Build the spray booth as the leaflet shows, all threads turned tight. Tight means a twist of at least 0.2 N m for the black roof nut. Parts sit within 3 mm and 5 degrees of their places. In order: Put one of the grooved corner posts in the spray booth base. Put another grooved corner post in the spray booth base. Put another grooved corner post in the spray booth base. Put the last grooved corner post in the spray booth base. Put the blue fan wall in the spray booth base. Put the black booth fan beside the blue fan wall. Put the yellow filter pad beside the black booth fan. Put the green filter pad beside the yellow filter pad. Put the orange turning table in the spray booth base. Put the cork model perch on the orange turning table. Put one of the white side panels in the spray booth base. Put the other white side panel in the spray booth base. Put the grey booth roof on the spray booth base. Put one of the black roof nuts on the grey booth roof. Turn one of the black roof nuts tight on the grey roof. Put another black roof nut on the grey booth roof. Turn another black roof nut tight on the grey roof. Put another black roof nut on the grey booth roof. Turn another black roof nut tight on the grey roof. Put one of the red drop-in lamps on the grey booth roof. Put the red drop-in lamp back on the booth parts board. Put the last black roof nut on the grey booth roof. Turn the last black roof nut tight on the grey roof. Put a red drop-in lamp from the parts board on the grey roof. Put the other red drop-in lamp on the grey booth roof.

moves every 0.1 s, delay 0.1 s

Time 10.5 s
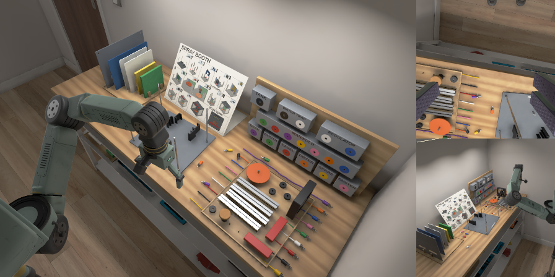C547 R465676374500600500415500553120e390646413

hold
R500497500
R500491500e500491500
R500485500e500484500
R500485500e500484501
R500493500e500492501
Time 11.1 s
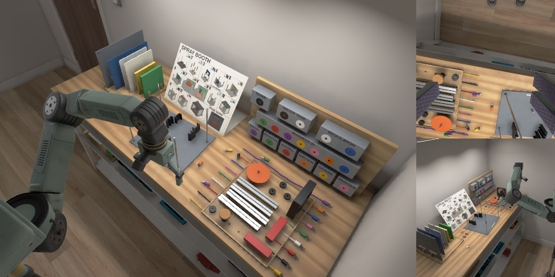C547 R465671374500600500415500553120e390643413

hold
hold
hold
hold
R499502503499494500500
R498504505498488500460
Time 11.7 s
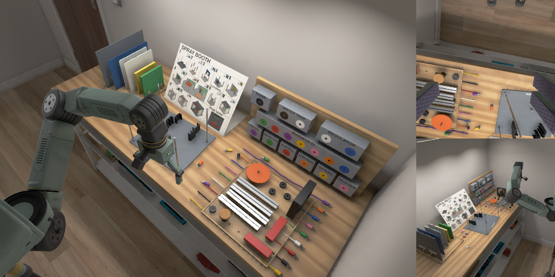C547 R465670374500600500415500552120e389641414

R497506508498484501460
R497506509498482501460
R497506508498481500460e489502502
R497507508497481500460e494512507
R497507509497481501460e495511506
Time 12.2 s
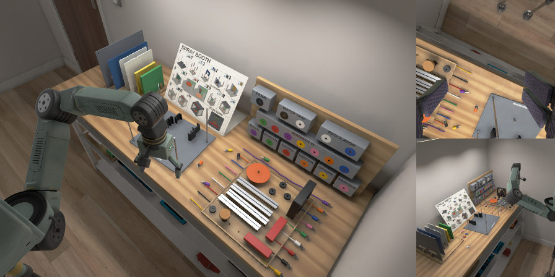C547 R463673378500600496403501526098e385641414

R497507509497482501460
R497506508498482501460
R496506508498481501460
R497507509497481501467
R497507509497481501500e491507504
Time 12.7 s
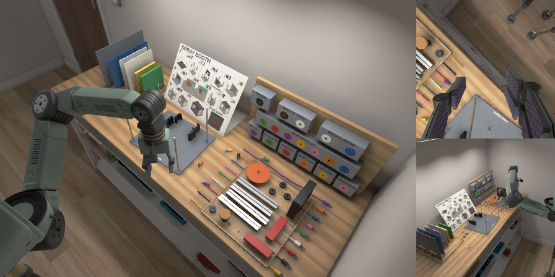C547 R462677383500600491400499490053e380643416

R497507509497481501500e494513507
R497507508498482501500e493509504
R497507509498482501500
R497506509497481501500
R497506508497481501500
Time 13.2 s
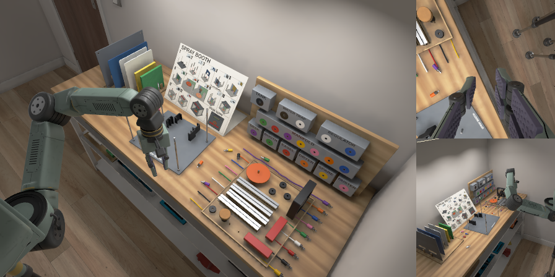C547 R460681388503599486412496454029e374647417

R497507509498481501500
R497507509498482502500e493509504
R497506509497482502500e495513506
R497507508497482501500e492508503
R497507508497481502500
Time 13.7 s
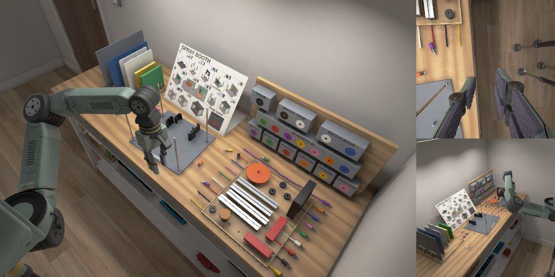C547 R458684392505598483431491429029e370649418

R497506508497481502500
R497506509497482502500
R497507509497481501500e491510503
R497507509497481501500e493515505
R497507509497482502500
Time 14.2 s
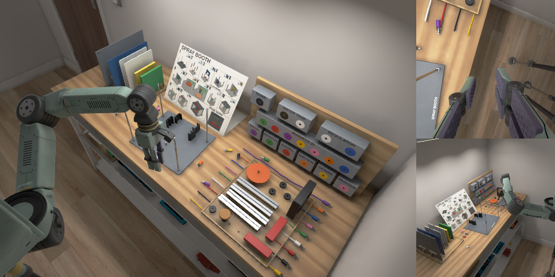C547 R457688397510597479464484408029e364653419

R497506509497482502500
R497506508497481502500
R497507508497482502500
R497507509497482502500e491503499
R497506508497483502500e494512503
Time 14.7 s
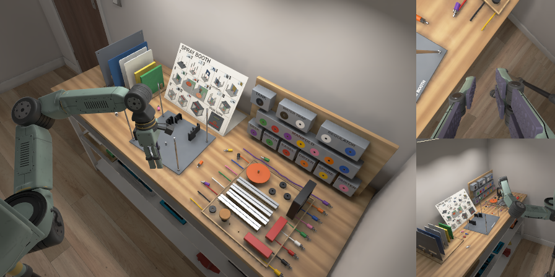C547 R455692402513596477498477403029e359653418

R498505507497485502500e495511503
R498504506498488501500e495506501
Re496500499
hold
R500500500500500500500
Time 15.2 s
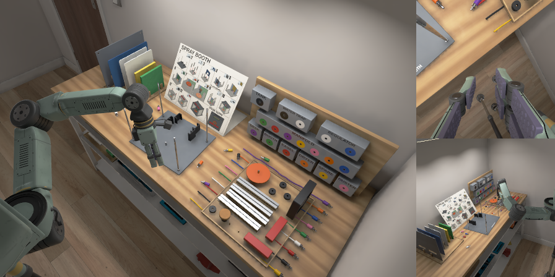C547 R454694405516596477518474405029e356656418

hold
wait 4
B500498499
B501494497
B501487493
B502480490
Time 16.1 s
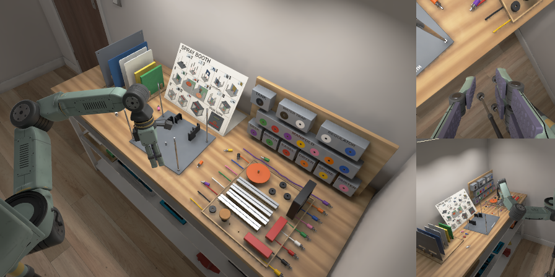C547 R456694404516596476518474405029e360656417

B502475487
B502469484
B503465481
R501500499 B503462480
B503461479
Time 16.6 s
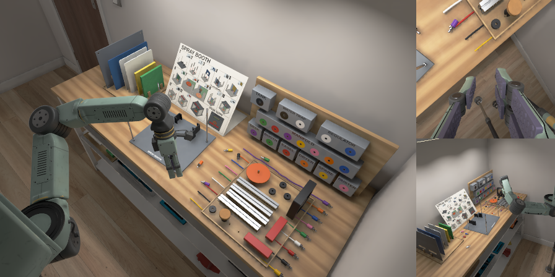C547 R474694392515596476513474404029e377656410

B503460479
B503460479
B503462481
B503465482
B502469483
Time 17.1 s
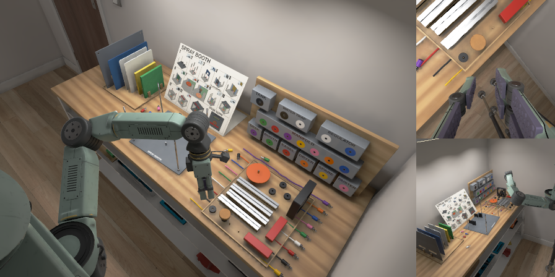C547 R503694369512596475505474404029e411656395

B502473485
B502479489
B501485493
B500492496
hold
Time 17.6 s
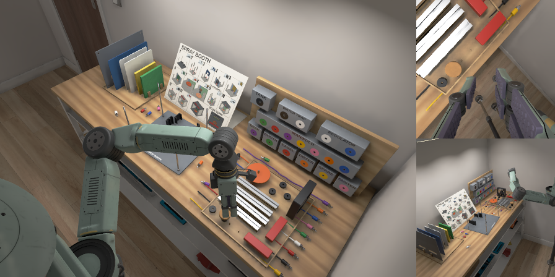C547 R517694357511596474501474403029e423656388

hold
hold
hold
hold
R499502503498494501500
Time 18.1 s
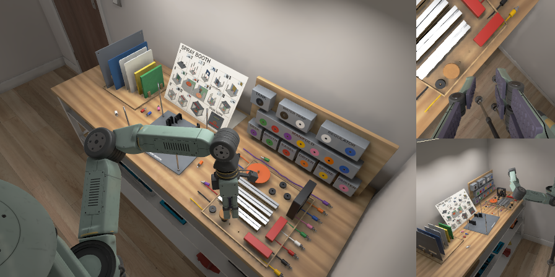C547 R517694357511596474500474403029e424656388

R499504506497489503500
R499506508496486504500
R499507509495483505500
R498507510495482505500
R498506509495482505500
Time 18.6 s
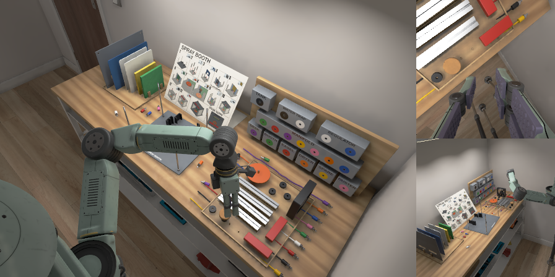C547 R517697360511595470525468409029e421655387

R498506509495482504500
R498507509495482504500
R499507509495482505500
R499507509495482505500e497507502
R499506509496483504500e496513504
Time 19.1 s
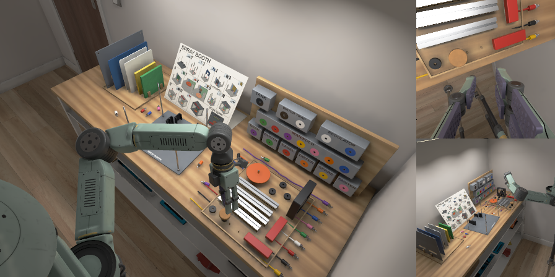C547 R516700365514593466554464424029e418655386

R498507510495483504500e494509502
R498506509495483505500e494503500
R499506508495482505500
R499507509495482505500
R498507510495482505500
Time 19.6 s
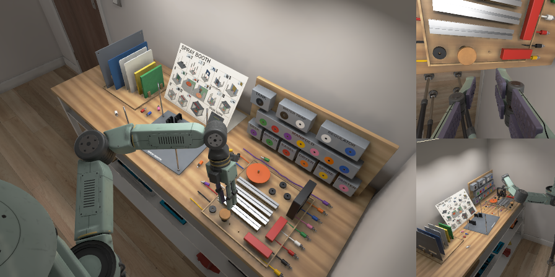C547 R516703369517591462578464449029e415658387

R498507509495482505500
R499506509496483504500
R499507509496483504500
R498507510495482505500
R499507509495482505500
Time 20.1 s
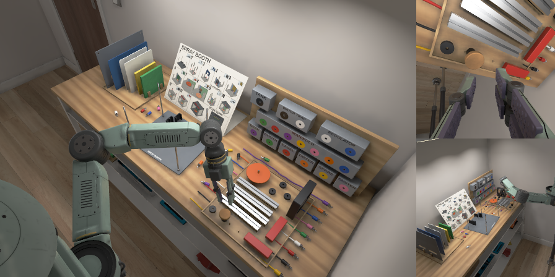C547 R515707374522589461593469481029e412657386

R499506509495482504500
R498506509495483504500
R498507510495482505500e494504500
R499507509495482505500e494510502
R499507509495482505500e494507501
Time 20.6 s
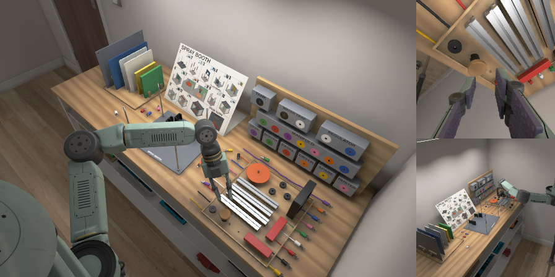C547 R514711380527588461596477516029e409657385

R498506509495483505500
R498506509495483504500
R499507510495482504500
R499507510496482505500
R499507509496483505500e497499498
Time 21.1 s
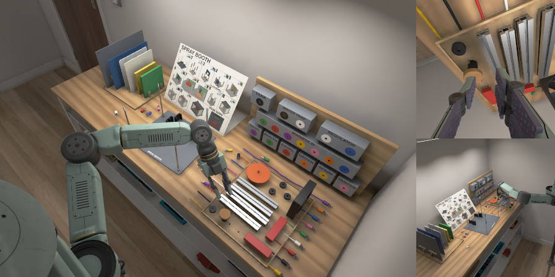C547 R513715385533587462585490552029e406657384

R498506509495483504500e495509501
R498506508496485504500e494508501
R499504506497489503500
hold
R500501501500498500500
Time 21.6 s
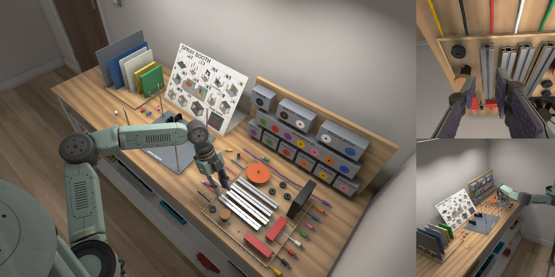C547 R513718389536587465569500572029e404659384

hold
hold
hold
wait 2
R497499504
R494499507
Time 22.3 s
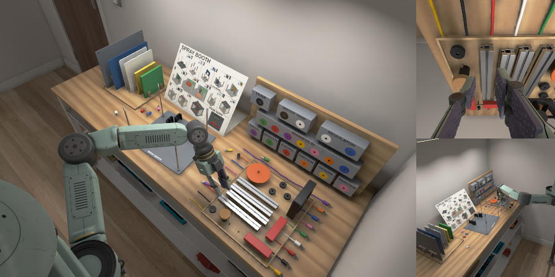C547 R513718389537587466569500573029e404659384

R496499506
hold
R500500500
hold
R500501499
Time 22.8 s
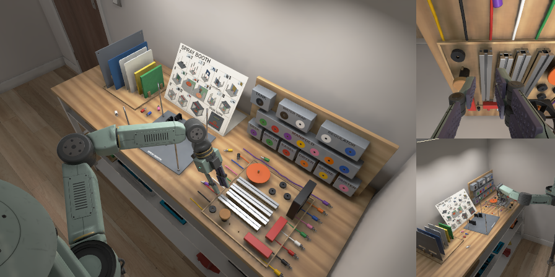C547 R511718391537587466569500573029e403659384

R504509497
R507518494
R510521491
R510519490
R507514493
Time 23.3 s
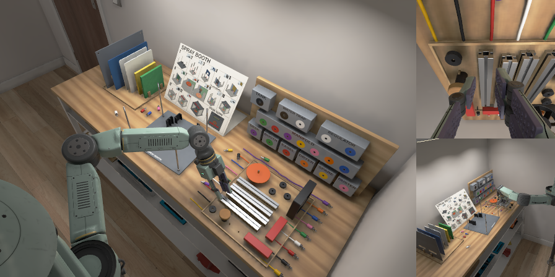C547 R515726388536587466569500573029e406661386

R503510497
R501508499
R500509500
R500511500
R499512500
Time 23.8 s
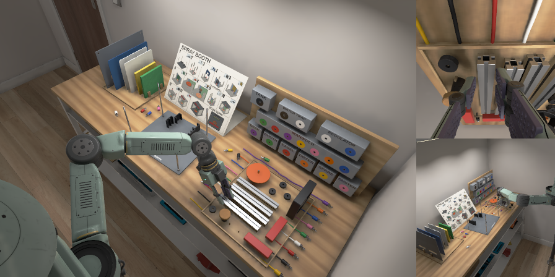C547 R516731387537587466569500573029e407664387

R500508500
hold
hold
R499500501500500500482
hold
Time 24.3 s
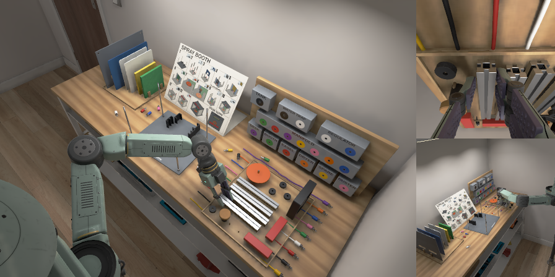C547 R516733387537587466569500573029e407664387

R500500500
hold
hold
hold
hold
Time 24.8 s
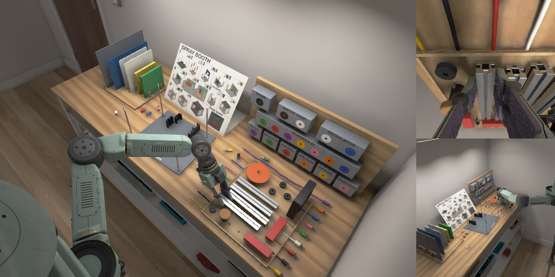C547 R516733387537587466569500573024e407665387

hold
R500484500
R499468501501501501500
R494458504504503501500
R489456507507505500500e491488493
R483455512510507500500e487493493
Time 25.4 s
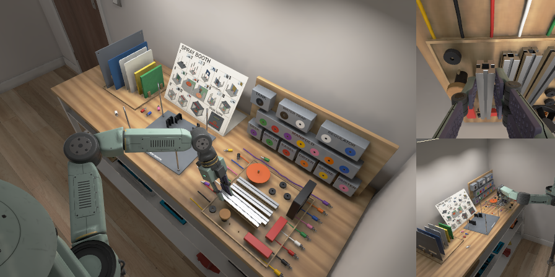C547 R514720388534589469571497570024e405657384

R479456515513509501500e487495493
R477456516515511501500e488497494
R477457516515511501500e489501496
R477458516515510501500e490496494
R478458516515510502500e492496495
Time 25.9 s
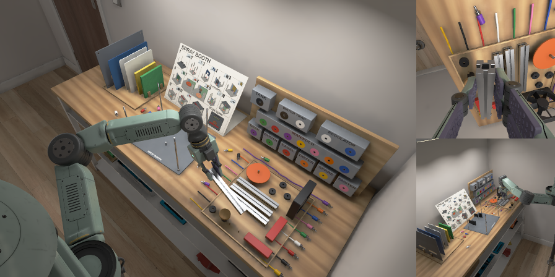C547 R504698395529594485581484556024e400655381

R479459516515511502500e494497496
R481462516515510501500e492494494
R482464516516510501500
R484465516515510501500
R485466516515510501500
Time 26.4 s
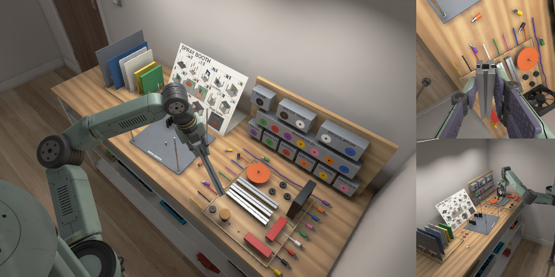C547 R492675405526596510591472530024e394649377

R487469516515510500500
R488470515516510500500
R490472515515510500500
R491474515515510500500
R493476515515510500500
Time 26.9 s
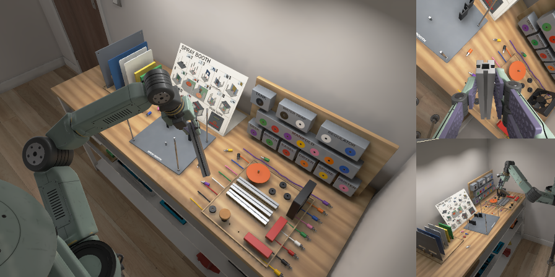C547 R486660412529591530595468506024e391646373

R493477515516510500500
R494477515515510500500
R494477515515510500500
R494478516515510500500
R496479518516511500500
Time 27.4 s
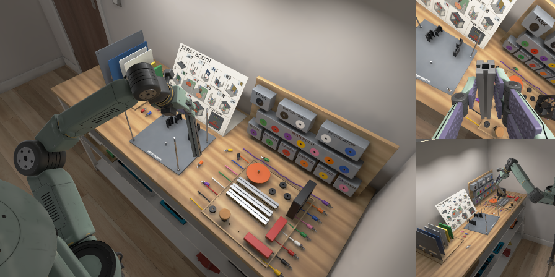C547 R482646422537578551593472476024e385647370

R499481521516510500500
R503484526516510500500
R507488531516510501500
R513494537515509502500
R518498542514509503500
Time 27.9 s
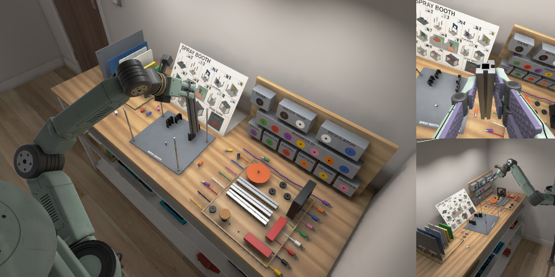C547 R483638436547562563586484452024e385652373

R523504546513508503500
R525508545512506502500
R522510537509504502500
R517509527506503502500
R509504514
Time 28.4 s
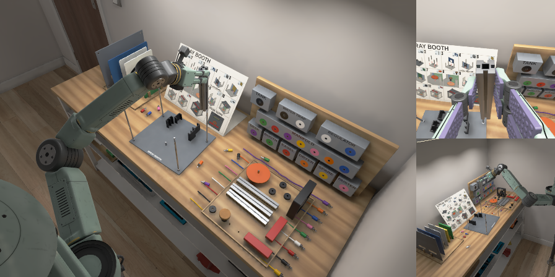C547 R495641458552551569580500440024e395657380

R503501504
hold
hold
R500504499
R500507499
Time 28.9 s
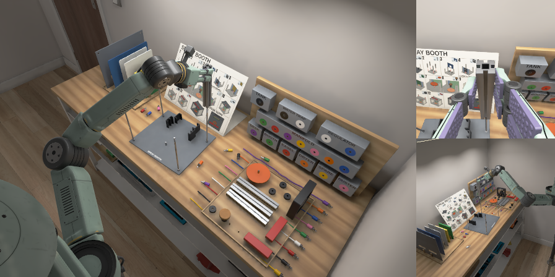C547 R496643460552550569580501440024e396658381

R500508500
R500507500
R501507499
R501506499
R500504500
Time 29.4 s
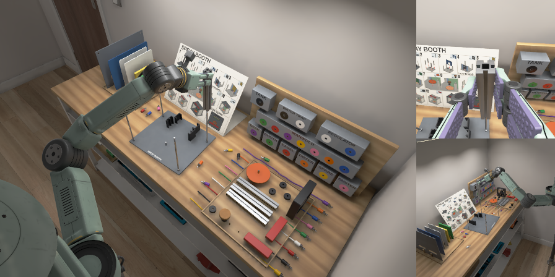C547 R497647460552550569580501440024e395660381

hold
hold
hold
R500515500
R500532500
R500545500
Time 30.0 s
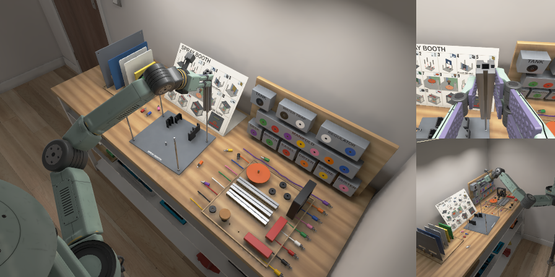C547 R497652460552550569580501440024e392664381

R500548500
R500551499
R499549500
R500547500
R500541500
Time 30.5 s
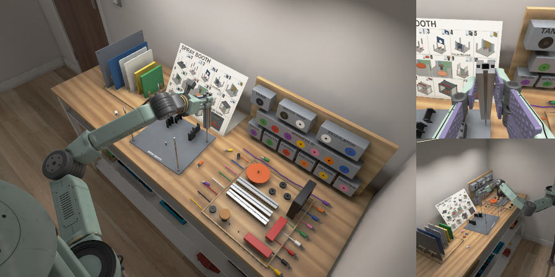C547 R496679460552550569580501440024e387679381

R500534499
R499527499
R499518500
R500512500
R500508500
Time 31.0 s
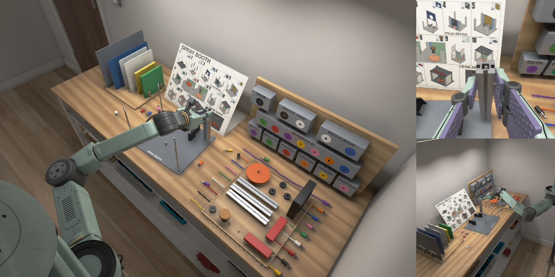C547 R496693460552550569580500440024e385687381

R500506499
R500506499
R500507500
hold
hold
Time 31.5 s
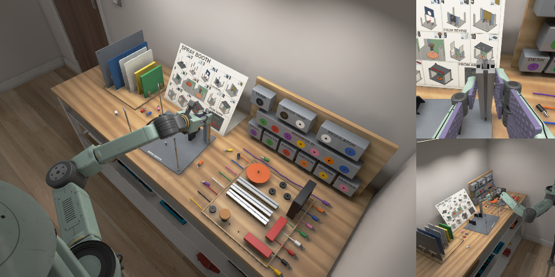C547 R496696460552549570580501439024e385689381

R501503500
R502500500
R501500502
R499500504
R498499500
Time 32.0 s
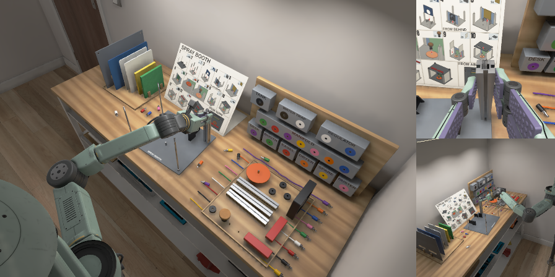C547 R497696460552550569580501440024e385688381

R498499496
R501500498501500500500
R503500502
R500500502
R496500501
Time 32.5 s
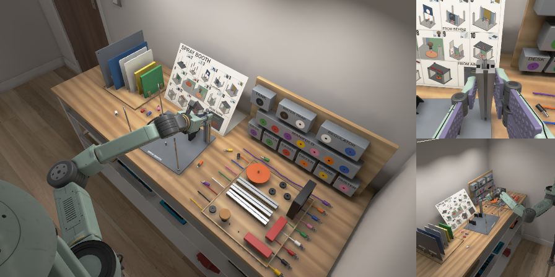C547 R497696460552550569580500439024e386689381

R498500499
R501500497
R502501498
R500502501
hold
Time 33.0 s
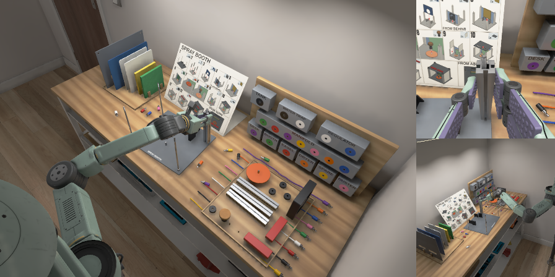C547 R497697460552550569580501439024e385689381

hold
hold
R500502500
R500505500
R500504500
R500502500500500500512
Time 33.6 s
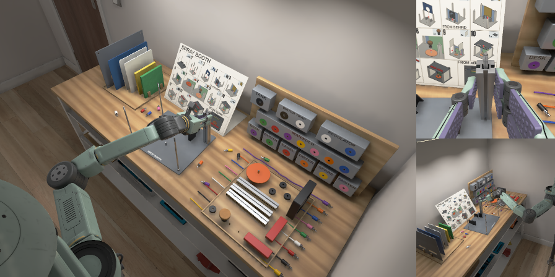C547 R497698460552550569580500439024e385690381

hold
hold
hold
hold
hold
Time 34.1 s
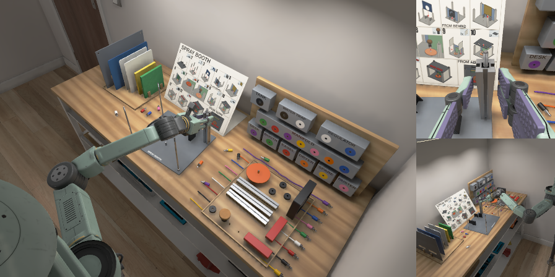C547 R497699460552550569580500439036e385691381

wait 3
R494488492
R489477483499499500500
R494479478495496499500
R504490478490493499500
R512501481486491499500
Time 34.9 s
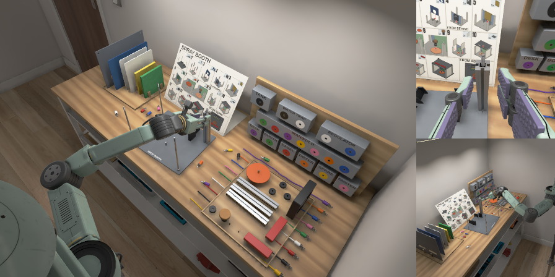C547 R494692453550553569582497443036e382686379

R516507482484490499493
R517509482484490499500
R518509482485490498500
R518510483485489498500
R517510483484489499500
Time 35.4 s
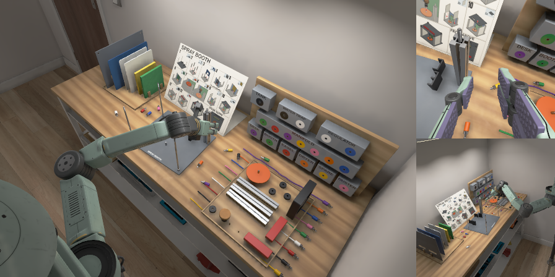C547 R502695443540570560590481462036e393680385

R517510482484490499500
R517509482484490498500
R517509483484489498500
R517509483485489499500
R518510482485490499500
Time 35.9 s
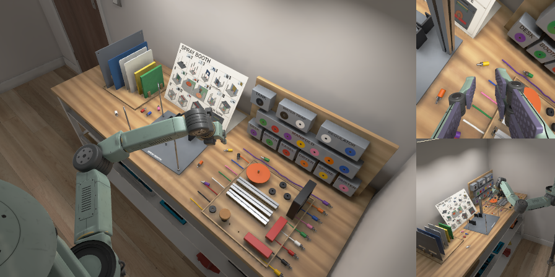C547 R513701433531586542595470491029e410678390

R518510482484490499500
R517509482484490498500
R517509482485490498500
R517509482485490498500
R517509482484489499500
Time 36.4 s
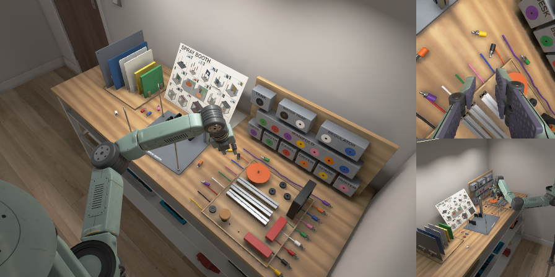C547 R522706422527594521593469519029e422679393

R517509483484489499500
R518509483485490498500
R518508483485490498500
R518509482484490498500
R518509482485490498500
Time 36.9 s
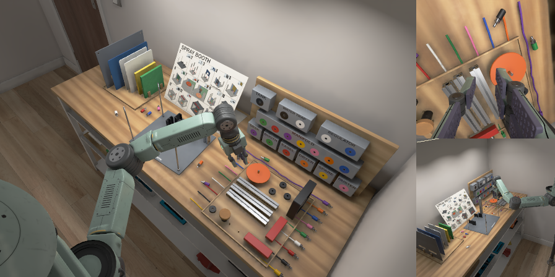C547 R531710414527596500587476543029e431682393

R517509482485490498500
R517509482484489498500
R518508482484489499500
R518508482485490499500
R518508483485490498500
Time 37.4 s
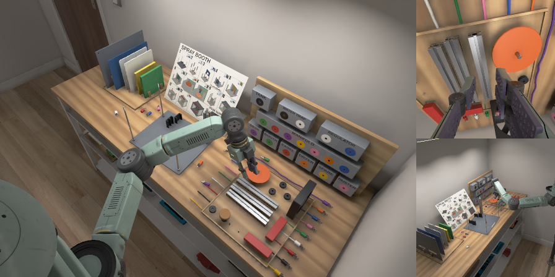C547 R541716403532592476575491566029e440690393

R514507486487491498500
R511505489491493499500
R506503494495496499500
hold
hold
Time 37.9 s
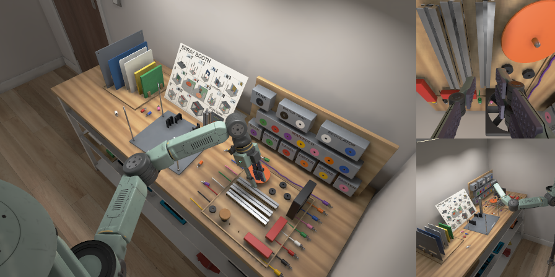C547 R546718398537587467567500574029e442694393

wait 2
R500500500
R502505498
R505513495500501500500
R508519493
R511521490
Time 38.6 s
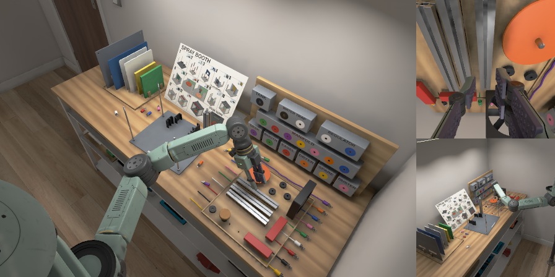C547 R547722397537587466568500574029e442695392

R510517491
R506512495
R502510499
R500509500
R499510500
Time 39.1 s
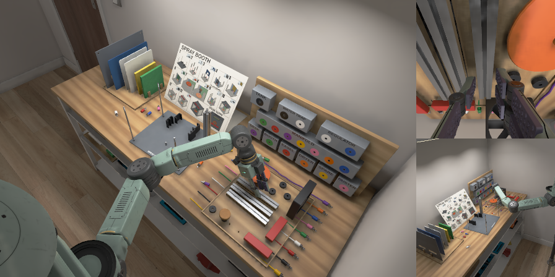C547 R551729394537587466568500573029e444700392

R500512500
R500510500
R500505500
hold
R500500500500500500482
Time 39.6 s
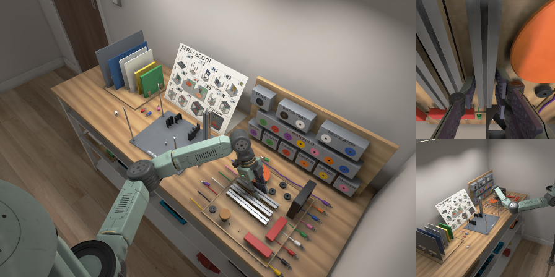C547 R551734394537587466568500573029e443702391

hold
hold
hold
hold
hold
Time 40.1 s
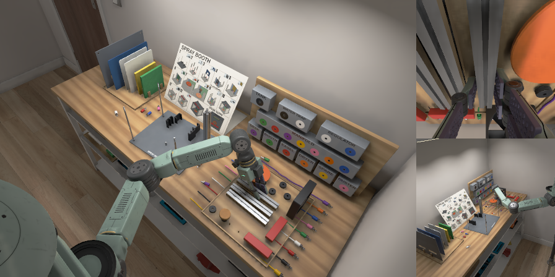C547 R551734394537587466568500574024e443702391

hold
hold
R499484500
R498467501501500499500
R491457504504502497500
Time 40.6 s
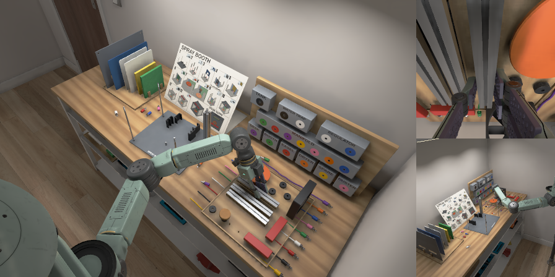C547 R550729394537587466568500574024e444701392

R483455508507505495500e485484503
R475455513511507493500
R470459515513508492500
R468459516514509491500
R467459516514510491500
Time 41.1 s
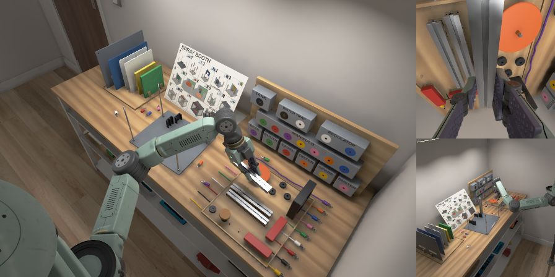C547 R537704401546587480575475562024e430690393

R467460516514510491500
R466462517514509492500
R464464518515509493500
R463468518516509495500
R461471519517508496500e473496494
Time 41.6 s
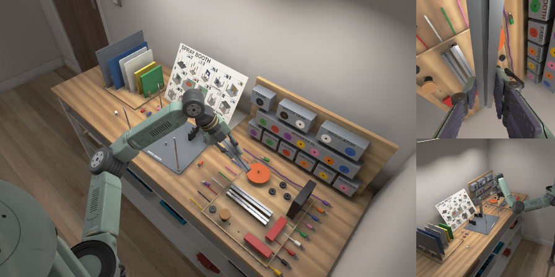C547 R518684411556583495578450537024e413685392

R460475519516508497500e473498493
R458478520517508498500e473496492
R457480520518508500500
R458484520518507501500
R457486522518507502500
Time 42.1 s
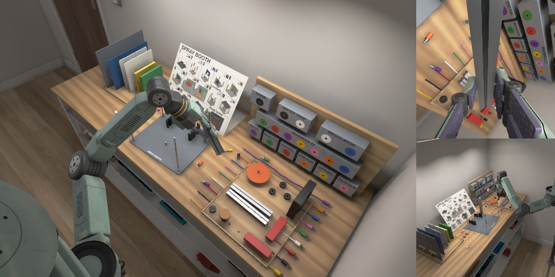C547 R498673420558580511580441510024e401684388

R457488521518506502500
R456488521518506502500
R456488521518506502500
R456488521518506502500
R457489521518506502500
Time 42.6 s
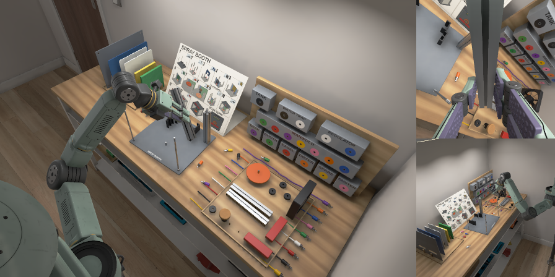C547 R474667432558575530581445481024e386685381

R456489521519506503500
R454490522519506503500
R453492523518505504500e484514487
R452494523518505505500e485513487
R451496523518505506500
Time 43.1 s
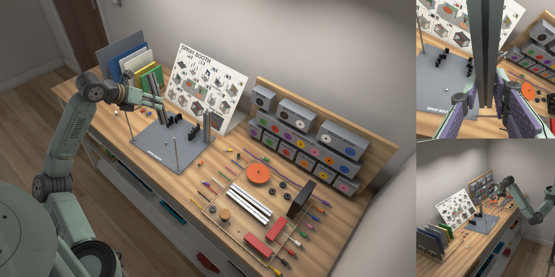C547 R450662444559565548580460456024e375691373

R449497524518504506500
R450499524517503507500
R450502523517503508500
R452503522516502509500
R459503519513501508500
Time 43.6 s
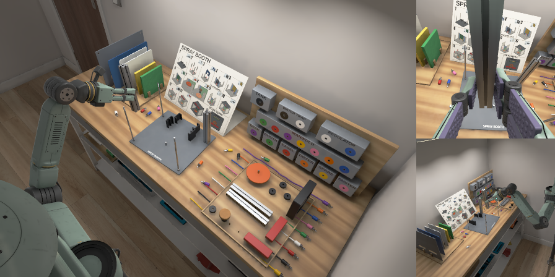C547 R420662458554553565580491440024e366698364

R470503515509501506500
R483501508505500503500
hold
hold
hold
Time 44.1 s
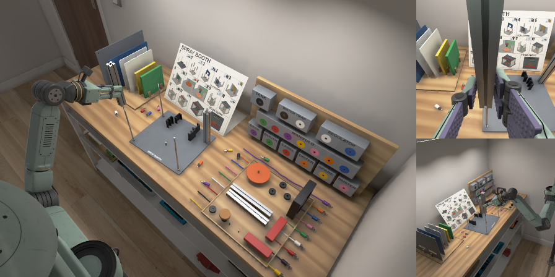C547 R411663462552551569580501440024e364700362

R501505499
R502510499501500499500
R502512500
R500510500
R500506499
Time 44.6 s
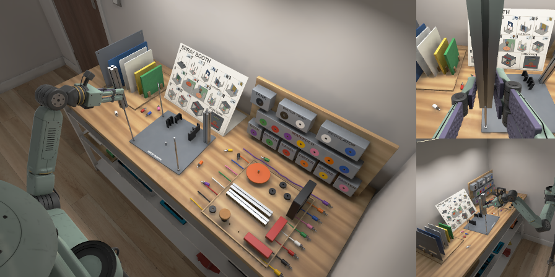C547 R412667462552550570580501440024e364703362

hold
hold
hold
R500515500
R500532500
R499545501
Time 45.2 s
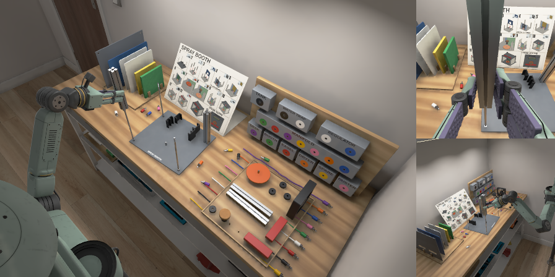C547 R412670462552550569580501440024e364706361

R500548500500501500500e506537488
R500551500e508539486
R500551500e509536486
R500546500
R500541499
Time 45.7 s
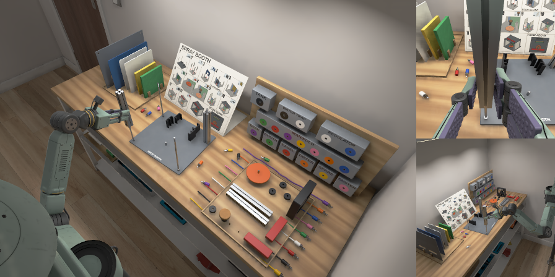C547 R412696462553550569579501439024e367726353

R500535499
R500528500
R499518500
R499512500
R500507500
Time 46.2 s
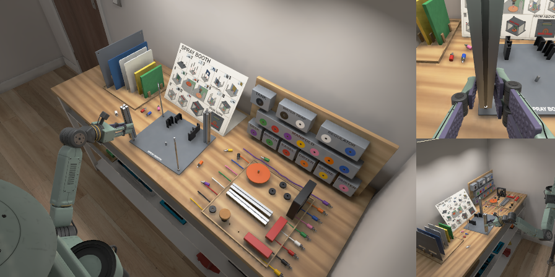C547 R412714462553550569579501439024e371737348

R500507500
R500506500
R500506499
R500507500
hold
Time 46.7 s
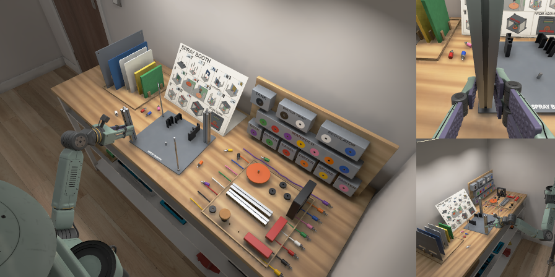C547 R412716462553548570580501439024e372739346

hold
R500503499
R500500499
R502500500
R503497502
R500499502
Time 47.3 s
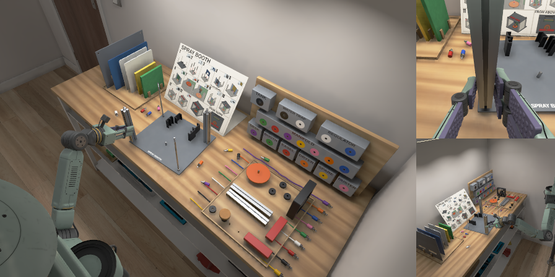C547 R412717462552550569580501439024e371738347

R496500500
R499500498
R503500497
R503500501
R500500504
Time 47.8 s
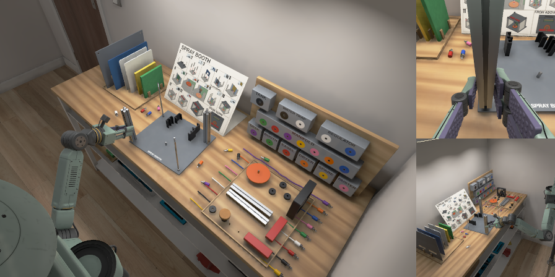C547 R412717462552550569580501440024e371739347

R498500501
R499501497
R500502498
R501501500
hold
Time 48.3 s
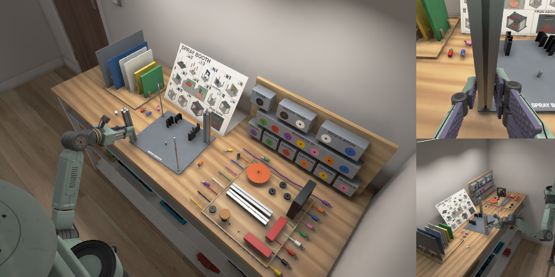C547 R412718462552550569579501439024e372739346

R500500500
R500500500
hold
R500500500
R500502500
R500505500
hold
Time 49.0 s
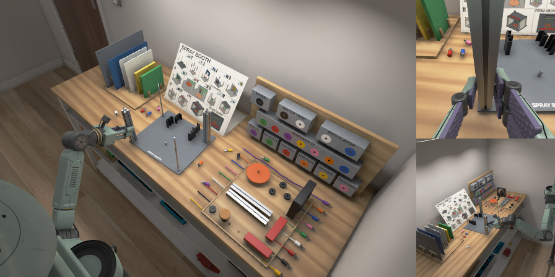C547 R412718462552550569579501439024e372739346

R500502500500500500512
hold
R500501500
hold
hold
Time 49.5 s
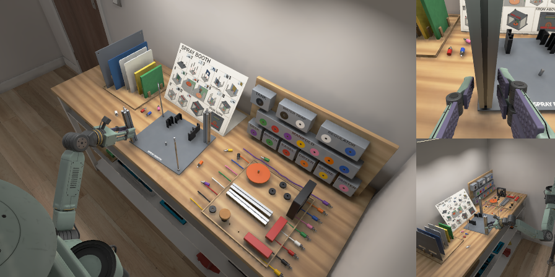C547 R412719462552550569579501439036e372740346

hold
hold
hold
hold
hold
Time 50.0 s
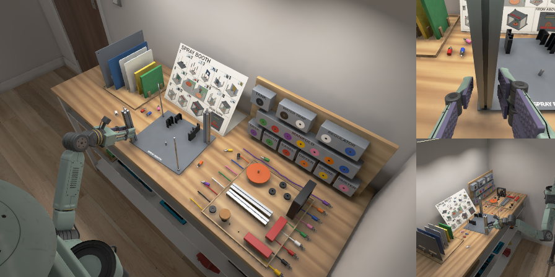C547 R412719462552550569579501439036e372740346

hold
R494488492
R489475484
R490464480496499499500
R497459480491499498493
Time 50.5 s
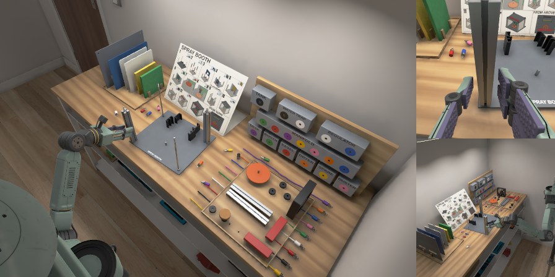C547 R409714459552550569580501439036e370738345

R503454480486499498500
R509454480483499498500
R516457479482498498500
R523465479482496498500
R531476478483493498500
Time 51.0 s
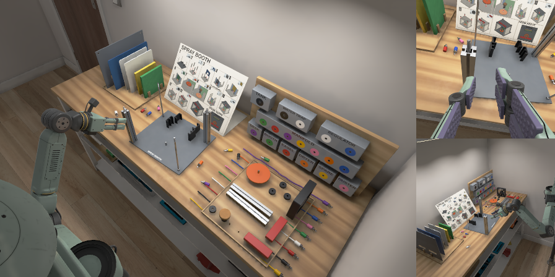C547 R413689446552566554581481445029e362712355

R538485478484491499500
R544492477484490500500
R547496477484490501500e507468517
R548497477484490501500e506464514
R547497478485490500500e508459513
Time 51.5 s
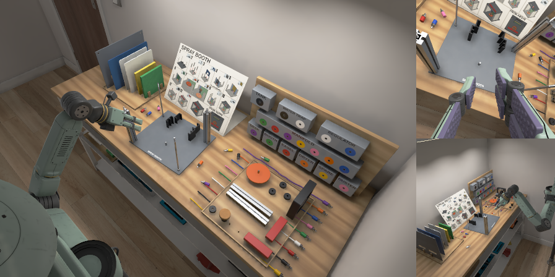C547 R433683435545579542588468466029e364699362

R548497477485489500500
R548498477485489500500e519463518
R547498478485489500500e521465517
R548497477484489500500e523458514
R547497477485490501500e527463515
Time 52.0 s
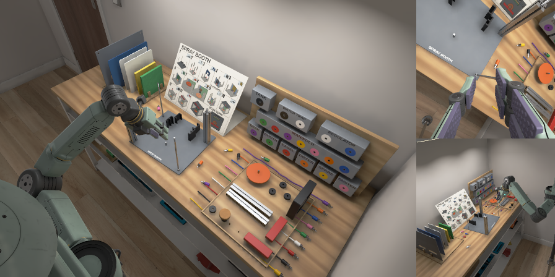C547 R461681421535590525593464497029e375674372

R546499478485489501500e532474518
R546503480486488501500
R547507482487488501500
R546512484487487502500
R543516486488486503500
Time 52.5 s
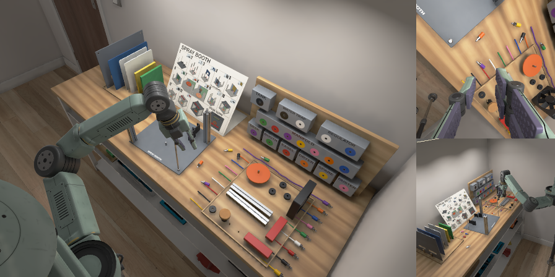C547 R484682411529595508592469524029e390664380

R542521489489486504500
R541525491490485504500
R539531494492484505500
R535534497493485506500
R533538500494485506500
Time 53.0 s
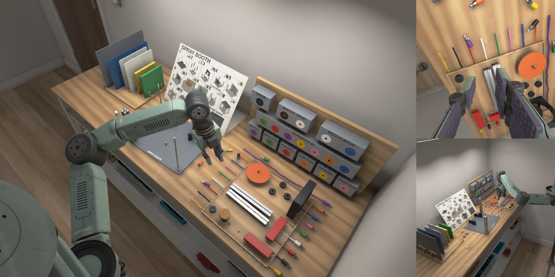C547 R507695405520598496583485553029e411661387

R531541502495485506500
R524536503497487506500e530514507
R517528503498490505500e523512505
R508515502499495502500e511505502
hold
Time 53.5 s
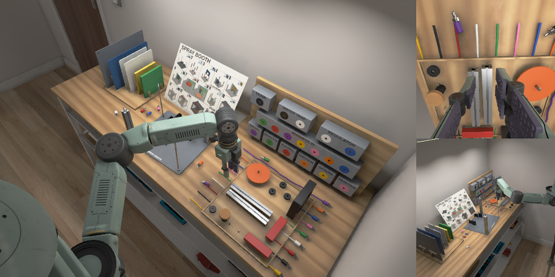C547 R522715406510599491568500574029e429666391

R499500500
hold
hold
hold
R501511499
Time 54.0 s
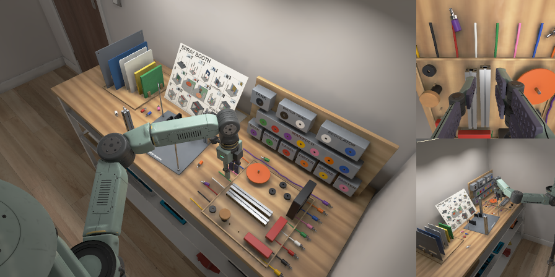C547 R522715406510599491568500574029e429666391

R502523498
R503528497
R502526497
R501523498
R500518500
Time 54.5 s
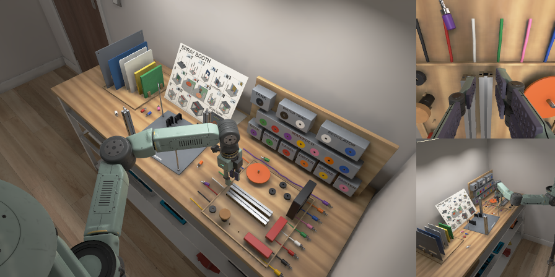C547 R523728404510599491568500574029e428672392

R500514500
R501510501
R502505502500501500500
R503501503500503500500
R504500504500503500500
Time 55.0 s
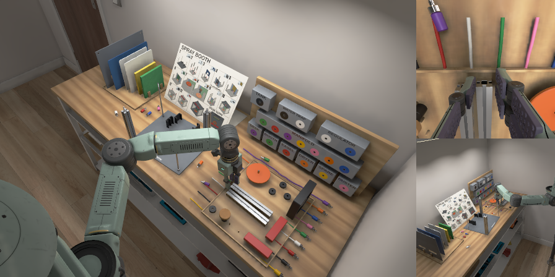C547 R524732405510599490569500573029e429674393

R505500504500503500500
R505500504500504500500
R505500503500504500500
R506500499497502497500
R508500494494500494500
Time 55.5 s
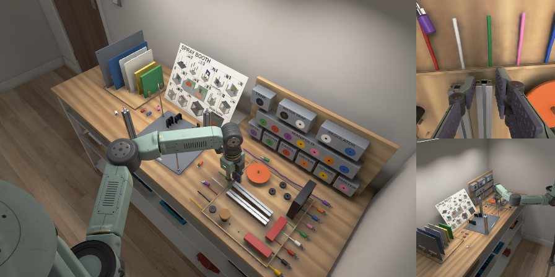C547 R527732406511599488573500568029e432676393

R508501491492500492500
R508501490490500490500
R507502491489500489500
R507502491488500489500
R506502492490500490500
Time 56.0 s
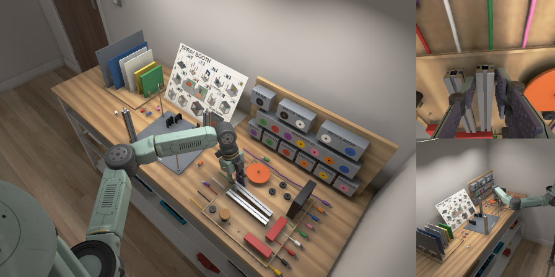C547 R530733402526592472573500568029e429683393

R504501495493500493500
R503500497496500496500
hold
R500501500
R499500500500500500482
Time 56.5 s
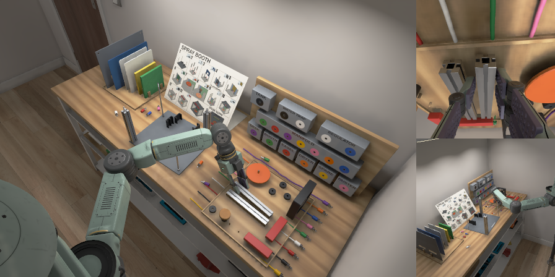C547 R532733400534587464573500568029e426690393

hold
R500500500
hold
hold
hold
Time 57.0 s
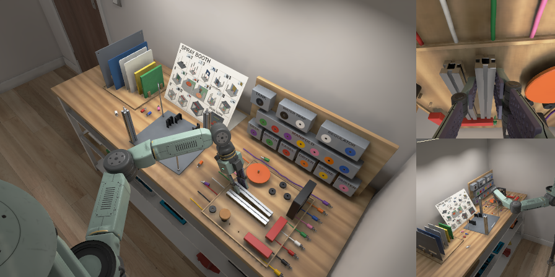C547 R532733400534587464573500568024e426690393

hold
hold
R500484500
R501467500501501500500
R502455502504503498500e504479500
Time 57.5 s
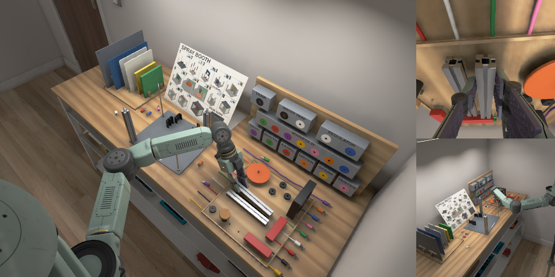C547 R532729400534587464573500568024e426689393

R503451503507505497500e504478499
R504448506511507495500
R505449506514509494500
R505450507515510494500
R506449507515510494500
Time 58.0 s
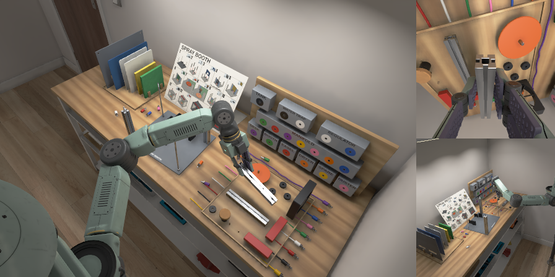C547 R534700403537590479581479554024e429672392

R504450508515510494500
R500452507515510495500
R495453507516510496500
R490457507516509496500
R485459508515509496500
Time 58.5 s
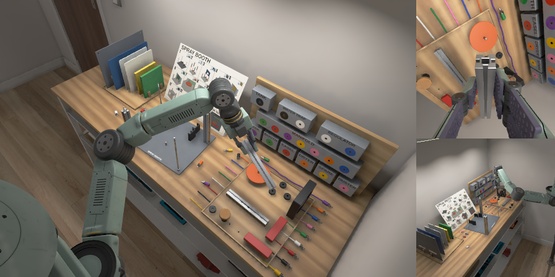C547 R534677407542591496587461532024e429660389

R480460508516510497500
R475463508516510499500
R470465508517509500500
R465468508517509500500e472492492
R461470507516509500500
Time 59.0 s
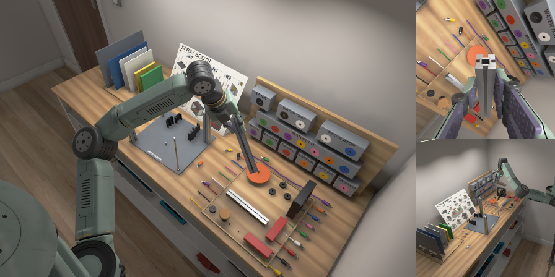C547 R521656411546587517588453502024e419650384

R459473508516508501500
R458475507516508501500
R459478507517508502500
R461481507517508502500
R464486506517507502500
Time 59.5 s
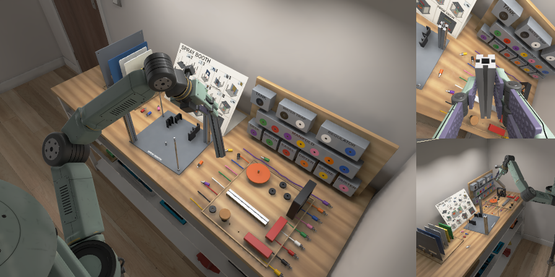C547 R498643415548580536587459474024e400648379

R465489506517507503500
R466493506517507503500
R469497505517506503500
R470501504517506503500
R471504504517506504500
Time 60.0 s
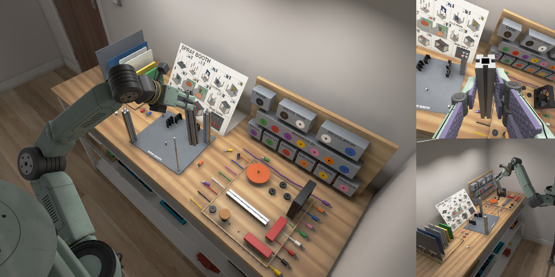C547 R478639419551565556584478450024e380657371

R474508504517505504500
R477512503517505504500
R482511502514504503500
R486509502510503502500
R493505501505502501500
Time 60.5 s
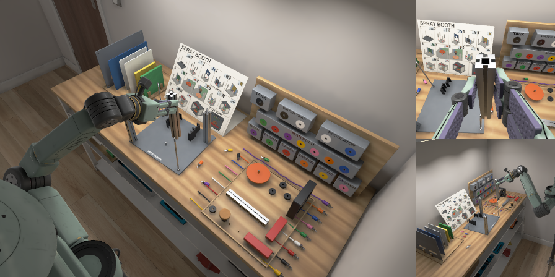C547 R468644420552552568580498440024e369669366

R497502500
hold
hold
R500505500501499500500
R500510500
R500511500501500500500e499511501
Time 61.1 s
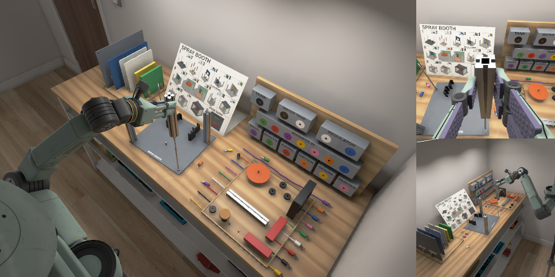C547 R466646420552550570580501440024e366674364

R500509499
hold
R499501500
hold
hold
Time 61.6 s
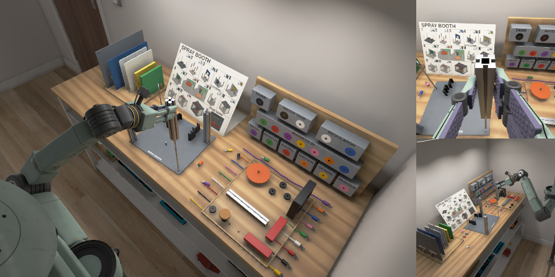C547 R466649420552549570580501440024e366676364

R500516500
R500532500
R500544500
R500549500
R500551499
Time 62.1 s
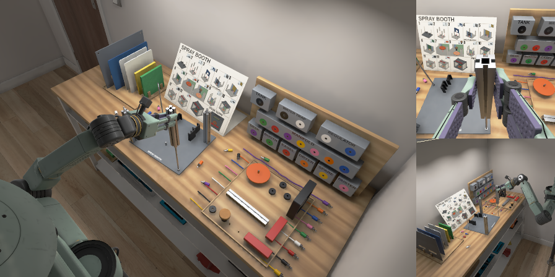C547 R466661421552549570580501440024e364685363

R500550499
R500547499
R500542500
R499534500
R499529499
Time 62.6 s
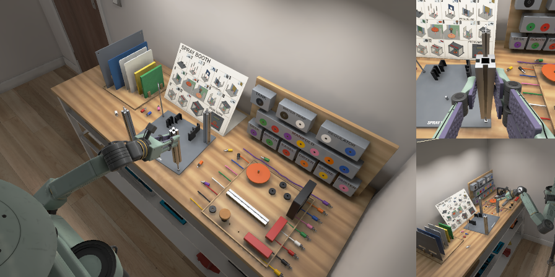C547 R466689420552549570580501440024e361709355

R500519499
R500511500
R500508500
R499506500
R500506500
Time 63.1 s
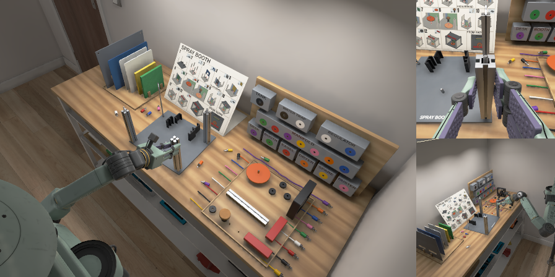C547 R466698420552549570580501440024e361714353

R500506500
R500507500
hold
hold
R502503500499500501500
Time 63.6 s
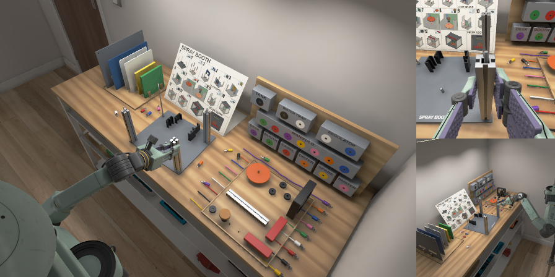C547 R466698420553548570580501440024e361716352

R503500500
R502500502
R500500504
R498501500
R498501497
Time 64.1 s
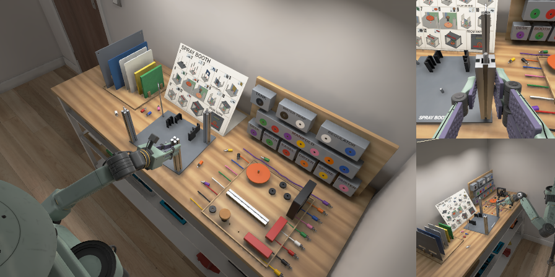C547 R466698421553549570580501440024e361715352

R502501498
R504502502
R501502502
R496502501
R498503499
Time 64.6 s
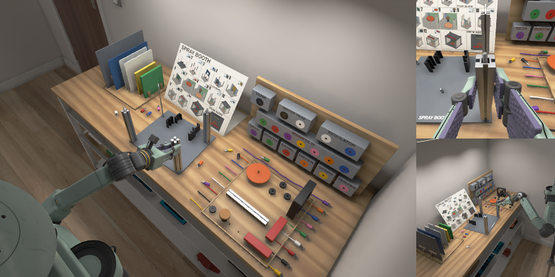C547 R466698420553548570580501439024e361715353

R502503498
R503504499
R501505501
R500505502499500500500
hold
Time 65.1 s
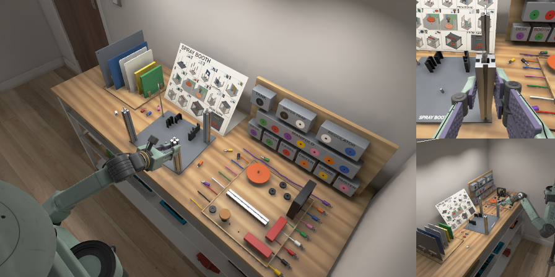C547 R466698420553548570580501440024e361716352

hold
R502502501e499494502
R503500501
R501500502
R498500503
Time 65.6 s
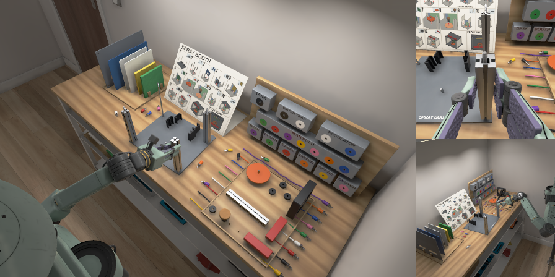C547 R467698420552549570580501440024e361714353

R498500500
R499499497
R502500498
R503500503
R499500503
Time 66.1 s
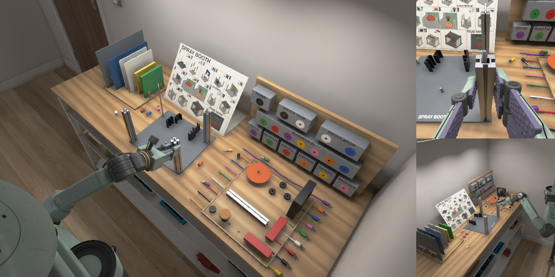C547 R467699420552549570580501440024e361714353

R495500500
R498501499
R503500498
R503501499
R500502501
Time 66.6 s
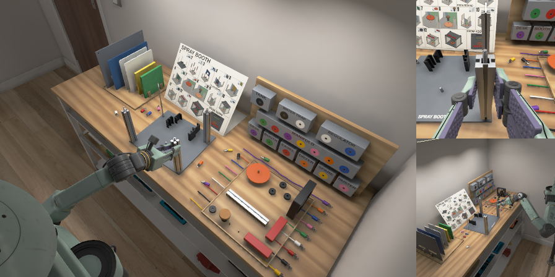C547 R467699420552549570580501440024e361715352

hold
hold
hold
R500503500
R500505500
R500504500
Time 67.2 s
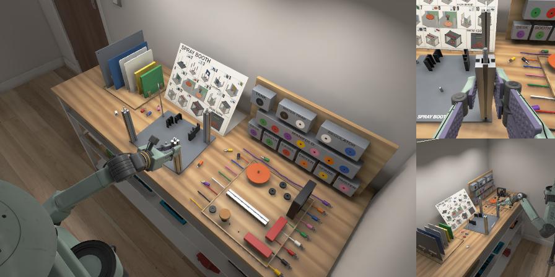C547 R466700420552549570580501440024e361716352

R500502500500500500512
hold
R500501500
hold
hold
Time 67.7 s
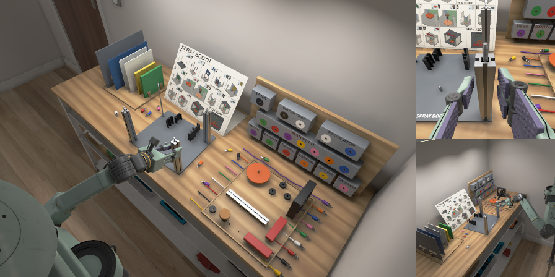C547 R467701420552549570580501440036e361717351

hold
hold
hold
hold
hold
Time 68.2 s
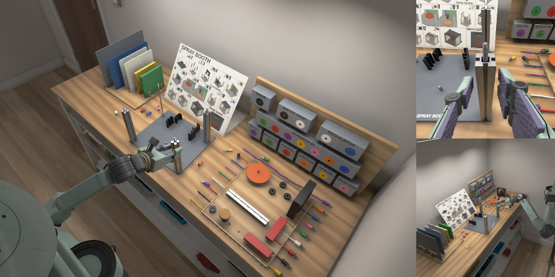C547 R466701420552549570580501440036e361717351

hold
R494488492
R490476484499499500500
R495473482495497500500
R506477484490494500500
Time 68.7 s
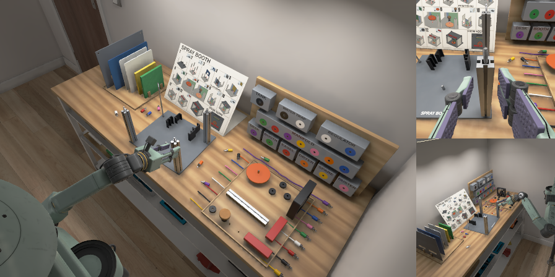C547 R464696417552549570580500440036e359714350

R515483488486491499500
R520486490485490498504
R521489491485490498500
R521490491484490499500
R521491492484489499500
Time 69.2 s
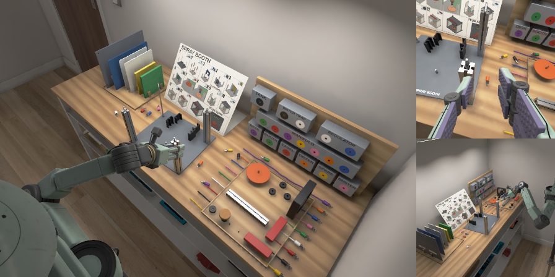C547 R471687410543564564588486455040e367692366

R523492492484489499500
R524495493485490499500
R524496493485490498500
R525498493484490498500
R526500493484490499500e526472510
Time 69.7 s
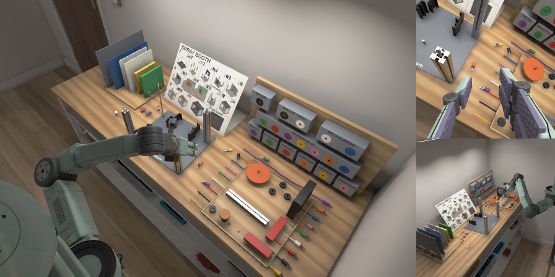C547 R485683405532582548595473482040e387674381

R527501493485490499500e524468506
R527502494485490498500e526478507
R527503495485490498500e528490510
R526505495485490498500
R525506494485490498500
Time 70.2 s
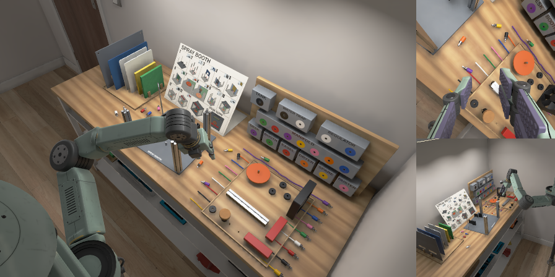C547 R500684402527592527595470509040e402663385

R523509494485490498500
R522512495484490498500
R520515496484490498500
R518517496485490499500
R516519495485489499500
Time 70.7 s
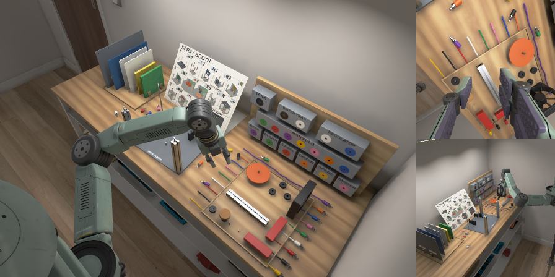C547 R512690399526596504590474536040e414667389

R515522495485490498500
R513524496485490498500
R510527496484490498500
R509529497484489498500
R507532497485490498500
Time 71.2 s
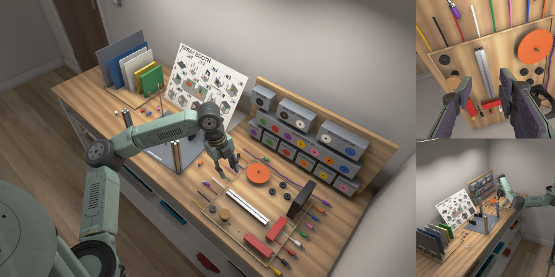C547 R519703397530594481580486558040e417678392

R506532497485490498500e500533502
R505527497487492499500
R504521498491494499500
R502510499496497499500
R500503499498499500500
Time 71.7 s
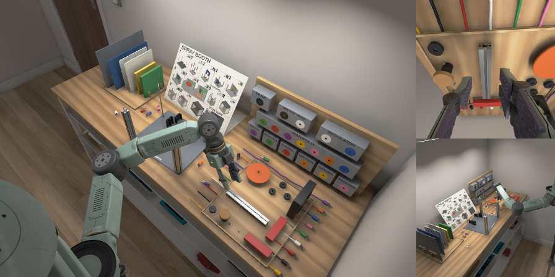C547 R522717395535587466571499571040e417690392

R500500500
hold
hold
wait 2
R499500501
hold
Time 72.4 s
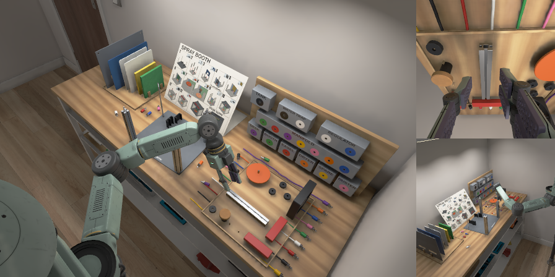C547 R522718395535587465570500571040e417691392

hold
hold
R503508497
R506515494501499500500
R509518491
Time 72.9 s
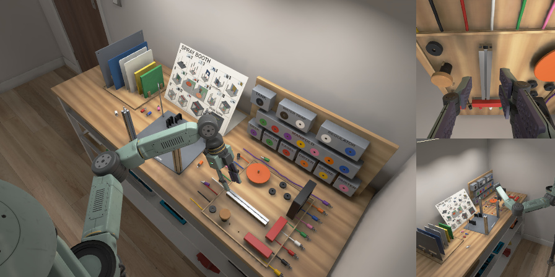C547 R522719395535587465570500571040e417692392

R510519490
R508521493
R504521495
R502518498
R500514499
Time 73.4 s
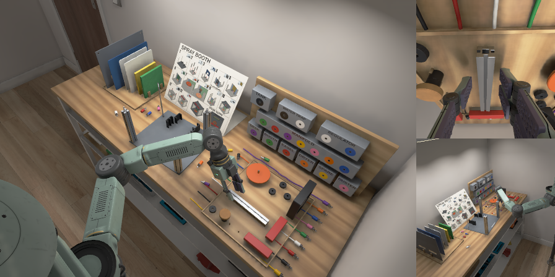C547 R526731391536587466569500572040e418697392

R500508500
hold
hold
R500500501500500500471
hold
hold
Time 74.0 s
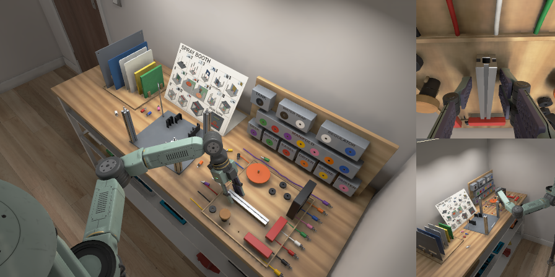C547 R526734391536587466569500572040e418698392

hold
hold
hold
hold
hold
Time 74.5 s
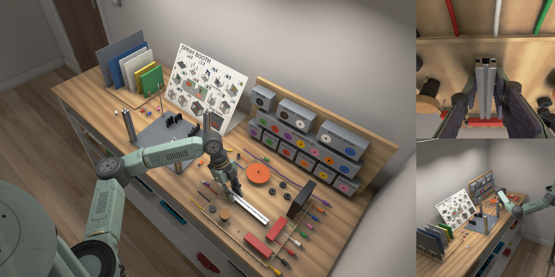C547 R526734391536587466569500572024e418698392

hold
hold
R500484500
R500467501501501499500
R499456506504502497500
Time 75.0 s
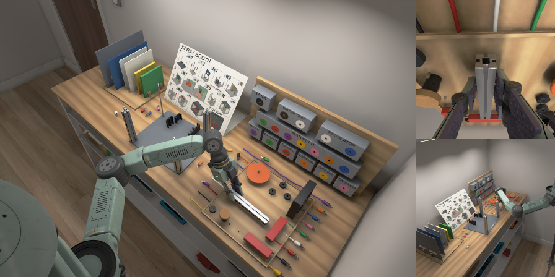C547 R526729391536587466569500572024e418697392

R499452512507504495500
R498451519510506494500e501479501
R498451524513507493500
R498450527515507491500
R497451526515507491500
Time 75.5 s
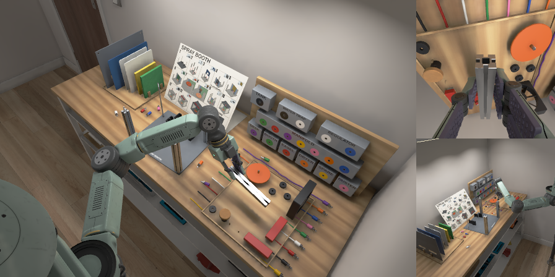C547 R525701402543588480576477561024e418682392

R496452527515507491500
R495452528515508492500
R493455530516508493500
R490459531516508494500
R486461534517508495500
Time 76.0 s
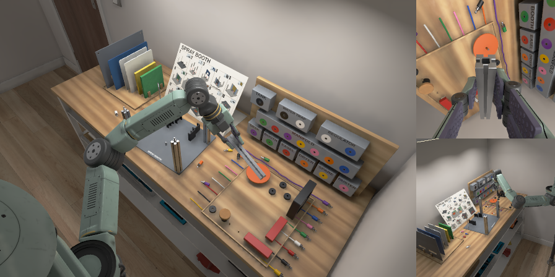C547 R522678416552585497578454541024e417672391

R483464536517507496500
R481469537517507497500
R478472539517507498500
R475476540518507500500
R472479542518507501500
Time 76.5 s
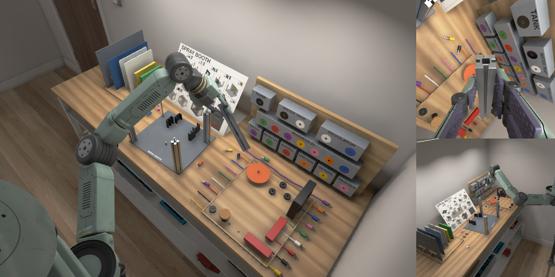C547 R512661436557580515580441512024e414664389

R471481542518506501500
R470483543518506501500e494498498
R470484542518506502500
R469484544518506502500
R469484542518506502500
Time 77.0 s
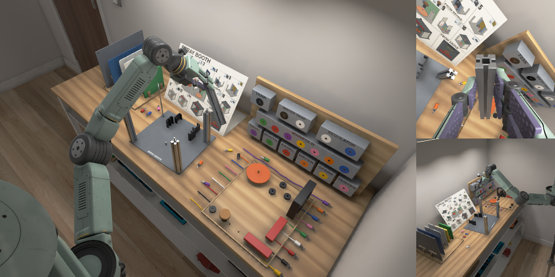C547 R496652460558574534581444483024e411661387

R468484542518506503500
R466486541518506503500
R464488539518506503500
R461491537518505504500
R458493535518505506500
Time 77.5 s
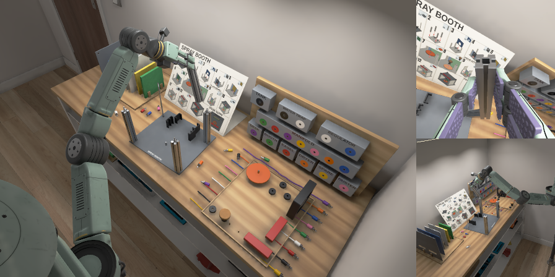C547 R475644484559562552581462455024e409659386

R457496531517504507500
R454498529517504507500
R451501526517504508500
R451503522515503508500
R457504517513502508500
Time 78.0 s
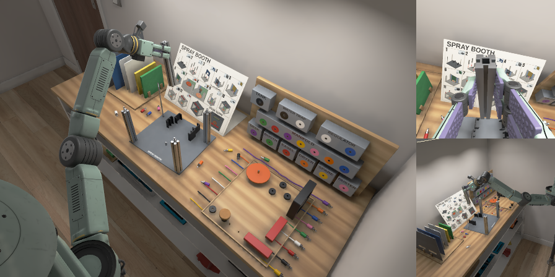C547 R453644498556553564580487441024e405661385

R468504511510501506500
R483503506505501503500
hold
hold
hold
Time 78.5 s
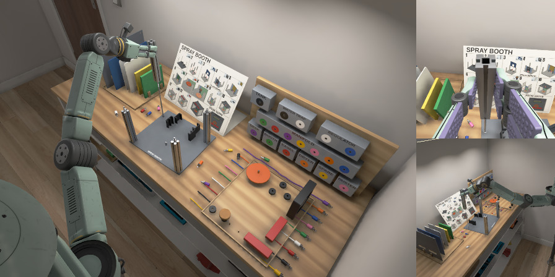C547 R442645502553549569579499439024e400663384

hold
hold
R500504499500499500500
R499509499
R499511499
R500510500
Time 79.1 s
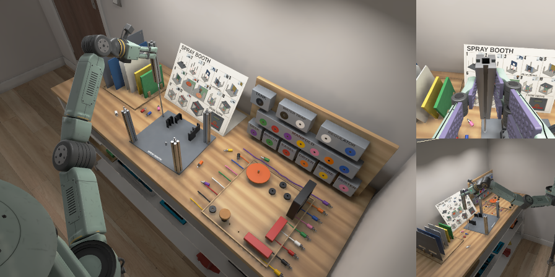C547 R442647502552550569580500440024e398665384

R500506500
hold
hold
hold
R500515500
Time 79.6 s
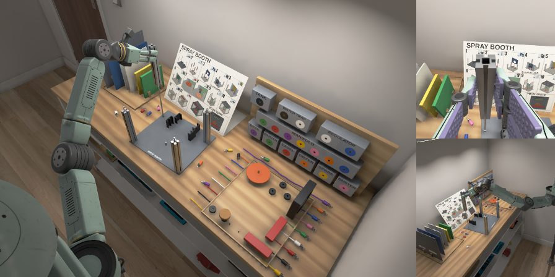C547 R442650502553550569580499440024e396667384

R500532500
R499545500e483538498
R500549500
R500550500
R499550500
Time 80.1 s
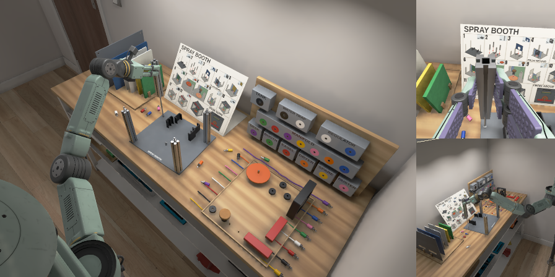C547 R442670502553549569580499440024e390681383

R500546500
R500542499
R500534499
R499527500
R500519500
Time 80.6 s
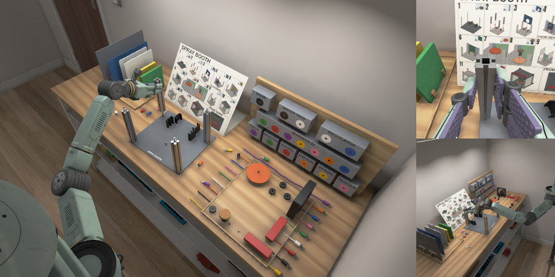C547 R441694502553549569580499440024e385699380

R501511500
R500507499
R499506500
R499506500
R500506500
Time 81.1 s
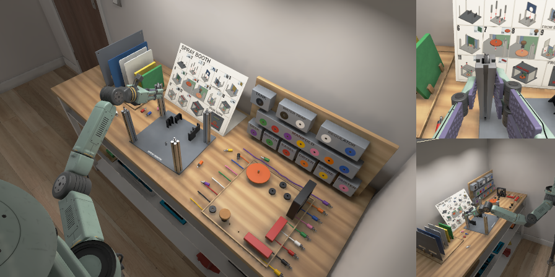C547 R441699502553549569580499440024e385701379

R500506500
hold
hold
R502503500
R503500499
R501500501
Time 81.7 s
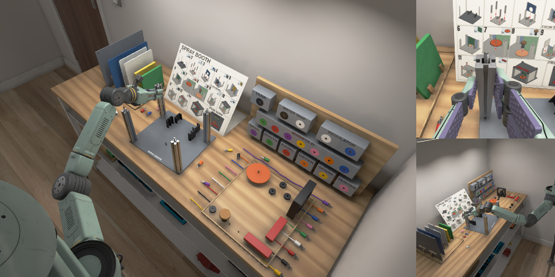C547 R442699502553549569580500440024e385702379

R499499503
R498499500
R499499496501500500500
R501500498
R503500502
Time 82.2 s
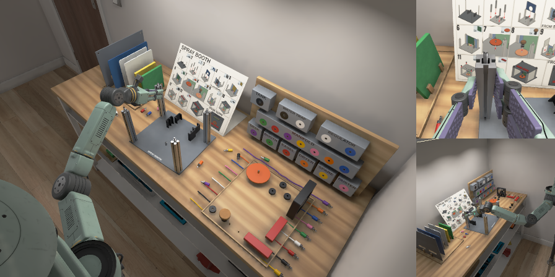C547 R442699502553549569580500440024e384702379

R500500502
R496500500
R498500498
R502500498
R502501499
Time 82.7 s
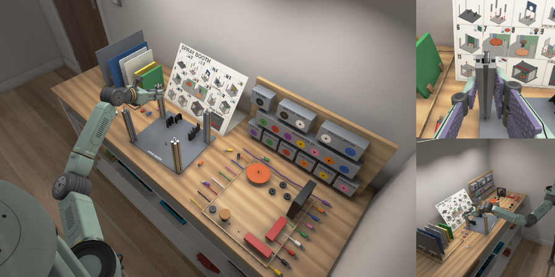C547 R442699502553549569580500440024e385702379

R500502501
hold
hold
hold
R500502500
R500505500
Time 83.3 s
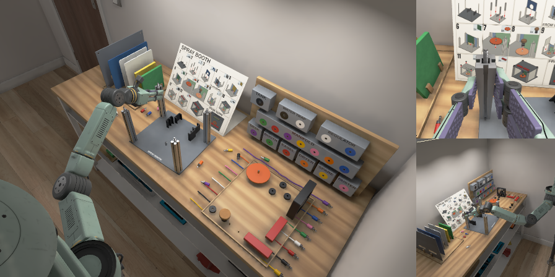C547 R442700502553549569580500440024e385702379

hold
R499501499500500500512
hold
R500501500
hold
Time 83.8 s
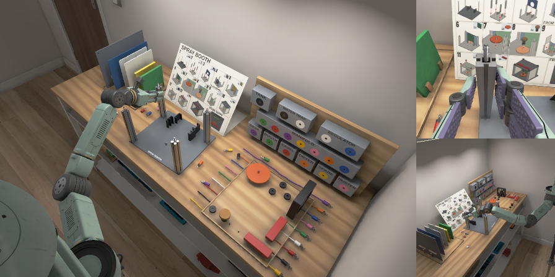C547 R442701502553549569580500440032e384703379

hold
hold
hold
hold
R495489493
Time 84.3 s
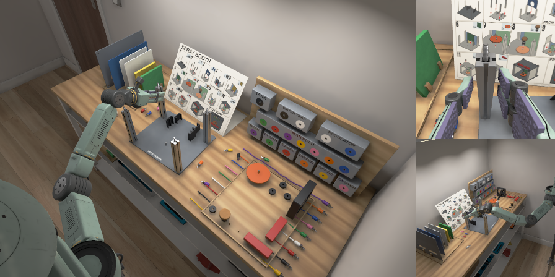C547 R442701502553549569580500439036e385703379

R488477486
R482467485499500501500
R479464489498501502482
R473465495496501504500
R466469499494501505500
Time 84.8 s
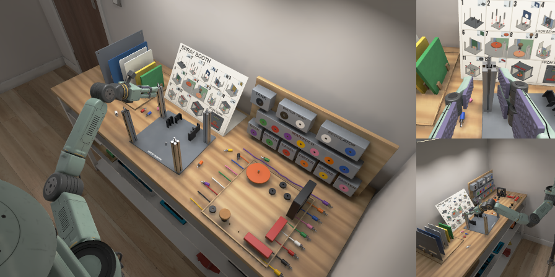C547 R435689496552551568579500439036e380697377

R467479500494502505500
R473490501495502504500
R485497501
R495499500
R499500500
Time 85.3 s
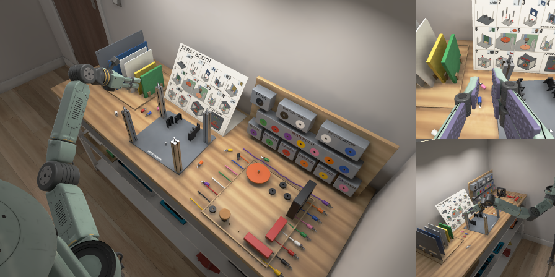C547 R420679496550560562578500437018e381683378

hold
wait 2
B503503500
B507508500
B513514500
B518520500
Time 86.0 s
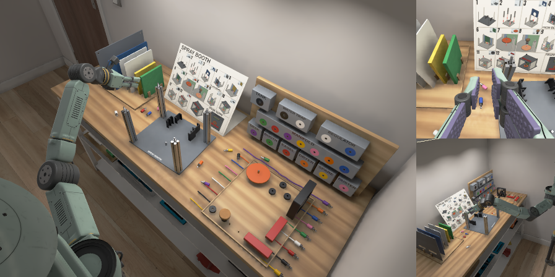C547 R420679499550560563578501437018e381683382

B523525500
B527529500
B531534500
B533536500
B536539500
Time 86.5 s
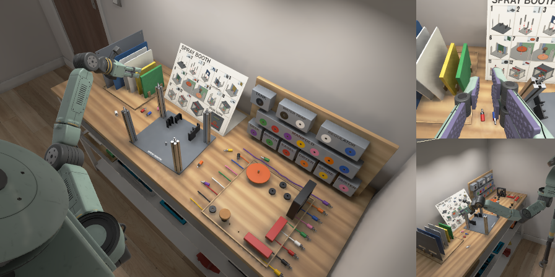C547 R418679520550560562578501437018e379683405

B537541500
B538542500
B539542499
B539541499
B536539500
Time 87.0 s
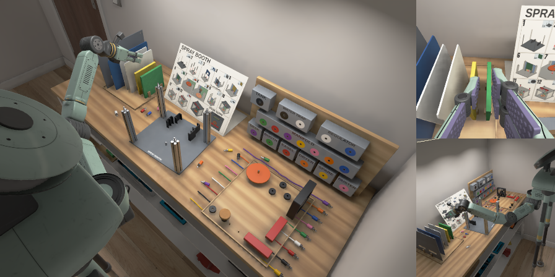C547 R416679550550560562578501437018e376683435

B534537500
B532535500
B528530500
B524526500
B519522500
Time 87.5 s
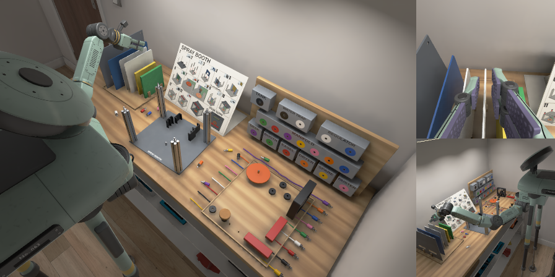C547 R414680576550560562578501437018e374683459

B514516500
B510510500
B505505500
hold
hold
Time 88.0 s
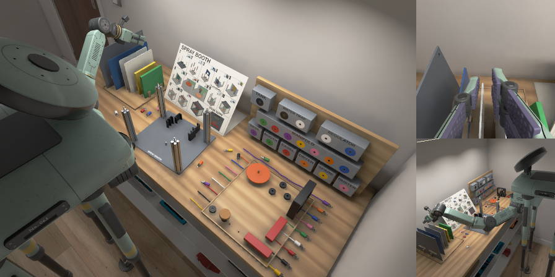C547 R413680585550560562578501437018e374683466

hold
hold
hold
hold
R490502499498500502500
R479505499496501503500
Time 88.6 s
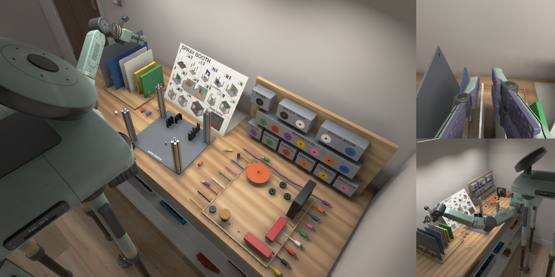C547 R412679584550561562578501437018e374682466

R471507499495502504500
R469509499495501505500
R473507499495501505500
R481505499496501503500
R490502499
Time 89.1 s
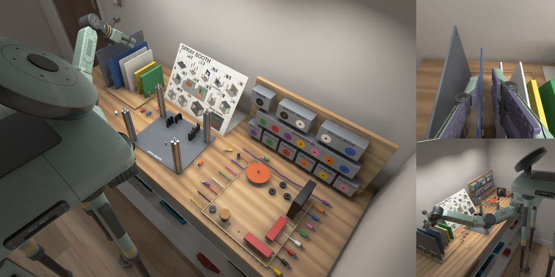C547 R398683584546569555576501435018e377676467

hold
hold
hold
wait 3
R501501500500500501500
hold
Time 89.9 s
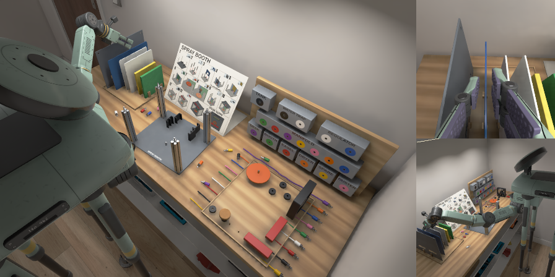C547 R396684584546570555576501435018e377676467

R500500500
hold
R500501500
R500510500
R500521501
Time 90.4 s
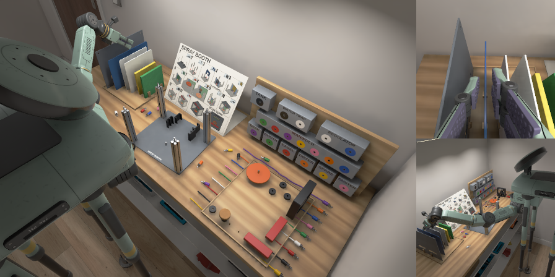C547 R396684584545571555576502435018e377676467

R500527501
R500527500
R500522500
R499517500
R500509500
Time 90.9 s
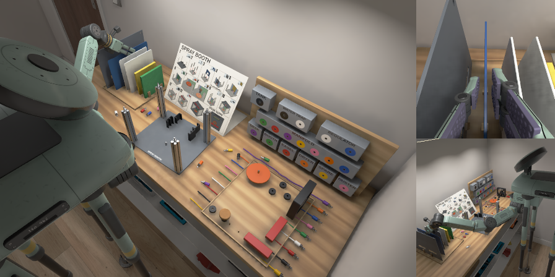C547 R396697584545571555576502435018e373684466

hold
hold
R500500500500500500482
hold
hold
hold
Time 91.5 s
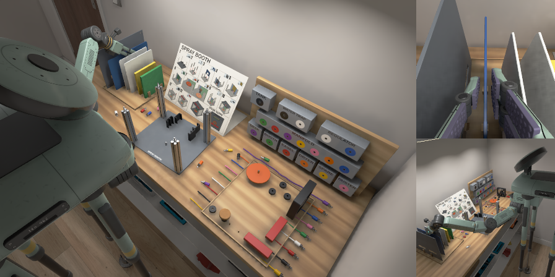C547 R396699584545570555576502435014e373686465

hold
hold
hold
hold
hold
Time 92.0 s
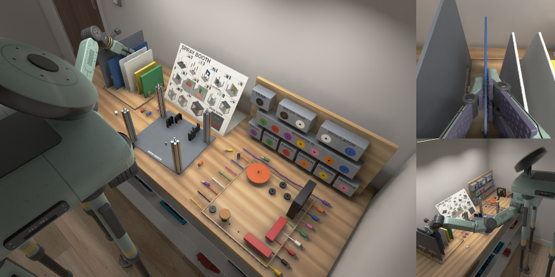C547 R396699584545570555576502435003e373686465

hold
R500484500
R500467500
R500456497
R498454495
R495452489
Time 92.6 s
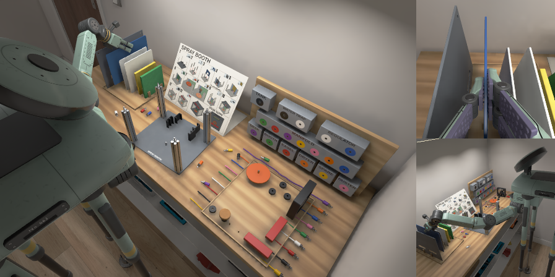C547 R396685583545571555576501435003e376675467

R492450483
R489449479
R489448477
R492452475500501500500
R496454472500502500500
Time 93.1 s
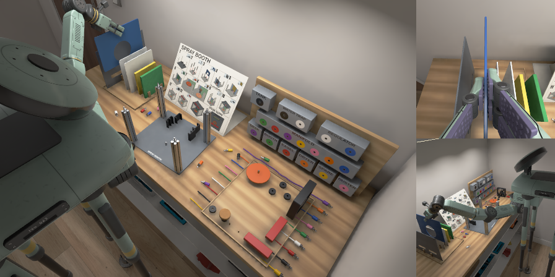C547 R392660574545571555576502435003e376662463

R502457467500505500500
R511463463500508500500
R521472459500510500500
R529482457499513500500
R534493458499515499500e486514495
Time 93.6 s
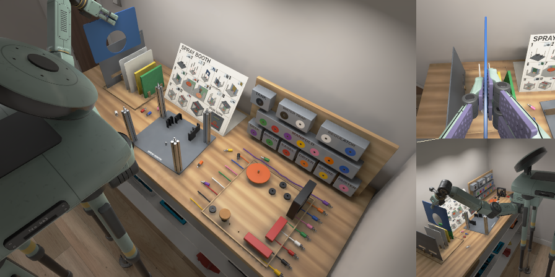C547 R397638553551571549568502426003e369654455

R538498458499516499500
R538502459499515499500
R539502459499515500500
R539502459499516500500
R539502460500516500500e495506498
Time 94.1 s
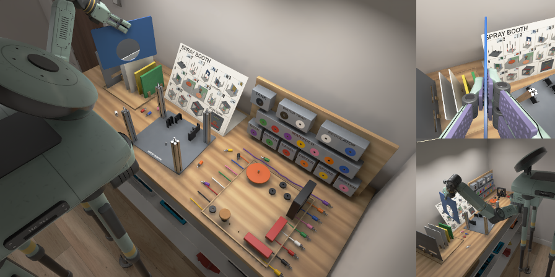C547 R415637533562571534547501412003e364662454

R540502459500516499500e495504497
R539502459499516499500e499505501
R539503459499516500500
R539503460499516500500
R539502460499516499500
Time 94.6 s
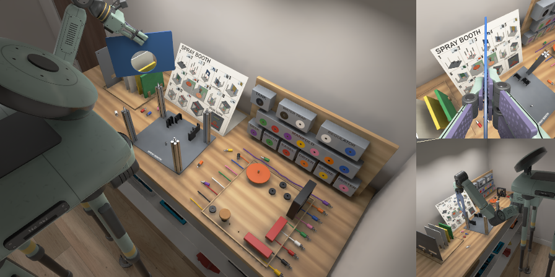C547 R438638508569571514518501402003e363665454

R540502459499516499500
R540503460500517500500
R539504463500519500500
R536505469499520500500
R531507477499519500500
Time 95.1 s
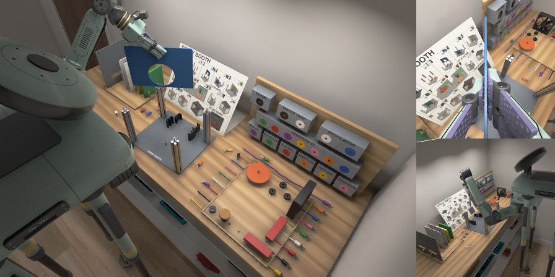C547 R457639489570571494490501401003e369667460

R527508484499519499500
R523509491499519499500
R518510497500520500500e521498512
R514510503500519500500e516494507
R510509505500516500500e512492504
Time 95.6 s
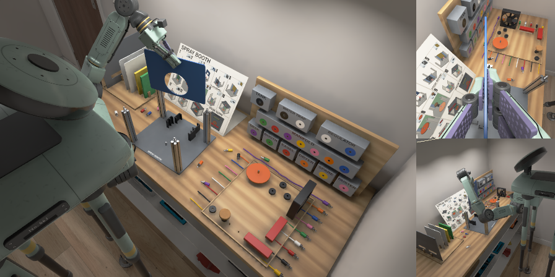C547 R471645482562571466452500412003e384668470

R506508506500511500500e511492504
R503503504500506500500e505495501
hold
hold
R499500500
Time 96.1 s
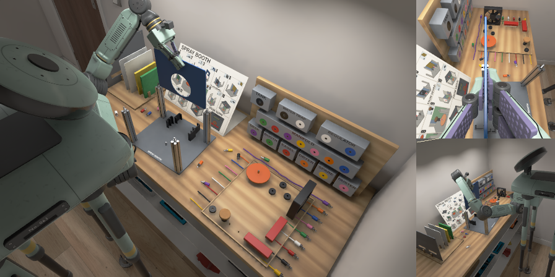C547 R473647483556570457439500421003e386666471

hold
hold
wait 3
R500502501
R501505501
R501507501
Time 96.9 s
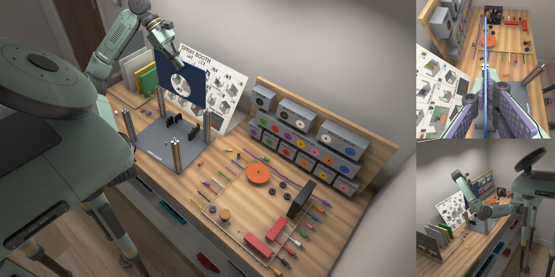C547 R473648484556570457440500420003e386666471

R500507501
R499507500
R500506500
R500505500
R501504500
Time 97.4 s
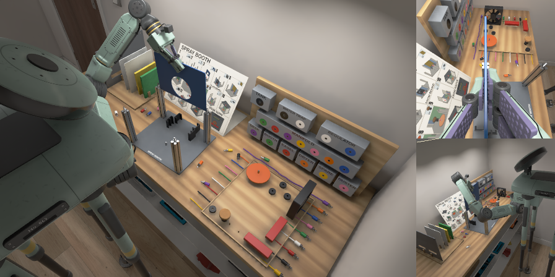C547 R473651484558569456440500420003e385670471

hold
hold
R502499500
R502495500
R501492499
R500490499
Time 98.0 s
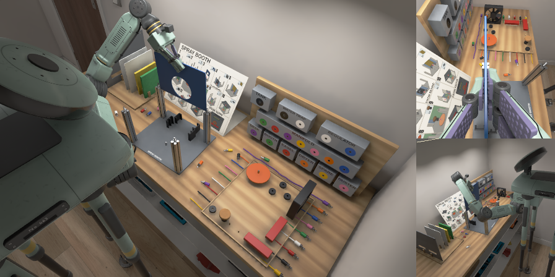C547 R474650484556570457439500420003e386668471

hold
hold
hold
hold
hold
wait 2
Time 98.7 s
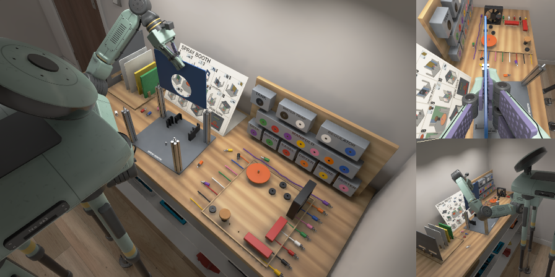C547 R473648484556570457440500420003e387667471

hold
hold
R499500500500501501500e499495498
R499502500500501502500e498492497
Re497495497
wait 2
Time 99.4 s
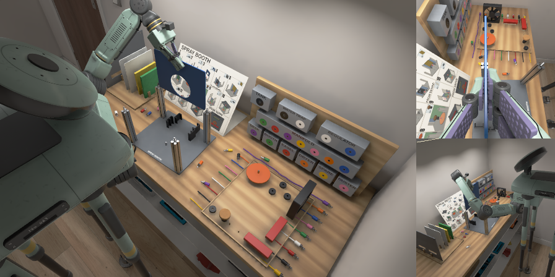C547 R473648484555571456439499421003e386665470

R501501500
R501502500
R500504500
R500505500
R500505500
R500505500
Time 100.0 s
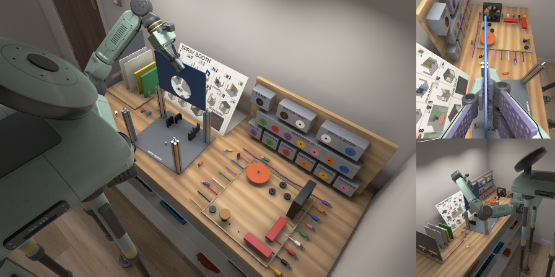C547 R474650484555571456439499421003e385667470

R500505500
hold
hold
hold
R501499499
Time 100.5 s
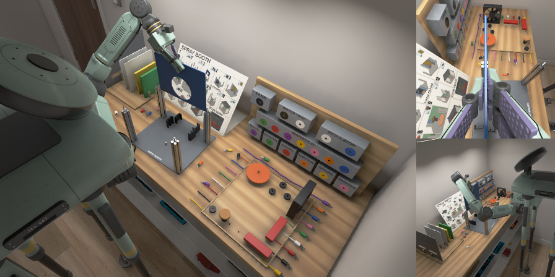C547 R473651484556570456439499421003e385667470

R501495499
R501491500
R500490500
hold
hold
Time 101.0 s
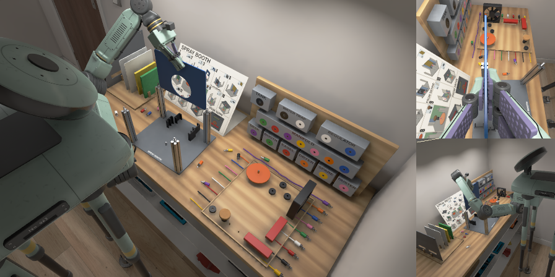C547 R474648484555571456439499421003e386664470

hold
hold
R500499500
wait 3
R499502499501500500500
R499503499502500501500
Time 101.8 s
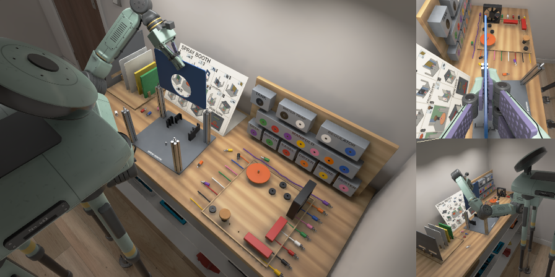C547 R474648484555571457439499421003e386664470

hold
hold
R500500500
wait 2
R499501500
R499502500
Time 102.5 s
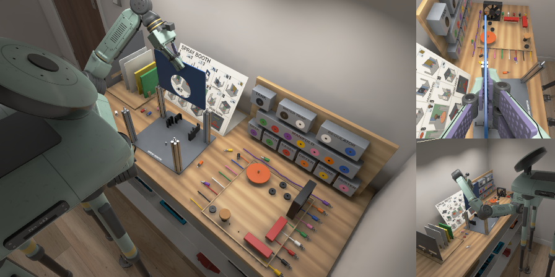C547 R473649483554573458439500421003e386664470

R500504500499500500500
R500505500
R500505500
R500505500
R500505500
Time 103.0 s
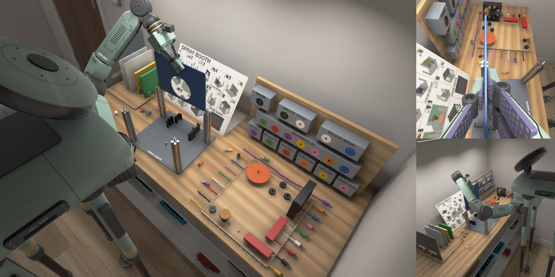C547 R473651483555571456439499421003e385667470

hold
hold
hold
R502499500
R502495500
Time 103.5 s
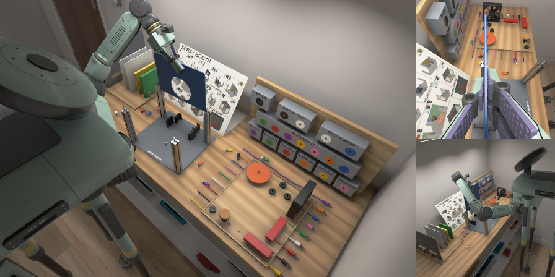C547 R473651484555571456439499421003e385667470

R501491500
R500490499
R499494500
R500498500
hold
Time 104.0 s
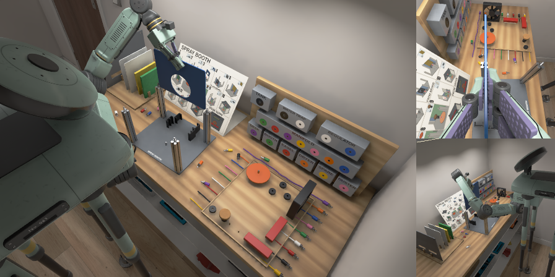C547 R473648484554572457439499421003e386664470

hold
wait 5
R500501501501500501500
R501503502
hold
hold
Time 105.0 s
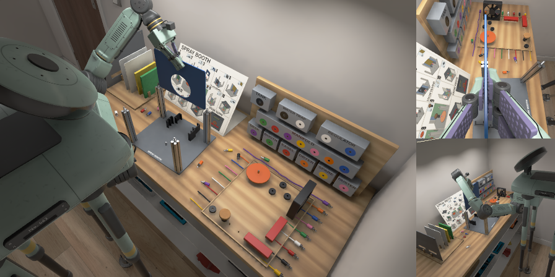C547 R474649484554573458439499421003e387664470

hold
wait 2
R500501500
R500502500
R500504500500499501500
R500505500
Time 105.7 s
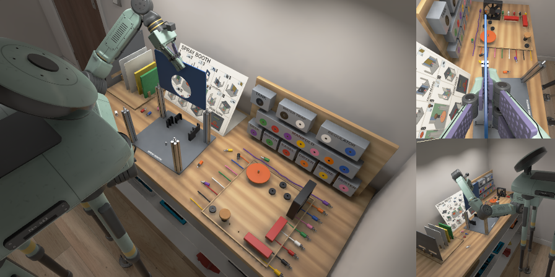C547 R474649484554573458439499421003e386664470

R500505500500500500500
R500505501
R500504501
hold
hold
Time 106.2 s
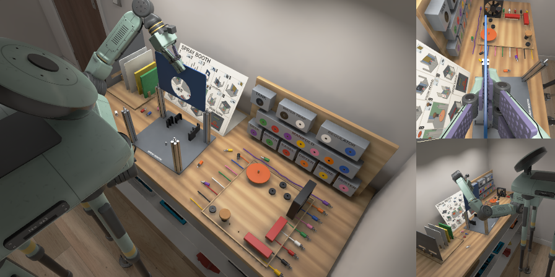C547 R474652484553573458439499421003e386666470

R500499499
R500501499500500500505
R500508499
R499515499499500499500e493511499
R499524500e488516497
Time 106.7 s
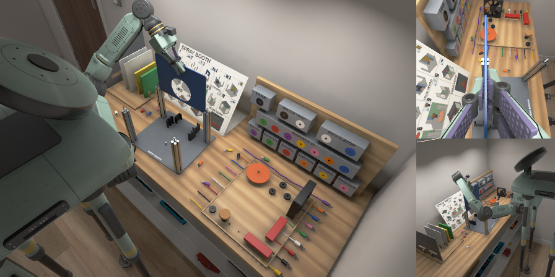C547 R474654484554573458439499421003e385667470

R499529501e489520498
R500532500
R500533500
R500528500
R499521500
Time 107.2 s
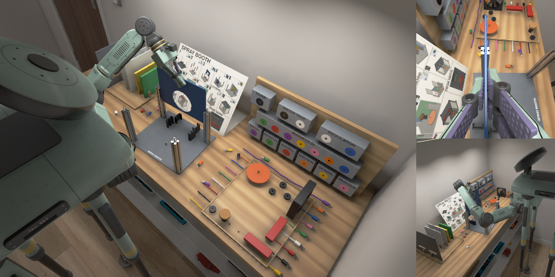C547 R474672484554572457439499421003e379680469

R499518500
R500516500
R500509500
R500503500
hold
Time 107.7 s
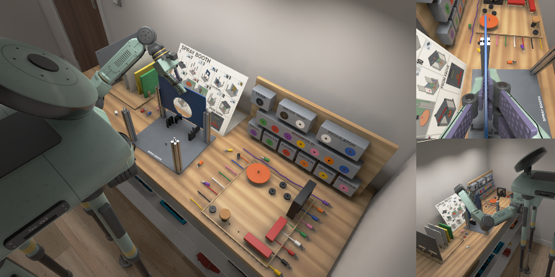C547 R474679484554572457439499421003e378685469

hold
R500497500500500500490
R500495500
R500494500
R500495500
hold
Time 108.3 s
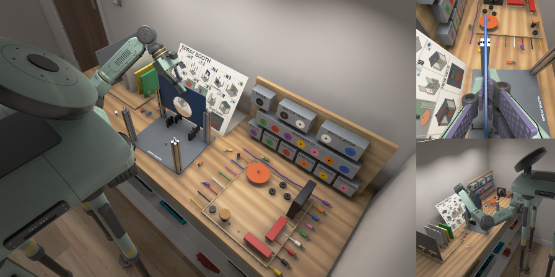C547 R474677484554572457439499421003e378684469

hold
R500499500
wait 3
R499493500
R499486500
R500482500
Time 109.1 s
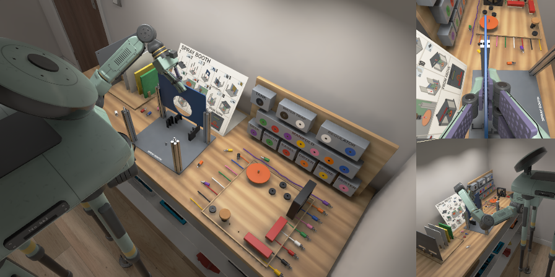C547 R473674484554572457439499421003e379681469

R500480500
R500473500
R500466500
R500462499e508472499
R500462499
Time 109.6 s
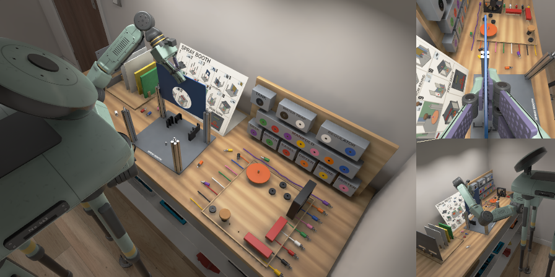C547 R473662484554573457439498421003e382674470

R501467499
R501474500
R500486500
hold
R500500500
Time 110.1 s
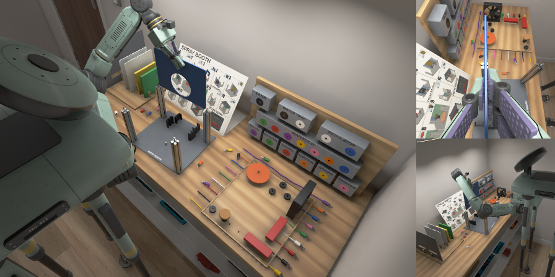C547 R474647484554573457439499421003e387663470

hold
hold
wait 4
R499502500
R498505499
R499504499
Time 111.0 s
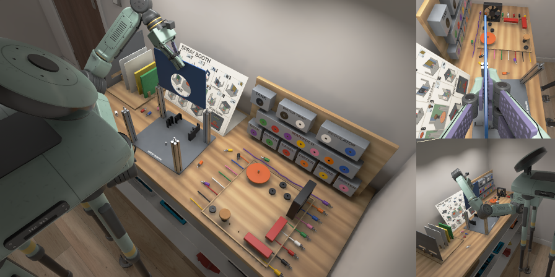C547 R473648483554572457439499421003e386664470

hold
hold
R499501500
R499503500
R500504500
R500505500
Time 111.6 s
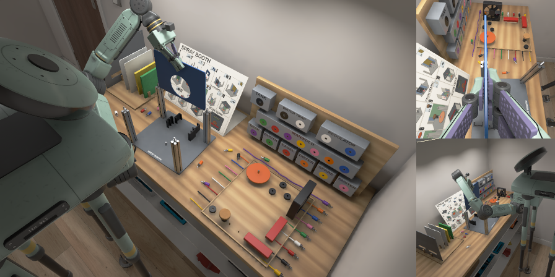C547 R473649483554572457439499421003e385665470

R500506500
R500505500
R500505500
R501504500501501502500
R501503500
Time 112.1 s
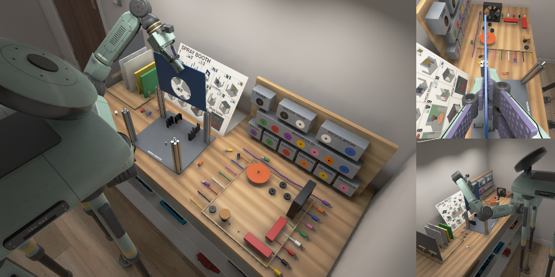C547 R473651483555571457439499421003e385667470

hold
R501502499
R501499499
R501495500
R501491500
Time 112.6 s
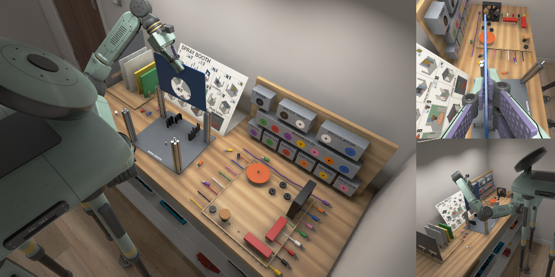C547 R473651483554572456439499421003e386666470

R500490499
hold
R500498500
hold
hold
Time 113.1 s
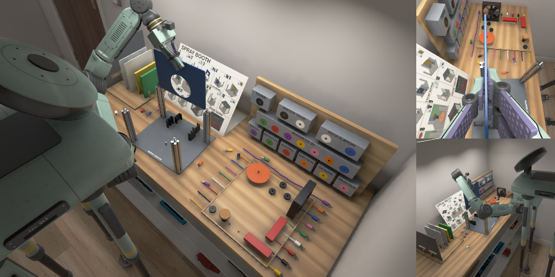C547 R473648483554573457438498421003e386664470

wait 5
R501501502500500501500
R502502503501499501500
R502502502
hold
hold
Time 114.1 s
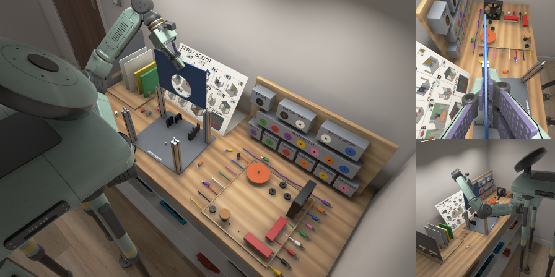C547 R474649484553573458439499421003e387663470

hold
R500501500500501501500
R500502500
R500504500e497498498
R500505500e494496496
R500505500e493496495
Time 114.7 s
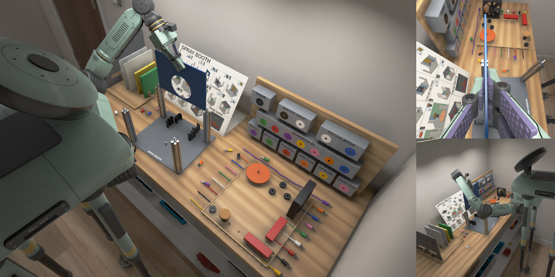C547 R474650484552574457439498421003e387663470

R500505500e494496496
R500504501e496500498
Re497503499
hold
hold
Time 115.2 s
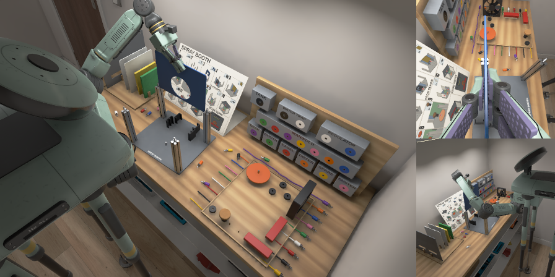C547 R474651484552574458439498421003e384661468

R499497500
R499493500
R500490500
R501490500
hold
hold
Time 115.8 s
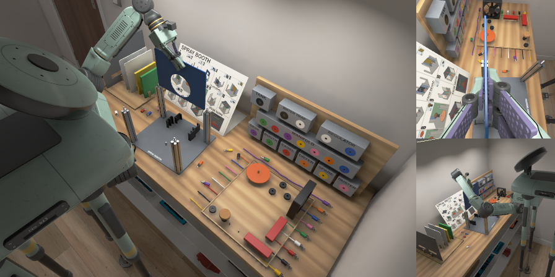C547 R474648484552574457439498421003e386659468

hold
R499499500
hold
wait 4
R500501499499500499500
R499503498498500497500
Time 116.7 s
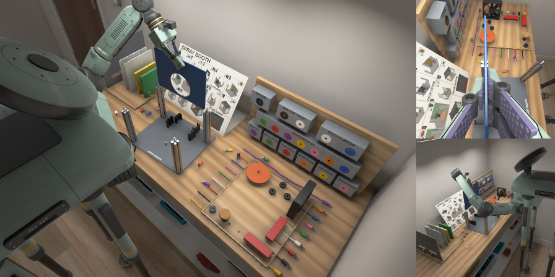C547 R474648484552574457439498421003e386659468

hold
hold
hold
hold
hold
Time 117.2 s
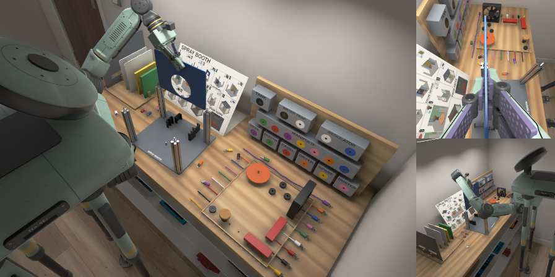C547 R474649484554572456439498421003e384661468

R500501500
R500503500
R499504500
R499505501
R500505501
R500506500
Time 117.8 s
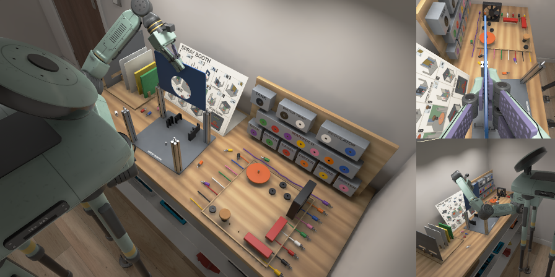C547 R473650484555571456439498421003e384663468

hold
hold
hold
R501498500
R501495500
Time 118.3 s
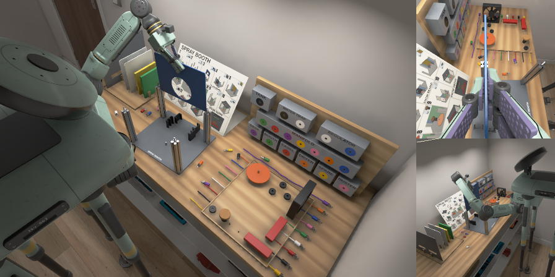C547 R473651484555571456439498421003e383664468

R501491499
R500490499
hold
R500498500
hold
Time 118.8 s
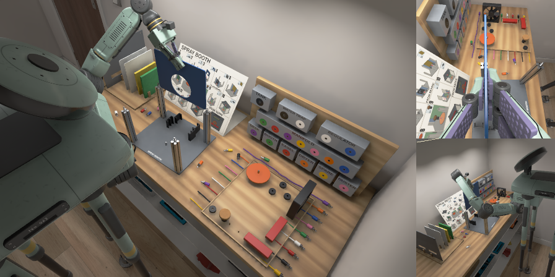C547 R473648484554572456439498421003e385661468

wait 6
R500501499500500501500
R500502499501499502500
hold
R499500500
hold
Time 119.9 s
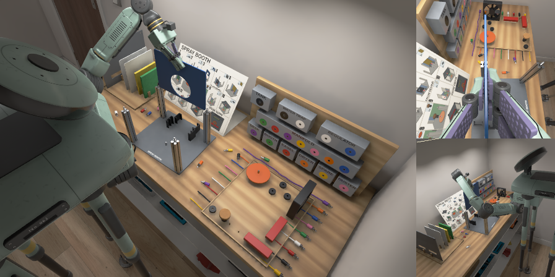C547 R474648483553573457439498421003e385661468

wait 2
R500501499500501500500
R500503499
R500504500
R500504500
R500505500
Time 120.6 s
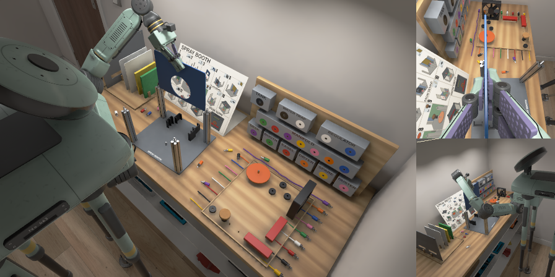C547 R473650483553573457439498421003e384662468

R500506500
R500505500501500501500
R501504500
hold
hold
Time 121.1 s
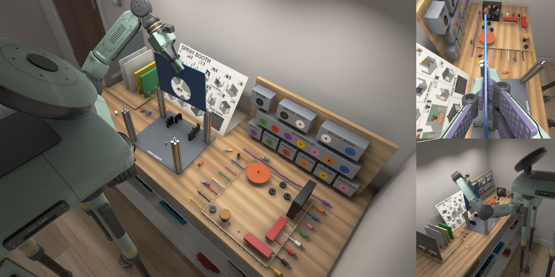C547 R473651483554572456439498421003e383663468

R501499499
R501495499
R501492499
R500491500
R500494501
R500497500
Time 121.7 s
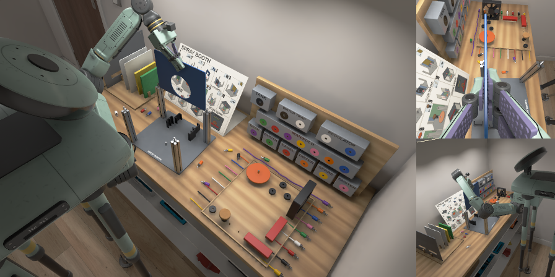C547 R473648483553573457439498421003e385661468

hold
hold
hold
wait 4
R501502501
R501503502501499500500
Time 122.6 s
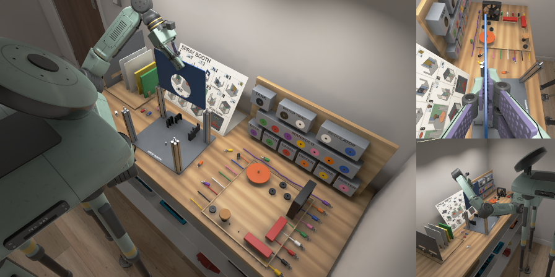C547 R474648483553573457439498421003e385661468

R501502502
hold
hold
R499501500e498497498
R499502500
R500504500
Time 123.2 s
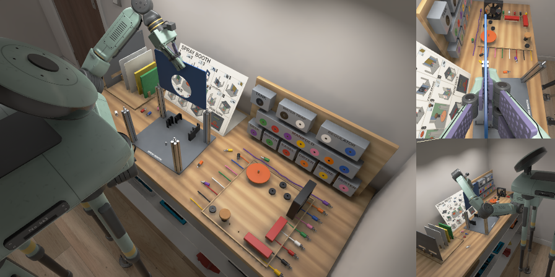C547 R474649484553574458439499420003e384660468

R500505500500501501500
R500506501
R500505500
hold
hold
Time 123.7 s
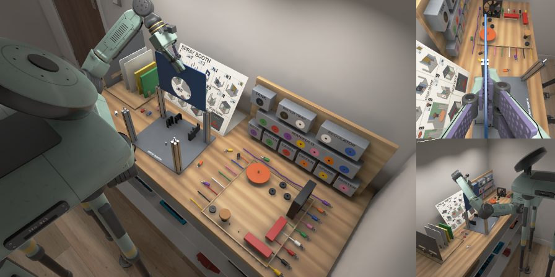C547 R474652484552574458439498421003e384662468

hold
R499508500500500500505
R499517500
R499525500
R499529500
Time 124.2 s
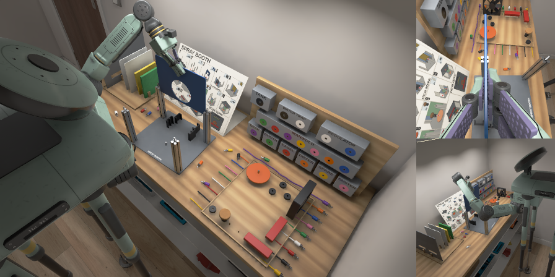C547 R474657484553574458439499421003e383664468

R499533500
R500533500
R500527500
R500522500e492513497
R500518500e492509496
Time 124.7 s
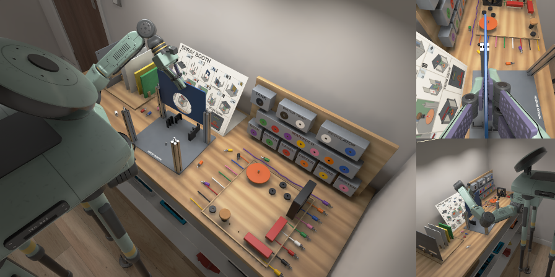C547 R474673484553574458439498421003e378676468

R499516500
R499510500
hold
R500499500
hold
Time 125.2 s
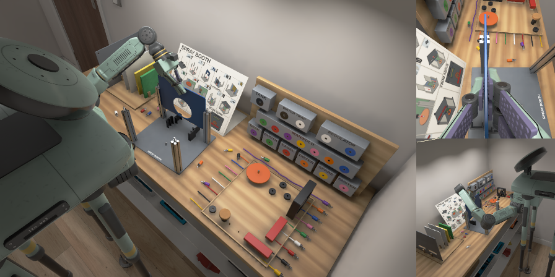C547 R473679484553574458439499421003e376679467

hold
hold
R500511500
R500522500
R500529501
R500529500
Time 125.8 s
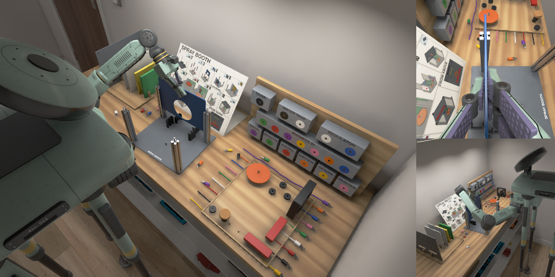C547 R473684484553574458439498421003e375682467

R499525500
R499520500
R500515500
R500511500
R500506500
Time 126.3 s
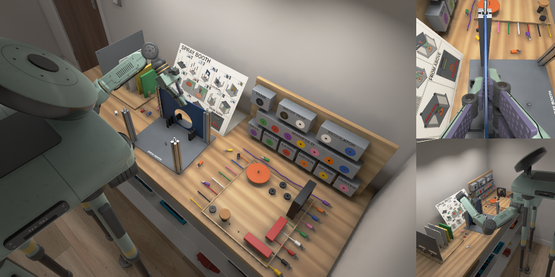C547 R473696484553574458439498421003e373691466

hold
hold
hold
R500502500500500500512
hold
hold
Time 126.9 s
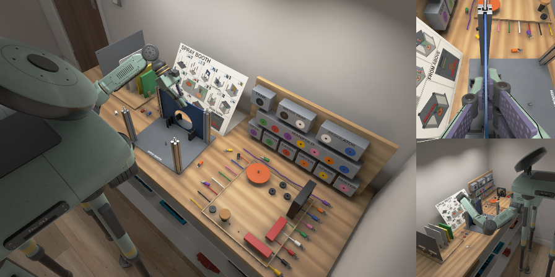C547 R473698484553574458439499421007e373692465

hold
hold
hold
hold
hold
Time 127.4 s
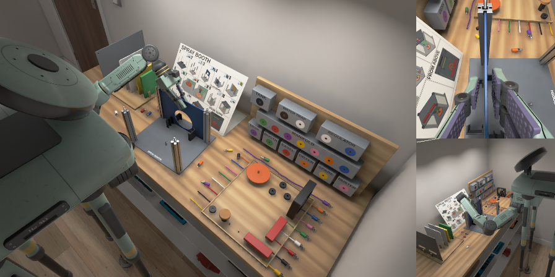C547 R473698484553574458439499421018e373692465

R500484500
R502468499
R509461493502500502500
R517463485504501505540e514462507
R525466477506501507540e519457507
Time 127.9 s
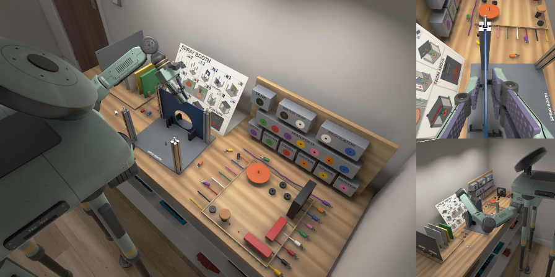C547 R475687482552575459439499421018e375684467

R531469472506501507540e524457507
R535474469506501507540
R537478467506501507540
R538485466506501506540
R539490465505501506540
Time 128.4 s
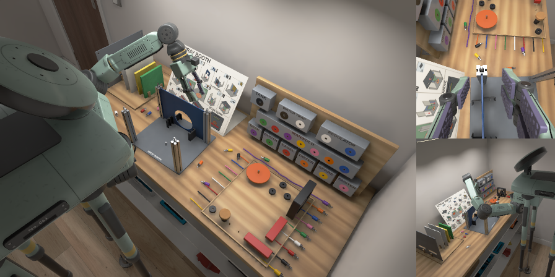C547 R491672468540585467437499422051e389662470

R540495464505501505540
R540498464504501504540e544485505
R540501465504501504540e550498509
R541501465504500504534e555500507
R541501464504500504500e558500503
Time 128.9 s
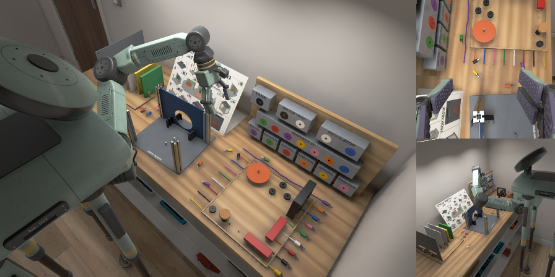C547 R515669446530592475436500424100e419650473

R541501464504501504500e558498498
R540501465503501504500e558498493
R540501464503501504500e556494487
R540501464504501504500e554490481
R540501465505500503500e555496479
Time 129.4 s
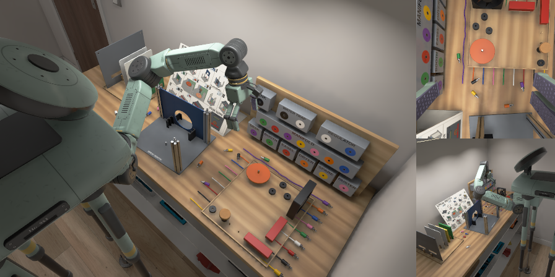C547 R537669426521596481435499424120e451647467

R540504464504500503500e555499475
R540508464504501504500e551497470
R539511466504501504500
R539514466504501504500
R537519468504501504500
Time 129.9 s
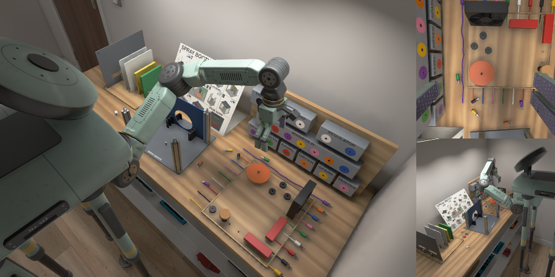C547 R556673409513598488434500425120e474646454

R537524468504501503500
R534528470504500503500
R534531471504500504500
R532535473504501504500
R529536476503501503500
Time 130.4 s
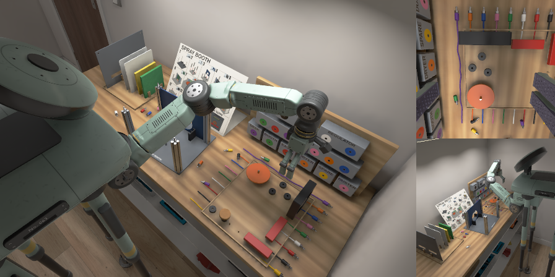C547 R577687390503600496433499426120e499652428

R523532482503501502500
R517525487
R510515493501500500500
hold
hold
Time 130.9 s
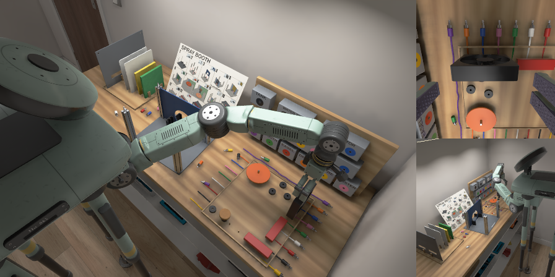C547 R586700382499600500432500426120e506658417

hold
R499510501
R498519502
R499522502
R500520500
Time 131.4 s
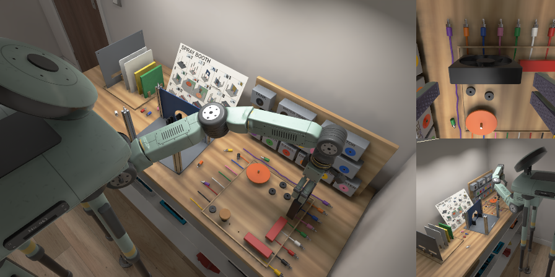C547 R586706382500600500432500426120e505660420

R500515500
R500511500
R500508500
R500507500
R500504500
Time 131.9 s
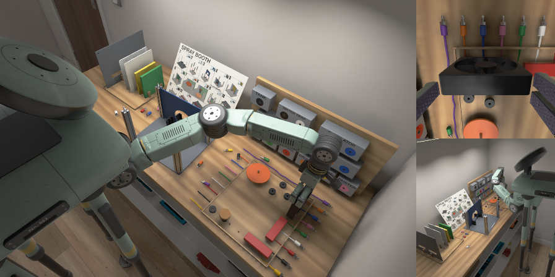C547 R586712382500600500432500426120e506663422

hold
R500501500500500500490
R500501500500500500490
R500501500500500500490
hold
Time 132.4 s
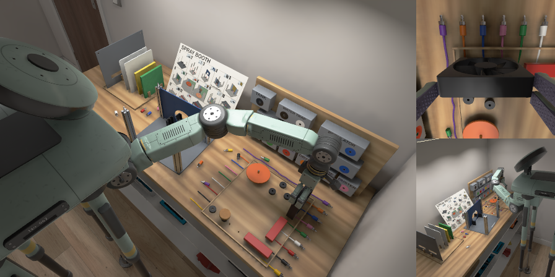C547 R586713382500600500432500426120e506663422

hold
hold
hold
hold
R500484500
R499467501500501499500
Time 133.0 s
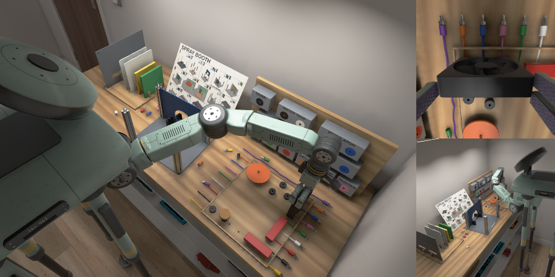C547 R586713382500600500432500426120e506663422

R497454504501503498500
R494451508501506497500
R491448512502509496500
R488446516502512496500
R488448516502513496500
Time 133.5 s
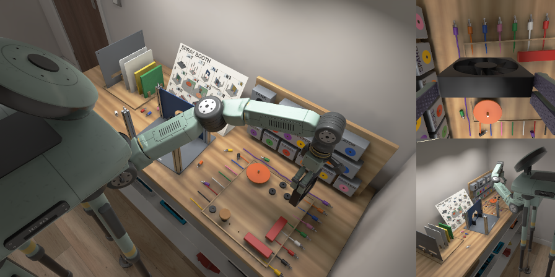C547 R584690386504600501426504433120e502652421

R488448517503513495500
R485450520503513495500
R481452523503514496500
R477458528502515497500
R473465531502515497500
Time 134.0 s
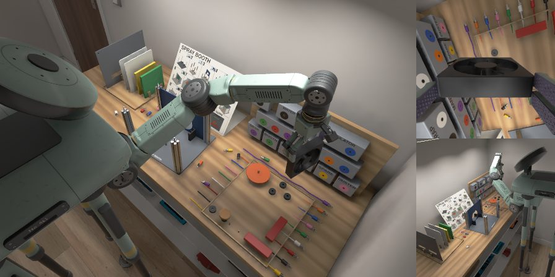C547 R576663396514599504412514454120e492639427

R469474536502515498500
R465482539503515500500
R464492540502514501500
R464499541502513502500
R462503543502513502500
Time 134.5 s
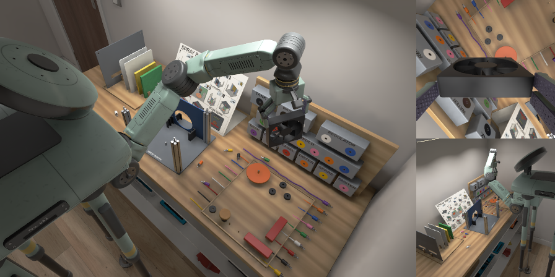C547 R557650418518598503403518484120e471635448

R462504541501513503500
R463504541501513503500
R462505542502513503500
R462505542502512502500
R463504541501512502500
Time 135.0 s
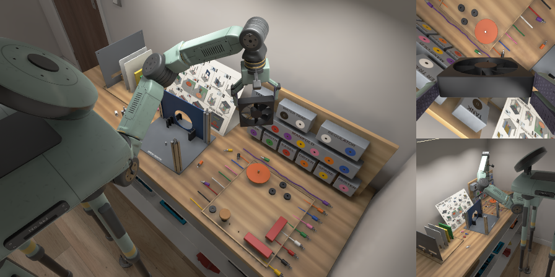C547 R536653441515599503402515509120e452641463

R463504541501512503500
R462504541502513503500e464508513
R463504541502513502500e461503509
R463504541502512502500e461502507
R463504541502512502500e462501504
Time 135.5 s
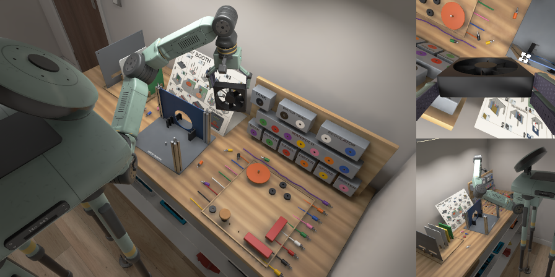C547 R518655461513599502406512531120e436645470

R463504541502512502500e464501502
R462504541502512503500e466501500
R462507539501512503500e468501499
R463516534500511504500e470505499
R464526528499509506500e473509500
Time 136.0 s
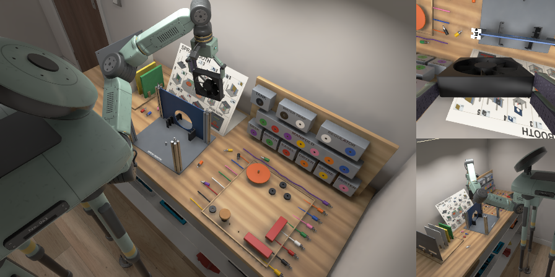C547 R496659485509600502416507554120e414647471

R467537519497506509500e477513502
R472544509496504510500e479508500
R478545503496502509500e481503497
R482542500497501507500e486508500
R489538499498500504500e489514503
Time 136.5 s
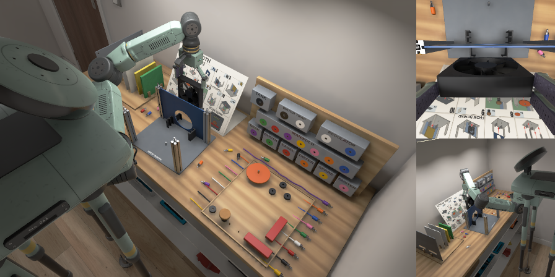C547 R480681492494600496421497561120e402652471

R496534499499500502500e492515504
R498531498e492506500
R499525498e492498497
R499514499e495496497
hold
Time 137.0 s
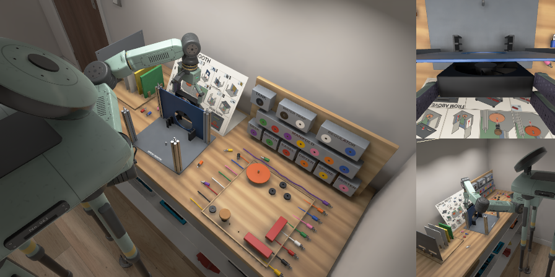C547 R478698492491599495421496561120e398655471

hold
hold
hold
R501502499
R501505499
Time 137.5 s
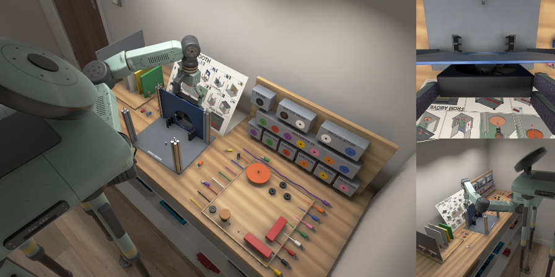C547 R478698492491599495421496561120e398655471

R501506500
R500505500
R500504500
R500503500
R501502499
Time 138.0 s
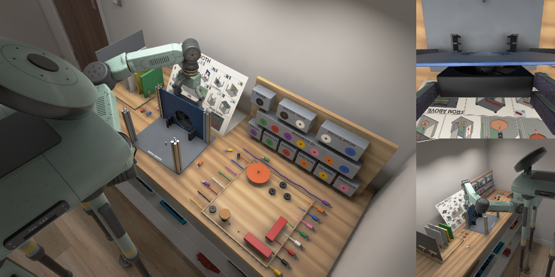C547 R478701492491599495421496561120e398656472

hold
R500500500499500498500
R498500502497499497500
R498500503
R499500503499500499500
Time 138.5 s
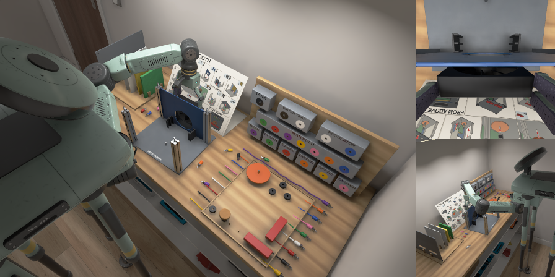C547 R478702492494599492420500560120e397658472

R500501501501500499500
R498502498502500498500
R497503496504500498500
R497503495504500497500
R498502497
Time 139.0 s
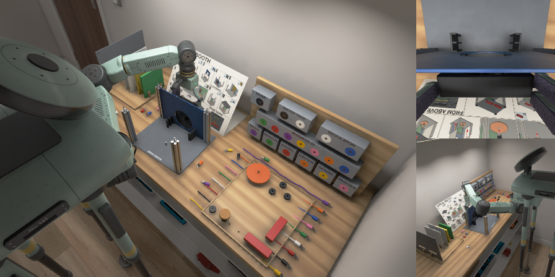C547 R477703491496600496421500561120e394659471

hold
hold
hold
R499504499501500500500
R499509498
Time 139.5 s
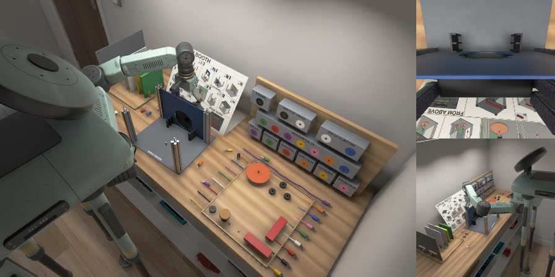C547 R477705491498600497421500561120e392659471

R499512498501500499500
R499512499501500499500
R498512499502500499500
R499510498
R500506499501500499500
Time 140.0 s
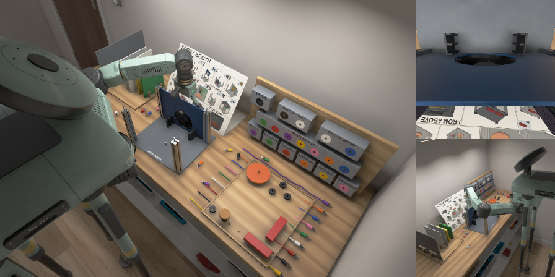C547 R476711490500600500421500561120e389663471

hold
hold
R500500500500500500510
hold
hold
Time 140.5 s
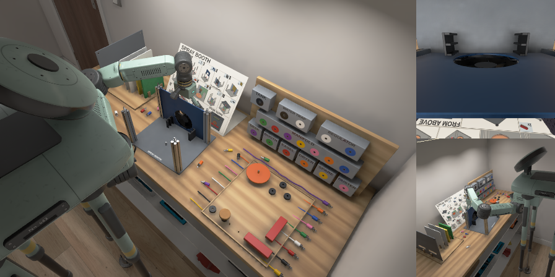C547 R476712490500600500421500561120e388663471

hold
R500484500
R500467500
R500457499
R500457500500499500500
R500466504499494500500e507481495
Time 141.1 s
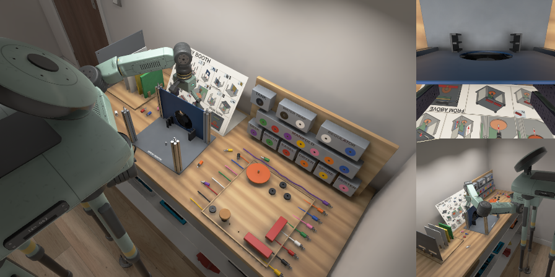C547 R476700490500600501421500561120e390658469

R501477508499488499500e505484495
R502488512499484498500
R502495513498482498500
R502499514498481498500
R502499513499481498460
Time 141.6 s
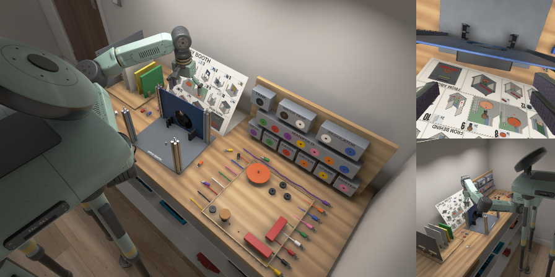C547 R477689495503600498408503538120e393651468

R502499513499481498460
R502499514499482498460
R500499515499481498460
R499499515499481498460
R498498515499481498460
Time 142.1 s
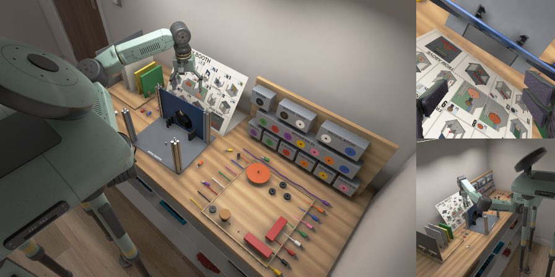C547 R478688502507600497400507506098e394650468

R496499516498481498460
R494499517498481497460
R494499517499482497460
R493499517499482498464
R491499518499481498500
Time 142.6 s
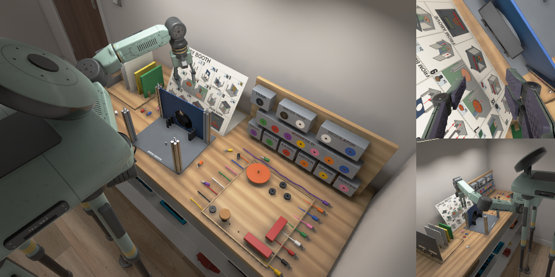C547 R475688512513599498406511468048e393649467

R490500519499481498500e497508503
R489499520499482498500e497509503
R487500521499481498500
R486499521499481498500
R485499521499481498500
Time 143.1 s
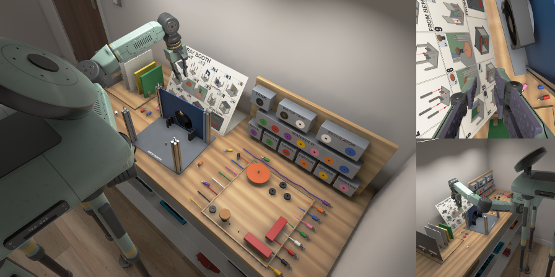C547 R469687522517599500424513436026e391652467

R485500521498481498500
R485500521498481498500
R485499520499481498500
R484499519499481499500
R483499519499482499500
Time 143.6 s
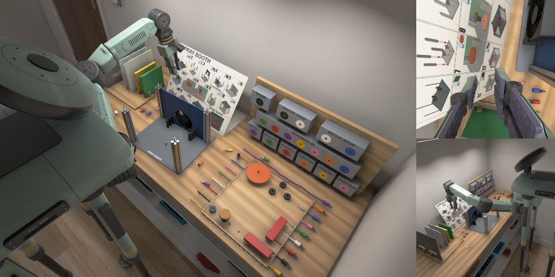C547 R461687534520598503452513413026e390652467

R483500519499481498500
R483500518499481498500
R482500517499481498500
R482500516499481498500
R481500515499481498500
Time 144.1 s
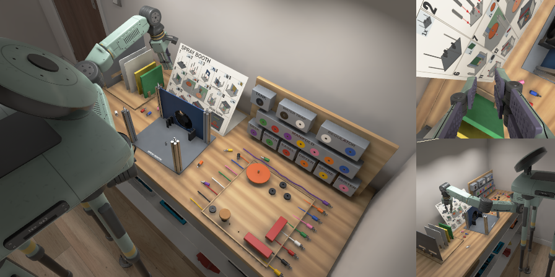C547 R452687543521598507482511402026e390652467

R481499515499481498500
R480499515499482498500
R480500514499481498500
R479501513498481498500
R479500512498482498500
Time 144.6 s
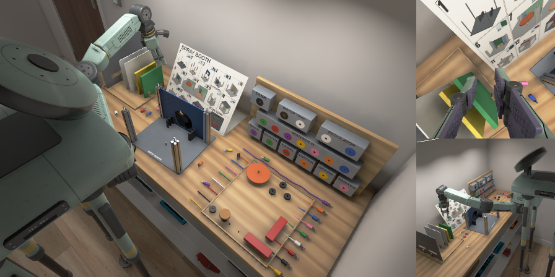C547 R442687551521597512518509402026e388652466

R479500512499481498500
R479500511499481499500
R477500511499481499500
R478500511499482498500
R478500511499482498500
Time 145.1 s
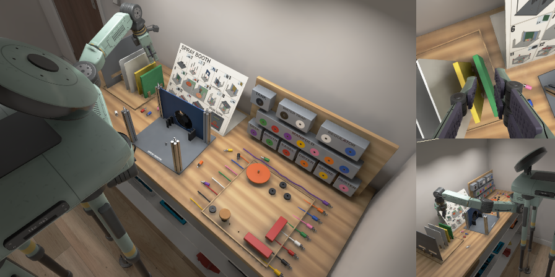C547 R430687557519597517552504415026e387652466

R478501510498482498500
R481501509499484499500
R486500507499488499500
R493499503
R498500501500498500500
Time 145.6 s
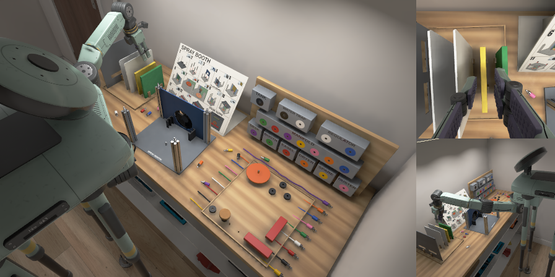C547 R419687562517597520575500434026e388652466

hold
hold
R500510500
R500520500
R500526500
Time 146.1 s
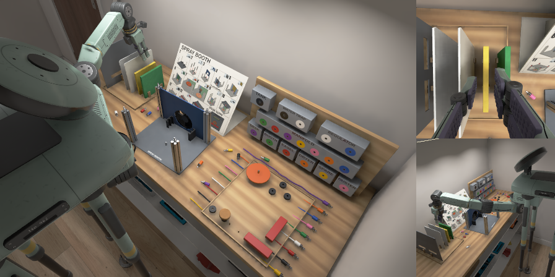C547 R419690563517597520576500435026e386654466

R500526500
R500525500
R500522500
R500519500
R500515500
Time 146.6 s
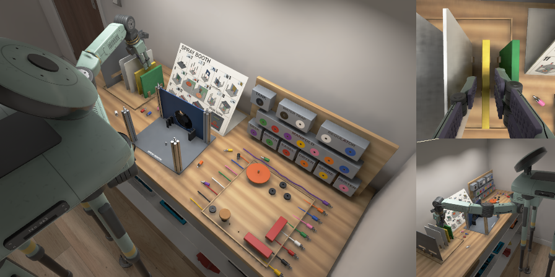C547 R419703563517597520576500435026e381659466

R500508500
R500503500
hold
R500500500500500500483
hold
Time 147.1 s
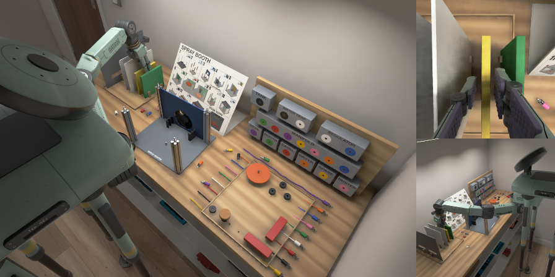C547 R419706563517597520576500435026e381660466

hold
hold
hold
hold
hold
R500500500500500500496
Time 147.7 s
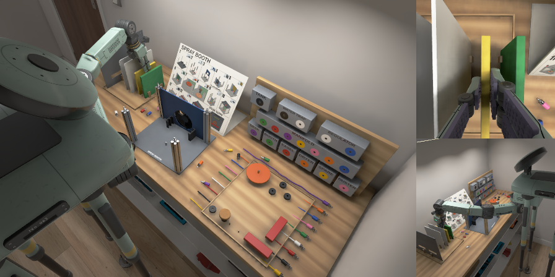C547 R419706563517597520576500435012e381660466

hold
hold
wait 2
R500484500
R500467499
R499456497501501499500
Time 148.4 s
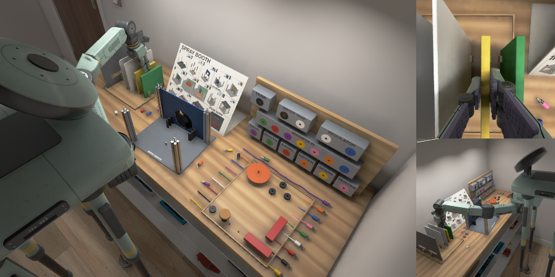C547 R419702563517597520576500435011e383657466

R497454494503503499500
R491454486505506497500
R486455477508509494500e469490476
R484454471509512493500e462500473
R487457468509513494500e466505475
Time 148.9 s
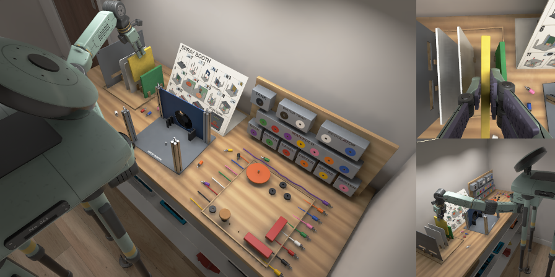C547 R415679557523594526571502429011e377650459

R494461464507515496500
R501464457506517498500
R511471454504518500500
R518478452502518503500e488503489
R522481452501519505500e493504494
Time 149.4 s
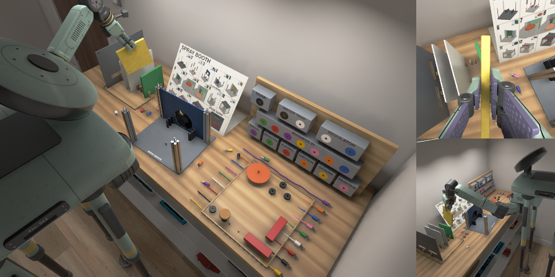C547 R414659536537588530548509413011e362650445

R523483452501519505500
R524482451501519505500
R524482451501519505500e500497498
R524483451501519505500e502499502
R524483451501519505500e505498505
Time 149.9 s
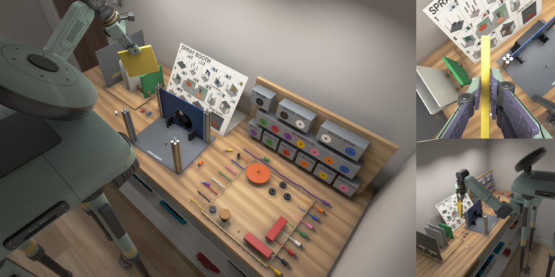C547 R427647507536591519511516402011e360649442

R524483452501519505500e508498508
R524484452501519506500e512499514
R526488452502519506500e514499516
R527494454502519505500e515500516
R529507461502519504500e509500509
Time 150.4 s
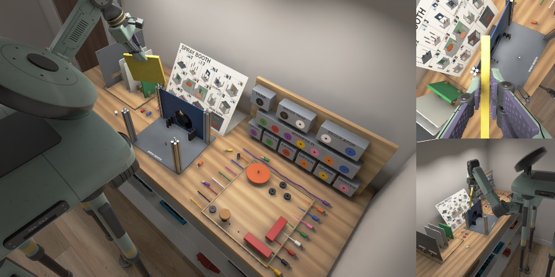C547 R440639481532594512476520405011e365648448

R532521468502519503500e504502505
R531535481503515501500e499509505
R528545492503512500500e498519510
R526552498503510499500e498526514
R524551501503509499500
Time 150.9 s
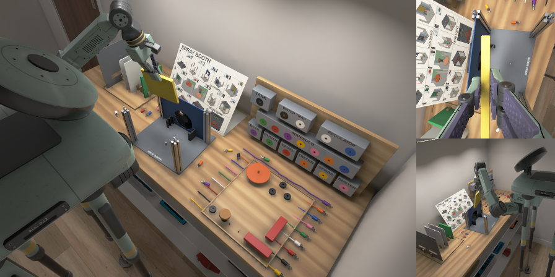C547 R454653469530595509451523416011e366651450

R521548502503507499500
R518545503502505499500
R512540504501503499500
R507535505
R504531505
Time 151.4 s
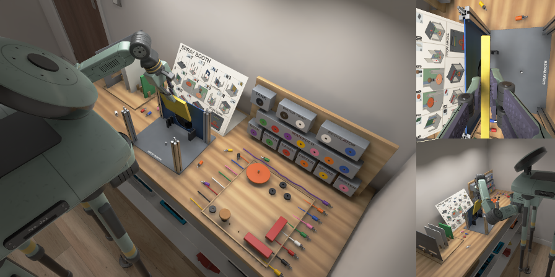C547 R465680471533594509442528423011e366667457

R503526504
R502516502500501500500
hold
hold
hold
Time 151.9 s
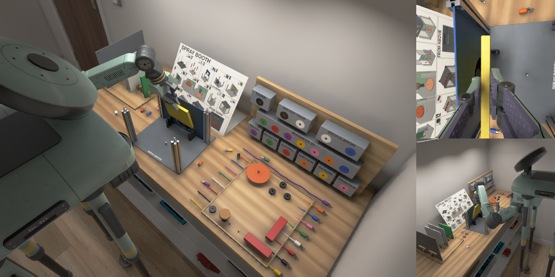C547 R466689472533594509441528424011e365671458

hold
R499503501
R499506501500499500500
R499508501
R500507500
R500506500
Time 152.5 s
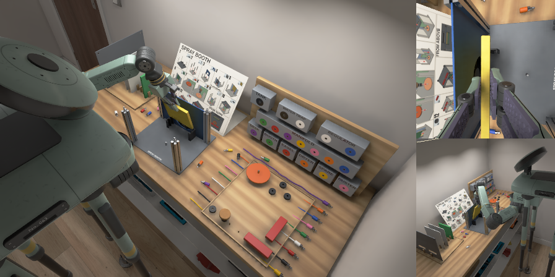C547 R465691473533594509442528423011e364672458

R500504500
R501502499
R501501498500500499500
R498502501499501497500
R495503504497502496500
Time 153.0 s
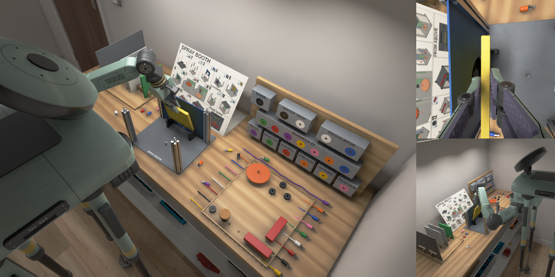C547 R466693472534594509442528423011e363675457

R495502503497501497500
R497501500
R500500502498500502500
R504501507494500504500
R508502512491500507500
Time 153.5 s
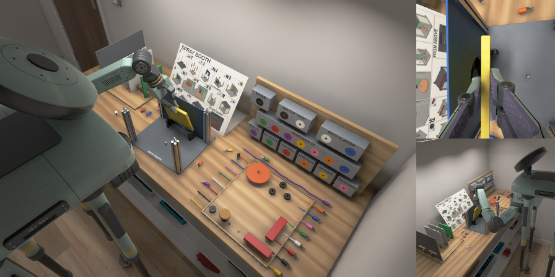C547 R464694474537593505442527423011e363678457

R511502513490500508500
R507500508494499505500
R502500503
R500500501500500500500
hold
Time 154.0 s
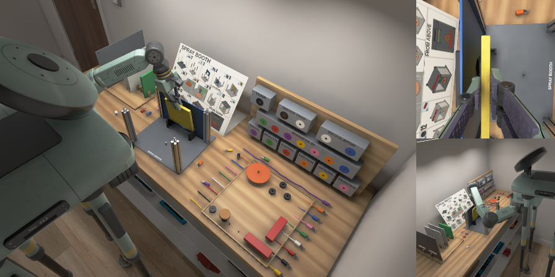C547 R468694478527596493440511421011e371673463

hold
R502505502500500501500
R503511504498500503500
R504515504
R502515503499500501500
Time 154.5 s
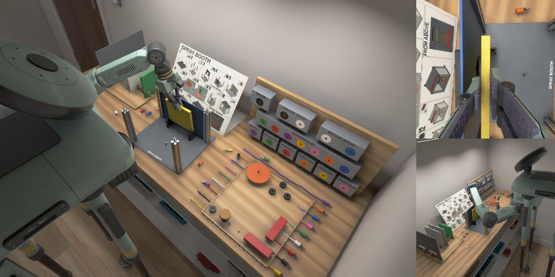C547 R469698479524597490440507421011e373674465

R501509502
hold
hold
hold
R499500499502500499510
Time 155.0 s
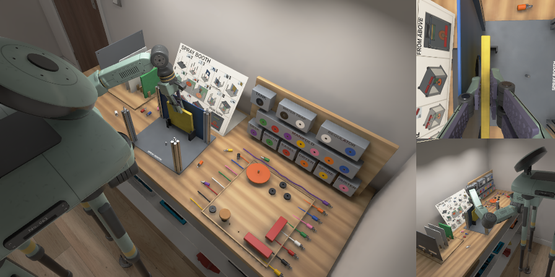C547 R469701480524597490440506421011e373675465

R499501498504500498508
R499501498505500497500
R499501499505500496500
R499499500503500497500
R499497500502500499500
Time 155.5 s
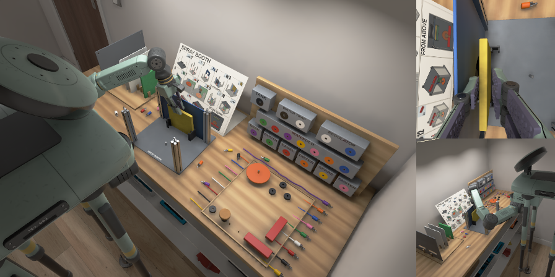C547 R468701479529596496440515421020e370677463

R500495500
R501495500
R500497500
R500499500
hold
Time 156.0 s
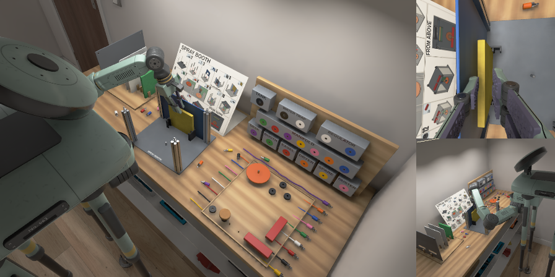C547 R468699479529596498440516421020e370676462

hold
R495486500
R491471501
R489462503500499500500
R489463506499497500500
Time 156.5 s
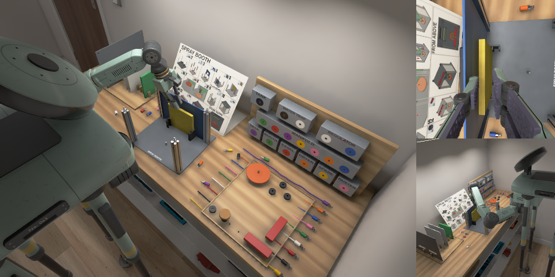C547 R465689480529596498441516421020e370671461

R493476514498491501500e501479495
R496489522498485502507e504481497
R498496527498482503500
R498498529498482503500
R495498531498482503500
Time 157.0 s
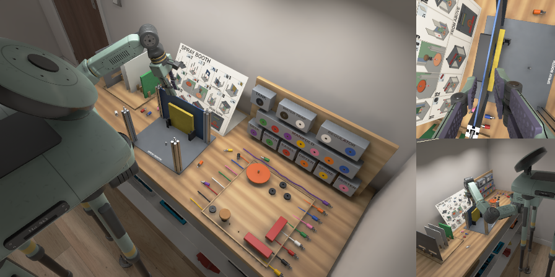C547 R463682490526597501459511409027e371663460

R492498532498482503500
R490499534498482503500
R488500535498482503500
R486500536499483503500
R485499536499483503500
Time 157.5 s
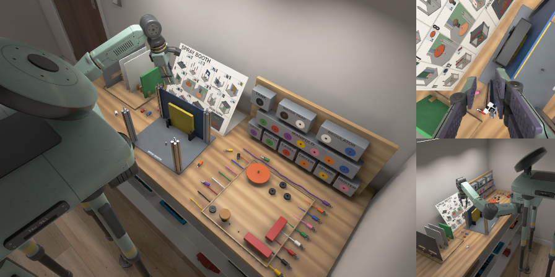C547 R458681508520598503491505401027e376658461

R488499529499485503500
R492500521499489502500
R496500512
hold
hold
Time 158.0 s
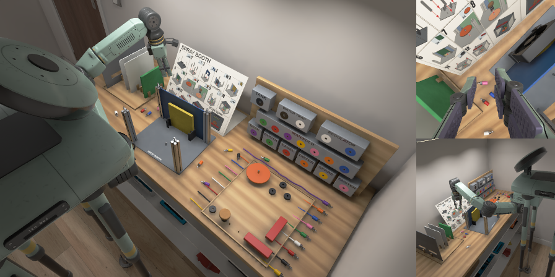C547 R453681520515599505510503401027e380655463

hold
hold
hold
R500500500500499500500 B496505500
B489514500
B482523500
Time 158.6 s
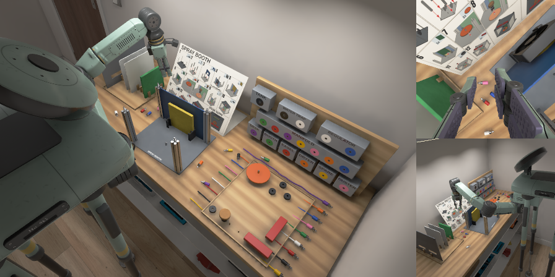C547 R452681520515599505511503401027e377655463

B477530500
B474534500
B474534500
B476531500
B482524500
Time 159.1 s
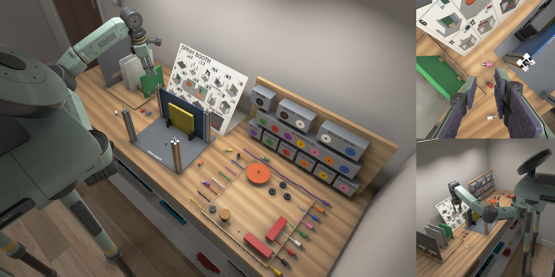C547 R433681522515599505511503401027e360655465

B488516500
hold
hold
hold
R501501507499495501500 B499501500
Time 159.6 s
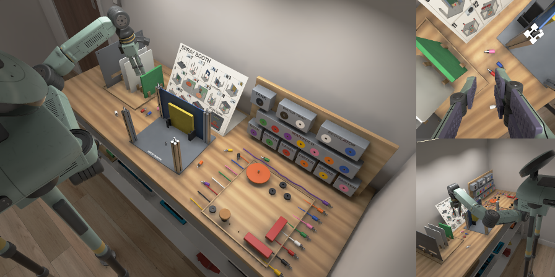C547 R424681523516599505511503401027e350655466

R500502515499490501500
R502503520498487502500
R503504522498485503500
R504504523498484503500
R502504524499483503500
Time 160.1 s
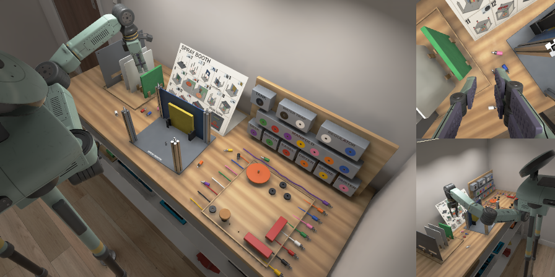C547 R424682530511599504529501404027e357653469

R502504523499484503500
R503504523498483503500
R503504523498484503500
R503504524499484503500
R503503524499484503500
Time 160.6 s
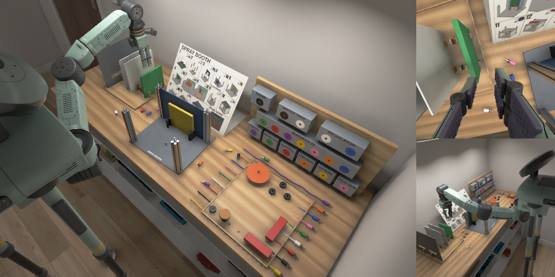C547 R426684543505600503557499418027e371652474

R503503523499484502500
R503503518499487502500
R501502513499491502500
R501501507500495501500
hold
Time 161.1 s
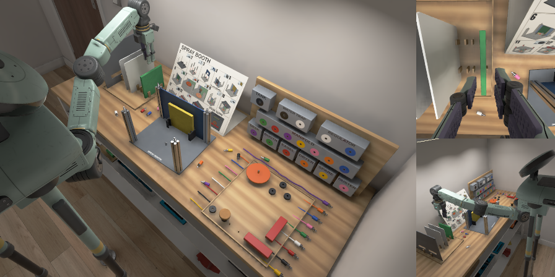C547 R427686554500600500576500435027e388653477

hold
hold
R500509501
R499519503500501500500
R499526503
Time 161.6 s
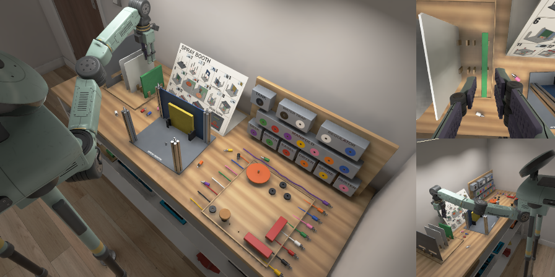C547 R427687554500600501577500436027e389654478

R500526501500501500500
R500524500
R500522500
R500519500
R500516500
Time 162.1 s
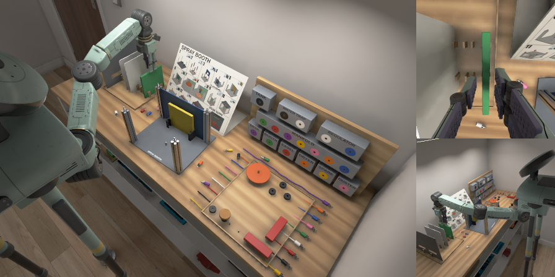C547 R427702555500600500576500435027e382661479

R500508500
hold
hold
R500500500500500500483
hold
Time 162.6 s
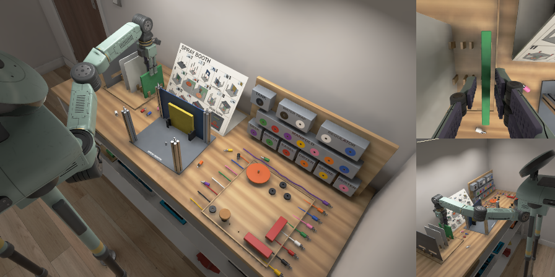C547 R427705555500600500576500435026e381662479

hold
hold
hold
R500500500500500500496
hold
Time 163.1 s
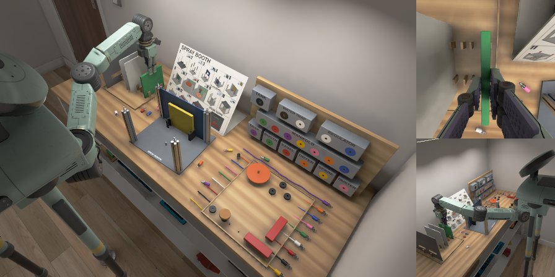C547 R427705555500600501576501435012e381662479

hold
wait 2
R500483500
R500467499
R499457494501498500500
R497459487500494500500
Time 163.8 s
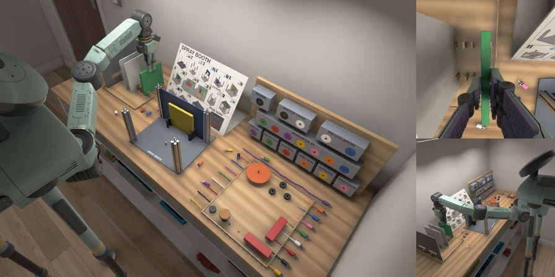C547 R427698555500600500576500435011e383659479

R493467474500488498500
R490478462500484497500
R487484456500482497500
R488486455499481496500
R492490455499481496500
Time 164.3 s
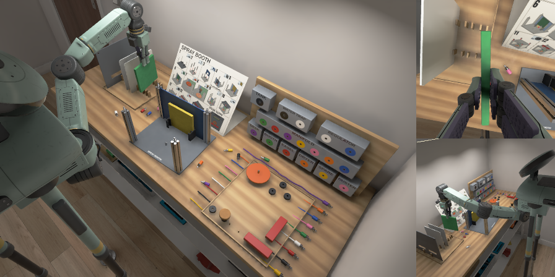C547 R422681537503600503590498457011e363648469

R494494454499480496500e462501482
R498499453500481496500e464509484
R501504454500481496500e468515487
R505508453500481495500e471514487
R508513451501481495500
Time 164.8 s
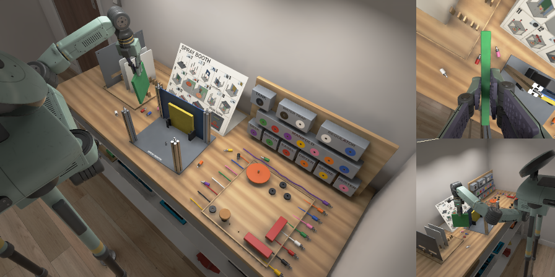C547 R421680513509599507599491492011e344651460

R512518450502482495500
R515521450502482494500
R517522451501481494500e485507490
R518519454501482494500e493510498
R522513458502482495500e502504504
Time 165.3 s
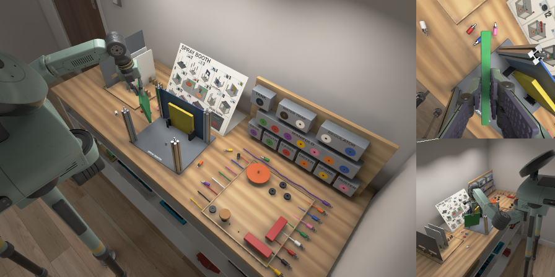C547 R428690486515598516595482525011e334653452

R525504464501481496500e512498511
R529493471500481496500e523491516
R533485478500481496500e532487519
R536476485499481497500e541485522
R539469489499481497500e547480520
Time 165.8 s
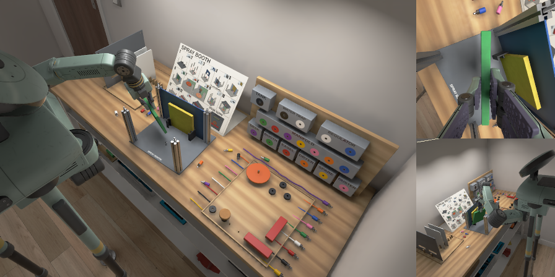C547 R441689471515596523581475553011e343649458

R540469492499481497500e548480516
R537476495500483497500e545484513
R527497499500489498500e529494509
R516519503500494499500e513503507
R507529505
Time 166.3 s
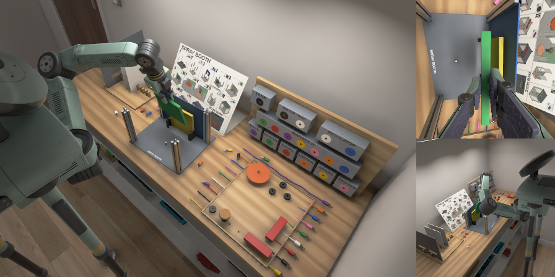C547 R460679467511596525559473576011e368641467

R503527505
R501516502
hold
R500500500
hold
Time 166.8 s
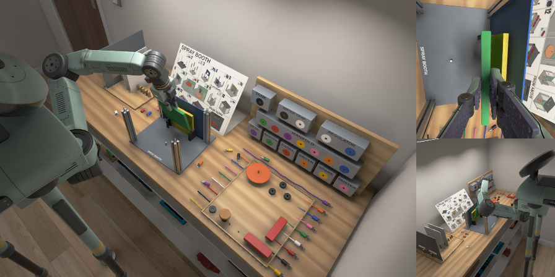C547 R462688469511596525558473577011e367644468

hold
hold
R500504500500500499500e500507504
R501508501e501513508
R501509501e503514509
R501507500e503512507
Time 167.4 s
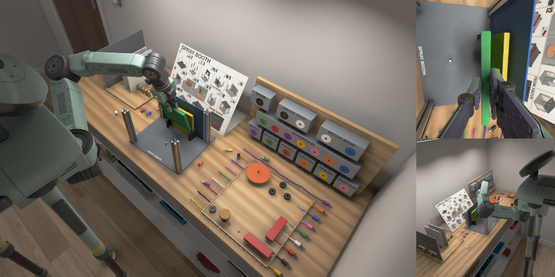C547 R462690469512596525558473577011e367647470

R500505500e502508504
R500504500
R501503499
hold
R499501501498501497500
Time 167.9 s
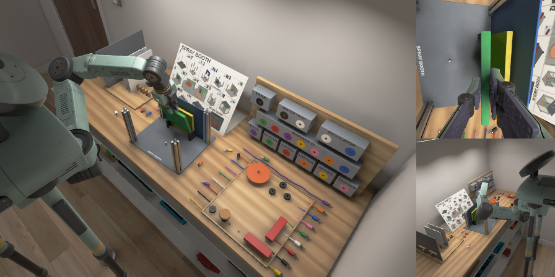C547 R463692469512596525558473577011e368650472

R495502504497501495500
R495502503497501496500
R497501500
R501500502498500502500
R504501506495500505500
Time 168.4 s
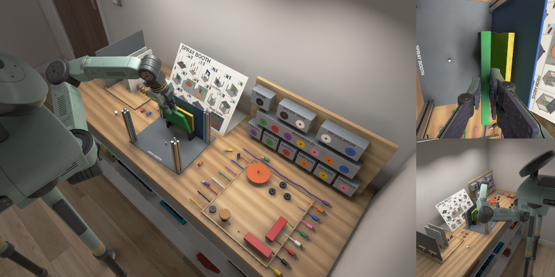C547 R461693470516596521558473577011e365654473

R508502512491500507500
R510502514490500508500e521493504
R507501509494500505500e514492501
hold
hold
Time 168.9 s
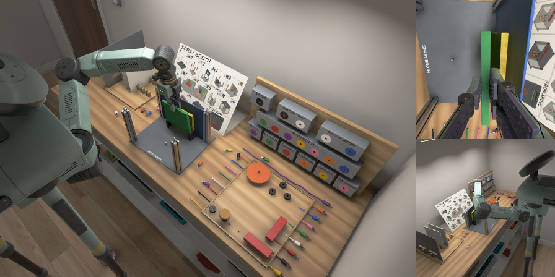C547 R465694475506599509560489579011e373652474

hold
hold
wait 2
R501499501
hold
hold
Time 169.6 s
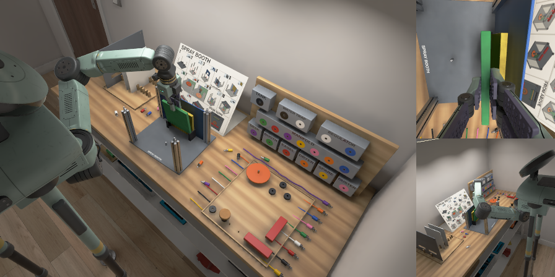C547 R465694475506599509560489579011e373652474

hold
R502506503498500501500
R504511506496500503500
R504515505496500502500
R502517502
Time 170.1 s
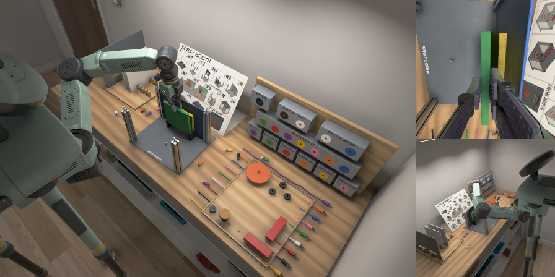C547 R466697477503600505560494579011e375653475

R501518501499500500500
R501516502499500501500
R501510501499500501500
hold
R500500500
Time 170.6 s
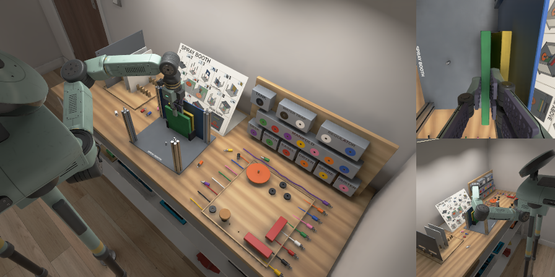C547 R466704477503600503560496580011e376657477

hold
R500500500500500500510
R500500500500500500507
hold
hold
hold
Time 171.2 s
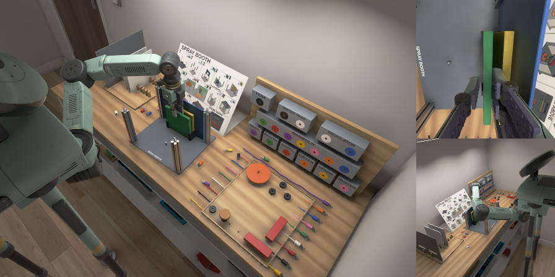C547 R466704477502600503560496580018e376657477

hold
R501484500
R501468499500500500500
R502460494500501500500
R505463486499502501540
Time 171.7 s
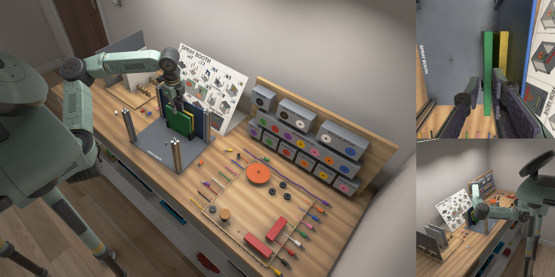C547 R466697477502600503560496580019e376654476

R512479471498504502540e519489498
R521497457497506502540e526495502
R529506453497507501540e534496502
R534506457498507501540e539494500
R539505461499506501540e546495498
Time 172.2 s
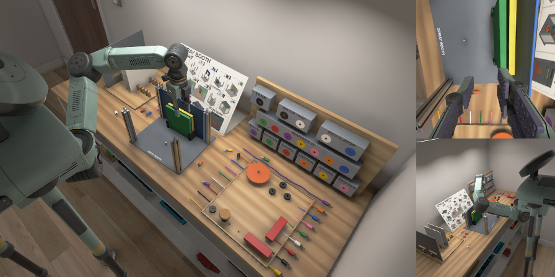C547 R477689458500600499568501573043e392647474

R543504466499505500540e549497496
R545505469499505500540e550498493
R546505469499506500540e550499490
R546506470500506499538e549502488
R546507471500506499500
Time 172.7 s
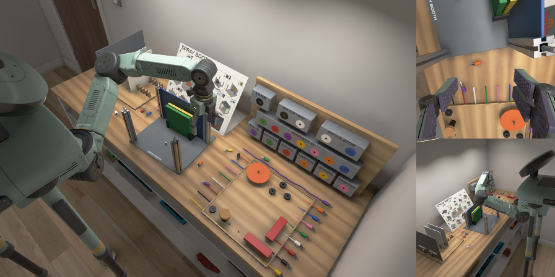C547 R500692439498600498575503566088e420646470

R547511473500506499500
R547515475500505499500
R546520477500505499500
R546525480500506498500
R544529484500506498500
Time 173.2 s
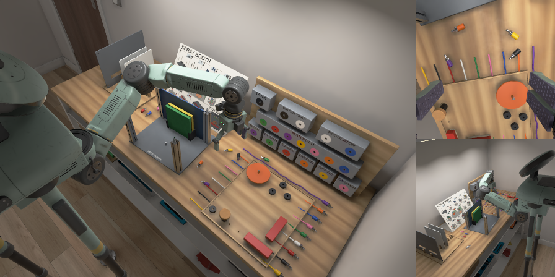C547 R525700425498600498582503557112e445651458

R544532486501505498500
R543535489501505498500
R540536492501505498500
R533533495501504499500
R525526497501503499500
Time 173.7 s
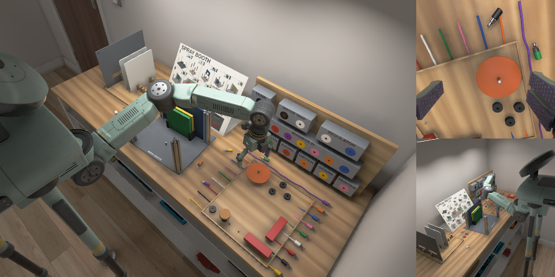C547 R547717418499600499587501549112e464663446

R514514499
hold
hold
hold
R500510501501500499500
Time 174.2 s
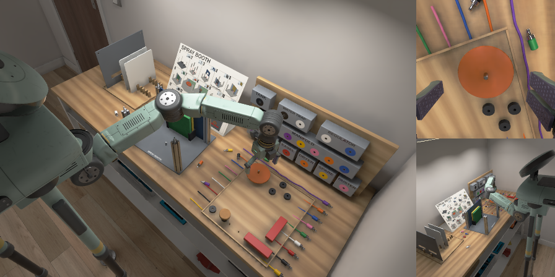C547 R552722417500600500588500548112e466665443

R500519501
R500524500
R501522500
R501519500
R500515500
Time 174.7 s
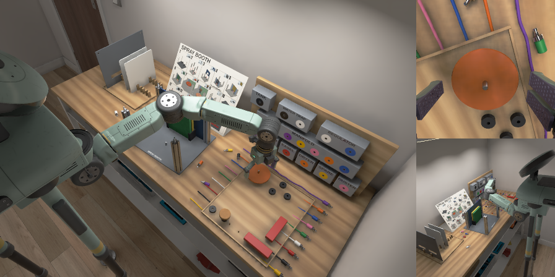C547 R553732417501600501588499548112e466670445

R499508500
R500502500
hold
R500500499500500500475
hold
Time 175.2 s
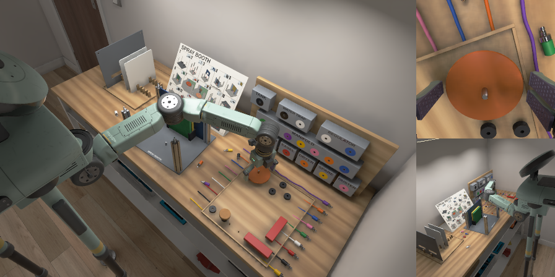C547 R552735417501600501588499548112e466671445

R500500500
hold
hold
hold
hold
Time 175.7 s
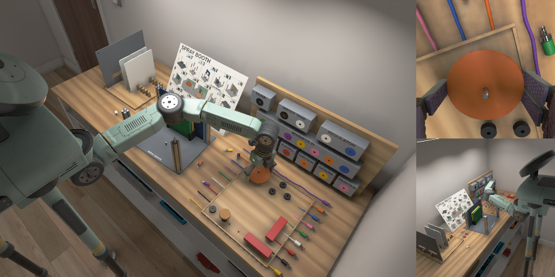C547 R553735417501600501588499547098e466671445

hold
hold
hold
R500484500
R498467501
R493456503499501501500
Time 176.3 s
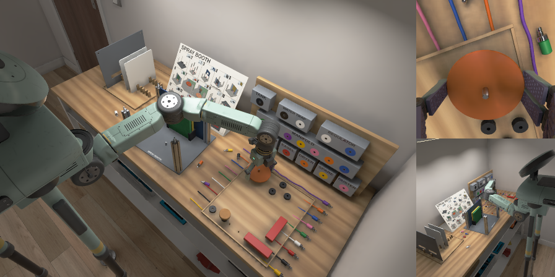C547 R553731417501600500588499547098e466670445

R488454505497502502500
R482453507495502503500
R476452509495503503500
R472453511495503503500e483484513
R470456512495503504500
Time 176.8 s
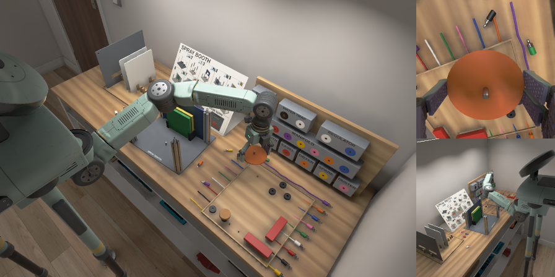C547 R543705421497600494590505544098e460658448

R465461514495503504500
R460469516496503503500
R453480519497502502500
R451490521497501502500
R450499522498501502500
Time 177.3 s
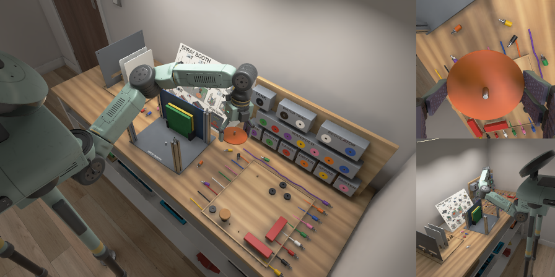C547 R519688431493599487591512539098e439650462

R450505522
R449508522
R449509522e450508522
R448509522499501501500e449510519
R450508521e450510514
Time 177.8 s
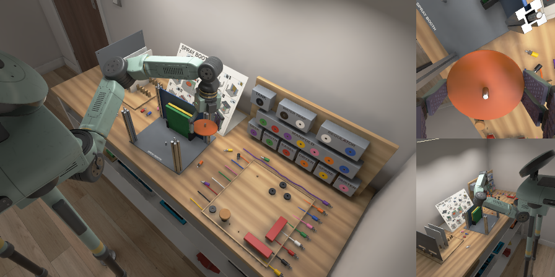C547 R494691442492599486592512538098e417651473

R450508521e449510511
R449509522e448511508
R450514522501501500500e446514505
R452521521502501499500e446515501
R458529518503500498500e446506494
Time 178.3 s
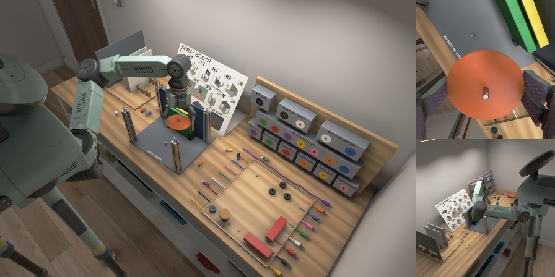C547 R465698455493599488592511537098e383659479

R465537514504500498500e452506492
R473546511506500497500
R483550507507499496500
R492543503507499496500
R497533500506499497500
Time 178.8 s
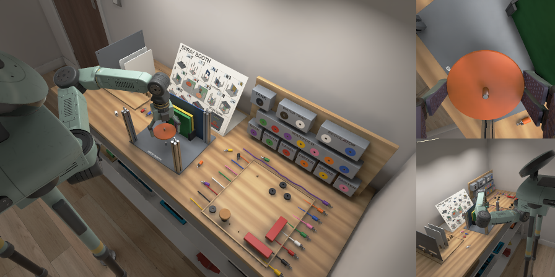C547 R453720460499600497592503538098e366664476

R499518500503500498500
hold
hold
hold
R500504499
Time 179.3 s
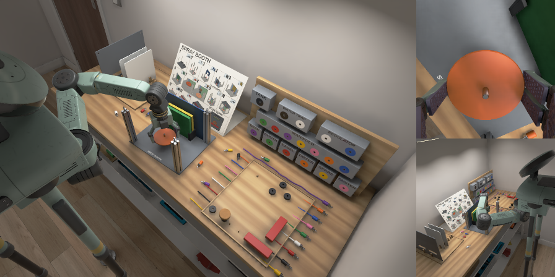C547 R452726460501600501592499538098e363668476

R500510499500500501500
R500512499
R501511500
R500512500
R500512500e500510502
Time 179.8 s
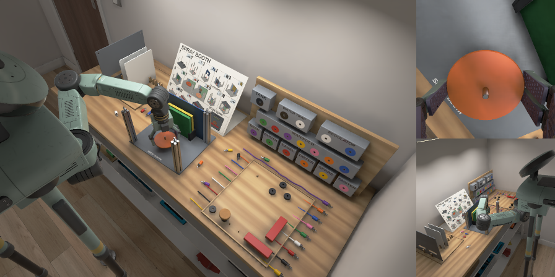C547 R453732459500600501592500539098e364670477

R500507500e499509502
Re500504501
hold
hold
R500500500500500500514
hold
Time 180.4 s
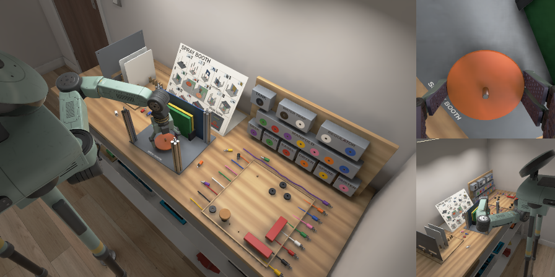C547 R453734459500600501592499538098e364672478

hold
hold
hold
hold
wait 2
R501485497
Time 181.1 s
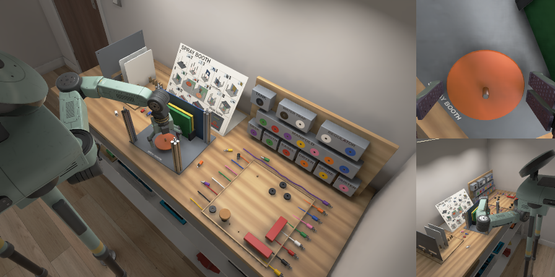C547 R453734459500600501592499539112e364672478

R503469493
R509462482500502500500
R514462471499504500460
R517463464499505500460
R518464463499504501460
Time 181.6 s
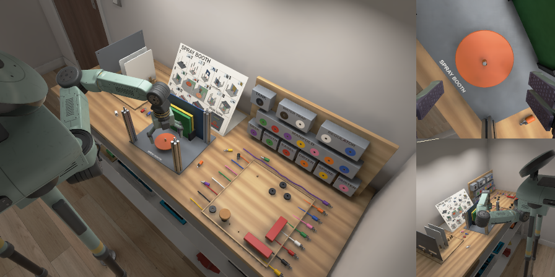C547 R457717450501600500594499535110e372661477

R521467461499504501460
R524472459499505500460
R526477458499505500465e545480496
R529481458499505500500e553492498
R531488459500505500500e558500498
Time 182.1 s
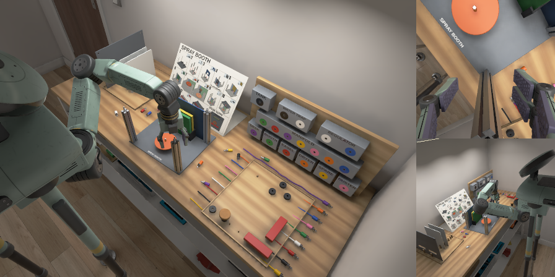C547 R469701428500600500596500527069e397650476

R533492459500505500500e557496492
R535493457499505500500e554489485
R535494457499505499500e556497483
R534495457499505499500e557506482
R534496458499505499500e553503477
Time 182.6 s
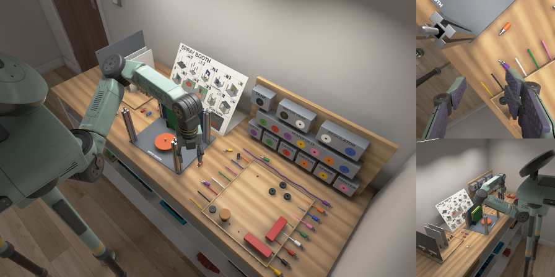C547 R486697407499600500598501518056e422647470

R535499458500505499500e548498472
R534504458500506499500e545498469
R533513460500506499500e542504470
R532522463500506499500
R528530467500506499500
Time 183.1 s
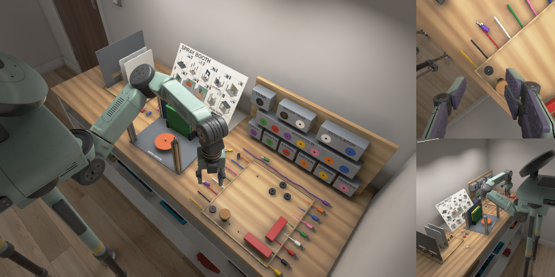C547 R505700382499600500600501507056e452649451

R525535471500506499500
R519534479500505499500
R513529486499504499500
R506516494
R502505499500501499500
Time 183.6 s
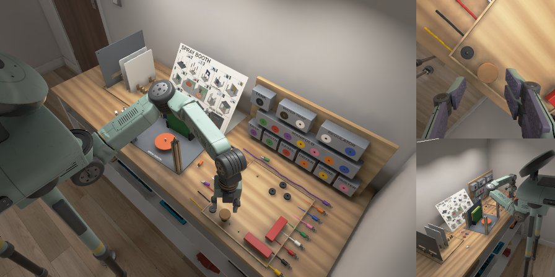C547 R516716369499600500600501498056e463656443

hold
hold
hold
hold
hold
R499509500
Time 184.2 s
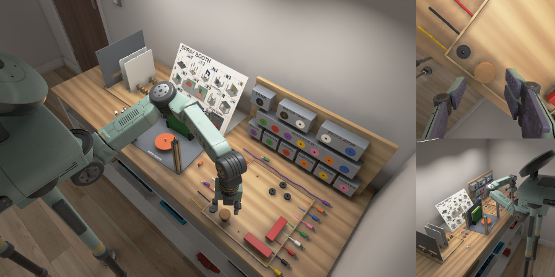C547 R516717370500600500600500497056e463656443

R499518500
R499523500
R500522500
R500519500
R500515500
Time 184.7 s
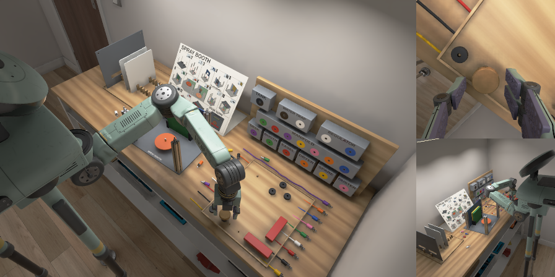C547 R516726370500600500600500497056e464660444

R500508500
hold
hold
R500500500500500500473
hold
hold
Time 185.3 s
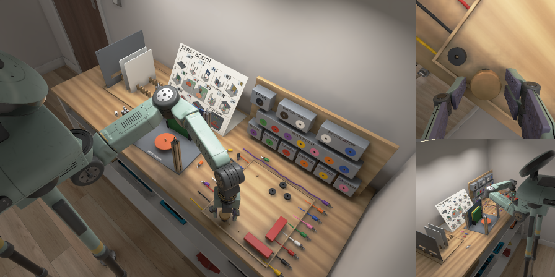C547 R516729370500600500600500497056e465662444

hold
hold
hold
hold
hold
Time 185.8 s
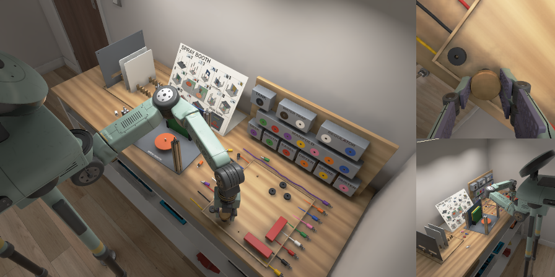C547 R516729369500600500600500497040e465662444

hold
hold
R500485500
R499470503e494489502
R494465514e487488511
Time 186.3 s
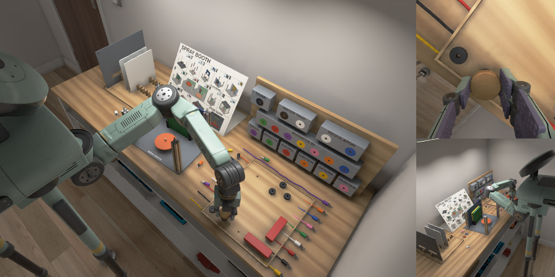C547 R515723370500600500600500497040e464659444

R488470526499500500500
R483478537499501501500
R480485544499502501500
R479489546499502501500
R479490545499501502500
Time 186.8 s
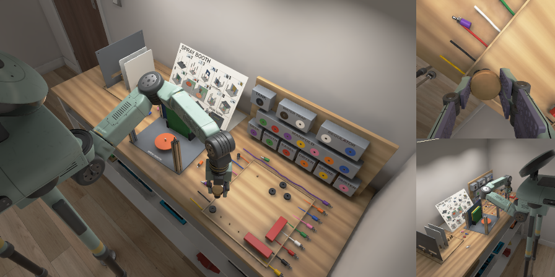C547 R508712387500600498600499496040e451656456

R478489547
R477488546500501501500e461504525
R478488545500502501500
R478488546
R477489544500501501500
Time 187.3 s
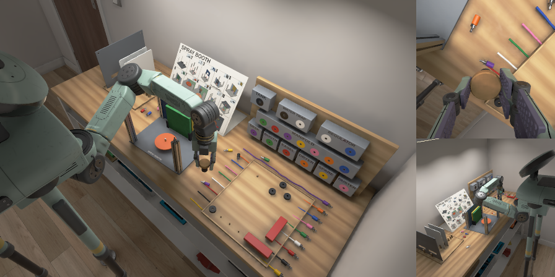C547 R495705415499600497600501493040e425657473

R475490544
R474493544500501500500
R471496543501502501500e458511512
R468501541501502501500e457510509
R466505539501501500500e449499503
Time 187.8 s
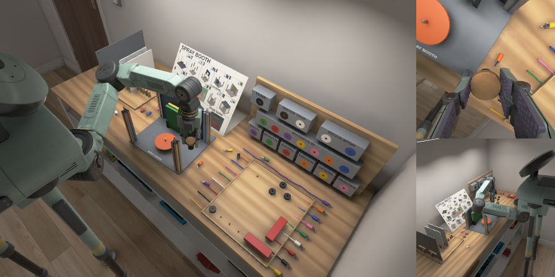C547 R481702436499600497600501491040e407660479

R463510536501501500500e447499500
R462514532501501500500
R462519528502501500500
R462521525502502500500e451503491
R468518520e457498489
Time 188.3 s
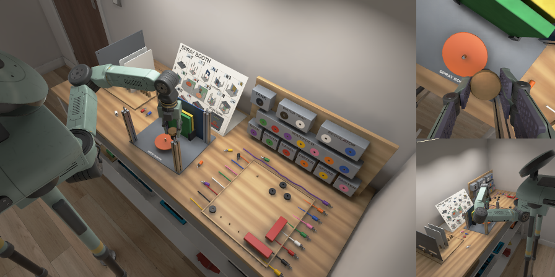C547 R459711455500600499599500488040e374664479

R475513515
R488507507
R496503502
hold
hold
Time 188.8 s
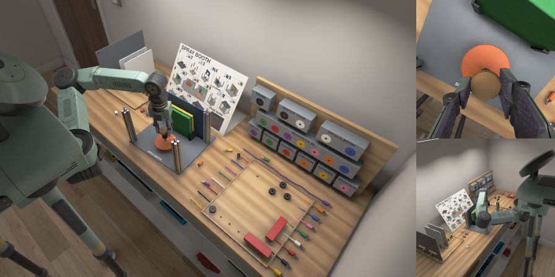C547 R453714459500600500599500488040e365665476

R500504500501500499500
R500509501
R500511501
R500510500
R500510500
R500510500
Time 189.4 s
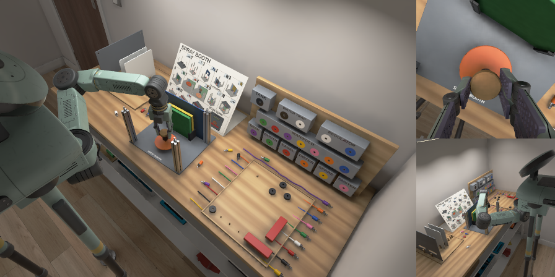C547 R453719459500600500599500488040e364667477

R500507500
hold
hold
R500500500
R500500500500500500515
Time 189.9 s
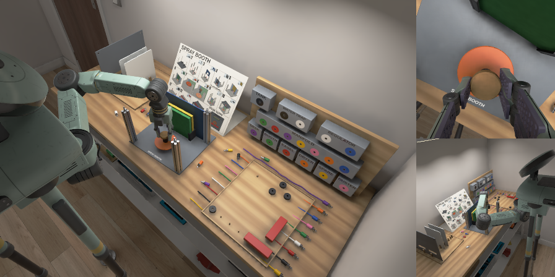C547 R453722459500600501599500488040e364668477

hold
hold
hold
hold
hold
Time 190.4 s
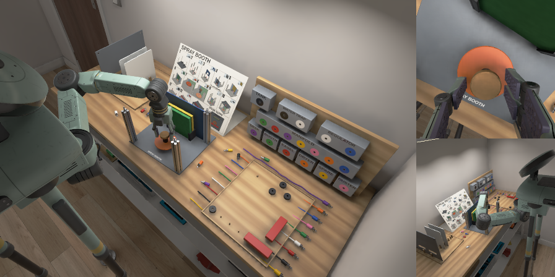C547 R453722459501600501599500488055e364668477

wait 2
R500485502
R498470505500501500500
R494462514501503500500
R489460525502504499463
R487460530503504499500
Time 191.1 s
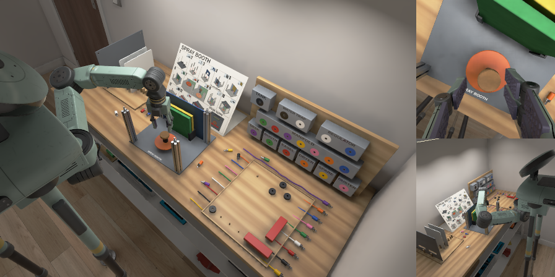C547 R451709464501600502599499485055e363664475

R486460532503505499500e486478486
R487462533503505499500e488477486
R486464536503505499500
R486469539503506499500
R486473541504506499500
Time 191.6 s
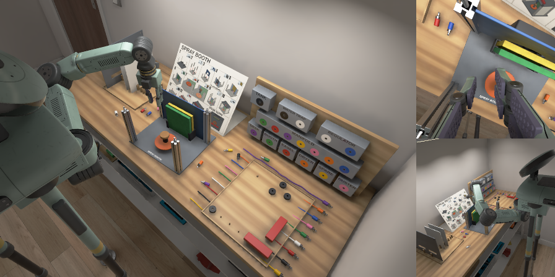C547 R443687484504600507597497474018e355655469

R486478544505506499500
R485483546505506499500
R485490549504507499500e497497497
R486494551504507498500e497493495
R486496550505507498500
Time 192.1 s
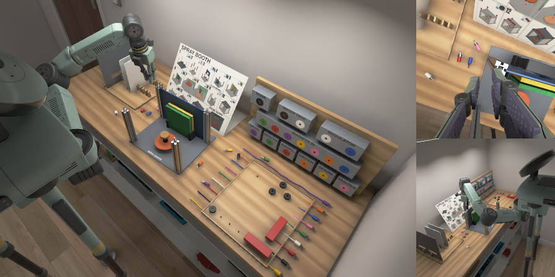C547 R435678510509599512593497462018e354653468

R486496551505507498500
R486498552505507498500
R485499552505507499500
R483501551506507499500
R483503548506507498500
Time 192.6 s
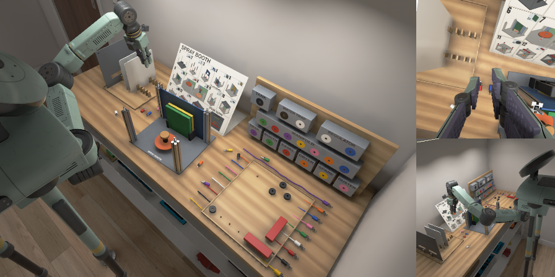C547 R427677537514597518587497450018e358656471

R481505548505507498500
R480508549505507498500
R479510547506507498500
R478511544506507499500
R481510537505506499500
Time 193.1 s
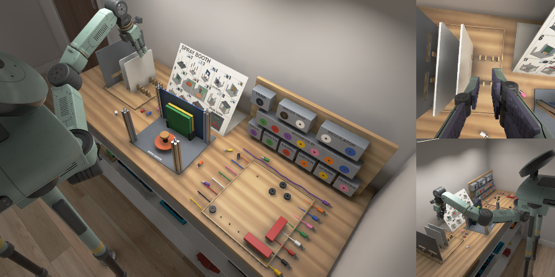C547 R415681562521595524579498438018e365660475

R486509528503504499500
R493505514502502500500
R498502505
hold
hold
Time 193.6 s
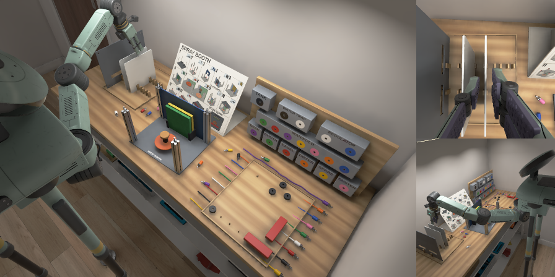C547 R411683570522594526576500435018e368661476

hold
hold
R500510500
R500521500
R500528500
R500527500
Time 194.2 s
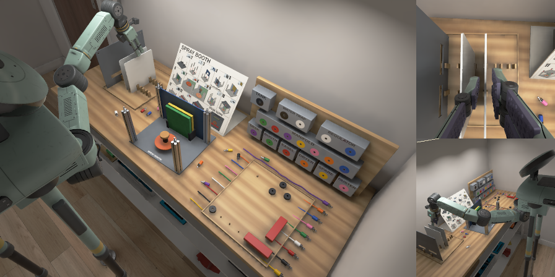C547 R411689570522594526576500435018e365665476

R500523500
R500517500
R500510500
hold
hold
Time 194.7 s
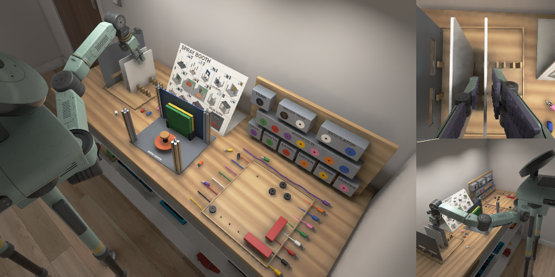C547 R411698570522594526576500435018e362669476

R500499499501501500482
hold
hold
hold
hold
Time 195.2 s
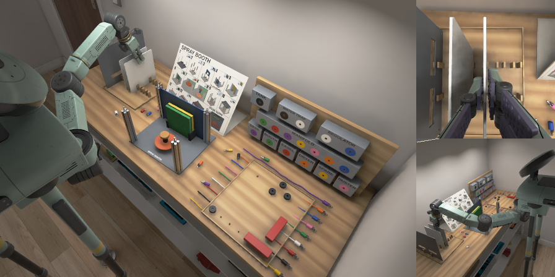C547 R411698570522594527576501435003e361669476

hold
hold
hold
R500485500
R500469500
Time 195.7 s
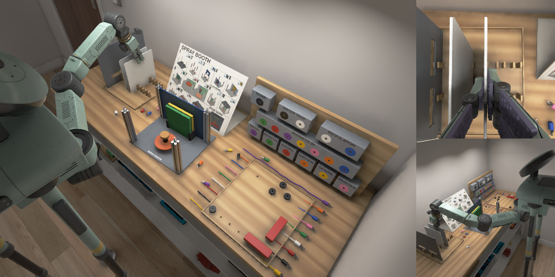C547 R411698570522594527576500435003e361669476

R501457497
R502456494500499500500
R505457486
R508456477
R508457470500499500500
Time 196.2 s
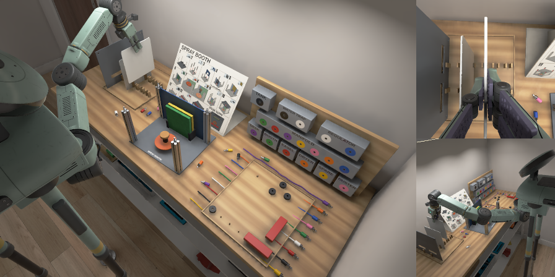C547 R413675565522594527576500436003e366656474

R509459467
R510462464
R510466460499499500500
R510471457e487489488
R511474454500499500500
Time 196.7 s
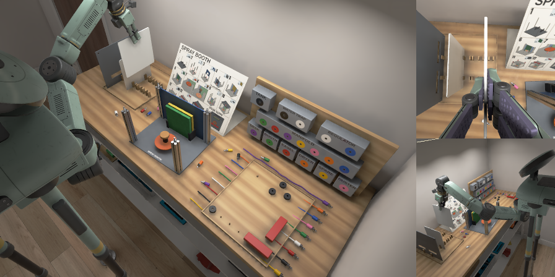C547 R418655546521594527578500437003e360646467

R510480452
R510483450499499500500e485496489
R511485449e489501494
R511487450e493502497
R511492450499499500500e493504498
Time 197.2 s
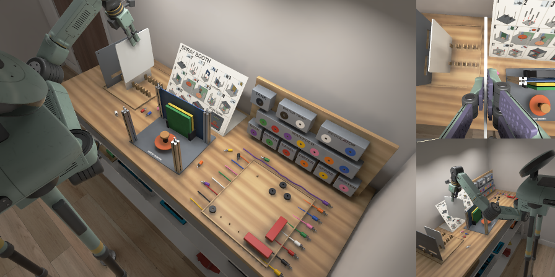C547 R423645522521594528579501438003e354644462

R511496448
R511501448e493504498
R510506450e494506500
R509509458
R506508469
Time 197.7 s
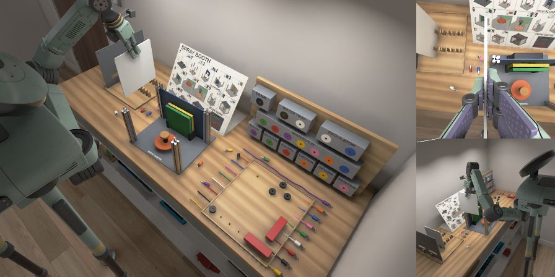C547 R428644495520594529579501439003e350646461

R504505483
hold
R500500500
hold
hold
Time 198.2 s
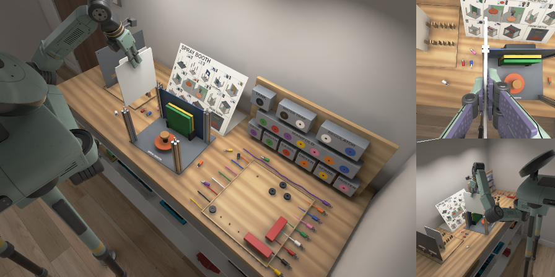C547 R430646486520594527579500439003e348646460

R500500500
hold
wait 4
R500503500500499500500
R500506500e494499495
R500507500500499499500e493500494
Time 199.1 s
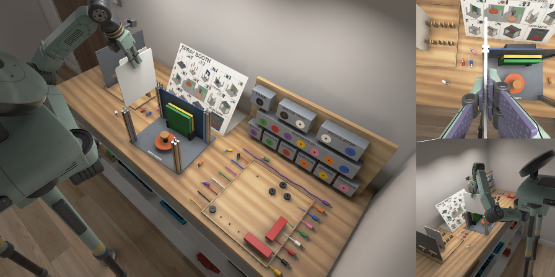C547 R430648486520594528580500440003e347646459

R500507500
R500507500
R500507500
hold
hold
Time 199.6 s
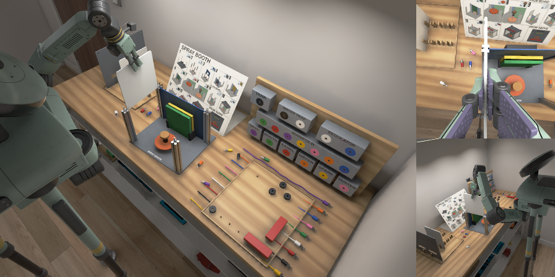C547 R430650486522593529580500440003e345648459

hold
R500501502
R500497502
R501493501e507497504
R501491499e508499506
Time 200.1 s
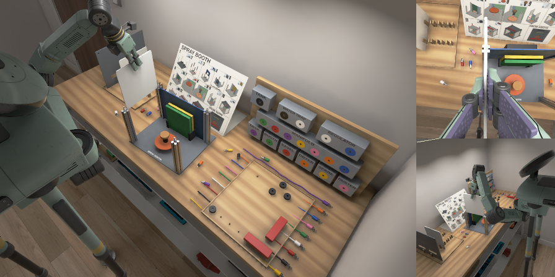C547 R430649486521594528580500440003e347647459

R500494499
hold
hold
hold
R500501500500500501500e499497497
R500503501e497496495
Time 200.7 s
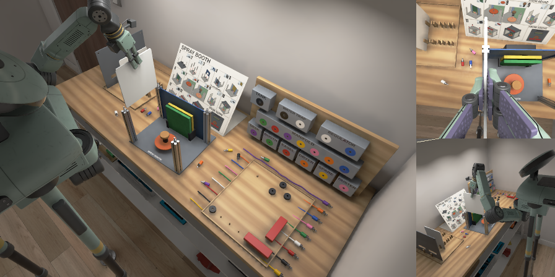C547 R430648486521594528580500440003e347647460

Re497497496
hold
hold
R500501499
R499502499
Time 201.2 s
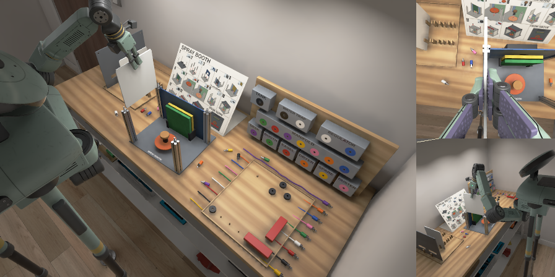C547 R430648486520594528580500440003e347646459

hold
hold
R500499499500501500500
hold
R500500500
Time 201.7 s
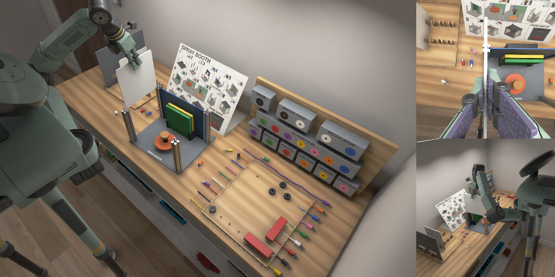C547 R430649486520594528580500440003e346646459

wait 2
R501500500
R501501500
R500501500500499500500
R500500500
R500499500
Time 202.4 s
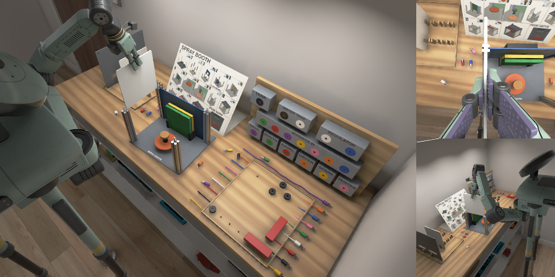C547 R430649486520594528580500440003e346646459

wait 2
R500502500
R500504500
R499504500
R499504500499501500500
hold
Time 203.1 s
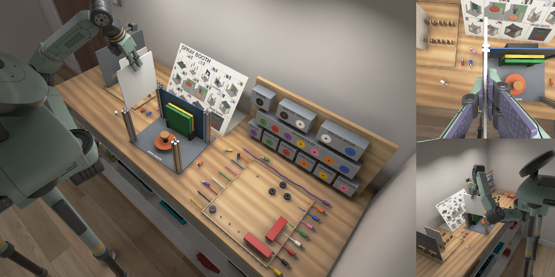C547 R430651486520594528580500440003e346647459

hold
hold
R500508500500500500505e494499495
R500517500e490501493
R500525500e487504492
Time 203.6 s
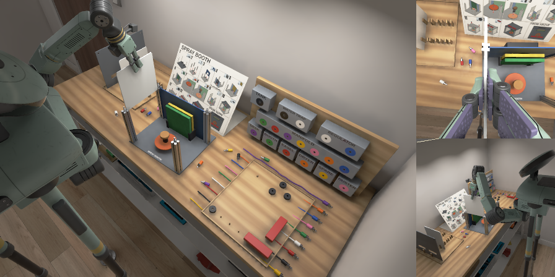C547 R430654486520594527580500440003e344648458

R500529500
R500532500
R500533500
R500528500
R500522500
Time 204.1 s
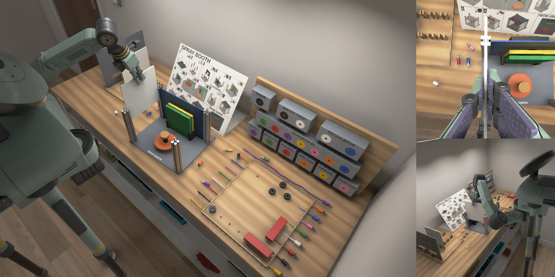C547 R430671486521594527580500440003e338655457

R499518500
R500516500
R500510499
hold
hold
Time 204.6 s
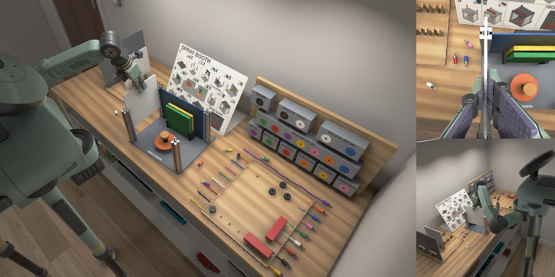C547 R430679486521594527580500440003e336659457

hold
R500511500
R500522500
R500529501
R499529501
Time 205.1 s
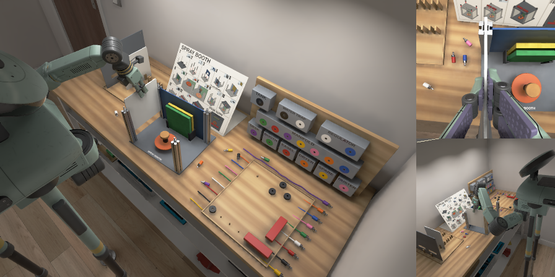C547 R430687487520594527580500440003e335663458

R500526500
R500520499
R500515499
R500511499
R500506500
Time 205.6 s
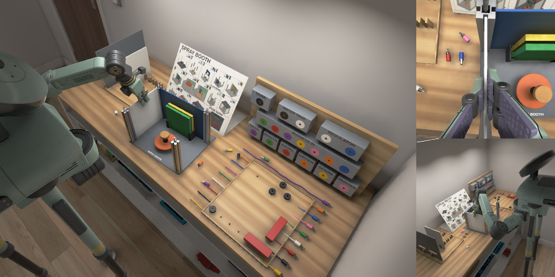C547 R430697486521594527580500440003e333668457

hold
hold
R499503500500500501512
hold
hold
R500500500
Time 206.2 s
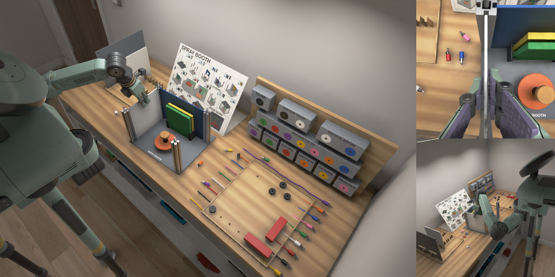C547 R430698486520594527580500440016e333668457

hold
hold
hold
hold
R500484500
R500469502
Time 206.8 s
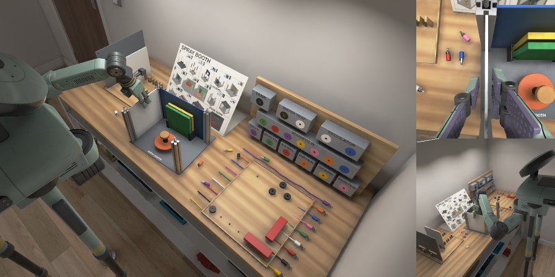C547 R430697486520594527580500440018e333668457

R497465512501500499500
R494468524501500498500
R489476536502501498500
R487484545503501498500
R485490550503501498500
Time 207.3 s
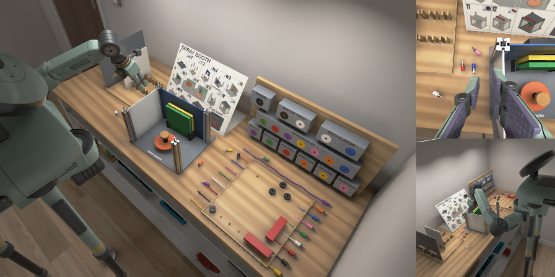C547 R426680501523593529579500439018e335663458

R485493552503501498500
R485497551504500498500
R484499553504500498500
R485501552503501498500
R485501551503501498500
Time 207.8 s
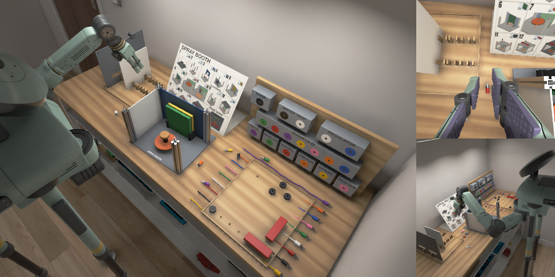C547 R418678529527591533578499437018e338667462

R485502552504500498500
R485502552504500498500
R485504553504501498500
R485506551504501498500
R484507552504500498500
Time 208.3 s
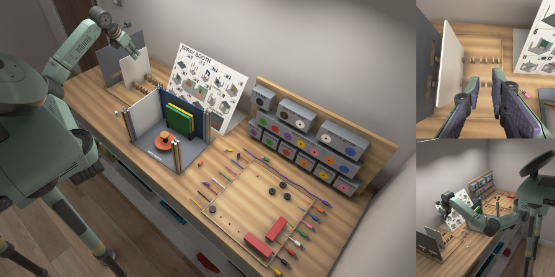C547 R410680554531588536577499436018e344668467

R485509550504500498500
R488509543504500498500
R492507532503500499500
R496503517
R499501506
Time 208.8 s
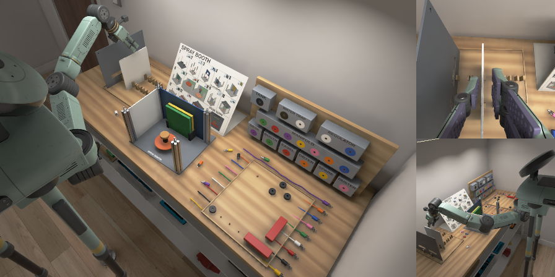C547 R404684576535585539576499435018e356669474

hold
R500500500501500500500
R500500500
R500502500
R501511500
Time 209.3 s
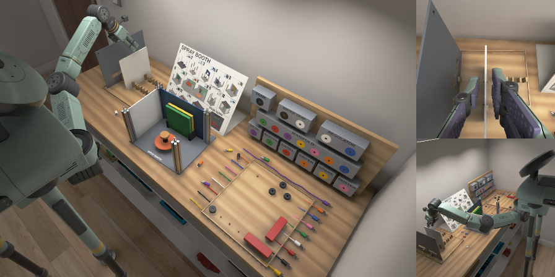C547 R404684577534585540576500435018e357669474

R501520501
R500526501
R500526500
R499523500
R500518500
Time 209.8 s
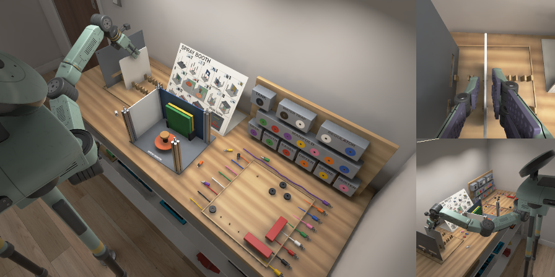C547 R404696577534585540576500435018e353677473

R500509500e498510499
R500503500
hold
hold
R500499500501500500482
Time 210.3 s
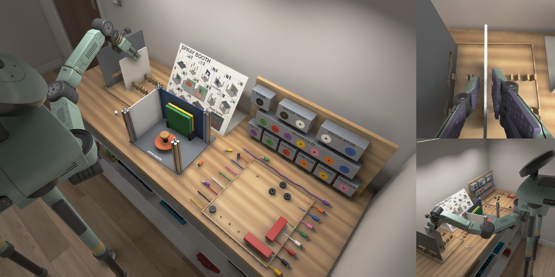C547 R404699577534585540576500435018e353679474

hold
R500500500500500500500
hold
hold
hold
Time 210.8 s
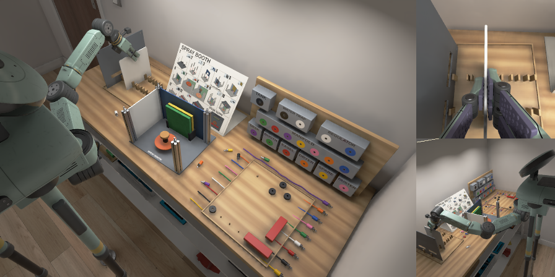C547 R404699577535585541576500435003e352679473

hold
hold
hold
hold
R500485500
R500469499
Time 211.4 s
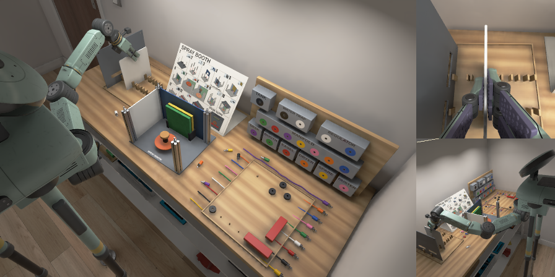C547 R404697577535585541576500435003e353678474

R501458497
R504456494
R509457486
R514457477
R517458471
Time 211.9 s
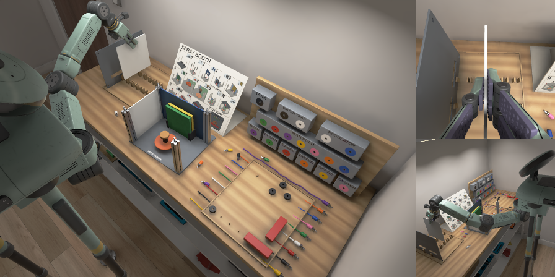C547 R408674571534585541576500435003e356665473

R519459469
R519463469
R521464467500499500500
R523466464
R524470462
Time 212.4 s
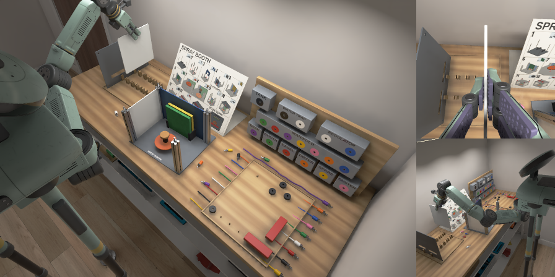C547 R417656555534584542577501436003e355657469

R524475461
R526479458
R527484458499500500500
R528488456e501492496
R528491456
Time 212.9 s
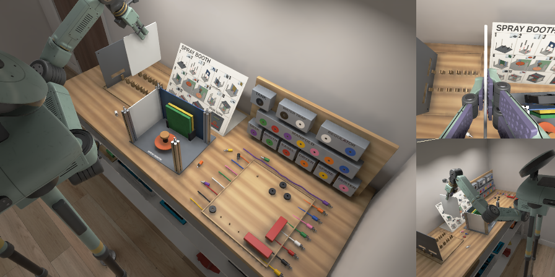C547 R431644533533585542577501437003e354648465

R527493456500499499500
R528494454
R528495455e508491499
R529495455499500500500e517497507
R529494456e519496507
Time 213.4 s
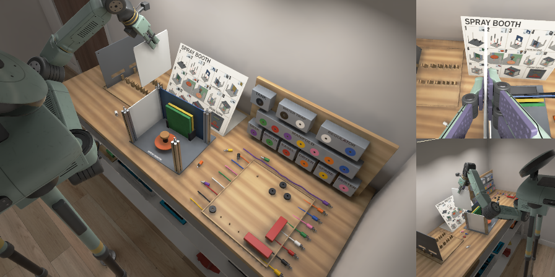C547 R448640506533584542578500438003e358643464

R528495456e518489502
R528496456
R528497455500500500500
R528499455
R528502455500499500500e522485497
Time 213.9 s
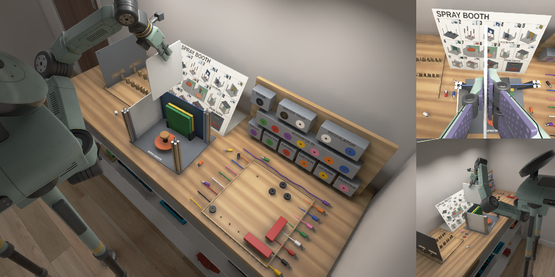C547 R463638481533584543579501438003e367635463

R529504455e530493505
R529507455e533495506
R527509456499500500500e533495504
R527511455e538497505
R526513457500499500500e541501505
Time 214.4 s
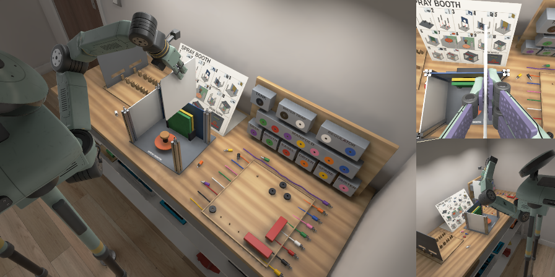C547 R478642457532585543579501439003e385632464

R522513465e536502503
R516510474e528502502
R509505486499500499500
hold
hold
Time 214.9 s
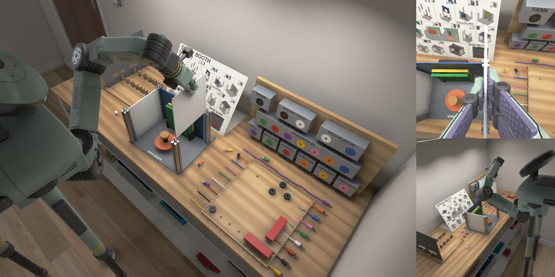C547 R485647445532584543580500440003e397632465

R499499500
hold
hold
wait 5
R500502500
R501504501
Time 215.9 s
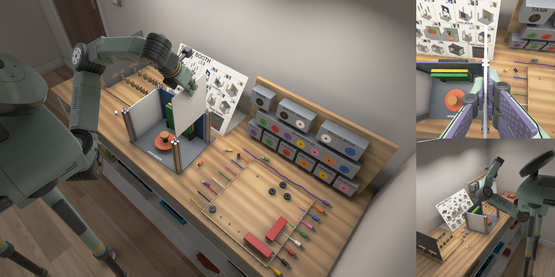C547 R485647445532584543580500440003e397632465

R501505501
R501505501
hold
hold
hold
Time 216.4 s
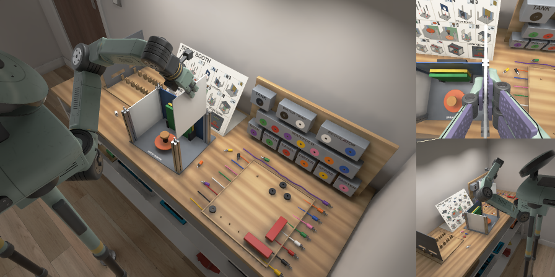C547 R485649446532584543580500440003e397633466

hold
R499501500
R499502500500501501500
hold
R500500499500500500500
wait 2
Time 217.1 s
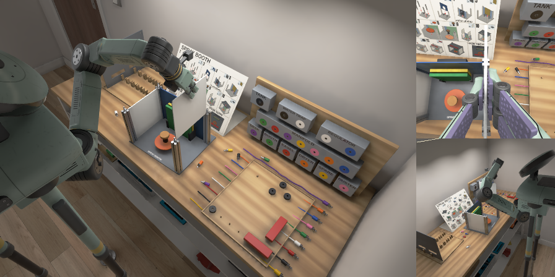C547 R485650445532585543580500439003e397633466

hold
R500502500
R500504500
R500505501
R500504500
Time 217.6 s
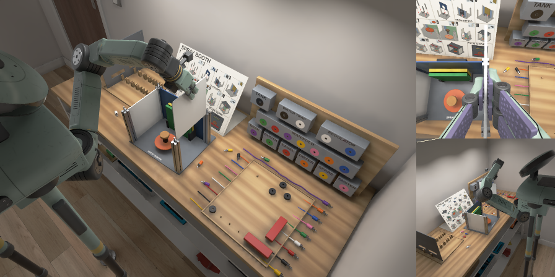C547 R485651445532584543580500439003e397633466

R500503500
hold
hold
hold
R500507500500500500505
R500516500
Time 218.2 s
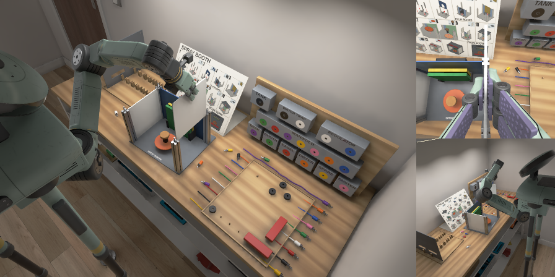C547 R485652446532585543580500439003e396634467

R500524500
R500529500
R500533501e499514509
R500533500e500515509
R500529500
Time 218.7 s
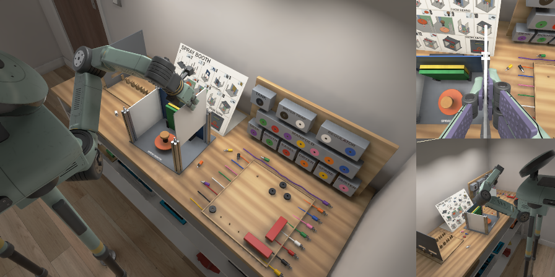C547 R485668446532584543580500439003e395641471

R499522500
R499518500
R500516500
R500510499
hold
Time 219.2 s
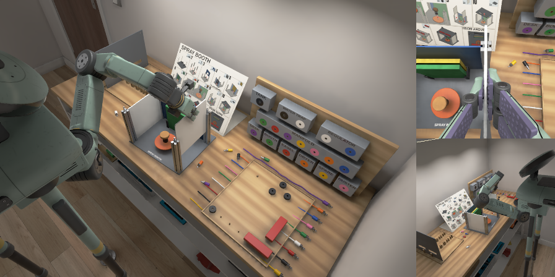C547 R485678446532585543580500439003e395644473

hold
R500499500
R500501500
R500511500
R500521500
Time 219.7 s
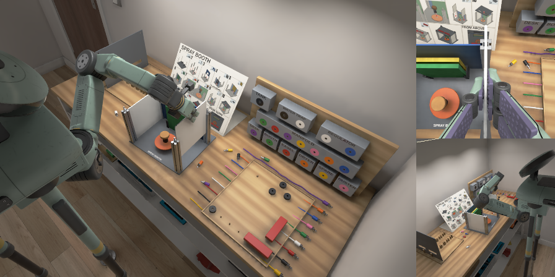C547 R485680446532585543580500439003e395645473

R500528500
R500529500
R500525500
R500519500
R500515500
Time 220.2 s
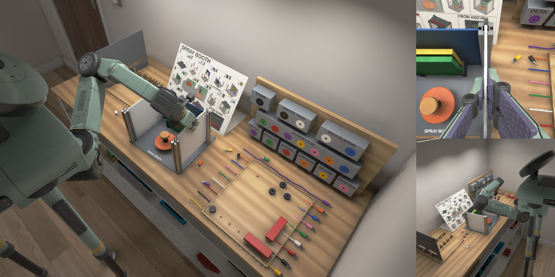C547 R485694446532584543580500440003e395649475

R500511500
R499506499
hold
hold
R500503500499500501512
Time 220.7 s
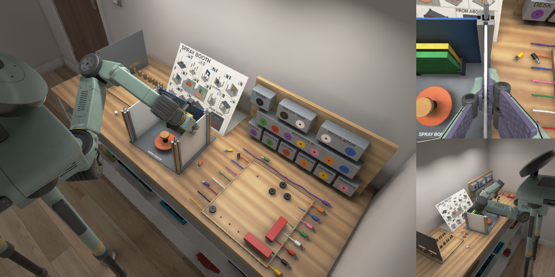C547 R485698446533584543580500439003e395650476

Re502504502
hold
hold
hold
hold
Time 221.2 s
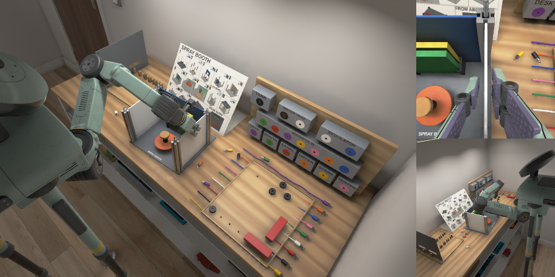C547 R485698446532585542580500439018e396651476

R500484500
R499468501
R492460505498503499500
R484460510497505497503
R473469519496507496503e457522506
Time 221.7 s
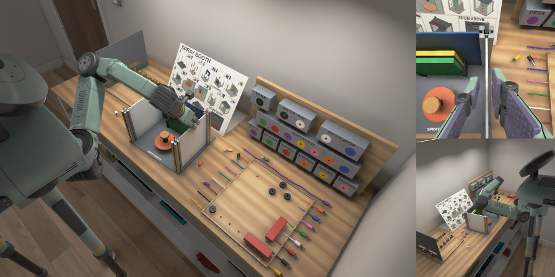C547 R484687446533585541578499438018e392648475

R463479527497507495500e447535506
R459492532501504495500e444538502
R458500534503502496500
R458503535504501496500
R457503536505500496500
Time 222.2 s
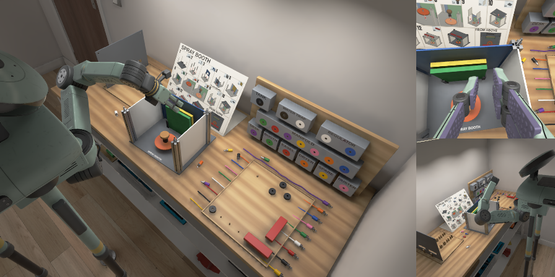C547 R465678460544582535572491431021e365665476

R457503536505500496500
R458503535504500496500
R458503534504500496500
R458503534504500496500e469544476
R457502535504500495500
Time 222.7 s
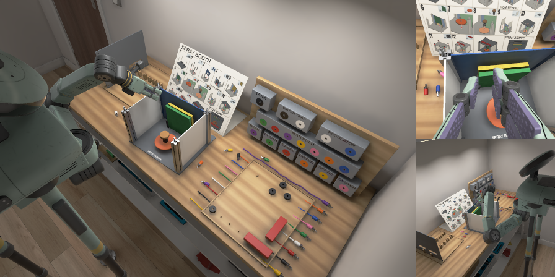C547 R442679480552575541570490429021e340688466

R458502536505500495500
R458502535505500496500
R458503534504500496500
R458503535504500496500
R458502535505500496500
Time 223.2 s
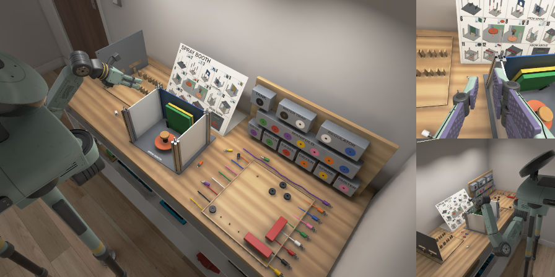C547 R419680499559567546569489428021e329709453

R458502534505500496500
R459503534504500496500
R457502535504500496500
R458502534504500496500
R458502534505500495500
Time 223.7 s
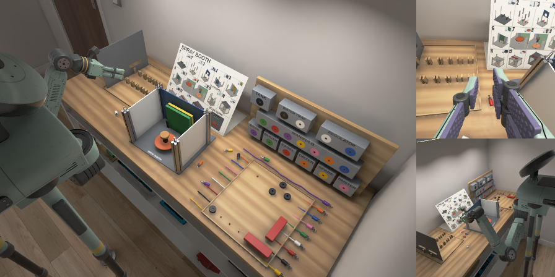C547 R394682520565557551567489426021e327721444

R459502534505500495500
R458502535504500496500
R458502535504500496500
R459503534505500496500
R460506534506499496500
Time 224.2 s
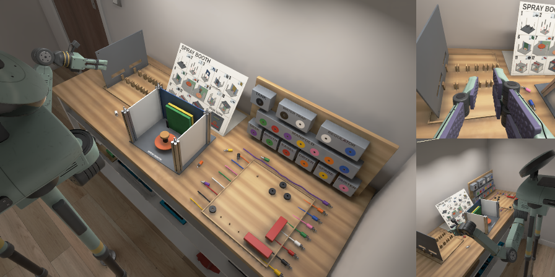C547 R373683537570548553565489425021e327721444

R461514533507497495500
R466524530508495496500
R477537521510492497500
R487547514511490498500
R496542506509491499500
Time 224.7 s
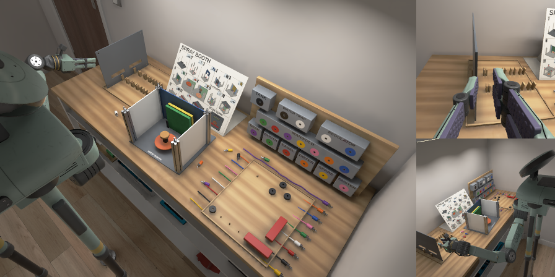C547 R354694553569534563569494428021e330727443

R500532501507493499500
R501517499504496500500
hold
hold
R506503506499500499500
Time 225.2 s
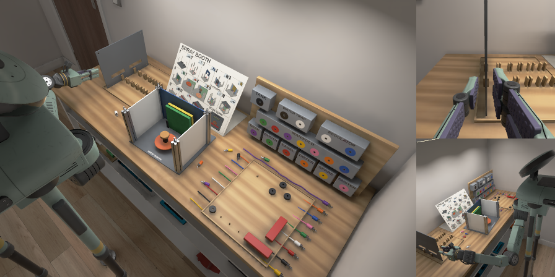C547 R353708554563526574576501435021e336742436

R513506513499499499500
R516507517
R516507518
R515506518
R515506518
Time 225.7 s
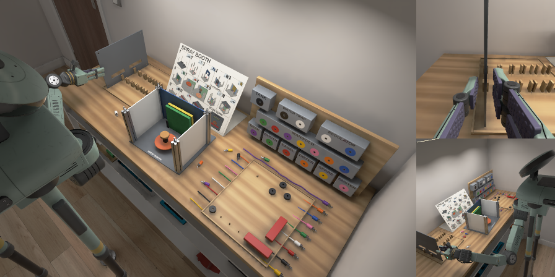C547 R360711562562526574576500436021e339741441

R512505515
R509504511
hold
R501500502
hold
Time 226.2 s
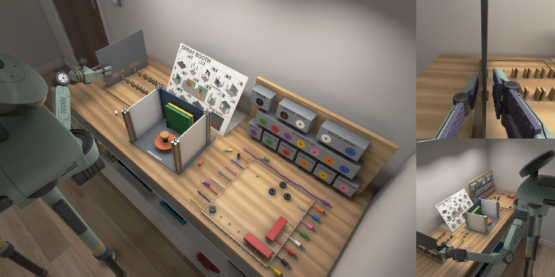C547 R366713568562526574576500436021e341740444

R500500500500500500479
hold
hold
hold
hold
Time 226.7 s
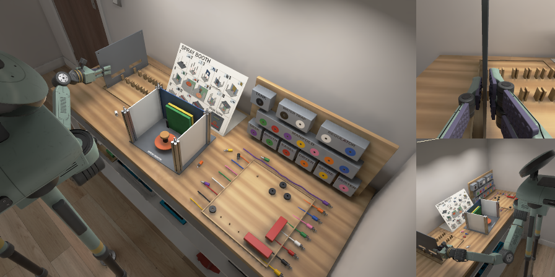C547 R365713568562526574577500436004e340740444

hold
hold
hold
hold
hold
R500485500496500503500
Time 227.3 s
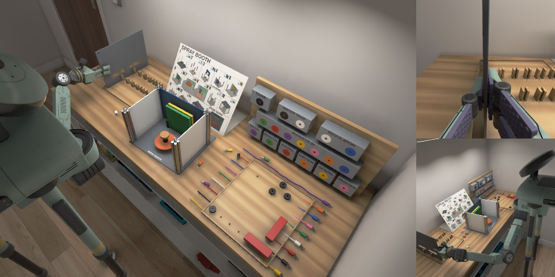C547 R365713568562526574577500436004e340740444

R500470500491500507500
R500459499488500511500e484453522
R499456499488500511500
R500457499488500510500
R499459499488500510500
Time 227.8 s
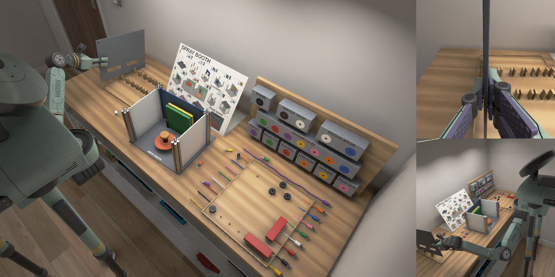C547 R365699568557548567576500436004e334721453

R499463499488500511500
R500465499487499511500
R500465499487499511500
R499466499488500511500
R499461498491500508500
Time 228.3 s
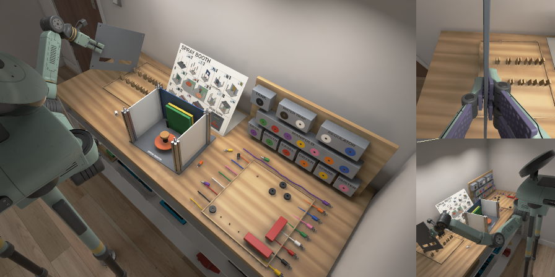C547 R365679567542576550577499436004e337686464

R499455496494498504500
R497452488496494499500
R495453479497491494500
R492453472497489490500
R492454469497488489500
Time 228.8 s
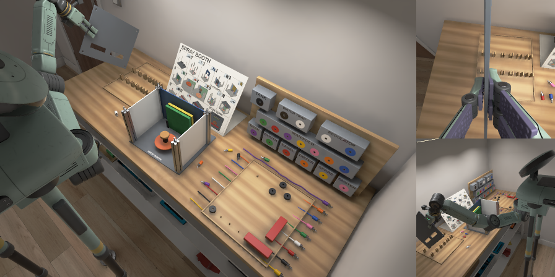C547 R363654560536584541582492444004e346658465

R497455464495489489500
R503460460493491488500
R512468456491495488500e488483483
R519479454489499489500e484485480
R526488452487502489500e482490480
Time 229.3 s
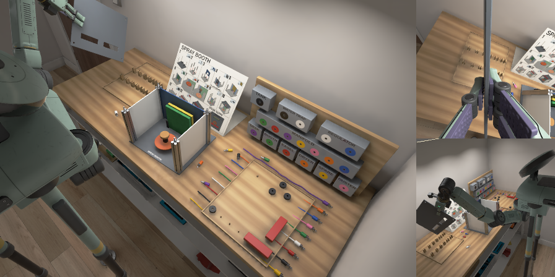C547 R365634539546582535586468461004e340649456

R530495452487505489500e481496483
R532500453486507490500e483504489
R533501453486508490500e484505490
R534501452486508490500e485509492
R533502454486507490500e487515496
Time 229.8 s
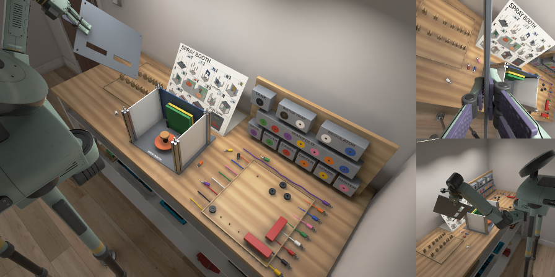C547 R380632516560579510576447464004e333649449

R534504455486508489500
R533508459486509488500
R533511463486510488500
R531514468487510488500
R531519472487510488500
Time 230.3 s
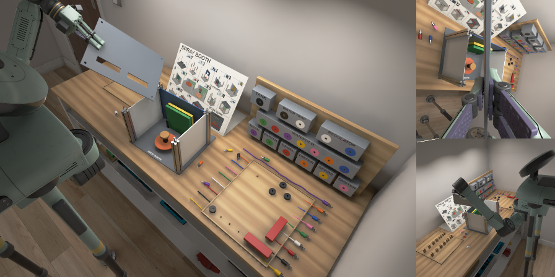C547 R399636491573564477558424471004e327665450

R530522477487510488500
R529526481488511487500
R528529486489511487500
R527534490489512487500
R527537495489512487500e514549513
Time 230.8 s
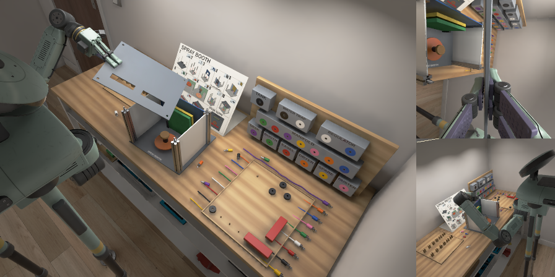C547 R414648480577543453538410480004e328683455

R525540499490512486500e518549512
R524543503491512486500e523552511
R523544506491512487500e528551510
R522546508492511487500
R519540508493509488500
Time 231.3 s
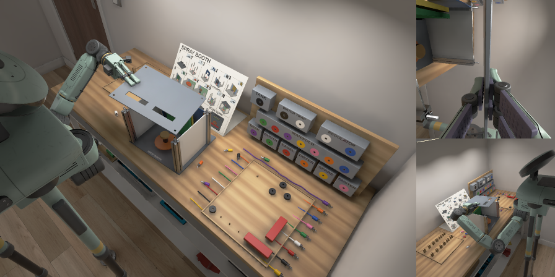C547 R428673480569513428511401493004e342715462

R514529506495507491500
R507515502497504495500
hold
hold
hold
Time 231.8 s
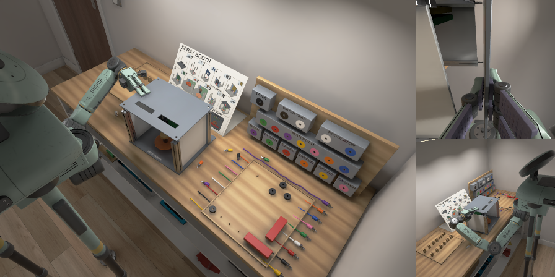C547 R433684482563502422501400499004e348722463

hold
R500499500498500498500
hold
R500499500498500499500
R500499500
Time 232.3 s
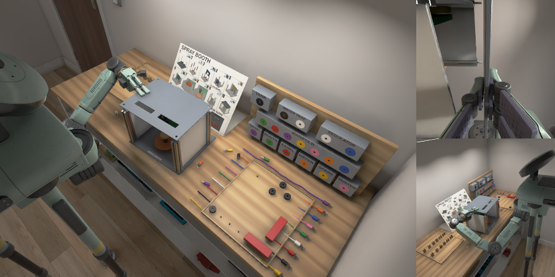C547 R433684482563501422500400500004e348723463

hold
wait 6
R498501502499501498500
R496502503498502497500
R497502502
R499500500
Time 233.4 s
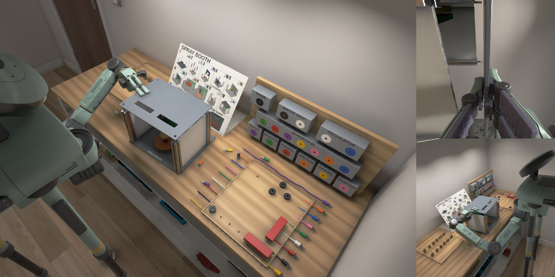C547 R432684483562499421500400501004e349723463

hold
hold
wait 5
R500501499500500499500
R500503499500500500500
R500504500500500500500
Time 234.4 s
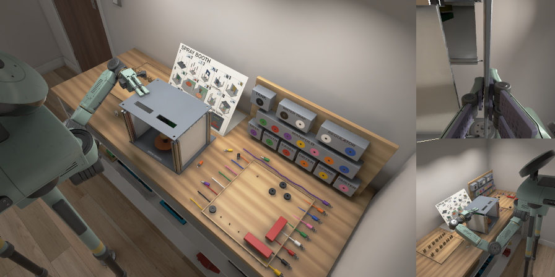C547 R432685483561500421500400500004e349723463

R500504500
R500505500500500500500
R500506500500500500500
R499504500500500500500
hold
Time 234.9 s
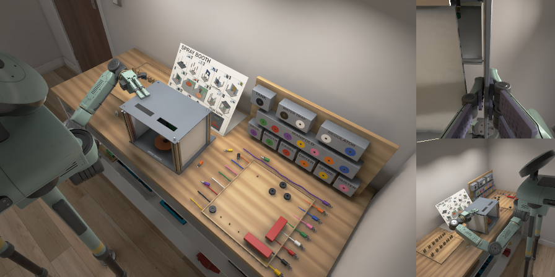C547 R432688483561502421502400499004e349723463

R500499500
hold
R500499500500500500510
R500497500500500500506
R500496499
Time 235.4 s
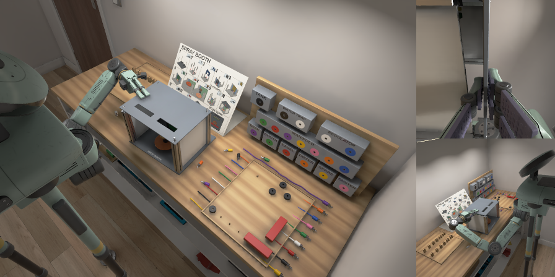C547 R432688483561504421503400498012e349723463

hold
R499499501
R494499504
R490499507
R487500510
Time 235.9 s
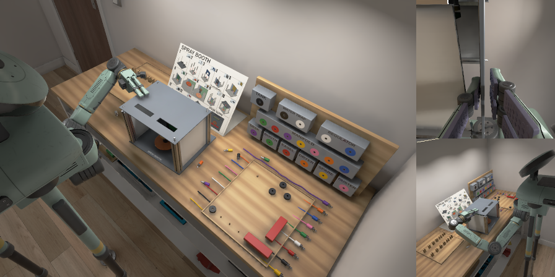C547 R431687484561503421503400498012e348723463

R487500510
R488501509
R490502507
R494505505
R498508502
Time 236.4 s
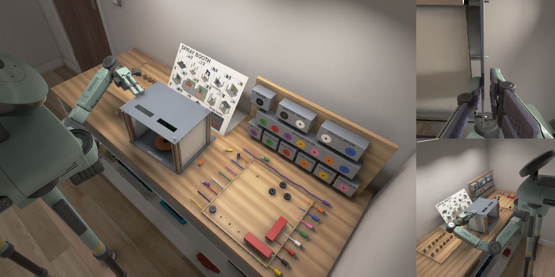C547 R425688488562503421503400498012e348721463

R500509500
R500509500
hold
R500502500
hold
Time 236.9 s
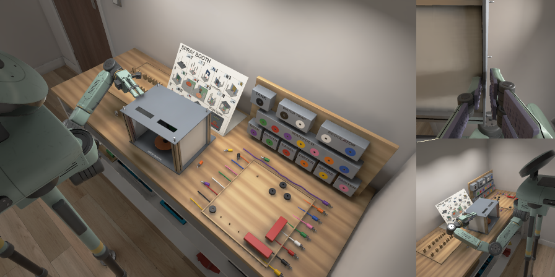C547 R425692489561503421503400498012e348723463

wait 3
R490496510499500500500
R481489516498500500529
R484474502494501500500
R494462481490501502500
R509463468490500506500e483493491
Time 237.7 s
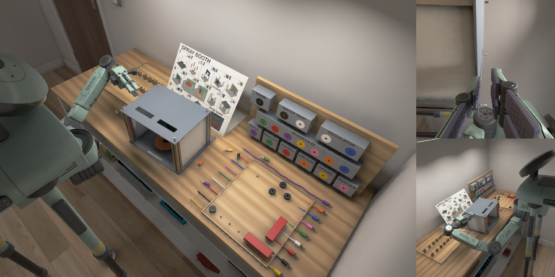C547 R419686492561499421503400503019e347720464

R524473465492498511500
R536487468496496515500
R544497470499495517500
R546502471501495518500
R547504471501494519500
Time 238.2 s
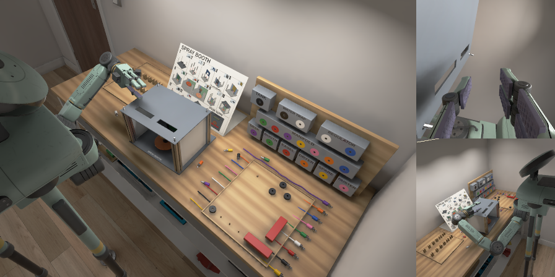C547 R435675473565507424527405514041e340711462

R547504472501494518500
R547503472501494518500
R546503472501494519500e509455514
R547503472501494519500e514449515
R547503472501495518500
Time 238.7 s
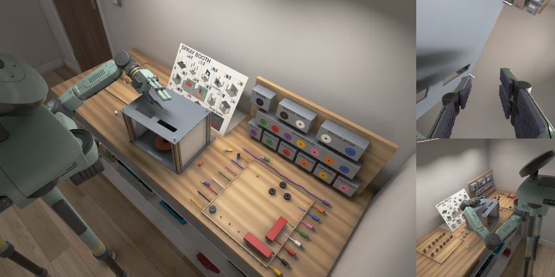C547 R458676459565529430554417516041e343695468

R546503472501495518500
R545503472501494518500
R546503471501494519500
R547503471501494518500
R546503472502494518500
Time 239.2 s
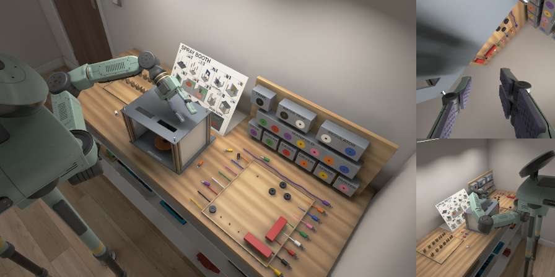C547 R485678442556554437580443521041e365661475

R545502472502494518500e559464503
R546502471501494518500e567482506
R546503473501494518500e570493504
R546502473502494518500e573498499
R546501471502495518500e577503493
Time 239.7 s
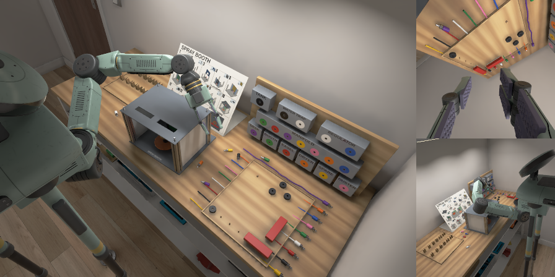C547 R509679427539573444592473529041e402650476

R545502471501495518500e577507487
R545503472501494518500e576510480
R546505472502494518500e573502469
R545507472503493517500e569500461
R544509473504492517500e566504455
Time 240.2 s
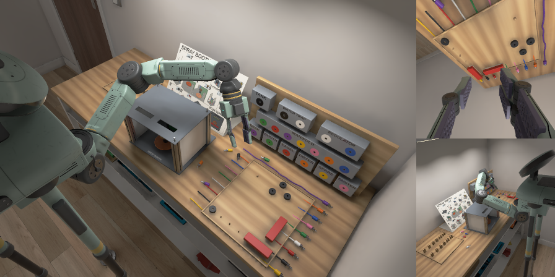C547 R534681412517584448593504537041e442653462

R541514476505491516500e560503450
R540518478507491514500e552503445
R536522480509489512500
R532528483510488511500
R527532488511487509500
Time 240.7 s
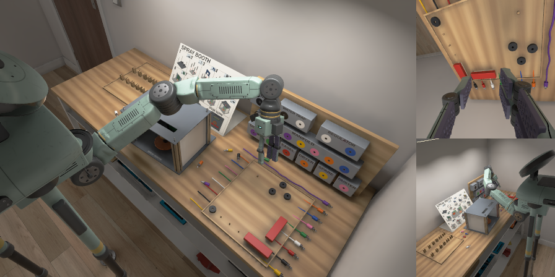C547 R553688401501591459582523552041e465655439

R522535491512487507500
R517538495514487504500
R513540499515487502500
R508542502515487501500
R504541504515488500500
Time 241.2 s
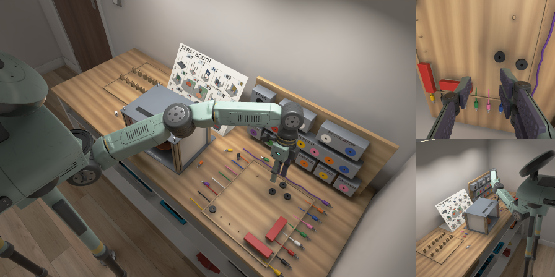C547 R563707396497598480564517575041e477662419

R501534505513491498500
R500524504509494498500
R499514503505496499500
hold
hold
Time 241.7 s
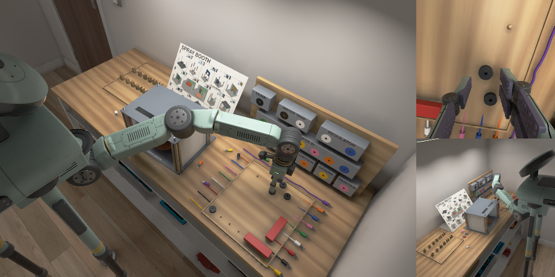C547 R564724398500600500552500586041e477664421

hold
hold
Re500495497
R500500499e499491495
Re500489493
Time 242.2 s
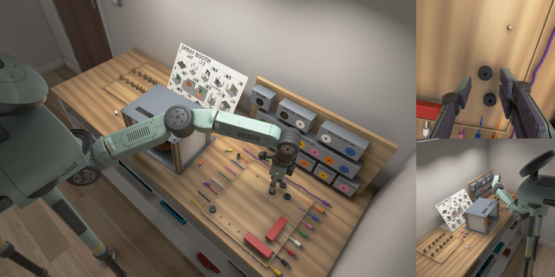C547 R564723398500600500551500586041e476662420

hold
hold
Re500497498
hold
hold
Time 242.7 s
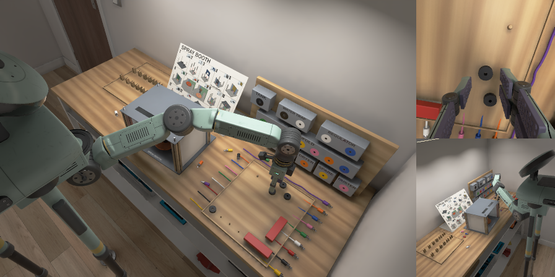C547 R564724398500600500551500586041e476659418

hold
R502510500500500500497
R502519499
R502523499
R501521500
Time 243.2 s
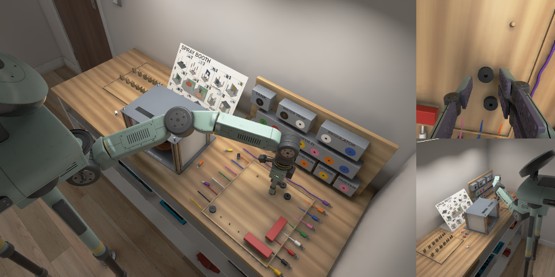C547 R565730398500600500551500586038e477662418

R500517500
R499514500
R500509500
hold
hold
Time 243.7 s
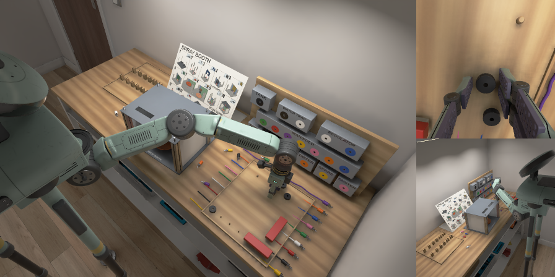C547 R565736398500600500551500586038e478665419

R500499500500500500476
hold
hold
hold
hold
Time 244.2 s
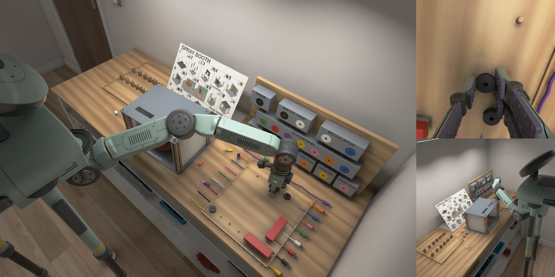C547 R565736398500600500551500586026e478665419

hold
hold
hold
R499484501
R497468504
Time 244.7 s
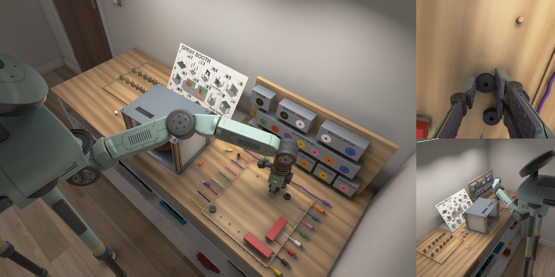C547 R565734398500600500551500586026e477664419

R491459512500500498500
R484458519499499498500
R479459525498499498500
R477459529498499498500
R476461530498499498500
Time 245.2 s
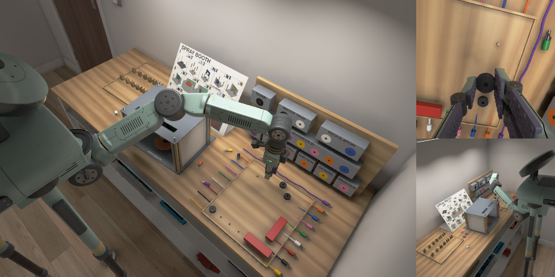C547 R557712408504600498550499586026e466648431

R476460530498499498500e471486533
R475461531498499498500e473498537
R475463533498498498500e474503536
R473467533498498499500e475506532
R471469534498498499500e474504529
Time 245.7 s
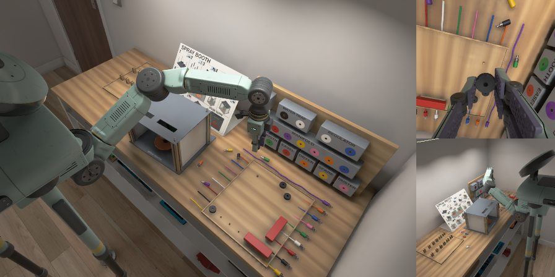C547 R544692424509599495548500588026e453644446

R470472536e470497524
R468474537499498500500e468492520
R467478538499497500500
R465482538499497501500
R464485540500497501500
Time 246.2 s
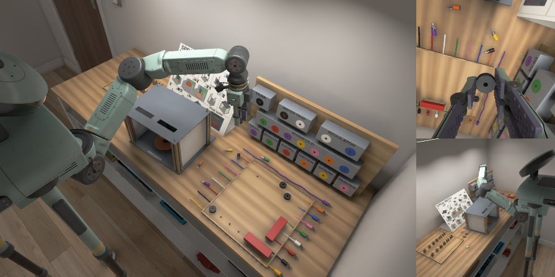C547 R528679444511599494544501590026e437642459

R463488540500497501500
R463491539500497501500
R463494539500496502500
R463494539500496502500
R462494540500497502500
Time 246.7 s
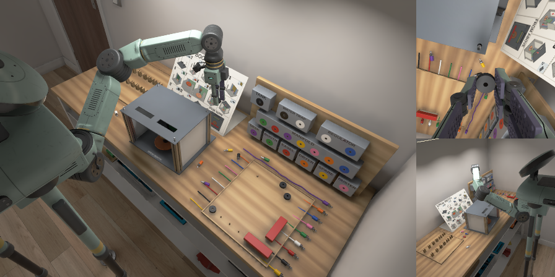C547 R507673465510599494538502592026e417639467

R462494540501497502500
R462494540501496502500e473502505
R461495538501496502500e473503505
R459498537500496502500
R457501533501495502500
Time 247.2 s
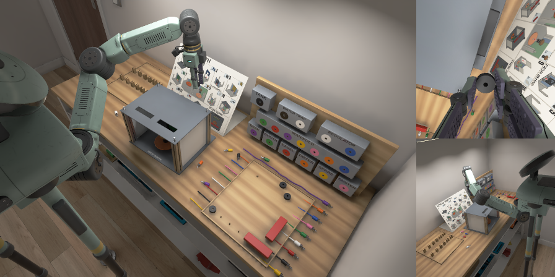C547 R486670487508600496532502595026e401640470

R455503530501494503500
R452506526501494503500
R452510522501494503500
R451513519501493503500
R451515515501493504500
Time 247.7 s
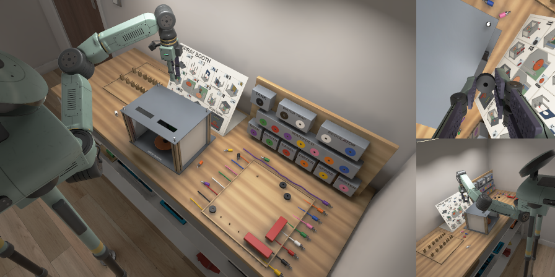C547 R461674501504600498521501598026e382641470

R459514509501494503500e469506495
R468512506501495503500e475506495
R484506503
R495502501
R500500499
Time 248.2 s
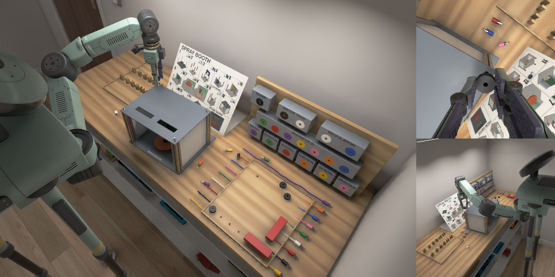C547 R444679506500600500513500599026e367643468

hold
hold
R501504500
R502509500
R501510500500500499500
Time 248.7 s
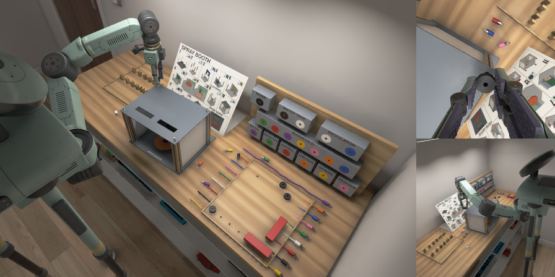C547 R445681505499600500513500599026e366644468

R500509500
R500510500
R500512500
R500509500
hold
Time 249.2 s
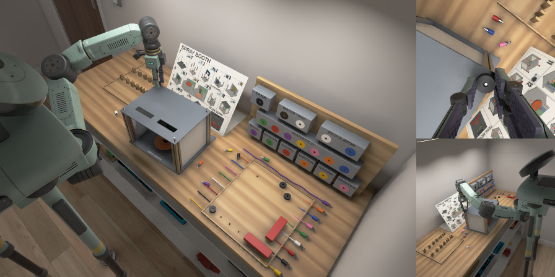C547 R445686505500600500513500599026e365646469

hold
R500501500500521500505
R500501499501543500500
R500501499501551500500
R500501500500552500500
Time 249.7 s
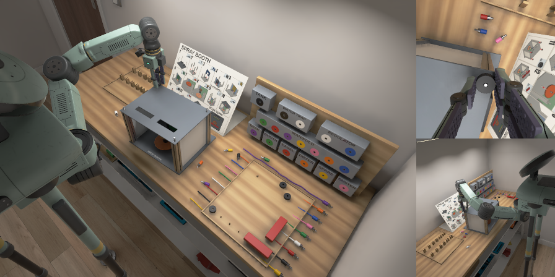C547 R445686505500600500559500581026e365650471

R500501500500552500500e503518509
R500500500500552500500
R500500500500551500500e501502501
R500500500500551500500
R500500500500552500500e500495498
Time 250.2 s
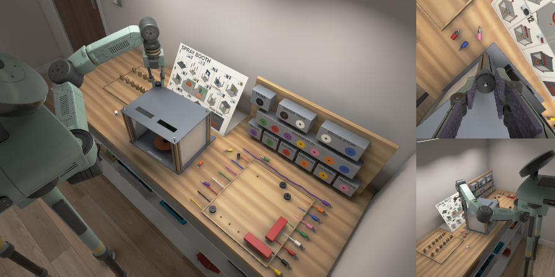C547 R444686505500600500600500508026e366655473

R501500500500552500500
R501500500500551500500e500502501
R501500500500552500500e500497499
R501500500500551500500
R501500500500552500500e501500500
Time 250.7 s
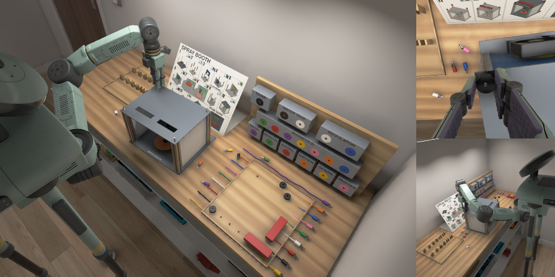C547 R444686505500600500563500422026e366654473

R501500500500551500500e500498499
R501500500500551500500
R501500500500552500500e500499500
R502500500500552500500
R502500500500551500500e501502501
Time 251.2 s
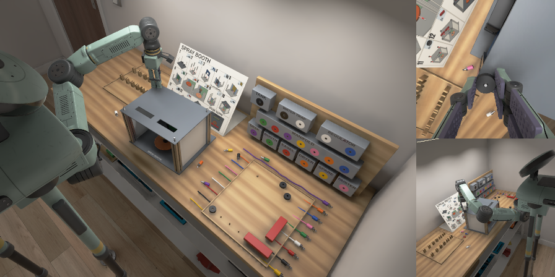C547 R444686506500600500463500407026e366655473

R502500500500551500500e499496498
R502500499500552500500
R501500499500552500500e499497498
R501500499500551500500e499497498
R501500499500551500500e500502501
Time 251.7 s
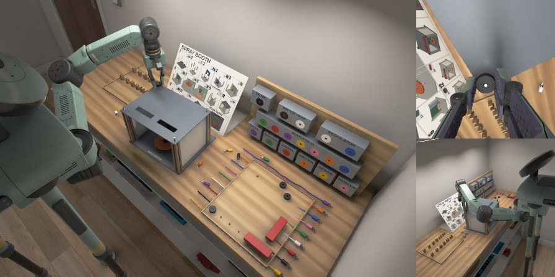C547 R444686506500600500405500468026e366654473

R501500499500552500500e500500500
R501500499499551500500
R501500499499552500500
R501500499500544500510e501503502
R501500499500508500507
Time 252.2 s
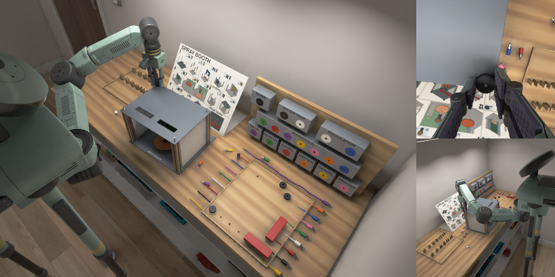C547 R445686506500600500419500558026e366657474

R501500500500470500500
R500500501500452500500e497484492
R499499500500449500500
R499499500500449500500
R500500500500448499500
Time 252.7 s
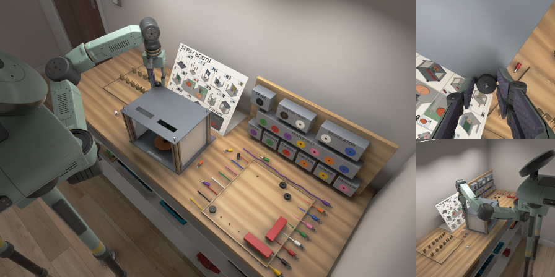C547 R445686506500600500400500491033e365649470

R500500500500448499500
R499499500500448500500e500495497
R499500500500448500500e500500500
R500501500500449500500e500503502
R500500500500448500500
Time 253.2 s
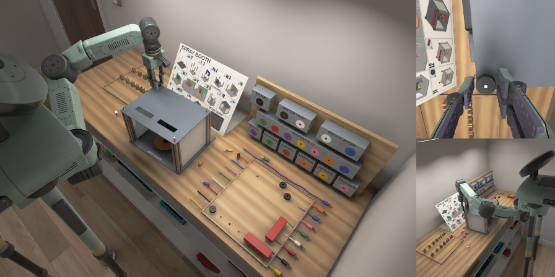C547 R445686506500600500443500418033e365646469

R500500500500448500500e500501500
R500499500500448500500e500500500
R500500500500448500500e500504502
R500500500501448500500
R500501499500449500500e499500499
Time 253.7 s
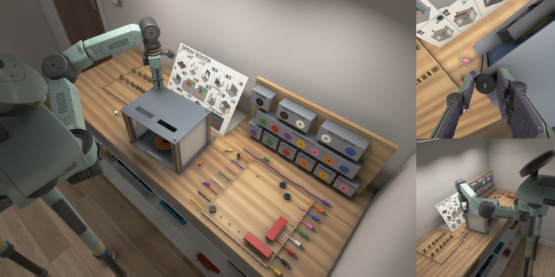C547 R445686506500600500535500406033e365646469

R500500499500447500500e500500500
R500500500500448500500e499503501
R500500500500448500500e499501500
R500500500500448500500e500498499
R500500500500448500500e500499500
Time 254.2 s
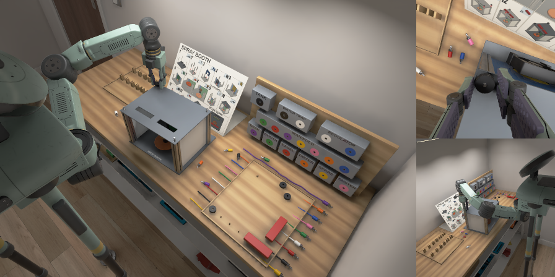C547 R445686505500600500599500486033e365646469

R500500500500449500500e500500500
R500500500500449500500e500502501
R501500500500448500500e500500500
R501500500500448500500e500502501
R500500500500449500500
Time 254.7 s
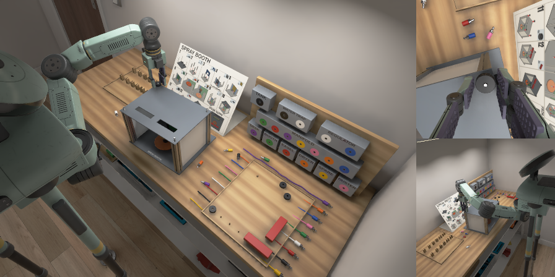C547 R445686505500600500567500574033e365646469

R500500500500448500500e500493496
R500499500500451500500e500500500
R500500500500469500500
R500501501500489500500
R500500500
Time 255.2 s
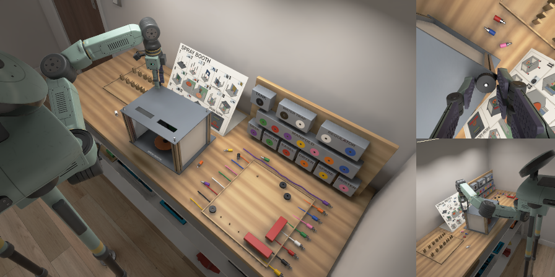C547 R445686506500600500508500600033e365645468

hold
R500500500500504500490
R500500500500522500500
R500500500500541500500
R500500500500549500500
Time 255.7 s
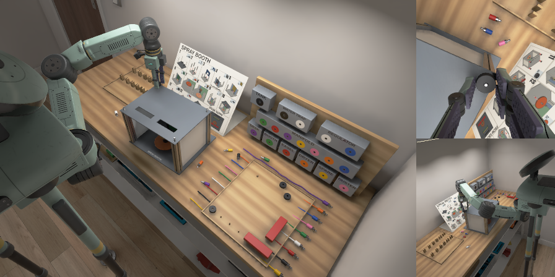C547 R445686505500600500538500593026e365647469

R500500500500552500494e502518510
R500500500500552500500
R500500500500553500500
R500500500500553500500e501503501
R500500500500551500500
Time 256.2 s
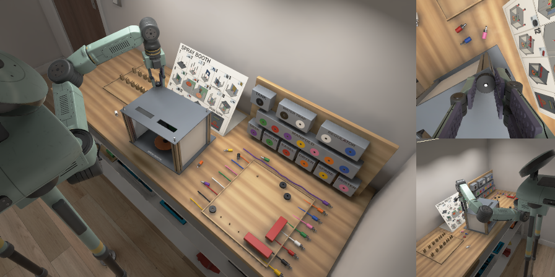C547 R444686505500600500598500521026e366654473

R500500500500552500500e500503501
R501500501500553500500e500497499
R501500501500552500500
R501500501500552500500e500500500
R501500500500552500500e500498499
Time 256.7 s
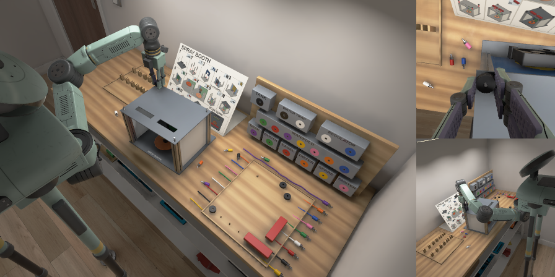C547 R444686505500600500572500430026e366655473

R501500500500551500500e500500500
R501500500500552500500e500497499
R502500500500552500500
R502500500500552500500e500500500
R502500500500552499500e499498499
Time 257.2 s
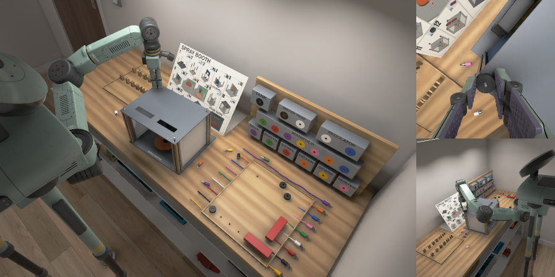C547 R444686506499600500484500401026e366655473

R502500500500553499500
R502500499500552500500e500499499
R502500499500552500500
R502500499500553500500e501502501
R501500499499552500500e500497499
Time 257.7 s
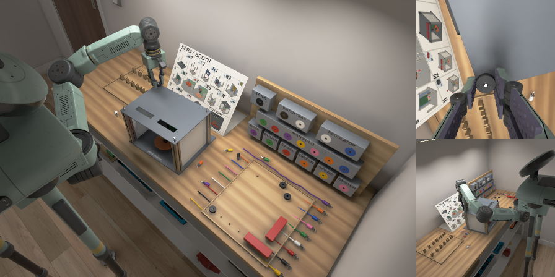C547 R444686506500600501414500449026e366655473

R501499499499552500500
R501499499500551500500e500497499
R501499499500552500500e500497499
R501499499500551500500
R501499499500544500510
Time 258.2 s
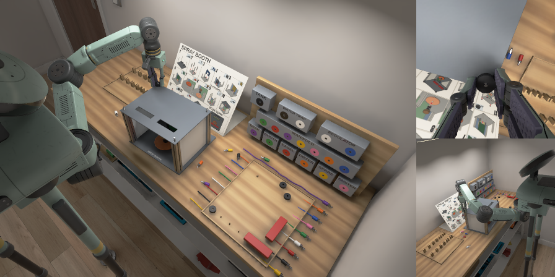C547 R445686506500600500414500551026e366656474

R501499499500509500507
R500500499500470500500
R499500500500452500500
R500500500500448500500e498483492
R500500500500448500500
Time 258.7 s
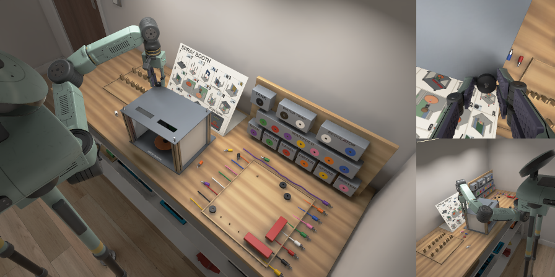C547 R445686506500600500401500512033e365652472

R499500500500447500500
R499500500500448499500
R500500500500448499500
R500499500500448500500e500495497
R500500500500448500500
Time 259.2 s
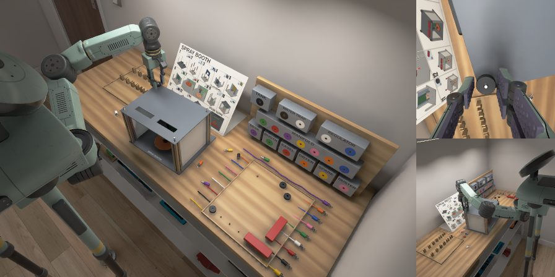C547 R445686505500600500435500424033e365646469

R500500501500448500500e501501501
R499500500500448500500
R500500500500449499500e499504502
R500500500500448500500
R500500500500447500500e500504502
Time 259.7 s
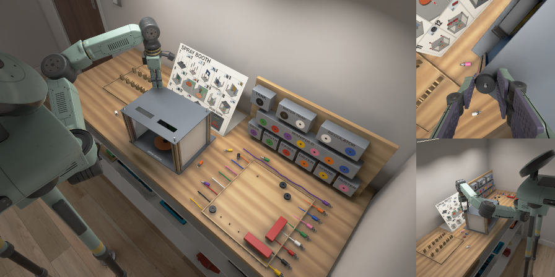C547 R445686506500600500526500403033e365645468

R500500499500447500500
R500500499500449500500e499501500
R500500500500448500500e500501500
R500500500500448500500e500503501
R500500500500448500500e499501500
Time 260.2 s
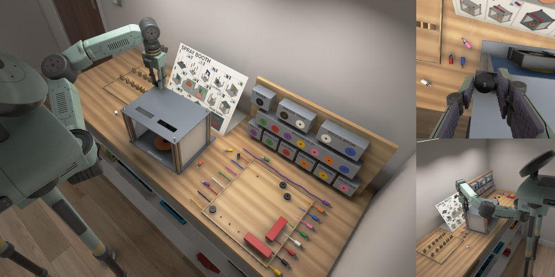C547 R444686505500600499595500467033e365646469

R501500500500448500500e500497499
R500500500500449500500e500500500
R500500500500448500500e500500500
R500500500500449500500e500502501
R500500500500448500500e500500500
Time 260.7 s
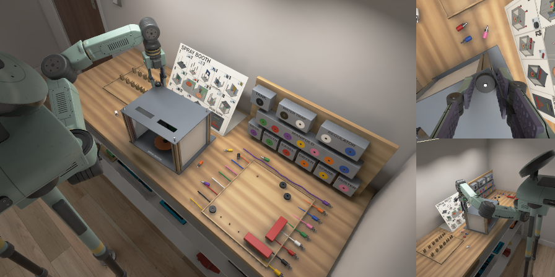C547 R445686505500600499586500551033e365646469

R501500500500448500500e500502501
R500500500500448500500
R500500500500452500500e500490495
R500500500500471500500
R500500500500489500500
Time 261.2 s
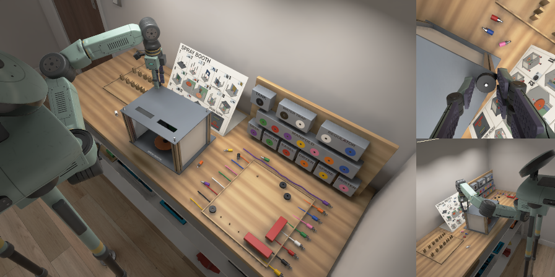C547 R445686505500600500512500599033e365644468

hold
hold
R500500500500522500490
R500500500500544500500
R500501500500552500500
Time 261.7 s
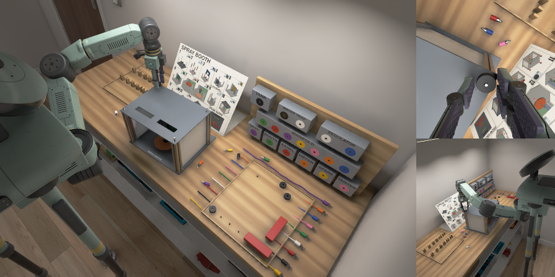C547 R445686505500600500539500592028e365646469

R500500500500551500500
R500500500500552500494
R500500500500552500500
R500500500500552500500e503517508
R500500500500552500500e502509504
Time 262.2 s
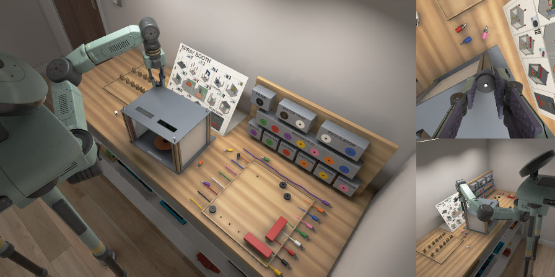C547 R444686505500600500598500521026e366654473

R500500500500552500500e501501501
R501500500500552500500e500500500
R501500500500552500500e500497499
R501500500500552500500
R501500500500552500500e500500500
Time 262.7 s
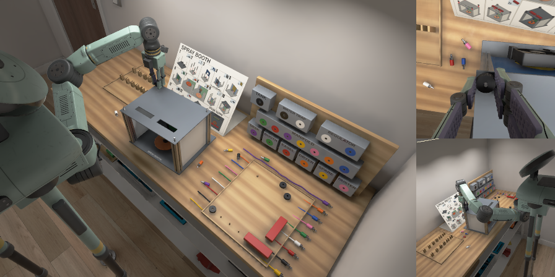C547 R444686505500600500573500432026e366655473

R501500500500553500500e500498499
R501500500500551500500
R501500500500552500500e501499500
R501500500500552500500e500498499
R502500500500553500500e500497499
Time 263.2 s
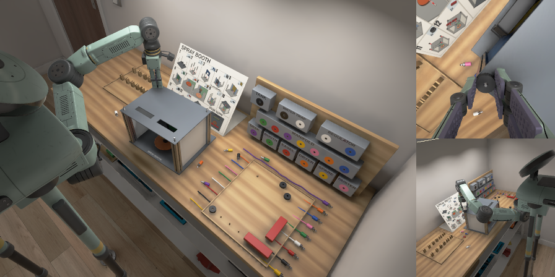C547 R444686506500600500484500401026e366655473

R502500500500552500500e500497499
R501500500500553500500
R501500499500552500500e500499499
R501500499500552500500
R501500499500551500500e501502501
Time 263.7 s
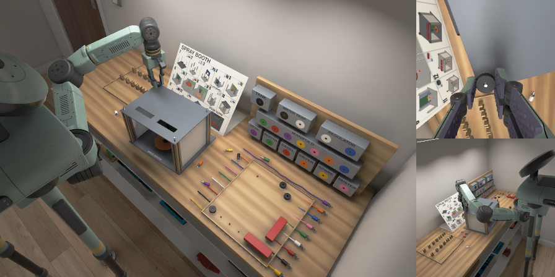C547 R444686506500600500414500449026e366655473

R501500499500552500500e500497499
R501499499500553500500
R501499499500552500500e500499500
R501499499499552500500e500497499
R501499499500545500510
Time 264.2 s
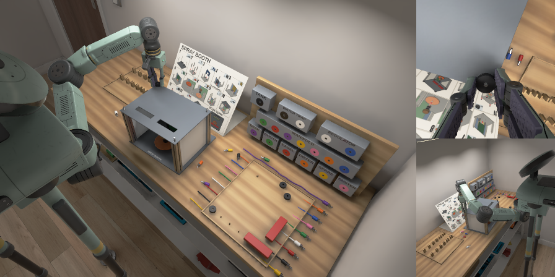C547 R445686506500600500409500542026e366655473

R501499499500510500507
R501499500500471500500
R500500500500451500500
R499500500500448500500
R499500500500448500500e498482491
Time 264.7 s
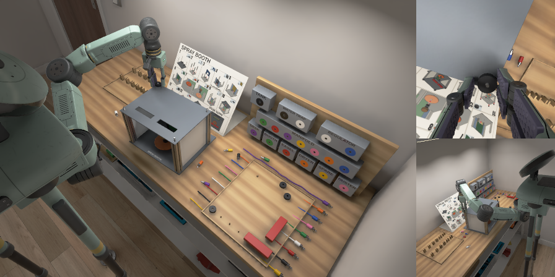C547 R445686506500600501401500510033e365651471

R500500500500449500500
R500500500500449499500
R499500501500449499500e499497498
R499500500500448500500e500501500
R500500500500449500500e500503501
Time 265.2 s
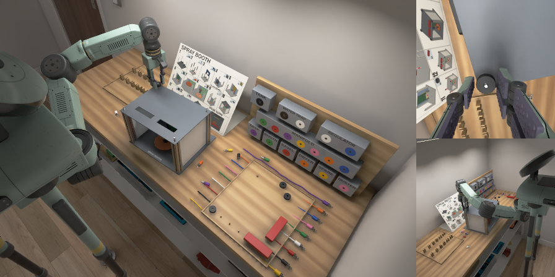C547 R444686506500600500435500424033e365646469

R500500500500449500500
R500500500500448500500e500501501
R500499500500447500500
R500500500500448499500e499504502
R500500500500447500500
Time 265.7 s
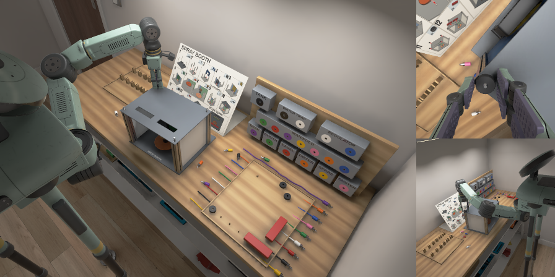C547 R445686506500600500517500401033e365645468

R500501500500448500500e500504502
R500500499501448500500
R500500499500449500500e499501500
R500499500500449500500e500502501
R500500500500447500500e500504502
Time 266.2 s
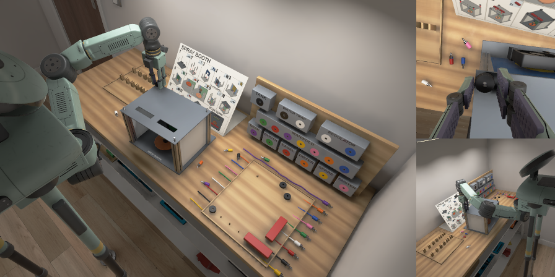C547 R445686505500600500591500458033e365645468

R500500500500448500500e500500500
R500500500500449500500e500497498
R500500500500448500500e500500500
R501500500500448500500e500500500
R501500500500448500500e500502501
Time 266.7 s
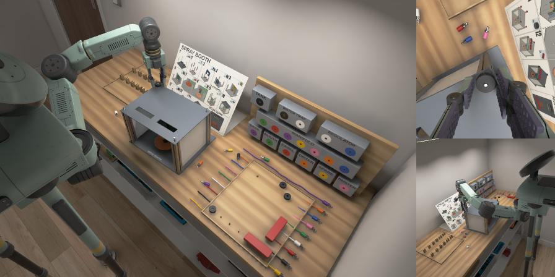C547 R445686505500600500581500559033e365646469

R500500500500448500500
R500500500500449500500e499497498
R500500500500452500500e499500500
R500501500500469500500
R500500501500489500500
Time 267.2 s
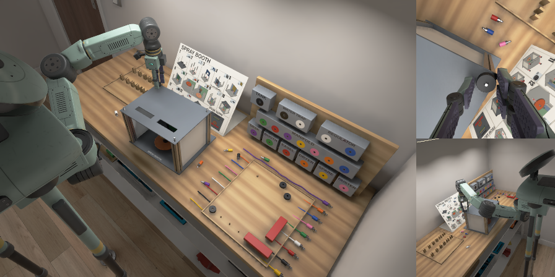C547 R445686505500600500510500600033e365645468

hold
R500500500
hold
hold
R500500500500523500481
R500500500500545500500
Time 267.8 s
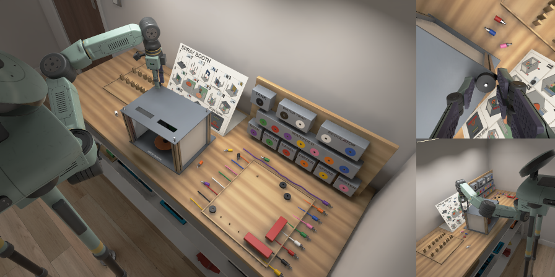C547 R445686505500600500511500599033e365645468

R500500500500553500500e501519510
R500500500500553500500
R500500500500554500500
R500500500500555500500
R500500500500555500500e501504502
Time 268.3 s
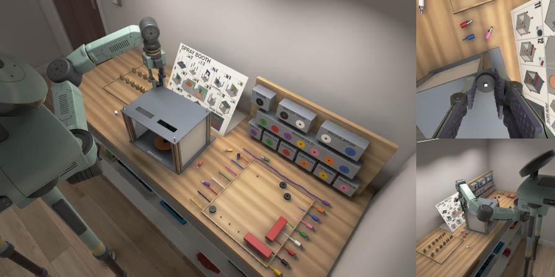C547 R445686505500600500589500545026e366653472

R500500500500553500500
R501500500500553500500e500499499
R501500501500553500500e499497498
R501500501500555500500
R501500501500553500500e500499500
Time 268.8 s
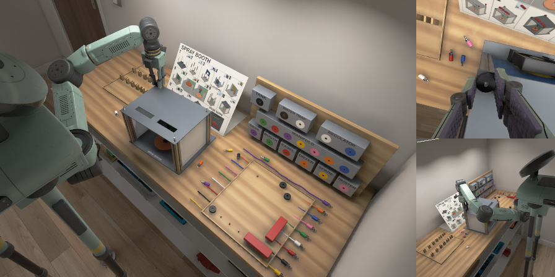C547 R444686505500600500580500441025e366655473

R501500500500554500500
R501500500500554500500e500498499
R502500500500554500500e500497498
R502500500500554500500
R502500500500554500500e500499500
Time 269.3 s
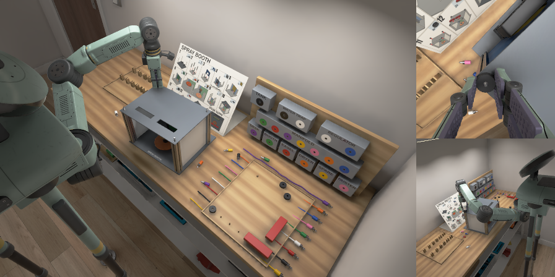C547 R444686506499600500492500400025e366656473

R502500500500553500500
R502500499500554500500e500498499
R502500499500553500500e499496498
R501500499500554500500
R501500499499555500500e501499500
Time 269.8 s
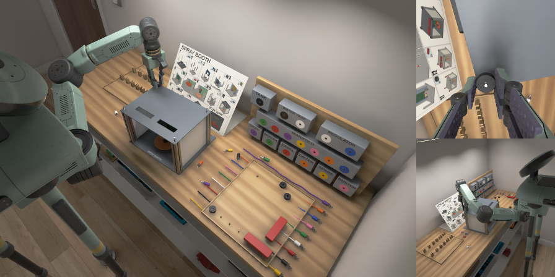C547 R444686506500600501412500453026e366655474

R501500499499554500500
R501500499500554500500e500498499
R501500500500555500500e500497499
R501500500500552500500
R501500500500538500500
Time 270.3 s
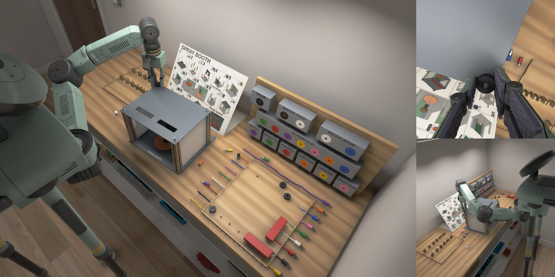C547 R445686506500600500412500547026e366656474

R501500500500520500500
R501500500500511500500
R501500500500507500500
hold
hold
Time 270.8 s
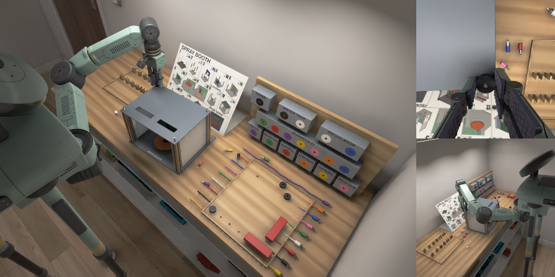C547 R444686506500600500423500564026e366657474

R501500500500501499510
R501500500500501499507
hold
hold
hold
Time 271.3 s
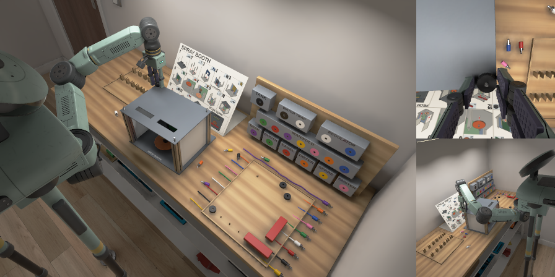C547 R445686506501600500424501565033e366657474

hold
R503487499500498500500
R508475497500496500500
R519479491501491501500
R531491486500486500508
R537498485500483500500
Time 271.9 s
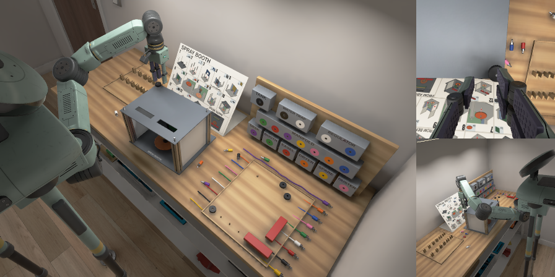C547 R453679502500600500416500555034e374652474

R536499486500483500500
R535499485500483500500e526488499
R534499485500483500500
R532498486500483500500
R531497485500483499500
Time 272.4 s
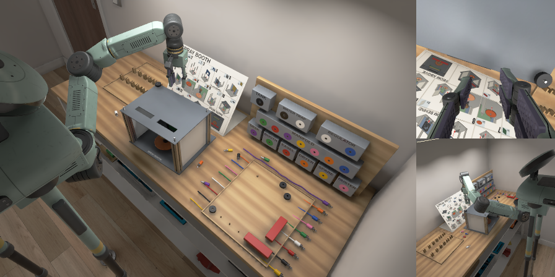C547 R472678494499600500403499525041e389646474

R530497486500483499500
R530496486500483499500
R529496486500483500500
R528496486500484500500
R524497489501486500500
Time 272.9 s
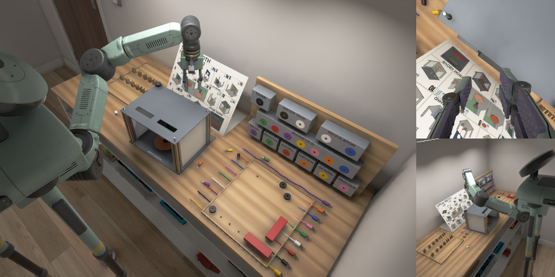C547 R486676487499600500400499496041e400643472

R517498493500490499500
R509499496500495499500
hold
hold
hold
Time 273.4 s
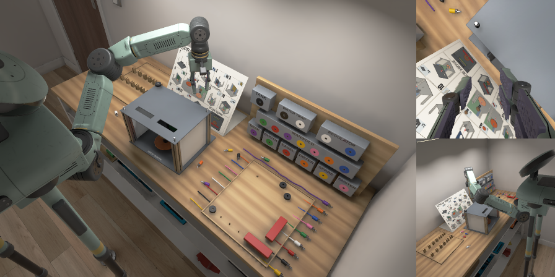C547 R492675484500600500401500484041e407641470

B500499500
B499496500
B498491500
B497486500
B496482500
B495478500
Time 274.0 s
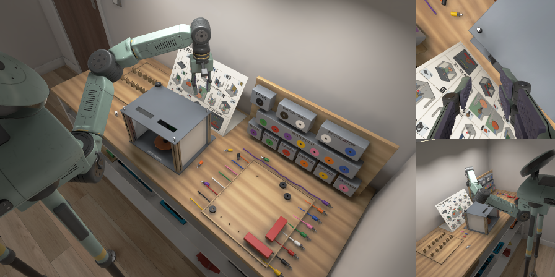C547 R494675481500600500401500484041e409641467

B494474500
B493471499
B493467499
B492464500
B491461500
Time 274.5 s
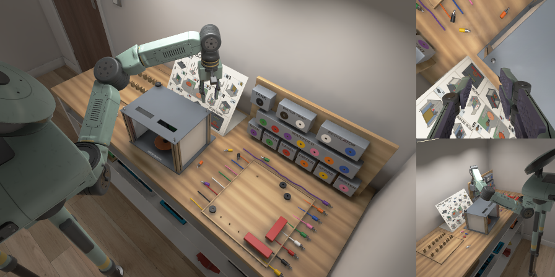C547 R503675469500600500401500484041e418641455

B491460500
B491458499
B490457499
B490457500
B490457500
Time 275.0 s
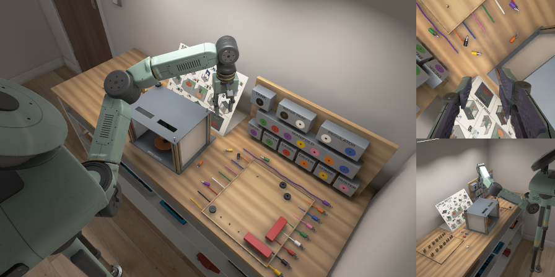C547 R516676450500600500401500484041e431641436

B490458500
B490457499
B491458499
B491462500
B492465500
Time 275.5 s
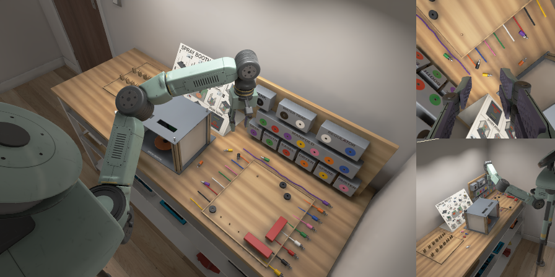C547 R531675428500600500401500485041e447641413

B492467500
B493469499
B494473500
B495477500
B496481500
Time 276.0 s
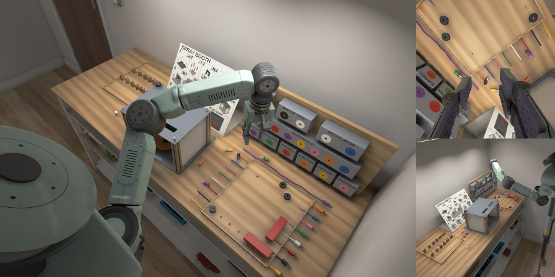C547 R541675414500600500401500485041e456641400

B497485500
B498490500
B498495500
hold
hold
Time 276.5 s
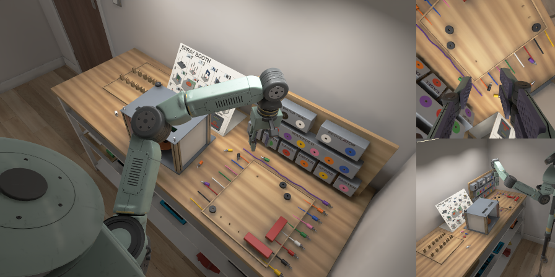C547 R544676408500600500401500485041e459641395

hold
hold
hold
hold
R508511496500494500500
R516523493500488500500
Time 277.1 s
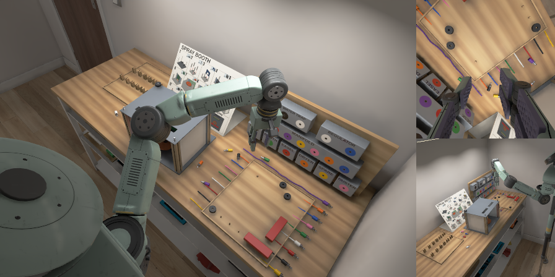C547 R544675409500600500401500485041e459641395

R522531490500485500500e516519507
R524533489500483500500e518521507
R525535488500482500500e519517504
R525534488500482500500
R524535488500482499500
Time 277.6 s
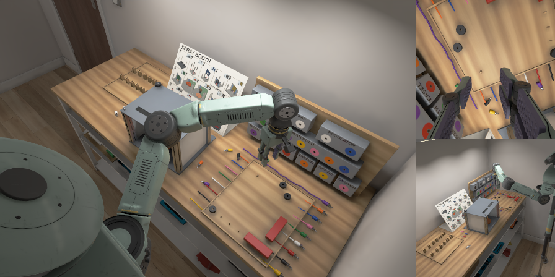C547 R557693403499600500411499454041e470650398

R525535489500482499500
R525535489500482499500
R526535488500482500500
R525535488500482500500
R524534488501483499500
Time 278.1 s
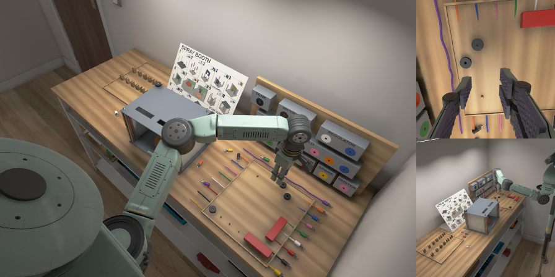C547 R569711397500600500429499430041e479656397

R520528491501486499500
R515520493500489499500
R508511496
R502503499500498500500
hold
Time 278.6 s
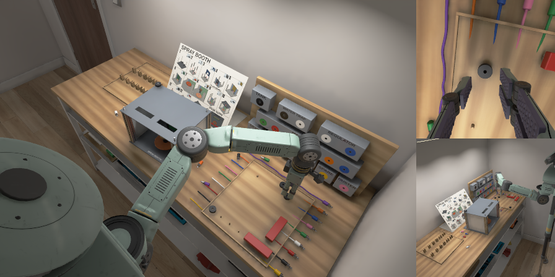C547 R578724392500600500447500415041e488662394

R500500500
hold
hold
R501509500
R501519500500500499500
R501522500
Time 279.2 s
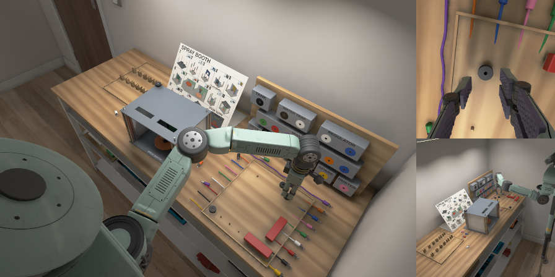C547 R578726392500600500448500415041e488663395

R500520500
R500517500
R500515500
R500509500
hold
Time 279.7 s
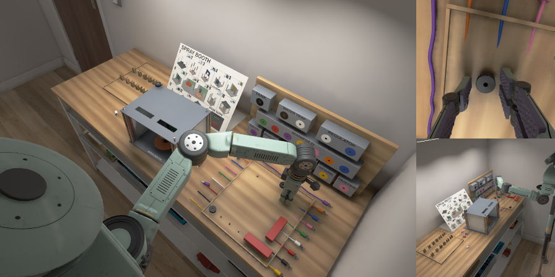C547 R579736392500600500448500415041e488668396

hold
R500499500500500500473
hold
R500500500
hold
hold
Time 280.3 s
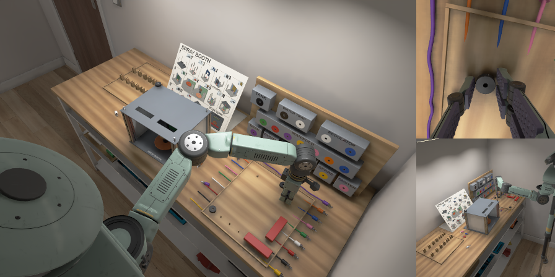C547 R579736392501600500448500415026e488668396

hold
hold
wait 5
R500501501
hold
hold
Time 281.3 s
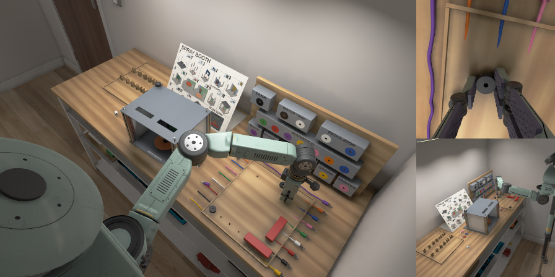C547 R579736392501600500448500415025e488668396

hold
R499485500500499500500
R498471501500497500500
R494467505500491500500
R491475508500485500500
R490482510500482500500
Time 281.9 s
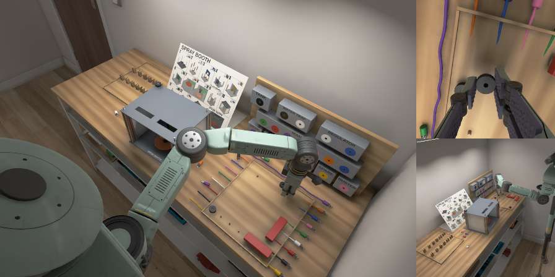C547 R577725394501600500456501410025e485662396

R490487509500482501500
R490488510500482501500
R490488510501481500500
R489488510501481500500
R489488510500481500500
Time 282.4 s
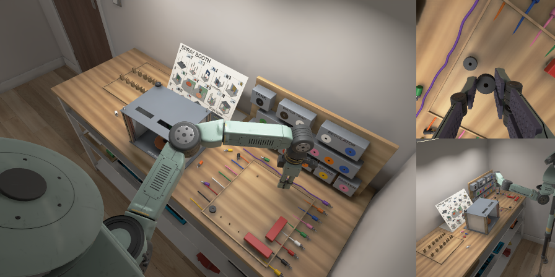C547 R571718399500600501490501401025e480656396

R490488510500481501500e492498502
R489488510500481501500e492502504
R489489510500482500500
R489488510501482500500
R489488511501481500500
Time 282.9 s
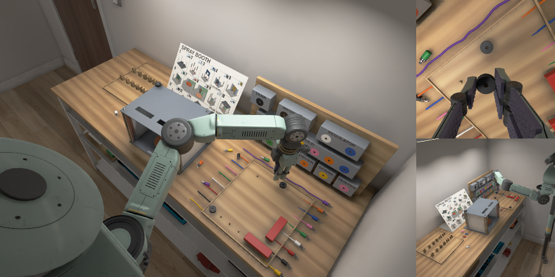C547 R565712405499600501525501403025e475654398

R489488510500481500500e492498502
R488488512500481501500e491502503
R488488512500482501500e492500502
R487488511501482500500
R487488511501481500500
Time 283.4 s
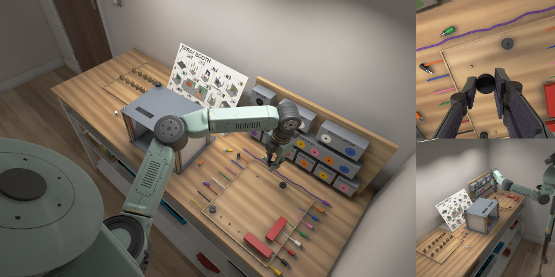C547 R560706410498600502554502416025e471654399

R486488512500481500500
R486488513500481500500
R486488513500481500500
R486487513501481500500
R486488513501482500500e491501503
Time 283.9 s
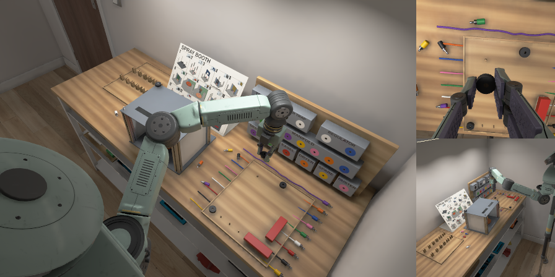C547 R552699417498600502581503441025e466649398

R485488513500481500500e491504504
R484489514500481501500e492499501
R484488514500482501500
R484487514501482500500
R484488515501481500500
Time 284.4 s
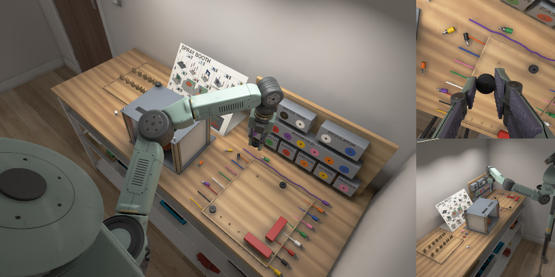C547 R543692425497600501597503476025e459647399

R483488515500481500500
R483488515500482500500
R483488515501482500500
R483488515501481500500
R482488516500481500500
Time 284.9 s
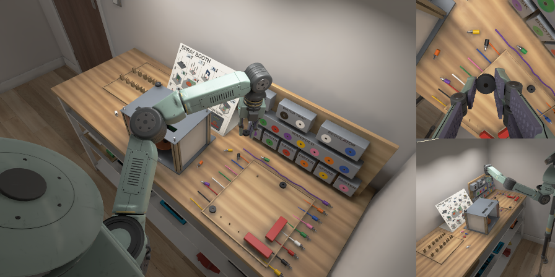C547 R535686433497600502600503507025e456644398

R482488515500482500500
R483488515500482500500
R484489515501481500500
R484491515501481500500
R484492514501482500500
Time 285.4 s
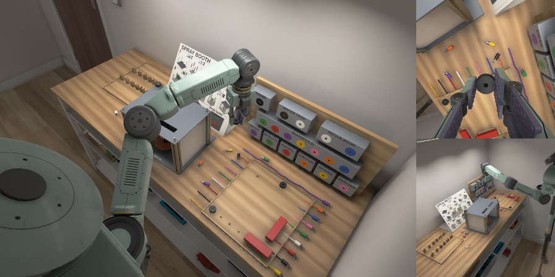C547 R525679442497600501589502546025e452641396

R484492513500482500500
R485493512500482500500
R486494513501481500500
R486495513501481500500
R487496511500481499500
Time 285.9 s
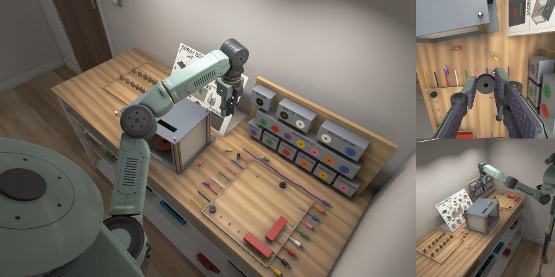C547 R516675449497600501568502573025e450639395

R487497511500481499500
R487498511500481500500
R488499510500482500500
R489500510501482500500
R489500510501481500500
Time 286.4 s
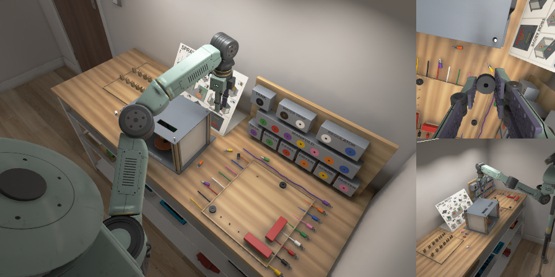C547 R510674455498600500538501592025e449639395

R489501509500481500500
R490502508500482500500
R491504508500482500500
R491505508500481499500
R492506507501481499500
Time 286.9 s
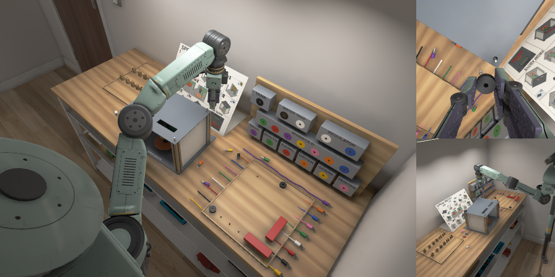C547 R505675459498600499507501600025e448639396

R492506507501482500500
R492507506500482500500
R493508506500482499500
R494507505500484499500
R496505503500488500500
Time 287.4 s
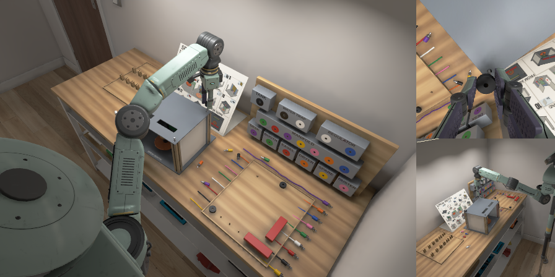C547 R500679463500600499469500595025e444640396

R498503501
hold
R500500500500500500500
hold
R500501500
R500504500
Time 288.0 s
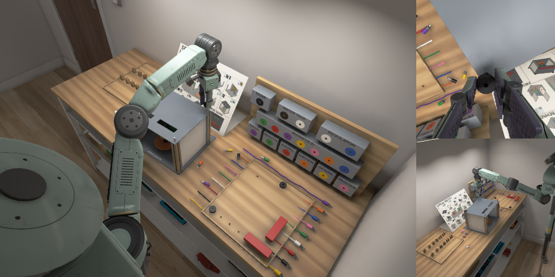C547 R499680464499600499462500592025e444640396

R501508500
R501509500500500499500
R500509500
R500509500
R500511500
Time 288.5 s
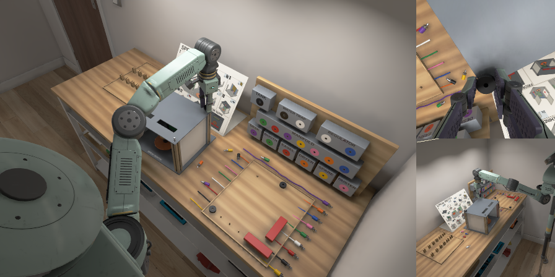C547 R499685464500600499462501592025e442642397

R500507500
hold
hold
R500501500500522500505
R499501500500544500500
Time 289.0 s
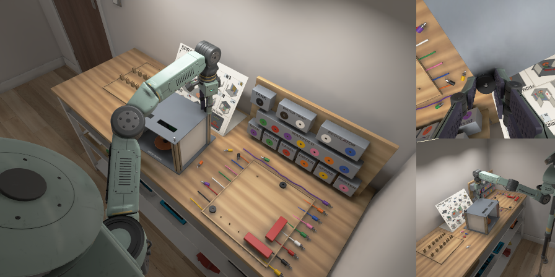C547 R500686464500600499465501594025e441642397

R499501500500552500500
R499501500500552500500
R499501500500552500500
R499501501500553500500
R499501501500552500500
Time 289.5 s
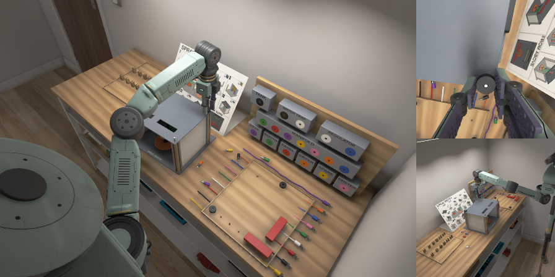C547 R499686464500600499565501576026e440646399

R500501501500553500500
R500501501501553500500
R500501501501552500500
R500501501500552500500
R500501501500552500500
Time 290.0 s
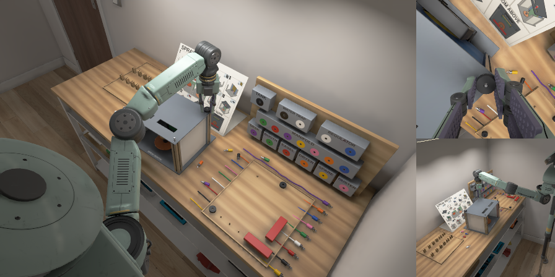C547 R499686464500600500599500488026e439649401

R500501501500551500500
R500501502500552500500
R501501501500553500500
R501500501500552500500
R501500501500553500500
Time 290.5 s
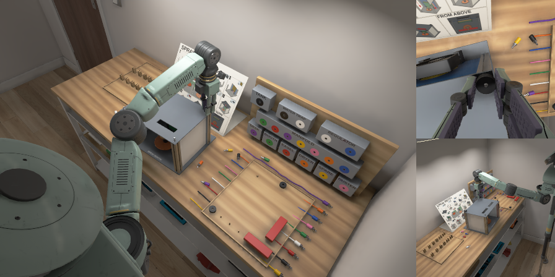C547 R499686464500600500546500411026e439652402

R501500501501553500500
R501500501501552500500
R501500501500552500500
R501500500500552500500
R501500500500553500500
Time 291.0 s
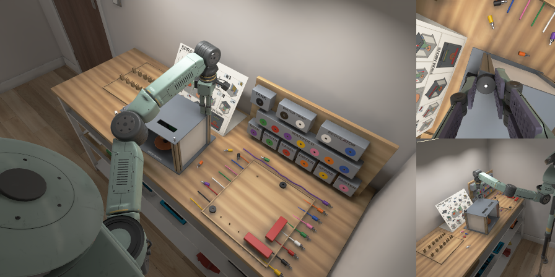C547 R499686464500600500461500408026e439653403

R501500500500553500500
R501500500500553500500
R501500500500552500500
R501500500500552500500
R500500499500551500500
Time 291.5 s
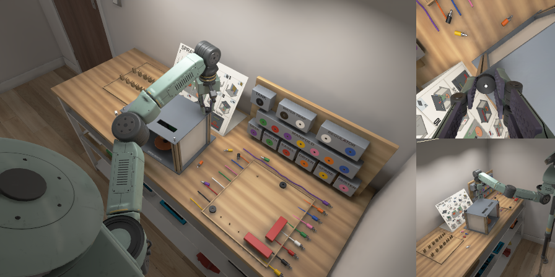C547 R499686464500600500400500492026e440656403

R500500499500544500510
R500500500500509500507
R500500500500470500500
R500500500500452500500
R500500500500449500500
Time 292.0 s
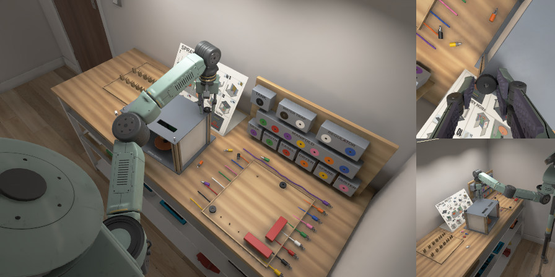C547 R500686464500600500401500488033e440656403

R500500501500448500500
R500500501500448500500
R500500500500447499500
R500500500500449500500
R500500500500448500500
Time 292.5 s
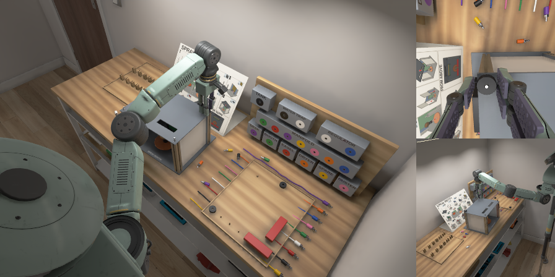C547 R499686464501600500446500416033e439654403

R500500500500448500500
R499500500500449500500
R499500501500449500500
R500500500500449500500
R500500500500448500500
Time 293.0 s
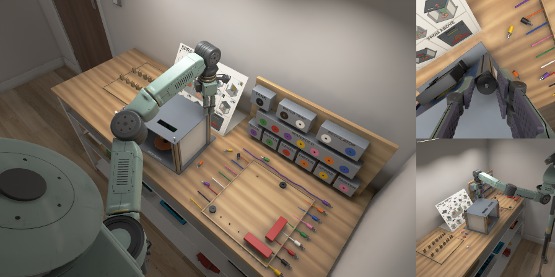C547 R499687464500600500539500408033e440652402

R500500500501449500500
R500500500501448500500
R500500499500449500500
R500499499500448499500
R500499500500447499500
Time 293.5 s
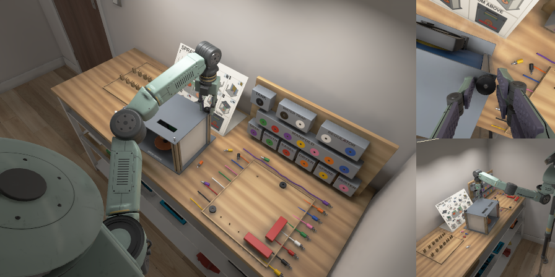C547 R499687464499600500598501480033e440650401

R499500500500448500500
R500501500500449500500
R500500500500449500500
R500499499500448500500
R500500499500448500500
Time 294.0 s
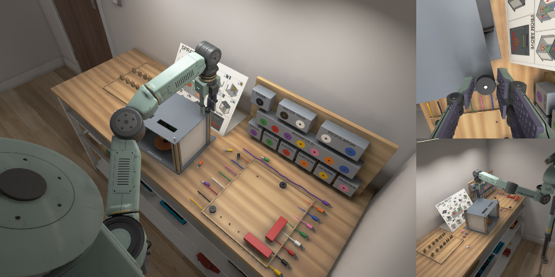C547 R499686464499600500564500576033e440646399

R501501500500448500500
R501500500500448499500
R500499500500449499500
R499500500500452500500
R500500500500470500500
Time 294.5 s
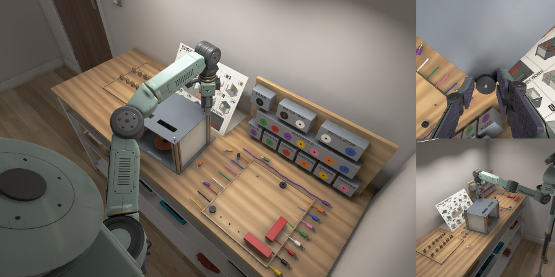C547 R499686464500600500475500597033e441643398

R501500500500490500500
R500500500
hold
R500500500500504500490
R499500500500522500500
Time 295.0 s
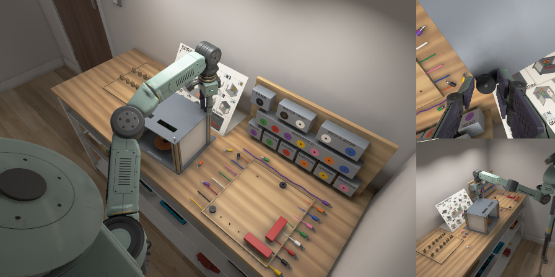C547 R500686464500600500468500595032e441643398

R499500500500541500500
R499500500500550500500
R500500500500551500494
R500500500500552500500
R499500501500552500500
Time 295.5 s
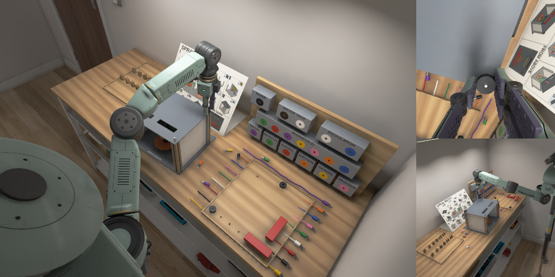C547 R499686464500600500543500590026e440645399

R499500501500552500500
R500500501500551500500
R500500501500552500500
R500500501500552500500
R500500501501553500500
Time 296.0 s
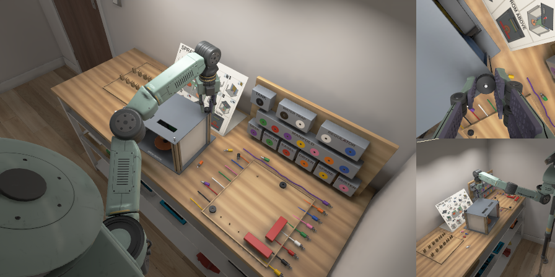C547 R499686464500600500600500505026e439649401

R500500501501552500500
R500500501500551500500
R500500501500552500500
R501500501500553500500
R501500501501552500500
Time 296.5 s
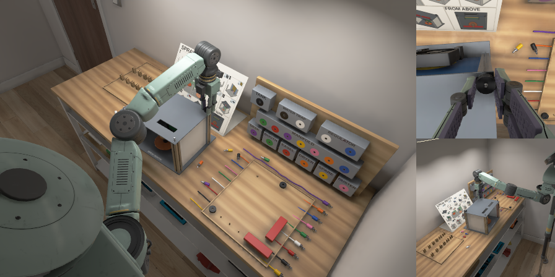C547 R499686464500600500561500421026e439652402

R501500501501552500500
R501500501500552500500
R501500501500552500500
R501500501500552500500
R501500500500552500500
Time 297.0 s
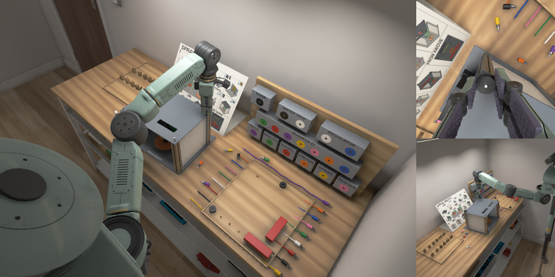C547 R499687464500600500469500405026e439654403

R501500500500552500500
R501500500500553500500
R501500500500552500500
R501500500500552500500
R501500500500552500500
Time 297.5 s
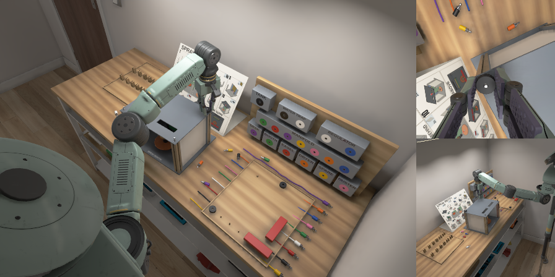C547 R499687464500600500407500463026e440655403

R500500500500552500500
R500500500500545500510
R500500500500508500507
R501500500500470500500
R500499500500452500500
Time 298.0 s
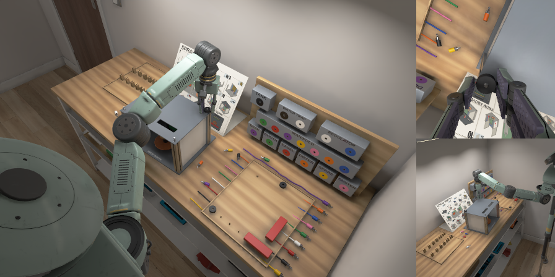C547 R500687464500600499400500506033e440656404

R500499500500449500500
R500500500500449500500
R500501500500448500500
R500500501500448500500
R500500501500448500500
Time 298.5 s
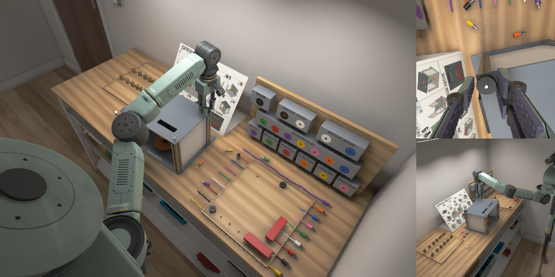C547 R500686464500600500438500422033e440655403

R500500500500448500500
R499500500500449500500
R499499500500448500500
R500500500500447500500
R500500500500448500500
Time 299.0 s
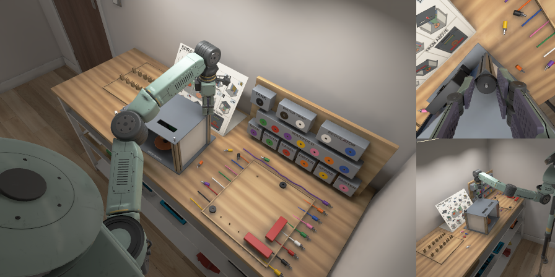C547 R499686464500600500520500402033e440653402

R500500500501448500500
R499500500501447500500
R500500500500449500500
R500500500500448499500
R500500500500449499500
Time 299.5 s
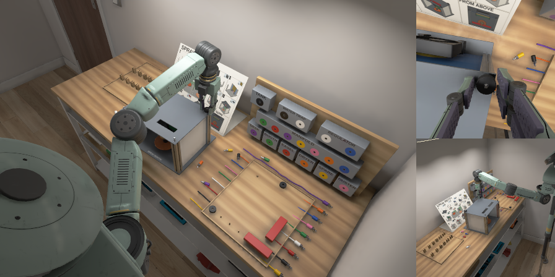C547 R499686464499600500592501461033e440651401

R499500499500448500500
R500500499500448500500
R501500499500447500500
R500500500500448500500
R500499500500448500500
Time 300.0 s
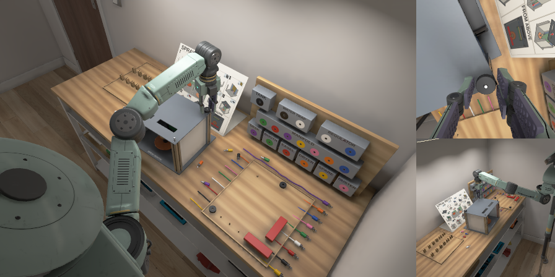C547 R499687464499600500584501555033e440648400

R500500500500448500500
R500500500500448499500
R500500500500449499500
R500499499500449500500
R501500499500452500500
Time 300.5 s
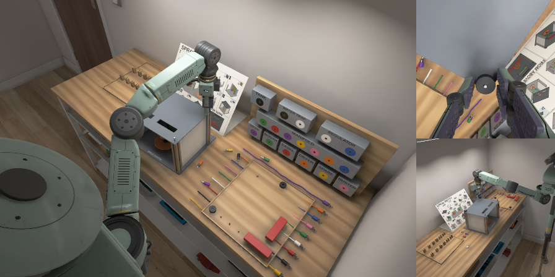C547 R499686464500600500493500600033e440644398

R501500500500469500500
hold
hold
hold
R500500500500522500490
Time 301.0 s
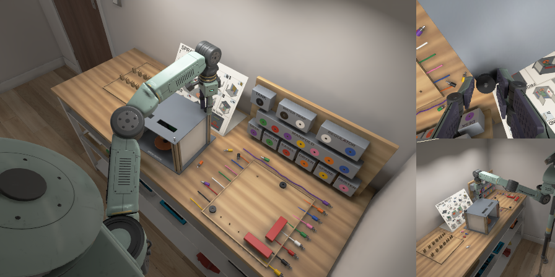C547 R499686464500600500466500594033e441643398

R499501500500543500500
R499501500500552500500
R500500500500552500500
R500500500500552500494
R500500500500551500500
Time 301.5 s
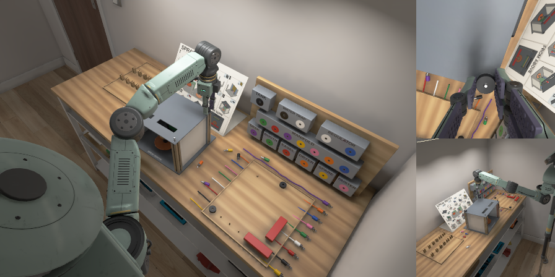C547 R499686464500600500544500590026e440646399

R499500501500552501500
R500500501500553501500
R500500501500552500500
R500500501500552500500
R500500501500552500500
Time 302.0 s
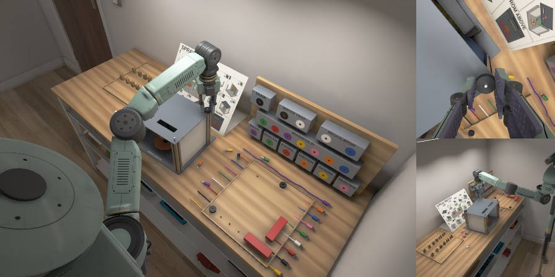C547 R499686464500600500599500515026e440649400

R500500501500552500500
R500500501500552500500
R500500501500553500500
R500500501501551500500
R500500501501551500500
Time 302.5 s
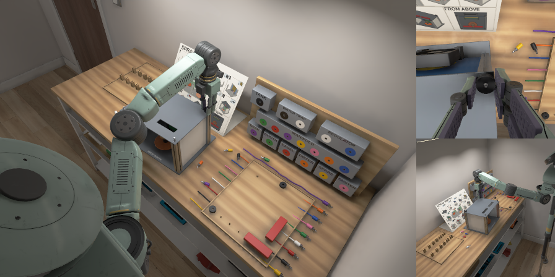C547 R499686464500600500568500427026e439651402

R501500501500552500500
R501500501500552500500
R501500501500553500500
R501500501500552500500
R501500501500551500500
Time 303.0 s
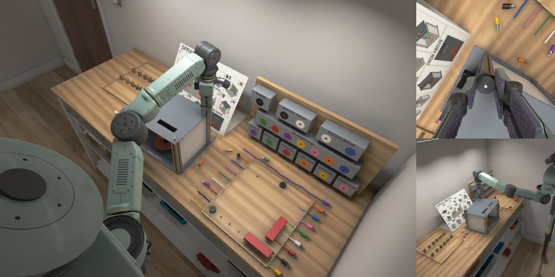C547 R499686464500600500468500405026e439654403

R501500500500551500500
R501500500500551500500
R501500500500552500500
R501500500500552500500
R501500500500551500500
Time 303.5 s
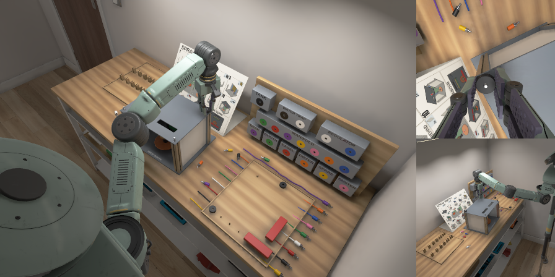C547 R499687464500600500407500463026e440656403

R501500500500552500500
R500500500500545500510
R501500500500508500507
R501500500500470500500
R500500500500452500500
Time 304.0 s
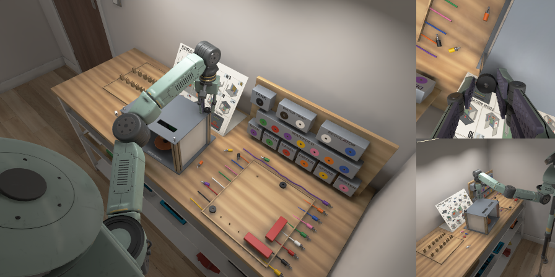C547 R500687464500600500400500507033e440656404

R499499500500448500500
R500499500500448500500
R500500501500448500500
R500501501500448500500
R500500500500449500500
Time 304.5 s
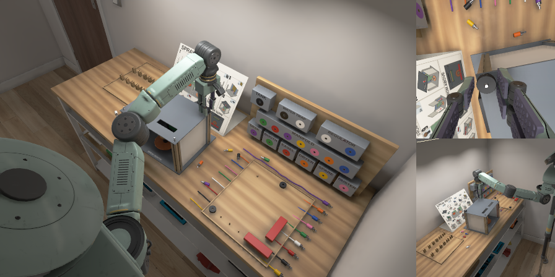C547 R500686464500600500431500428033e440655403

R500500500500448500500
R499500500500449500500
R499500500500448500500
R500500500501447500500
R500500500501449500500
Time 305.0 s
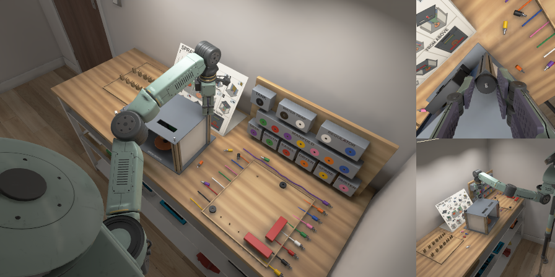C547 R499687464500600501530501405033e439653402

R500500500500449499500
R499499500500449499500
R499499500500448500500
R500500500500449500500
R500501500500449500500
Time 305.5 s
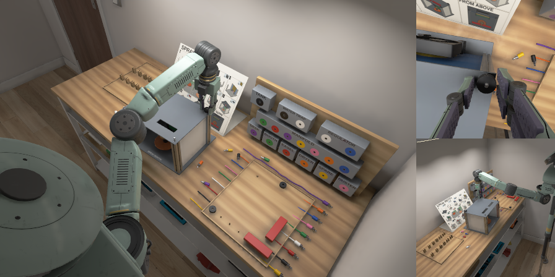C547 R499686464499600501595501470033e439650401

R500500499500448500500
R500499499500447500500
R500500500500447500500
R500500500500447499500
R501500500500449499500
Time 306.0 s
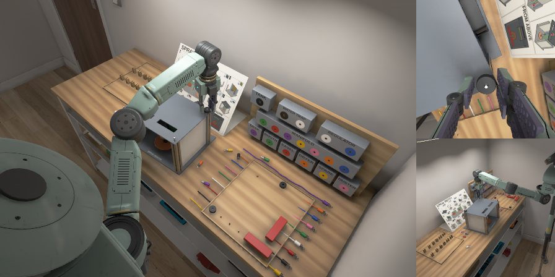C547 R499687464500600500578500562033e440648400

R500500499500448500500
R500500499500448500500
R501500500500448500500
R500500500500449500500
R500500500500452500500
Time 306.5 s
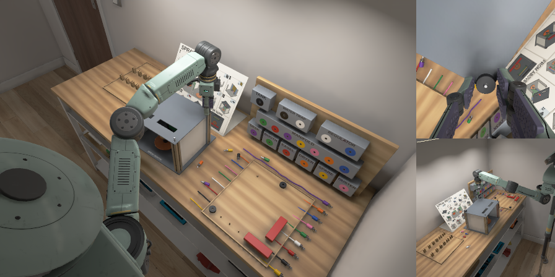C547 R499686464500600500492500600033e440644398

R500500500500470500500
hold
hold
hold
R500500500500522500481
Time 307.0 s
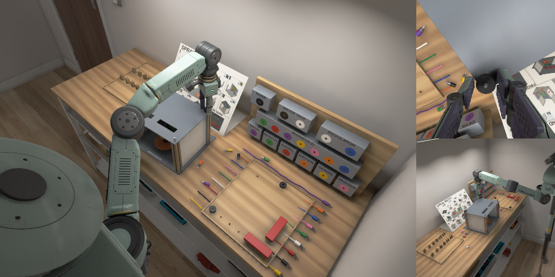C547 R499686464500600500466500594033e441644398

R500500500500544500500
R500500500500553500500
R499500500500552500500
R499500500500552500500
R499500501500553500500
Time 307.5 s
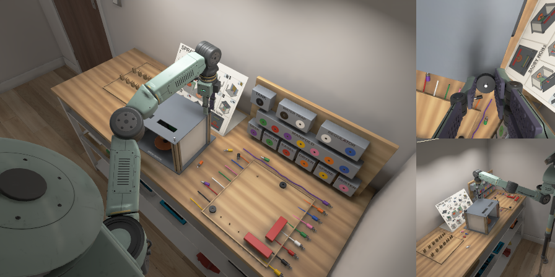C547 R499686464500600500545500589026e440646399

R499500501500552500500
R499500501500553500500
R500500501500554501500
R500500501500553501500
R500500501500552500500
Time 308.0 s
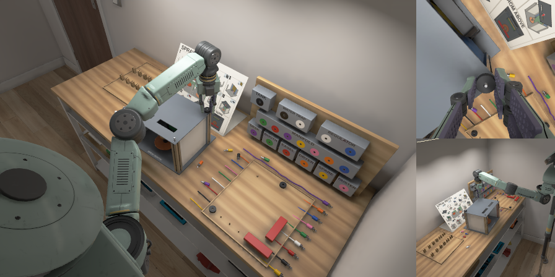C547 R499686464500600500600500502025e439650401

R500500501500553500500
R500500502500552500500
R500500502500552500500
R501500501501553500500
R501500501501554500500
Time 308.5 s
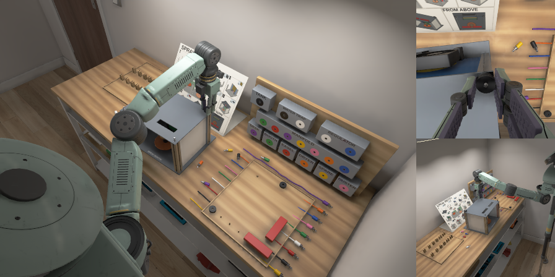C547 R499686464500600500565500424025e439652402

R501500501500553500500
R501500501500552500500
R501500501500552500500
R501500501500553500500
R501500500500553500500
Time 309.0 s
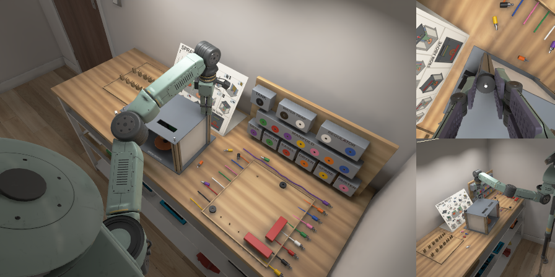C547 R499687464500600500473500404025e439654403

R501500500500555500500
R501500500500555500500
R501500500500554500500
R500500501500554500500
R501500500500552500500
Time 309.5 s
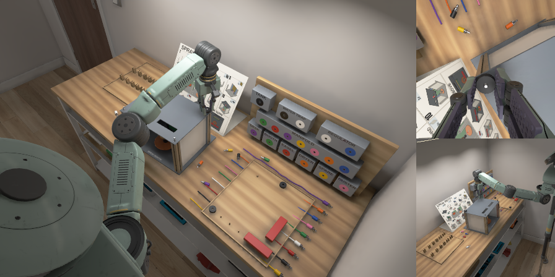C547 R499687464500600499402500479026e440656404

R501500500501537500500
R500500500500522499500
R500500500500511499500
R500500500500506500500
hold
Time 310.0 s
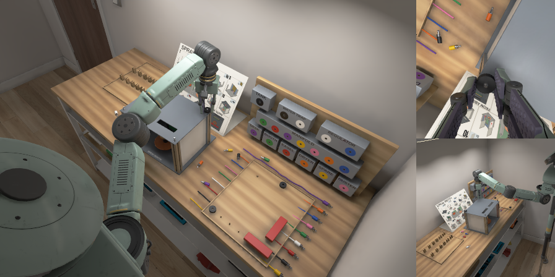C547 R499686464501600500402501517025e440657404

hold
R500500500500501500510
R500500500500501500508
hold
hold
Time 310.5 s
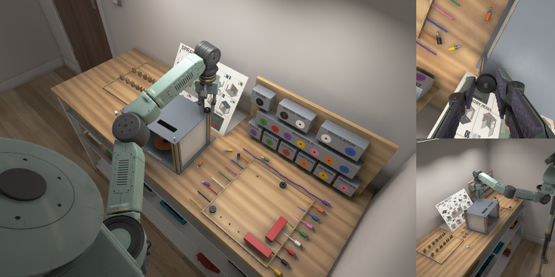C547 R500686464501600500402501518033e440657404

hold
hold
R504487497
R510476493500501500500
R523482483501502500500
R535497475501502500500
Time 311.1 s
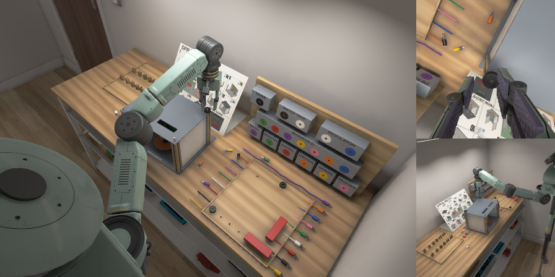C547 R504680460501600500402501520034e444653403

R540506471501502500500
R541508470500502500500
R540510469500502499500
R539512469500502499500
R538513469
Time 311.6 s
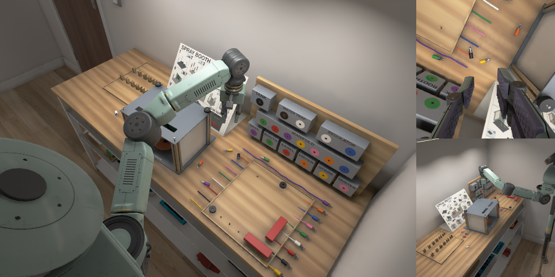C547 R524684445501600501403501523034e449654403

R538514470500501500500
R539517469
R538519470499501500500
R536522473499502500500
R536525474
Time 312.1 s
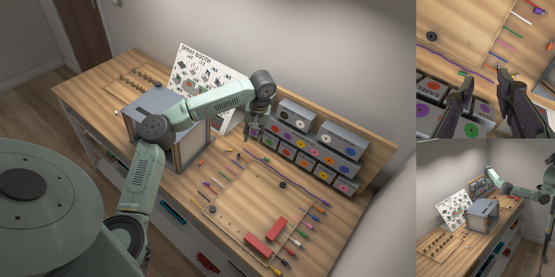C547 R546694427500600501403500526034e463659403

R535528475
R533530477
R533533477500501499500
R532533478500501500500
R532532479500501500500
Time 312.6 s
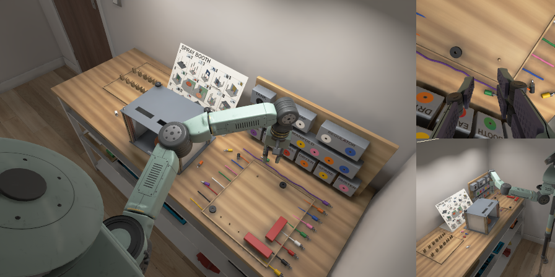C547 R565711414500600501404500527034e477666401

R531531479
R526527482
R519520487
R510511493
R503503498500501500500
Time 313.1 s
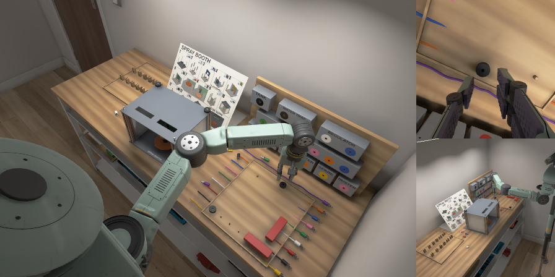C547 R576723406500600501404500528034e487672398

hold
hold
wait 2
R500510500499500499500
R501520499
R501522499
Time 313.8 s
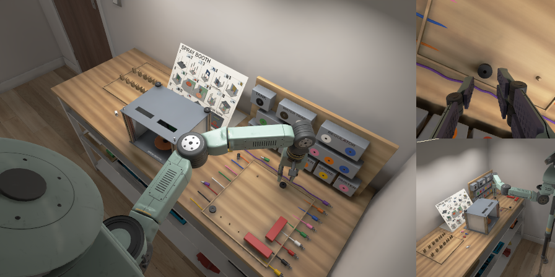C547 R577726406500600500404501529034e487674398

R500518499500499500500
R499513500
R500510500
R500509500
R500508500
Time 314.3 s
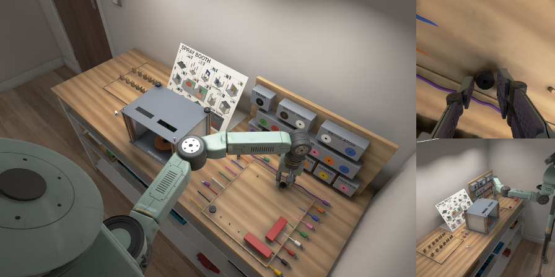C547 R577734405500600500404500528034e487677398

R500505501
hold
hold
R500500499500500500481
hold
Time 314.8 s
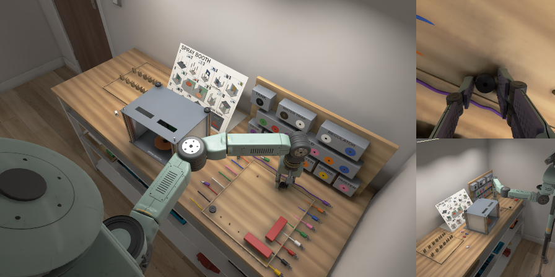C547 R577736405500600500404500528034e487679399

R500500500
hold
hold
hold
hold
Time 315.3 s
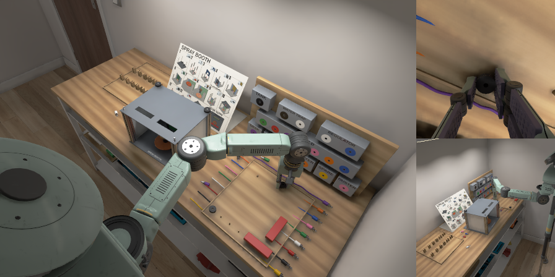C547 R577736405500600500404500528026e487679399

hold
R499485501
R496469502500498500500
R488462505499492500500
R479464508498487500500
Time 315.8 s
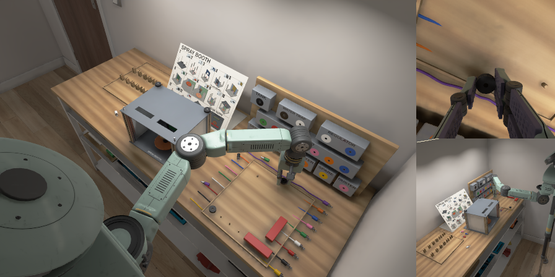C547 R576728406501600500403501525025e486675399

R474468510498484499500
R472471511497483499500
R471472511497482500500
R470473511498482500500
R468473509498482500500
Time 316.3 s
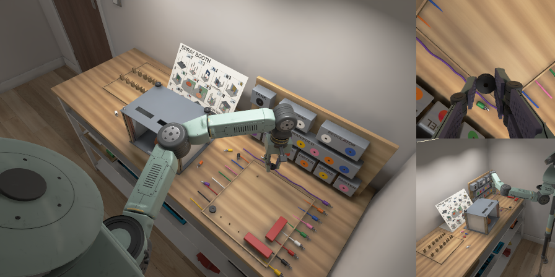C547 R559709412503600496401503490025e470665403

R465472508498482500500
R464472507498482500500
R462472506498482500500
R459471505499482501500
R458471503499482501500
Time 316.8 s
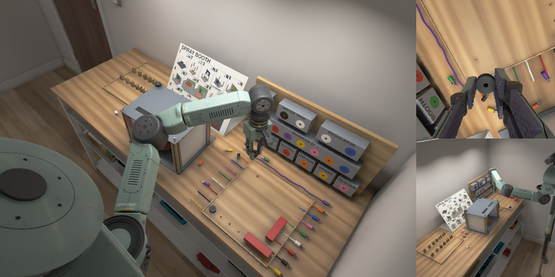C547 R539694416505600495410503457025e450657404

R456471502499481501500
R455473502499482501500
R455473502499482502500
R455474502499482502500
R454478502500482501500
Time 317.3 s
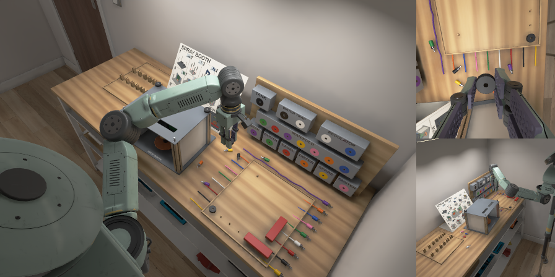C547 R515679417506600496430501429025e429649399

R454483503500482501500
R455488504499482502500
R456493506500482502500
R456498507500482502500
R455503507500482502500e468503485
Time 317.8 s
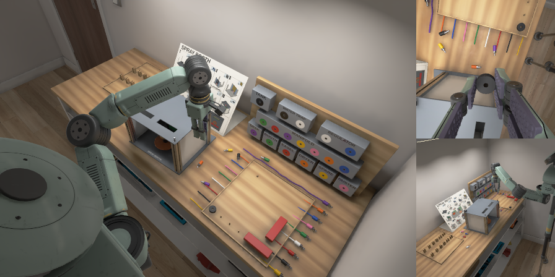C547 R493673420505600498455501411025e413646393

R455509508501481503500e468507486
R457513509501482503500
R465513508501485502500
R474512506501489502500
R487507503
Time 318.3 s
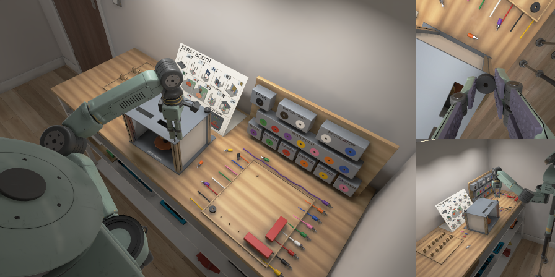C547 R470679424501600501486501401025e395649384

R496502501500498501500
R500500500
hold
R500501500
R500504500
R500509499
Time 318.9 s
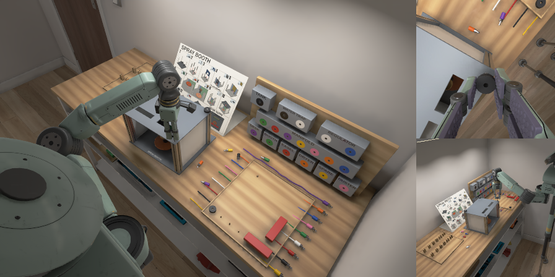C547 R469680424500600501488501401025e394649383

R500510500
R500509500
R500510500
R500511500
R500507500
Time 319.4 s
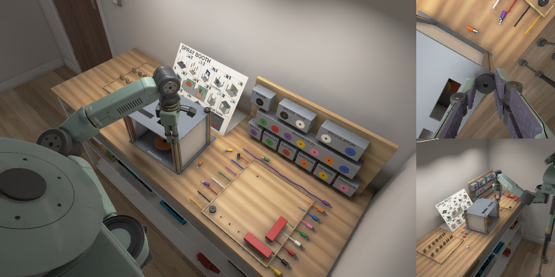C547 R469685424500600501488501401025e393652384

hold
hold
R500502500500520500505
R500502500500540500500e499504501
R500502500499549500500e500504502
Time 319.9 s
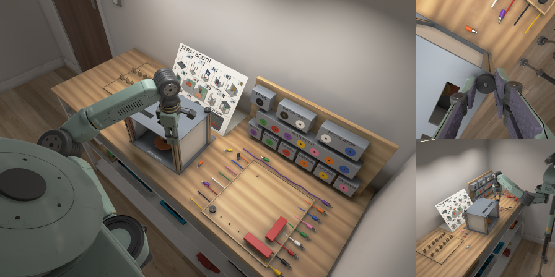C547 R469686424501600501469501405026e393654385

R500502500499550500500e500502501
R500502500500551500500e500503501
R500502500500550500500e500500500
R500502499500549500500e500501501
R500501499500550500500e500499500
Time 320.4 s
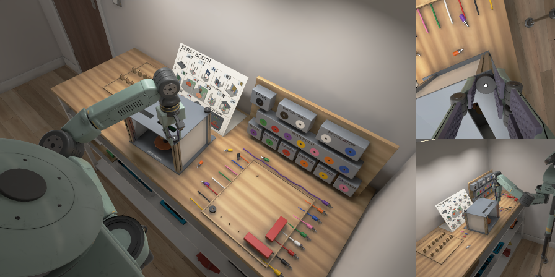C547 R469686424501600500409501458026e393654385

R499501499500549501500e501500500
R499501499500550501500e500499499
R499501499500551501500e501500501
R499501499500542501510
R499501499499507501507
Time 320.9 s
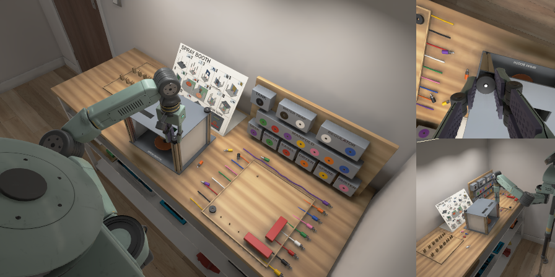C547 R469686424501600500412501548026e393654385

R499501500499470501500e499486492
R499500500500452500500
R500499500501447500500e499489493
R500500501500447500500e499498498
R500501501500448500500e500502501
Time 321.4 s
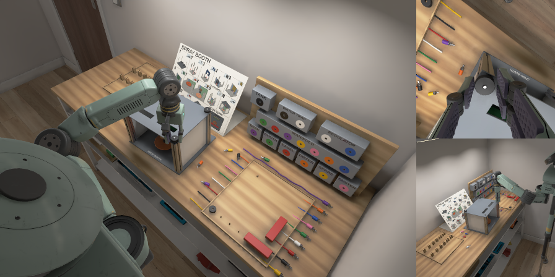C547 R469686424500600500400500495033e393650383

R500500500500447500500e499501500
R500499500500448500500e499500499
R500500500500447500500e499498498
R500500500500447500500e499500499
R500500500500448500500e499501500
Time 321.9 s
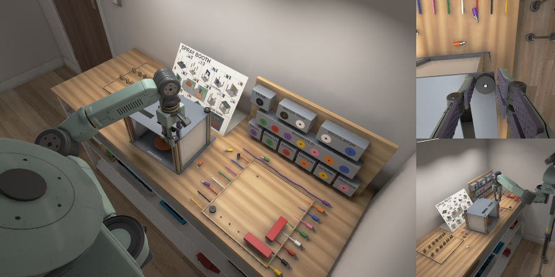C547 R469687424500600500448500414033e393650382

R500500500501447500500e500500500
R500500500501447500500e499499499
R499500500500447500500e499501500
R499500500500447499500e500502501
R500500500500448500500e500501500
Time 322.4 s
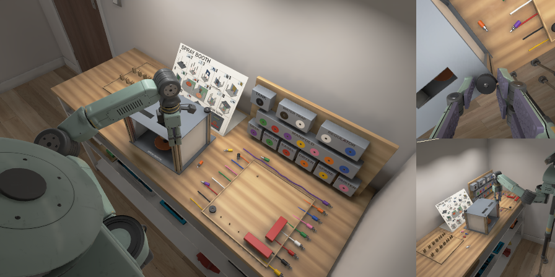C547 R469687424500600501543500410033e392650382

R500500500500448500500e501499500
R500500500500449500500e501500501
R500500500500448500500e500501501
R500500499500447500500e500500500
R500500499500448500500e500500500
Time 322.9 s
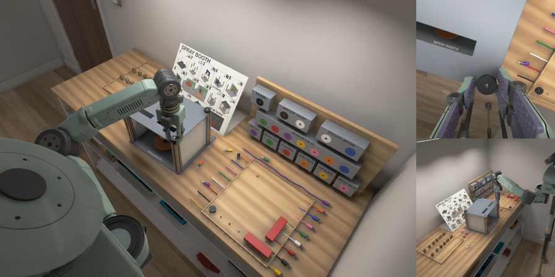C547 R469687424500600500599500486033e393650383

R500500500500449500500e500500500
R500500500500448500500e500500500
R500500500500448500500e501499500
R500500500500447500500e501499500
R500500500500455500490e500501501
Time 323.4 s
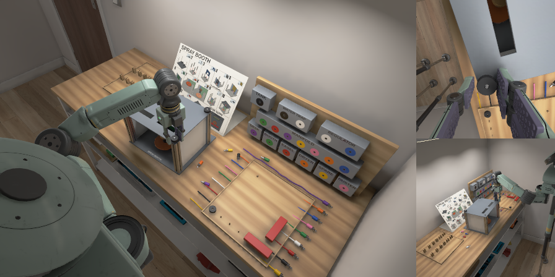C547 R469686424499600500568501573033e393650383

R500500500500490500500
R500500500500530500500
R500500500500550500500e500509505
R500500499500554500494e500507503
R500500499500554500500e500500500
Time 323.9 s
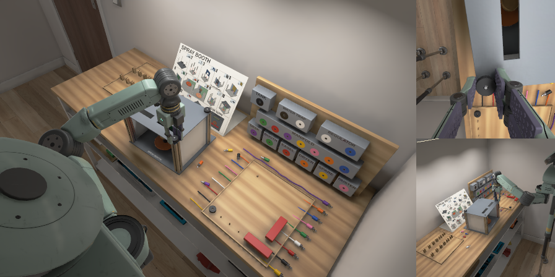C547 R469686424500600500582500557026e393654385

R500500499500553501500
R499500498500554501500e499499499
R499500499499554501500e499502500
R499500499499554501500e499498498
R499500499499553501500e499501500
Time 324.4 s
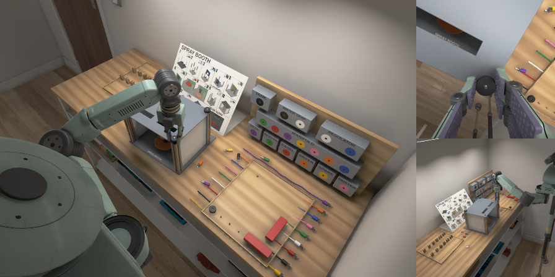C547 R469687424500600501593500463026e393654385

R498500499500553501500e499498498
R498500499500554501500e499502500
R498500499500553501500e499499499
R498500500500554501500e500498499
R498500500500553501500e500497498
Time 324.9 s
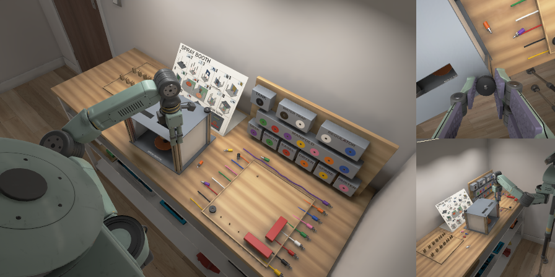C547 R470687424501600501521501402026e393654385

R498500500500554501500e500501500
R498500500500554501500e500499500
R498500501500554501500e500501501
R498500501500553501500e500499500
R498500501501554501500e501501501
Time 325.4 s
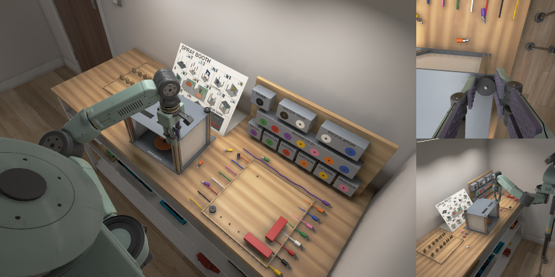C547 R469687424501600500430501428026e393655385

R498500501501554501500e501497499
R499500502500552501500e501495498
R499500502500553500500e501498500
R499500502501554500500e500499500
R499499501501553500500e500500500
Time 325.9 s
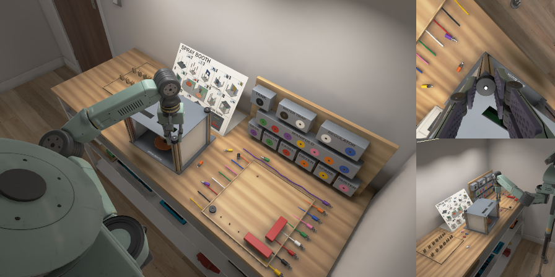C547 R469687424501600499400501509026e393654385

R499499501501549500500
R500499501501532500500
hold
hold
hold
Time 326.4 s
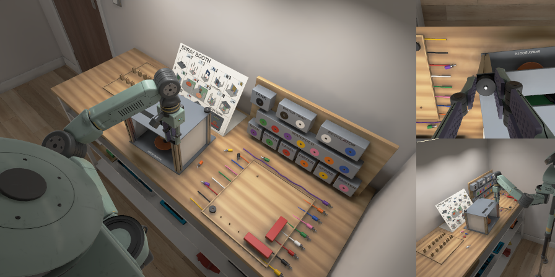C547 R469687424500600499427501568026e393657387

R500499501500479500510
R500499501500457500507e499481490
R500499501501447500500
R500500501501447500500e499489493
R500500501500448500500e500497498
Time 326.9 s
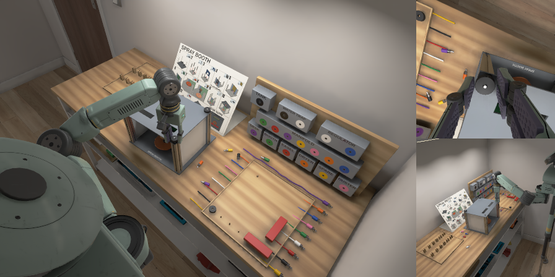C547 R469686424500600500401500514033e393650383

R500500501500449500500e500499499
R500500500500447500500e499499499
R500500499500447499500e499502500
R500500500500447499500e499502500
R500500500500448500500e500500500
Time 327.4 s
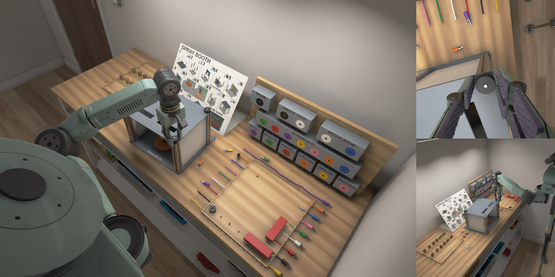C547 R469686424501600500426501433033e392650382

R500500500500448500500e501498500
R500500500500447500500e500500500
R499500500500446500500e500500500
R499500500500448500500e500499499
R500500500500447500500e500501501
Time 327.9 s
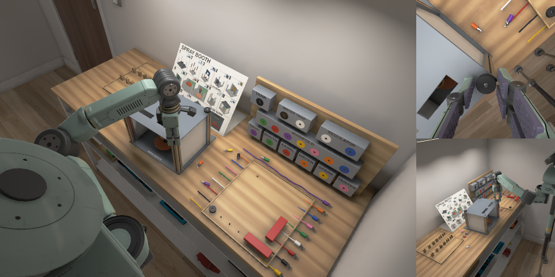C547 R469686424501600500514500401033e392650382

R500500500500449500500e500502501
R500500500500449500500e500500500
R500500500500447500500e500499499
R500500500500447500500e500500501
R500500499500447500500e500501501
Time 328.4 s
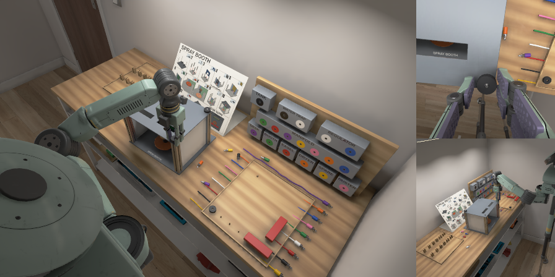C547 R469686424500600501590500456033e393650382

R500500499500447500500e500500500
R500500500500447500500e501500500
R500500500500448500500e501500501
R500500500500447500500e501500501
R500500500500447500500e500499500
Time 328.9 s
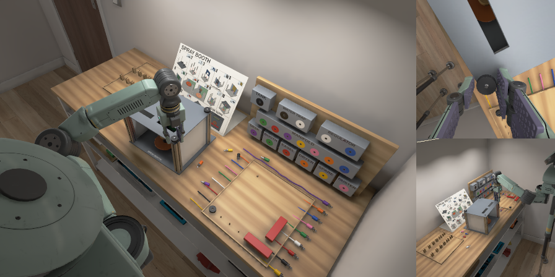C547 R469686424499600500581500558033e393650383

R500500500500454500490e500501501
R500500500500491500500
R500500500500529500500
R500500500500549500500e500509504
R500500499500553500494
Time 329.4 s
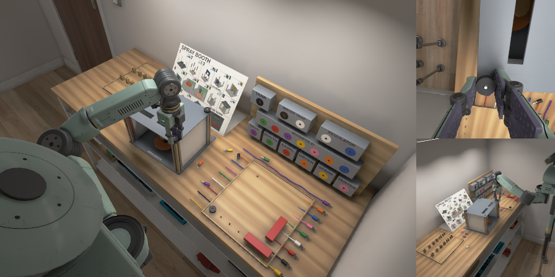C547 R469686424500600500570500571026e393653385

R500500499500553500500e500500500
R499500499500553500500
R499500499500553501500e499498498
R499500499499554501500e500500500
R499500499499553501500e499497498
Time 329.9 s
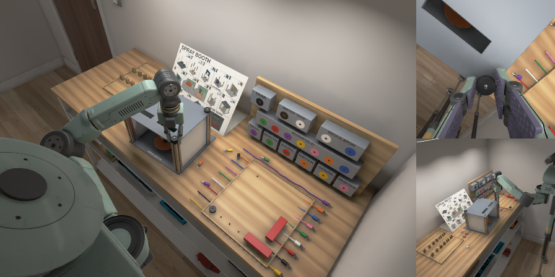C547 R469687424500600501600500492026e393655385

R499500499500553501500e500498499
R498500499500554501500e499497498
R498500499500553501500e500501500
R498500499500553501500e500499499
R498500500500553501500e500501500
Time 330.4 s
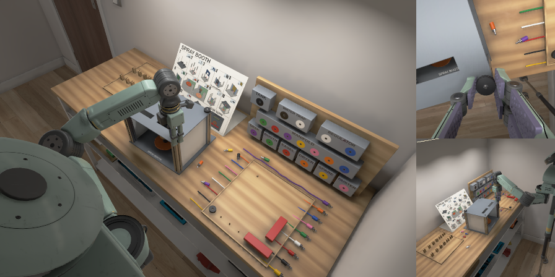C547 R469687424501600501539500408026e393655385

R498500500500552501500e500499500
R498500500500552501500e500501501
R498500500501552501500e500498499
R498500501501553501500e500501500
R498500501501553501500e500500500
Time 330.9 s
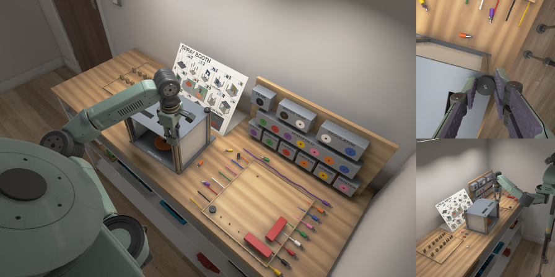C547 R469687424501600500445501416026e393655385

R498500501500552500500e500495498
R498500501500552500500e500497499
R499500501501553501500e501498500
R499500501501552501500e501501501
R499499501501553500500e501499500
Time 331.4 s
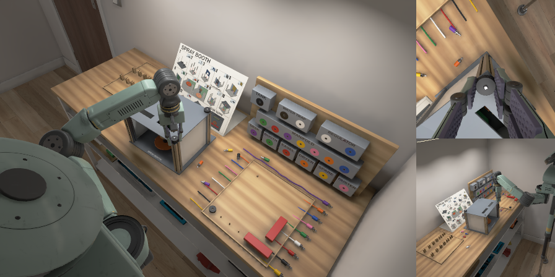C547 R469687424501600499401501489026e393654385

R499499501500552500500e501499500
R499499501500549500500
R500499501500530500500
R500499501500511500500
hold
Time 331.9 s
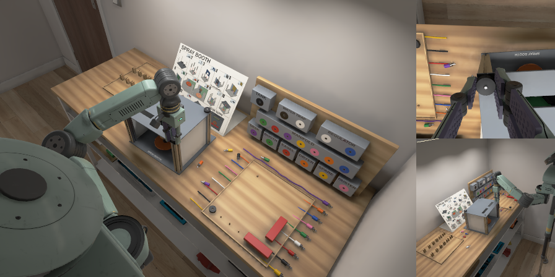C547 R469687424500600499427501568026e393657387

hold
R500499501501478500510
R500499501501456500507e498481489
R500499501500447500500
R500500500500446500500e499485491
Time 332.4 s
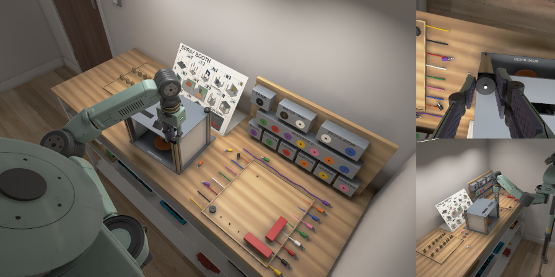C547 R469686424500600499406500534033e393651383

R500500501500448499500e499496497
R500500501500447499500e498502500
R500500500500448500500e499501500
R500500500500448500500e500499499
R500500500500448500500e499501500
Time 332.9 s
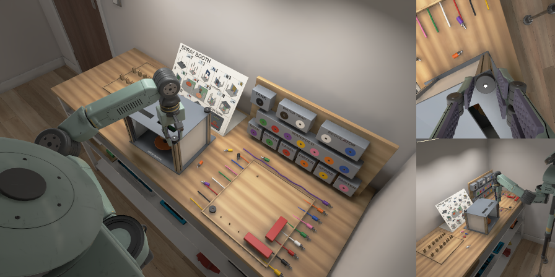C547 R469687424501600500415500448033e393650383

R499500500500447500500e499502500
R500500500500448500500e500500500
R500500500500448500500e500499499
R500500500500447500500e500500500
R499500500500449500500e500500500
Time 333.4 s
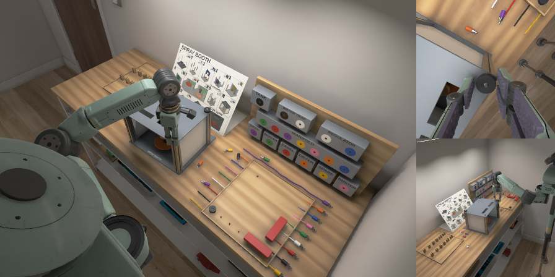C547 R469687424501600500506500400033e392650382

R500500500500449500500e500499500
R500500500500447500500e500501501
R500500500500447500500e500502501
R500500500500448500500e500500500
R500500499500448500500e500500500
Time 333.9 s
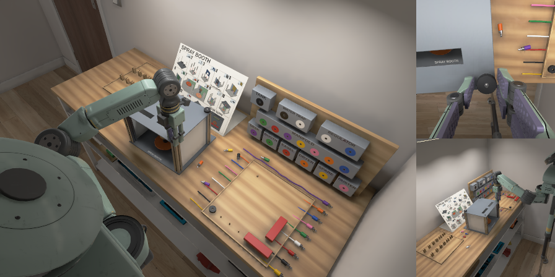C547 R469687424500600500580500441033e392650383

R500500499500447500500e500501501
R500500500500448500500e501501501
R500500500500449500500e501499500
R500500500500447500500e501498500
R500500500500446500500e501499500
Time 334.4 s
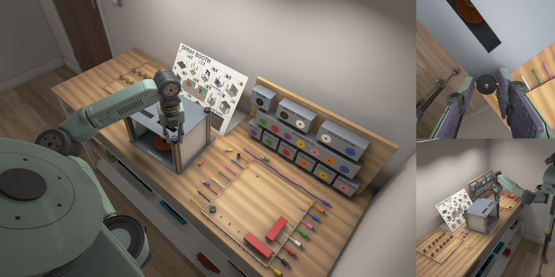C547 R469687424500600500591500542033e393650383

R500500500500448500500e501501501
R500500500500456500490e501503502
R500500500500492500500
R500500500500530500500
R500500500500548500500e500508505
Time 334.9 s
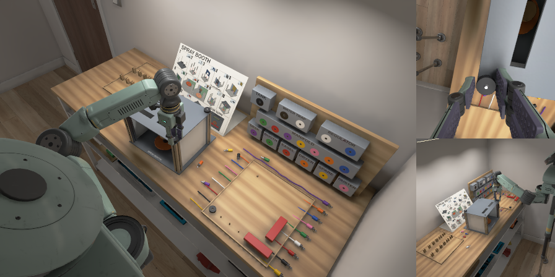C547 R469687424499600500550500587028e393652384

R500500499500552500493e500505503
R500500499500554501500e500498499
R499500499500554501500e500499499
R499500499499553500500e499498498
R499500499499553501500e499501500
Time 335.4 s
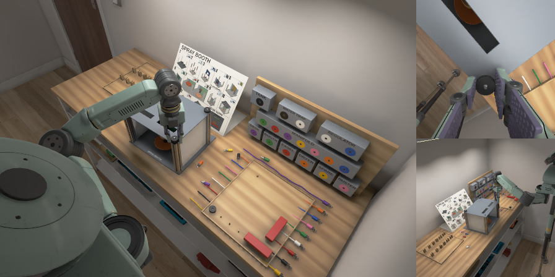C547 R469687424500600501599500511026e393654385

R499500499500554501500e499499499
R498500499500553501500e499502500
R498500499500552501500e499500499
R498500499500554501500e500501500
R498500500500553501500e499499499
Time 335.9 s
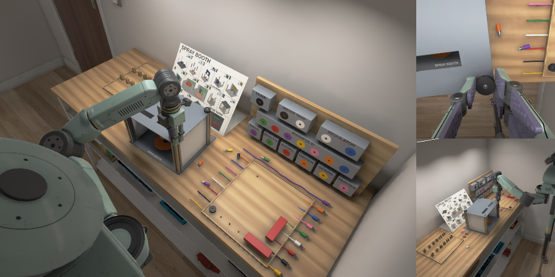C547 R469687424501600501557500418026e393655385

R498500500500554501500e500501501
R498500500500553501500e499499499
R498500500500553501500e500501500
R498500501500553501500e500499499
R498500501501553501500e500496498
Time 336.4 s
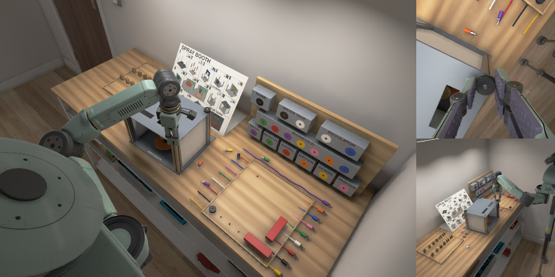C547 R469687424501600500463500407026e393655385

R498500501501554501500e500498499
R498500501500553501500e501498500
R499499502500553500500e501500501
R499499502501552500500e500499500
R499499502501552500500e500500500
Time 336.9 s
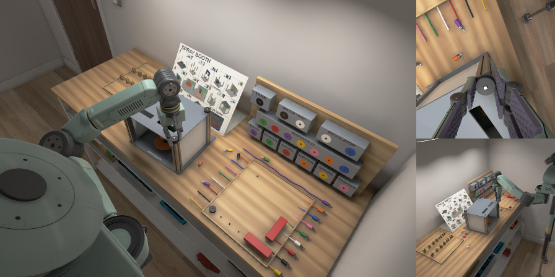C547 R469687424501600499404501471026e393655385

R499499501501553500500e501498500
R500499501501552500500e501500501
R500499501501549500500
R500499501501532500500
hold
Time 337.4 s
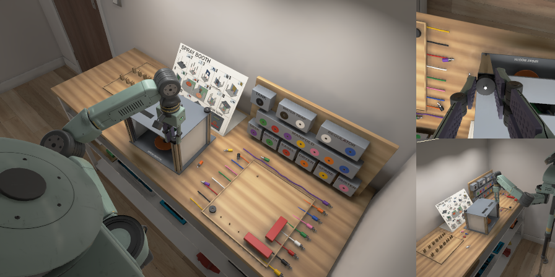C547 R469687424500600499420501560026e393656386

R500499501500502500500
hold
hold
R501499501501478500510e499489494
R501499501501457500507
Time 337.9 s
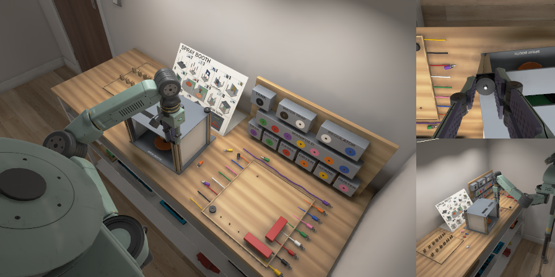C547 R469687424500600499420500559028e393656386

R500500500500448500500
R499500500500448499500e498486491
R500500501500448499500e499493495
R500500500500448500500e499501500
R500500500500448500500e500502501
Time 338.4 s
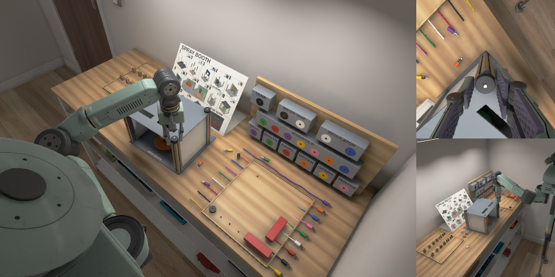C547 R469687424500600500406500466033e393650383

R500500500500448500500e499500499
R499500500500448500500e499499498
R500500500500449500500e499501500
R500500500500448500500e499501500
R500500500500448500500e500500500
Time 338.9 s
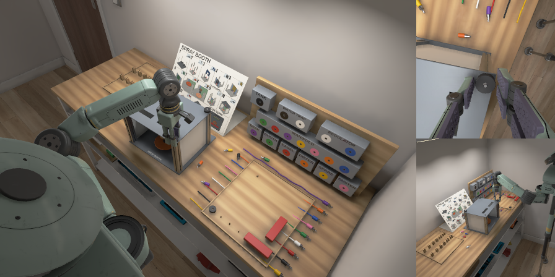C547 R469687424501600500475500403033e392650383

R499500500500447500500e499500499
R500500500501448500500e500500500
R500500500501447500500e500500500
R500500500500447500500e500499500
R500500500500448500500e500501501
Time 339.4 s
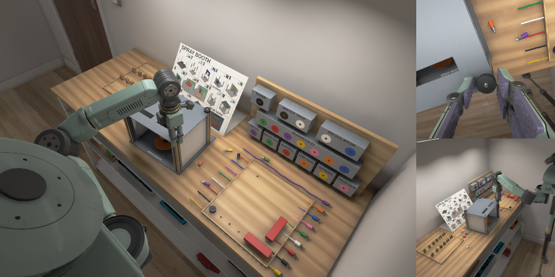C547 R469687424500600501559501419033e392650382

R500500500500447500500e500502501
R500500500500448500500e500501500
R500500500500447500500e500499499
R500500499500447500500e500501501
R500500500500448500500e500501501
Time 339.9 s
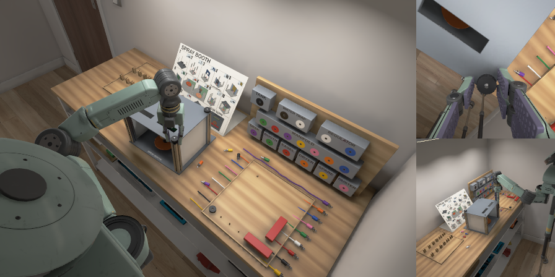C547 R469687424499600500600501505033e393650383

R500500500500448500500e500500500
R500500500500447500500e500499499
R500500500500447500500e500500500
R500500500500455500481e500503502
R500500500500490500500
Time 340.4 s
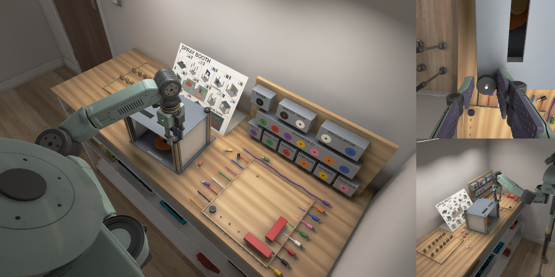C547 R469687424499600500547501588032e393651383

R500500500500530500500
R500500499500549500500e500508504
R500500499500553500500
R500500499500553500500e500500500
R500500499500552500500e499496497
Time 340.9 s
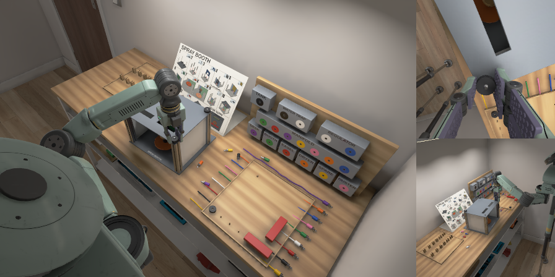C547 R469687424499600501595500531026e393654385

R499500499500552500500e499496497
R499500499499553501500e499501500
R499500499499552501500e499499499
R499500499500553501500e500501500
R498500499500553501500e499500499
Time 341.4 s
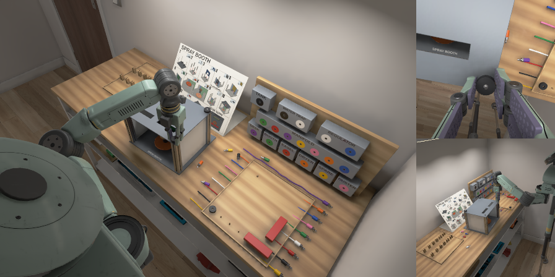C547 R469687424501600501579500439026e393654385

R498500499500553501500e500501501
R498500499500552501500e499498499
R498499500500552501500e500501500
R498499500500554501500e500499499
R499499501500554501500e501501501
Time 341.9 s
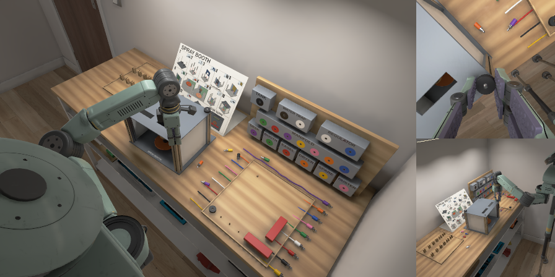C547 R469687424501600500505500400026e392655385

R499500501501554501500e500499500
R499500500501554500500e500501501
R498500501500554500500e500499500
R499500500500555500500e501496498
R500500500501554501500e502498500
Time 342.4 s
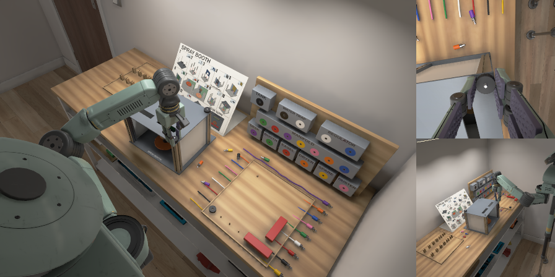C547 R469687424502600499421501439026e392655385

R499500500500551501500e501500501
R499500500500537500500e500495498
R499500500500520500500
R499500500500510501500
R499499500500506501500
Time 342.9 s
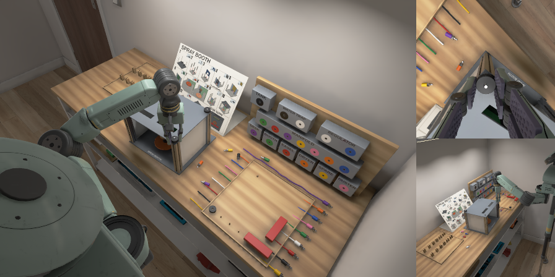C547 R469687424501600499400501500026e393653385

hold
R499499500500502500500
hold
hold
R499499500500500500510
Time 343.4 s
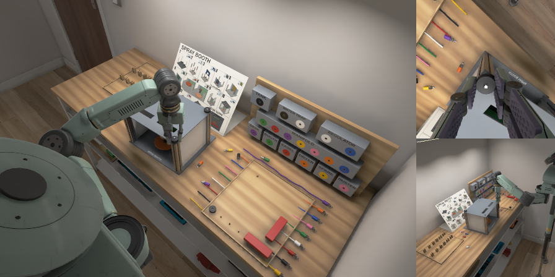C547 R469687424501600499400501503025e393654385

R499499500500500500508
hold
R500500500
hold
hold
R500500500500478500500
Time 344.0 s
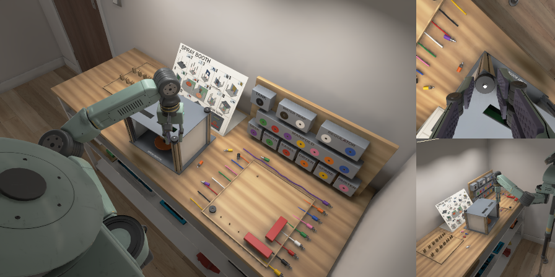C547 R469686424501600499400501503034e393654385

R500500500500456500500
R500500500500447500500e499491494
R500500500500447500500e500499499
R500500501500447500500e499500499
R500500500500447500500e499502500
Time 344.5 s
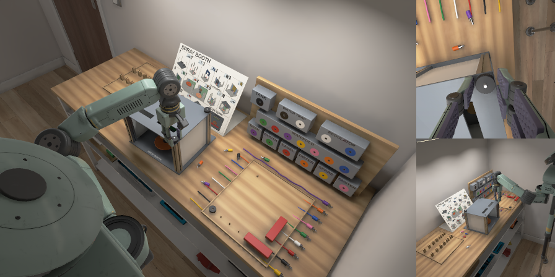C547 R469687424501600500429500429033e393650382

R499500500500446500500e499502501
R500500500500447500500e499500500
R500500500501447500500e500498499
R500500500501446500500e500501500
R499500500500447500500e500501500
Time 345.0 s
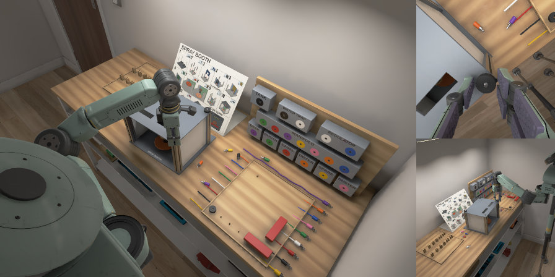C547 R469687424500600501532501405033e392650382

R500500500500455500481e500502501
R500500500500489500500
R500500500500528500500
R500500500500548500500e500509505
R499500500500552500500e500506503
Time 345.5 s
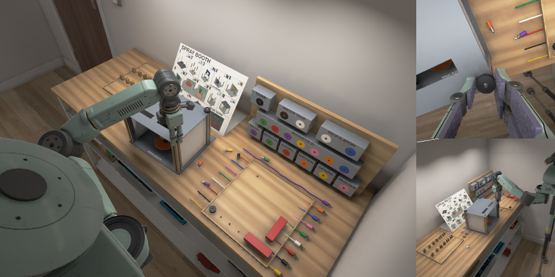C547 R469686424500600501539501408026e393653384

R500500501500551500500e500500500
R499500501500551501500e500502501
R499500500500552501500e500498499
R500500500500552500500e500502501
R500500500500553500500e500499500
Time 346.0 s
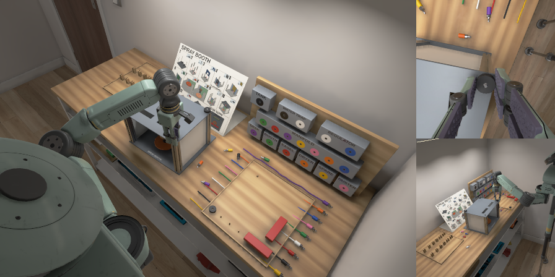C547 R469686424501600500448501414026e393654385

R499500500500553500500e501502502
R499500500500552501500e501497499
R499500500500550501500e501501501
R499500500500536500500
R499500500500520500500e500498499
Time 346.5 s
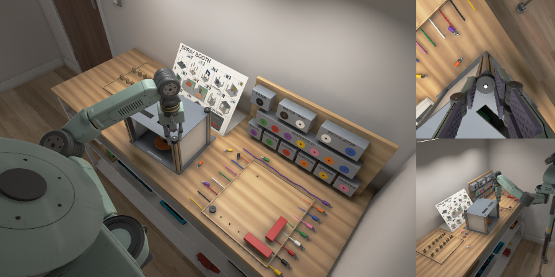C547 R469686424501600499401501489026e393655385

R499500500500511501500e500491495
R499500500500506501500e499491495
R499500500500503500500
hold
hold
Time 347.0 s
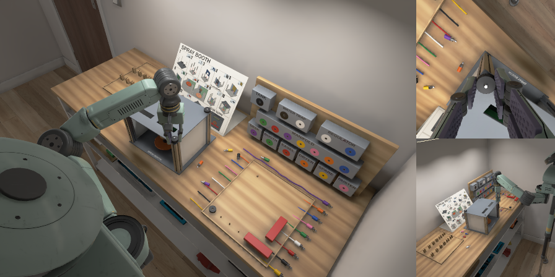C547 R469686424501600499400501503025e393652384

R499500500500501500510
R499500500500501500508
R500500500500500500500
hold
hold
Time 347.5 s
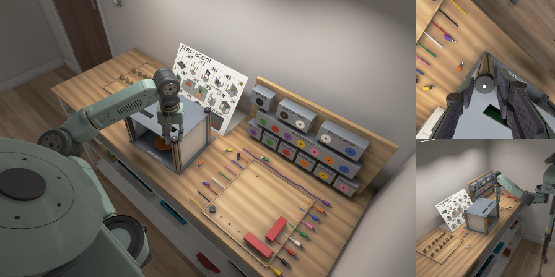C547 R469686424501600499400501503034e393653384

hold
R500500500500478500500
R500500500500456500500e499491494
R499500500500448500500e499496497
R499500501500447500500e499499498
R500500501500445500500e499501500
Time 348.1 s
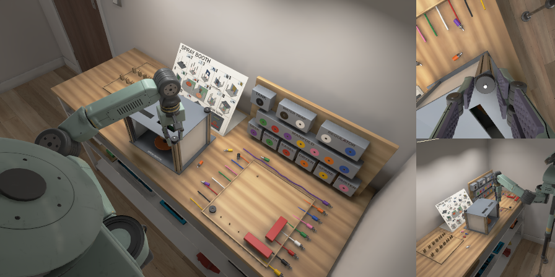C547 R469686424501600500411500454033e393650383

R500500500500447500500e499501500
R500500500500447500500e499499499
R499500500500446500500e500499499
R500500500500446500500e500499499
R500500500500447500500e499500499
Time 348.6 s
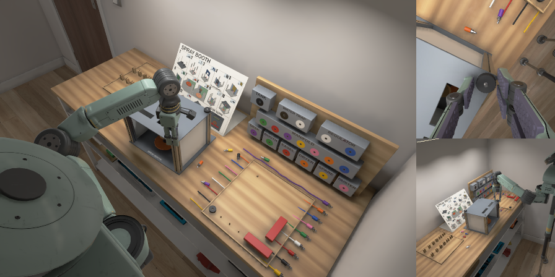C547 R469687424500600500501500400033e392650382

R500500500501446500500e500502501
R500500500501454500481e500501501
R500500500500489500500
R500500500500529500500
R499500500500547500500
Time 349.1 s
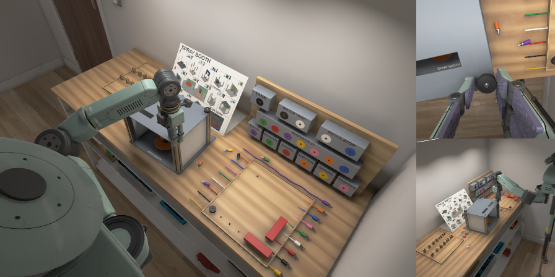C547 R469686424500600501555501417026e392653384

R499500500500552500500e500506503
R499501501500552501500e501499500
R499501501500550501500e501497499
R499500500500550501500e501501501
R499500500500552501500e500500500
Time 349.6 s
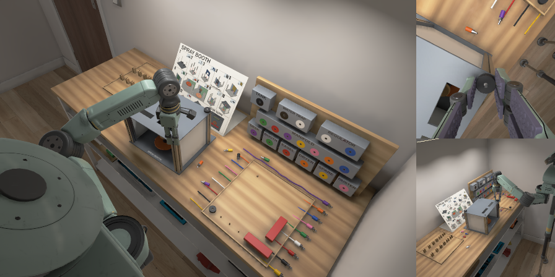C547 R469686424501600500467500406026e393655385

R499500500500552500500e501501501
R499500500500552500500e500499500
R499500500500553500500e501500501
R500500500500552501500e501498500
R499500500500551501500e502500501
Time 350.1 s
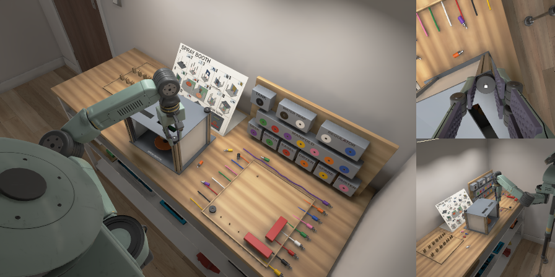C547 R469686424501600500407501463026e393655385

R499500500500552501500e501498500
R499500500500551500500
R499500500500548500500e500499500
R499500500500534500500e499494496
R499500500500520501500
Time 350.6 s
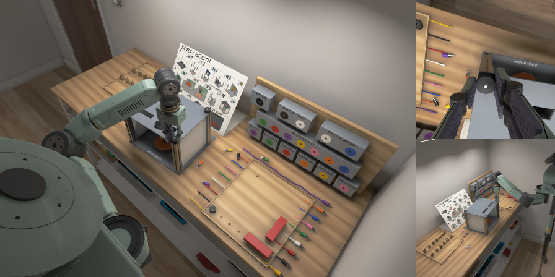C547 R469687424501600499414501552026e393655386

R499500500500510501500
R499500500500506500500
hold
hold
R499500501500501500510
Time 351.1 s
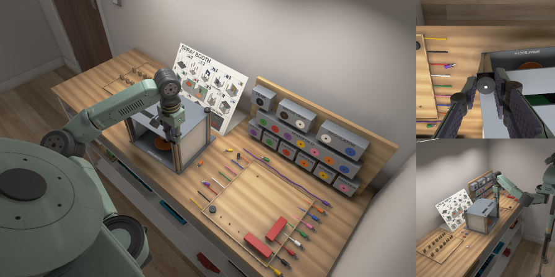C547 R469687424500600499426501568025e393655386

R499500501500501500508
hold
hold
hold
hold
R501486498500498500500
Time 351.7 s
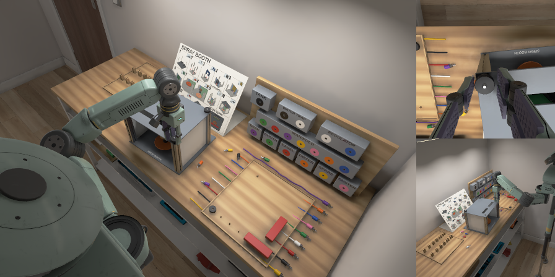C547 R469687424500600499427501568034e393655386

R501473496500495500500
R502476491500490500500
R503488487500485500500e500491495
R506496484500482501500e499494496
R509499481500481500500e501497499
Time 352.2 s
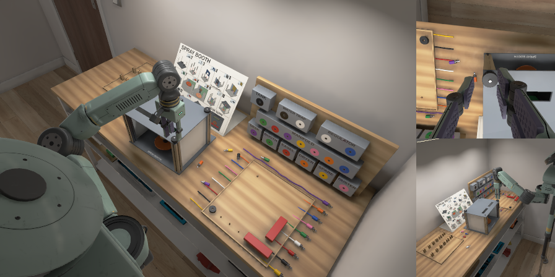C547 R470678420500600499416501555034e394649383

R515500476500482500500e503500502
R519502472500482500500e506499504
R521504471500481500500e508498505
R522504470499481500500e509499506
R522504470499481500500e511498507
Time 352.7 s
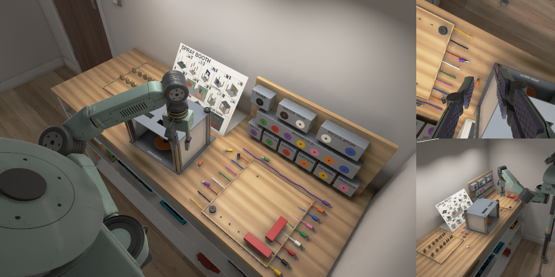C547 R479679406500600500403500522034e398648385

R521504471500482500500e511496506
R520506473500482499500e511497506
R520508474499482499500e513499507
R519511476499482500500e512496505
R517513479500481500500e512499507
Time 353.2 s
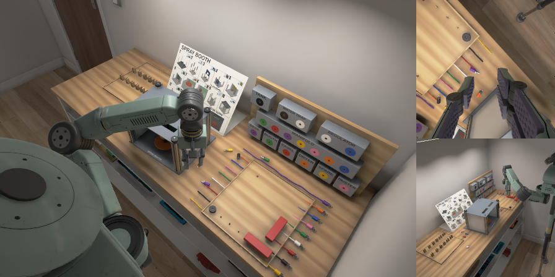C547 R490682391500600500401500488034e404646388

R516516481500481500500e512503509
R515519483499482499500e510501506
R514523486500482499500e509501505
R512525489500481500500e510509510
R511528491500481500500e511515513
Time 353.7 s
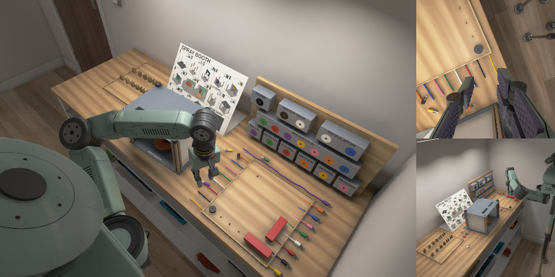C547 R498692381500600500411500455034e411648393

R509530493500482500500e510519514
R508534495500482499500e507517511
R507537498500482499500e504509506
R506538500500482500500
R506538501500482500500
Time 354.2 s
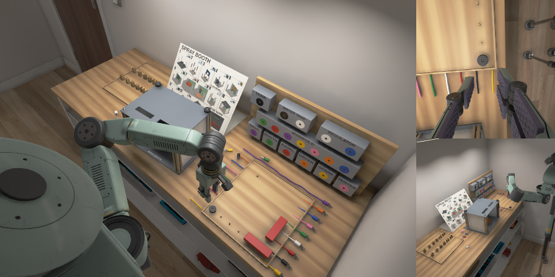C547 R502708379500600500429500430034e414654397

R505532501500485499500
R503524500500489499500
R501513500500494500500
R500504501500498500500
hold
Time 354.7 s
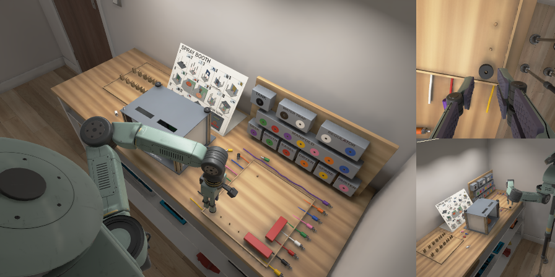C547 R505724379500600500448500415034e417656399

R500499500
hold
hold
hold
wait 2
R508499497500495500500e509506505
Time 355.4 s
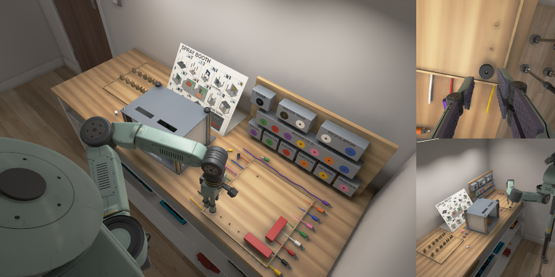C547 R505723379500600500448500415034e417656399

R517499494500489500512e520510510
R523499492500485500500e526503509
R525499491500483500500e529496506
R526498491500482500500e530501507
R527498491500482500500e531506508
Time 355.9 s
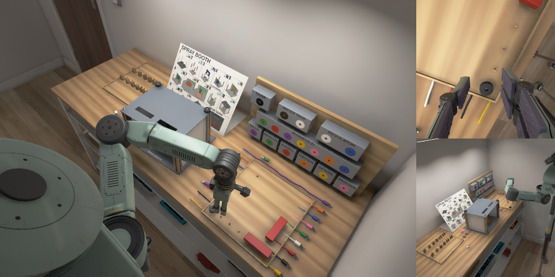C547 R516723375500600500473499404046e431657403

R526499491500482499500e530503505
R526499491501482499500e530496501
R526499491501482500500e529494500
R526499491500483500500e529501501
R526498491500483499500e528508502
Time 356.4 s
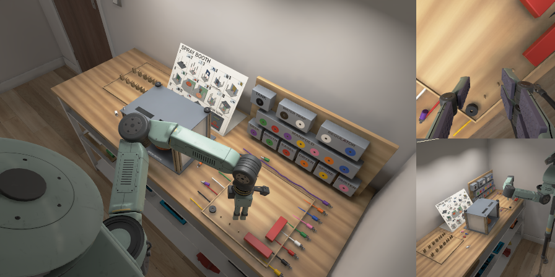C547 R530722370500600500506500400046e447657404

R526499491500482499500e528506500
R526499490500482500500
R526499491500482500500
R526498491500482499500
R526498491500482499500
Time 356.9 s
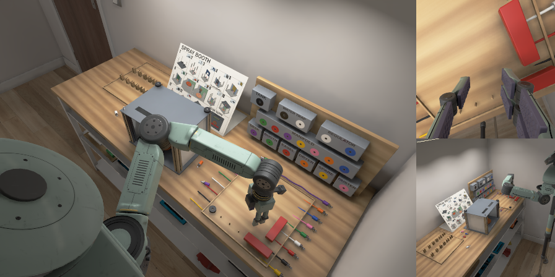C547 R543722365500600500536500407046e460657403

R525498491500483500500e526505496
R526499491500483500500e527512497
R526500491500483499500e526509495
R525499491500483499500
R521498493500486499500
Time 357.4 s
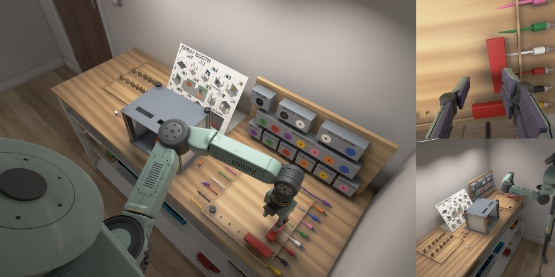C547 R557721360500600500564500424046e474659400

R515499495501490500500
R508500497501494500500
hold
hold
hold
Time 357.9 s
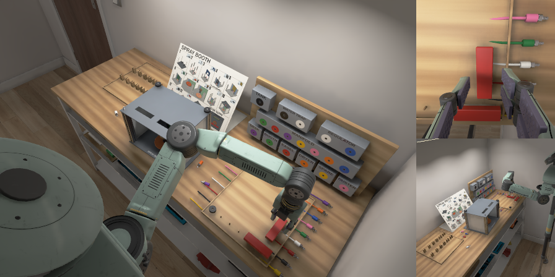C547 R563721358500600501574501433046e481658396

hold
R498509499499500500500
R496518498
R497522498
R498521499
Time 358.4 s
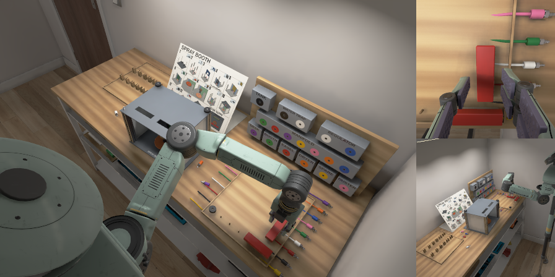C547 R562727357500600500574500433046e481661398

R500518500
R500515500
R500508500
R500503500
hold
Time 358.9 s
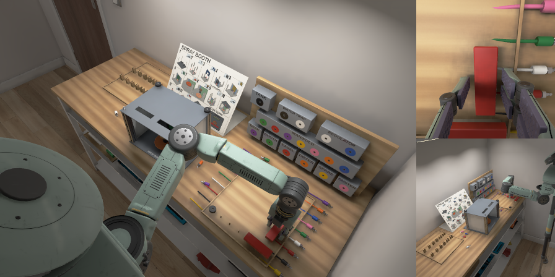C547 R561733358500600500574500433046e481664398

R500500500500501499472
hold
R500500500500500500500
hold
hold
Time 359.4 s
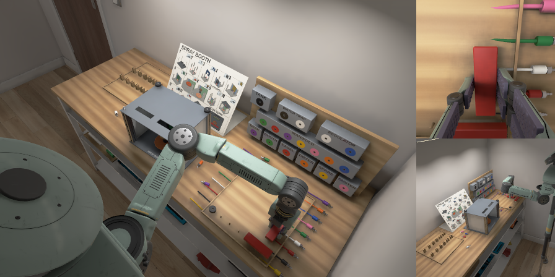C547 R562733357500600500574500432030e481664398

hold
hold
hold
hold
hold
R499484500
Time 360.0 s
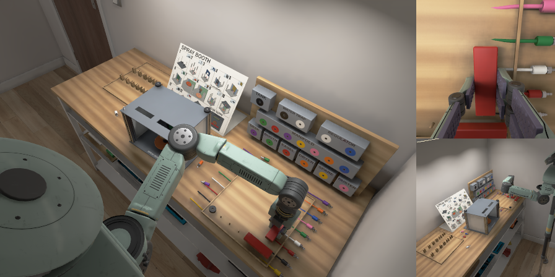C547 R562733357500600500574500432029e481664398

R497469502
R490462509500503500500
R481465516501506500500
R471469524501508500500
R465474529501510500500
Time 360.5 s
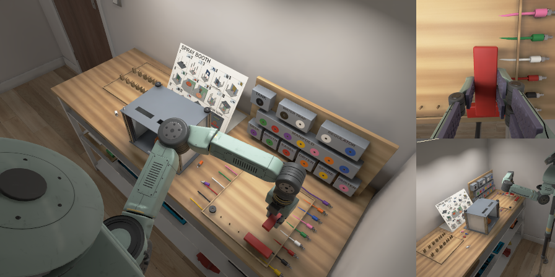C547 R554716364501600501568500427029e470656400

R463478530501511501500
R462478531502511501500
R463478531502511501500e458500505
R463478531501510501500
R463478532501511501500
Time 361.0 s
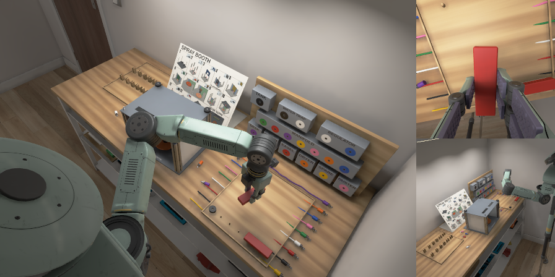C547 R534703381502600503552502415029e446654403

R462478531502511500500
R463478530502511500500
R463478531502512501500
R463478532501512501500
R463479530501512500500e466498490
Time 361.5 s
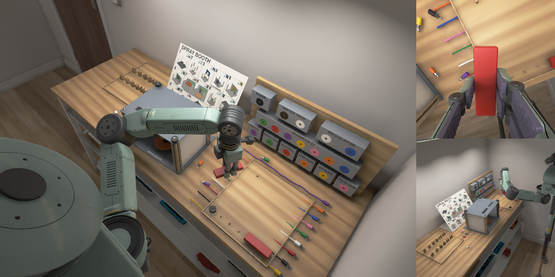C547 R515692396503600505534504406029e429655402

R463479531502512500500e465492486
R462478531502512500500e469495487
R462478531502513501500e471493485
R463479531502513500500e473490483
R462479532502513500500
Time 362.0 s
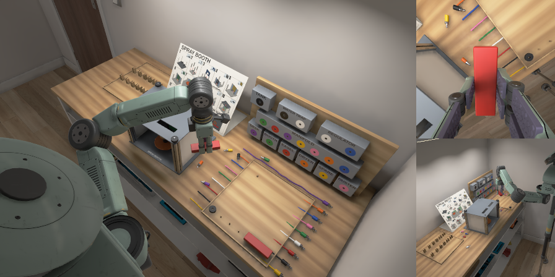C547 R493680415505600507509507401029e408652394

R461481532502513500500e478496486
R462485532502513500500e480493484
R461487532503514500500
R459491533503514500500e483500488
R459495533502514501500e484497487
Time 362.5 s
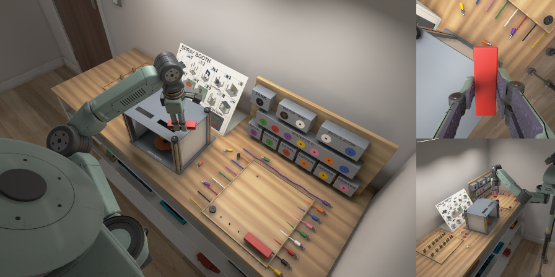C547 R471672433508599509484510402029e397652386

R460498532502515501500e487503492
R460502532503515500500e488509495
R458507533503516500500e488504492
R460510532502515500500e490503493
R459512532503515500500
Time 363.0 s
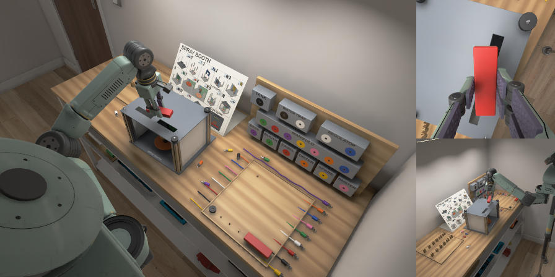C547 R449673450511599510457514411029e390653383

R462515530503515500500
R468515525502513500500
R477512518502509500500
R488507510501505501500
hold
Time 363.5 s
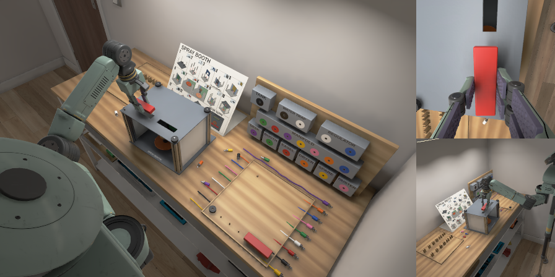C547 R434680462514598511441517421029e388659383

hold
R501500499
R500501500
R501505500500500499500
R501509500e495500495
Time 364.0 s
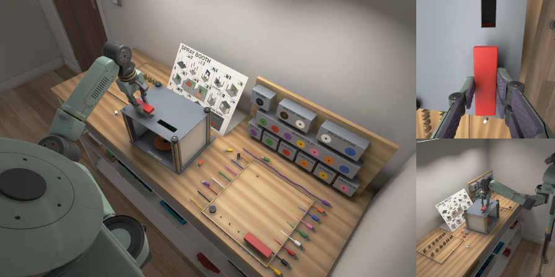C547 R434681462514599510440517422029e388660384

R500509499e495496493
R500505499e497494494
R499503500
R498502500
R497502500
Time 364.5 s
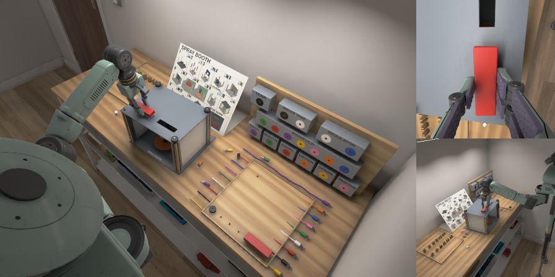C547 R434684462514598510440517421029e387658382

R498502500499500501500
R500503501497500504500
R502503502495500507500
R503504502495500507500
R502504501495500506500
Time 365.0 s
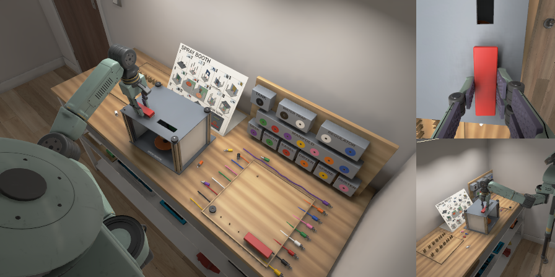C547 R434685462507600505439509421029e390657384

R501502500497500504500
hold
hold
hold
R501502501499500501500
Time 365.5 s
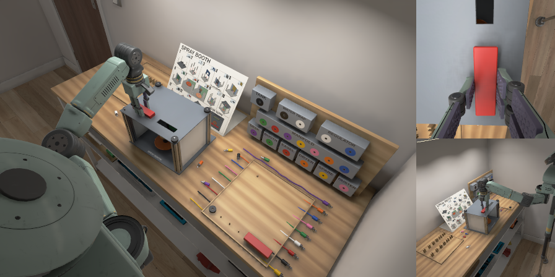C547 R435686462503600502439503421029e393656386

R501505501498500502513
R501504501498500502500
hold
hold
hold
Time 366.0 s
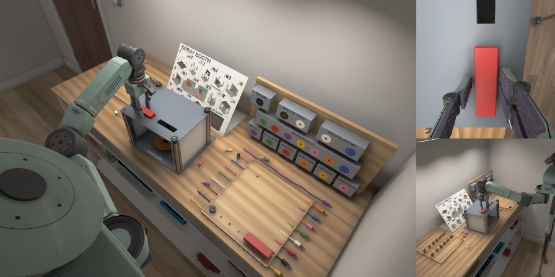C547 R435687463500600499439500421042e395656387

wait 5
R499501500
hold
hold
R500501500
hold
R500501500500500500490
R500501500500500500490
R500501500500500500490
R500501500500500499480
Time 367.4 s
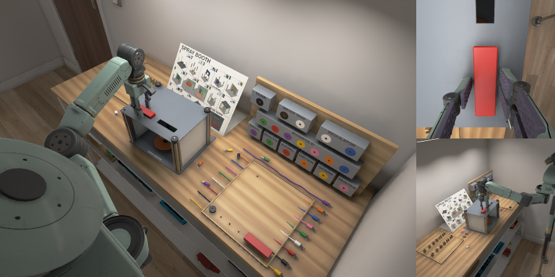C547 R435687463500600500439500421037e395656387

hold
R500501501500500500500
hold
hold
hold
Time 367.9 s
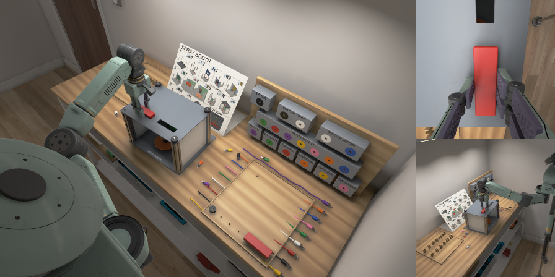C547 R435687463500600500439500421029e395656387

hold
R500497500
R500492500
R501487500
R503484499500499500500
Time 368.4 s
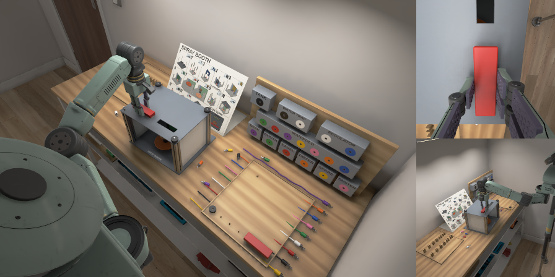C547 R435684463501600500439500421029e396654387

R511480494500496500500
R523478488499492500500
R536482483499487501500
R545488479499483501500
R547493476499482500500e510495503
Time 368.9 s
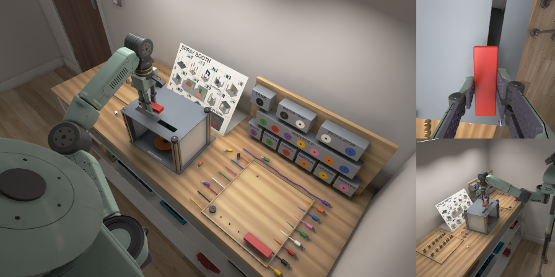C547 R447675457500600499452499412029e400649388

R546495474500482500500e510496504
R545498471500483500500e509496503
R545501469499483500500e509498504
R543504468499483499500
R541507468500484499500
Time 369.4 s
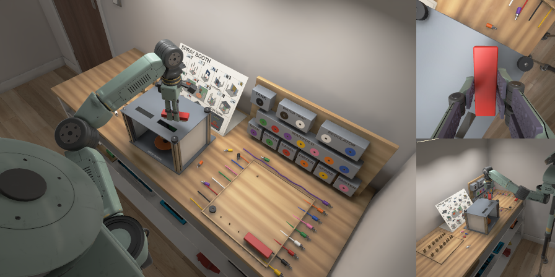C547 R471674441499600499483499401029e406646389

R542508466500485500500
R542508465500485500500
R541508466500484499500
R539508467499484499500e518502509
R540510467499484499500e521505512
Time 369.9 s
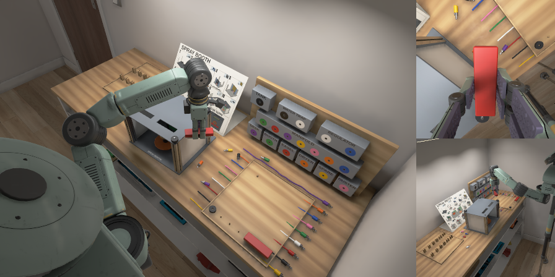C547 R493679423499600499512499401029e412642390

R540514467500484500500e523507513
R538517467500483500500e524507512
R537521467500483499500e525512514
R535525469500483499500e525514514
R534528470500482500500e526508510
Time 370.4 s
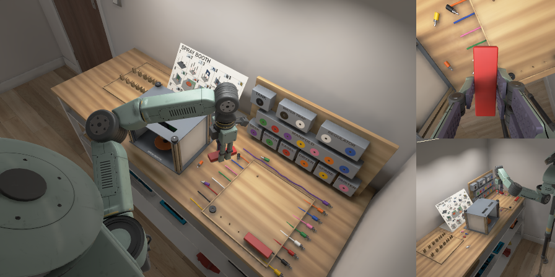C547 R514688405500600499542499409029e425646397

R531532471500482500500e526512510
R528535473501483499500e525518511
R526539475501483499500e524515509
R524540476500483499500
R522543477500483499500
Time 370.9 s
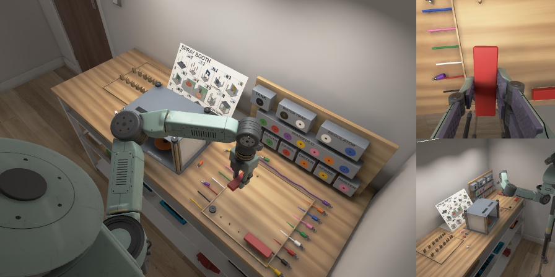C547 R530707389500600500569500427029e440653402

R519544480500484499500
R514537484500487499500
R509527489500491499500
R505515494500495500500
hold
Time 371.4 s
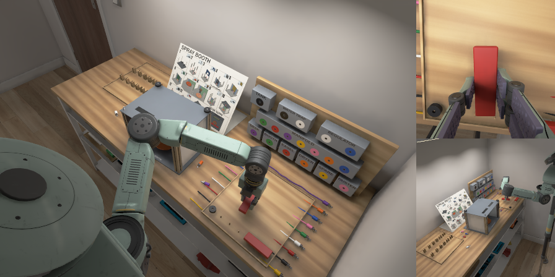C547 R538726380500600500584500446029e451657404

hold
hold
hold
R500508501
R500515501500500499500
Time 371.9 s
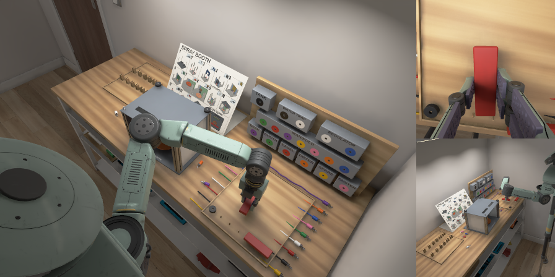C547 R538728380500600501584500446029e452658404

R500515500
R499511500
R500508500
R500506501
R500503501
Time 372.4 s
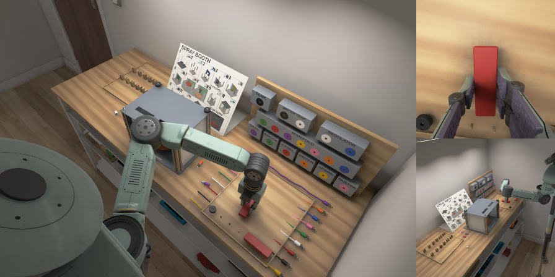C547 R538733380501600500584500446029e452661405

R500503501501500500513
hold
R500502500
hold
hold
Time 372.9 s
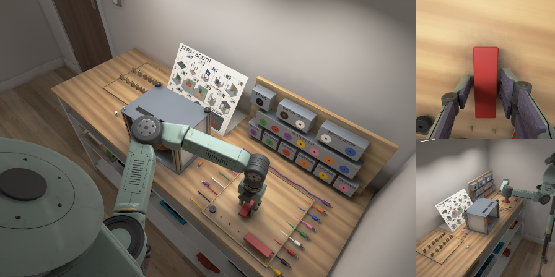C547 R538734380500600501584500446042e452661405

hold
R499485500500498500500
R496472500500496500500
R490476499500491500500e488490497
R483489499500485500490e483499500
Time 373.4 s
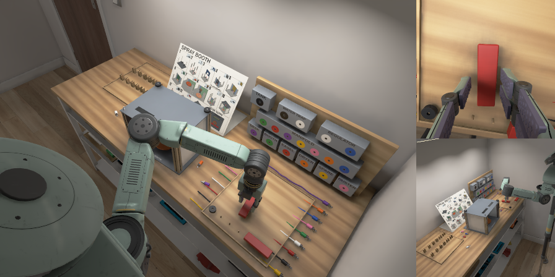C547 R537727381501600501587500450042e450658404

R480497499500482500500e481502501
R480498499500482500500
R480499498499482500500e482503500
R480500499499482500500e481510502
R480500499500482500500e481506500
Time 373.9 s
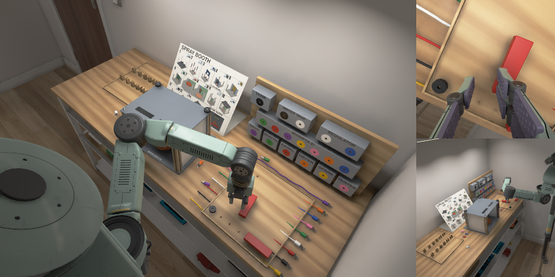C547 R526725380501600501598499481032e440657404

R481499499500482501500e481499498
R481499498499482501500
R480499499499482500500
R479499499500481500500
R479499499500481500500
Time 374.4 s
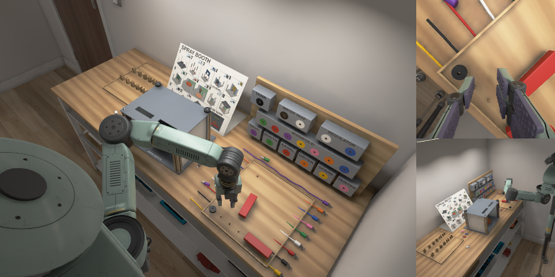C547 R514724379501600501598499519032e427656402

R480499498500482500500e481504496
R481499499499483500500e481513499
R484500499499485501500e484510499
R488500499500489501500
R493500500500494501500
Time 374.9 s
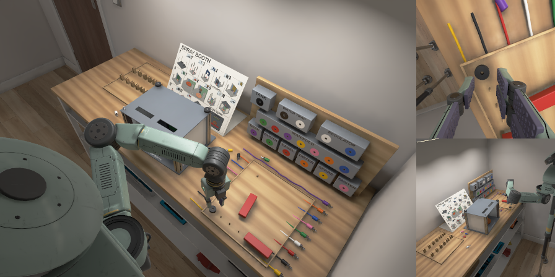C547 R505724379500600501588500547032e417659400

R498500500500498500500
hold
hold
R501510499
R501519498
R501520498
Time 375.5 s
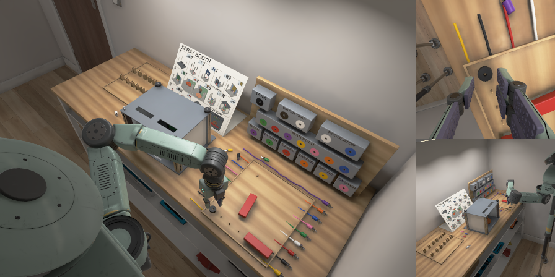C547 R505725379500600501588500548032e417659400

R500515499
R500512500
R500510500
R500509500
R500508500
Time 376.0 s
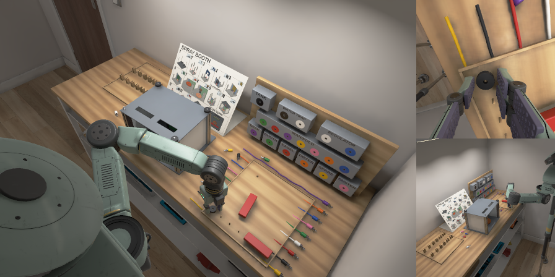C547 R505734378500600500588500548032e418662402

hold
hold
R500500500500500500482
hold
hold
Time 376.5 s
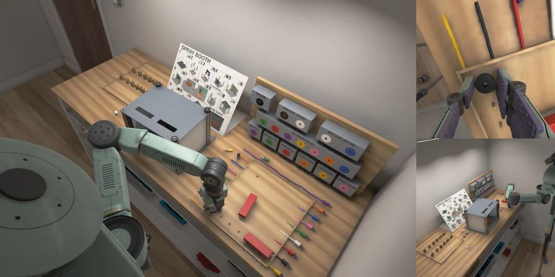C547 R505736378500600500588500548028e419663402

hold
hold
hold
hold
hold
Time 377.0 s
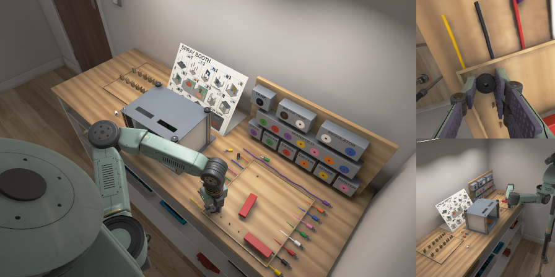C547 R505736378500600500588500548026e419663402

R500485501
R499469503500498500500
R496459510500493500500e490486492
R493456516499489500500
R491455522499485500500
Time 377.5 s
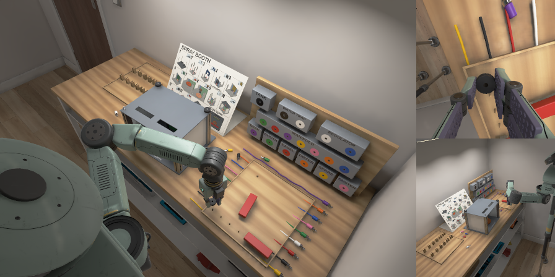C547 R503720382501600500583499556026e414657398

R490455525500483501500
R489455527500482501500
R489456527500482501500
R487457529500481500500
R485462528500482500500e493489490
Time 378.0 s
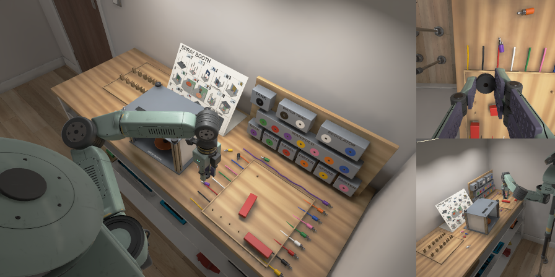C547 R497696397500600500560500580026e408646390

R483466529500482500500e494502498
R480469531500481501500e494503498
R477475531500482501500e494502497
R475478531501482501500e492499495
R473483532501482500500e492502497
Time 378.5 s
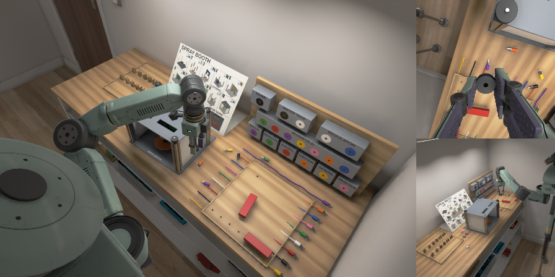C547 R486680413500600500529500596026e404647388

R471487533501481500500e491503496
R468491534500481500500e490501494
R466493534500482501500e491504496
R465495533501482501500e492506498
R464497534501482501500
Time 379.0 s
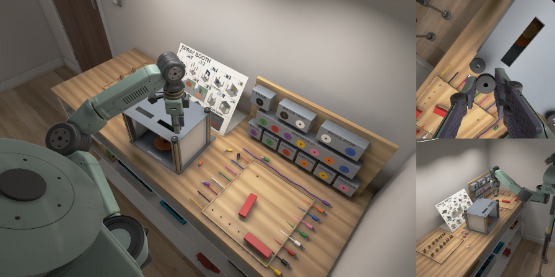C547 R471675429500600499498501600026e400648387

R464497534500482500500
R465497534500482500500
R465498533501482501500
R463498532501481501500e500504502
R462500529501482500500e498507503
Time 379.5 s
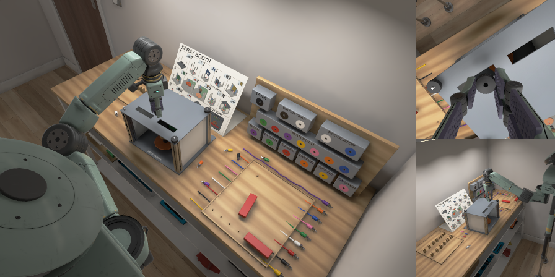C547 R449673449500600499461501592026e398649386

R461503527501482500500e498502500
R459505525501481501500e498497497
R457506522501481501500e497498497
R457508519500482501500
R457510516500483500500
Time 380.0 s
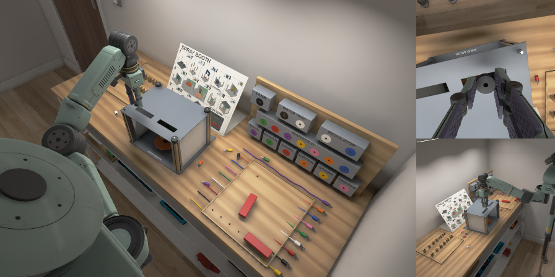C547 R429675461500600499434500575026e397649385

R463510512501486500500
R471508508501489501500
R484505504500494501500
hold
hold
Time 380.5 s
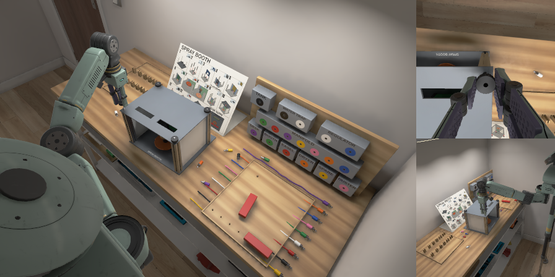C547 R414680466500600499421500561026e395651385

hold
hold
hold
R501504500501500500500
R502509499
R501510499
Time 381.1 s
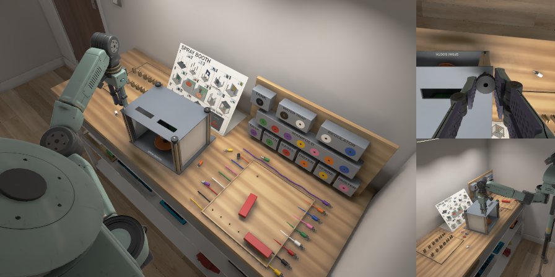C547 R414680466499600500421500561026e394652385

R501509500
R500510500
R500511500
R500508500
hold
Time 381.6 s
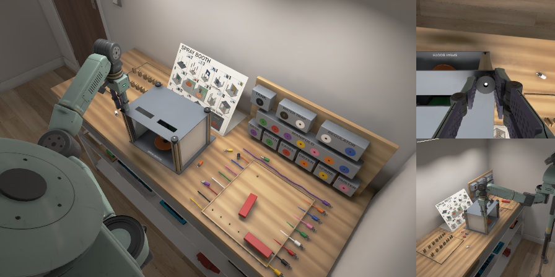C547 R414686466500600500421500561026e391654384

hold
R500501500500522500505
R500501500500544500500
R500501500500552500500
R500501500500554500500
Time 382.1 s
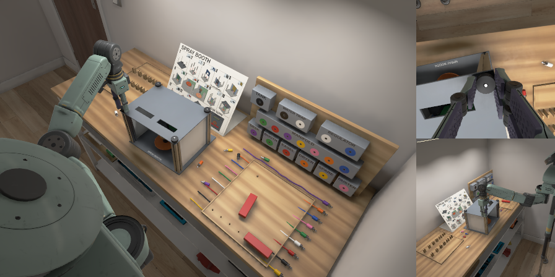C547 R414686466500600500443500582025e391655384

R500501500500553500500
R500501500500554500500
R500501501500553500500
R499501501500554500500e500497499
R499501501500553500500
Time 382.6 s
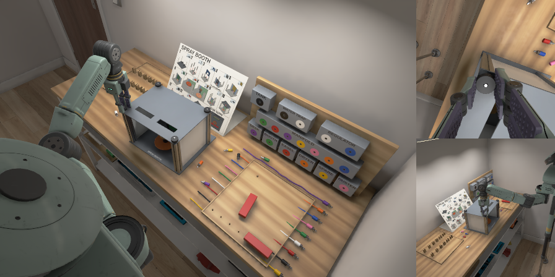C547 R414686466500600500539500592026e391657385

R499501501500553500500
R500501501500553500500
R500501501501554500500
R500501502501554500500
R500501502500552500500e502495499
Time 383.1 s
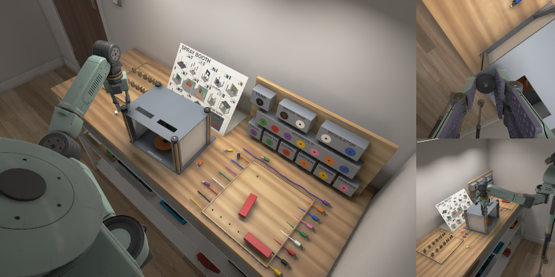C547 R414686465500600500599500517026e390657385

R500501502500553500500
R500501502501554500500
R501501502501553500500
R501501502500554500500
R501501502500554500500
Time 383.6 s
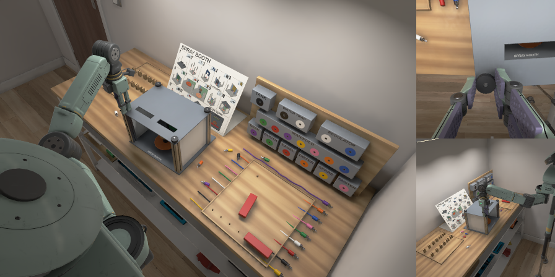C547 R414686466500600500569500427026e391657385

R501501502500554500500e501497499
R501500501500553500500e501493497
R501500501500554499500
R501500501500553499500
R501500501500554500500
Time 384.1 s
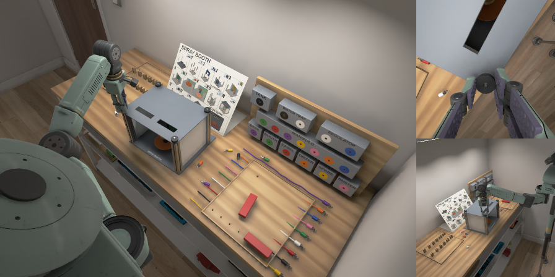C547 R414686466500600499476499403026e391656385

R501500501500554500500
R501500500500553500500
R501500500500553500500
R501500500500545500510
R501500500500509500507e500492496
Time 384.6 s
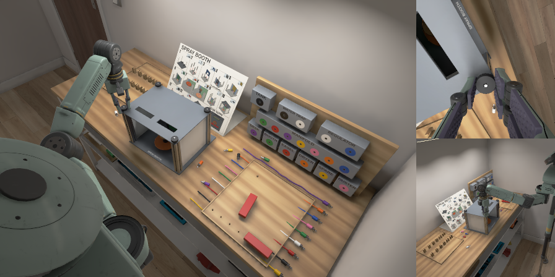C547 R414686466499600499405499469026e391658385

R501500500500471500500
R500500500500451500500
R499500500500448499500
R499500501501449500500
R499500500501448500500
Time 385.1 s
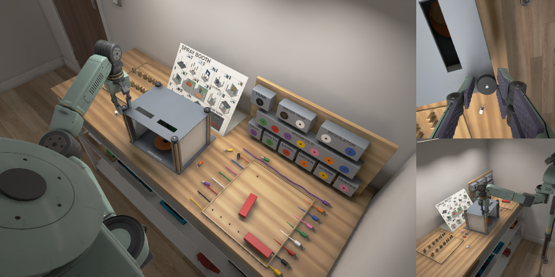C547 R414686466500600499434499425033e392654384

R500500500500449500500e501492496
R499500500500449500500
R500499500500448500500
R500500499500447499500
R500500500500449500500e499501498
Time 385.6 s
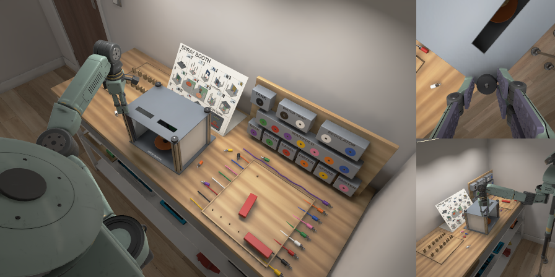C547 R414687466500600499515499401033e392651383

R500500500500449500500
R501500500500449500500e500500500
R500500500500447500500
R500500500501447500500e498502499
R500500500501448500500
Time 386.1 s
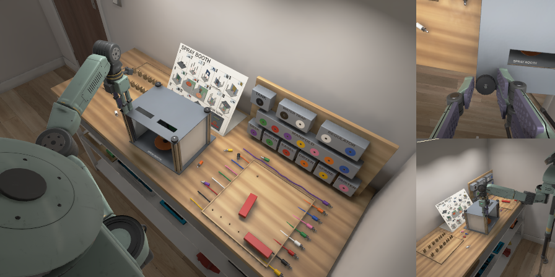C547 R414687466500600500590499456033e392651382

R500500500500449500500e499501500
R500500500500448500500
R500500500500447500500e499502499
R500500499500447500500
R500500500500448499500e500501500
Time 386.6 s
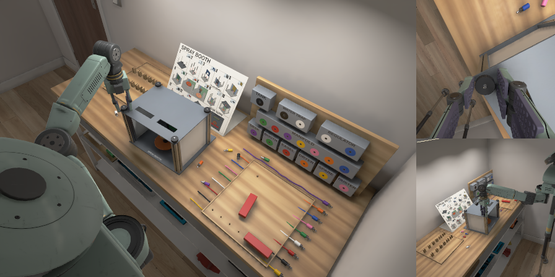C547 R414686466500600501582500558033e391651382

R500500500500448500500
R500500500500449500500e500501501
R501500500500448500500
R500501500500447500500e500501501
R500500500500448500500
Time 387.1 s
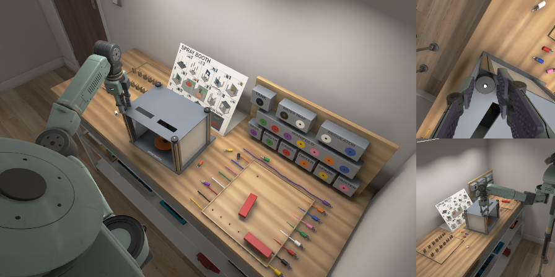C547 R414687466500600500499500600033e391651382

R501500500500448500500e500503500
R500499500500452500500
R500500500500469500500
hold
hold
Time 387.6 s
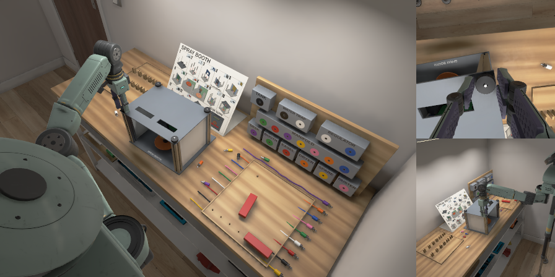C547 R414686466499600500431500573033e392651382

hold
R500500500500522500490
R500500500500543500500
R500500500500551500500
R500500500500551500500
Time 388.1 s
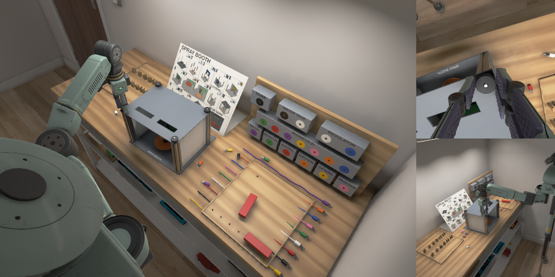C547 R414686466499600500465500594026e391653383

R499500500500551500494
R499500501500553500500
R499500501500552500500
R500500501500551500500
R500500501500552500500
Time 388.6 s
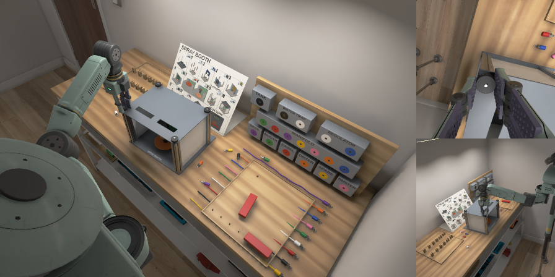C547 R414687465500600500557500582026e390655383

R500500501500552500500
R500500502500551500500
R500500502500553500500
R500500502500552500500
R500500502501552500500e501498501
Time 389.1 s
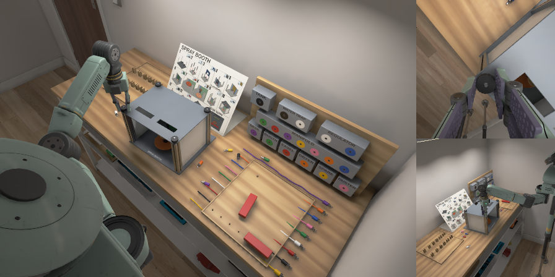C547 R414687465501600500600499510026e391657384

R500500502501551500500
R501500502501553500500
R501500502501553500500
R501500502501551500500
R501500502501552500500
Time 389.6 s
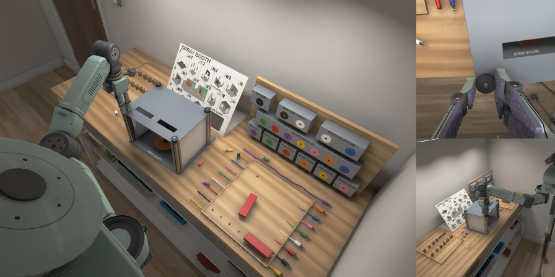C547 R414687466500600499556499417026e391658385

R501500501500553500500e501495499
R501500501500553500500e501491496
R501500501500552500500
R501500501500552500500
R501500501500551500500
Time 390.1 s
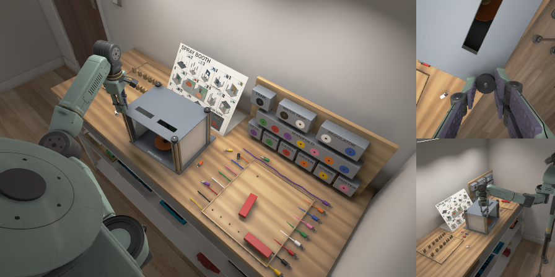C547 R414687466500600499463499407026e391656385

R501499500500552500500
R501499500500552500500
R501499500500553500500
R501499500500544500510
R501499500500510500507
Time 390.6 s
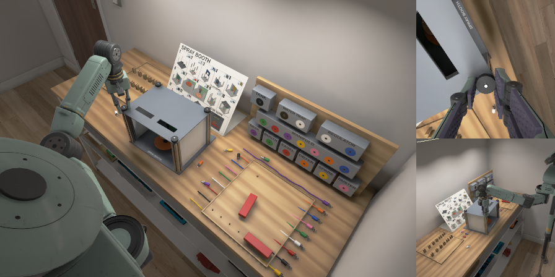C547 R414687466499600500403499477026e391658385

R500499500500470500500
R499500500500452500500
R499501500500449499500
R500501500500448499500
R500500500500448500500
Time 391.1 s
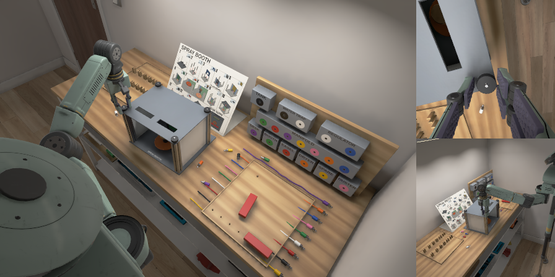C547 R414687466500600500434500425033e391657385

R500499500500449500500
R499500500500449500500
R499500500500448500500
R500500500500448500500
R500500500500447500500
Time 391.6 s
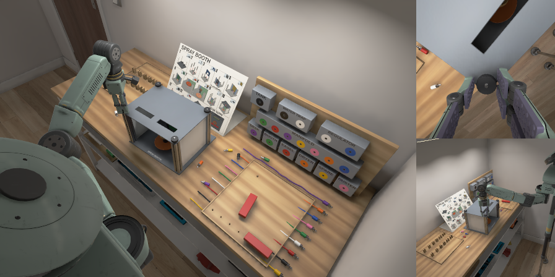C547 R414687466500600499514499401033e391655384

R500500500500448500500
R500500499500448500500
R500500499500449500500
R500500500500449500500
R500500500501448500500
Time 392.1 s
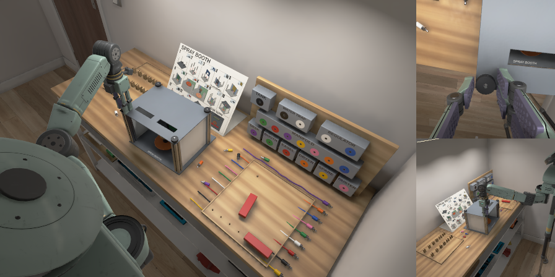C547 R414687466500600500594500466033e392652383

R500500500501449500500e499499499
R500499500500449500500
R500500500500447500500e500502501
R501500500500448500500
R500500500500448499500e499502501
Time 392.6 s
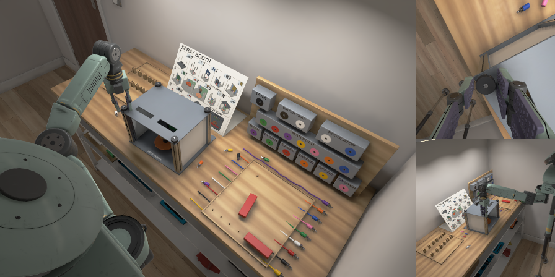C547 R414687466500600501582500558033e391651382

R500500500500448500500
R500501500500448500500e500500500
R501500500500448500500
R500500500500448500500e500501501
R500499500500447500500
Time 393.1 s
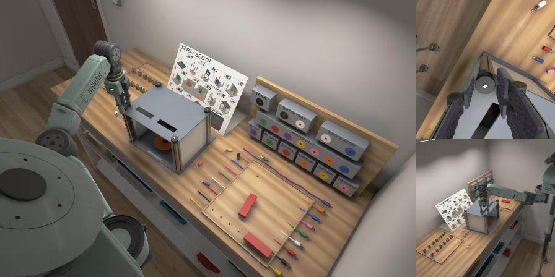C547 R414687466500600500499500600033e392651382

R500500500500447500500e500502501
R500500500500451500500
R501500500500470500500
hold
R500500500
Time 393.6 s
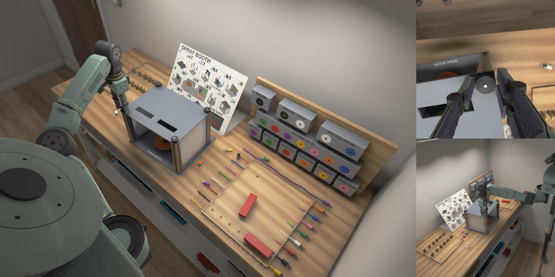C547 R414686466499600500430500571033e392651382

hold
R500500500500504500490
R500500500500521500500
R500500500500541500500
R500500500500550500500
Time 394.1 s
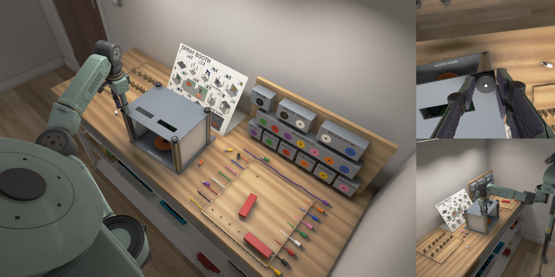C547 R415686466499600500447500585027e391652383

R499500500500552500494
R499500500500552500500
R499500501500551500500
R499500501500552500500
R499500501500552500500
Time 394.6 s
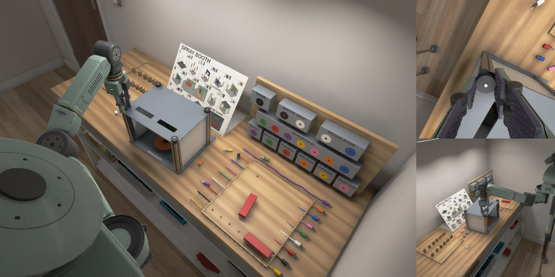C547 R414686466500600500531500595026e391654383

R499500501500552500500
R499500501500551500500
R500500502500552500500
R500500502500553500500
R500500502501551500500
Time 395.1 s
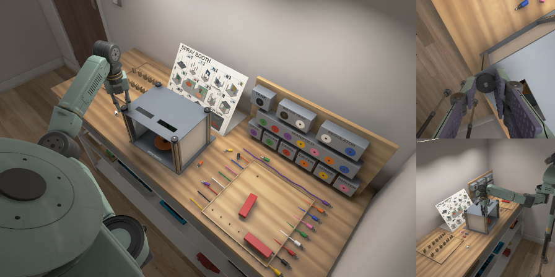C547 R414686465500600499598500518026e391657385

R500500502501551500500e500498499
R500500502501552500500
R500500502501552500500
R501500502500551500500
R501500502500551500500
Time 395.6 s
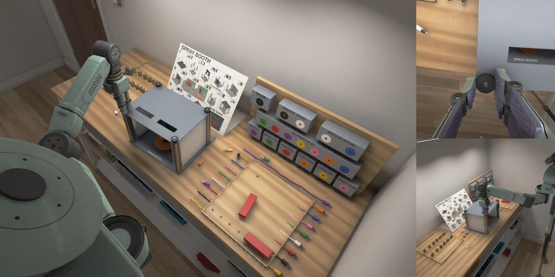C547 R414687466500600499571500429026e391657385

R501500502500552499500
R501500501500552499500e501497499
R501500501501552499500e500492497
R501500501501552500500
R501500501500552500500
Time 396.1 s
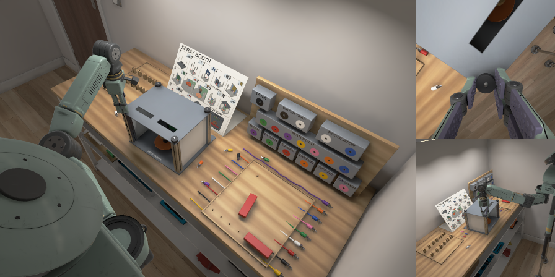C547 R414687466500600499482499402026e391656384

R501500501500552500500
R501500500500553500500
R501500500500553500500
R501500500500552500500
R501500500500545500510
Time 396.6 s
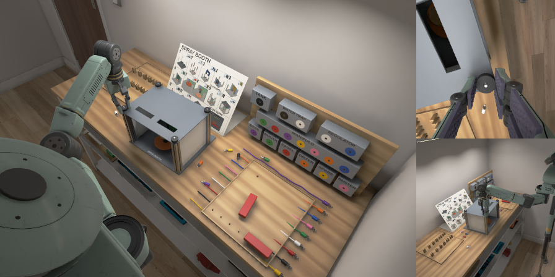C547 R414687466500600500409499459026e391658385

R501500500500509500507
R500500500500470500500e501490497
R499499500500451500500
R499499500500448500500
R500500500500448499500
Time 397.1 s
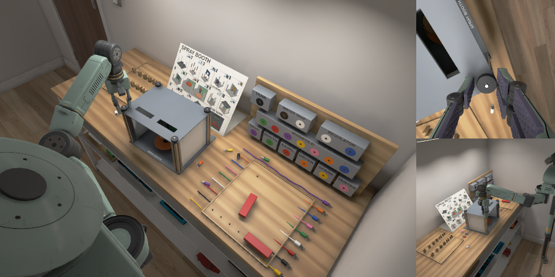C547 R414686466500600500421499439033e392655384

R500500500500449499500
R499500500500448500500
R499500500500448500500e501492496
R500500500500449500500
R500500500500448500500
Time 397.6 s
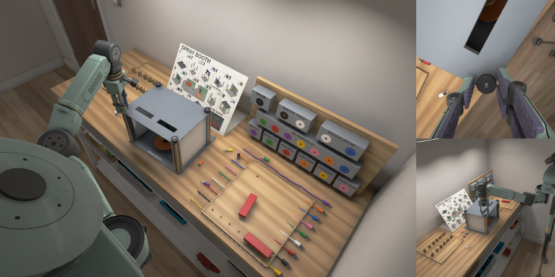C547 R414687466500600499495499400033e392653383

R500500500500449500500e499499499
R500500500500448500500
R500500500500449500500e499501500
R500500500500448500500
R500500500500447500500e499502499
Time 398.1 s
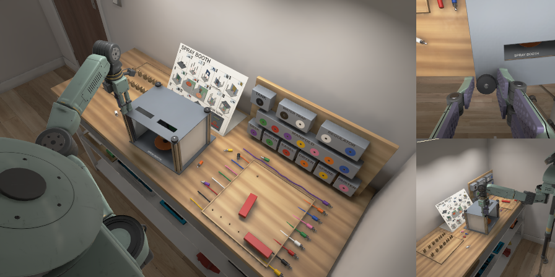C547 R414687466501600500585499448033e392651382

R500500499500449500500
R500500499500448500500e499502500
R500500500500448500500
R501500500500447500500e500501500
R500500500500448500500
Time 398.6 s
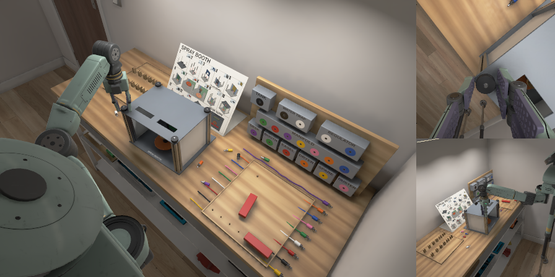C547 R414687466501600500591499540033e391651382

R500500500500448500500e499501500
R500500500500449500500
R501500500500449500500e500501501
R500500500500448500500
R500500500500448500500e501501501
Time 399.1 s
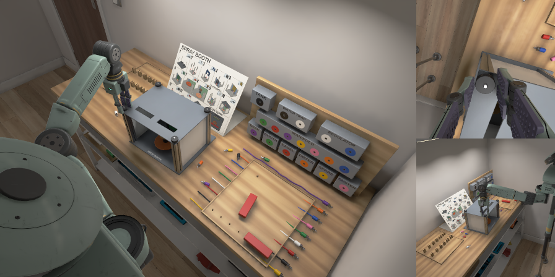C547 R414686466500600500518500598033e391651382

R500500500500448500500
R501500500500448500500e501501501
R500500500500452500500
R500500500500469500500
R500500500500488500500
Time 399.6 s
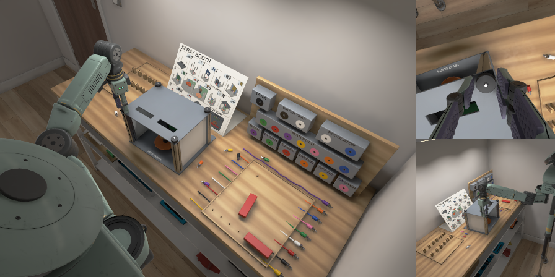C547 R414687466499600500433500574033e392651382

hold
hold
R500500500500522500481
R500500500500543500500
R500500500500552500500
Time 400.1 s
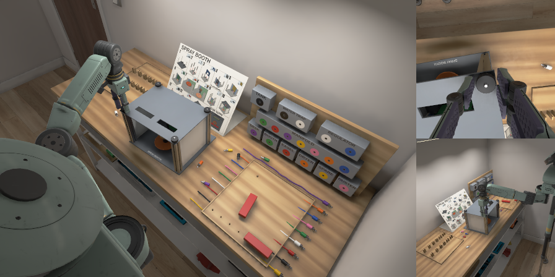C547 R414687466500600500439500579032e392651382

R500500500500551500500
R499500500500552500500
R499500501500552500500
R499500501500551500500
R499500501500552500500
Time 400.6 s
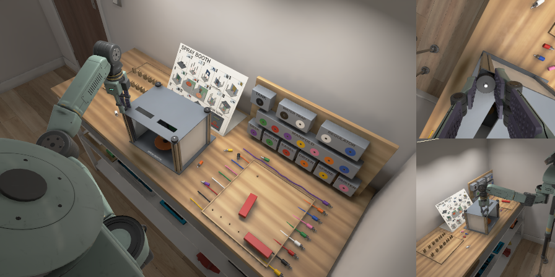C547 R414687466500600500539500592025e391655383

R499500501500552500500
R500500501500552500500
R500500502500552500500
R500500502501552500500
R500499502501551500500
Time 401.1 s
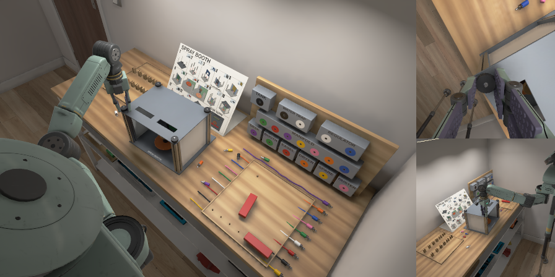C547 R414687465500600500598500519025e391657384

R500499502501551500500e500497499
R500499502501552500500
R500499502501553500500
R501499502500553500500
R501499502500552500500
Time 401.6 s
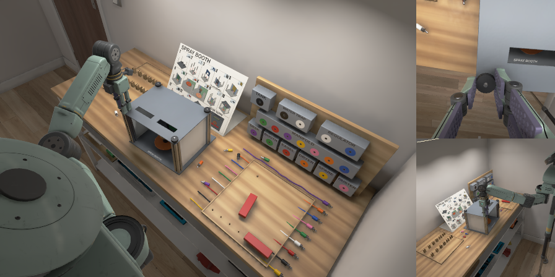C547 R414687466500600499572499430025e391657385

R501499502501552500500
R501499501501552499500e500497499
R501499501500551499500e501493498
R501499501500552500500
R501499501500554500500
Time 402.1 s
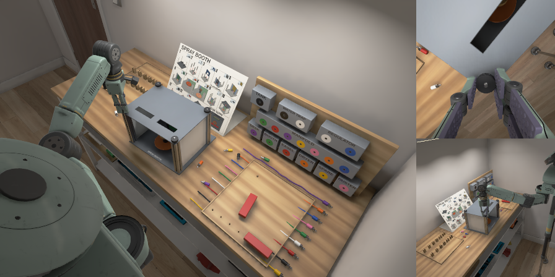C547 R414687466500600499484499401026e391656385

R500499501500552500500
R501500501500553500500
R500500501501550500500
R500500501500537500500
R500500501500520500500
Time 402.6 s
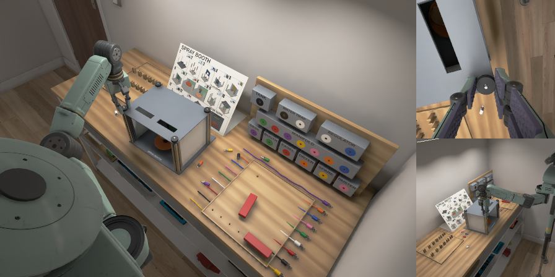C547 R414687466500600500415500447026e391658385

R500499501501510500500
R500499501501506500500
R500499501500504500500
hold
hold
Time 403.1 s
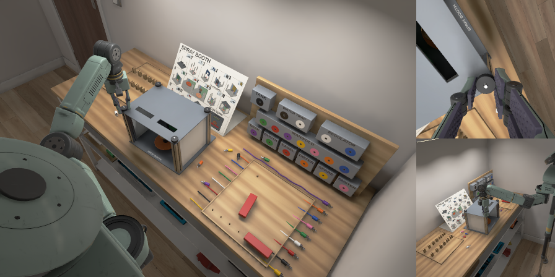C547 R414687466500600499406500466026e391658385

R500500501501500500510
R500500501501500500507
hold
hold
hold
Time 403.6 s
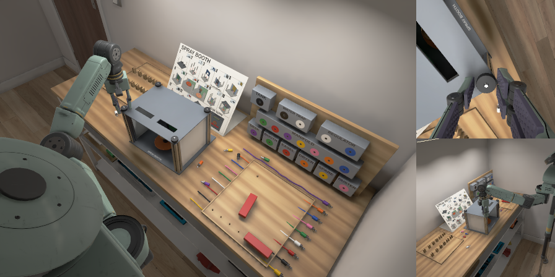C547 R414687466500600500406500467033e391658385

hold
R500499500500478500500
R500499500500455500500
R500500500500446500500
R500501500500446500500
R500500500500447500500
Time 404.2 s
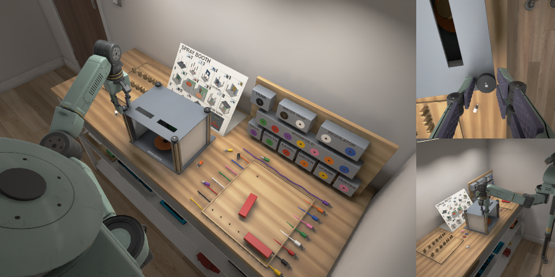C547 R414687466500600500443500418033e391657385

R499500500500448500500
R499500500500446499500
R500500500500447499500
R500500500500446500500
R500500499500447500500
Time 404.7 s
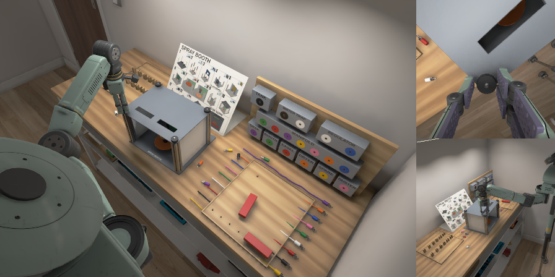C547 R414687466501600500538499407033e391655384

R500500499500446500500
R500500500500453500481
R501499500500491500500
R500500500500529500500
R500500500500547500500
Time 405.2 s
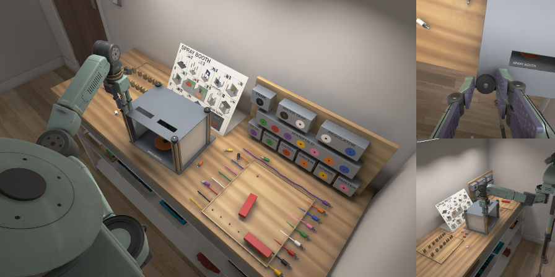C547 R414686466500600500585499448029e391653383

R500500501500552500500
R500500501500551500500
R500500501500552500500
R500501501500552500500
R500501501501552500500
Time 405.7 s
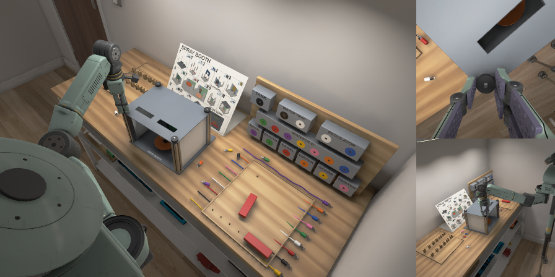C547 R414686466500600499511499401026e391655384

R500500501501552500500
R500500501500552500500
R500500501500551500500
R500501501500550500500
R500501501501535500500
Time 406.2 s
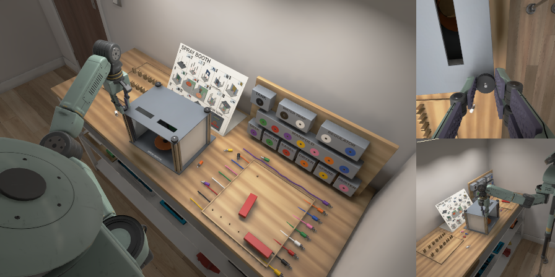C547 R414686466500600499419500441026e391658385

R500501501500519500500
R500500501500511500500
R500500501500507500500
hold
hold
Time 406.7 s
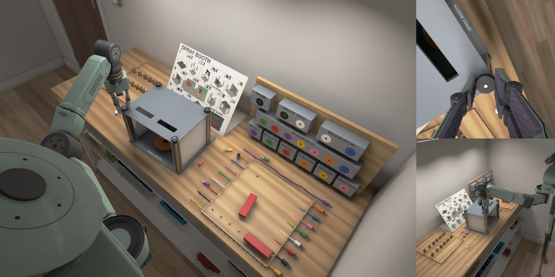C547 R414686466500600499406500465026e391658385

R500500501501501501510
R500500501501501501508
R500500501500500500500
R500500500
hold
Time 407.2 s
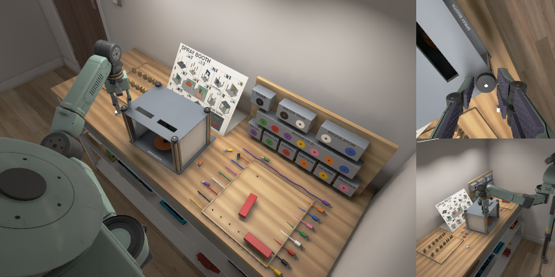C547 R414686466500600499406500467034e391658386

hold
R500500500500478500500e501489495
R500500500500456500500
R499499500501447500500
R500500500501453500481
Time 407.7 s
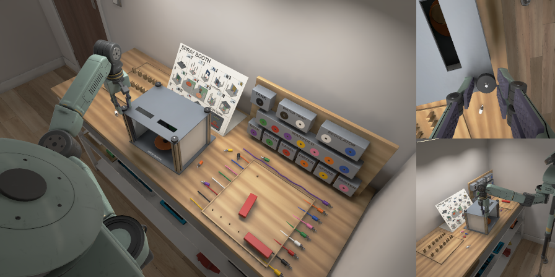C547 R414686466500600499427499431034e392655384

R500501500500488500500
R500500500500524500500
R500500500500543500500
R501500501500544500500
R500500501500532500500
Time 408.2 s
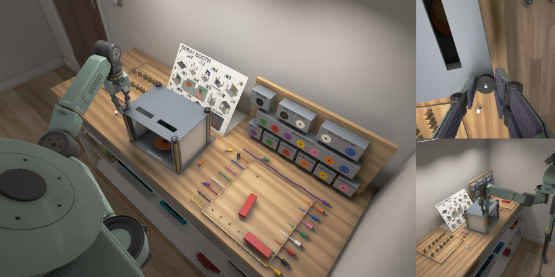C547 R414686466500600500415500448026e391655384

R500500501500520500500
R500500501500510500500
R500500501500506500500
hold
hold
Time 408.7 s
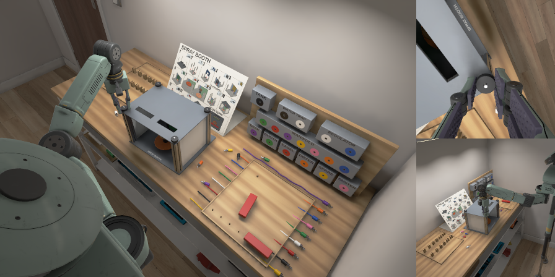C547 R414686466500600499406500465026e391656385

R500500501501502500510
R500500501501502500507
hold
hold
hold
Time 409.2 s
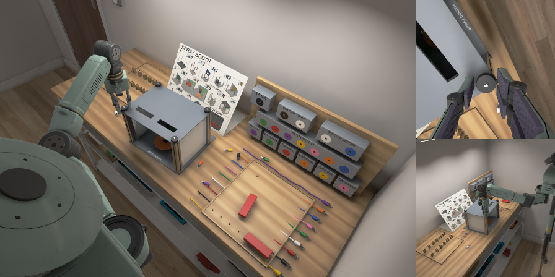C547 R414686466500600500406500467033e391656384

hold
R504485499500501500500
R511472497500504500512
R527472492500509500500
R542479487499514501500
R548487481499515501500
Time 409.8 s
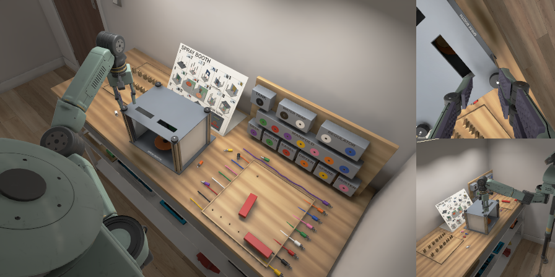C547 R422677464500600500403500476041e395651385

R549491476500515500500
R544496470499512499500e497502499
R541500467499510499500
R542502465499509500500
R541501464499509500500
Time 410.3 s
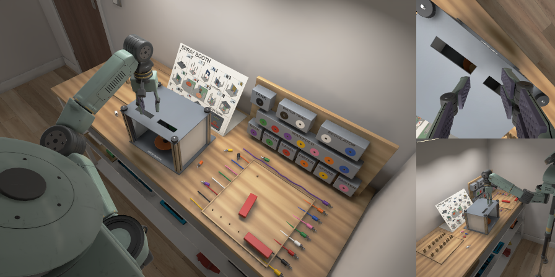C547 R449674446499600500400499501045e396650385

R541501464500509499500
R542502464500509499500
R543502464499509499500
R542501465499508499500
R542501464499509499500e515493506
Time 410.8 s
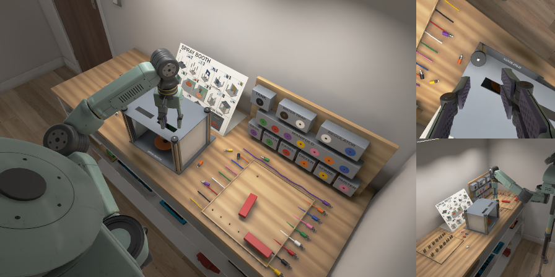C547 R472674427499600500402499518045e400649387

R542501463499509499500
R542501464499509499500
R542502465499509500500
R541504466499509500500
R542506466500509499500e529500513
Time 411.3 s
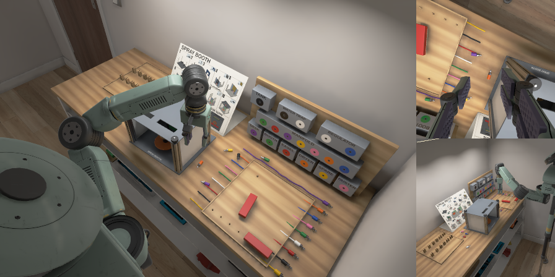C547 R494675407499600500406499535045e412645392

R542511467500508499500
R542515468499508499500
R540520471499507499500
R538526474500506499500
R537532477500506499500
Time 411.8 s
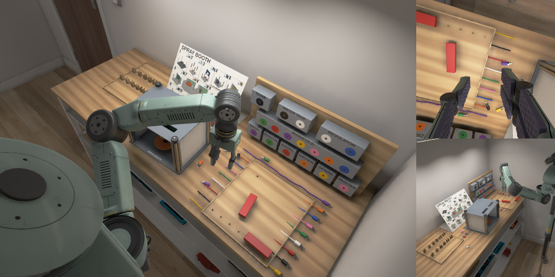C547 R514683392499600500412499547045e426645397

R534536480500505499500e530507508
R531541484500504499500
R528545487
R525547491500502499500
R522547494
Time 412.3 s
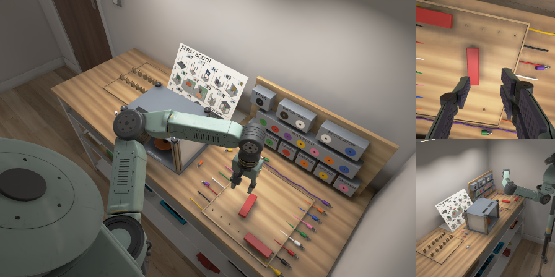C547 R533707382499600500415499553045e445652402

R517542496
R511531499
R505517500
R502506500
hold
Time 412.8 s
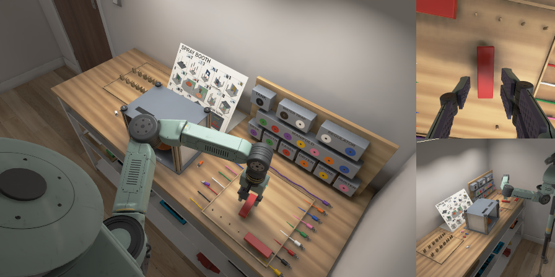C547 R538721380500600500416500554045e451659404

hold
R501509502
R502519504
R501522503
R500520501
R500517500
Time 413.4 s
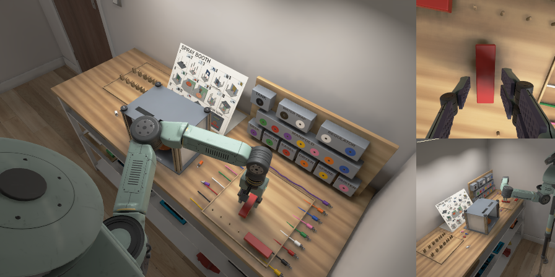C547 R539727382500600500416500554045e452662405

R500514500
R500508500
hold
hold
R500500500500500500472
hold
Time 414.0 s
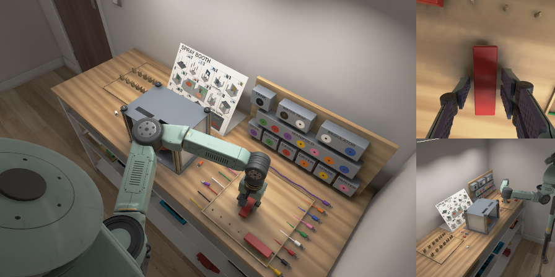C547 R539733381500600500416500554045e452665406

hold
hold
hold
hold
hold
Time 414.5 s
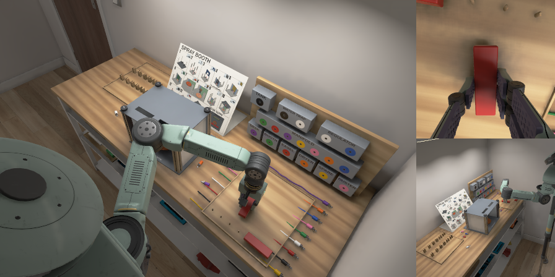C547 R539733381500600500416500554029e452665406

hold
hold
hold
R500484500
R498468501500499500500
R491459508500496500500
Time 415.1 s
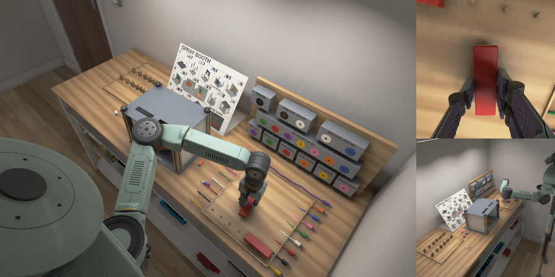C547 R539731382500600500416500554029e452664406

R483459515500492499500
R476463522500488498500
R470465527500486498500e464497497
R469467529500485499500e465501497
R468468529499484499500
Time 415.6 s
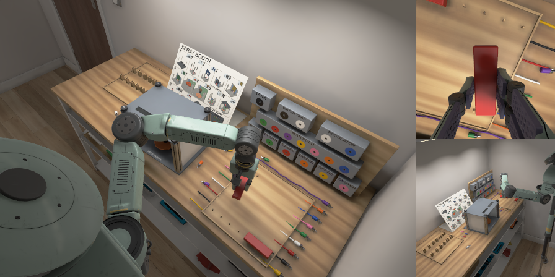C547 R529710391503600501408502539029e438656403

R466467529500484499500
R466469529500484498500
R464471530500483498500
R463474529500483498500
R461475529500483498500
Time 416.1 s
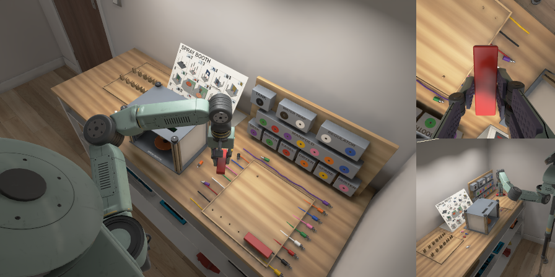C547 R508691408507600501400507506029e415652397

R461477528500483498500
R460479529500482499500
R459482529500481499500
R458484528500481498500
R457485528500482497500e477496483
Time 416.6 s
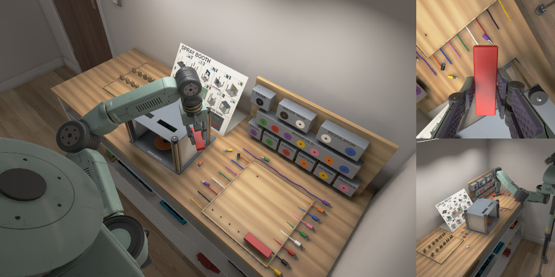C547 R489681423510599503403510476029e403650390

R456487529500482498500
R456490530500482498500
R456495531501483498500
R455498532501484498500
R456501532500485498500
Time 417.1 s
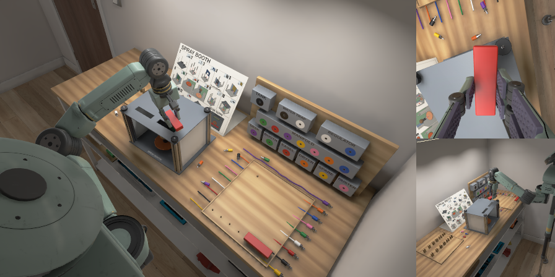C547 R465675439513599507418515445029e392650382

R457505532500485499500
R458509532500486499500e494499494
R459511532501488499500e495499495
R465510527501490499500
R475509520501493499500
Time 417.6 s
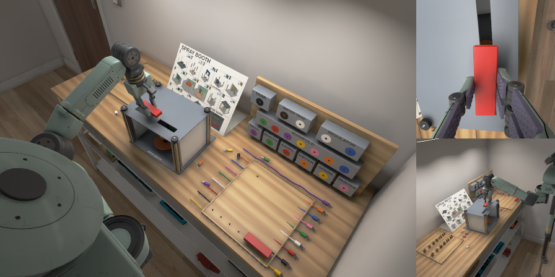C547 R441678456514599510435517426029e388652380

R488505511501497500500
R496502504
hold
hold
hold
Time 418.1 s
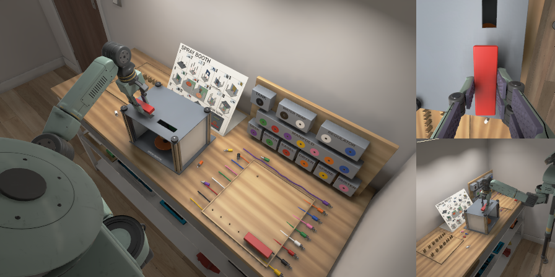C547 R434680462514598512440518422029e388653380

R500505500
R499509500499500500500
R499509500
R499505500
R498503500
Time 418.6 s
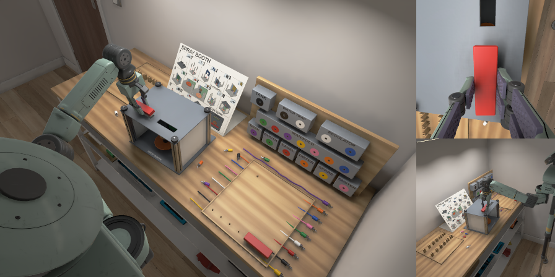C547 R434684462514598511440517421029e387655380

R498502500
R498502500
R499501500499500502500
R501502501497500504500
R502504501495499506500
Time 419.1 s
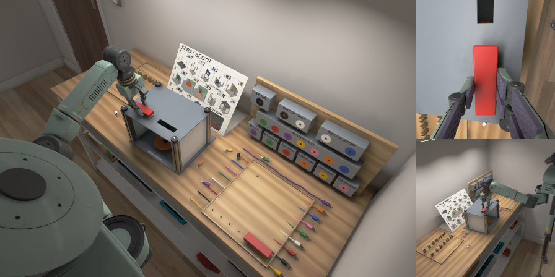C547 R433684462512599510440515421029e388655381

R502504501494500507500
R501503501495500506500
R501502501497500504500
hold
hold
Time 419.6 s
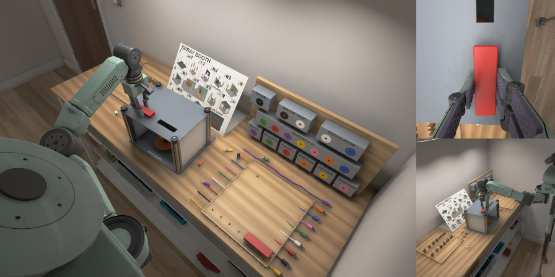C547 R434686463503600502439503420029e394653385

hold
R501502500499500501500
R501505500498500503513
hold
hold
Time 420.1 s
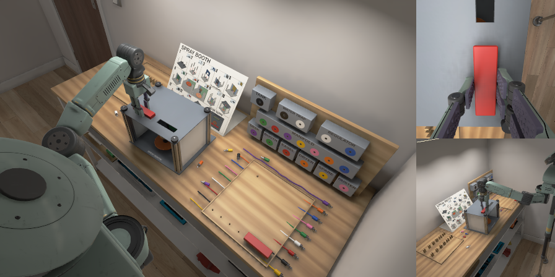C547 R435687463500600500439500420035e395653386

R500501500
hold
hold
R503487497
R508474491500500500503
R519476477500501500500e499491494
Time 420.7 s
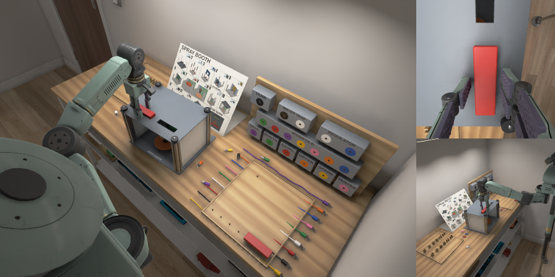C547 R435684462500600500439500420042e396650385

R528488465e491501493
R533495459500501500500e490502493
R533496459500501500500
R535498459e496501498
R536500459499501500500e499502501
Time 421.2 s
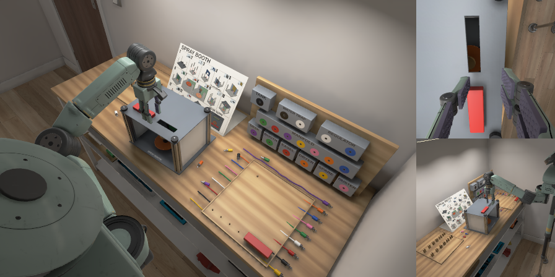C547 R451678442499600501438500422045e392650382

R537502459
R537503459
R538503459499501499500e508501507
R537503460
R537503461
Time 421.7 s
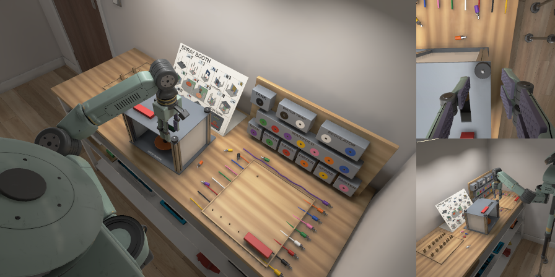C547 R469679422499600501437500422045e394649383

R537503459e517498511
R537504459499501499500
R536505461
R537507461500501500500
R537509461
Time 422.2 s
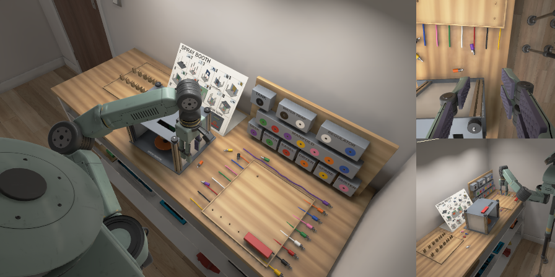C547 R488681401500600500436500423045e403646388

R538512461499501499500e532502517
R536513463e534505518
R536516464499501499500e538508519
R535518463e541509518
R534521464e542507514
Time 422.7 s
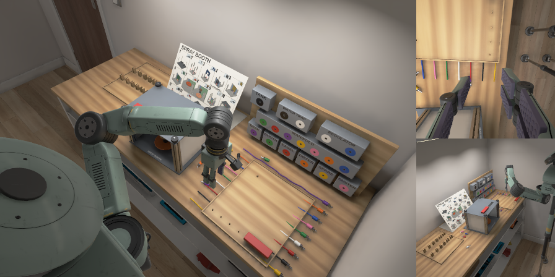C547 R508687380499600500435500424045e421645396

R533523466e546513514
R534525467500501499500e547513511
R533528468e545510506
R531529469e547519507
R531531469499501499500e547521505
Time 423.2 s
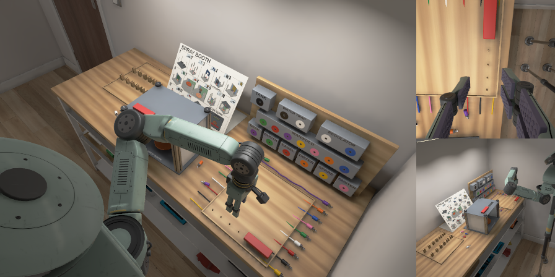C547 R528702359499600500434500425045e452653402

R530533472e543514499
R528533474
R524529478500501499500
R518522484
R509512492
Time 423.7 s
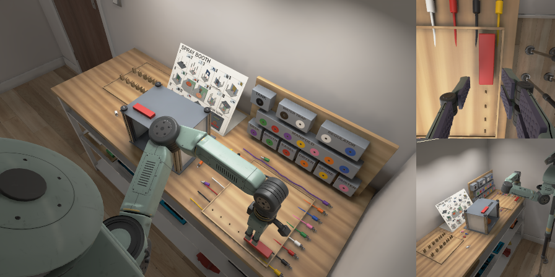C547 R542719345499600500433500426045e472659400

R503503498
hold
R500500501500500500500
R500501501
R498509500
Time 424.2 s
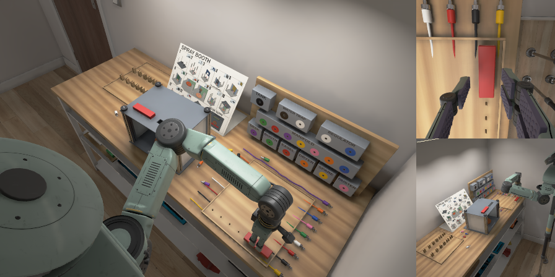C547 R544721344500600500433500426045e473659400

R497518500
R498521500
R499520500
R500517500
R500514500
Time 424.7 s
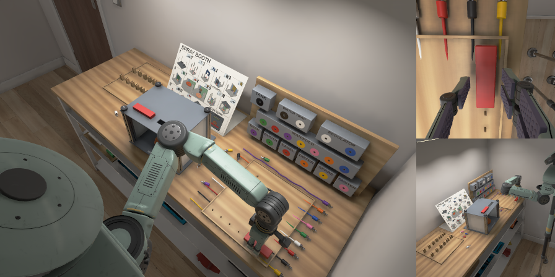C547 R543730344500600500433500426045e473663401

R500508500
hold
hold
R500500500500500500472
hold
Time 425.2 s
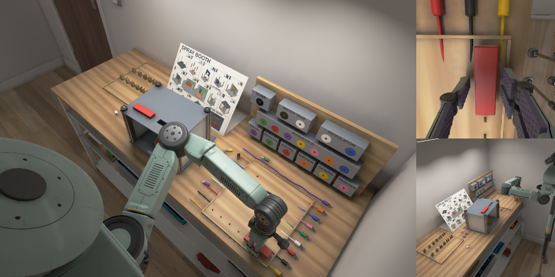C547 R543733344500600500433500426045e474665402

hold
hold
hold
hold
hold
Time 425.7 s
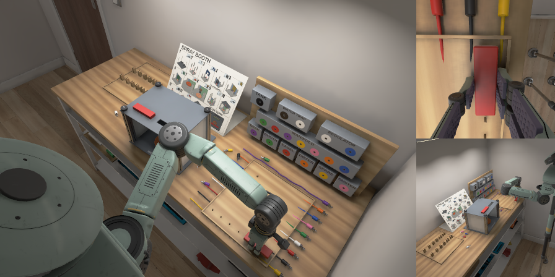C547 R543733344500600500433500426029e474665402

hold
R500484500
R498469502
R492462510501500500500
R485463520
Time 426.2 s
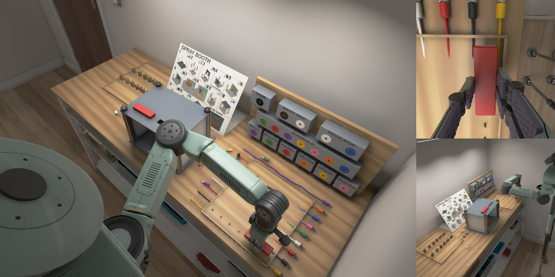C547 R541722345500600500433501426029e470660401

R479468529501500500500
R474472535501499499500
R472475536502499499500
R471475537502499500500
R471476537502499500500
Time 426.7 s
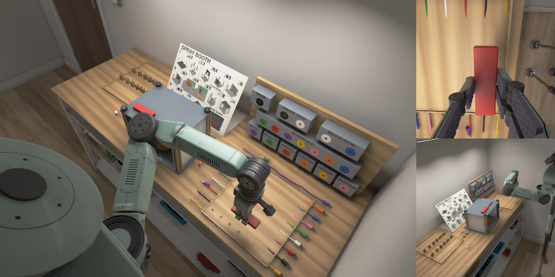C547 R528707363502600503434504425029e447656404

R471476538
R471477539501499500500
R471478539502499499500
R471479539502499499500
R472480540e464497490
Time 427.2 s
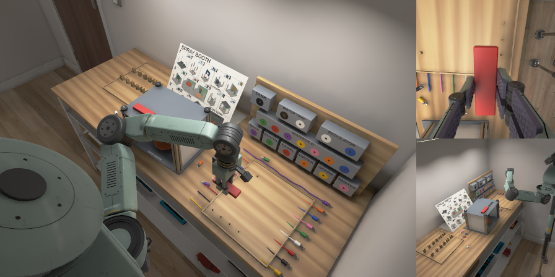C547 R514695382504600505435507424029e429657402

R471482541501499500500e465491486
R471483540501498499500e469496487
R471483542501498498500
R471485542e475498488
R471485542501499499500e477489484
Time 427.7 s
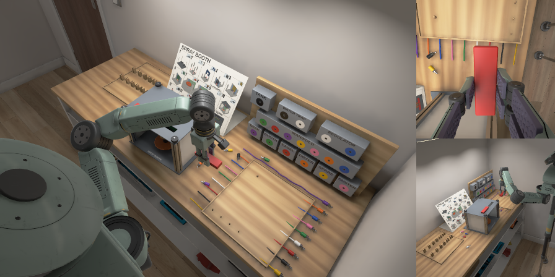C547 R498686405507600506437509423029e411657397

R471485541e481493487
R470486541501498499500
R469488542502498499500
R466491540
R463495536503499500500e482493485
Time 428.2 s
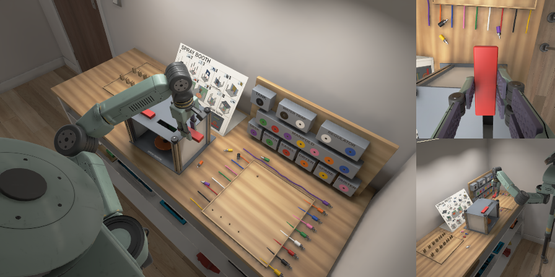C547 R480678429509599507439511422029e400656391

R459500533505499500500e478492481
R458504527506499501500e478500484
R463507521505499501500
R472506515504499502500
R485504507
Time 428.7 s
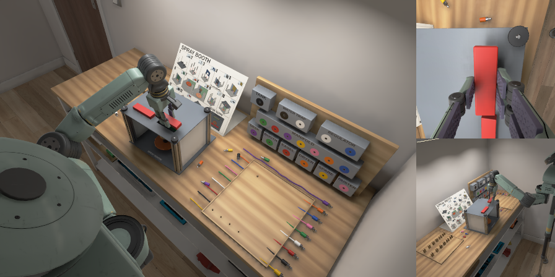C547 R460680443508599515440517422029e390656383

hold
R500500500
hold
hold
hold
R500505500
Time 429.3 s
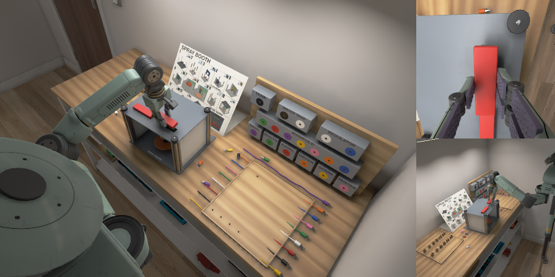C547 R459680443507598516440517422029e389656383

R500509500500499499500
R500508500
R500505499
R501503498
R501502497
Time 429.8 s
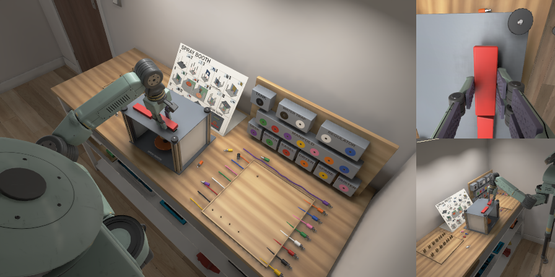C547 R459684443507598516441518421029e388658383

R500501498499500501500
R500501499497500501500
R501503501495500502500
R501504502493500503500
R501503502492500503500
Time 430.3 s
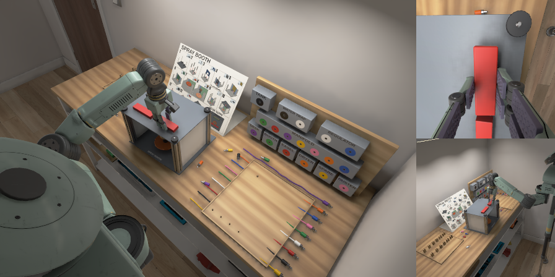C547 R459685443504599509440510420029e391657385

R501502502493500503500
R500501501
hold
R500500500
hold
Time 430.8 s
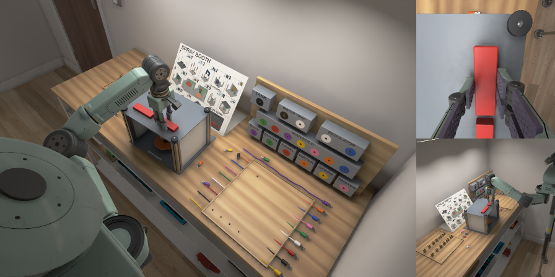C547 R459686444502600503440503420029e394657387

R500501500499500500500
R500503501498500501500e503497501
R500505501497500501513e504496501
R501503501e503496500
R500501500499500500500
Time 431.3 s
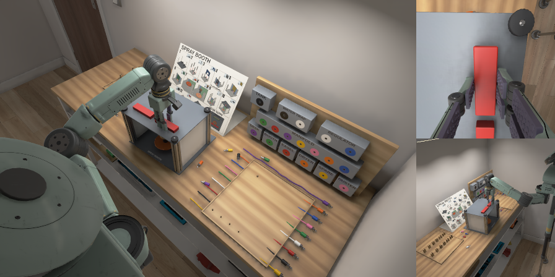C547 R459687444501600500440500420032e395656387

hold
R500500500
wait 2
R500485500500500500528
R502470497
R511467485
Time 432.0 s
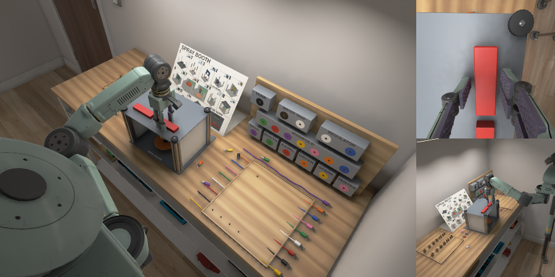C547 R459685444501600499440500420044e396654387

R520474473
R526482465e505492499
R530486460e506496502
R531488458e508497504
R530489459e510495504
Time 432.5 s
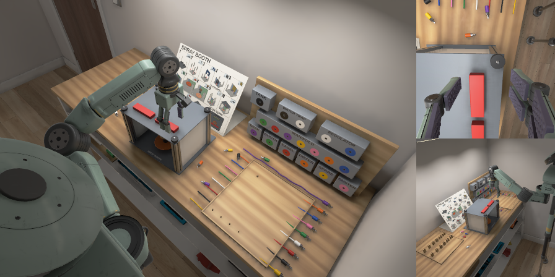C547 R470672429501600500440500420070e400648386

R526491465e511498506
R519493474
R511497486
R503499495
hold
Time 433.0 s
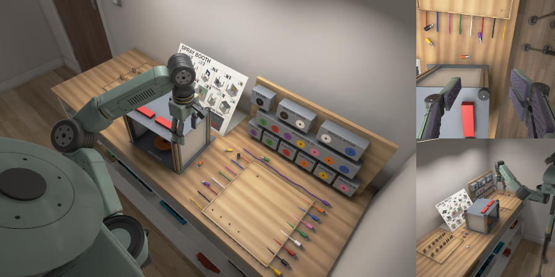C547 R482667413500600500440500420070e404645388

hold
hold
hold
hold
hold
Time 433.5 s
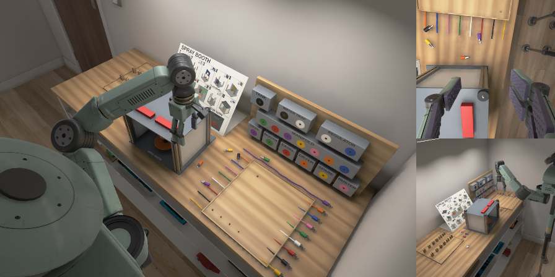C547 R482667413501600499440500420070e404646388

hold
hold
hold
hold
hold
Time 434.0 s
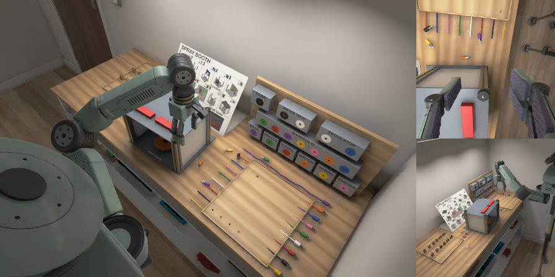C547 R482667413501600499440500420070e404646388

done
